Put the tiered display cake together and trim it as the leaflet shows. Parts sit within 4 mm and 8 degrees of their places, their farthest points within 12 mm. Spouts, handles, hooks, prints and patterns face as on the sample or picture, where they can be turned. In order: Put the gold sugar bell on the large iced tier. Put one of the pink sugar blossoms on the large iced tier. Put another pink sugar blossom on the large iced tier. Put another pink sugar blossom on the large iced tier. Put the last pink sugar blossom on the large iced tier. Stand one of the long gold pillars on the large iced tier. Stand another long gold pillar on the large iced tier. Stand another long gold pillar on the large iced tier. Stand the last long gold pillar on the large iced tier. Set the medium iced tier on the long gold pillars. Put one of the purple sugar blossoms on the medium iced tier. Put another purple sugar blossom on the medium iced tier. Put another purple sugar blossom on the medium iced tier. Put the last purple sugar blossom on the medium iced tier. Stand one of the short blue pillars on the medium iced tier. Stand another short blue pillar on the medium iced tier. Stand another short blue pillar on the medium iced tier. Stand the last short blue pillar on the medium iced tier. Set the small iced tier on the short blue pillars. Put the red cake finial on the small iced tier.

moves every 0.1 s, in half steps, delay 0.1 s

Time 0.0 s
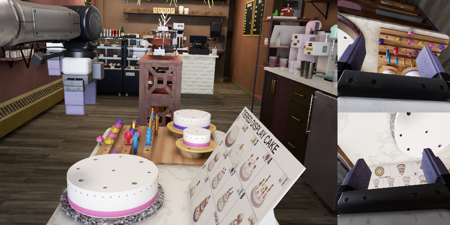C514 R453544419500600500498500600094e423503343 L405538521500600500498500600094e330506549

hold
B500503498
B500513493
B500525486
B500537479
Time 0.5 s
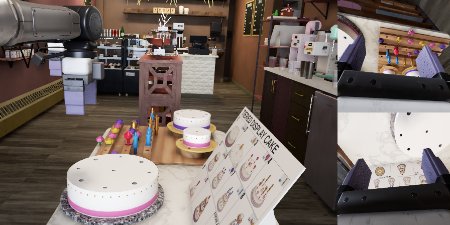C514 R453544421500600500500500600094e422503346 L408538523500600500500500600094e333506554

B499548473
B498555468
B497560465
B495563464
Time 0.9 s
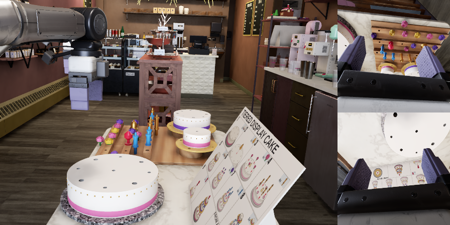C514 R453544433500600500510500600094e416503360 L418538539500600500510500600094e347506576

B493563464
B492559465
B491553468
B491546473
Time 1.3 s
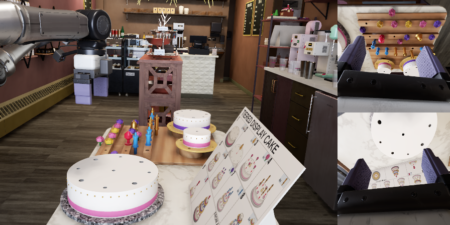C514 R453544445500600500519500598094e409503374 L428538554500600500519500598094e358506595

B492536479
B495522485
B498508492
hold
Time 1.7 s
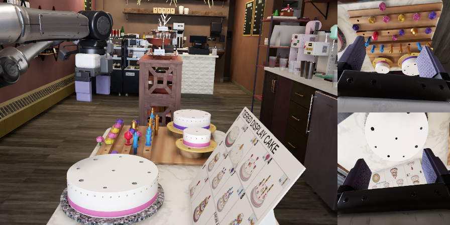C514 R452544452500600500525500597094e403503385 L433538562500600500525500597094e368506609

hold
hold
hold
hold
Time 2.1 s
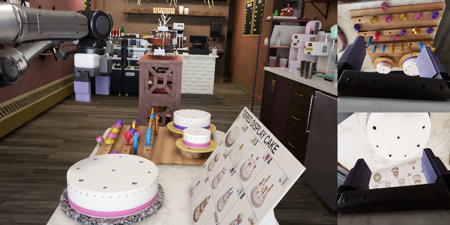C514 R452544450500600500525500597094e403503385 L433538561500600500525500597094e368506609

hold
R479494500 L513514509498506496460
R455488505 L531532525495512490460
R435482506 L546552536491518486460
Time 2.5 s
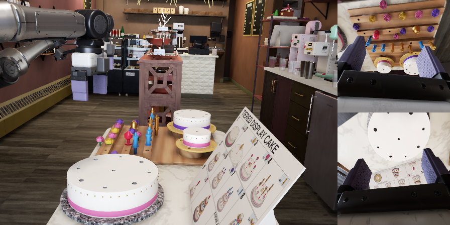C514 R447542451500600500525500597094e402501383 L436541564503600498529501596094e369511611

R422478505 L553566543488524484500e495564520
R414478505 L559574545488526481460e486536512
R414478505 L560578547488526478463
R415478507e474470481 L557582547488526478500
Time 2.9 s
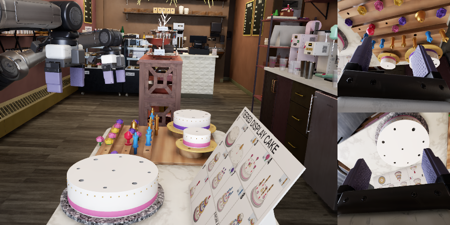C514 R429538452500600500525500597094e397496377 L449557573516598486547505588064e368521614

R415476507e474466484 L554584544488526478500
R415476507e474468487 L551586542488526478500
R415478507 L547588537489526479500
R414476508 L540590534489526479500
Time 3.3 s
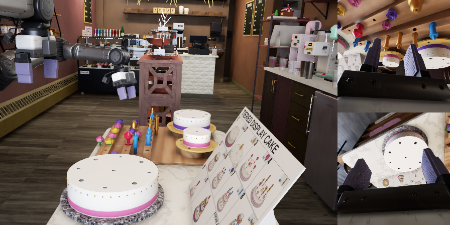C514 R410533454501600500525500597094e391489374 L460576582526593473564504576045e369526614

R414476505 L534586528489524479500
R414478505e471468496 L522568517492518485500
R415478507e470464500 L512550508494512489500
R427480506e475470501 L503526503
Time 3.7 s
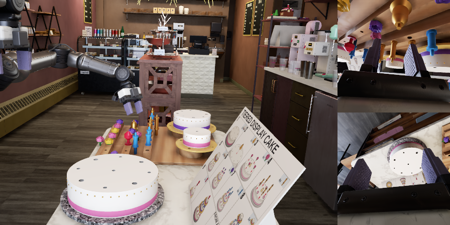C514 R392528455501600500525500597094e385482373 L465591586532587462575501566045e372531614

R459488503 L499508501500502497500
R487496502
hold
hold
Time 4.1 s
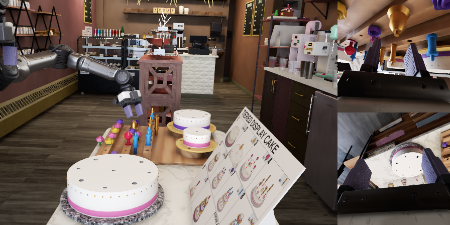C514 R386526455500600500525500597094e383480374 L465592586533586462576500565045e372531614

hold
L500512500
L501526501
L500534500
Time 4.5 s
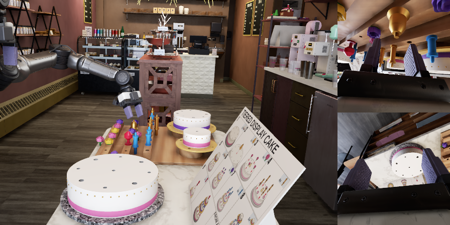C514 R386526455500600500525500597094e383480374 L465595586533586462576500565045e372532614

L499536501
L499536501
L500530500
L500518500
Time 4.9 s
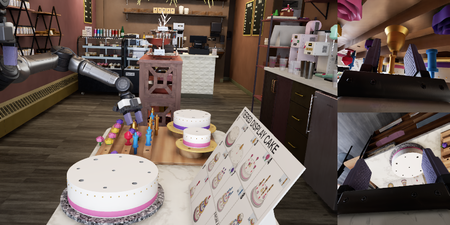C514 R386526455500600500525500597094e383480374 L465602586533586462576500565045e374534614

hold
hold
L500498500501500501478
hold
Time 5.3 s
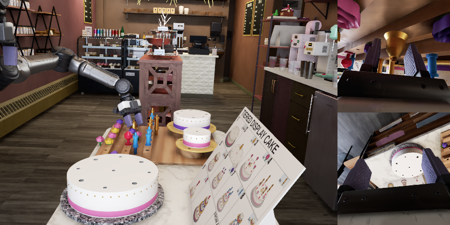C514 R386526455500600500525500597094e383480374 L465603587533587462576500565045e374534614

hold
hold
hold
hold
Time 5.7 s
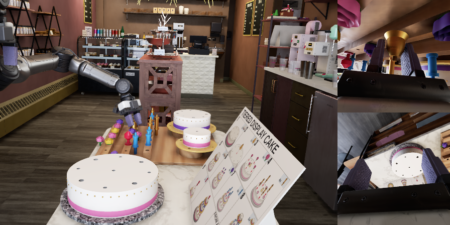C514 R386526455500600500525500597094e383480374 L465603586532587462576500565029e374534614

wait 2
L500498500500500500494
L500482500
L501462499
L500448492500508500500
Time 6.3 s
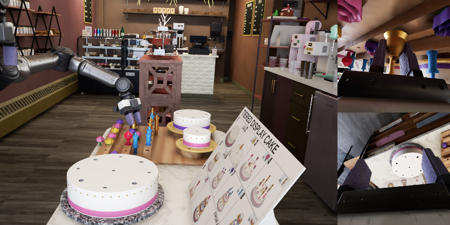C514 R386526455500600500525500597094e383480374 L465600586533587463576500565028e374534614

L499442477500516500500
L499442448500524500500
L498446419499532501500
L498454404499536501500
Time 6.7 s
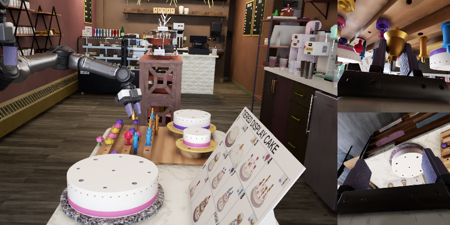C514 R386526455500600500525500597094e383480374 L465588578527587459584500554028e373532614

L498460398499536499500
L498466395499536499500
L498472395500536500500
L498476395500536500500
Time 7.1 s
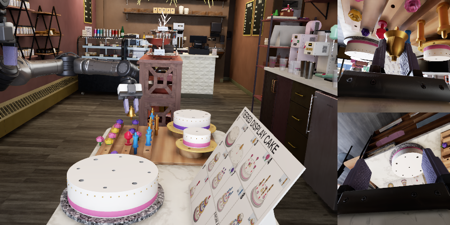C514 R386526455500600500525500597094e383480374 L464579553513587452597500526028e385544611

L499478394500536500500
L499482394499536501500
L498484395499534501500e578540447
L497486394500534500500
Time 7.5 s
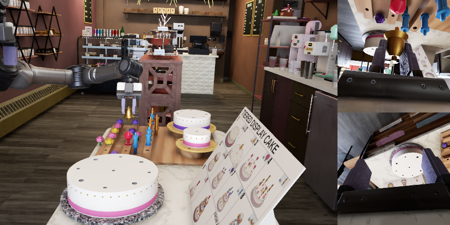C514 R386526455500600500525500597094e383480374 L464575533501587450600500502028e397554603

L498486395499536499500
L498490395499536499500
L497492394500536500500
L497492394500534500500
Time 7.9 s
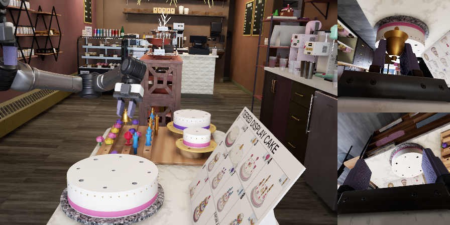C514 R386526455500600500525500597094e383480374 L463572507486587452596500472028e418562584

L498494395500534500500
L498498395500536500500
L498500395500536500500
L498502395500534500500
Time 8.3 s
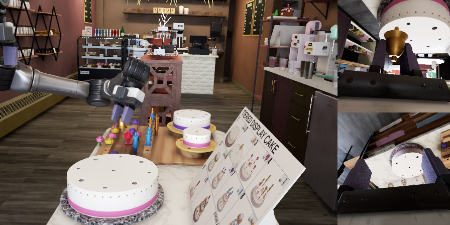C514 R386526455500600500525500597094e383480374 L463571483473587458585500447028e431565563

L498506395500534500500
L497512397499536499500e534494401
L498518398499536499500e528482407
L499528407500534500500e523478410
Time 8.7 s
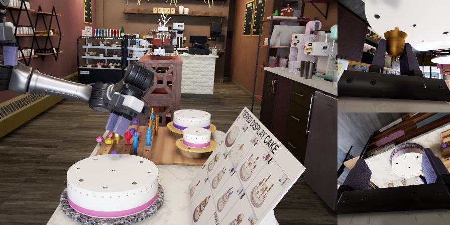C514 R386526455500600500525500597094e383480374 L462574460463587466567500426028e439563541

L498536419500530500500e513490420
L499540445499524499500
L500536473499516499500
L500520492
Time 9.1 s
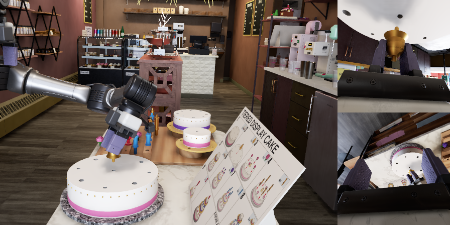C514 R386526455500600500525500597094e383480374 L462581448458587473553500415028e441562529

L500506500500502500500
hold
hold
L501510501
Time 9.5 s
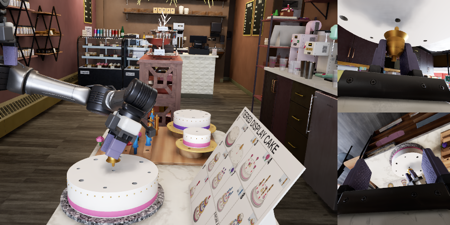C514 R386526455500600500525500597094e383480374 L462583447457587474551500414028e441563527

L501520501
L501524501
L500524500
L500524500
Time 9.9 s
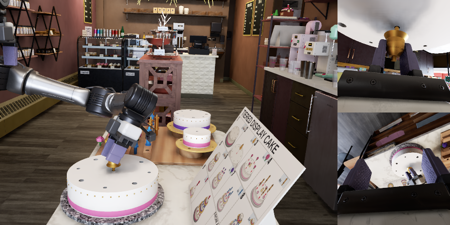C514 R386526455500600500525500597094e383480374 L462588448457587474551500414028e440565528

L500522500
L501514501
hold
hold
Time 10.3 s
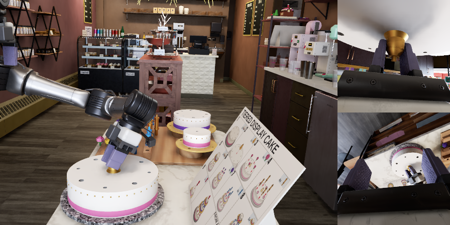C514 R386526455500600500525500597094e383480374 L462591448457587474551500414028e440567528

hold
L500500500500500500511
hold
hold
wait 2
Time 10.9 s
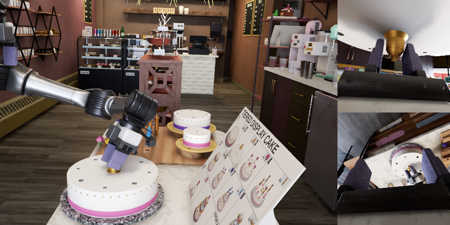C514 R386526455500600500525500597094e383480374 L462591448457587474551500414039e440567528

hold
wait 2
L500478500
L499456501
L498438509503502497500
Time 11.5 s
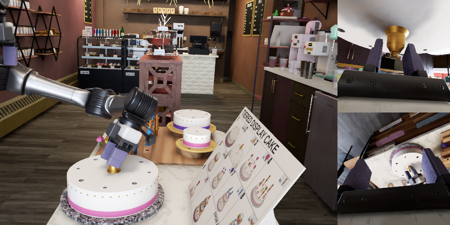C514 R386526455500600500525500597094e383480374 L462586448457587474551500414039e440565528

L495434523503502494507e510454522
L484444556502502491500e505458556
L476462586505504488500e496456594
L469480605508504488500e485466608
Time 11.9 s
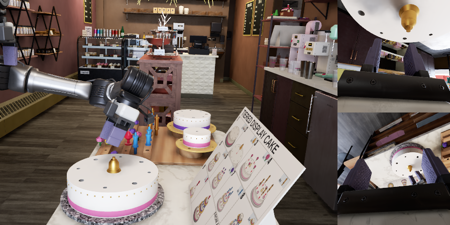C514 R386527455500600500525500597094e383480374 L459574459463590477550499413046e441556540

L468490609507504490500
L468502606507506490500
L468508606506506487500
L468514609506506487500
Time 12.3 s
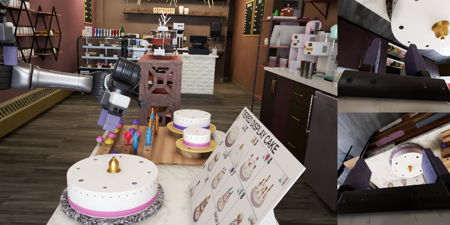C514 R386526455500600500525500597094e383480374 L453573479469594483547499412046e437554556

L470516610508504488500
L470520608507504490500
L469522605505506488500e432488595
L471526603506506487500
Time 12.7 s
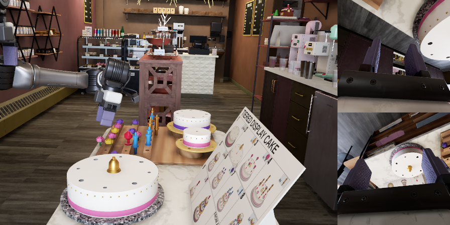C514 R386526455500600500525500597094e383480374 L446577503478597488544498410046e425554578

L469528605508504488500
L471534603508504488500
L472538602506504487500
L472542599505504488500
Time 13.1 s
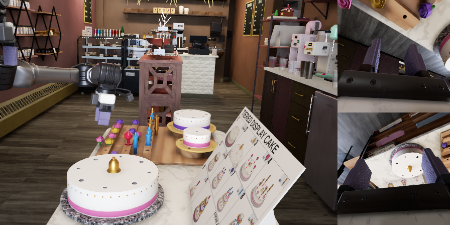C514 R386526455500600500525500597094e383480374 L439585529489599494540499408046e402549601

L473546595507504490500
L476554586508504488500
L479560573505504488500
L487556547504504490500
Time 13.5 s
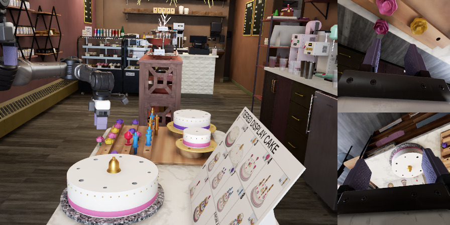C514 R386526455500600500525500597094e383480374 L434597548497600498537500407046e383543611

L494544524
L499522507503502497500
L501506501501500499500
L500500500
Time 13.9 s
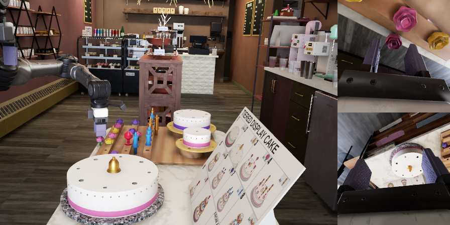C514 R386526455500600500525500597094e383480374 L433603551500600500536500407046e381542612

hold
L500502500
L500514500
L500528500
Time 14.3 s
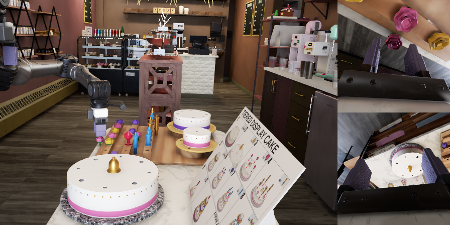C514 R386526455500600500525500597094e383480374 L433604551500600500536500407046e381542612

L499534499
L499532499
L500518500
hold
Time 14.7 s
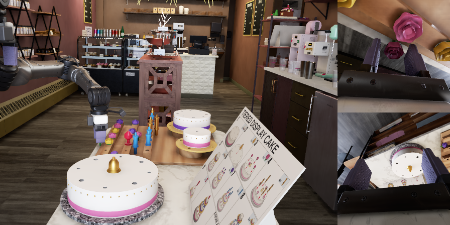C514 R386526455500600500525500597094e383480374 L433610551500600500536500407046e382544612

hold
L500500500500500500476
hold
hold
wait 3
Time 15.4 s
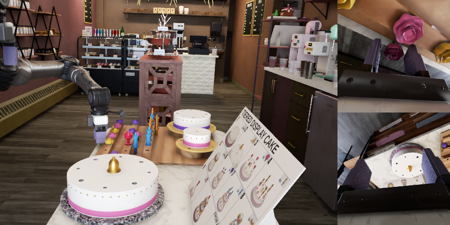C514 R386526455500600500525500597094e383480374 L433610551500600500536500407040e382544612

hold
hold
L500498500
L501482499
L501462496500500500490
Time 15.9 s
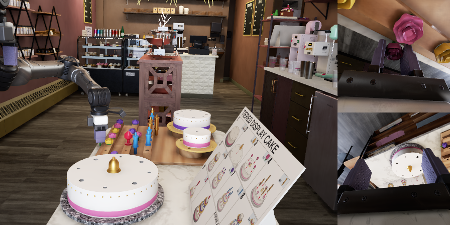C514 R386526455500600500525500597094e383480374 L433610551500600500536500407029e382543612

L506446478
L511440458
L517444434
L522452417
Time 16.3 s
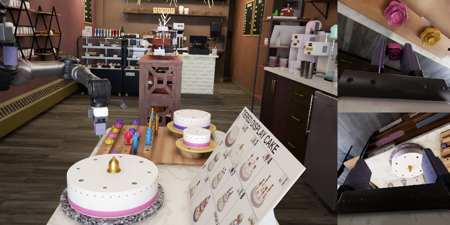C514 R386526455500600500525500597094e383480374 L434598544500600500536500407029e388546609

L524460405
L524468403
L524472403e593528428
L524474403e587522425
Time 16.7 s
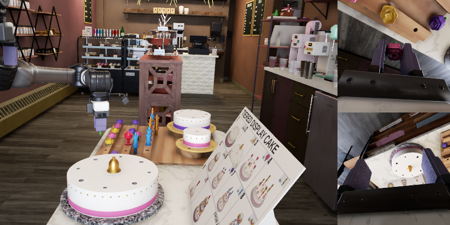C514 R386526455500600500525500597094e383480374 L439590526500600500536500407029e403553600

L524478403e583516418
L524482400
L524482400e571500410
L524484400e564480412
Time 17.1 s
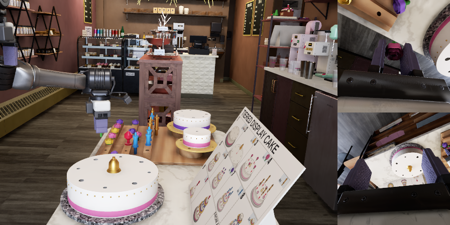C514 R386526455500600500525500597094e383480374 L445585502500600500536500407029e426556576

L525486401e557466414
L525488401e551470408
L525488401e543486409
L524490400e536494401
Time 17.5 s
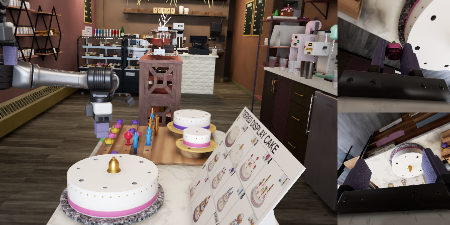C514 R386527455500600500525500597094e383480374 L450582480500600501536501407029e437551556

L524492400e529496402
L524496400e524494400
L524498400e518490400
L525498401e511492402
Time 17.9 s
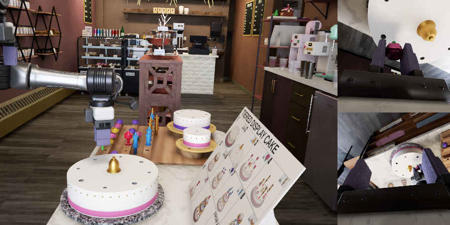C514 R386526455500600500525500597094e383480374 L455580461499600501536501407029e442550539

L525502401e505494399
L525508401
L524514405
L522520414
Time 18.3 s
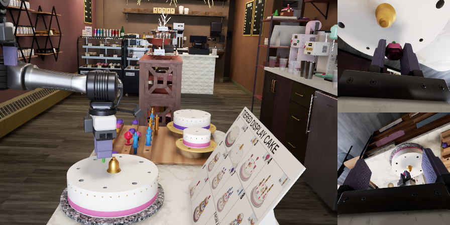C514 R386526455500600500525500597094e383480374 L461581436499600501536501407029e443548512

L516526441
R500500500 L510528468
L505518488
hold
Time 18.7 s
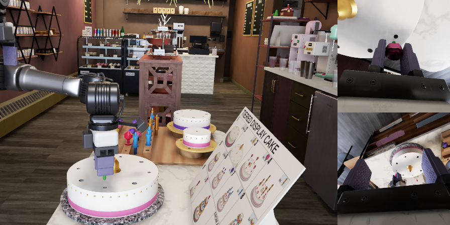C514 R386526455500600500525500597094e383480374 L464586424500600500536500407029e441550502

hold
hold
L500512500
L500522500
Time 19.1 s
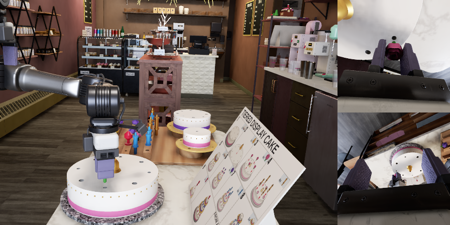C514 R386526455500600500525500597094e383480374 L464587424500600500536500407029e441550502

L500526500
L500524500
L500522500
L500522500
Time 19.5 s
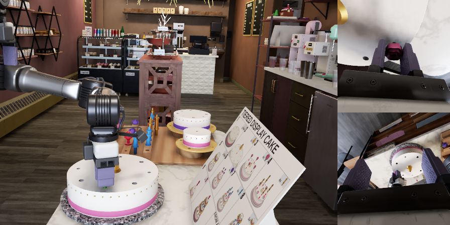C514 R386526455500600500525500597094e383480374 L464593424500600500536500407029e441553502

L500514500
hold
hold
L500500500500500500510
hold
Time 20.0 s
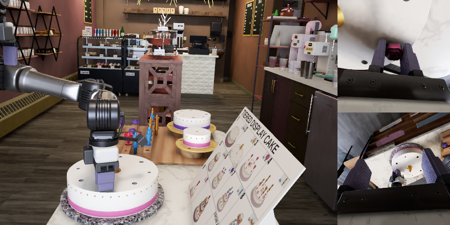C514 R386526455500600500525500597094e383480374 L464594424500600500536500407029e440554502

hold
hold
hold
hold
L501480499
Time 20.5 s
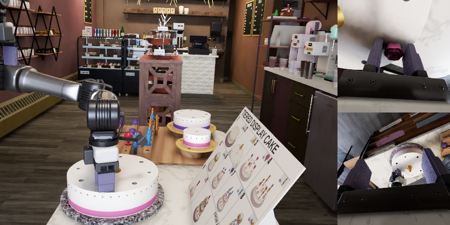C514 R386526455500600500525500597094e383480374 L464594424500600500536500407039e440554502

L500458503
L497442524
L492440550500498500507e514466550
L489450577500496500500e515476573
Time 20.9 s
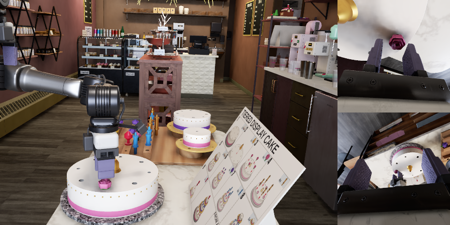C514 R386526455500600500525500597094e383480374 L463585428500600500536500407039e441550504

L487466594501496501500e510492593
L485478603501496501500e505494605
L484484604500496500500e501474606
L485490605500496500500e494476608
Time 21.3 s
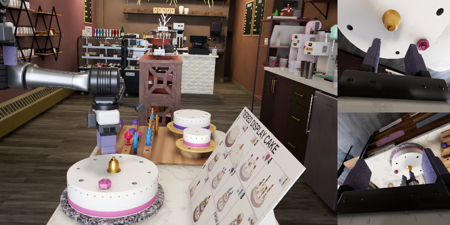C514 R386526455500600500525500597094e383480374 L460577448501600500539500408046e444547524

L485496605501496501500
L484500607500496503500
L482502606500496503500
L485504605
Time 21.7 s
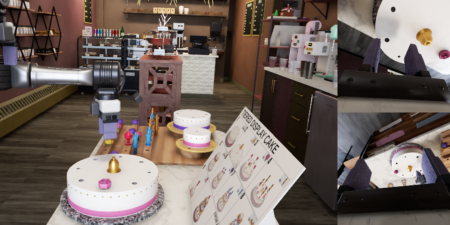C514 R386526455500600500525500597094e383481374 L456576474500600500542500409046e439545553

L485506605501496501500
L485508605
L484510604500496500500e446500594
L485512603500496500500e441494592
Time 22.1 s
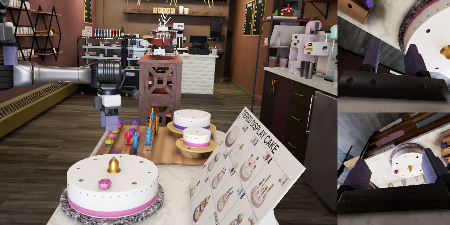C514 R386526455500600500525500597094e383480374 L453578497500600500545500411046e429546574

L485516603
L485518603501496501500
L485518603
L485522603500496500500
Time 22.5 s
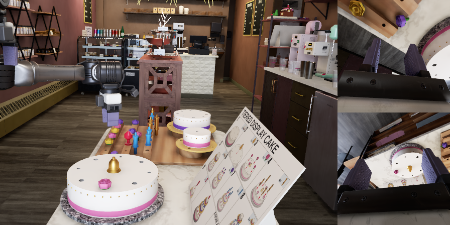C514 R386526455500600500525500597094e383480374 L450582520500600500547500412046e414545592

L486526601500496500500
L485530600500496500500
L486536595500496500500
L487546588
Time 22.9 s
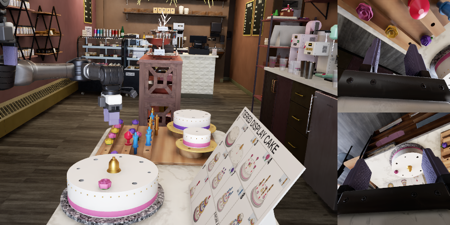C514 R386526455500600500525500597094e383480374 L446588542500600500550500413046e395544606

L489550574500498500500
L494546548500496500500
L497538524
L500522508
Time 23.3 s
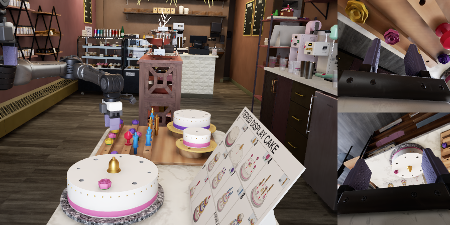C514 R386526455500600500525500597094e383480374 L445598553500600500551500414046e386543610

hold
L500500500
hold
L500502500
L500514500
L500526500
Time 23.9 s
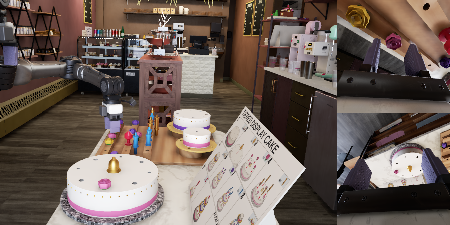C514 R386526455500600500525500597094e383480374 L445600554500600500552500414046e386544610

L499532499
L500532500
L500520500
L500506500
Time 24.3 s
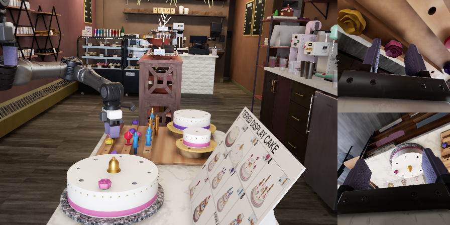C514 R386526455500600500525500597094e383480374 L445606554500600500551500414046e387545609

hold
L500500500501500499476
hold
hold
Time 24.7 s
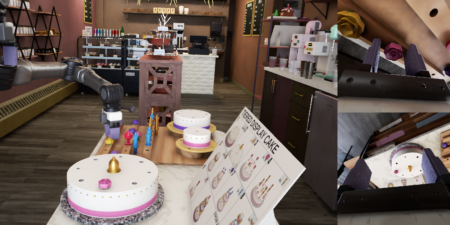C514 R386526455500600500525500597094e383480374 L445607554500600500551500414044e387545609

hold
hold
hold
L500496500
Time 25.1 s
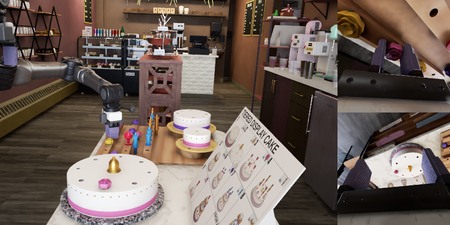C514 R386526455500600500525500597094e383480374 L445607554500600500551500414029e387545609

L500482500500500500491
L500464500
L503450494
L508442483
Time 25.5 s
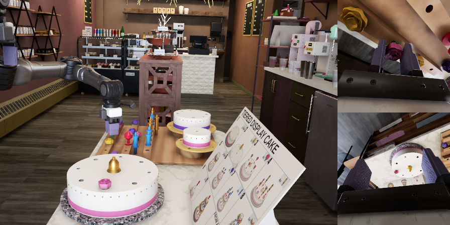C514 R386526455500600500525500597094e383480374 L445601553500600500552500414029e387544610

L521442457
L529444432
L536452416
L538462410e587510444
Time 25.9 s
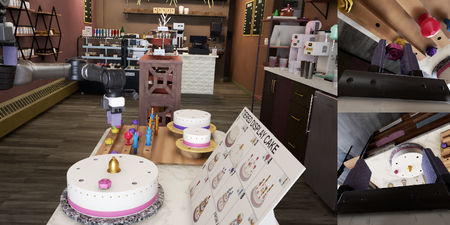C514 R386526455500600500525500597094e383480374 L451588540500600500551500414029e399546603

L540472409e585502439
L540476406e582502434
L541480405
L541482405
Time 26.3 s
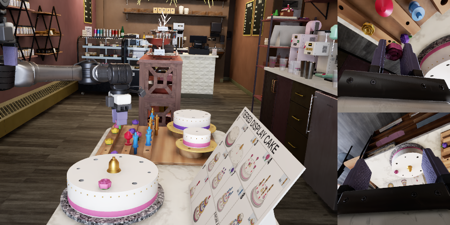C514 R386526455500600500525500597094e383480374 L459582520500600500551500414029e417547588

L541486405
L541488405
L541490405
L539492403
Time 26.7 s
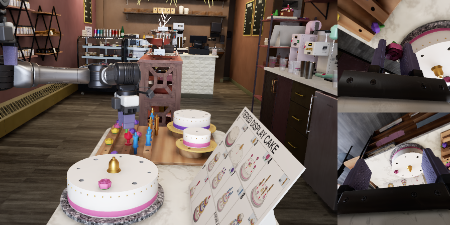C514 R386526455500600500525500597094e383480374 L468579498500600500551500414029e431547570

L541496405
L541498405
L541500405
L541502405e527488403
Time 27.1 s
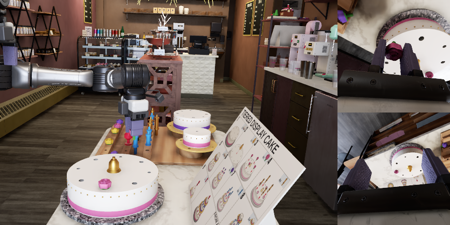C514 R386526455500600500525500597094e383480374 L477578477500600500551501414029e440547548

L541506405
L541510405
L538520410
L535526421
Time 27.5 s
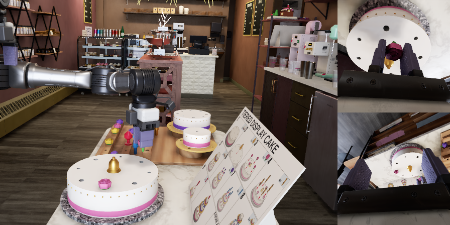C514 R386526455500600500525500597094e383480374 L486581457500600500551501414029e444545525

L523530445
L514530470
L508520491
L503508500
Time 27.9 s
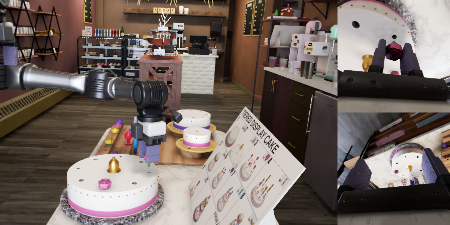C514 R386526455500600500525500597094e383480374 L490586448500600500551500414029e443547515

hold
hold
L500510500
L500520500
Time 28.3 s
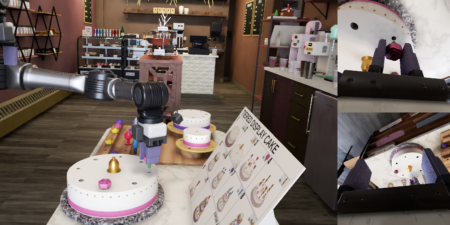C514 R386526455500600500525500597094e383480374 L490587448500600500551500414029e443548515

L500526500
L500524500
L500524500
L500522500
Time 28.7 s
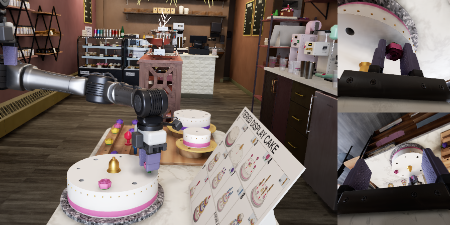C514 R386526455500600500525500597094e383480374 L490593448500600500551500414029e443551515

L500514500
hold
hold
L500500500500500500510
hold
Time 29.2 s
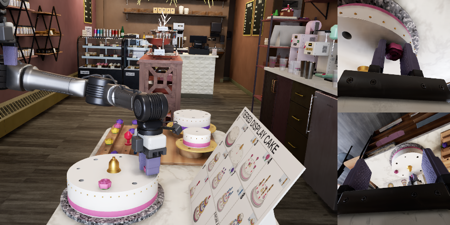C514 R386526455500600500525500597094e383480374 L490594448500600500551500414029e443552515

hold
hold
hold
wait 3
L500480500
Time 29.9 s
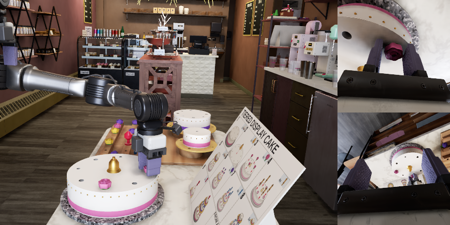C514 R386526455500600500525500597094e383480374 L490594448500600500551500414039e443552515

L499456504
L493442526500496500500e506466532
L484442553500492500507
L477452579500490500500
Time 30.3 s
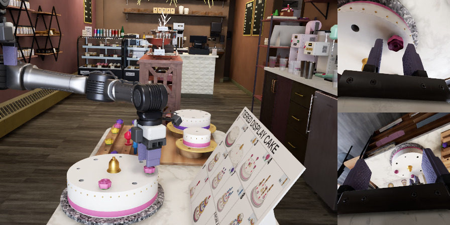C514 R386526455500600500525500597094e383480374 L489585452501600500553500415039e444546522

L469466593500490500500
L465478601500490503500
L465484604500490503500
L468490603501490501500
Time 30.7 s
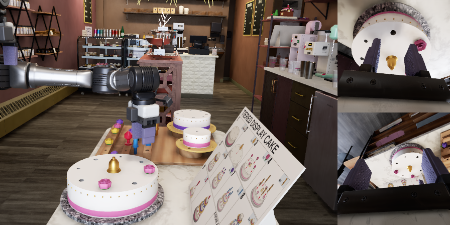C514 R386526455500600500525500597094e383480374 L482578472500600500560500420046e441546545

L467494605500490500500
L467500605499490501500e461498602
L467500605500490503500
L467500605501488501500
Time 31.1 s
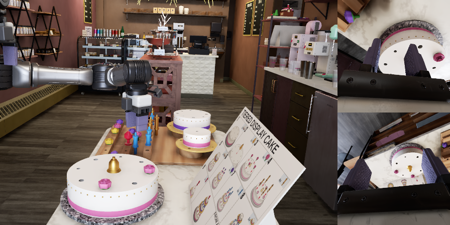C514 R386526455500600500525500597094e383480374 L475576495500600500566500424046e433545567

L467504605500488500500
L466506602500490500500
L466508602501490501500
L468508603500490503500
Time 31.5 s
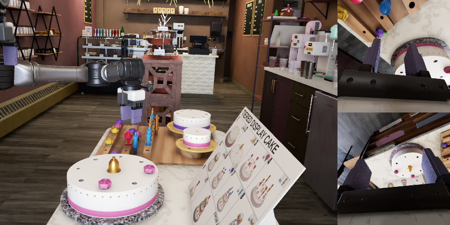C514 R386526455500600500525500597094e383480374 L468577515501600500571499430046e423546582

L466510602499490501500
L466512602500490500500
L466514602501490501500
L468516601501490501500
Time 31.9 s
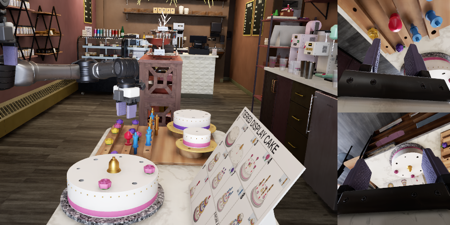C514 R386526455500600500525500597094e383480374 L460580541500600500577500436046e402545601

L469520602500490500500
L468522601500490500500
L468524601500490500500
L469528599500490500500
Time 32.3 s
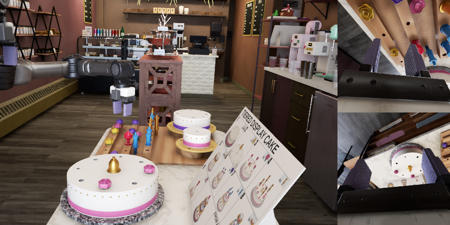C514 R386526455500600500525500597094e383480374 L453584563500600500582500442046e384541611

L469534596500490500500
L471544588500490500500
L475550578500490500500
L483546552500492500500e473500508
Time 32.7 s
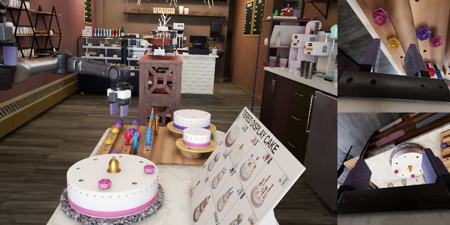C514 R386526455500600500525500597094e383480374 L447591581500600499585500448046e373538614

L491538527501494499500
L498520509
L499506501501500501500
hold
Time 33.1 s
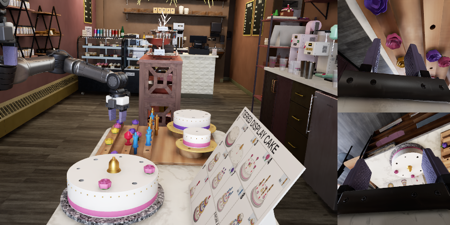C514 R386526455500600500525500597094e383480374 L444599589500600500587500452046e369538615

hold
hold
L500516500
L500530500
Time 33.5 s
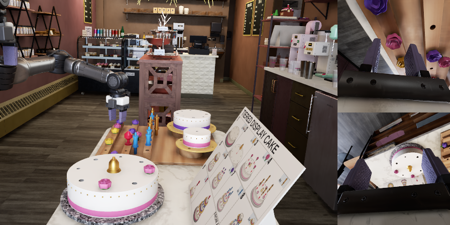C514 R386526455500600500525500597094e383480374 L444599589500600500587500451046e369538615

L499534499
L499530499
L500520500
hold
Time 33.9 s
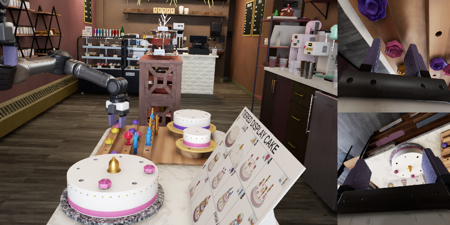C514 R386526455500600500525500597094e383480374 L444606589499600500587500451046e370538615

hold
L500498500500500500476
hold
hold
hold
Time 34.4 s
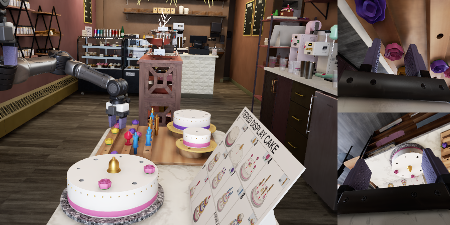C514 R386526455500600500525500597094e383480374 L444607589500600500587500451042e370538615

hold
hold
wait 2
L500498500
L500482500500500500490
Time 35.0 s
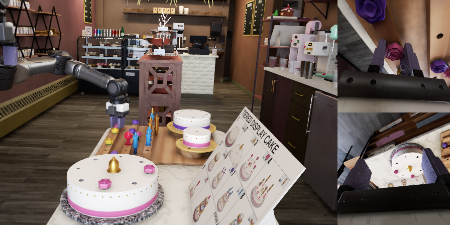C514 R386526455500600500525500597094e383480374 L444607589500600500587500451029e370538615

L500462500
L500450492
L499444477
L498442449
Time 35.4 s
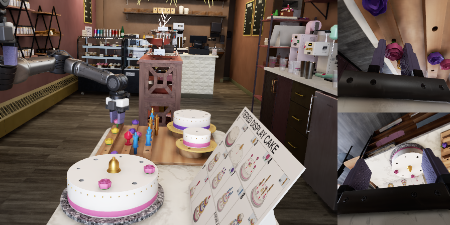C514 R386526455500600500525500597094e383480374 L444599588500600500587500451029e369537615

L499444424
L499452407
L498460401
L497468400
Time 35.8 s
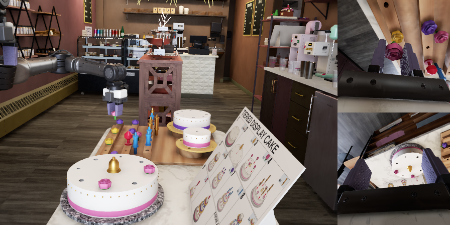C514 R386526455500600500525500597094e383480374 L444586570500600500587500451029e376539613

L497474397
L497476397
L497478397
L497482394e582508461
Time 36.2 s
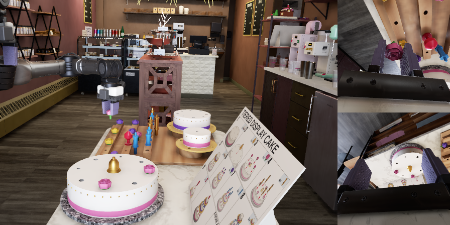C514 R386526455500600500525500597094e383480374 L443580548500600500587500451029e392543608

L497484394e584508449
L498484395e585508442
L497490394e584510438
L497490394
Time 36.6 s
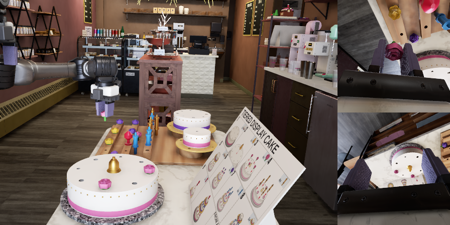C514 R386526455500600500525500597094e383480374 L442577525500600500587501451029e410544595

L495490395
L497492394
L497496394
L497498394
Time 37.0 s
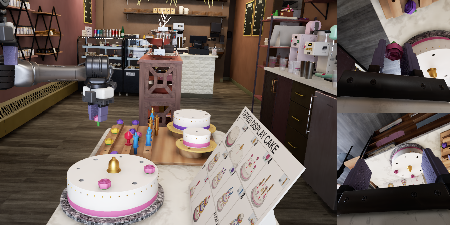C514 R386526455500600500525500597094e383480374 L441575501499600500587501451029e427546577

L497500394e556498403
L498504395
L497506394e542486400
L495512395e535478402
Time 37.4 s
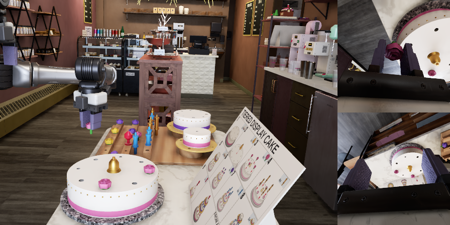C514 R386526455500600500525500597094e383480374 L441576478499600500587501451029e438545555

L497516400e527488408
L497528405
L498536417499500499500
L497542443
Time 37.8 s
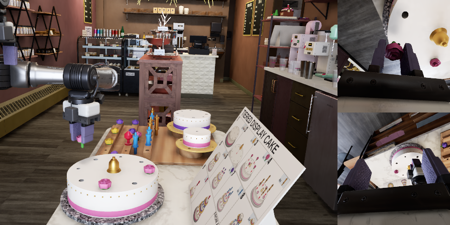C514 R386526455500600500525500597094e383480374 L440579458499600500587501451029e442544539

L499536472
L500522492
hold
hold
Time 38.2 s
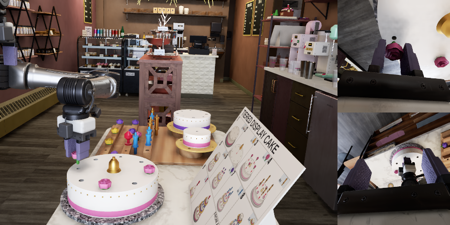C514 R386526455500600500525500597094e383480374 L440586450500600500587500451029e443548531

hold
L500510500
L500520500
L500524500
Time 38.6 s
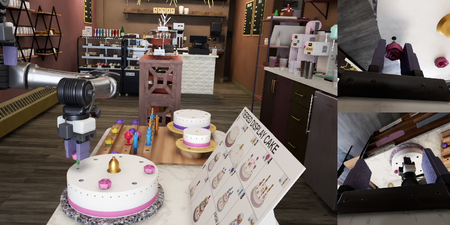C514 R386526455500600500525500597094e383480374 L440587450500600500587500451029e443549531

L500524500
L500524500
L500522500
hold
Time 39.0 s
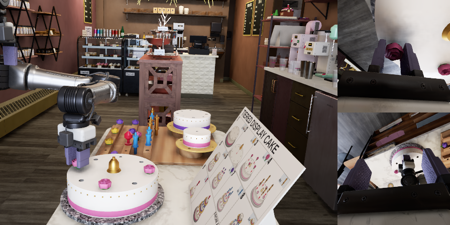C514 R386526455500600500525500597094e383480374 L440593450500600500587500451029e443553532

L500504500
hold
hold
L500502500500500500510
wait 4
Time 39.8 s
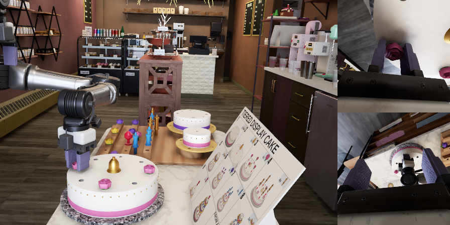C514 R386526455500600500525500597094e383480374 L440594450500600500587500451032e443553532

L500500500
hold
hold
L500478500
L502458504500498500500
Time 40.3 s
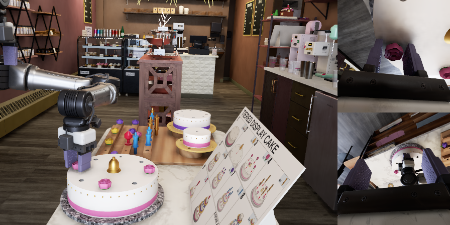C514 R386526455500600500525500597094e383480374 L440594450500600500587500451039e443553532

L508452521499486499500
L513458539496474499506
L517468559496468499500
L520476570496466499500e488480573
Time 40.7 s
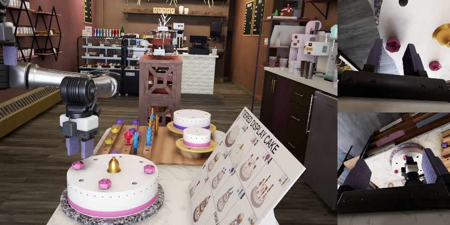C514 R386526455500600500525500597094e383480374 L442584456501600498593498463039e442548540

L522482574494466497500e482486576
L523486575496466496500e477496582
L522492577494464497500e472498578
L522496577496464499500
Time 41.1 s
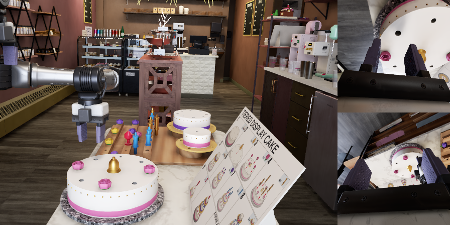C514 R386526455500600500525500597094e383480374 L447580472504600495599495489045e437546558

L522496577496466499500
L523496575496466499500
L523498575496464496500
L523500575496464496500
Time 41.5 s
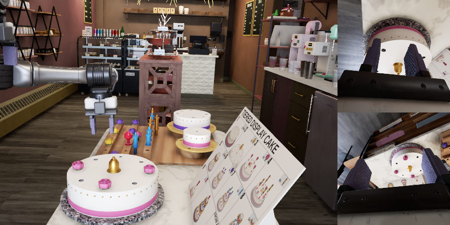C514 R386526455500600500525500597094e383480374 L452580489507599492599494516045e429546573

L522502577496466499500
L522502577496466499500
L523502575494466497500
L523506575496464496500
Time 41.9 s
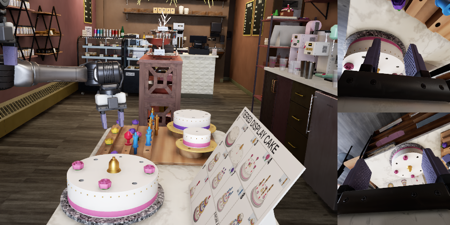C514 R386526455500600500525500597094e383480374 L457580506511599491590494542045e419546587

L522508577497464497500e453490549
L523508575496466499500
L525508577494466497500
L525510577494464497500
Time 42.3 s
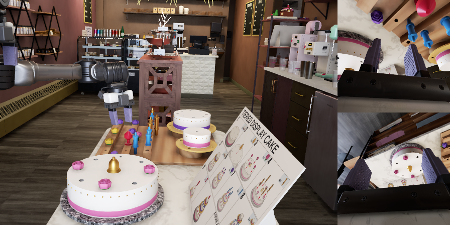C514 R386526455500600500525500597094e383480374 L462581523515598491576494565045e409545596

L522512577496464496500
L520514576497466497500
L522518574496466499500
L523520575494464497500
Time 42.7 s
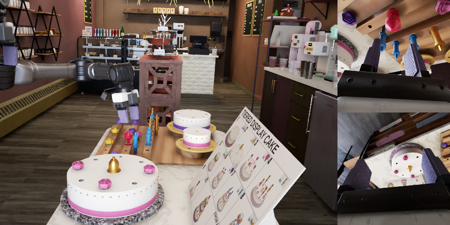C514 R386526455500600500525500597094e383480374 L466584540520598492556495583045e400545603

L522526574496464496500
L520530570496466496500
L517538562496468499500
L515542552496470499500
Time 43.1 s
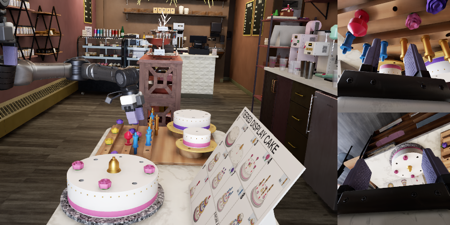C514 R386526455500600500525500597094e383480374 L471589554523597494535498594045e395545606

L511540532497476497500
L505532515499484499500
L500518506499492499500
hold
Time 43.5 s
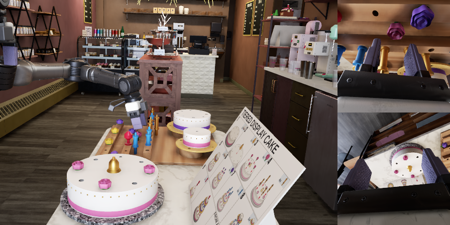C514 R386526455500600500525500597094e383480374 L473598562525597496516500599045e392546607

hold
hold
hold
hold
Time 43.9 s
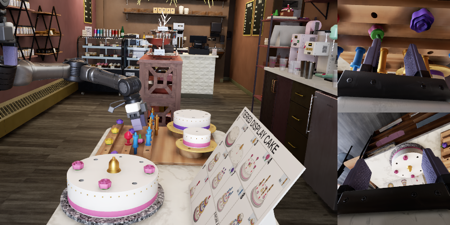C514 R386526455500600500525500597094e383480374 L473599562526597495516500599045e392546607

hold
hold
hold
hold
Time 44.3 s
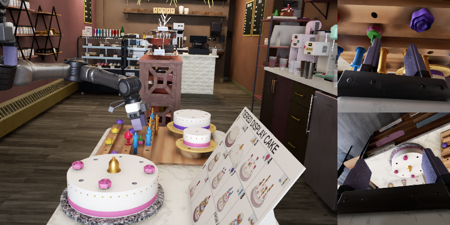C514 R386526455500600500525500597094e383480374 L473598562526597496516500599045e392546607

L492488500503504500500
L483478501506508497500
L486480501508518494500
L492488500512526492500
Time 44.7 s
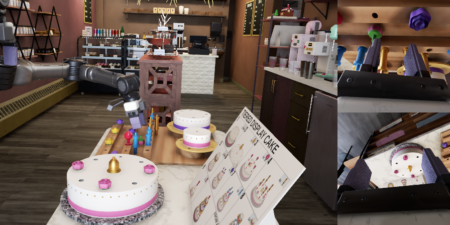C514 R386526455500600500525500597094e383480374 L471595562527596497521497598045e390544608

L494492500515530489500
L496494499516532488500
L496494499516532488500
L496494499517530491475
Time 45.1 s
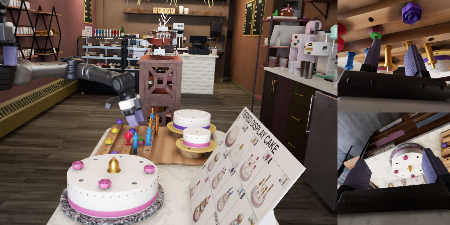C514 R386526455500600500525500597094e383480374 L470594562535594501542484589045e387544609

L499494499517530491500
L499494499518530489500
L497494497518530489500
L497494497519530491500
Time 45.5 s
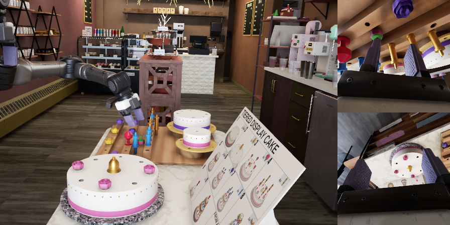C514 R386526455500600500525500597094e383480374 L469592562543590504559469574042e385543610

L498496496519530491500
L498496496519530491500
L500498497519530491500
L500498497519530491500
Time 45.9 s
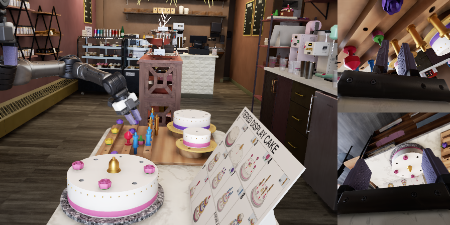C514 R386526455500600500525500597094e383480374 L469591561550586507571454553020e384543611

L498498496521530492500
L500498494521530492500
L501498493519528491500
L501500496521528489500
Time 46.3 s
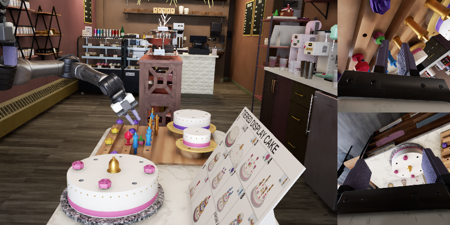C514 R386526455500600500525500597094e383480374 L469591560557582508577443528020e383542611

L501500496522528490500
L501500496522528490500
L503500494522528490500
L501500496524526492500
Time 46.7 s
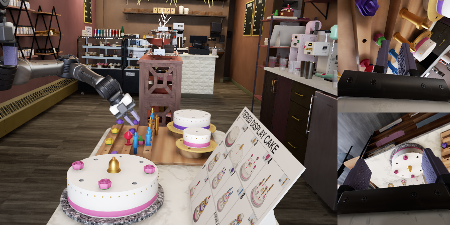C514 R386526455500600500525500597094e383480374 L469591559565576508576435501020e381542612

L501500493524526492500
L503502494522528490500
L503502494522526490500
L503502494525526490500
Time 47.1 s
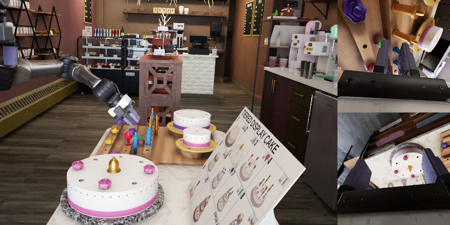C514 R386526455500600500525500597094e383480374 L469591558571570506569432474020e381542612

L503502494525526490500
L503504494525526490500
L503504494525526490500
L504502493525526490500
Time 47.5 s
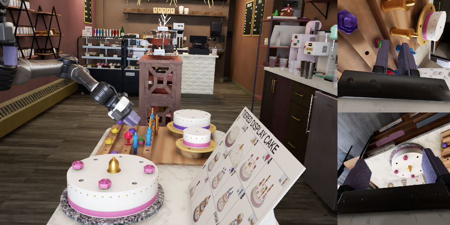C514 R386526455500600500525500597094e383480374 L470592556577563505556435448020e380542612

L503502494525524490500
L503504494525524490500
L504504496526524489500
L505504494526524489500
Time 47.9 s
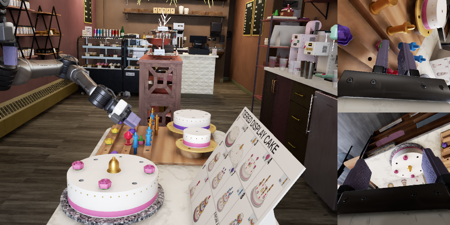C514 R386526455500600500525500597094e383480374 L471592555582557501540444427020e380543612

L505504494526522489500
L505504494526522489500
L504504496526522489500
L503506494526522489500
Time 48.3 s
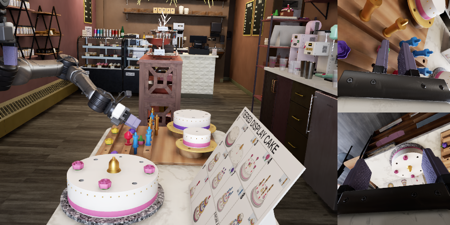C514 R386526455500600500525500597094e383480374 L472593554587550497521458412020e380543612

L503506494526522489500
L504504496526522489500
L504504496528522487500
L504506496528522487500
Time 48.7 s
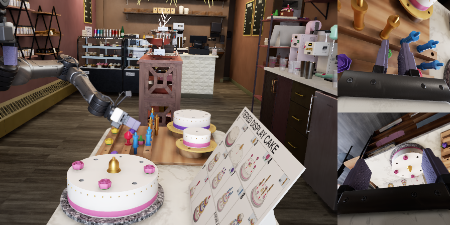C514 R386526455500600500525500597094e383480374 L473594553590543492502476403020e380544612

L504506496525520488500
L506504497525518488500
L506506497519514491500
L506510497511508494500
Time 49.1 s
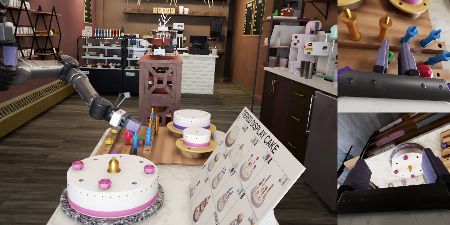C514 R386526455500600500525500597094e383480374 L474595552592537486487496401020e381544612

hold
hold
L499498501501500501500
hold
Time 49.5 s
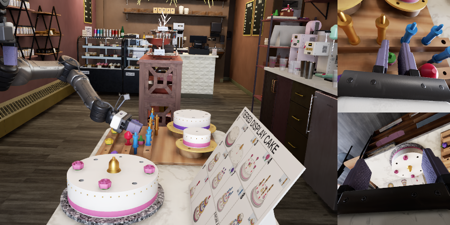C514 R386526455500600500525500597094e383480374 L474597551592536485484500401020e381545612

L500500500
L501502499
L504508498
L508514500
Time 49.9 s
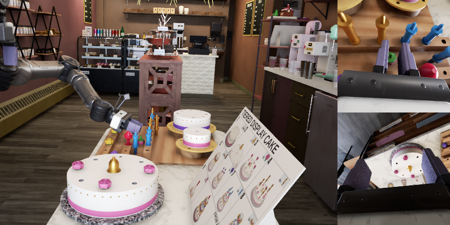C514 R386526455500600500525500597094e383480374 L474597551592536485484500401020e381545612

L511518499
L511518497
L511516497
L510514498
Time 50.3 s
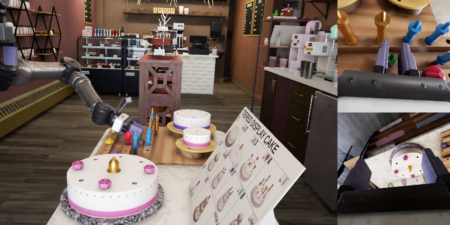C514 R386526455500600500525500597094e383480374 L477601551592536485484500401020e384548611

L506510500
hold
hold
L499500499499500499480
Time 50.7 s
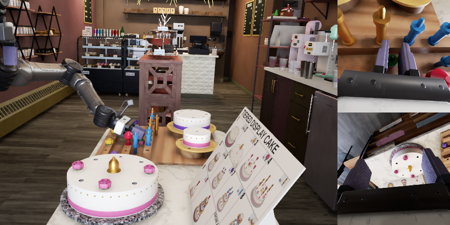C514 R386526455500600500525500597094e383480374 L478602551592536485484500401020e385549610

hold
L500500500500500500500
hold
hold
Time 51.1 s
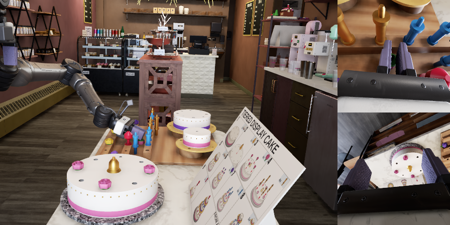C514 R386526455500600500525500597094e383480374 L478602551592536485484500401008e385549610

hold
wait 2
L500498500
L494490500
L489480501
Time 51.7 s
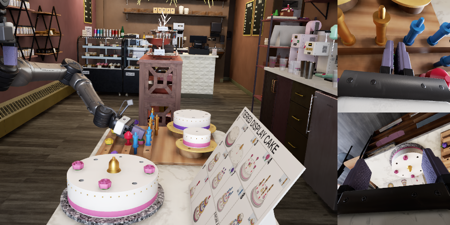C514 R386526455500600500525500597094e383480374 L477601551592536485484500401007e384548610

L486478503
L489482503
L494490500
L499496499
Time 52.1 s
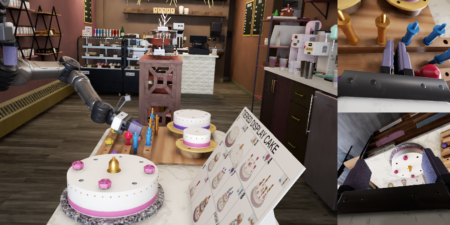C514 R386526455500600500525500597094e383480374 L475598551592536485484500401007e382546612

hold
hold
L493486502499498507500
L483470501498496514500
L474454496498494523500
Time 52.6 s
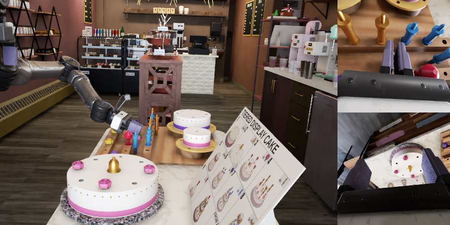C514 R386526455500600500525500597094e383480374 L474595551591539486485499401007e380544612

L468446487498492528500
L469440472496492531500
L473444459496490534500
L479454443496490534500
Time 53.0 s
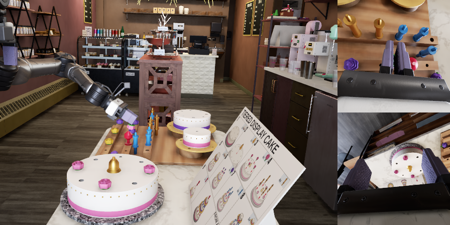C514 R386526455500600500525500597094e383480374 L467583547582557490492494400007e379541613

L484462431496492534500
L489470425496492534500
L494478421496490534500
L498486419496490534500e602520436
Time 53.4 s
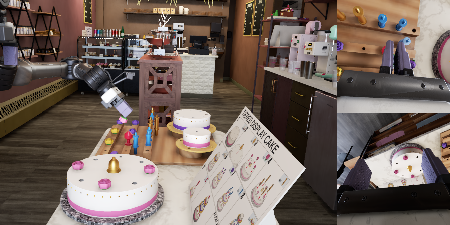C514 R386526455500600500525500597094e383480374 L464575532565576493501490400007e397547605

L499492418497490533500e597516432
L502496418497490533500e593512425
L502500418497490533500
L505502418497490533500
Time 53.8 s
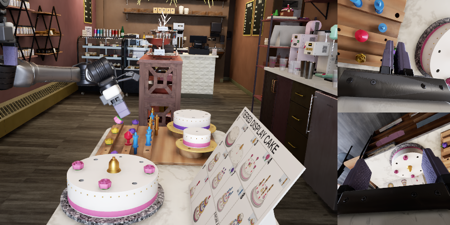C514 R386527455500600500525500597094e383480374 L464574514544590495511489401007e417550588

L506508419496492534500
L509512419496492534500
L510514420497490533500
L510518420496490531500
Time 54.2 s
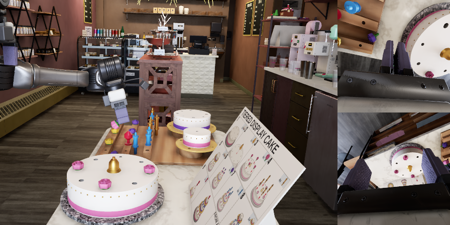C514 R386526455500600500525500597094e383480374 L465576496520598495521491403007e431552570

L509520422496490531500
L509526425497490533500
L511530426497492533500
L511538432496492531500
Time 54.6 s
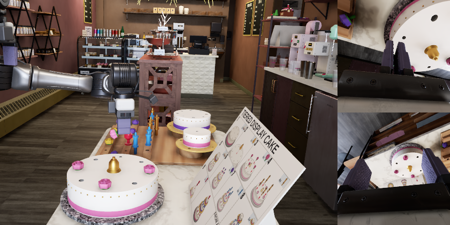C514 R386526455500600500525500597094e383480374 L468581479495600494530496405007e438556552

L509542443496492529500
L505538464497492521500
L502528483498494514500
L501516496
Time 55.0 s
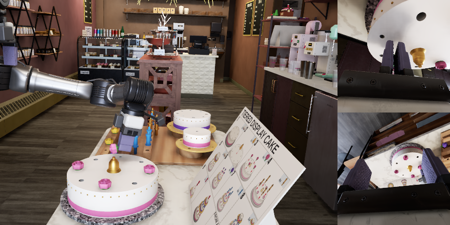C514 R386526455500600500525500597094e383480374 L469589468476597490536499407007e440561542

L500506500
hold
hold
L500506500
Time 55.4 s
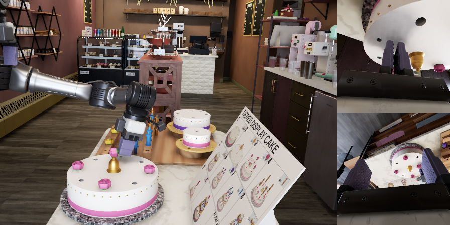C514 R386526455500600500525500597094e383480374 L469590468475596490536500407007e440561541

L500512500
L500514500
L500512500500500500527
hold
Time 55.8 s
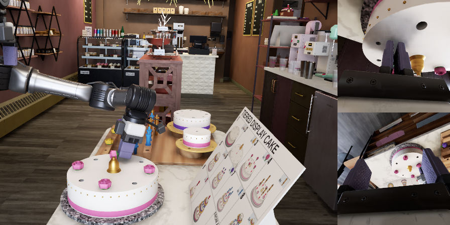C514 R386526455500600500525500597094e383480374 L469593468475596490536500407007e439563542

hold
hold
hold
hold
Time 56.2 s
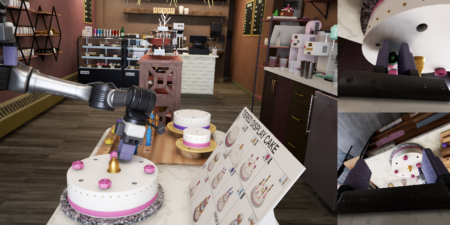C514 R386526455500600500525500597094e383480374 L469593468475596490536500407028e439563542

hold
hold
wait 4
L500482500e504484498
L500464500e507462504
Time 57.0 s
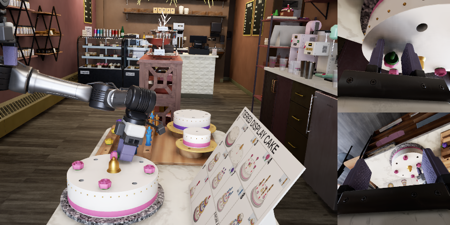C514 R386526455500600500525500597094e383480374 L469592468475596490536500407034e440562542

L501458501500496500500e507458507
L501468501501490501500e504472504
L499480499503480503500
L497490497503472503500
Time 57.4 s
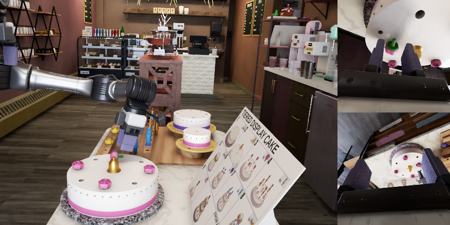C514 R386526455500600500525500597094e383480374 L469585468475596489544501410034e441555543

L497496497504466501500
L497498497504464501500
L497498497504464501500
L497496497504464501512
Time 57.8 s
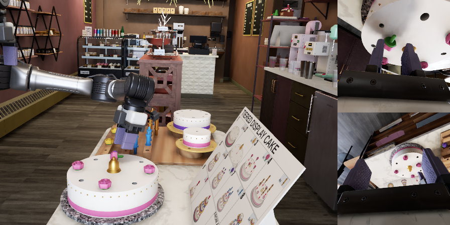C514 R386526455500600500525500597094e383480374 L469584467477596486563504422034e440555544

L497496497504464501500
L496498499501464501500
L496498499501464501500
L496498499504466501500
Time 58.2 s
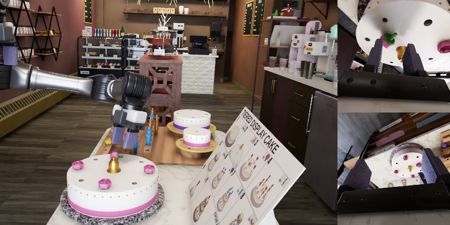C514 R386526455500600500525500597094e383480374 L468583467480596482582506443043e440556546

L497498497504466501500e500492506
L497498497504464501500
L497498497504464501500
L496500499503464503500
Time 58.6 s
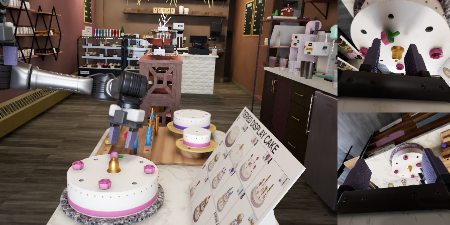C514 R386526455500600500525500597094e383480374 L467583466485597481595509471046e439555547

L494498497503464503500
L494498497504464501500
L497498497504464501500
L497500497504464501500
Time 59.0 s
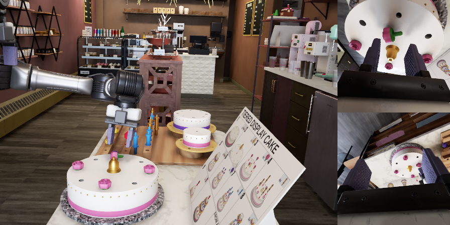C514 R386526455500600500525500597094e383480374 L466582466489597480599510498046e439555549

L496500499504464501500
L496500499503466503500
L496500499503466503500
L497500497504464501500
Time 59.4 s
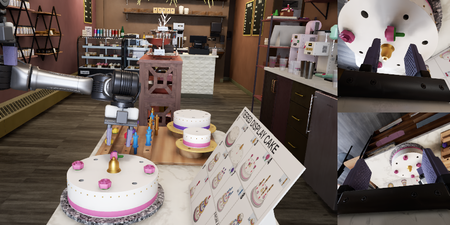C514 R386526455500600500525500597094e383480374 L465582466493598480596512525046e439555549

L497500497504464501500
L494498497504464501500e501490501
L494498497504464501500
L496500499504464501500
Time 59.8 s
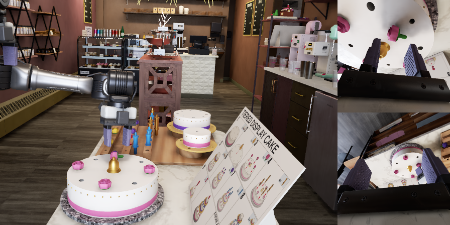C514 R386526455500600500525500597094e383480374 L464582465498598482585511551046e439554549

L496500499504464501500
L496500499503464503500
L496500499503466503500
L496500499504464501500
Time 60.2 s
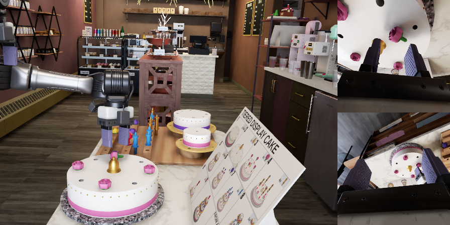C514 R386526455500600500525500597094e383480374 L463582465501599485568511572046e439554548

L496500499504464501500
L496500499504464501500
L496502499504464501500
L496502499504464501500
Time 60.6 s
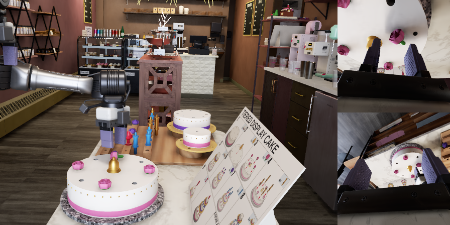C514 R386526455500600500525500597094e383480374 L462582465504599489545508589046e440554547

L496500499504466501500
L494500500504464501500
L494502500503464500500
L496502499503464503500
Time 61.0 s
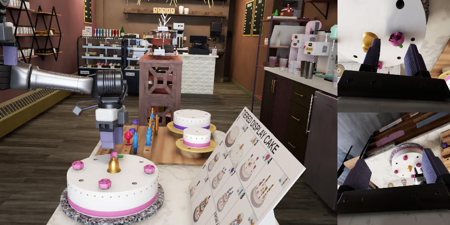C514 R386526455500600500525500597094e383480374 L461583465506600493519506598046e440554545

L496502499503464503500e502496491
L496502499504464501500
L497502500504466501500
L497504500504466501500
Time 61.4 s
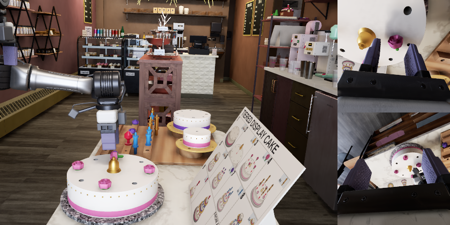C514 R386526455500600500525500597094e383480374 L460583464505600497492503600046e441554544

L496504499504466501500
L496504499504468501500e503488497
L497502500501476501500e503480500
L500502503500484500500e502480504
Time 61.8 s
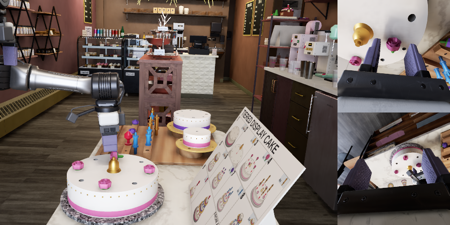C514 R386526455500600500525500597094e383480374 L460584464505600501469500595046e441552542

L501502501500492500500
L500500500
hold
L499500499500500500500
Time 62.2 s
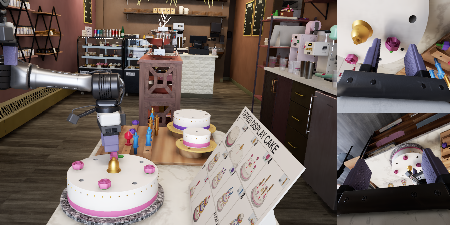C514 R386526455500600500525500597094e383480374 L460584464505600501466500594046e441551543

L500500500
L500502500
L500512500501498499500
L499522499503498497500
L499530499
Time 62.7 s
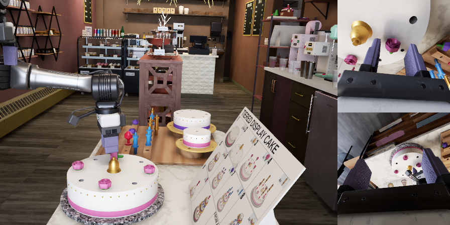C514 R386526455500600500525500597094e383480374 L459587464506600502465500594046e441552542

L500532500
L500530500
L500524500
L500516500
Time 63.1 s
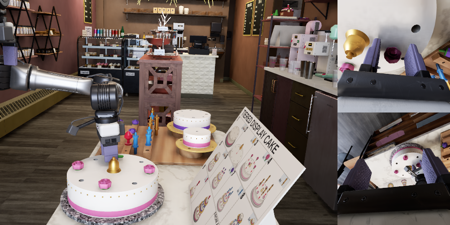C514 R386526455500600500525500597094e383480374 L459593464506600503465500594046e441555543

hold
hold
L500498500501500499476
hold
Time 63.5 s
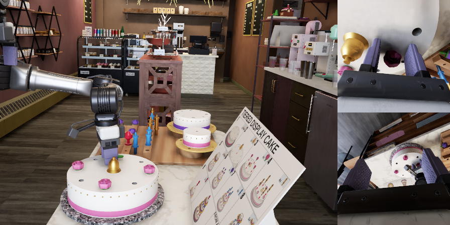C514 R386526455500600500525500597094e383480374 L459594464506600503465500594046e441556543

hold
hold
hold
hold
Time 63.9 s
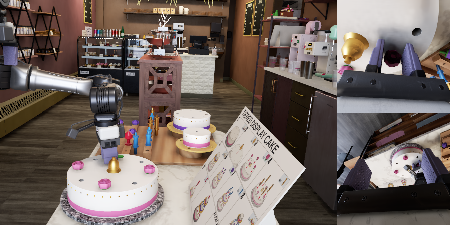C514 R386526455500600500525500597094e383480374 L459594464507600503465499594029e441555542

hold
hold
L500498500499498501492
L500484500497498500500
L500472500496498502500
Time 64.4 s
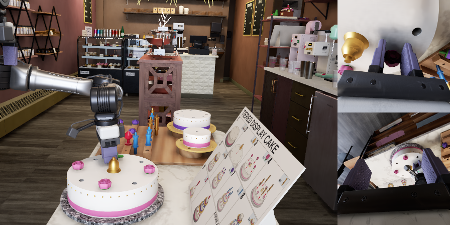C514 R386526455500600500525500597094e383480374 L459592464506600502464500593029e441555543

L500476500489490503500
L501486499480482507500
L500494500476480508500
L500494503473478508500
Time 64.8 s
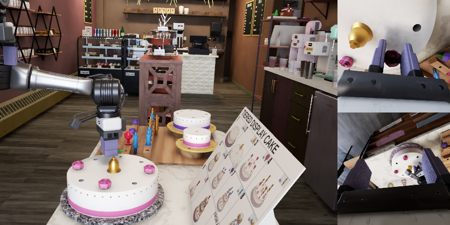C514 R386526455500600500525500597094e383480374 L459588464503599490454510588029e439556547

L502494504472476510500
L503494503472476510500
L503494503475476510500
L501494501474476511500
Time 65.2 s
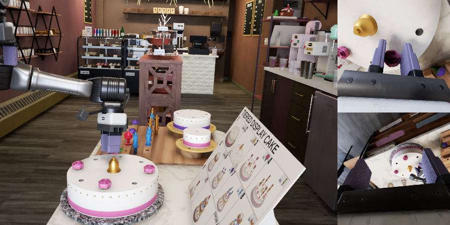C514 R386526455500600500525500597094e383480374 L460587465499595470438523575029e436561554

L503494503472478510500e482514538
L504496504473478508500
L504494504473476508500
L503494503472476510500
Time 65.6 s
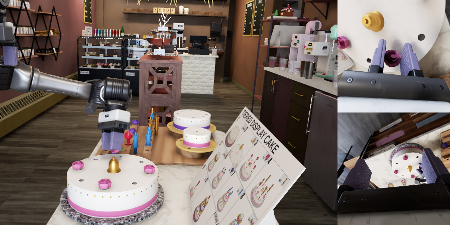C514 R386526455500600500525500597094e383480374 L461586465500587451424532557029e432564562

L504496504472476510500
L504496504472476510500
L504494504473478508500
L504494504473478508500
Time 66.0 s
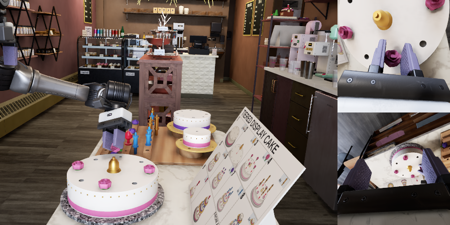C514 R386526455500600500525500597094e383480374 L462585466504575434413535535029e427569569

L506494505472476510500
L506494505472476510500
L506496505473476508500
L506496505473476508500
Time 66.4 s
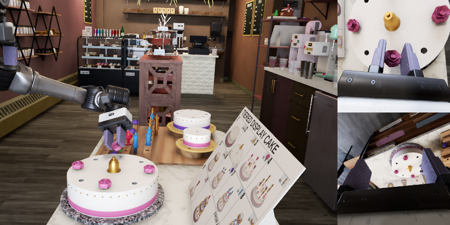C514 R386526455500600500525500597094e383480374 L463583467511563423407534514029e423572573

L507496507472476510500
L505494507472478510500
L505494507473478508500
L507496507473476508500
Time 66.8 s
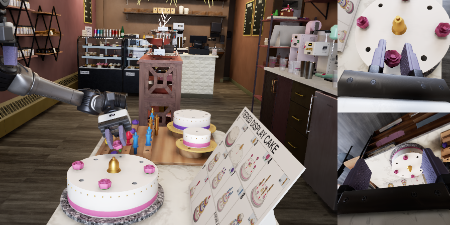C514 R386526455500600500525500597094e383480374 L464582469523545414404527488029e416578579

L507496507472476510500
L506498508472476510500
L506498508473478508500e469540501
L507496507473478508500e462566485
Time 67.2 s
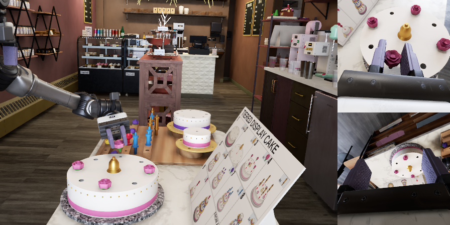C514 R386526455500600500525500597094e383480374 L466581471536529411407515467029e409584581

L507498504475478510500e449604458
L506502505476478508500e438620438
L503504506480482507500e445596442
L503504506487488505500e461560456
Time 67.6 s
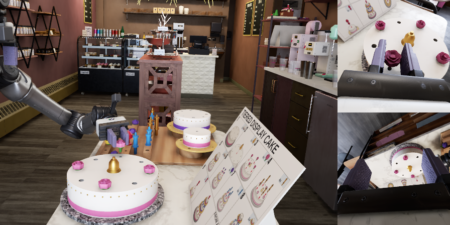C514 R386526455500600500525500597094e383480374 L467581472547517414412503452029e401601574

L504502504493494502500
hold
hold
hold
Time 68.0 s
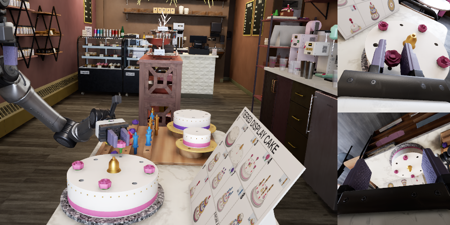C514 R386526455500600500525500597094e383480374 L467582472551514415414500449029e395609568

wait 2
L499510501e493508496
L497520503e485516492
L499524501e483518489
L500524500e484516488
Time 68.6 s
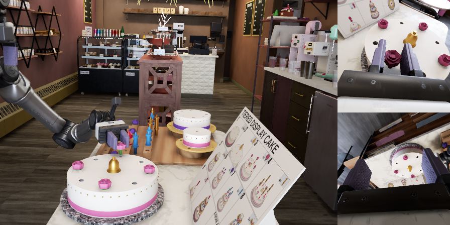C514 R386526455500600500525500597094e383480374 L467585473550514415414500449029e393612567

L500524500e484516488
L500522500e485514489
L500514500e491508492
hold
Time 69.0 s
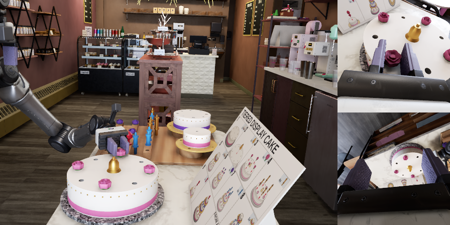C514 R386526455500600500525500597094e383480374 L467589472550514415414500449029e390615565

hold
L501500501500500500510
hold
hold
hold
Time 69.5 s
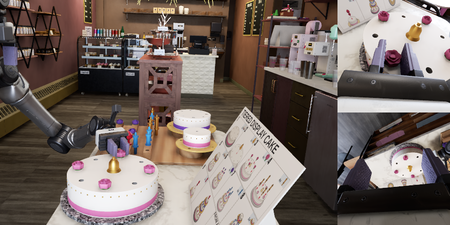C514 R386526455500600500525500597094e383480374 L467589472550514415414500449029e390615565

hold
hold
hold
hold
L500480500e502508483
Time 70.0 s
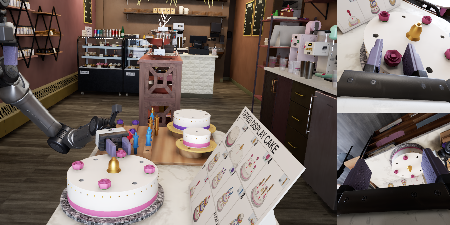C514 R386526455500600500525500597094e383480374 L467589473551514415414500449039e390615565

L500458503503500500500e509510470
L504444517514504502500e526494480
L507440539524510506500e547466511
L514448564530512506500
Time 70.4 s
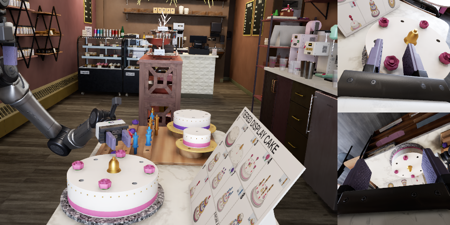C514 R386526455500600500525500597094e383480374 L467580475548520415413502451039e395613562

L518460581533514506500
L517472588534514507500
L518480590534514507500
L520484591533514506500
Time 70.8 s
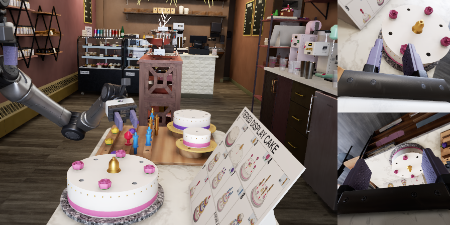C514 R386526455500600500525500597094e383480374 L471572493538543418408509462039e403596577

L521488595533512506500
L520492597534512507500
L519494595534514507500
L521496595534514507500
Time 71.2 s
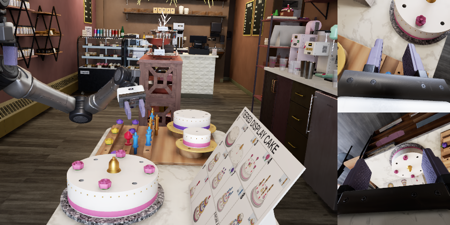C514 R386526455500600500525500597094e383480374 L475570511529562427405513472039e405585585

L521500595534512507500
L520502597534512507500
L519504598534514507500
L520506600533514506500
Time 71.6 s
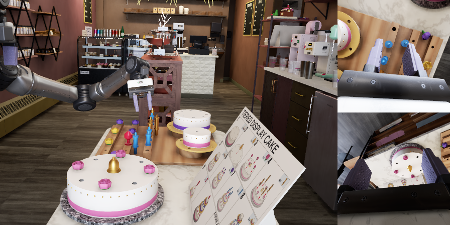C514 R386526455500600500525500597094e383480374 L480570535518582445402513487039e407571591

L522510598533512506500
L521512595534512507500e508456510
L520516597534512507500e508454510
L522520598536512505500e505454510
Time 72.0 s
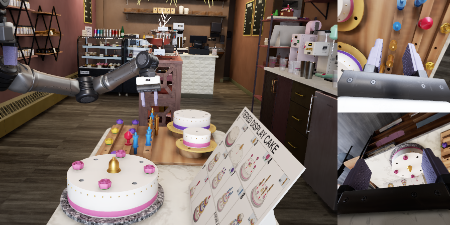C514 R386526455500600500525500597094e383480374 L484572557509594466400509500039e409561593

L521526595536514505500e506468503
L520536588533514506500
L516546571530512506500
L511544548524508503500
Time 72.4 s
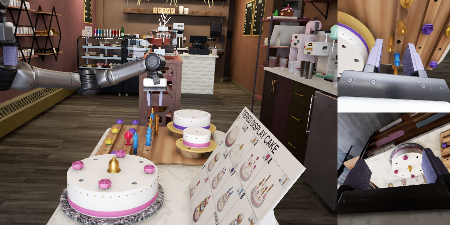C514 R386526455500600500525500597094e383480374 L489578577502599490401503512039e411557593

L505538524517506502500
L502522507
L501508501
L501500499501500499500
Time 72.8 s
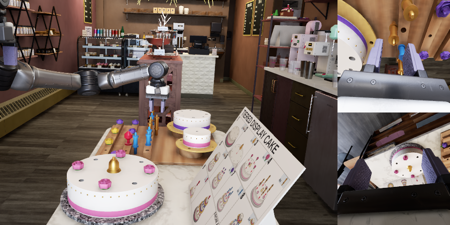C514 R386526455500600500525500597094e383480374 L489585582500600500401500516039e411558593

hold
hold
L500514500
L500526500
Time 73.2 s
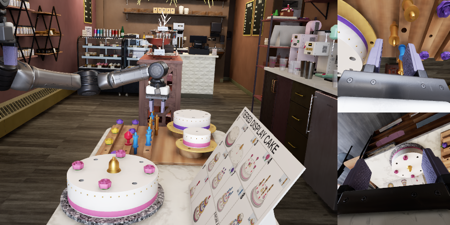C514 R386526455500600500525500597094e383480374 L490585582500600500401500516039e411558593

L497534500
L499538499
L500536500
L500530500
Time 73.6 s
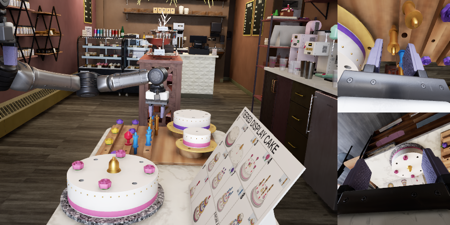C514 R386526455500600500525500597094e383480374 L489593582500600500401500516039e410561593

L500516500
hold
hold
L501500501500500500471
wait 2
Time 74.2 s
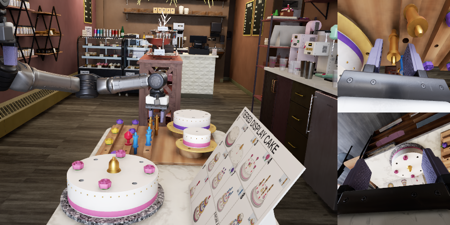C514 R386526455500600500525500597094e383480374 L490596582500600500401500516039e409562593

hold
hold
hold
hold
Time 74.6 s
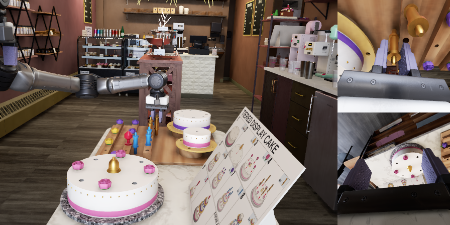C514 R386526455500600500525500597094e383480374 L490596582500600500401500516021e409562593

hold
L500498500
L500482500
L499462499
L500448497500502500500
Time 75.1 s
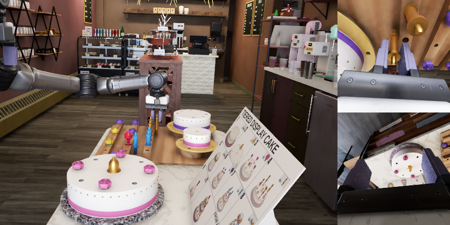C514 R386526455500600500525500597094e383480374 L489593582500600500401500516021e410561593

L501438493500506500500
L500426476500510500500e517472494
L498418458500514500500e515460495
L496422436500516500500e517454494
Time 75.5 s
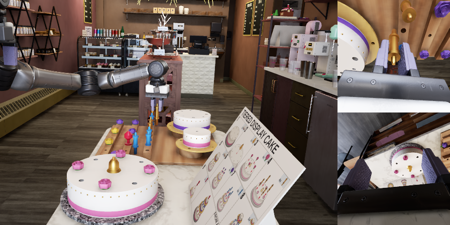C514 R386526455500600500525500597094e383480374 L489578578501600500402500521021e413554592

L495434422499514501500e521450489
L496448410499514501500e523454483
L496456404500516500500e525460479
L495464401500516500500e527458476
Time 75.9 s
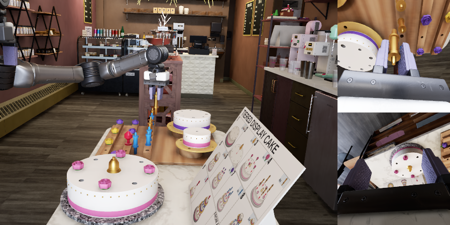C514 R386526455500600500525500597094e383480374 L488565561500600500405500532021e417544589

Re500502500 L494470400499516501500e527458470
L494474397499516501500e530462465
L495480395500516500500e531472460
L495486395500516500500e532472456
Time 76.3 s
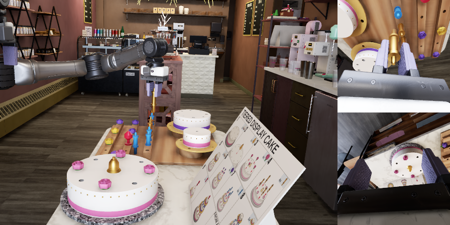C514 R386526455500600500525500597094e383480374 L487558538500600501410500544021e424536581

L494488394500516500500e535472450
L494490397499514499500e534484447
L495496395497516500500e534490442
L495498395499516501500
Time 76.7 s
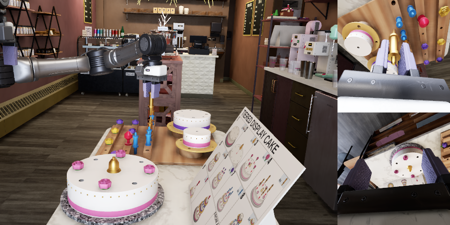C514 R386526455500600500525500597094e383479374 L486556518500600501415500553021e430533573

L495496395500516500500
L494502394500516500500
L494506394500514500500
L495508395500514500500
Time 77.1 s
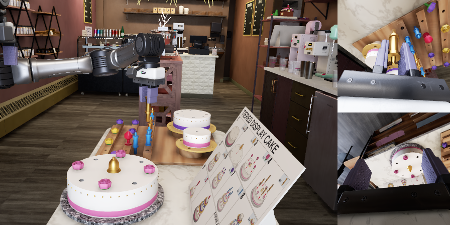C514 R386526455500600500525500597094e383480374 L485556492500600500423499564021e439532553

L495508395499516499500e522494420
L494512397499516499500e519496417
L494514397500516500500e514500413
L494520397500516500500e510502412
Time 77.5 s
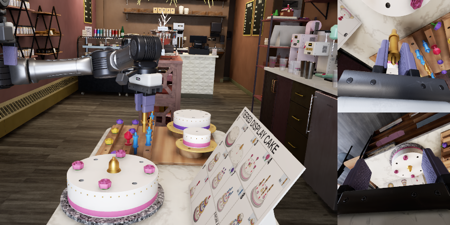C514 R386526455500600500525500597094e383480374 L484559469500600500431500572021e443531534

L495520395499516499500
L495526398499516499500
L494534403500514500500
L494542411500514500500
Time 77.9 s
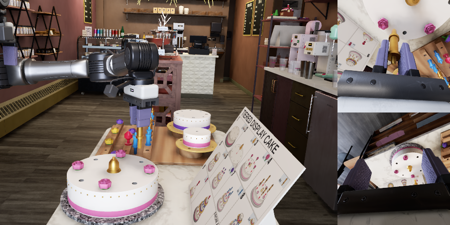C514 R386526455500600500525500597094e383480374 L482564446500600500440500580021e443533514

L495546422499514499500
L496544448499510499500
L500538473500506500500
L501522490500504500500
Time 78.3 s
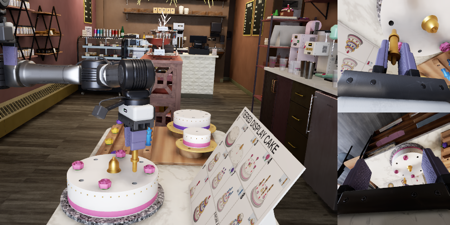C514 R386526455500600500525500597094e383480374 L481573432500600500447500585021e441538502

hold
hold
hold
L500508500
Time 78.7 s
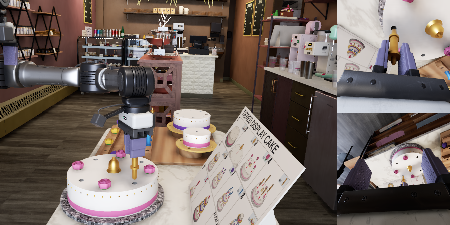C514 R386526455500600500525500597094e383480374 L482575431500600500449500586021e441538502

L501518501
L501524501
L500522500e501506501
L500520500e501502501
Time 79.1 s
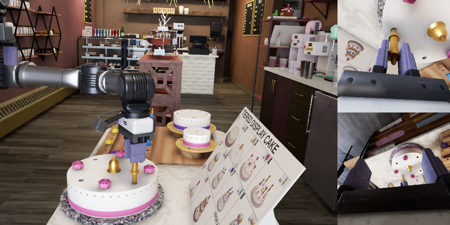C514 R386526455500600500525500597094e383480374 L482579431500600500449500586021e441540502

L500522500
L500526500
L500528500
L500528500
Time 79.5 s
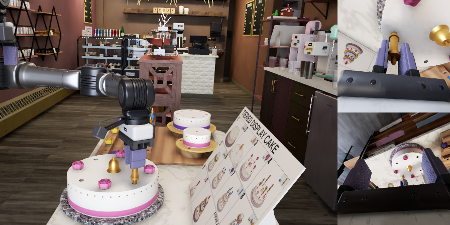C514 R386526455500600500525500597094e383480374 L482584431500600500449500586021e441542502

L500526500
L500518500
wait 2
L500506500500500500511
L500502500
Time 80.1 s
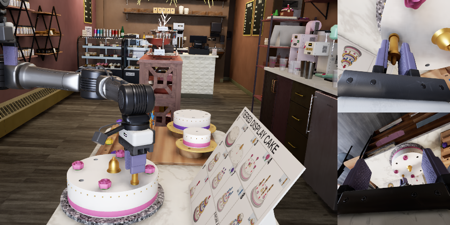C514 R386526455500600500525500597094e383480374 L482586431500600500449500586021e441543502

hold
hold
hold
hold
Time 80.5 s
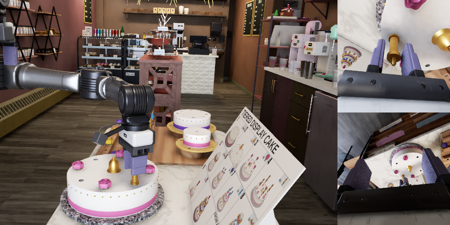C514 R386526455500600500525500597094e383480374 L482586431500600500449500586032e441544502

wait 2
L500478500
L499456501
L500442506500502500500
L501438517500504500500
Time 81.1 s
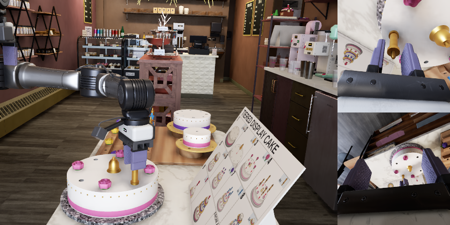C514 R386526455500600500525500597094e383480374 L482580431500600500449500586032e441540502

L501440547500508500500
L502448578500510500506e511472580
L503460598500512500500
L502474602500512500500
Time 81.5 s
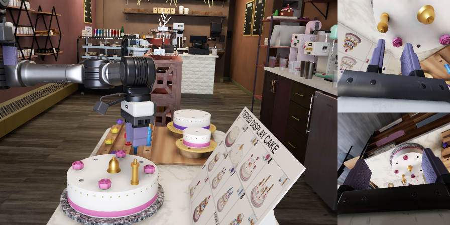C514 R386526455500600500525500597094e383480374 L482567444501600500454500589032e443534517

L501484603500512500500
L501488606501512501500
L501492606501512501500e487498597
L502496605501510501500e483498593
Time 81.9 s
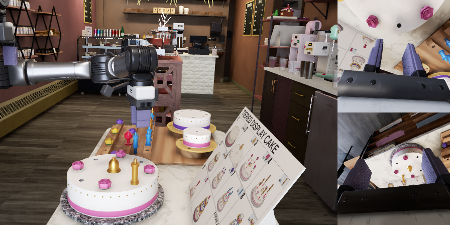C514 R386526455500600500525500597094e383480374 L482564467501600500463500593038e442534539

L503500606500510500500e479504592
L502502605500512500500e476506586
L501504606501512501500e473508581
L501506606501512501500e467508581
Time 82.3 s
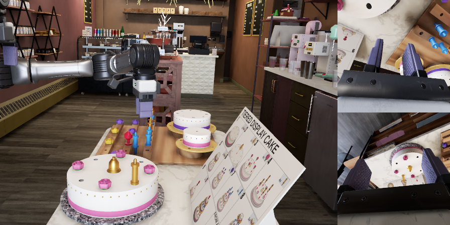C514 R386527455500600500525500597094e383480374 L483564490501600500471500596038e437535558

L502508605500512500500e464508578
L502512605500512500500e461508573
L502514605501512501500e458510570
L502516605501510501500e460512561
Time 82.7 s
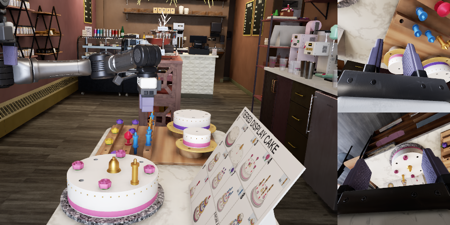C514 R386527455500600500525500597094e383481374 L483566513501600500480500598038e429537575

L503518603500510500500e455504562
L502526602500512500500
L500528600500512500500
L500534598500512500500
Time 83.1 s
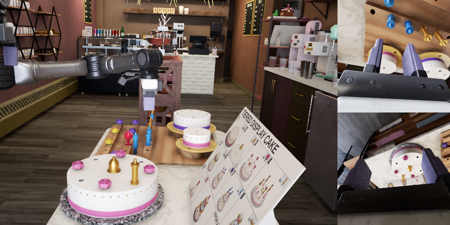C514 R386527455500600500525500597094e383481374 L483570533500600500487500599038e421539584

L501544588500510500500
L502550575500510500500
L501548550500508500500
L501538525500506500500
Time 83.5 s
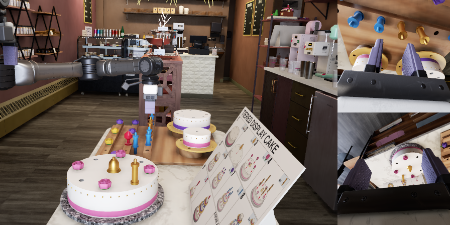C514 R386526455500600500525500597094e383481374 L483580554500600500497500600038e412543594

L502522510
hold
hold
hold
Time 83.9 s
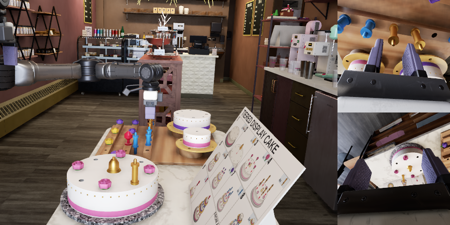C514 R386526455500600500525500597094e383481374 L484584556500600500499500600038e411544594

hold
hold
L500498497
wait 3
L500514500
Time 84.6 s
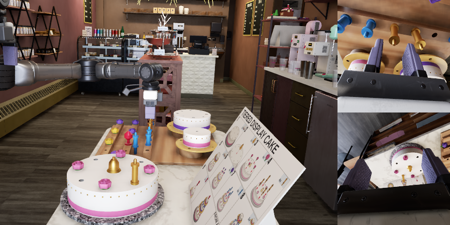C514 R386526455500600500525500597094e383481374 L484584556500600500499500600038e411544594

L500526500
L499534501
L499538501
L500536500
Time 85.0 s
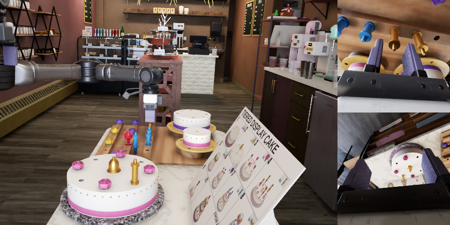C514 R386526455500600500525500597094e383481374 L483589556500600500499500600038e411545594

L500530500e501504499
L500518500e500498500
hold
L500500500
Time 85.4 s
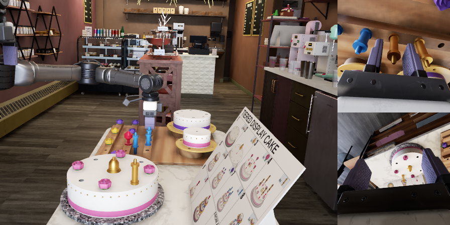C514 R386526455500600500525500597094e383480374 L483595556500600500499500600038e411546594

L500500500501500499472
hold
L500500500
hold
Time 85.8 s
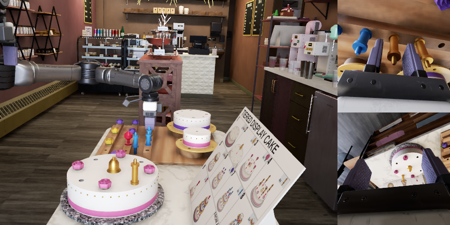C514 R386526455500600500525500597094e383480374 L483595556501600500499500600035e411546594

hold
hold
L500496500
L500482500
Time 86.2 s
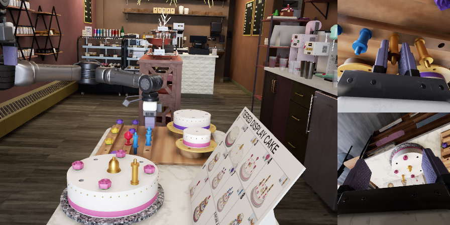C514 R386526455500600500525500597094e383480374 L483595556501600500499500600021e411546594

L500464500
L500452500
L500446497
L496438483
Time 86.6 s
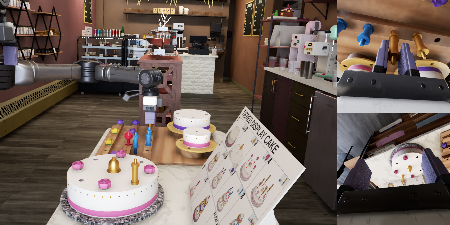C514 R386526455500600500525500597094e383480374 L483589556501600500499500600021e411544594

L490430466
L483432444
L477442425
L473454411500500503500e530480470
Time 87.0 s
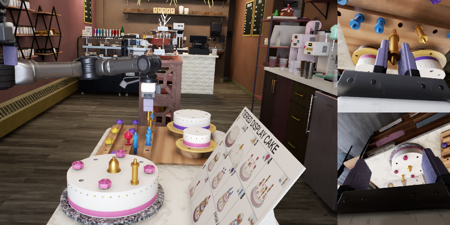C514 R386526455500600500525500597094e383480374 L481573547501600500498500600021e415540591

L473464405e534482466
L473474402e534488463
L470480402e534488460
L469484401
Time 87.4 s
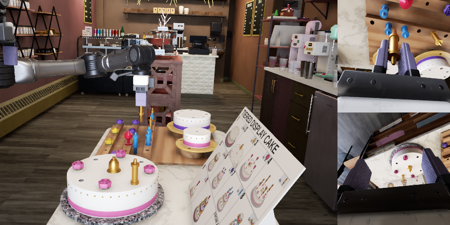C514 R386527455500600500525500597094e383480374 L475565526500600501498499600021e422537583

L470486399
L471490398
L471494401
L471496401
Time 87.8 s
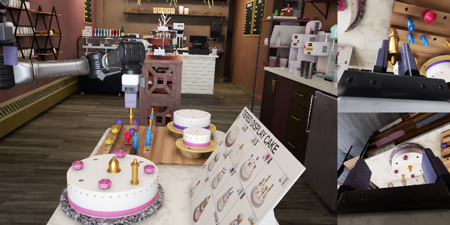C514 R386526455500600500525500597094e383481374 L468563504500600501498499600021e431535571

L470498399
L470502399
L470504399e531494425
L471506401e526488424
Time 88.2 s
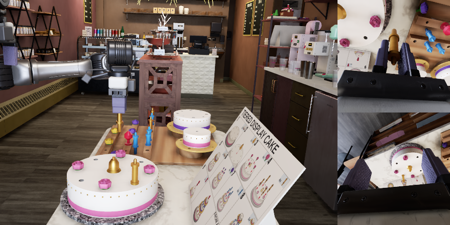C514 R386526455500600500525500597094e383480374 L461563481500600501498499600021e438535555

L471508401e523494421
L471512401
L470512399
L470518402
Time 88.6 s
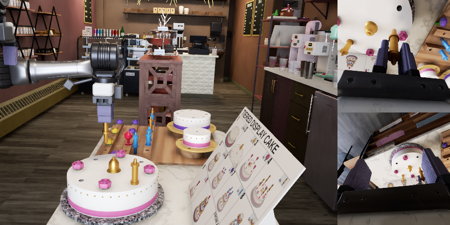C514 R386526455500600500525500597094e383480374 L455565459500600501498499600021e443534536

L471522404
L475528409
L475532418
L482532443
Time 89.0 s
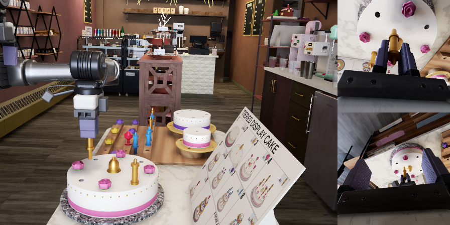C514 R386526455500600500525500597094e383480374 L450569441500600501498499600021e444536521

L490530469e497508476
L497518489
hold
hold
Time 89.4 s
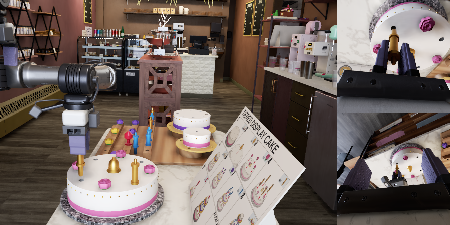C514 R386526455500600500525500597094e383481374 L447575433500600500498500600021e443538513

hold
hold
hold
L501502501
L500502503
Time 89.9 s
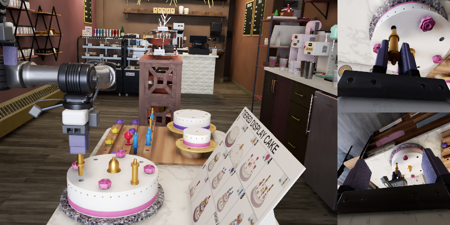C514 R386526455500600500525500597094e383481374 L447575432500600500498500600021e443538513

hold
hold
hold
L501508499
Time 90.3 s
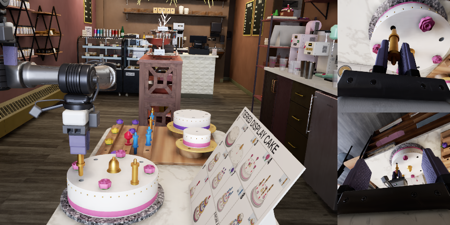C514 R386526455500600500525500597094e383481374 L447575433500600500498500600021e443538514

L503518497
L500522497
L500522500
L500522500
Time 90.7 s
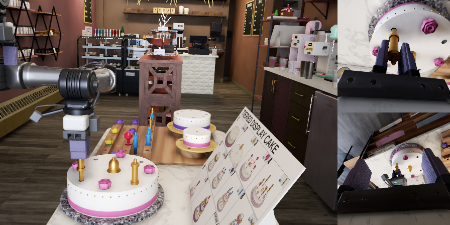C514 R386526455500600500525500597094e383481374 L447579432500600500498500600021e443540513

L500524500
L500528500
L499530501
L499528501
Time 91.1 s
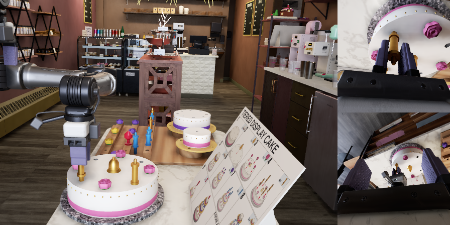C514 R386526455500600500525500597094e383481374 L447583432500600500499500600021e443543514

L500526500
L500520500
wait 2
L499506501500500500510
L499502501
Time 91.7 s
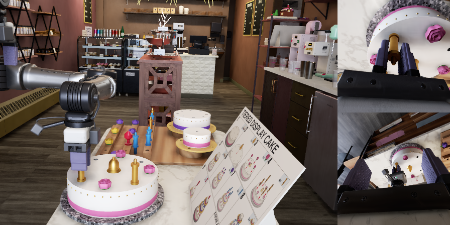C514 R386526455500600500525500597094e383481374 L447586432500600500499500600021e443545514

hold
L500500500
hold
hold
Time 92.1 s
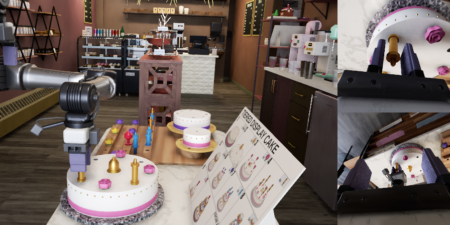C514 R386526455500600500525500597094e383481374 L447586433500600500499500600031e443545514

hold
hold
L500478500
L501456501
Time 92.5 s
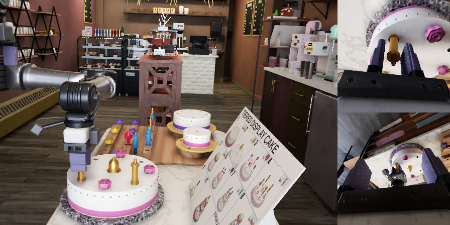C514 R386526455500600500525500597094e383481374 L447584432500600500499500600031e443544514

L503440508
L505436521
L514440550e502462542
L522452580500500500507
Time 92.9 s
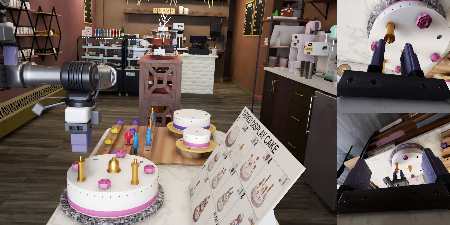C514 R386526455500600500525500597094e383481374 L449571438500600500499500600031e444537519

L526464599
L526474602
L526484602
L527488603
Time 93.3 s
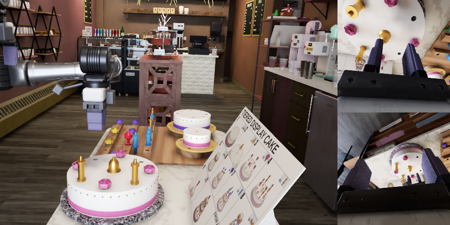C514 R386526455500600500525500597094e383481374 L454565460500600500499500600038e442535539

L527492603e479498592
L500500500500500500500
hold
L491504468
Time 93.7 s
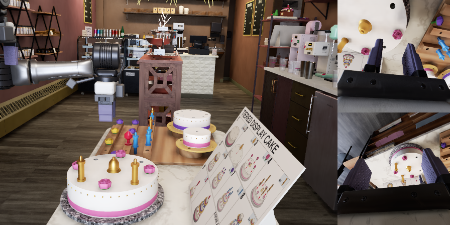C514 R386526455500600500525500597094e383481374 L456564466500600500499500600038e441535545

hold
R499500507
hold
R501500484 L503498508
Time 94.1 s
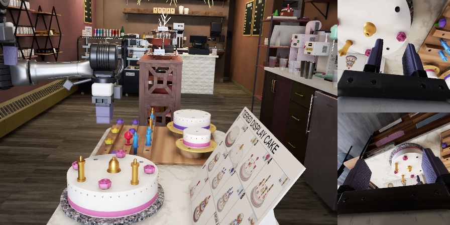C514 R386526456500600500525500597094e383481374 L456564466500600500499500600038e441535545

R500500462 L510498531
R499500442 L516498560
R501500425 L521500584
R502500415e458530421 L524500598
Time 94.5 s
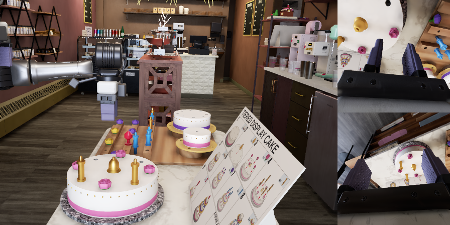C514 R386526446500600500525500597094e381483366 L458564475500600500499500600038e440535551

R499500412e452530421 L526500602
R498500425e459530435 L527500603
R500500443e470524453 L527502603
R501500466 L527504603
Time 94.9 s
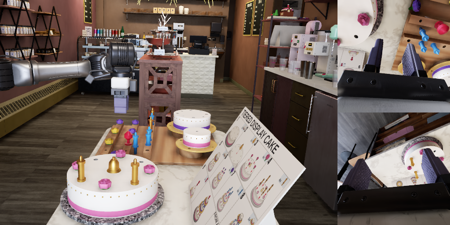C514 R386527427500600500525500597094e370491348 L465564501500600499499501600038e430537572

L527504603
L529508602
L527508603
L527510603e461502546
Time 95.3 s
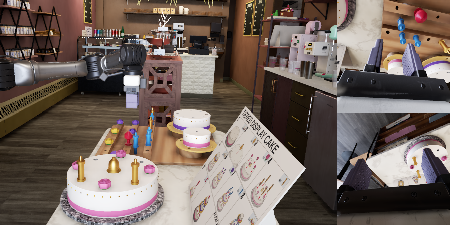C514 R386526426500600500525500597094e369492347 L471565523500600499499501600038e421539585

Re501494501 L529512602e461498543
L527516601
L527520601
L527524601
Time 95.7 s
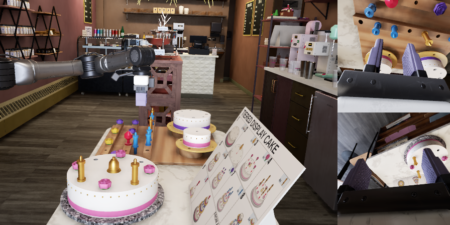C514 R386527426500600500525500597094e369491346 L477569546500600499499501600038e413540593

L527530598
L524540590
L521550578
L514552556503500500500
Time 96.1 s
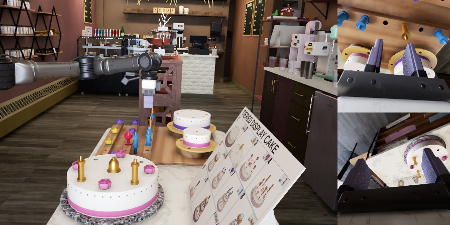C514 R386526426500600500525500597094e369491346 L482578566500600499499501600038e408542597

L507546531
L503530511
L500514503
hold
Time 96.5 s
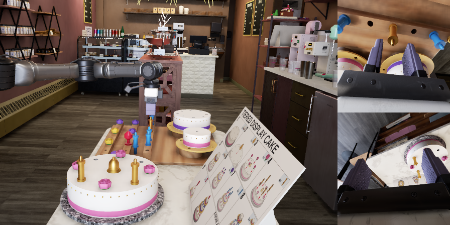C514 R386526426500600500525500597094e369491346 L483584570500600500499500600038e407544598

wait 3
L501500499
R501500499 L503498497
hold
hold
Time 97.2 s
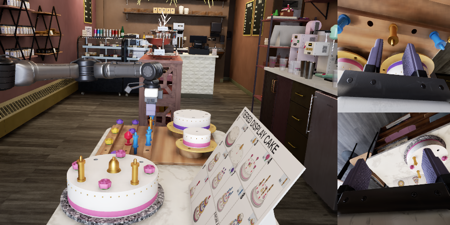C514 R386526426500600500525500597094e369492346 L484584570500600501499499600038e407544598

L500504500
L497514500
L497524500
L500534500
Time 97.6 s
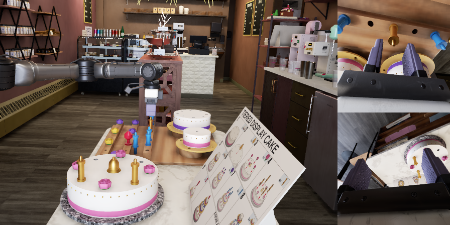C514 R386526426500600500525500597094e369492346 L483586570500600501499499600038e407545598

L500538500499498499500
L500536500
L500530500500500500500
L500516500
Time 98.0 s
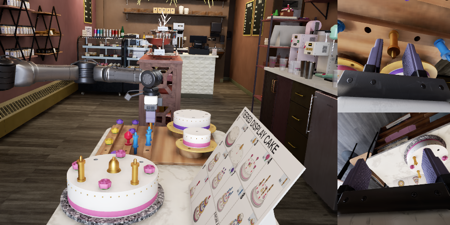C514 R386526425500600500525500597094e369492346 L483593570500600500498500600038e407547598

L500504500
hold
L500500500500500500472
hold
hold
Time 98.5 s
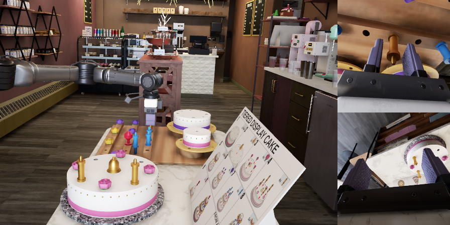C514 R386526425500600500525500597094e369492346 L483595570500600500498500600038e407547598

hold
hold
hold
hold
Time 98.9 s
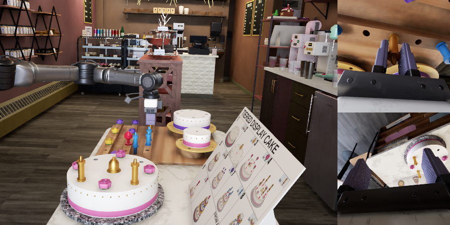C514 R386526425500600500525500597094e369492346 L483595570500600500498500600021e407547598

hold
L500496500
L500480500
L500464500e501482501
L500454500
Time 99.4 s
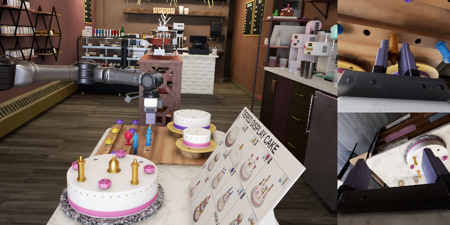C514 R386526425500600500525500597094e369492346 L483594570500600500498500600021e407547598

L500446497
L501436484
L501428466
L502428442
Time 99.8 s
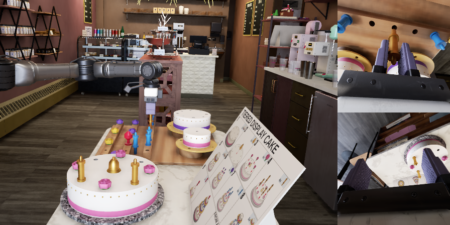C514 R386526426500600500525500597094e369492346 L483580567500600500498500600021e408542597

L501438422
L500450408
Re500502500 L500460402e539484463
L500468400e542484457
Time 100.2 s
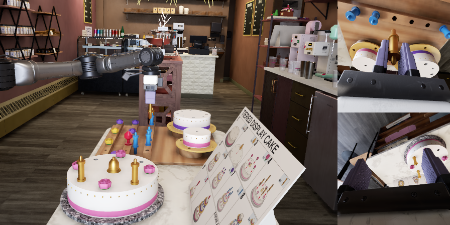C514 R386526425500600500525500597094e369492346 L483567550500600500498500600021e416539590

L500476400e543490453
L498482395e544492448
Re500502500 L499488394e543490444
L501492395
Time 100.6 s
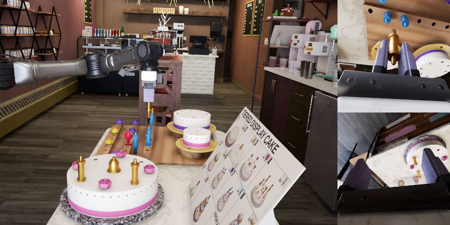C514 R386526426500600500525500597094e369492346 L483562527500600500498500600021e426536578

L499494397
L498496395
L499504394
L499508394e533494428
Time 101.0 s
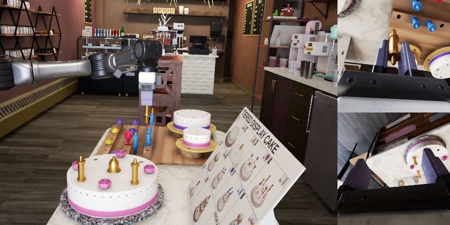C514 R386526426500600500525500597094e369492346 L483561504500600500498500600021e435536563

L499512397
R500500500 L499518397
L500526400
L500536408
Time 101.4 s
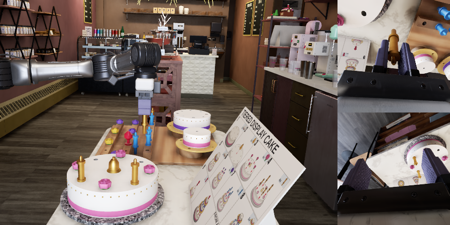C514 R386527426500600500525500597094e369492346 L483563484500600500498500600021e440536550

L499546421
L499544448
L499538475
L501522493
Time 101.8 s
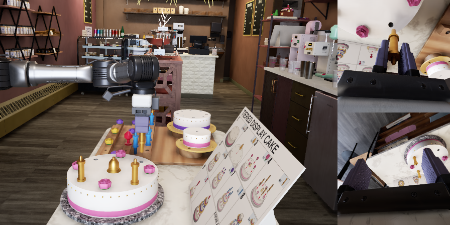C514 R386526425500600500525500597094e369492346 L483572467500600500498500600021e443540537

hold
hold
L500508500
L499518501e502500504
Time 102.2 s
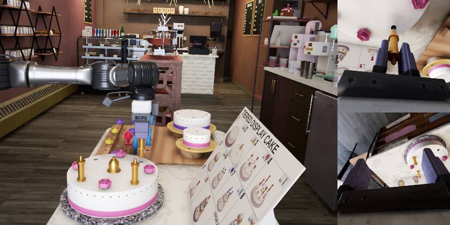C514 R386526425500600500525500597094e369492346 L483575466500600500498500600021e443542536

L499524501
L500520500
L500520500
L500524500
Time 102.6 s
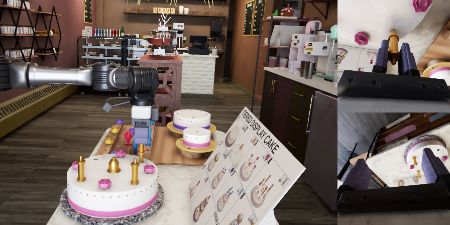C514 R386526426500600500525500597094e369492346 L483580466500600500498500600021e443543537

L500528500
L500528500
L500528500
L500526500
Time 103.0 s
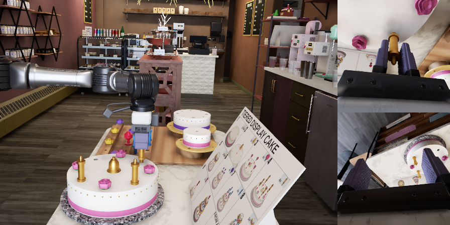C514 R386526425500600500525500597094e369492346 L483584466500600500498500600021e443546537

L499518501
hold
hold
L500506500500500500510
L500502500
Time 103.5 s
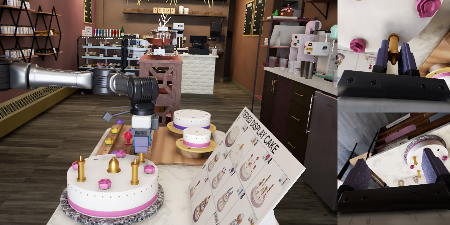C514 R387526425500600500525500597094e369492346 L483586466500600500498500600021e443546537

hold
hold
hold
hold
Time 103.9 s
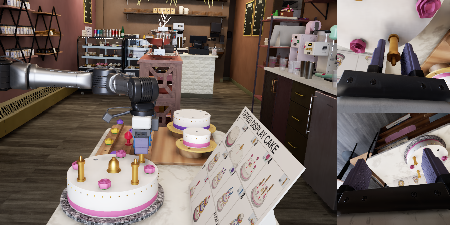C514 R386526425500600500525500597094e369492346 L483586466500600500498500600031e443546537

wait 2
L500478500
L499454501
L500438508
L500434524
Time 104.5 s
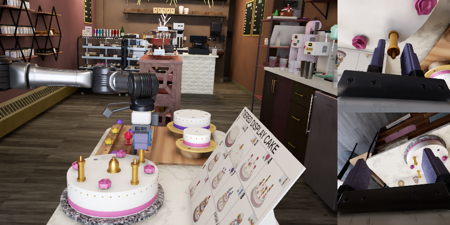C514 R386526425500600500525500597094e369492346 L483581466500600500498500600031e443544537

L500440557
L500452586500500500507e485474570
L501466603e477480585
L501476609
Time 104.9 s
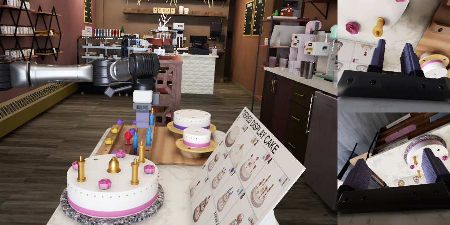C514 R386526425500600500525500597094e369492346 L483568480500600500498500600032e440537551

L501484609
L499488608
L499492608
L501494612
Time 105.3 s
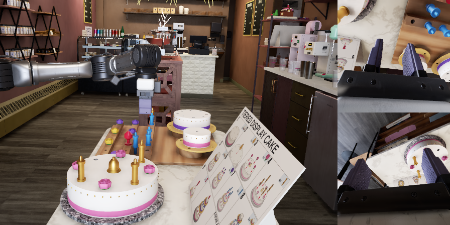C514 R386526425500600500525500597094e369492346 L483564504500600500498500600038e432537569

L501498612e456500569
Re500498500 L501500609e456496563
L501502609
L501502609
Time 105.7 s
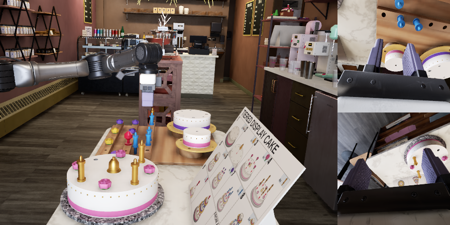C514 R386526426500600500525500597094e369492346 L483563529500600500498500600038e422537583

L501508609
L499508610
L499510610
L501510609
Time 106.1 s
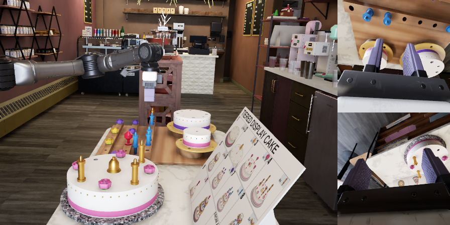C514 R386526425500600500525500597094e369492346 L483565553500600500498500600038e413539593

L502514607e460498532
L501518609
L499518608
L501522606
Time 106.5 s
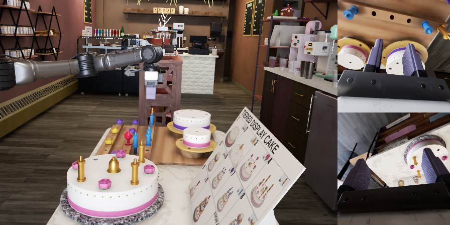C514 R386526425500600500525500597094e369492346 L483568577500600500498500600038e405539599

L501528606
L499532605
L499542596
L500548584
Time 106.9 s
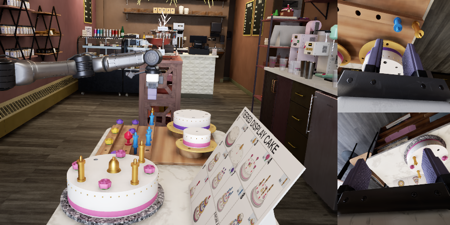C514 R386526425500600500525500597094e369492346 L483575600500600499498501600038e402541602

L501548555
L501540528
L502524510
hold
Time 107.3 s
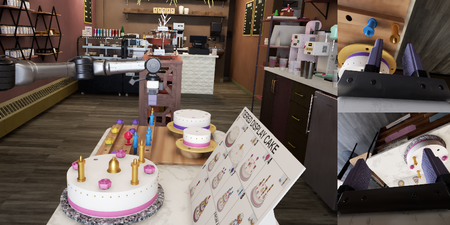C514 R386526425500600500525500597094e369492346 L483584611500600500498500600038e402543602

hold
hold
L500512500
L500526500
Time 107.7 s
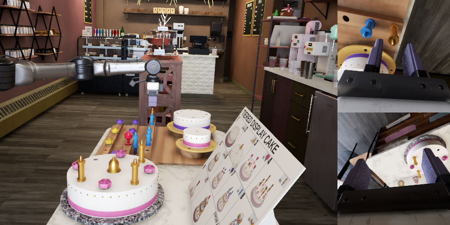C514 R386526425500600500525500597094e369492346 L483585611500600500498500600038e402544602

L499534499
L499536499
L500536500
L500530500
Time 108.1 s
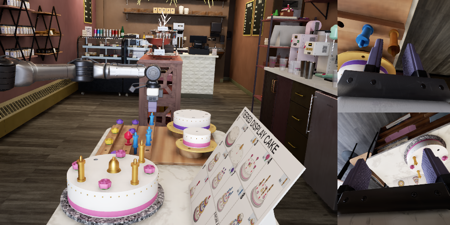C514 R386526425500600500525500597094e369492346 L483593611500600500498500600038e402546602

L500516500
L500506500
hold
L500500500500500500472
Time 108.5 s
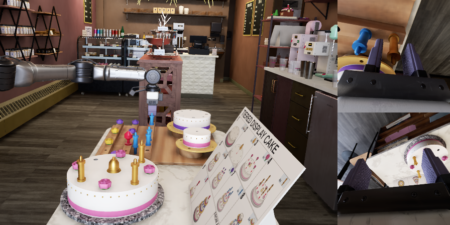C514 R386526425500600500525500597094e369492346 L483595611500600500498500600038e402546602

hold
hold
hold
hold
hold
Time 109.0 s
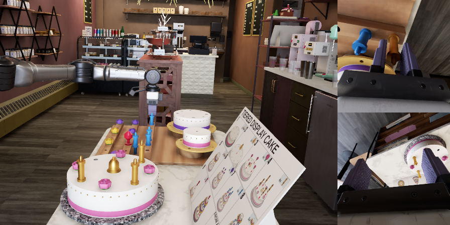C514 R386526425500600500525500597094e369492346 L483595611500600500498500600021e402546602

hold
hold
L500496500
L500480500
L500464500
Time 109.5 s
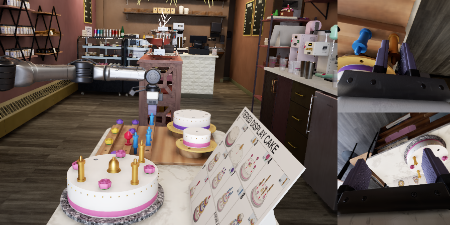C514 R386526425500600500525500597094e369492346 L483595611500600500498500600020e402546602

L500454500e501482501
L501446499e501478501
L499434489
L495422476
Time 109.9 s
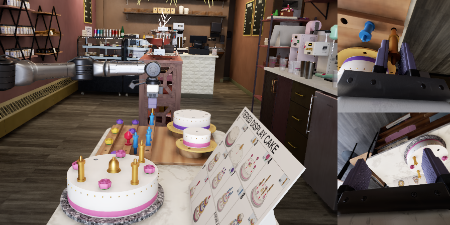C514 R386526425500600500525500597094e369492346 L483586611500600500498500600020e402543602

L489422455
L484428434
L479440419
L478452412
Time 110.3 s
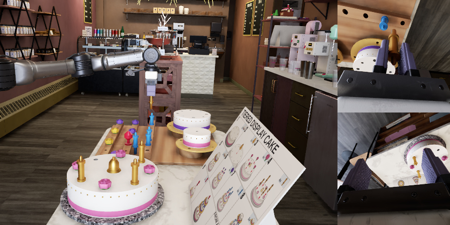C514 R386526426500600500525500597094e369492346 L480567599500600500498500600020e400539603

L476464405
L477472401
L476480399
L475484396e515492489
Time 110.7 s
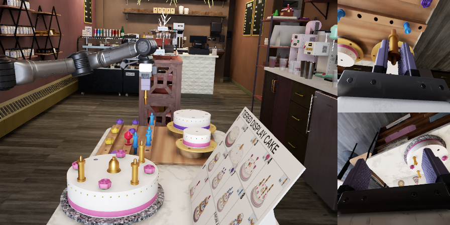C514 R386526425500600500525500597094e369492346 L476560581501600501498499600020e400538602

L475490396e516490488
L475492396
L475496396
L477500395
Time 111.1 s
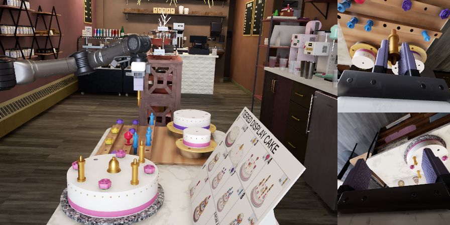C514 R386526426500600500525500597094e369492347 L469557556501600501498499600020e406537599

L477504395
L475504396
L475506396
L477508398e542496460
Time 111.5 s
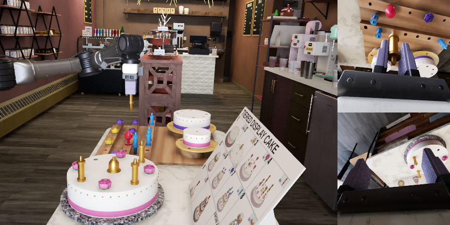C514 R386526425500600500525500597094e369492347 L464557533500600500498500600020e415537591

L477510398e543494456
L476512399e547494445
L476516399e546498444
L476516399
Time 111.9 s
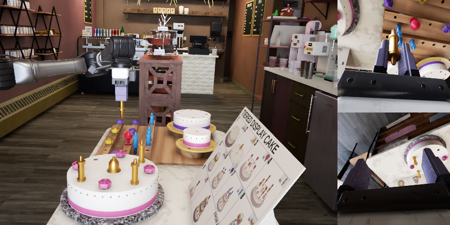C514 R386526425500600500525500597094e369492346 L459560511500600500498500600020e425535580

L476518399
L476522399
L474524401
L477528403
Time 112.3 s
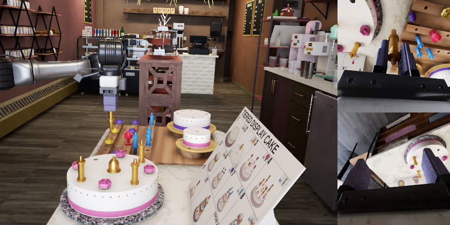C514 R386526425500600500525500597094e369492346 L453564489500600500498500600020e435537564

L477534409
L481536420e524510435
L486536444
L493530469
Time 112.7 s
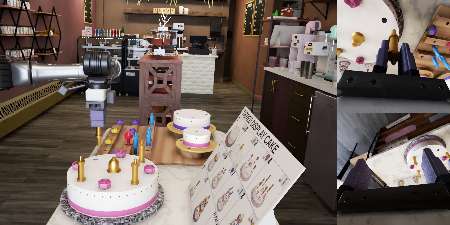C514 R386526425500600500525500597094e369492346 L449572470500600500498500600020e440539549

L497518486
hold
hold
hold
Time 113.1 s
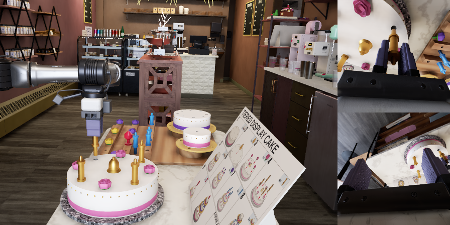C514 R386526425500600500525500597094e369492346 L448575467500600500498500600020e441541548

hold
L500510500
L500520500
L500524500
L500522500
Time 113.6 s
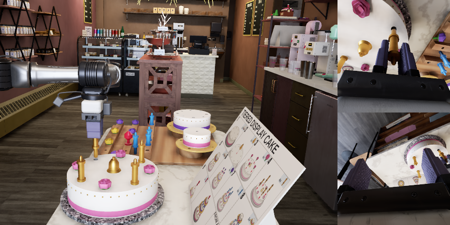C514 R386526425500600500525500597094e369492346 L448578467500600500498500600020e441542548

L500522500
L500522500
L500524500
L499528501
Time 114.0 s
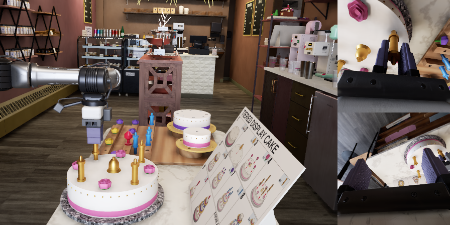C514 R386526426500600500525500597094e369492346 L448582467500600500498500600020e440545548

L499528501
L500526500
L500518500
hold
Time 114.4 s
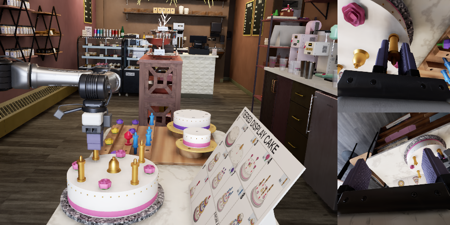C514 R386526425500600500525500597094e369492346 L448586467500600500498500600021e440547548

hold
L500506500500500500511
L500502500
hold
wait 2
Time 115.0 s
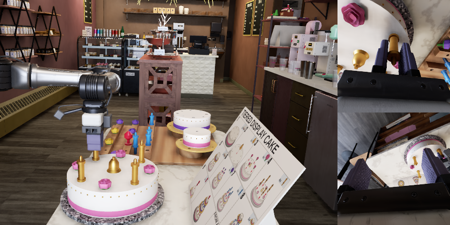C514 R386526425500600500525500597094e369492346 L448586467500600500498500600031e440547548

hold
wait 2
L500478500
L500456503
L505440507506502500500
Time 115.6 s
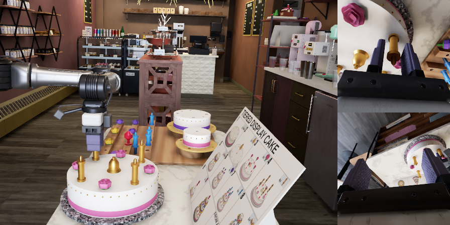C514 R386526425500600500525500597094e369492346 L448583467500600500498500600031e440545548

L511436518513504498540
L529444543518506495540e495440512
L547458570524508495540e486416528
L556474589529510494540e479412535
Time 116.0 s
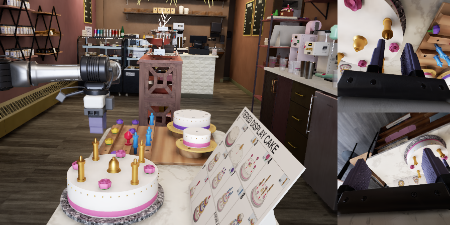C514 R386526425500600500525500597094e369492346 L453571474503599510502490599038e439531551

L561488596531510493540e477432534
L561500593529510494534e479450529
L562506592529510494500e483470525
L562510592528508493500e485476522
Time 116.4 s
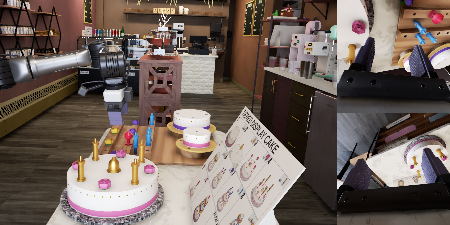C514 R386526425500600500525500597094e369492346 L466569495508595531508468594074e435520558

L561514593529510492500e487478518
L561516593531510493500e489490517
L561520591531510493500e494504516
L561522591529510492500e496512516
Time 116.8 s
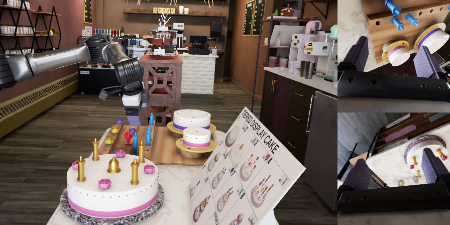C514 R386526425500600500525500597094e369492346 L479572515515585551513447584085e432517562

L559524589528510493500e496514516
L559526589529510494500
L561528588531510493500
L559532586529512492500
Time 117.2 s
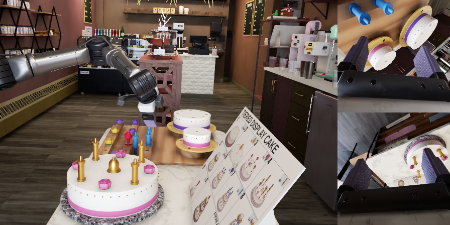C514 R386526426500600500525500597094e369492346 L492577535523571567516430569085e432521565

L558536585529512492500
L556538584529510492500e505540507
L555542582528510493500e505554510
L550546576528512493500e506564508
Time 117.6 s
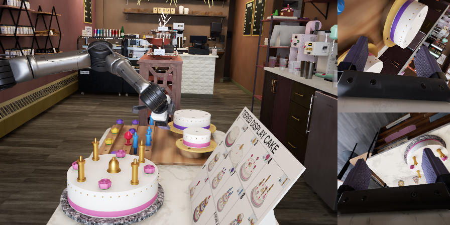C514 R386526426500600500525500597094e369492346 L503583552531555577516417553085e432526566

L544548567527510495500e502566507
Re501502501 L532544551521508495500e503556503
L520534532514506497500e500534500
L510520512e501518499
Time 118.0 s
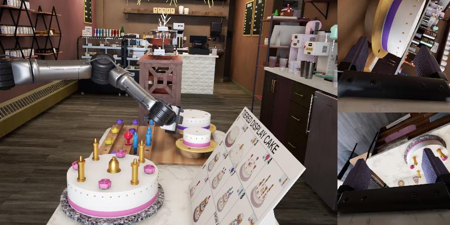C514 R386526426500600500525500597094e369492346 L513593568538537585516407534085e433540567

L504508501501502499500
hold
hold
hold
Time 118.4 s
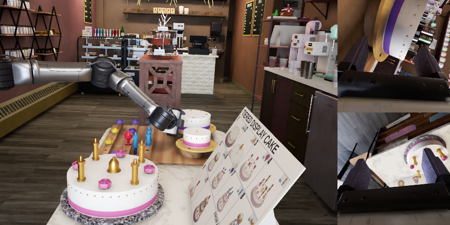C514 R386526425500600500525500597094e369492346 L514595569539536585515407532085e433541567

hold
L503504508
L508508515
L509508519
L509508519
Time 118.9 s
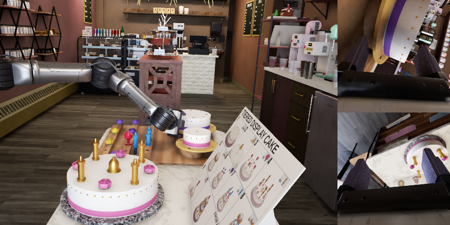C514 R386526425500600500525500597094e369492346 L515596572539536585515407532085e433542567

L509508519
L508508518
hold
hold
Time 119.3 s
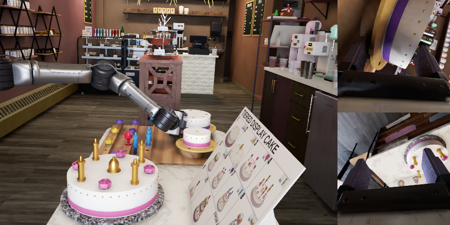C514 R386526425500600500525500597094e369492346 L517597575539536585515407532085e433544567

L500498500500500500485
hold
L500500500
hold
hold
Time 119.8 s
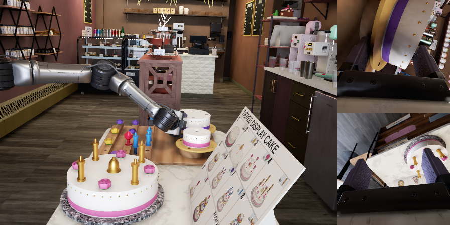C514 R386526425500600500525500597094e369492346 L517597575539536585515407532076e433544567

hold
L500500500500500500494
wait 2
L497500492
L494500486
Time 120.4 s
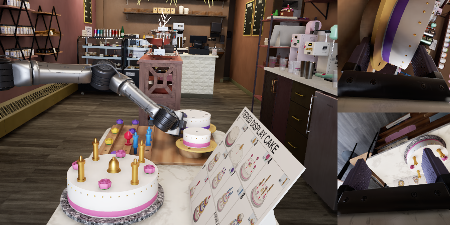C514 R386526426500600500525500597094e369492346 L517597575539535585515406532075e433544567

L492500482
L492500482
L492500482
L492500482
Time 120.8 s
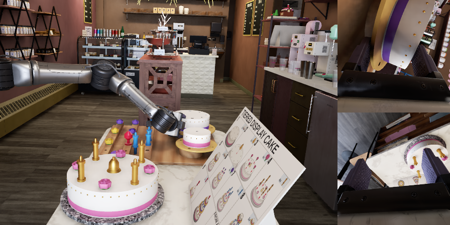C514 R386526425500600500525500597094e369492346 L515597571540535585515406531075e433544567

L492500482
L494500483497500500519
L497500489
hold
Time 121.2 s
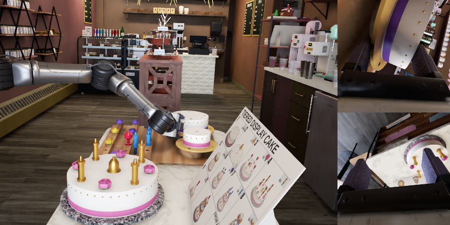C514 R386526425500600500525500597094e369492346 L514597568540535585515406532075e433543566

hold
hold
hold
hold
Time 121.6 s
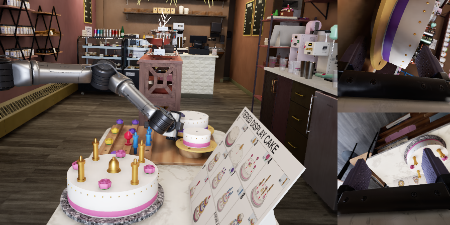C514 R386526425500600500525500597094e369492346 L514597567540536585515407532094e433543566

hold
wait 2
L503502511e500494500
L508504521
L512504525
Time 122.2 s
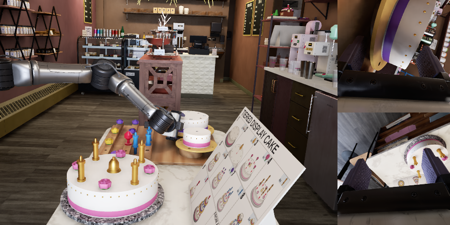C514 R386526425500600500525500597094e369492346 L514598569540536585515407533094e433543566

L512506525
L511506524
L510502522
L506492511506500497500
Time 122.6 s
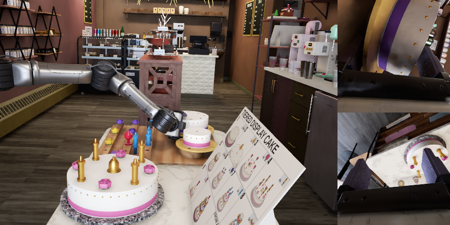C514 R386526425500600500525500597094e369492346 L517599574539536585515407533094e433544567

L500482500513500495500
L498476493518500492500e497504500
L498474493519500491500e501510499
L498480496515500492500
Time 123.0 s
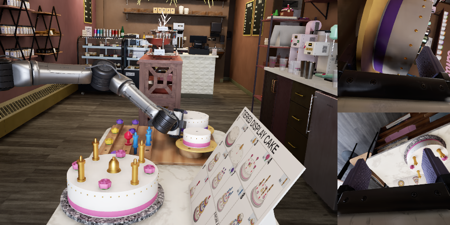C514 R386526425500600500525500597094e369492346 L517595575541525588511403523094e433545566

L500484497511500494500
L500490500507500495500
hold
hold
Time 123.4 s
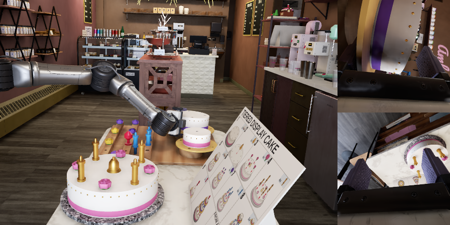C514 R386526425500600500525500597094e369493347 L517592574542517589507401516094e434545566

L501500501499500501460
L501500501500500500460
L500498500500500500460
hold
hold
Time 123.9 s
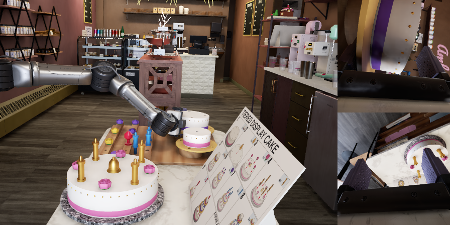C514 R386526425500600500525500597094e369493347 L517592574542517589507401516094e434545566

hold
L501500501500500500460
L501500501500500500460
L500500500500500500460
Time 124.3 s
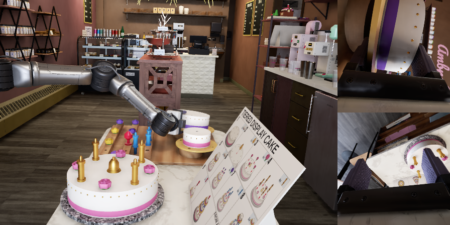C514 R386526425500600500525500597094e369493347 L517592574542517589507401515067e434545566

L500500497499500501490
L500498497497500500490
L499488499497500500490
L499474499
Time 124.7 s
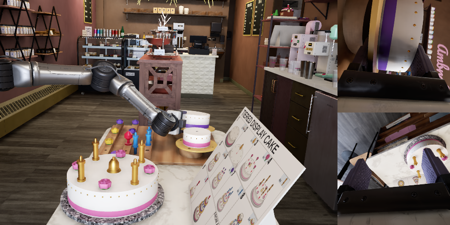C514 R386526426500600500525500597094e369493347 L517592574542517589507401515066e433545566

L500466497500506500500
L503460497503512497500
L498456487503520494500
L493452475503528494500
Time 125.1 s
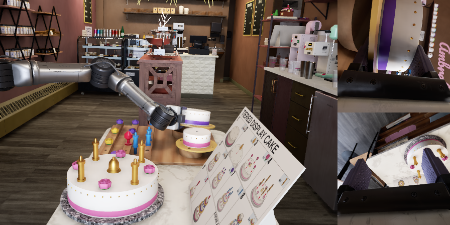C514 R386526425500600500525500597094e369493347 L517585573548518586509402516066e430540572

L487456461501532496500
L482460454501534496500e468486544
L482462448503534494500
L481468447503534494500
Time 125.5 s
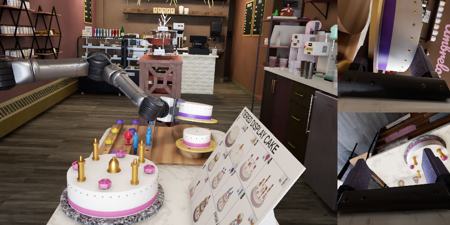C514 R386526425500600500525500597094e369493347 L513576564568518571511402514066e424536581

L480470444501534493500
L479474446501534493500
L478474444501536493500
L476478443501536493500e480492522
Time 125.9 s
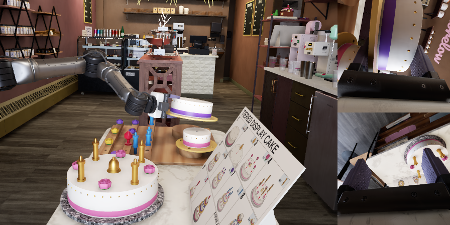C514 R386526425500600500525500597094e369493347 L508570552585515550511401511066e418534587

L476480443501534493500e484492518
L477480442500534494500e486492512
L476484440501534496500
L473482440501534493500
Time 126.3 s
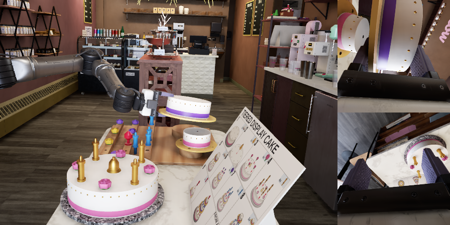C514 R386527425500600500525500597094e369492346 L503567538596513525511401509066e415533591

L473482440500534492500
L473484440500536494500
L473486440500536494500
L473486440500534494500e494498503
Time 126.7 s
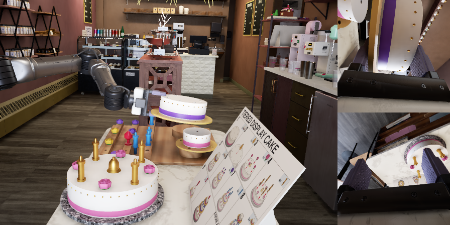C514 R386526425500600500525500597094e369492346 L496564525599511498511401506066e411533594

L472488439500534494500e496496504
L472486439498534493500e497500503
L470488440498534493500e497502503
L470492440498534496500e500504500
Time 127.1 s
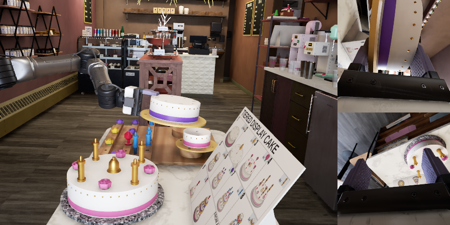C514 R386526425500600500525500597094e369492346 L491561513596508474509400503066e411533594

L468490441497536494500e501502499
L469490439498536493500
L469492439498534493500
L468494441497534494500
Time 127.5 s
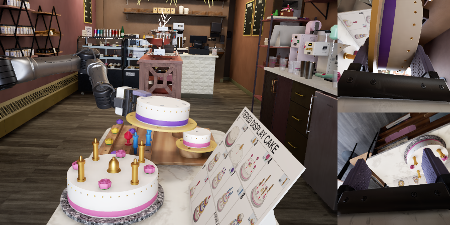C514 R386526425500600500525500597094e369492346 L482560498584506446507400501066e412533594

L468496441498534496500
L468496441498534496500
L468496441497534494500e518516484
L466500442497534494500e519520482
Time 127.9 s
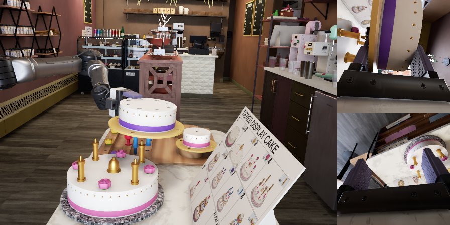C514 R386526426500600500525500597094e369492346 L476560486569504428505400499066e414535592

L466502442497534494500e520532481
L466506442496534496500e520542483
L468512446496534496500
L471516455496530496500
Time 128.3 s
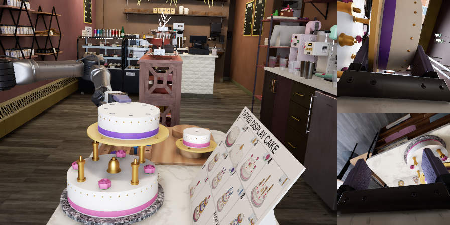C514 R386526426500600500525500597094e369493347 L467561472544502410502400499066e419544587

L483518471497520497500e509540487
L491518486497514497500e512490487
L496506496497508497500
L499502499
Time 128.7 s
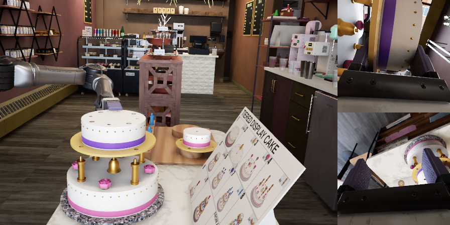C514 R386526425500600500525500597094e369492346 L463566466529501404500400499066e421548585

hold
L499498499496500499500
hold
hold
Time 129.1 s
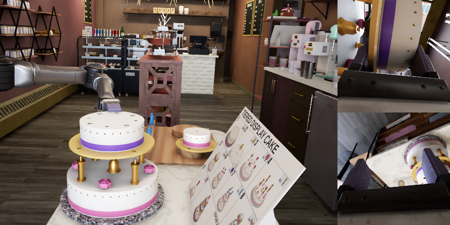C514 R386526425500600500525500597094e369492346 L463566466529501404500400499066e421548585

L500496500496500499500
hold
L503502500494500500500
L503510503
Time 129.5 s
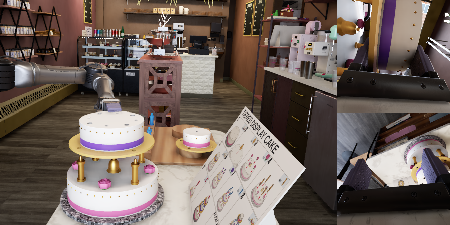C514 R386526425500600500525500597094e369492346 L463566466529500404500400500066e421548585

L503514503
L501516501
L500516500
L500516500
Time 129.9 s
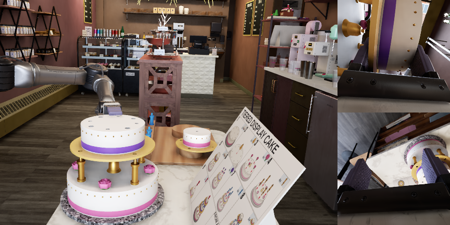C514 R386526426500600500525500597094e369492346 L464569467529500404500400500066e421550584

L500516500
L500516500
L500510500
hold
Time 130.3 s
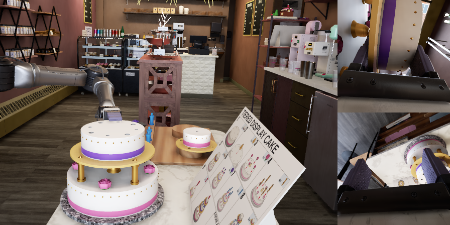C514 R386526425500600500525500597094e369492346 L463573467529499404500400501066e421551584

hold
L500498500
hold
R499500501
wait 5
L499500501500500500510
L499500501500500500508
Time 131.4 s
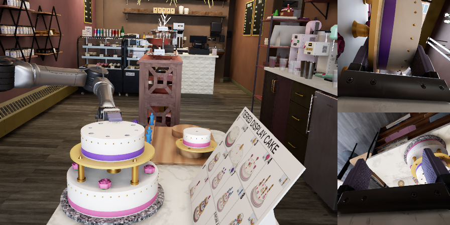C514 R386526426500600500525500597094e369492347 L463573467529500404500400500066e421551584

hold
L500500500
hold
hold
L495502517
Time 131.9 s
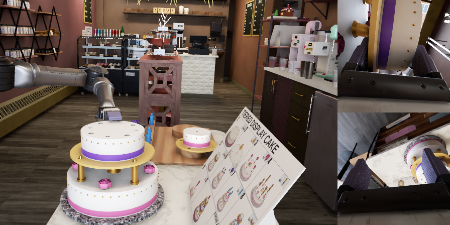C514 R386526426500600500525500597094e369492347 L463573467529499404500400501074e421551584

L489502536
L485500546
L485498549501498501500
L488498543504496501500
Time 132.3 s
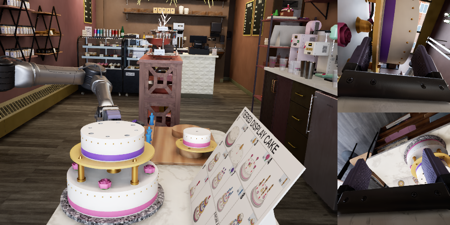C514 R386526426500600500525500597094e369492347 L461573475530500404500400500074e415548591

L493494534506496500500
L504496525510492504500
L515494519514486505500e481500518
L516496515516486504500e488500510
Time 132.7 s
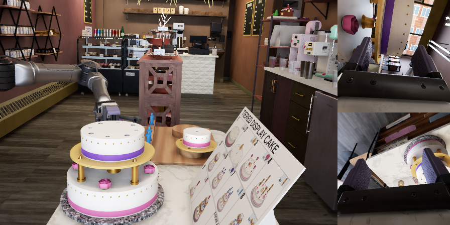C514 R386526426500600500525500597094e369492347 L461572482535506407502400494074e409547596

L513498512513490504500e497482503
Re499498499 L512500511512490505500e504458498
Re499500499 L515498508513490504500e510446492
L516500512514490505500
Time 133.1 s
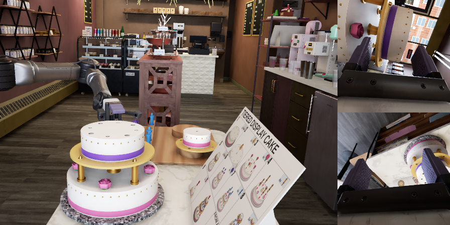C514 R386526426500600500525500597094e369492347 L463572484542515410506401486074e409543596

L521502516516486506500
L525502520520482505500e512410475
L528500523523480505500e509410473
L528500523523482507500e506420473
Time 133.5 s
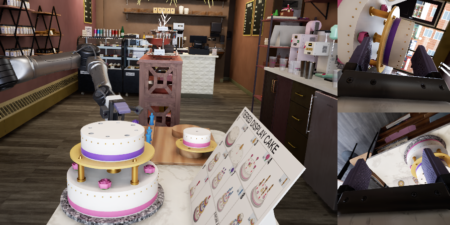C514 R386526426500600500525500597094e369492347 L468572488551529419512405473074e412522591

L524500522523484507500e502446480
L512504519522494506500e495474493
L501510517517504505500e493490502
L496510516514508505500e492498506
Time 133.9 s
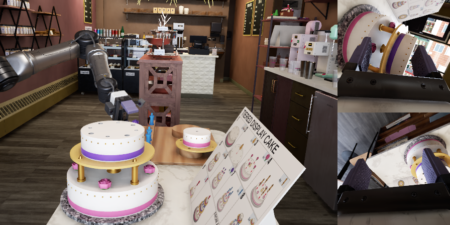C514 R386527426500600500525500597094e369492347 L472572493555544429519411459074e411515589

L496508513514510505464e493500507
L495510512516510504500e495500506
L492512512516510504500e496500504
L489514512516510504500e496504504
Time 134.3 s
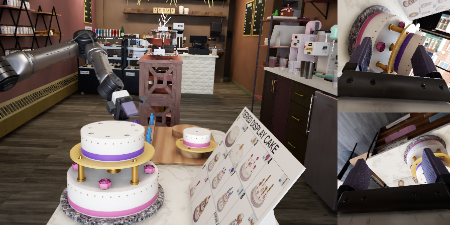C514 R386526426500600500525500597094e369492347 L471575496549554431518417448065e410515591

L486516512519514503500e496502504
L482522516524518506500e499494499
L480524517527518509500e500494497
L477526517530520509500e503506500
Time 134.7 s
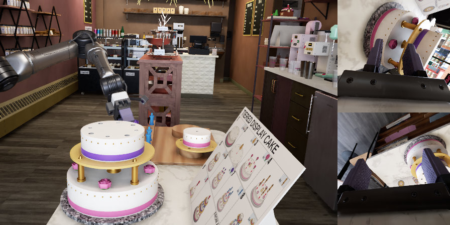C514 R386526426500600500525500597094e369492347 L468579499539566436515427434038e409514591

L477528517530520509500e504514501
L478526518529520507500e506516500
L478526518529520507500e508514497
L480526517529518507500e511512494
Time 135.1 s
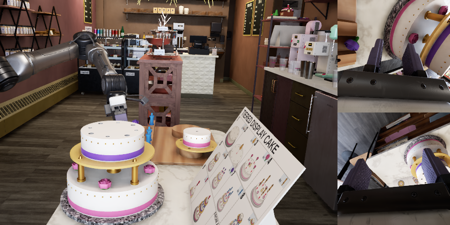C514 R386526426500600500525500597094e369492347 L463584503526581447507444417038e410518591

L481528518529518507500e514512491
L481528518530518509500e516510488
L481526515530518509500e519508485
R500500500 L481528515529520507500e519512485
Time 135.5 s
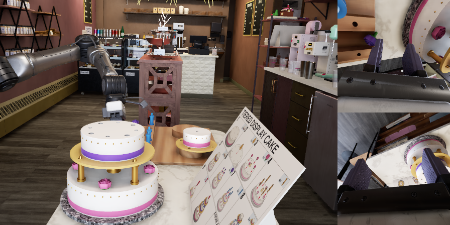C514 R386526426500600500525500597094e369492347 L459590507514592464498464407038e414520589

L481528515529520507500e520514483
L484528515529518507500e522514482
L486528512529518507500e525514479
L488528510527518506500e526516475
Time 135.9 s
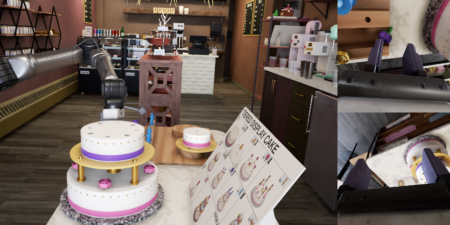C514 R386526426500600500525500597094e369492347 L455597510505599484485485402038e418523585

L492524509523514505500e520514481
L496518504517510505500e518514484
L499510501510506504500e511510491
L499506501
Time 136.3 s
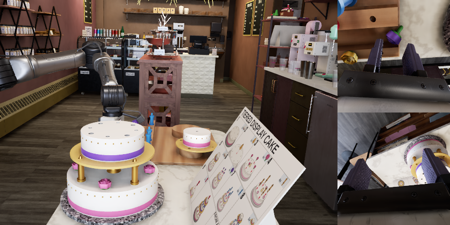C514 R386526426500600500525500597094e369492347 L453601511500600499476499403038e422526581

hold
hold
hold
L501502499
L500506500
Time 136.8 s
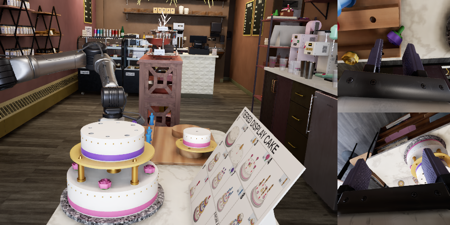C514 R386526426500600500525500597094e369492347 L453602511500600500475500403038e422526581

L500510500
L500512500e501512501
L500512500e501516501
L501512501e500512503
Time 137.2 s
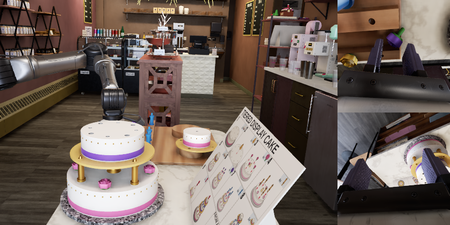C514 R386526426500600500525500597094e369492347 L453604511500600500475500403038e423529581

L501510501e500514503
L500510500e500512503
L500512500e503506497
L500512500e503506497
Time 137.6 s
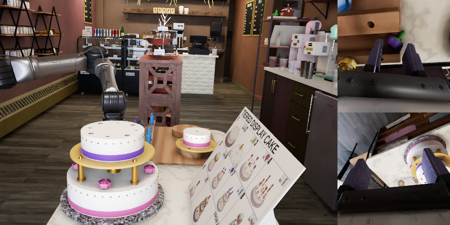C514 R386526426500600500525500597094e369492347 L453606511500600500475500403038e423531581

L500512500
L500512500
L500512500
L500510500
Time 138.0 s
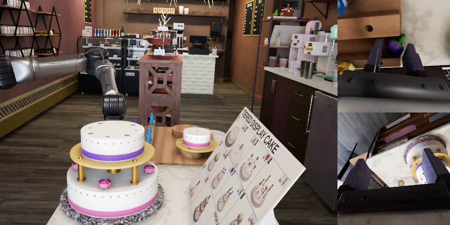C514 R386526426500600500525500597094e369492347 L453609511500600500475500403038e423532581

L500508500
hold
hold
hold
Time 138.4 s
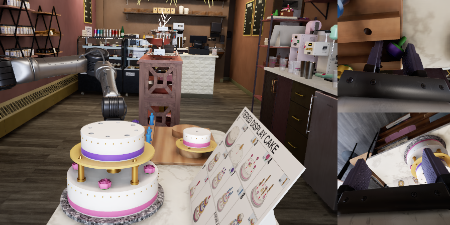C514 R386526426500600500525500597094e369492347 L453610511500600500475500403038e424533581

L500500500500494500500
L501500499501488499500
L503500497501486499500
L501500496500488500500
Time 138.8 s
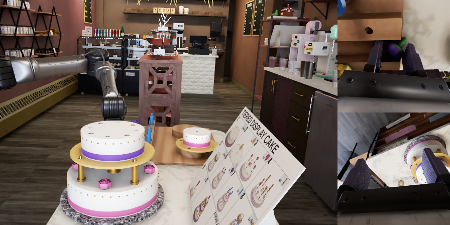C514 R386526426500600500525500597094e369492347 L454610511500600500482500402038e424533580

hold
hold
hold
L500500500500500500486
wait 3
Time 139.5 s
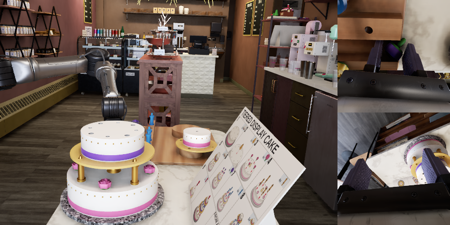C514 R386526426500600500525500597094e369492347 L454610511500600500485500401038e424533580

hold
hold
L500490500
L500472500500498500492
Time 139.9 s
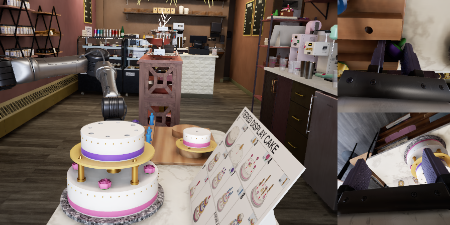C514 R386526426500600500525500597094e369492347 L454610511500600500485500401030e424532580

L501448499500496500500
L501424493500490500500
L502410483500486500500e496458496
L503404470500484500500e502450483
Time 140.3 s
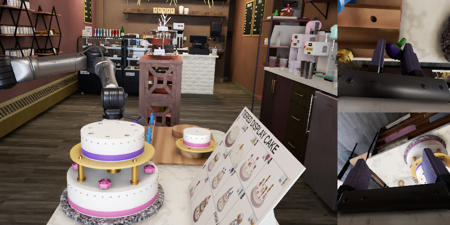C514 R386526426500600500525500597094e369492347 L454597510500600500491500400030e422526581

L504406457501484501500e510452471
L506410446501484501500e518454457
L508414434500484500500e522452447
L508422426500484500500e523452439
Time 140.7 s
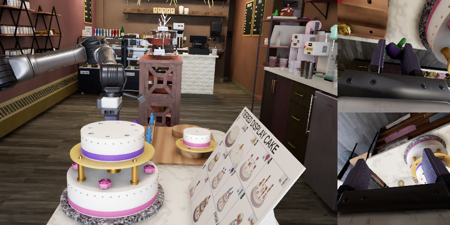C514 R386526426500600500525500597094e369492347 L455577500500600501503501400030e425515573

L508432420500484500500e524454430
L509438413500484500500
L510444409500484500500
L508452405500484500500
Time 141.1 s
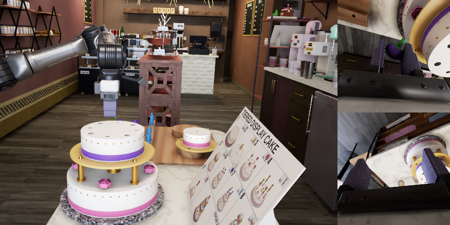C514 R386526426500600500525500597094e369492347 L456562482500600501515501401030e431507556

L510462400499484499500e517472407
L511472399499484499500e514476402
L511486399500484500500e512486400
L510504403500484500500e511500405
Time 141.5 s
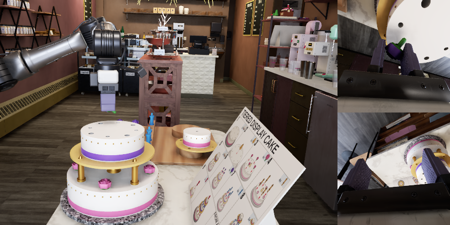C514 R386526426500600500525500597094e369492347 L459554460500600501527501404030e434502534

L508518423499486499500e509508425
L504530455499490499500e508514456
L503528481e506512481
L501514496
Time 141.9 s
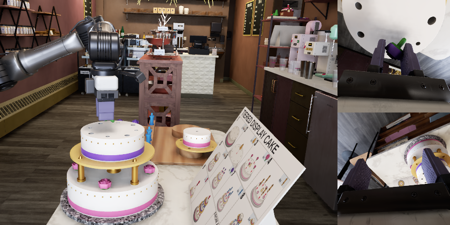C514 R386526426500600500525500597094e369492347 L460558445500600501536501407030e436504523

hold
R500500500
hold
hold
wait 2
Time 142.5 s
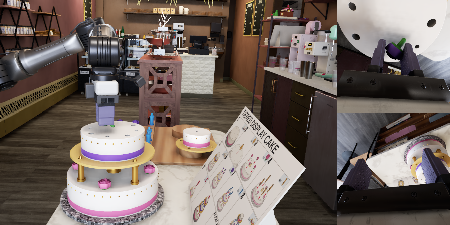C514 R386526426500600500525500597094e369492347 L460559445500600500536500407030e436504523

hold
L500506503
L500514503
L500516500
L500514500500500500510
L500508500500500500508
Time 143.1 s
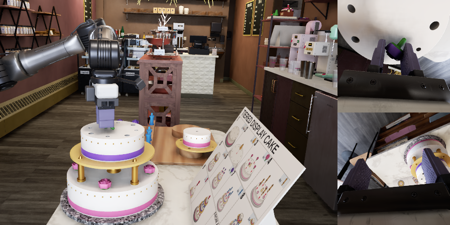C514 R386526426500600500525500597094e369492347 L460562446500600500536501407030e437506523

hold
hold
hold
hold
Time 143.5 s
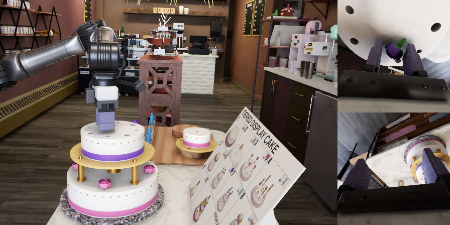C514 R386526426500600500525500597094e369492347 L460563446500600500536501407038e437506523

L501496499
L500482500
L500466500500500500507
L499458501
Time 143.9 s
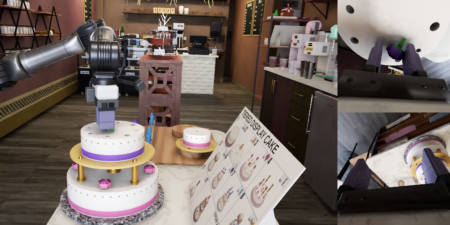C514 R386526426500600500525500597094e369492347 L460560446500600500536501407038e436505523

L496462502501504496500e489476501
L499478501501510487500e489476503
L501492501501518482500e492482506
L504498501500522479500
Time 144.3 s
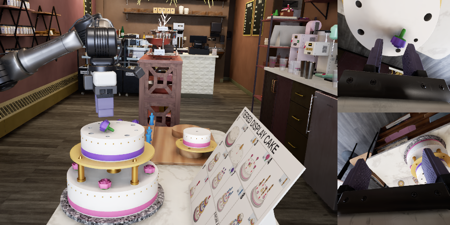C514 R386526426500600500525500597094e369492347 L460553446504600501532499405038e434501524

L503498500500524476500
L504498498500524473500
L503498500500524473500
L503498500502524474500
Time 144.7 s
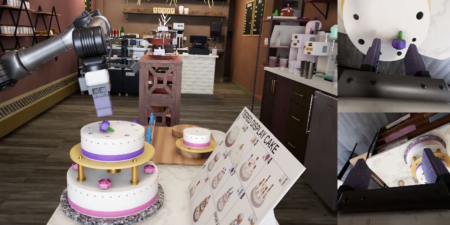C514 R386526426500600500525500597094e369492347 L461553446525597498512495401045e433497526

L503498500500524476500
L503498500500524476500e491486513
L503498500502522474500
L503496500500522473500
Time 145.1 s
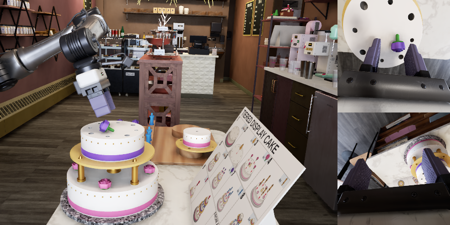C514 R386526426500600500525500597094e369492347 L461553446542590493493495400045e431495529

L501498499499524475500
L501498499500524476500
L501496499500520479500
L501496499501516484500
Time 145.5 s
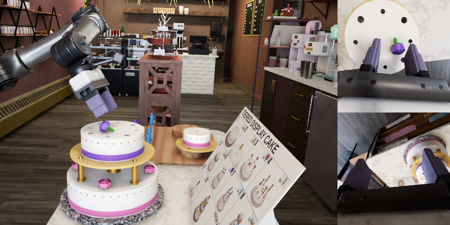C514 R386526426500600500525500597094e369492347 L462552446556581484475498403045e430494532

L501500499501512487500
hold
hold
hold
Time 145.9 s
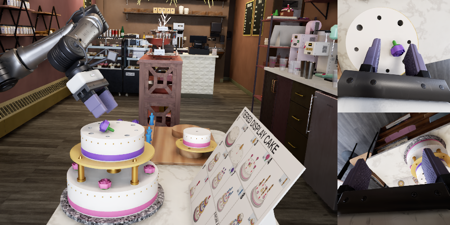C514 R386526426500600500525500597094e369492347 L462552445561577480468501405045e430494533

L501494501500496497500
L501488501498490493500
L501486499498482487500
L501488496499478483500
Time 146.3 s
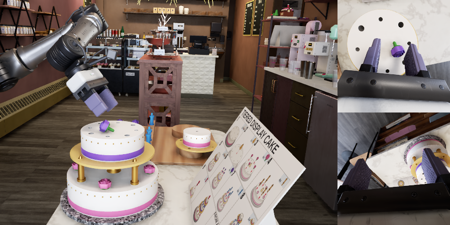C514 R386526426500600500525500597094e369492347 L462550446565574483474501404045e429492531

L501488493498474479500e488478454
L501492490498474479500
L501498490498474479500
L500500492498474479500
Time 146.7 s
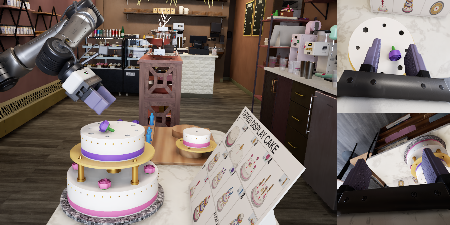C514 R386526426500600500525500597094e369492347 L463548444577563496493502400045e427489520

L500504494499474480500
L500506497499476483500
L501506499499482486500
L501506501499488489500
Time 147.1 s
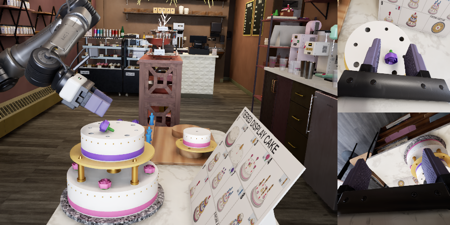C514 R386526426500600500525500597094e369492347 L463549443585552510511501401045e426489510

L501504501500494494500
L500500500
hold
hold
Re503492497 L499512499
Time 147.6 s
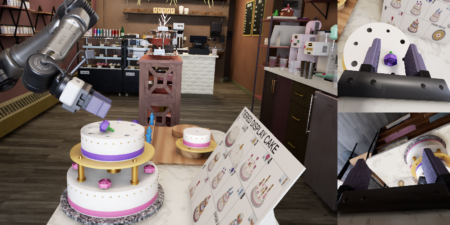C514 R386526426500600500525500597094e369492347 L463550443586548514515500401045e426489509

L499524499
L500532500
L500536500
L500532500
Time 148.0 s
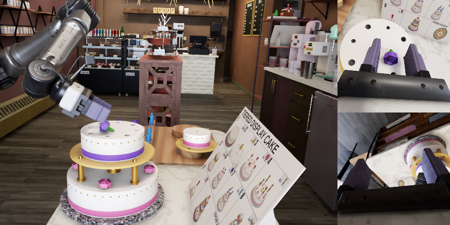C514 R386526426500600500525500597094e370491346 L463555443586548513515500401045e429492506

L500528500
L500516500
hold
L500500500
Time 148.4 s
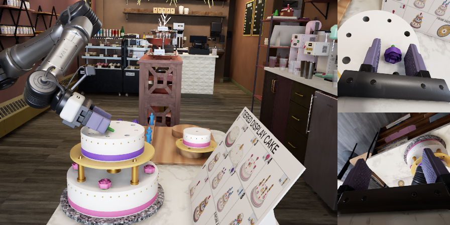C514 R386526426500600500525500597094e370491346 L463560443586548513515500401045e430494505

L500500500499500501477
hold
hold
hold
hold
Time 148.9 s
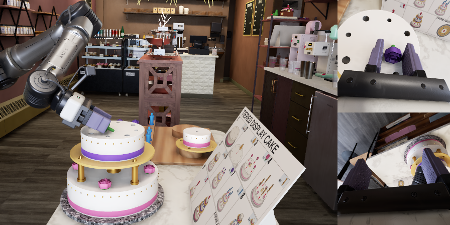C514 R386526426500600500525500597094e370491346 L463560443586549513515500401029e430494506

hold
L500492500
L500476500501500501492
L500472500499498507500
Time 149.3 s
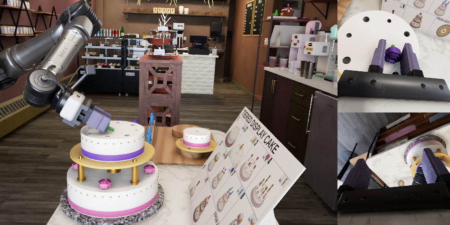C514 R386526426500600500525500597094e370491346 L463557443586549513515500401029e429493506

L501482499497498519500
L504492496496500526500
L504496493494500530500
L504498490494500533500
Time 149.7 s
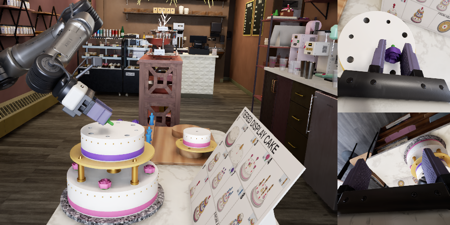C514 R386526426500600500525500597094e370491346 L463555442576564512516500401029e430493511

L504498490493500534500
L505498491493498534500
L505500491493498534500
L505500488494500533500e507516504
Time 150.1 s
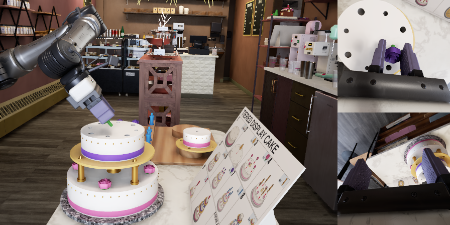C514 R386526426500600500525500597094e370491346 L464554440559580510517499401029e432496514

L505500488494500533500e507516501
L505500488494500533500
L504500490494498533500
L504502490494498533500
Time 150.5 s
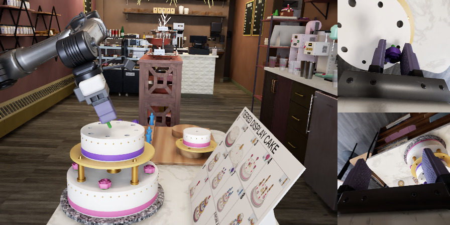C514 R386526426500600500525500597094e369491346 L465554437534594506518499402029e435501514

L505502488494500533500
L504504490494500533500
L504506490496498531500
L501506493496498526500
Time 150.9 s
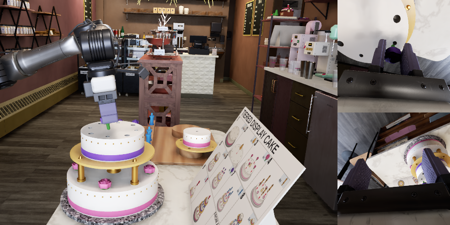C514 R386526426500600500525500597094e369491347 L466555435509600502519500402029e437508512

L498506496497500519500
L499504499498500511500
hold
hold
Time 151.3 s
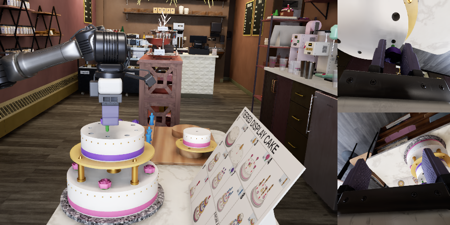C514 R386526426500600500525500597094e369491347 L466556434500600500519500402029e438511511

hold
L500510500e500498497
L500520500e501504499
L500524500e504510498
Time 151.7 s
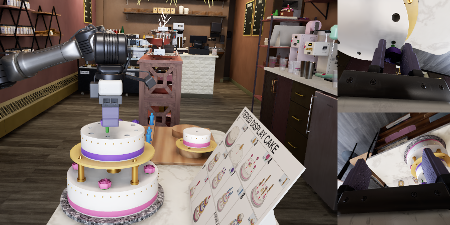C514 R386526426500600500525500597094e369491346 L466558434500600500519500402029e438511511

L500524500e504512501
L500524500499500501500e504512501
L500522500e504510498
L501514501
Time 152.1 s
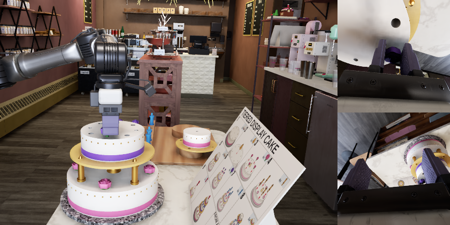C514 R386526426500600500525500597094e369491346 L466563434499600500519500402029e439514511

hold
hold
L500502500
L500502500500500500510
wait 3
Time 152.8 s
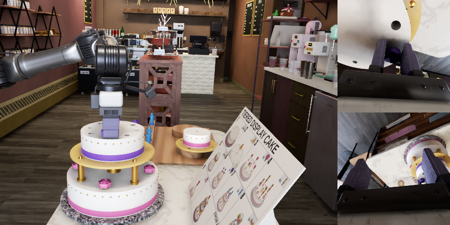C514 R386526426500600500525500597094e369491346 L466564434499600499519500402029e439514511

hold
hold
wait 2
L500478500
L499456507501498499500
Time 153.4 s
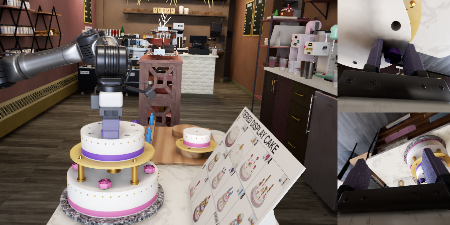C514 R386526426500600500525500597094e369491346 L466564434499600500519500402039e439513511

L500456538501494499500
L499470575501490501507e498476571
L499486599500486500500e497482595
L498500609500484500500e495494606
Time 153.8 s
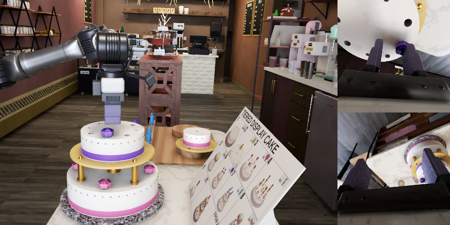C514 R386526426500600500525500597094e369491346 L466555445499600500524500403039e438508525

L497510611500486500500e491502608
L497514611501486501500e485506605
L498518609501484501500e479510603
L499520608500484500500e475514599
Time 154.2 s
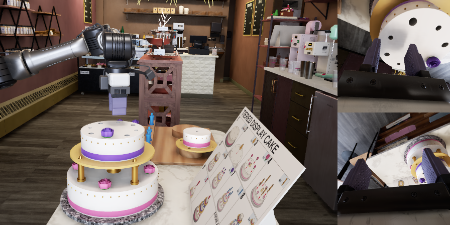C514 R386526426500600500525500597094e369491346 L465558470500600500536500407046e435510548

L499522608500486500500e470518595
L498524609501486501500e466522594
L498526609501486501500e462524590
L498526606500486500500e457524585
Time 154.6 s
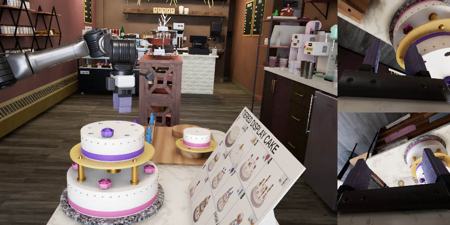C514 R386526426500600500525500597094e369491346 L465563494500600500546500411046e428514569

L498528606500484500500e454526580
L498530606500484500500e451528574
L498532606500486500500
L499534605500486500500
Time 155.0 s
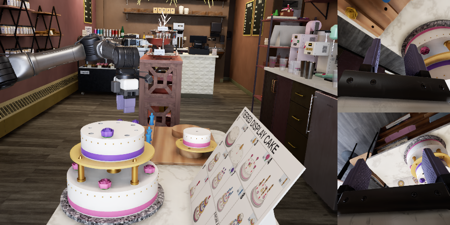C514 R386526426500600500525500597094e369491346 L464569517500600499556500417046e417521587

L499536605501486501500
L498538603501484501500
L498540603500484500500
L499544602501486499500e448530542
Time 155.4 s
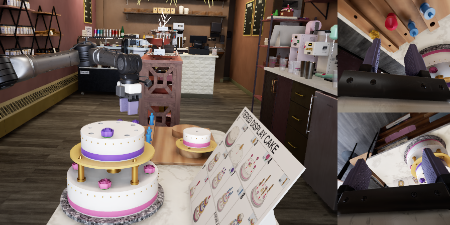C514 R386526426500600500525500597094e369491346 L464577540499600499565500424046e404529599

L499546599501486499500e447524538
L499550596500486500500
L498558588500486500500
L498562577501486501500
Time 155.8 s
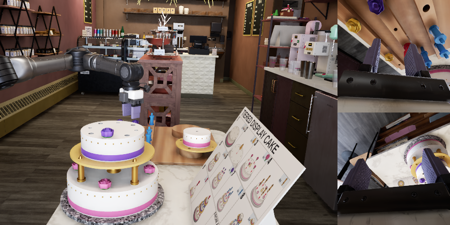C514 R386526426500600500525500597094e369491347 L464588562500600499573500431046e394536606

L500556551501488499500
L501542525501492499500
L500524508
hold
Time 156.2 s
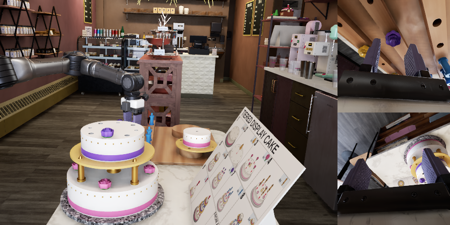C514 R386526426500600500525500597094e369491347 L463598571500600500578500437046e392538607

L500500500
hold
L500502500
L500514500
L500526500
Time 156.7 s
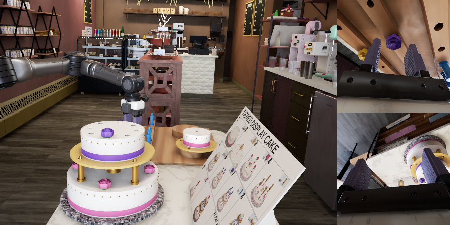C514 R386526426500600500525500597094e369491347 L463600572500600500578500437046e392538607

L499532499
L499532499
L500520500
hold
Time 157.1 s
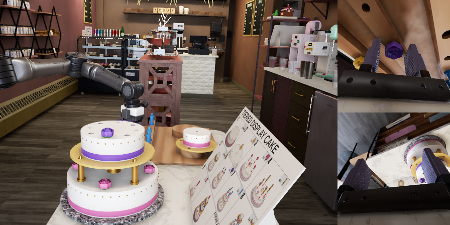C514 R386526426500600500525500597094e369491347 L463607571500600500578500437046e393539607

hold
L500500500500500500476
hold
hold
hold
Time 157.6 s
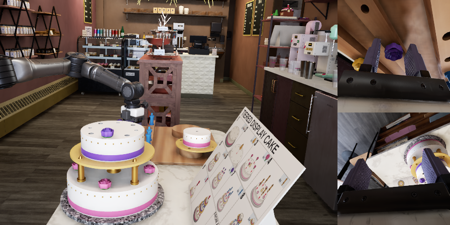C514 R386526426500600500525500597094e369491347 L463607571500600500578500437038e393539607

hold
hold
L500496500
L500480500
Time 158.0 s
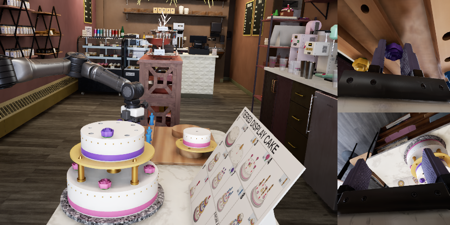C514 R386526426500600500525500597094e369491347 L463606571500600500578500437029e393539607

L500462500
L501448493500500500490
L503440481
L507436457e518478489
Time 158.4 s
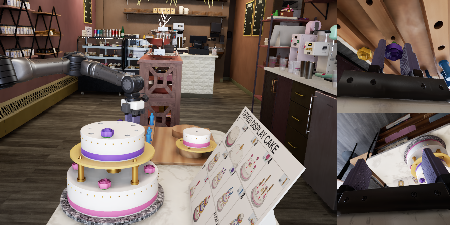C514 R386526426500600500525500597094e369491347 L463598570500600500578500437029e392538607

L511432432e534470480
L513436417e544468472
L511444410e549468467
L511448407e551464462
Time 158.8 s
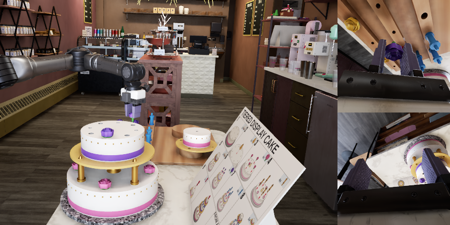C514 R386526426500600500525500597094e369491346 L466582553500600500578500437029e401531602

L513452406
L514456405
L514458402
L514462402
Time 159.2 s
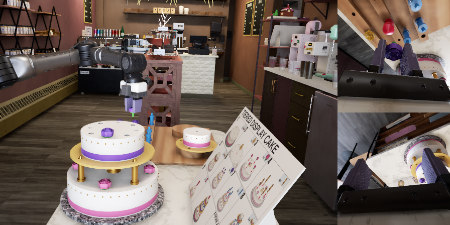C514 R386526426500600500525500597094e370491346 L468573534500600500578500437029e410525594

L514464402e551462435
L514464402
L515464400
L514468399
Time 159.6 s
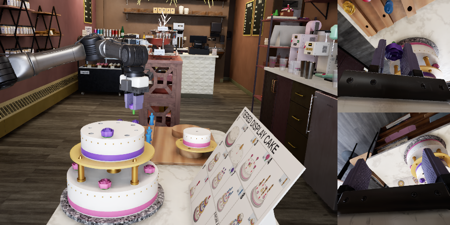C514 R386526426500600500525500597094e369491347 L472565513500600500578500437029e421518580

L514470399e540472420
L514472399e536472416
L514474399e531474412
L515476397
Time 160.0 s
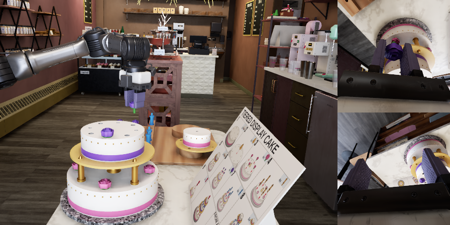C514 R386526426500600500525500597094e370491347 L475558487500600500578501437029e432511557

L515476397
L515480397
L514486396e515494403
L512494400e511496402
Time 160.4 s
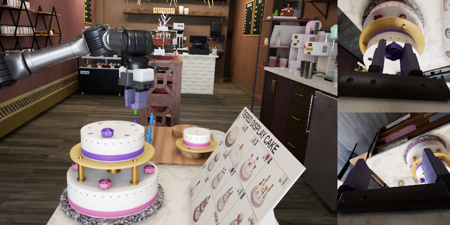C514 R386526426500600500525500597094e369491347 L478554467499600500578501437029e437509541

L513502409e507502406
L510512433
L505520462
L502514486
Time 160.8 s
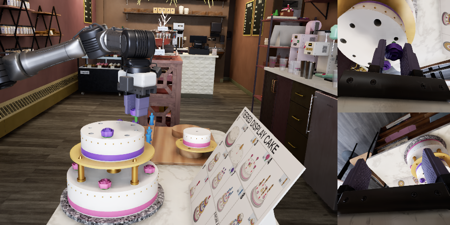C514 R386526426500600500525500597094e369491347 L480555449500600500578500437029e439510520

hold
hold
hold
L500510500
L500522500
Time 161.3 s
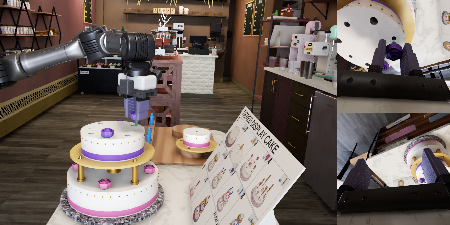C514 R386526426500600500525500597094e369491346 L480556449500600500578500437029e439511519

L500526500
L500524500
L501524501
L501522501
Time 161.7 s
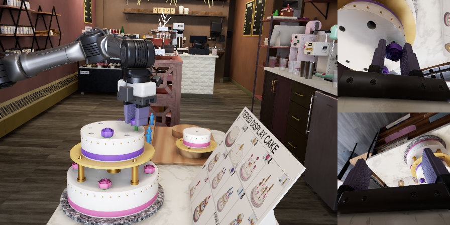C514 R386526426500600500525500597094e369491346 L480562449500600500578500437029e440514520

L500512500
hold
hold
L500502500500500500510
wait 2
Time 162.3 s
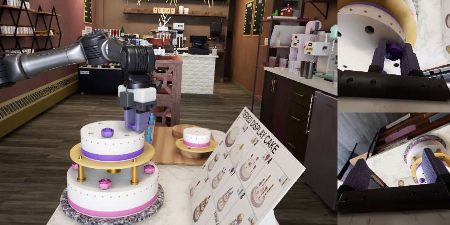C514 R386526426500600500525500597094e369491346 L481564449500600500578500437029e440515520

hold
hold
hold
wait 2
L500476500e494484500
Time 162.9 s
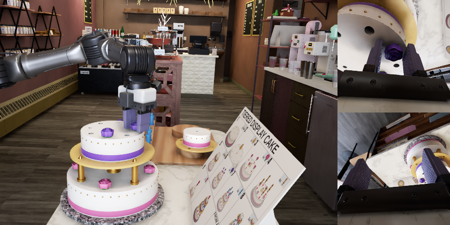C514 R386526426500600500525500597094e369491346 L481564449500600500578500437039e440515520

L499456504e492474503
L496448531500496500500e491472530
L493454564500492500507e490472561
L491468590500492500500e488480587
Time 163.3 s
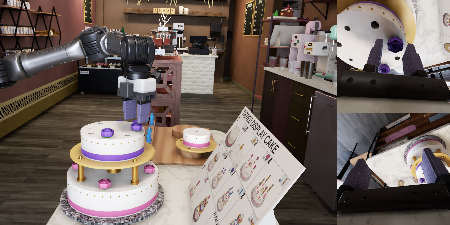C514 R386526425500600500525500597094e369491346 L480557452500600500578500438039e439511522

L489486604500492500500e485488600
L488500611500490500500e481496604
L488506611500490500500e478504602
L488512608500490503500e473510597
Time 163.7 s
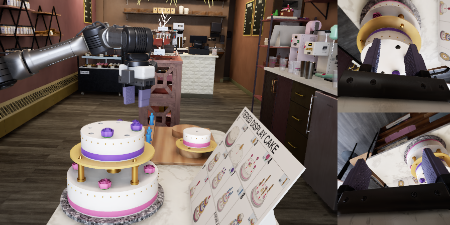C514 R386526426500600500525500597094e369491346 L477553476501600500583499444046e434508549

L488514608500490503500e469512593
L488518608500490500500e466518591
L488520608500490500500e462520587
L489520607501490501500
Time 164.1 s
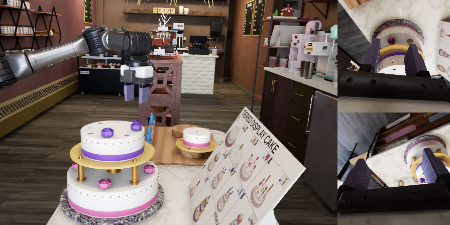C514 R386526426500600500525500597094e369491346 L475556500500600499587499451046e426512570

L488522605501492501500
L488524605500492500500
L489526607500490500500e448528572
L489528607500490500500e446526565
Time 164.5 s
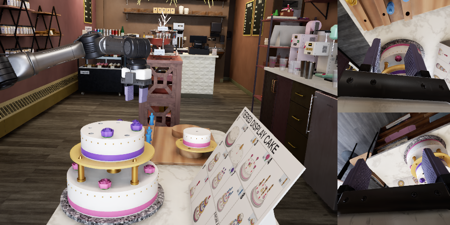C514 R386526426500600500525500597094e369491346 L472561524500600499590500457046e416518586

L489528604500490500500
L489530604500490500500
L488532605501490501500
L488534605501490501500
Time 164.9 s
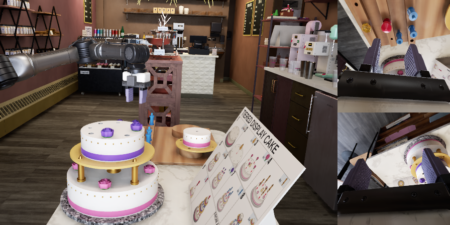C514 R386526426500600500525500597094e369491346 L470568547500600499593500464046e404526599

L489534604501490499500
L489536604501492499500
L489538601500492500500
L489540601500490500500
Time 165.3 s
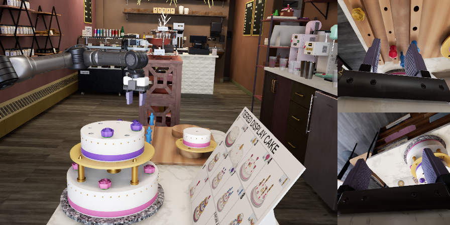C514 R386526426500600500525500597094e369491346 L467576570500600499596500471046e392534607

L490542600500490500500
L490546597500490500500
L489552595503490500500
L490558588501490499500
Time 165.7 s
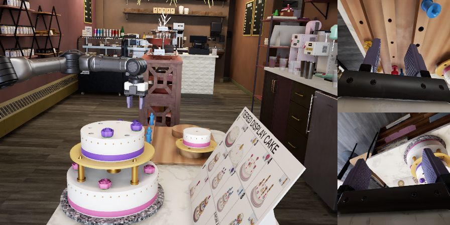C514 R386526426500600500525500597094e369491346 L465585592500600499598500478046e384539611

L491560575500492500500
L494552551500494500500
L497542527501496499500
L499524510
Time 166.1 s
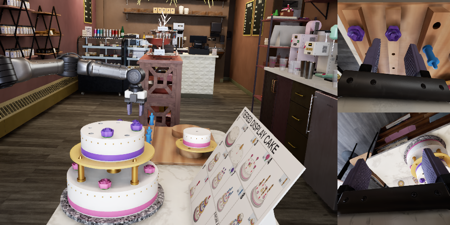C514 R386526426500600500525500597094e369491346 L463597606500600499599500483046e382541612

hold
hold
hold
hold
hold
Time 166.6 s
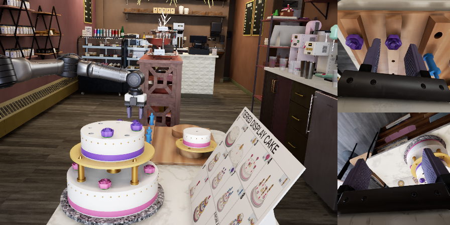C514 R386526426500600500525500597094e369491346 L463599607501600500599499484046e382541612

L501500499
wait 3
L499514499
L499528499501498501500
L499534499
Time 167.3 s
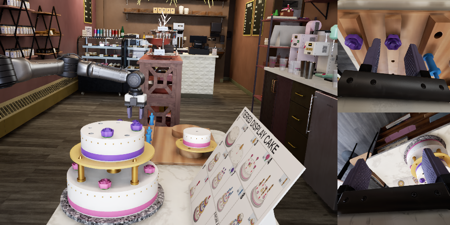C514 R386526426500600500525500597094e369491346 L463600607501600500599499484046e382541612

L500532500
L500518500
hold
L500500500
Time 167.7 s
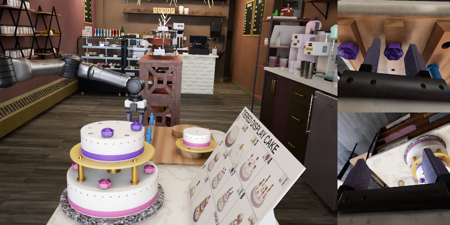C514 R386526426500600500525500597094e369491346 L463607606500600500599500485046e384541611

L500500500500500500476
hold
hold
hold
hold
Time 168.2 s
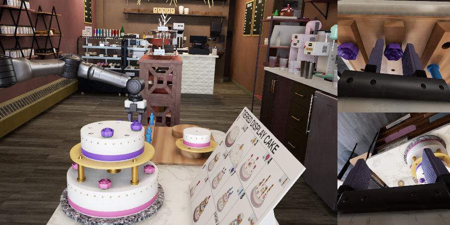C514 R386526426500600500525500597094e369491346 L463607606500600500599500485030e384541611

hold
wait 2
L500490500500500500490
L500472500
L500456494
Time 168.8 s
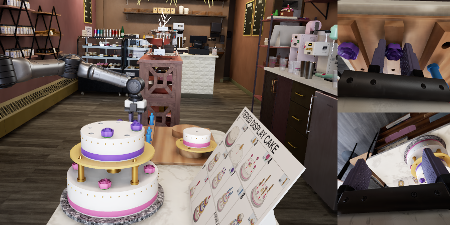C514 R386526426500600500525500597094e369491346 L463606606500600500599500485029e383541611

L499446486
L497438468
L494436441499500501500
L494438421
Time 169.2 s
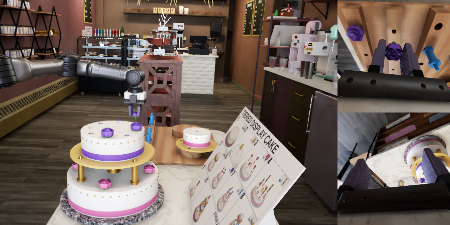C514 R386526426500600500525500597094e369491346 L462593601500600500599500485029e382540612

L493444413
L492450408
L491454406
L493458404
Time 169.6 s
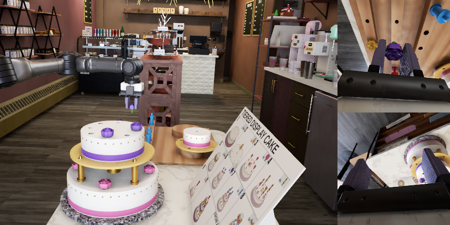C514 R386526426500600500525500597094e369491346 L461580582500600500599500485029e385538610

L491460403
L491460400e537474480
L493464401e543470477
L493464401e547472472
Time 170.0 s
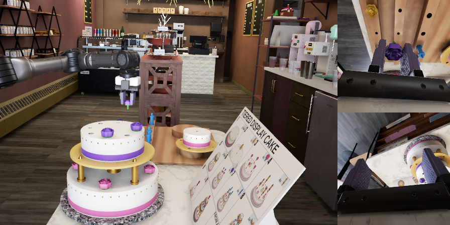C514 R386526426500600500525500597094e369491346 L459571560500600500599500485029e394533606

L490468401e547468470
L491468400
L491468400
L491472400
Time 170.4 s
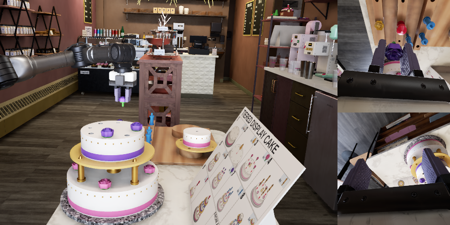C514 R386526426500600500525500597094e369491346 L457564538500600500599500485029e405526598

L492472398
L492472398e554462441
L491474397e552462437
L490476399e549462431
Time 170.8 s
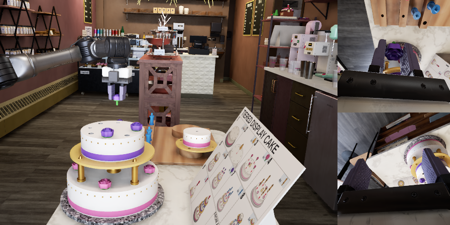C514 R386526426500600500525500597094e369491346 L455558516500600500599500485029e417518585

L490478399e548466427
L491478397e545466422
L491480397
L491482397
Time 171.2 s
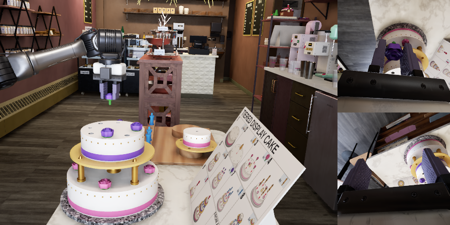C514 R386526426500600500525500597094e369491347 L453553493499600500599501485029e427511568

L491486397
L492490396e530476405
L491494394e524478405
L490502399e520486407
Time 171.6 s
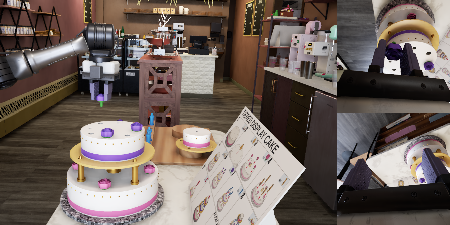C514 R386526426500600500525500597094e369491347 L451550470499600500599501485029e434506547

L491514406
L494522424
L496528453
L499526480
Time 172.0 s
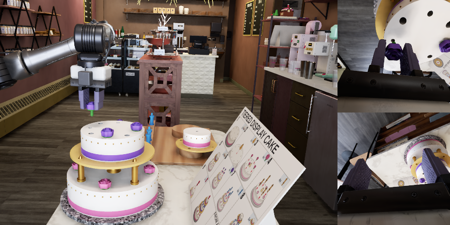C514 R386526426500600500525500597094e369491347 L449553453499600500599501485029e437506533

hold
L500502500
hold
hold
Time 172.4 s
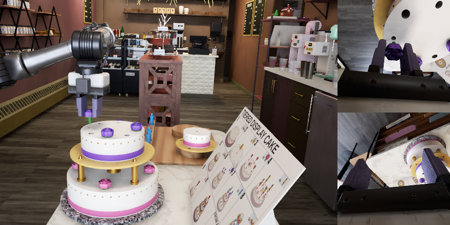C514 R386526426500600500525500597094e369491347 L449556450500600500599500485029e438508531

L499510501
L499520501
L500526500
L500524500
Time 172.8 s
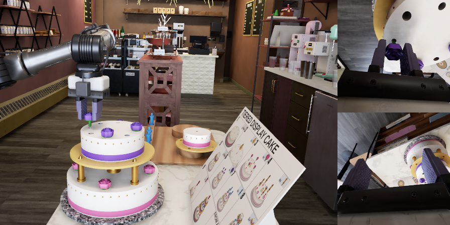C514 R386526426500600500525500597094e369491346 L449560450499600500599501485029e438510531

L500524500
L500522500e501504501
L500514500
hold
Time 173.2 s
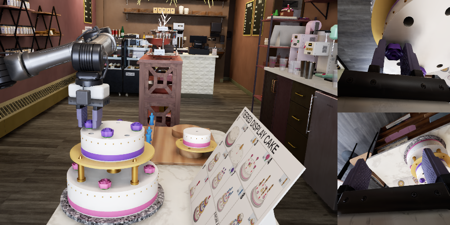C514 R386526426500600500525500597094e369491346 L449564450500600500599500485029e439511531

hold
L500502500500500500510
hold
hold
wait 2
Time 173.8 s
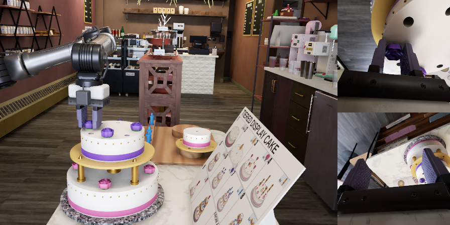C514 R386526426500600500525500597094e369491346 L449564450500600500599500485038e439511531

hold
L500498500
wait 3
L500478500
L500458506
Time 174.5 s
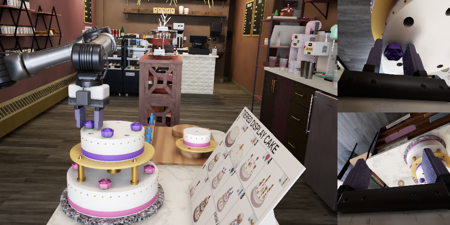C514 R386526426500600500525500597094e369491346 L449564450500600500599500485039e439510531

L500448533
L500452562500500500507
L496468588e480486584
L496488602e475496596
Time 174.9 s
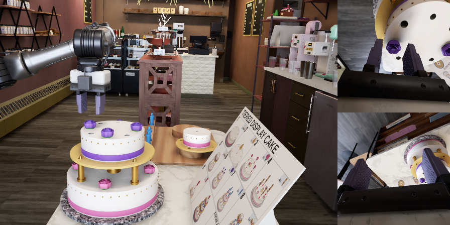C514 R386526426500600500525500597094e369491346 L449554457500600499599500485039e437507538

L496500608e472510602
L496506608e468518601
L496510608e464524599
L496516608e459528595
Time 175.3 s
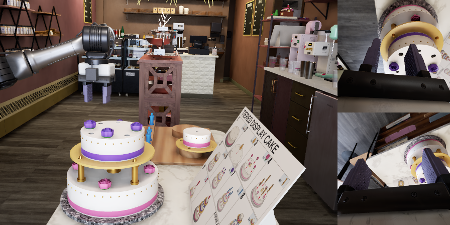C514 R386526426500600500525500597094e369491346 L448553480500600499599500485046e430509560

L496518608e453532593
L498520606e447532587
L498520606e443536583
L498522606e439538579
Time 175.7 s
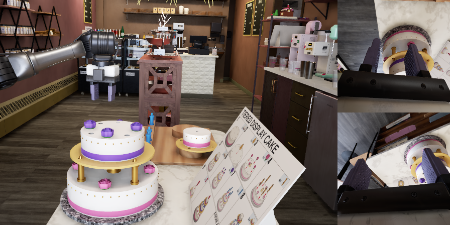C514 R386526426500600500525500597094e369491346 L447557507500600499599500484046e417518585

L498524606
L496526605
L495528604
L496528605
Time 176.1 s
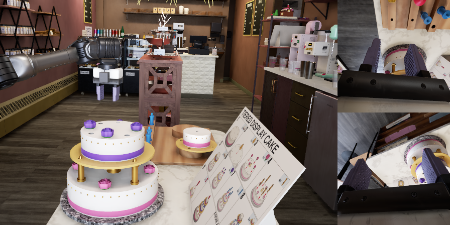C514 R386526426500600500525500597094e369491346 L447563530500600499599500484046e402527601

L498530603
L498532603
L498532603
L498534603
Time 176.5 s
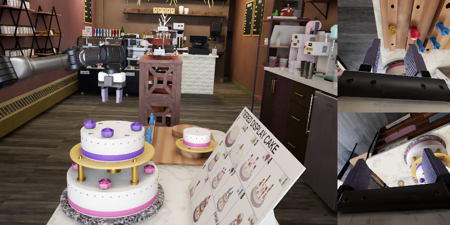C514 R386526426500600500525500597094e369491346 L446569553500600499599500484046e386537610

L496536602
L496538602
L496540599e444528514
L497544598e450528511
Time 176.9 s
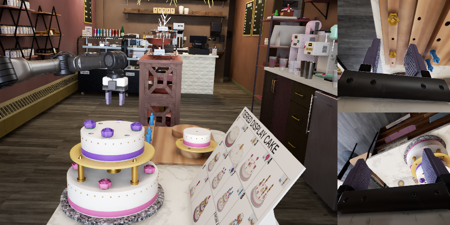C514 R386526426500600500525500597094e369491346 L445578576499600499599500484046e372543615

L499546596501500499500e458524508
L499550593
L497558587
L496562575
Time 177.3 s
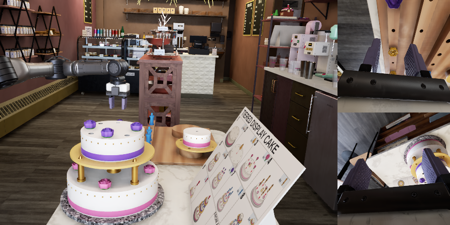C514 R386526426500600500525500597094e370491346 L444588597500600499599500484046e364547616

L499552548
L501540525
L502522510
hold
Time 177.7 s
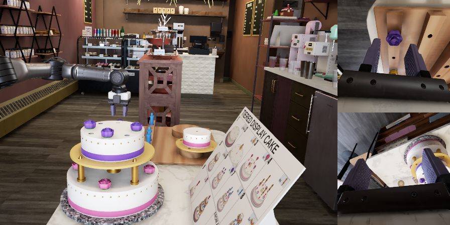C514 R386526426500600500525500597094e370491346 L444599606500600500599500484046e363547616

hold
hold
L501514499
L501528499
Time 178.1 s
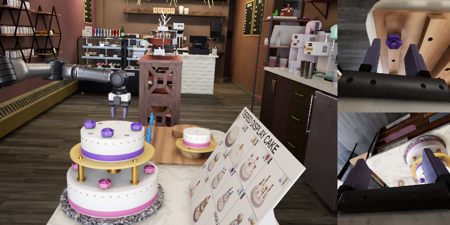C514 R386526426500600500525500597094e370491346 L444600606500600500599500484046e363547616

L500534500
L500532500
L500520500e500504500
Le500506500
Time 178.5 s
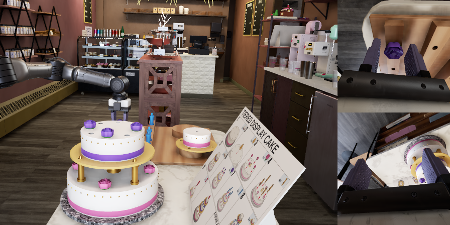C514 R386526426500600500525500597094e369491346 L444607606500600500599500485046e364547616

hold
L500500500500500500476
hold
hold
hold
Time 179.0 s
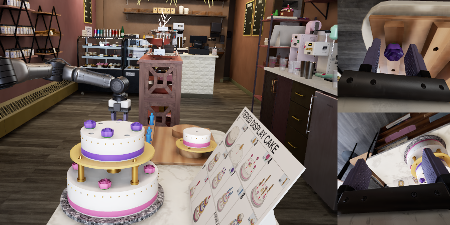C514 R386526426500600500525500597094e369491347 L444607606500600500599500485044e364547616

hold
hold
hold
hold
L500496500
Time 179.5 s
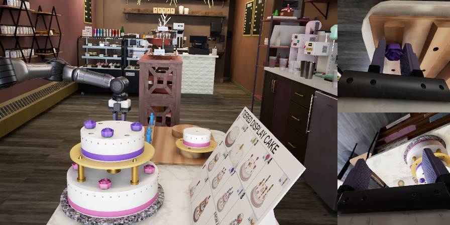C514 R386526426500600500525500597094e369491347 L444607606500600500599500485029e364547616

L500480500500500500490
L500464497
L501450493
L503442481
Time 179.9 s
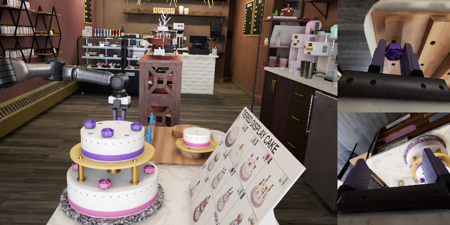C514 R386526426500600500525500597094e369491347 L444600605500600500599500485029e363547616

L507436457
L510434433
L512438419
L514444413
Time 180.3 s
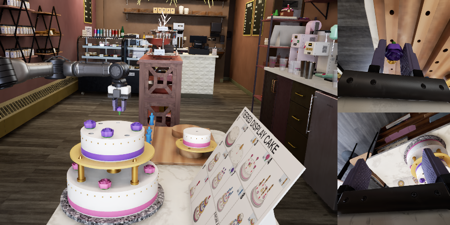C514 R386526426500600500525500597094e369491347 L446585592500600500599500485029e368545615

L514450410
L514454407
L514456405
L515458406
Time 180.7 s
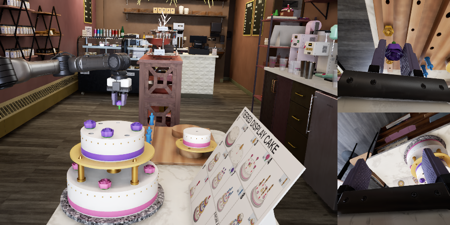C514 R386526426500600500525500597094e369491347 L449575572500600500599500485029e379540613

L514460405e561466475
L514462405e564458469
L515464403
L515466403
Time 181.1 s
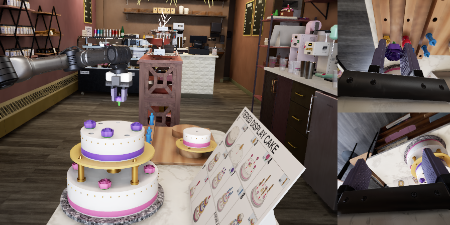C514 R386527426500600500525500597094e370491346 L452566551500600500599500485029e393532606

L514468402
L514468402
L517470402e564458445
L517472402e562456438
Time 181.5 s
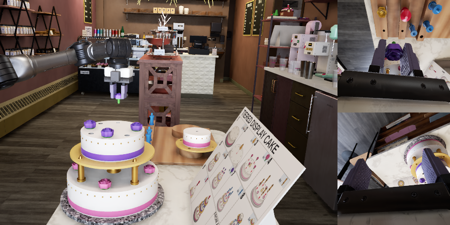C514 R386526426500600500525500597094e369491347 L455560532500600500599500485029e405526598

L515472400e559462435
L514474399e558464428
L514476399e553464424
L517478399e552470420
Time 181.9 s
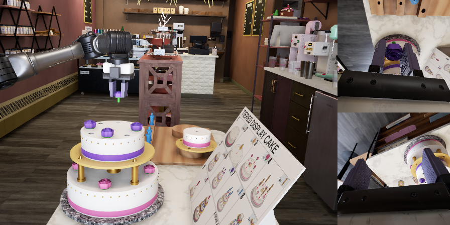C514 R386526426500600500525500597094e369491347 L459554507500600500599500485029e421515579

L517482399e547472416
L515486397e541474413
L514490399
L515494400
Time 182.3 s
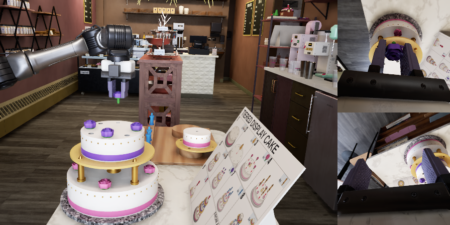C514 R386526426500600500525500597094e369491347 L462550485500600500599500485029e431509560

L515506403
L513518412
L509528440e516504447
L503530470
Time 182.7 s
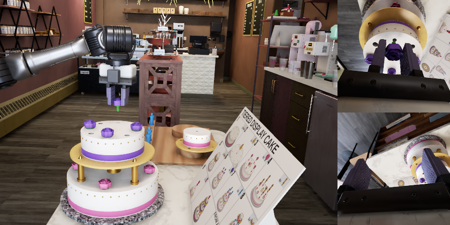C514 R386526426500600500525500597094e369491347 L465554466500600500599500485029e436510543

L502520491
hold
hold
hold
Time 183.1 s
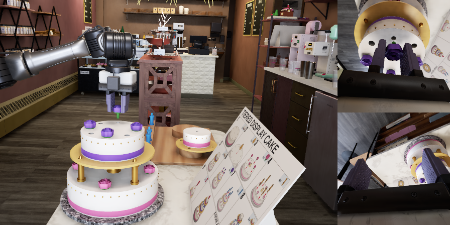C514 R386526426500600500525500597094e369491347 L465556465500600500599500485029e437511542

L499510501497500500500
L499520501
L500524500497500500500
L500524500
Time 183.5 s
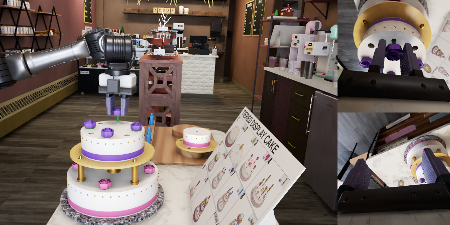C514 R386526426500600500525500597094e369491346 L465560465500600498599500484029e438513543

L500524500
L500522500
L500514500
hold
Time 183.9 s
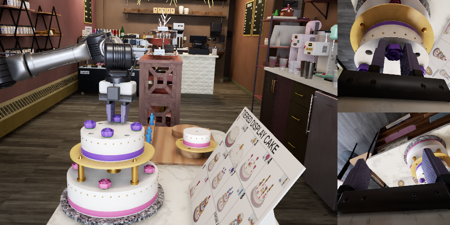C514 R386526426500600500525500597094e369491346 L465564465500600498599500485029e438515543

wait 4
L499502501
hold
hold
L500502500500500500510
hold
hold
hold
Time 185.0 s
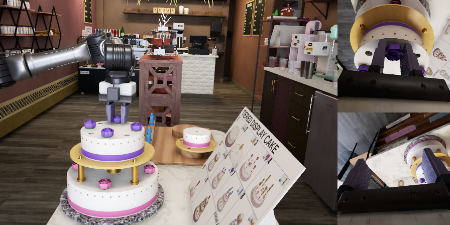C514 R386526426500600500525500597094e369491346 L465564465500600498599500484029e438515543

hold
hold
hold
hold
L500478500
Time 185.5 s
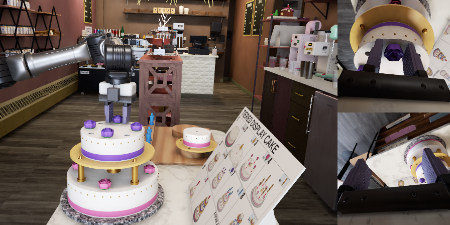C514 R386526426500600500525500597094e369491346 L465564465500600498599500484039e438515543

L500458506500498500500
L503454530496490499500e486478530
L508464559493480499500e477482561
L511488586490474499500
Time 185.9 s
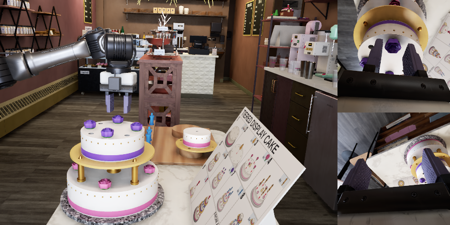C514 R386526426500600500525500597094e369491346 L466556472501600495600499492039e435511550

L512514597490470499500
L510532599490470499500
L512540597491470498500e462530590
L511546594491470498500e459534584
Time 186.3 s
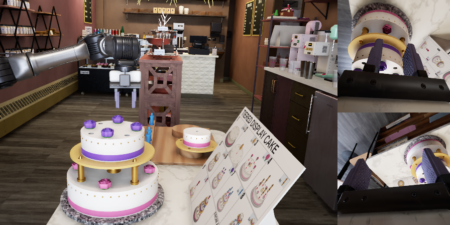C514 R386526426500600500525500597094e369491346 L468560490503599488599498512039e430516566

L513550593490472499500e455536578
L513556590490472499500
L511560586490470499500
L509566576491472498500
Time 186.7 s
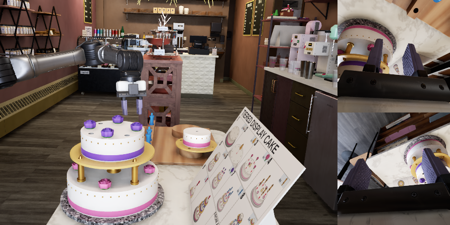C514 R386526426500600500525500597094e369491346 L471573513509598482593499537039e418526587

L509568565491474498500
L505558542493480499500
L502542521496486499500
L502522507
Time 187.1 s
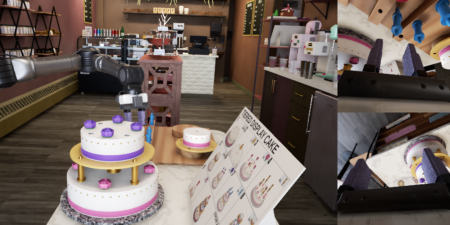C514 R386526426500600500525500597094e369491346 L472586523513597478586500551039e412533593

hold
hold
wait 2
L501514499
L501528499e503500497
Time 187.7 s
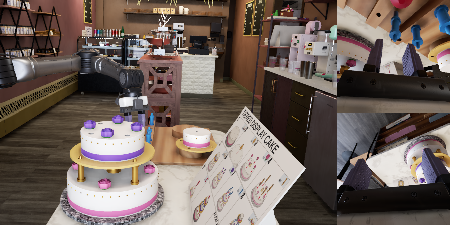C514 R386526426500600500525500597094e369491346 L472587523513597478586500551039e412533593

L500538500
L500538500
L500538500
L500534500
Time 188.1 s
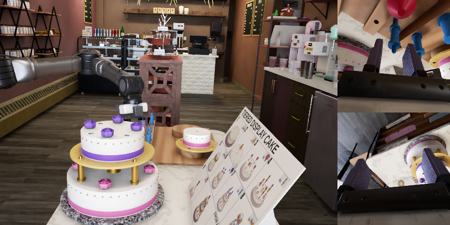C514 R386526426500600500525500597094e369492347 L473595523513597478586500551039e413535593

L500520500
hold
hold
L500498500499500499471
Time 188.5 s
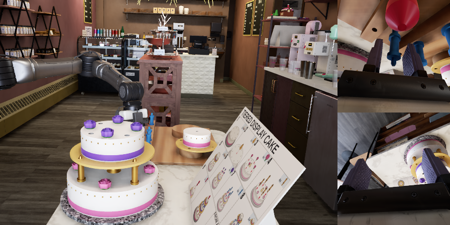C514 R386526426500600500525500597094e369492347 L473599523513597478586500551039e413536592

hold
L499500501
hold
hold
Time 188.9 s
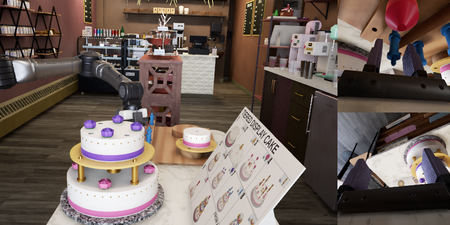C514 R386526426500600500525500597094e369492347 L473598523514596478586500551039e413536593

hold
hold
hold
hold
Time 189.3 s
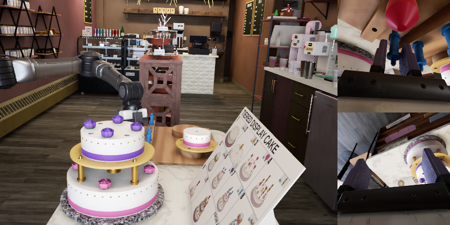C514 R386526426500600500525500597094e369492347 L473598523514596478586500551021e413536593

hold
L500498500
L500482500
L501464499
L501450496
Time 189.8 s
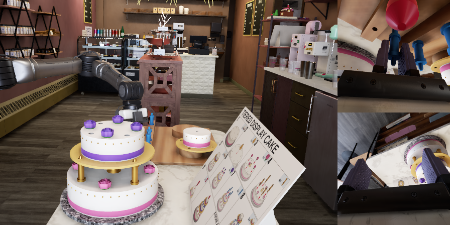C514 R386526426500600500525500597094e369492347 L472597523514596478586500551020e413536593

L501440487
L501430469e513472485
L502422448e524464473
L504422433e534460460
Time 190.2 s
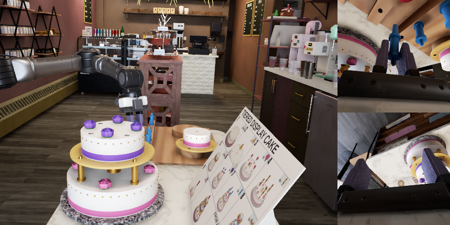C514 R386526426500600500525500597094e370491346 L473582518514596478586499551020e415529590

L504428425e537464453
L503432422e539462446
L503434419e538460440
L505438415e537460436
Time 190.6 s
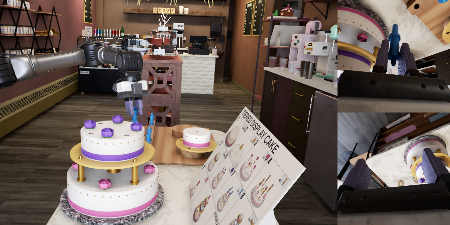C514 R386526426500600500525500597094e369491346 L473566502514597478586500551020e423521579

L503442413
L504442412
L504446412
L504450409500500500500e526462418
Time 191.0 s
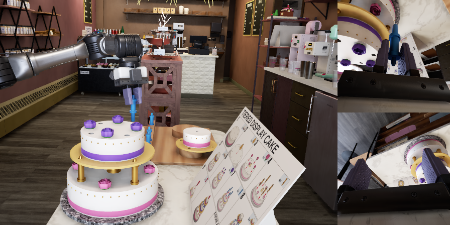C514 R386526426500600500525500597094e369491347 L474553483514597478586500551020e431513563

L504452406
L503458405
L504464404
L505470399e513478403
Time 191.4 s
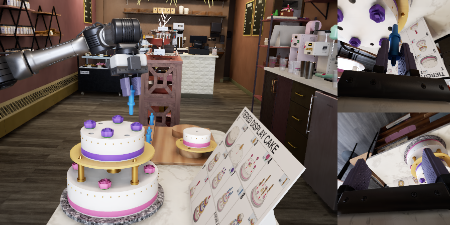C514 R386526426500600500525500597094e369491347 L475544465513597478586500551020e434508548

L504482401e508480402
L503504408
L503526422
L502538450
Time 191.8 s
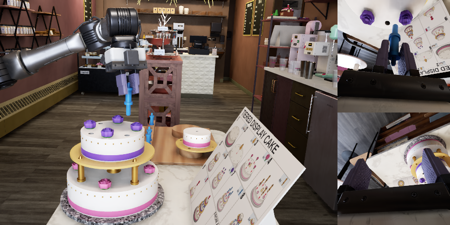C514 R386526426500600500525500597094e369491346 L476541441513597478586500551020e437506524

L500538479
L500524497
L501508501
hold
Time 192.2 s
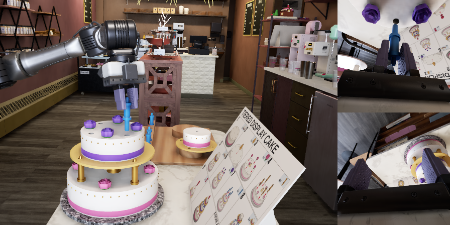C514 R386526426500600500525500597094e369491347 L476548436514597478586500551020e438509522

hold
hold
hold
L499508501
L499518501
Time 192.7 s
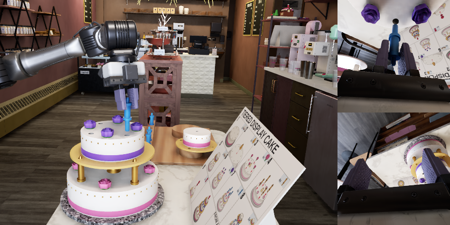C514 R386526426500600500525500597094e369491346 L476548436514597478586500551020e438509522

L499524501
L500522500
L500522500
L500524500
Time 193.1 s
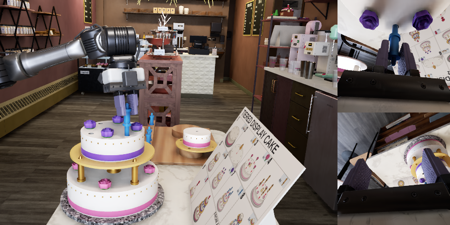C514 R386526426500600500525500597094e369491346 L476552437514596478586500551020e439511523

L500528500e501506501
L500530500
L500528500
L500528500
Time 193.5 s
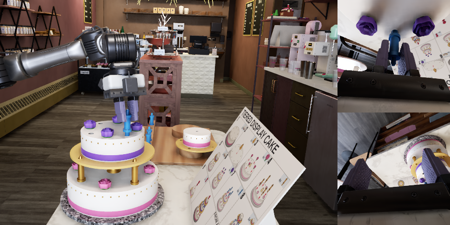C514 R386526426500600500525500597094e369491346 L476557437514596478586500551020e440512523

hold
L500512500
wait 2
L500508500500500500511
L500504500
L500502500
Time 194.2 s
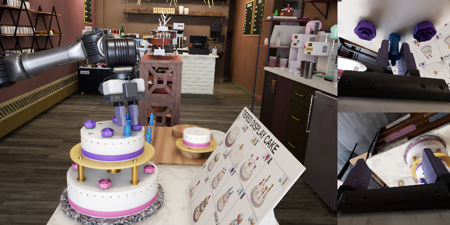C514 R386526426500600500525500597094e369491346 L476558437514596477586500551020e440513523

hold
hold
hold
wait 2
L500480500
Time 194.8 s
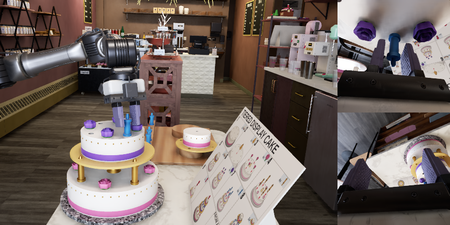C514 R386526426500600500525500597094e369491346 L476558437514596477586500551031e440513523

L499458501
L500444503
L502442510500500500507e489470503
L503450541e490472532
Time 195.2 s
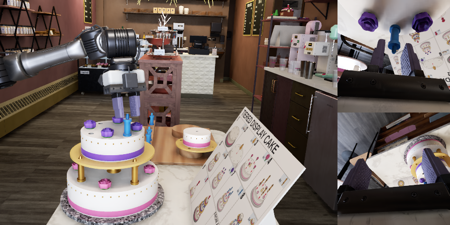C514 R386526426500600500525500597094e369491346 L476549437514596477586500551031e438508523

L506468576e492484566
L509490597
L509508603
L509522600
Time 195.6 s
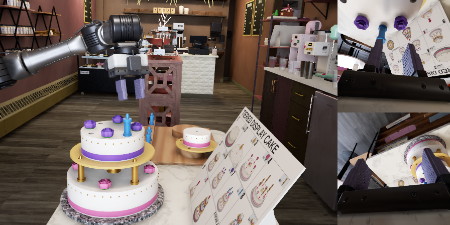C514 R386526426500600500525500597094e369491346 L478544454514596477586500551038e436508541

L509528597e485518584
L509532597501500501500e480518582
L509534597e478526580
L509538597e477530576
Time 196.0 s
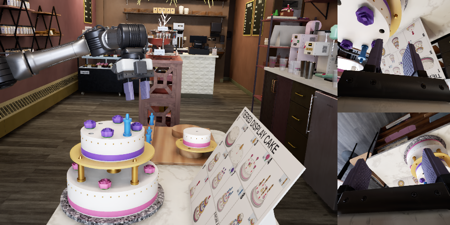C514 R386526426500600500525500597094e369491346 L480550476514596477586500551038e432513559

L509540594e472530575
L507544593e472528566
L508546592
L508550592
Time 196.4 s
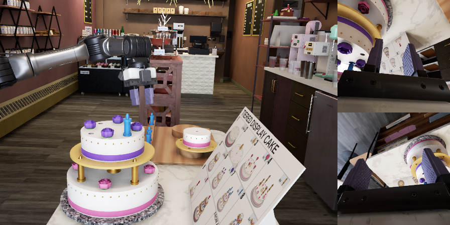C514 R386526426500600500525500597094e369491346 L481559497513597478586500551038e426519574

L508552589
L508556586
L507560582
L506566573e472526537
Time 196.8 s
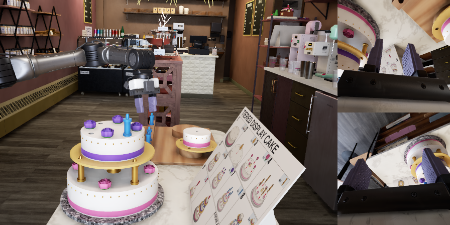C514 R386526426500600500525500597094e369491346 L483571516513597478586500551038e419528586

L506566559
L503556538
L501542520
L502522507
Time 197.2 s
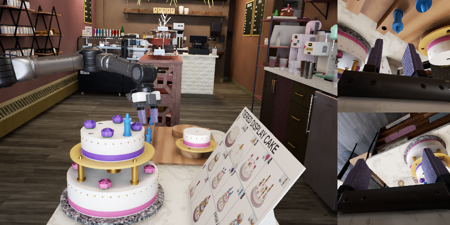C514 R386526426500600500525500597094e370491346 L484584527513597478586500551038e416532590

hold
hold
hold
hold
L500514500
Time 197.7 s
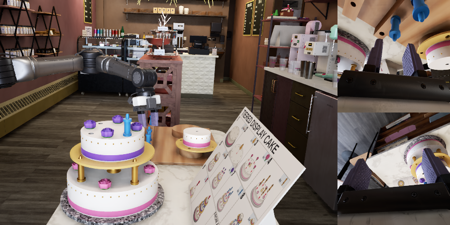C514 R386526426500600500525500597094e370491346 L484586528513597478586500551038e416533590

L500530500
L500538500
L499540499
L500538500
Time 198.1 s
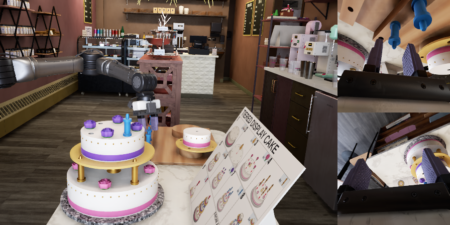C514 R386526426500600500525500597094e370491346 L484592528513597478586500551038e416535590

L500532500
L500520500
hold
hold
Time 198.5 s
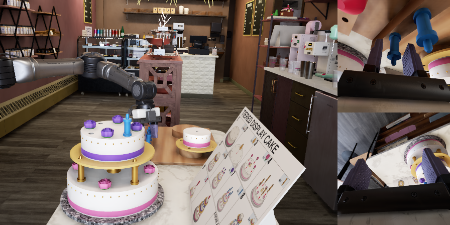C514 R386526426500600500525500597094e370491346 L484598528513597478586500551038e417537589

L500498500500500500472
hold
L500500500
hold
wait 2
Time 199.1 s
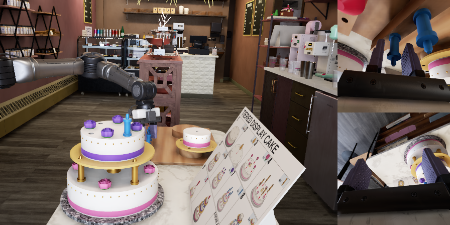C514 R386526426500600500525500597094e370491346 L484598528513597478586500551024e417537589

hold
hold
L500496500
L500480500e501488499
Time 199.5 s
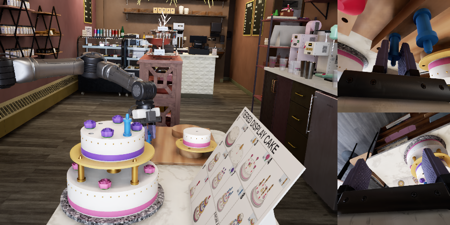C514 R386526426500600500525500597094e370491346 L484598528513597478586500551020e417537589

L500464500e494478503
L500452500e494478503
L499444499e494482503
L497430492
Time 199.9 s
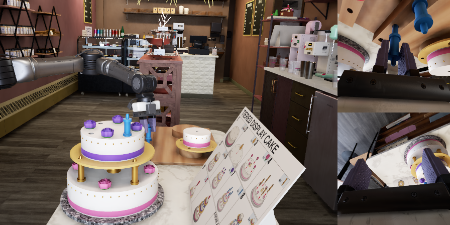C514 R386526426500600500525500597094e369491347 L484588527513597478586500551020e416532590

L495418482
L490410466
L485410451
L479418437
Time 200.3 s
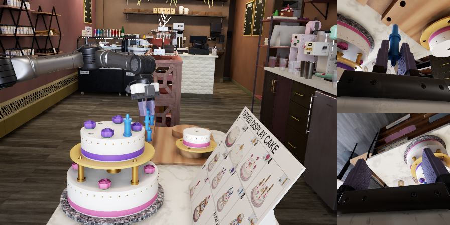C514 R386526426500600500525500597094e369491347 L482569521514597478586500551020e417526588

L475426429e518456468
L472432421
L471440416
L471448414
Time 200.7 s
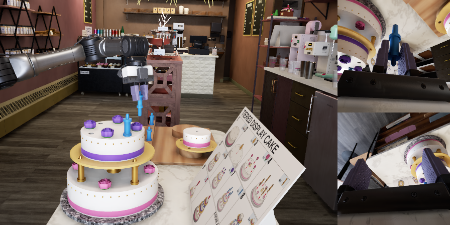C514 R386526426500600500525500597094e369491347 L476554504514597478586500551020e422518579

L469452409
L467458405e527462441
L467464405e524458435
L467468402
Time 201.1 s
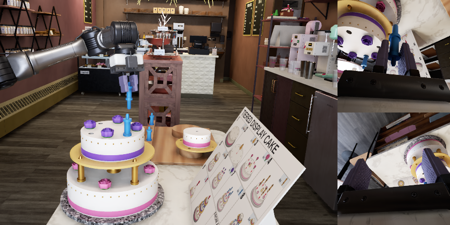C514 R386526426500600500525500597094e370491346 L469544483513597478586500551020e428509566

L467474402
L466478401
L464484400e516470420
L464494400e513474417
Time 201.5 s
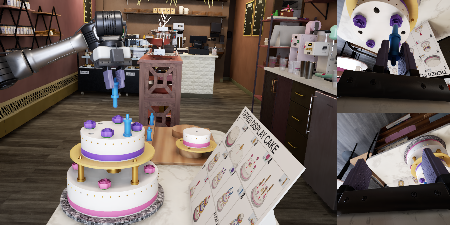C514 R386526426500600500525500597094e369491347 L461539461513597478586500551020e432503549

L466502401e513482414
L469516407e512492422
L472528418
L482536446
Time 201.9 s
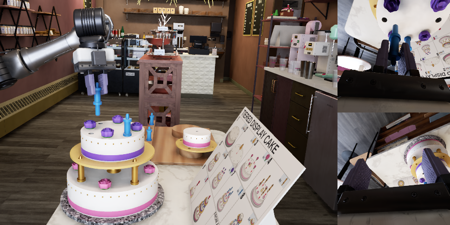C514 R386526426500600500525500597094e369491346 L454543441513597478586500551020e435501532

L489536474
L495522493
L500508500
hold
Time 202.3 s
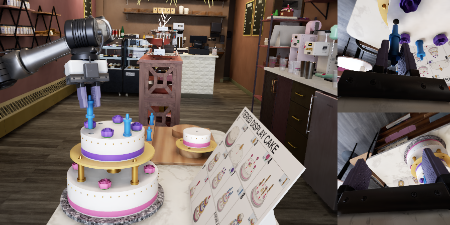C514 R386526426500600500525500597094e369491347 L453548437513597478586500551020e436503529

hold
hold
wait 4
L500508500
L499518501
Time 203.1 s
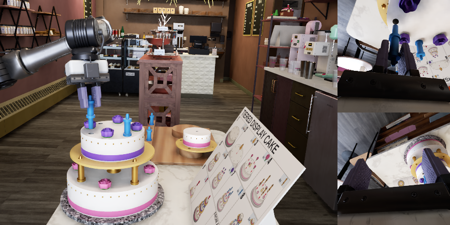C514 R386526426500600500525500597094e369491346 L453548437513597478586500551020e436503529

L499524501
L500522500
L499522499
L499522499
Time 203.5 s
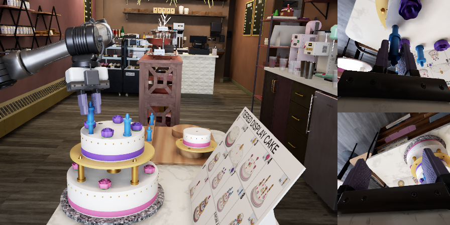C514 R386526426500600500525500597094e369491346 L453553437514597478586500551020e437505529

L500526500e501504499
L500528500
L500528500
L500528500
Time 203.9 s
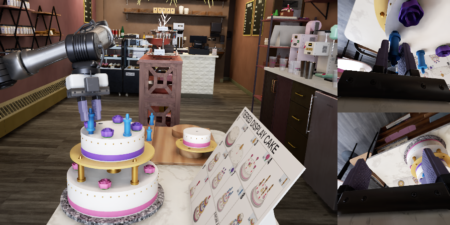C514 R386526426500600500525500597094e369491346 L453557437513597478586500551021e437507529

hold
hold
L499506501500500500510
L499502501
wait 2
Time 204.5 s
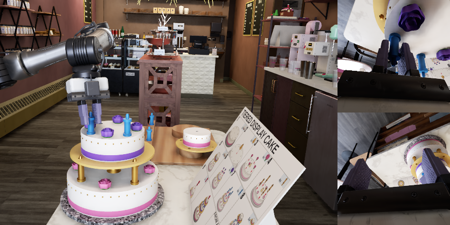C514 R386526426500600500525500597094e369491346 L453558437513596477586500551023e438508529

L499500499
hold
hold
hold
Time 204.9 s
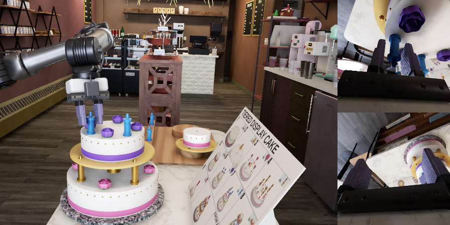C514 R386526426500600500525500597094e369491346 L453559437513596477586500551031e438508529

hold
hold
L500478500
L501456501
L503444506
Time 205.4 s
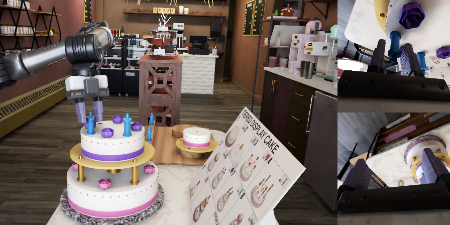C514 R386526426500600500525500597094e369491346 L453555437513596477586500551031e437507529

L505444515500500500507
L514458548e489482542
L525478580e488494573
L530496598e488510587
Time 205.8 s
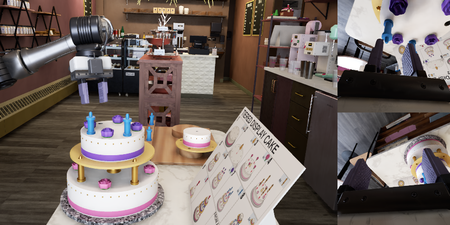C514 R386526426500600500525500597094e369491346 L456545447514596477586500551038e435502538

L530508601e487520588
L530516601e484524586
L530520601e480528584
L529524599e478532580
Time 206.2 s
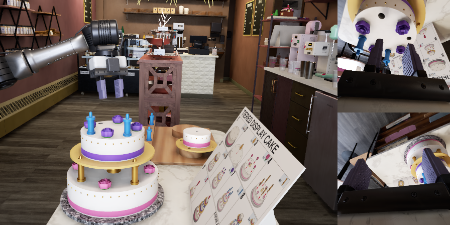C514 R386526426500600500525500597094e369491346 L463548469514596477586500551038e431508558

L529526599e475530575
L530528598e472528569
L530530595
L530532595
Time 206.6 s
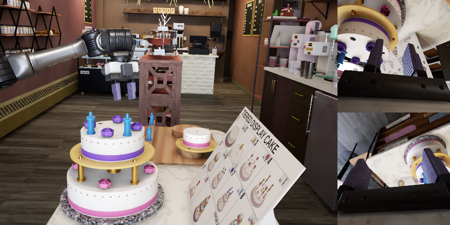C514 R386526426500600500525500597094e369491346 L468553489513596477586500551038e427513570

L529534596
L529538596
L528540594e468530547
L528544591e468522541
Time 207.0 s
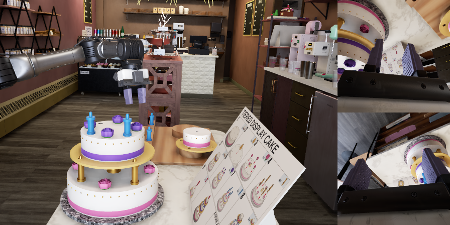C514 R386526426500600500525500597094e369491346 L475562512513596477586500551038e418523586

L528546591
L527550589
L525554585
L523562575
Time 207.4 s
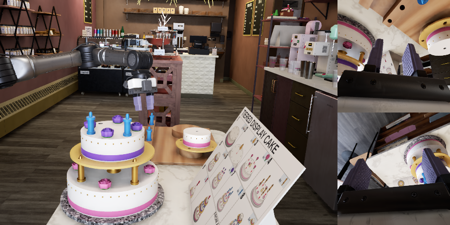C514 R386526426500600500525500597094e369491346 L481573532513596477586500551038e411529593

L520564561
L512554541
L505542521
L502524507
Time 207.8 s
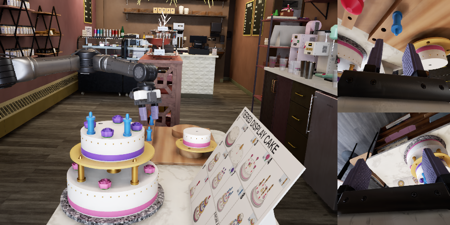C514 R386526426500600500525500597094e369491346 L484585541513596477586500551038e409534596

hold
hold
L501498499500498500500
hold
hold
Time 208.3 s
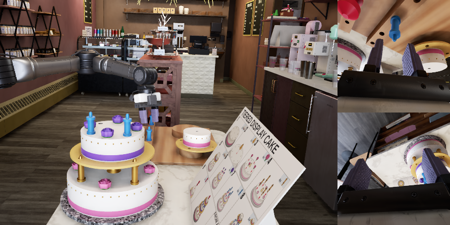C514 R386526426500600500525500597094e369491346 L484586541513596477586500552038e409534596

hold
hold
L500514500
L500528500
L499538501e501500499
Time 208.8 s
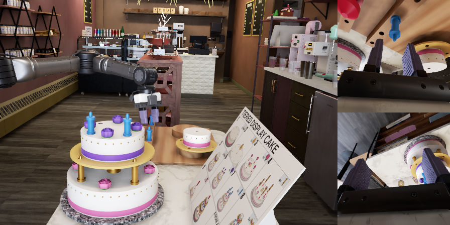C514 R386526426500600500525500597094e369491346 L484587541514596477585500552038e410534596

L499540501e507504495
L500538500
L500534500
L500520500
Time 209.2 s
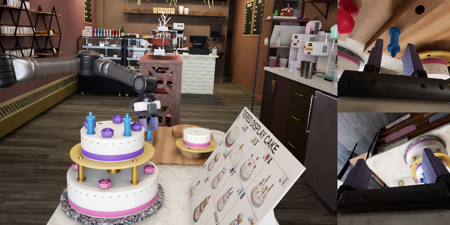C514 R386526426500600500525500597094e370491346 L484595542513597477585500552038e410536595

hold
hold
L500498500500502500472
hold
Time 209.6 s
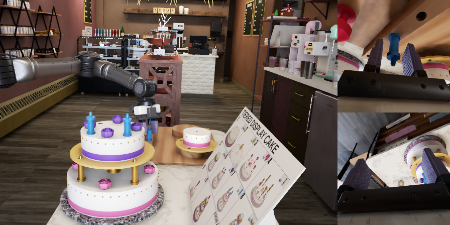C514 R386526426500600500525500597094e370491346 L484598542513596477586500552038e411537595

L500500500
hold
hold
hold
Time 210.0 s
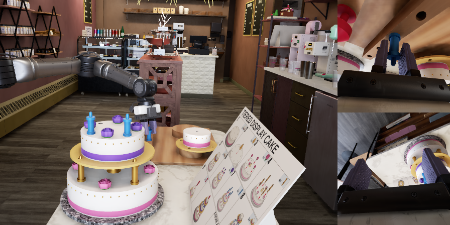C514 R386526426500600500525500597094e370491346 L484598542513596477586500551021e411537595

L500496500
L500480500
L500462500
L501450499
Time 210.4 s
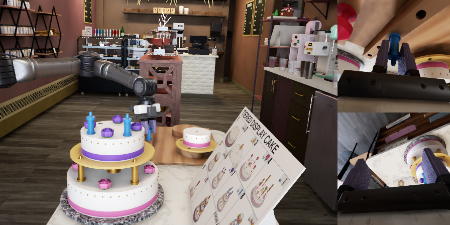C514 R386526426500600500525500597094e370491346 L484595541513596477586500551021e410536595

L500446494
L497434476
L497426456e515468484
L496424436
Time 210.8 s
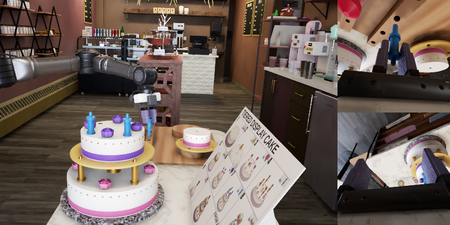C514 R386526426500600500525500597094e369491346 L484582538513596477586500551021e411531594

L495426422
L492434414501500501500
L492438411
L492440408e535460450
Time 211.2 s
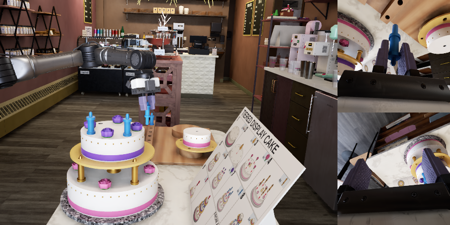C514 R386526426500600500525500597094e369491347 L482566521513597478586500551021e418524586

L493444407
L494448405
L491450403
L491454400499500499500e531464433
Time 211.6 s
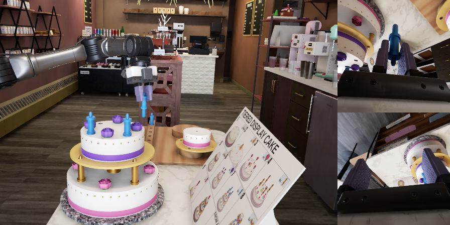C514 R386526426500600500525500597094e369491347 L481554500513597478586500551021e426516573

L491458400e531460425
L492462398
L491468397
L491482400
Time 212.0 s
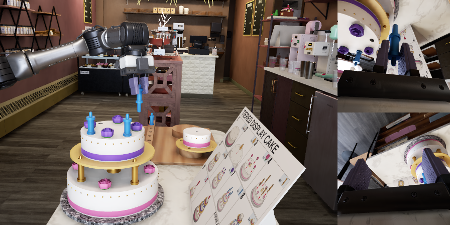C514 R386526426500600500525500597094e369491347 L479545478513597478586500551021e432509556

L493498407e519484423
L496516434
L497526465
L498520490
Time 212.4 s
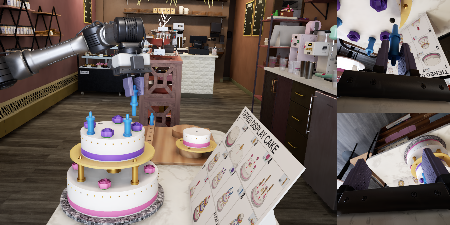C514 R386526426500600500525500597094e369491346 L478546460513597478586500552021e436508544

hold
L500500500
hold
L500500500
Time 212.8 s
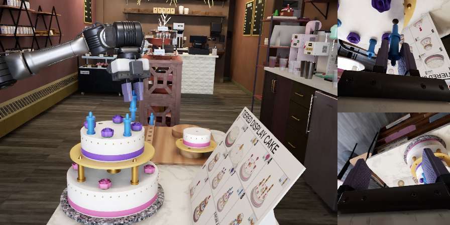C514 R386526426500600500525500597094e369491346 L477547460513597478586500551021e436508544

hold
L501504501
L501514501
L500522500
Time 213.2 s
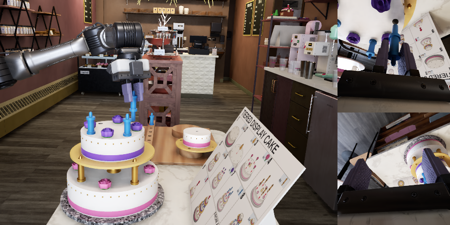C514 R386526426500600500525500597094e369491346 L478549460513597478586500551021e436509544

L500522500
L500522500
L500522500
L500526500
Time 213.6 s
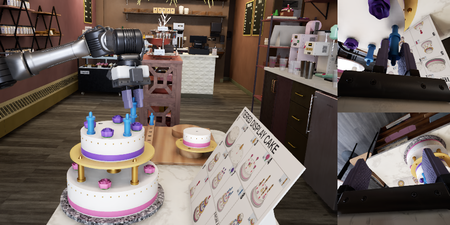C514 R386526426500600500525500597094e369491346 L477553460513597478586500551021e437511544

L500528500
L500528500
L500528500
L500524500
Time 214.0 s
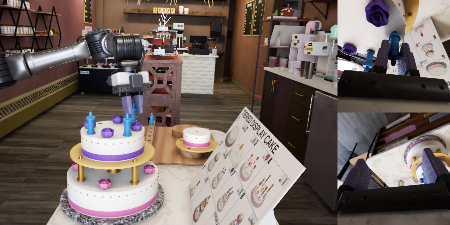C514 R386526426500600500525500597094e369491346 L477558460513597478586500551021e437513545

hold
hold
L500506500500500500511
L500502500
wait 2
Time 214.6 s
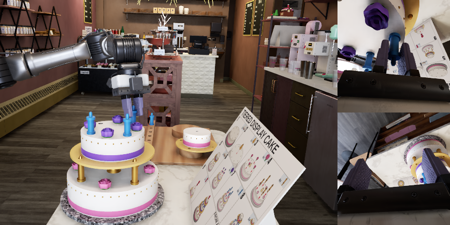C514 R386526426500600500525500597094e369491346 L477558460514596477586500551021e437514545

hold
L500500500
hold
hold
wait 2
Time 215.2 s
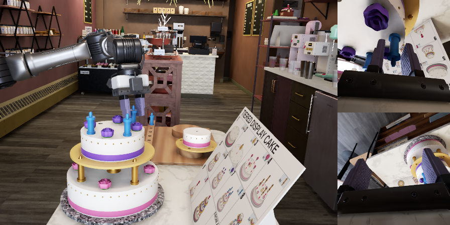C514 R386526426500600500525500597094e369491346 L477558460514596478586500551032e437514545

L500478500e496484499
L500456503e493474496
L500444508e490472502
L502444521
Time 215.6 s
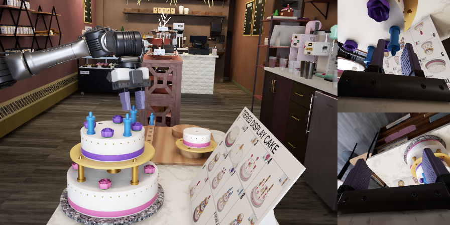C514 R386526426500600500525500597094e369491346 L477552460514596477586500551032e437511544

L502458554
L504480588501500501506
L505496605
L505504607500500500500e469514585
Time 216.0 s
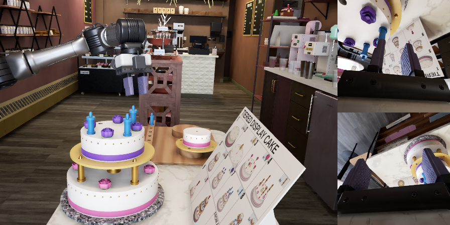C514 R386526426500600500525500597094e369491346 L478545477513597478586500551032e432510558

L505510607e464514584
L503514606e464520578
L505518605e464528572
L506520606e461526567
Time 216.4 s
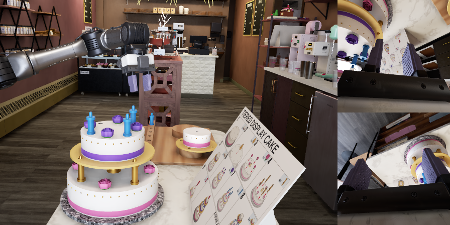C514 R386526426500600500525500597094e369491346 L479547498513597478586500551038e426513571

L505520605
L505520605
L505524605
L505526605
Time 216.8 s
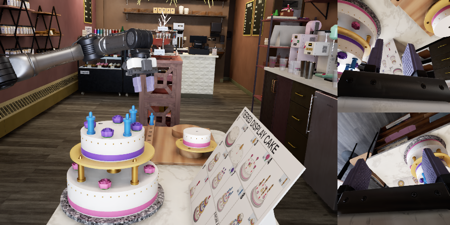C514 R386526426500600500525500597094e369491346 L480552521513597477586500551038e417519586

L505526605e460524544
L505526605e457520542
L506528603
L505532602
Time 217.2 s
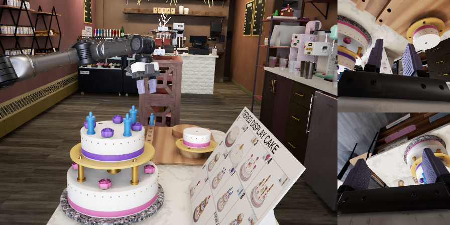C514 R386526426500600500525500597094e369491346 L481557544513597477586500551038e408525596

L505534602
L505536599
L505536599
L505540599
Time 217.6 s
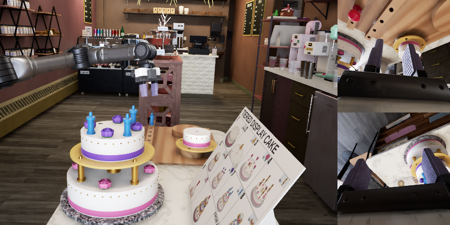C514 R386526426500600500525500597094e369491346 L482566569513597477586500551038e399532603

L506544597
L504550593
L504556585e490508505
L503560573
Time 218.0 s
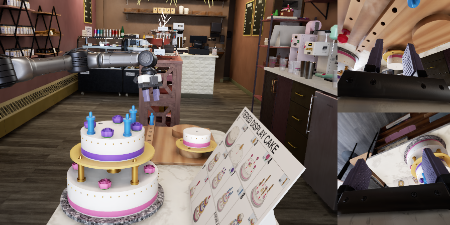C514 R386526426500600500525500597094e369491346 L483577589513597477586500551038e396535605

L502552548
L501542525
L500522508
hold
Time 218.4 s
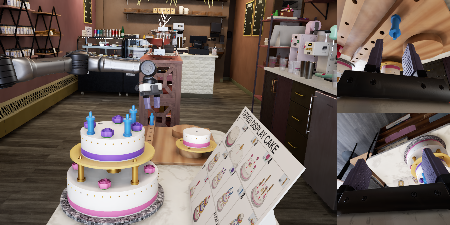C514 R386526426500600500525500597094e369491346 L483586597513597478586500551038e396537605

hold
hold
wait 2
L500500497
hold
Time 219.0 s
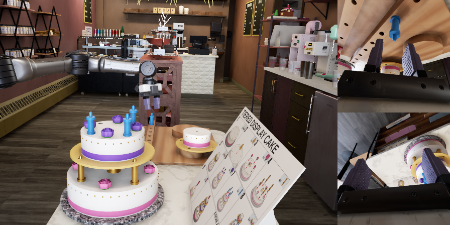C514 R386526426500600500525500597094e369491346 L483586596513597478586500551038e396537605

hold
hold
L500514500
L500530500
L500538500
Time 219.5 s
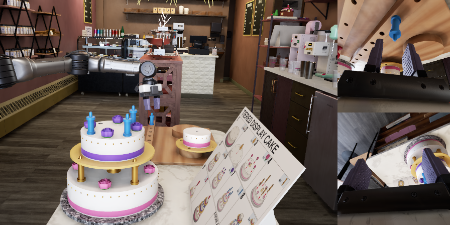C514 R386526426500600500525500597094e369491347 L484588596513597478586500551038e396538605

L500540500
L500538500
L500534500
L500520500
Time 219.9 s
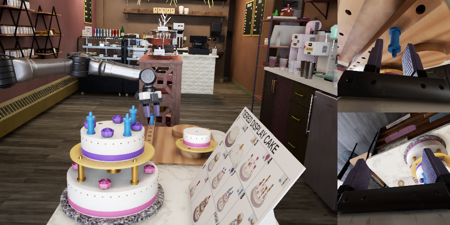C514 R386526426500600500525500597094e369491346 L483596596513597478586500551038e397539605

hold
hold
L500500500500500500472
hold
hold
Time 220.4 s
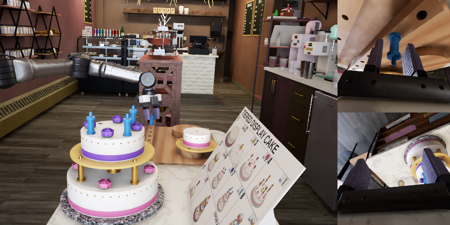C514 R386526426500600500525500597094e369491346 L484598596513597478586500551038e397540605

hold
hold
hold
L500496500
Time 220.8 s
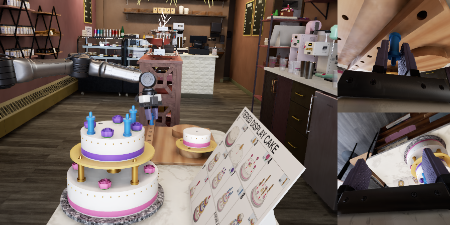C514 R386526426500600500525500597094e369491346 L484598596513597478586500551021e397540605

L500480500
L500462500
L500448500
L500444494
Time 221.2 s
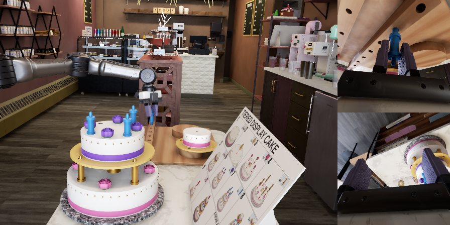C514 R386526426500600500525500597094e369491346 L483591596513597478586500551021e396538605

L494436471
L488432445
L484434426e493480502
L482442413
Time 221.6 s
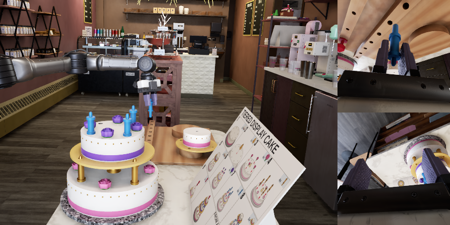C514 R386526426500600500525500597094e369491346 L481577586514597478586500551021e394535606

L479448405
L477454401
L478456399
L478460399
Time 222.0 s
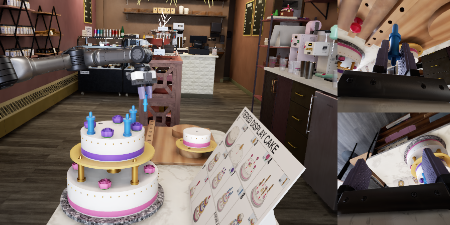C514 R386526426500600500525500597094e369491346 L476566564514597478586500552021e395533605

L480462398
L478464396e532474477
L478466396e534472474
L478468396e534468472
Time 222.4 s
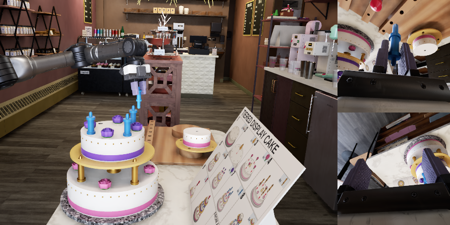C514 R386526426500600500525500597094e369491347 L472559544514597478586500551021e400529602

L477472395e539470466
L477472395e542468460
L477472395
L477474395
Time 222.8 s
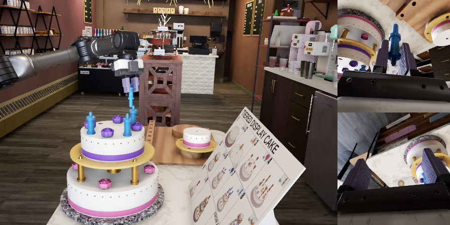C514 R386526426500600500525500597094e369491347 L467551518514597478586500551021e411520592

L477476395
L478478393
L478480393e544460431
L477482392e540458426
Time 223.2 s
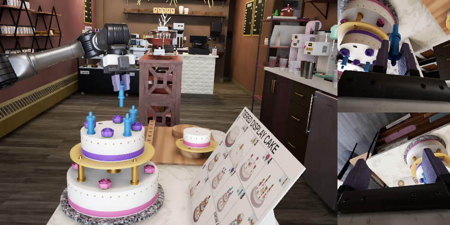C514 R386526426500600500525500597094e369491347 L462547498513597478586500551021e419515582

L475484394e539464422
L477488395e536470419
L478494396e533474416
L480504403e529482421
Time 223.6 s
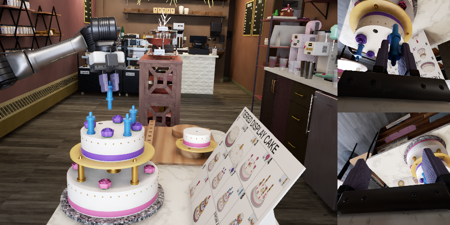C514 R386526426500600500525500597094e370491346 L456544472513597478586500551021e429506560

L485514430
L491520459
L495516482
hold
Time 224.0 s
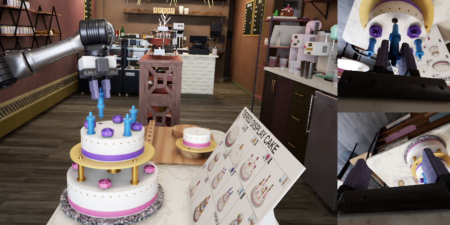C514 R386526426500600500525500597094e369491346 L454547461513597478586500551021e433505551

hold
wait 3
L500500503
hold
hold
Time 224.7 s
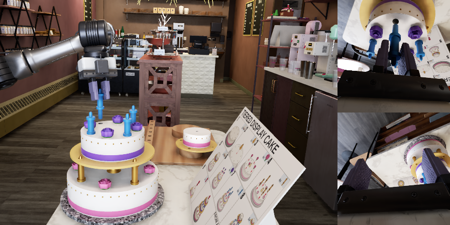C514 R386526426500600500525500597094e369491346 L454548461513597478586500551021e433505551

hold
L500508500
L500518500
L500522500
L499522499
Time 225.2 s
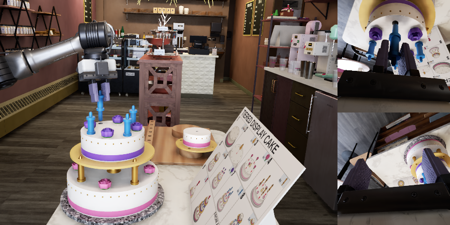C514 R386526426500600500525500597094e369491346 L454550461513597478586500551021e433507552

L500522500
L500524500
L500526500
L500528500
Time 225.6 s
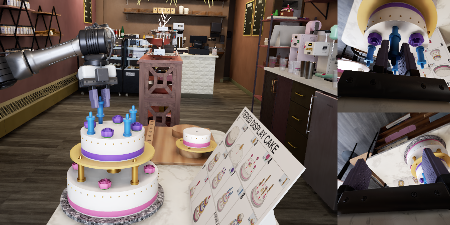C514 R386526426500600500525500597094e369491346 L454554461513596477586500551021e434509552

L500528500e503506497
L499526501
L499518501
hold
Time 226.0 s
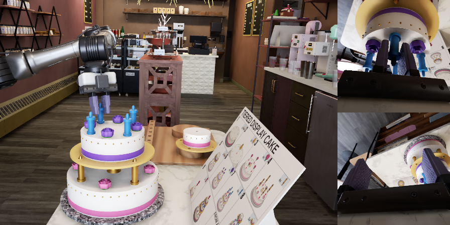C514 R386526426500600500525500597094e369491346 L454558461513596477586500551021e434510552

hold
L500506500501500501510
L500502500
hold
hold
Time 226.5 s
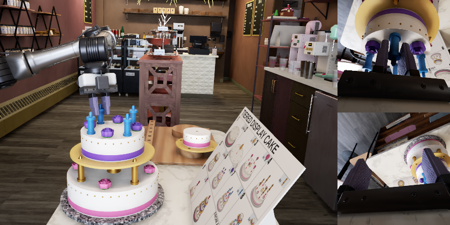C514 R386526426500600500525500597094e369491346 L454558461513597478586500551024e434510551

hold
hold
hold
hold
L500478500
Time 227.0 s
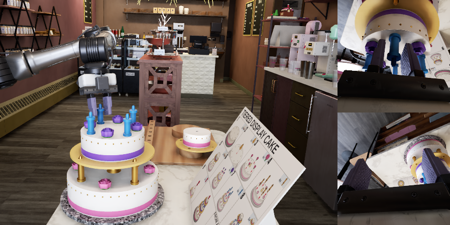C514 R386526426500600500525500597094e369491346 L454559461513597478586500551031e434510551

L499456501
L502444504497496500500
L508448512493492502500
L519464533486486503500e482498543
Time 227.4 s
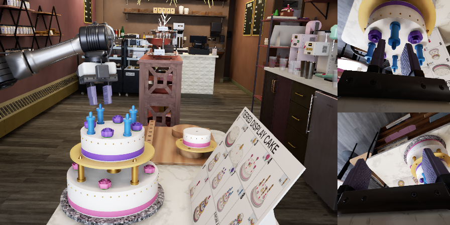C514 R386526426500600500525500597094e369491346 L454549461513596477585501553031e433507552

L530486557479480505540e478516569
L534504569476476508540e475534580
L537514569475476507540e474542579
L539520568475476507540e469542575
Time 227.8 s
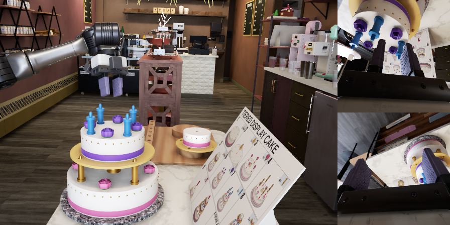C514 R386526426500600500525500597094e369491346 L462547476514591462574516566038e427513569

L537520566475476507535
L537524569475474507500
L539524568475474507500
L537526566475476507500
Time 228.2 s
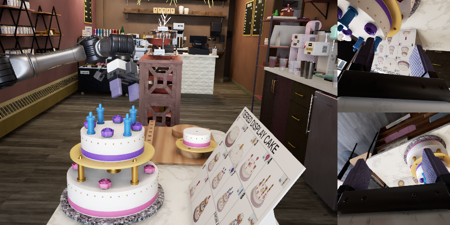C514 R386526426500600500525500597094e369491346 L470552490518583448559533574073e420522584

L538526565475476507500
L540526566475476507500
L540528566475474507500
L538530565475474507500e468526533
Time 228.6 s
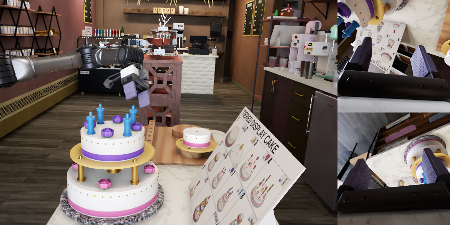C514 R386526426500600500525500597094e369491346 L479558505525573437542551575073e412531594

L540528563475476507500e469522528
L540530563475476507500e474524522
L540534563476474508500e477528519
L540532563475474507500e480524517
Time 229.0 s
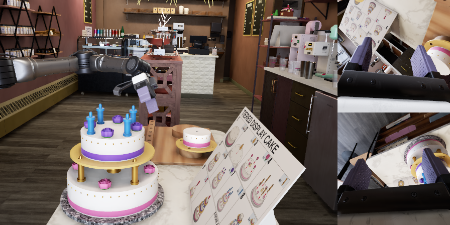C514 R386526426500600500525500597094e370491346 L486564517532563430528565571073e407535598

L541532565475476507500e484520512
L543532563475476507500
L541536562475474507500
L542538560475474507500
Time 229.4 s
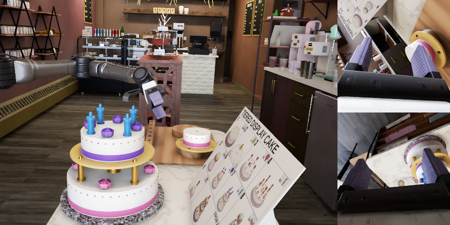C514 R386526426500600500525500597094e369491346 L497572533544550426509580559073e402541601

L542540560475476507500
L542540558475476507500
L544540556475474507500
L546544553475474507500e511544488
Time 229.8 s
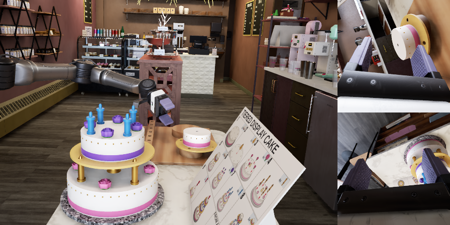C514 R386526426500600500525500597094e369491346 L506581546556538426494590543073e403547601

L548548549476474505500e512554484
L546552539478476507500e515558478
L542552528478478507500e516558474
L533544514482482505500e514554475
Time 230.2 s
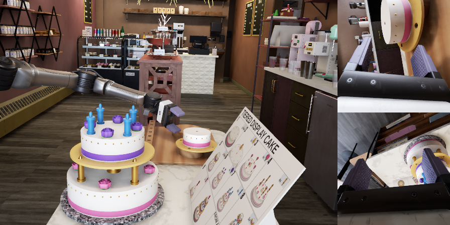C514 R386526426500600500525500597094e369491346 L515591555566530431485595526073e405557597

L523530502489488503500e509538481
L510514498
L504504498497498500500
L500500500
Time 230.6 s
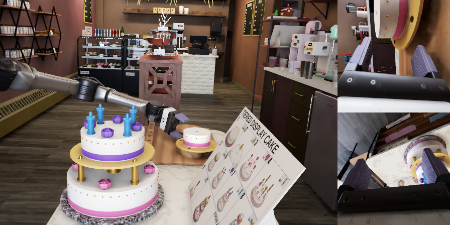C514 R386526426500600500525500597094e369491346 L519596555570526434481597517073e408565593

hold
L501500499
L510502492
L518504484501500499500e515520481
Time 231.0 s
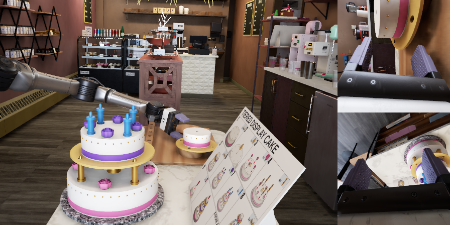C514 R386526426500600500525500597094e369491346 L520597555571526434481597517073e408565593

L520506478500500497500e516526477
L520510478497500497500e514530472
L520506481494500495500e516534471
L520506481493500493500e514534470
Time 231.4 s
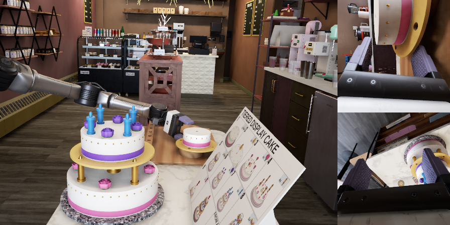C514 R386526426500600500525500597094e369491346 L524598551571523433483597516073e411570588

L522504479494500492500e515532465
L522502479494498492500e518530465
L519500482493498493500e513528468
L514498488493500493500e509524473
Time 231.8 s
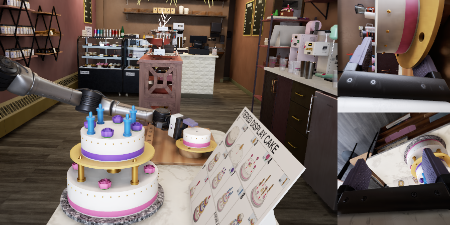C514 R386526426500600500525500597094e369491346 L529599546572516433488599511073e414577581

L507494495492500490500e505522480
L500494500492500490500e498520487
L499498501
L499498501499500499500
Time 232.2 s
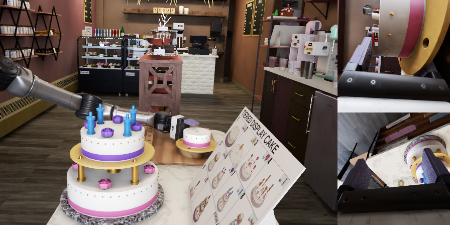C514 R386526426500600500525500597094e369491346 L530598545573508432494600505073e415582576

L500498500499500499500
L500498500499500499460
L501500499500500500460
L500502500500500500460
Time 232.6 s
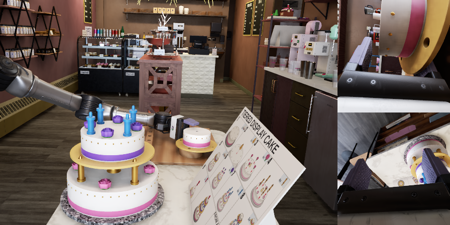C514 R386526426500600500525500597094e369491346 L530597546573507432495600505073e415583576

L500500500
hold
L500500500500500500460
L500500500500500500460
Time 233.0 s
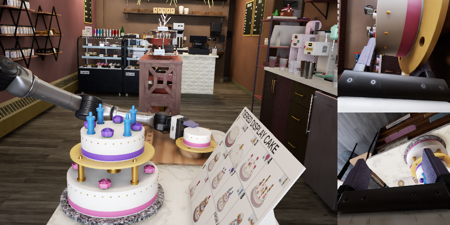C514 R386526426500600500525500597094e369491346 L530597545573506432496600504056e415583576

L500502500501500501490
L499500499501500501490
L499488499501500501490
L499474499e496496507
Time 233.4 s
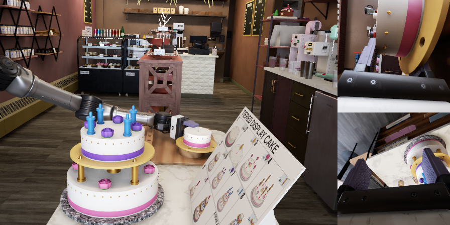C514 R386526426500600500525500597094e369491346 L529597545573507432495600505056e415582577

L499458499e496498507
L497450494499502499500e495496512
L486438482497504497500
L476428470497506497500
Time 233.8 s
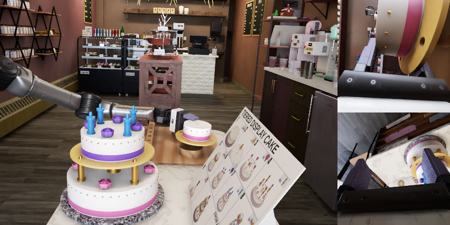C514 R386526426500600500525500597094e369491346 L528586543572507431495600505056e413581580

L470430459499506499500
L467434453499508499500
L464436448497508500500
L462440447497506500500
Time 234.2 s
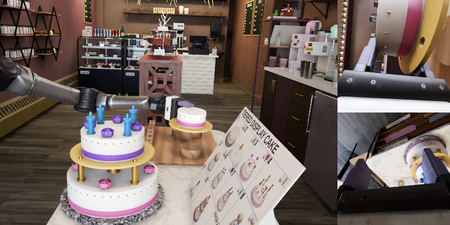C514 R386526426500600500525500597094e369491347 L521572533568506427496600504056e410575587

L459442447497506497500
L459444447497508497500
L459446444499508499500e499456518
L459446441499506499500e501452517
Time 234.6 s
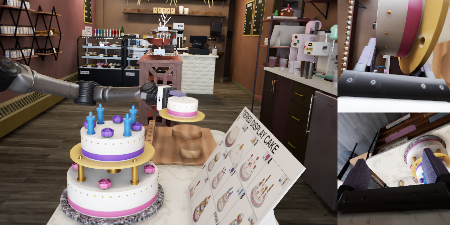C514 R386526426500600500525500597094e369491346 L512560521565505424497600504056e409567592

L458448442499506499500
L456450441499508499500
L455452440499506499500
L456452438497506500500
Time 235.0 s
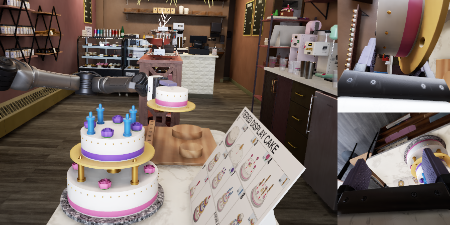C514 R386526426500600500525500597094e369491346 L502549508562504421498600503056e410556594

L458454440497508500500
L458458440499506499500
Re499500499 L461466448499504499500e510438498
L465470458497506500500e508470494
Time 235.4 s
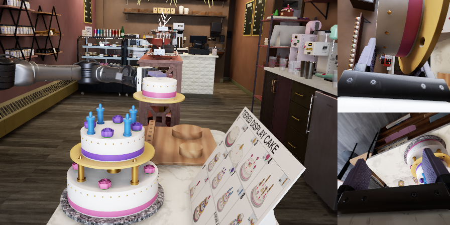C514 R386526426500600500525500597094e369491346 L494541497559503419499600503056e411546594

L468476458499506501500
L467474451499504499500
L461470442499504499500
L453468436497506500500
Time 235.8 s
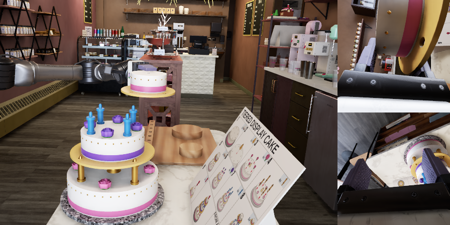C514 R386526426500600500525500597094e369491346 L485535485555503417499600502056e415548590

L450472433496506499500
L450480433497506497500
L450488430499506499500
L452504434497506500500
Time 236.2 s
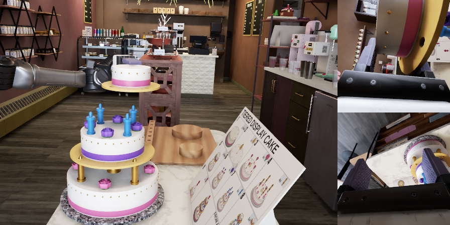C514 R386526426500600500525500597094e369491347 L475530472552501414500600501056e420553584

L455526440497508500500e521538459
L467540456499506499500
L483542477499504499500
L494530492
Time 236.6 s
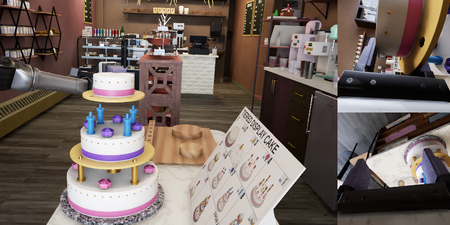C514 R386526426500600500525500597094e369491347 L467538460548500412500600500056e425564575

L500512500
hold
hold
L500500500
L501508499
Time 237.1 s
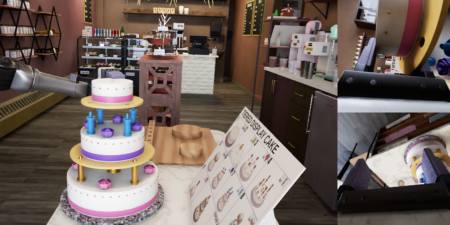C514 R386526426500600500525500597094e369491346 L467539460548500412500600500056e424565575

L504514498
L504516498500500500500
L501516499
L500518500
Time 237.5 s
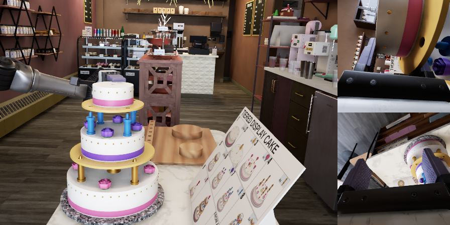C514 R386526426500600500525500597094e369491346 L467542460548501412500600501056e424567575

L500518500
L500516500500500500500
L500514500
L500508500
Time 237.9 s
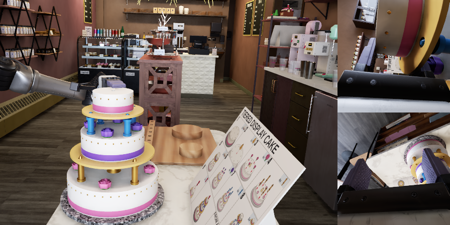C514 R386526426500600500525500597094e369491346 L467546460548501412500600501056e423569575

hold
hold
L500502500501500501510
L500502500501500501508
hold
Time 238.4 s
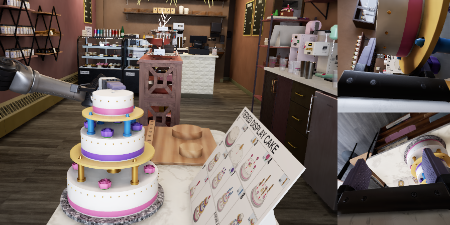C514 R386526426500600500525500597094e369491346 L467547460548501412500600501056e422570575

hold
hold
hold
L491498516
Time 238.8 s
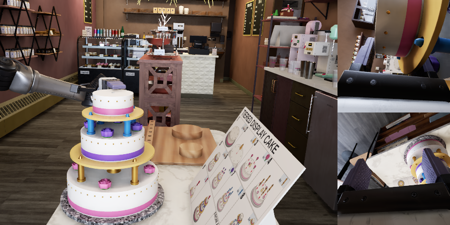C514 R386526426500600500525500597094e369491346 L467547460548501412499600501064e422570575

L482498532
L477500544
L477500546501500499500
L479496541504502498500
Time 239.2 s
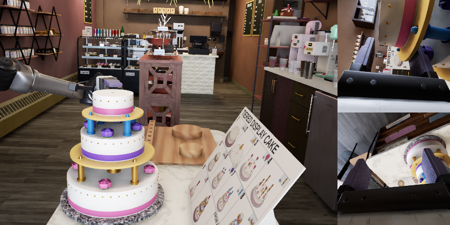C514 R386526426500600500525500597094e369491346 L463547467548502412499600501064e418568581

L482492535507504498500
L486490539518506498500
L492492544527510497484e474396549
L497500551531512496500e467394548
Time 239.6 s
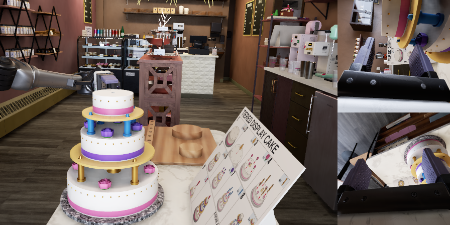C514 R386526426500600500525500597094e369491346 L460545475545510411501599511064e413558591

L501510555531510496500e464420540
L501518555531510496500
L500522551534512496500
L501526550534514496500
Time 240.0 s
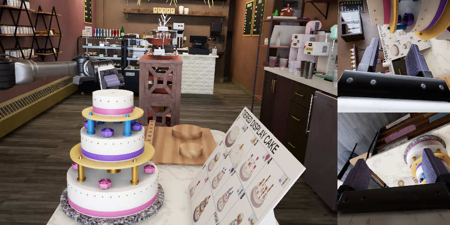C514 R386526426500600500525500597094e369491347 L460549489537532413507593537048e403541601

L502528551534514496500
L504532552534514496500
L502532551534512496500
L504532549534512496500
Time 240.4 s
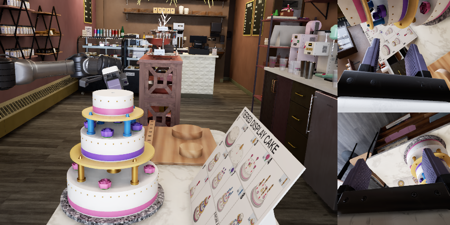C514 R386526426500600500525500597094e369491347 L460554499531550419514582555048e400540603

L504534549534512496500
L507536549534512496500
L507536549534512496500
L505536548532512497500
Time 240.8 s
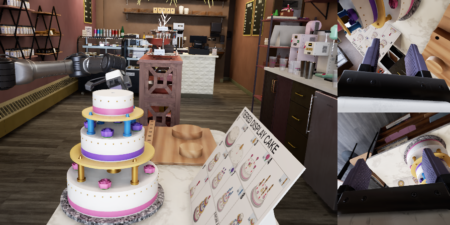C514 R386526426500600500525500597094e369491347 L461563511525570433524563574048e397540604

L505538548534512496500
L505540548534512496500e497496500
L506540546534512496500e500496500
L506540546534512496500e500498497
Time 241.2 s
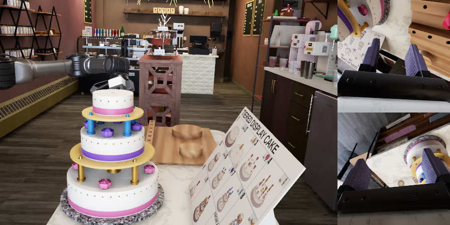C514 R386526426500600500525500597094e369491346 L463571522522584450533541585048e397540605

L506542544534512496500e501500499
L505544542534512496500
L505546539534512496500
L506546535531510496500
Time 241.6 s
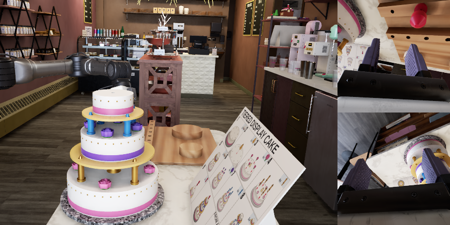C514 R386526426500600500525500597094e369491346 L464580530522592468541521589048e397540604

L506544529528510496500
L502536518524508497500
L500526508517506496500
L500514503510504498500
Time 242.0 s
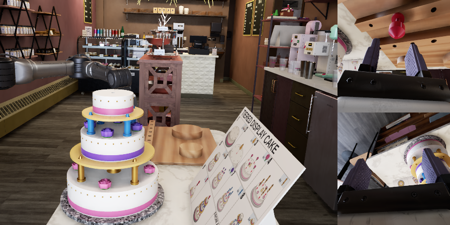C514 R386526426500600500525500597094e369491346 L464589536523596486548501588048e400541603

hold
hold
L501514501
L501528501
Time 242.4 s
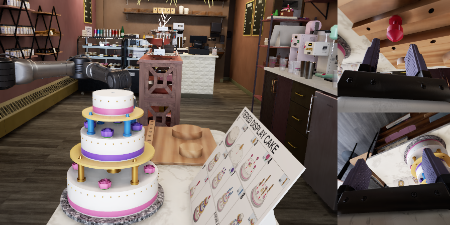C514 R386526426500600500525500597094e369491346 L465591536523597488549499587048e400542603

L500538500
L500540500
L500538500
L499534501
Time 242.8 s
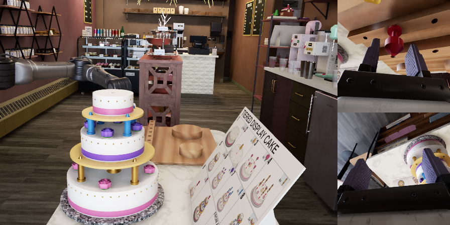C514 R386526426500600500525500597094e369491346 L465599536523597488549500587048e401544602

L499520499
L499506499
L500500500
L501500501500500500477
hold
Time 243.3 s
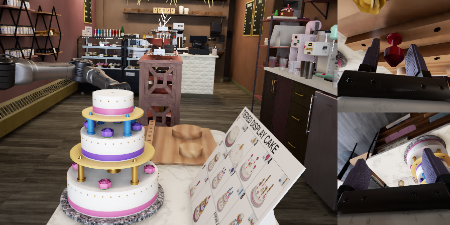C514 R386526426500600500525500597094e369491346 L465602536523597488549500587048e401545602

hold
hold
hold
hold
hold
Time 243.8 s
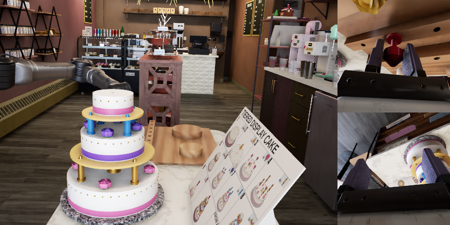C514 R386526426500600500525500597094e369491346 L465602536523597488549500587031e401545602

hold
L500496500500500500492
L500480500
L499460499
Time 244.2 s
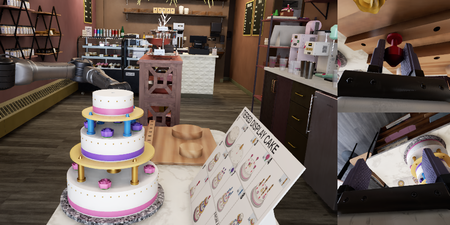C514 R386526426500600500525500597094e369491346 L465601536523597488549500587031e401545602

L500444494500502500500
L501432484500504500500
L501420466500506500500e522476488
L502412448500508500500e533472476
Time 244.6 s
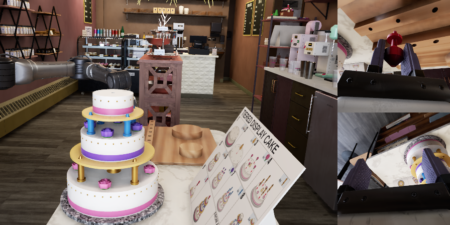C514 R386526426500600500525500597094e369491346 L464585532523597487551500586031e402541601

L501410433500510500500e545470465
L501414428500510500500
L501418425500510500500
L501420422499508501500
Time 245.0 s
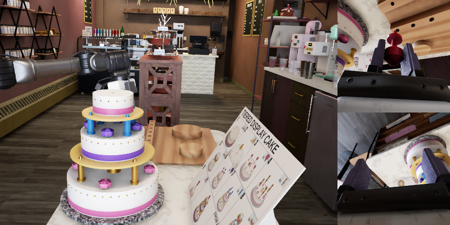C514 R386526426500600500525500597094e369491347 L465566517522597486557499582031e413534593

L502424421499508501500
L502426418500510500500
L500426416500510500500
L502428415499508499500
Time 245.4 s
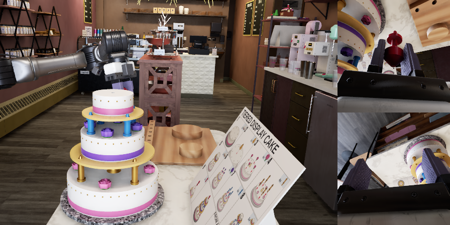C514 R386526426500600500525500597094e369491347 L465550499520597484563500578031e424526579

L502432415499508499500e539456427
L502434412500510500500e536450419
L501436409500510500500
L501438407500510500500
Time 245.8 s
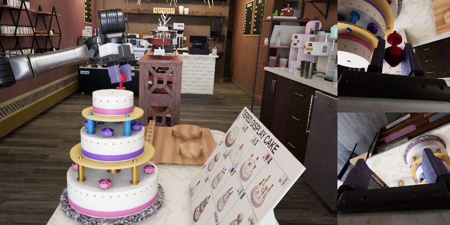C514 R386526426500600500525500597094e369491347 L465535480519597483568500573031e433516561

L500442405500510500500
L501450404499508499500
L501462404499508499500
L500478408499508499500e507474415
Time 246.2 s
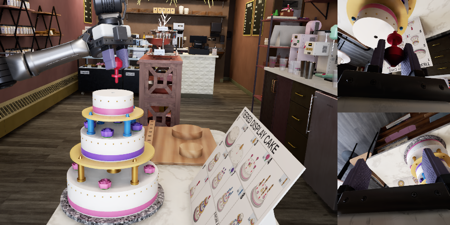C514 R386526426500600500525500597094e369491347 L465524458517597481573500568031e437509540

L500506435500506500500
L500524465500504500500
L501520490
L501508499
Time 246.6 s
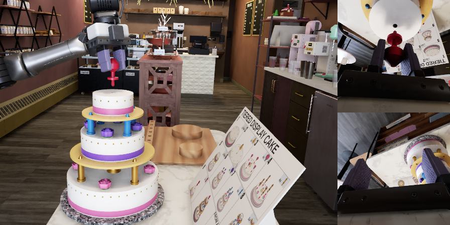C514 R386526426500600500525500597094e369491347 L465526449517597481575500566031e438509532

hold
L500500500
L500502500
L500510500
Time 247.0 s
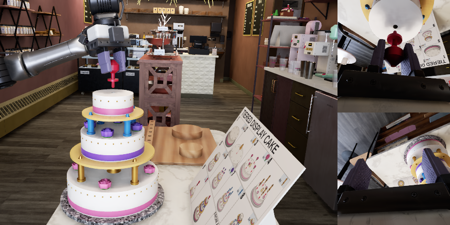C514 R386526426500600500525500597094e369491346 L465526449517597481575500566031e438509532

L500520500
L500524500
L499524501
L500524500
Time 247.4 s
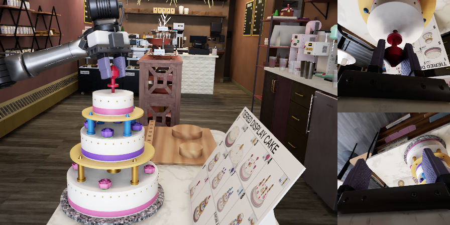C514 R386526426500600500525500597094e369491346 L465531449517597481575500566031e439512533

L501522501
L500512500
hold
L500500500
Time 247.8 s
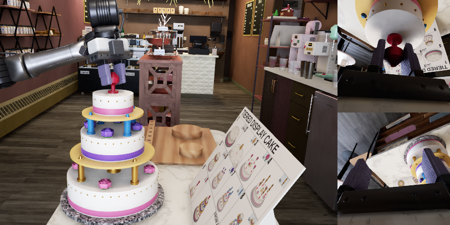C514 R386526426500600500525500597094e369491346 L465534449517597481575500566031e439513534

hold
L500500500500500500510
hold
hold
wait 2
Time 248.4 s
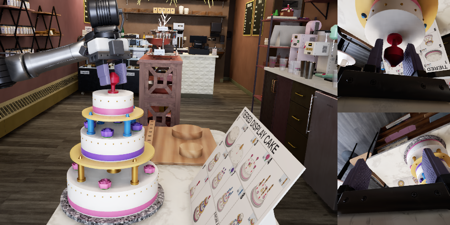C514 R386526426500600500525500597094e369491346 L465534449517597481575500566041e439513534

hold
L500480500
L500460500
L499444499
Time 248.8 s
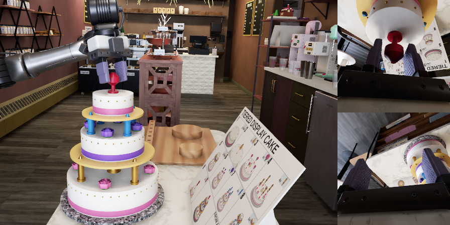C514 R386526426500600500525500597094e369491346 L465530449517597481575500566041e439511533

L495440493500500500540e488462484
L483440468500500500540
L469450442500500500540
L457468420500500500540
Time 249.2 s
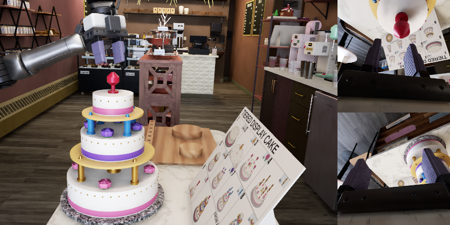C514 R386526426500600500525500597094e369491347 L462517442517597481575500566052e436503525

L452486413500500500540
L449498410500500500533
L451502412e481484423
L449504410
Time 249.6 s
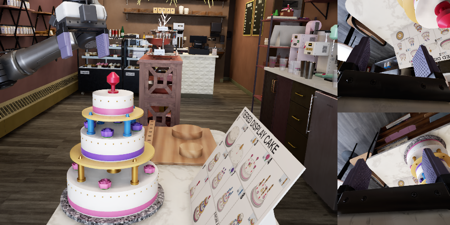C514 R386526426500600500525500597094e369491347 L451516423517597481575500566088e433500507

L449506410
L452506413
L457504423
L468500441
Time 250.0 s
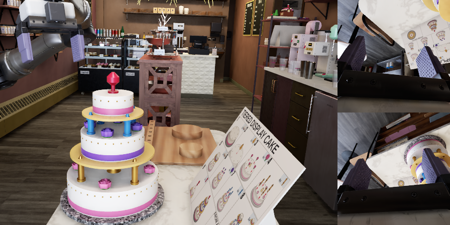C514 R386526426500600500525500597094e369491347 L441517404517597481575500566094e427499490

L478498461
L489500479
L497500494
hold
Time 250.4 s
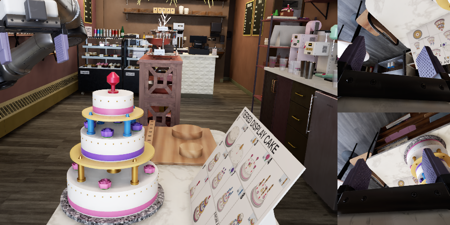C514 R386526426500600500525500597094e369491347 L438517398517597481575500566094e424499484

hold
hold
hold
hold
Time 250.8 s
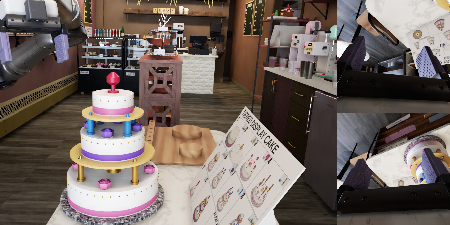C514 R386526426500600500525500597094e369491347 L438517399517597481575500566094e425499485

hold
hold
hold
hold
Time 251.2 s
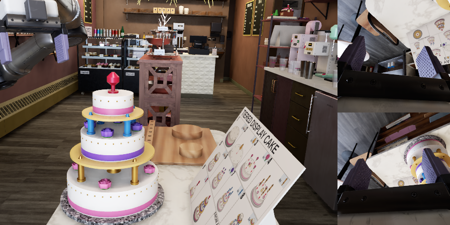C514 R386526426500600500525500597094e369491346 L438517399517597481575500566094e425499485

done
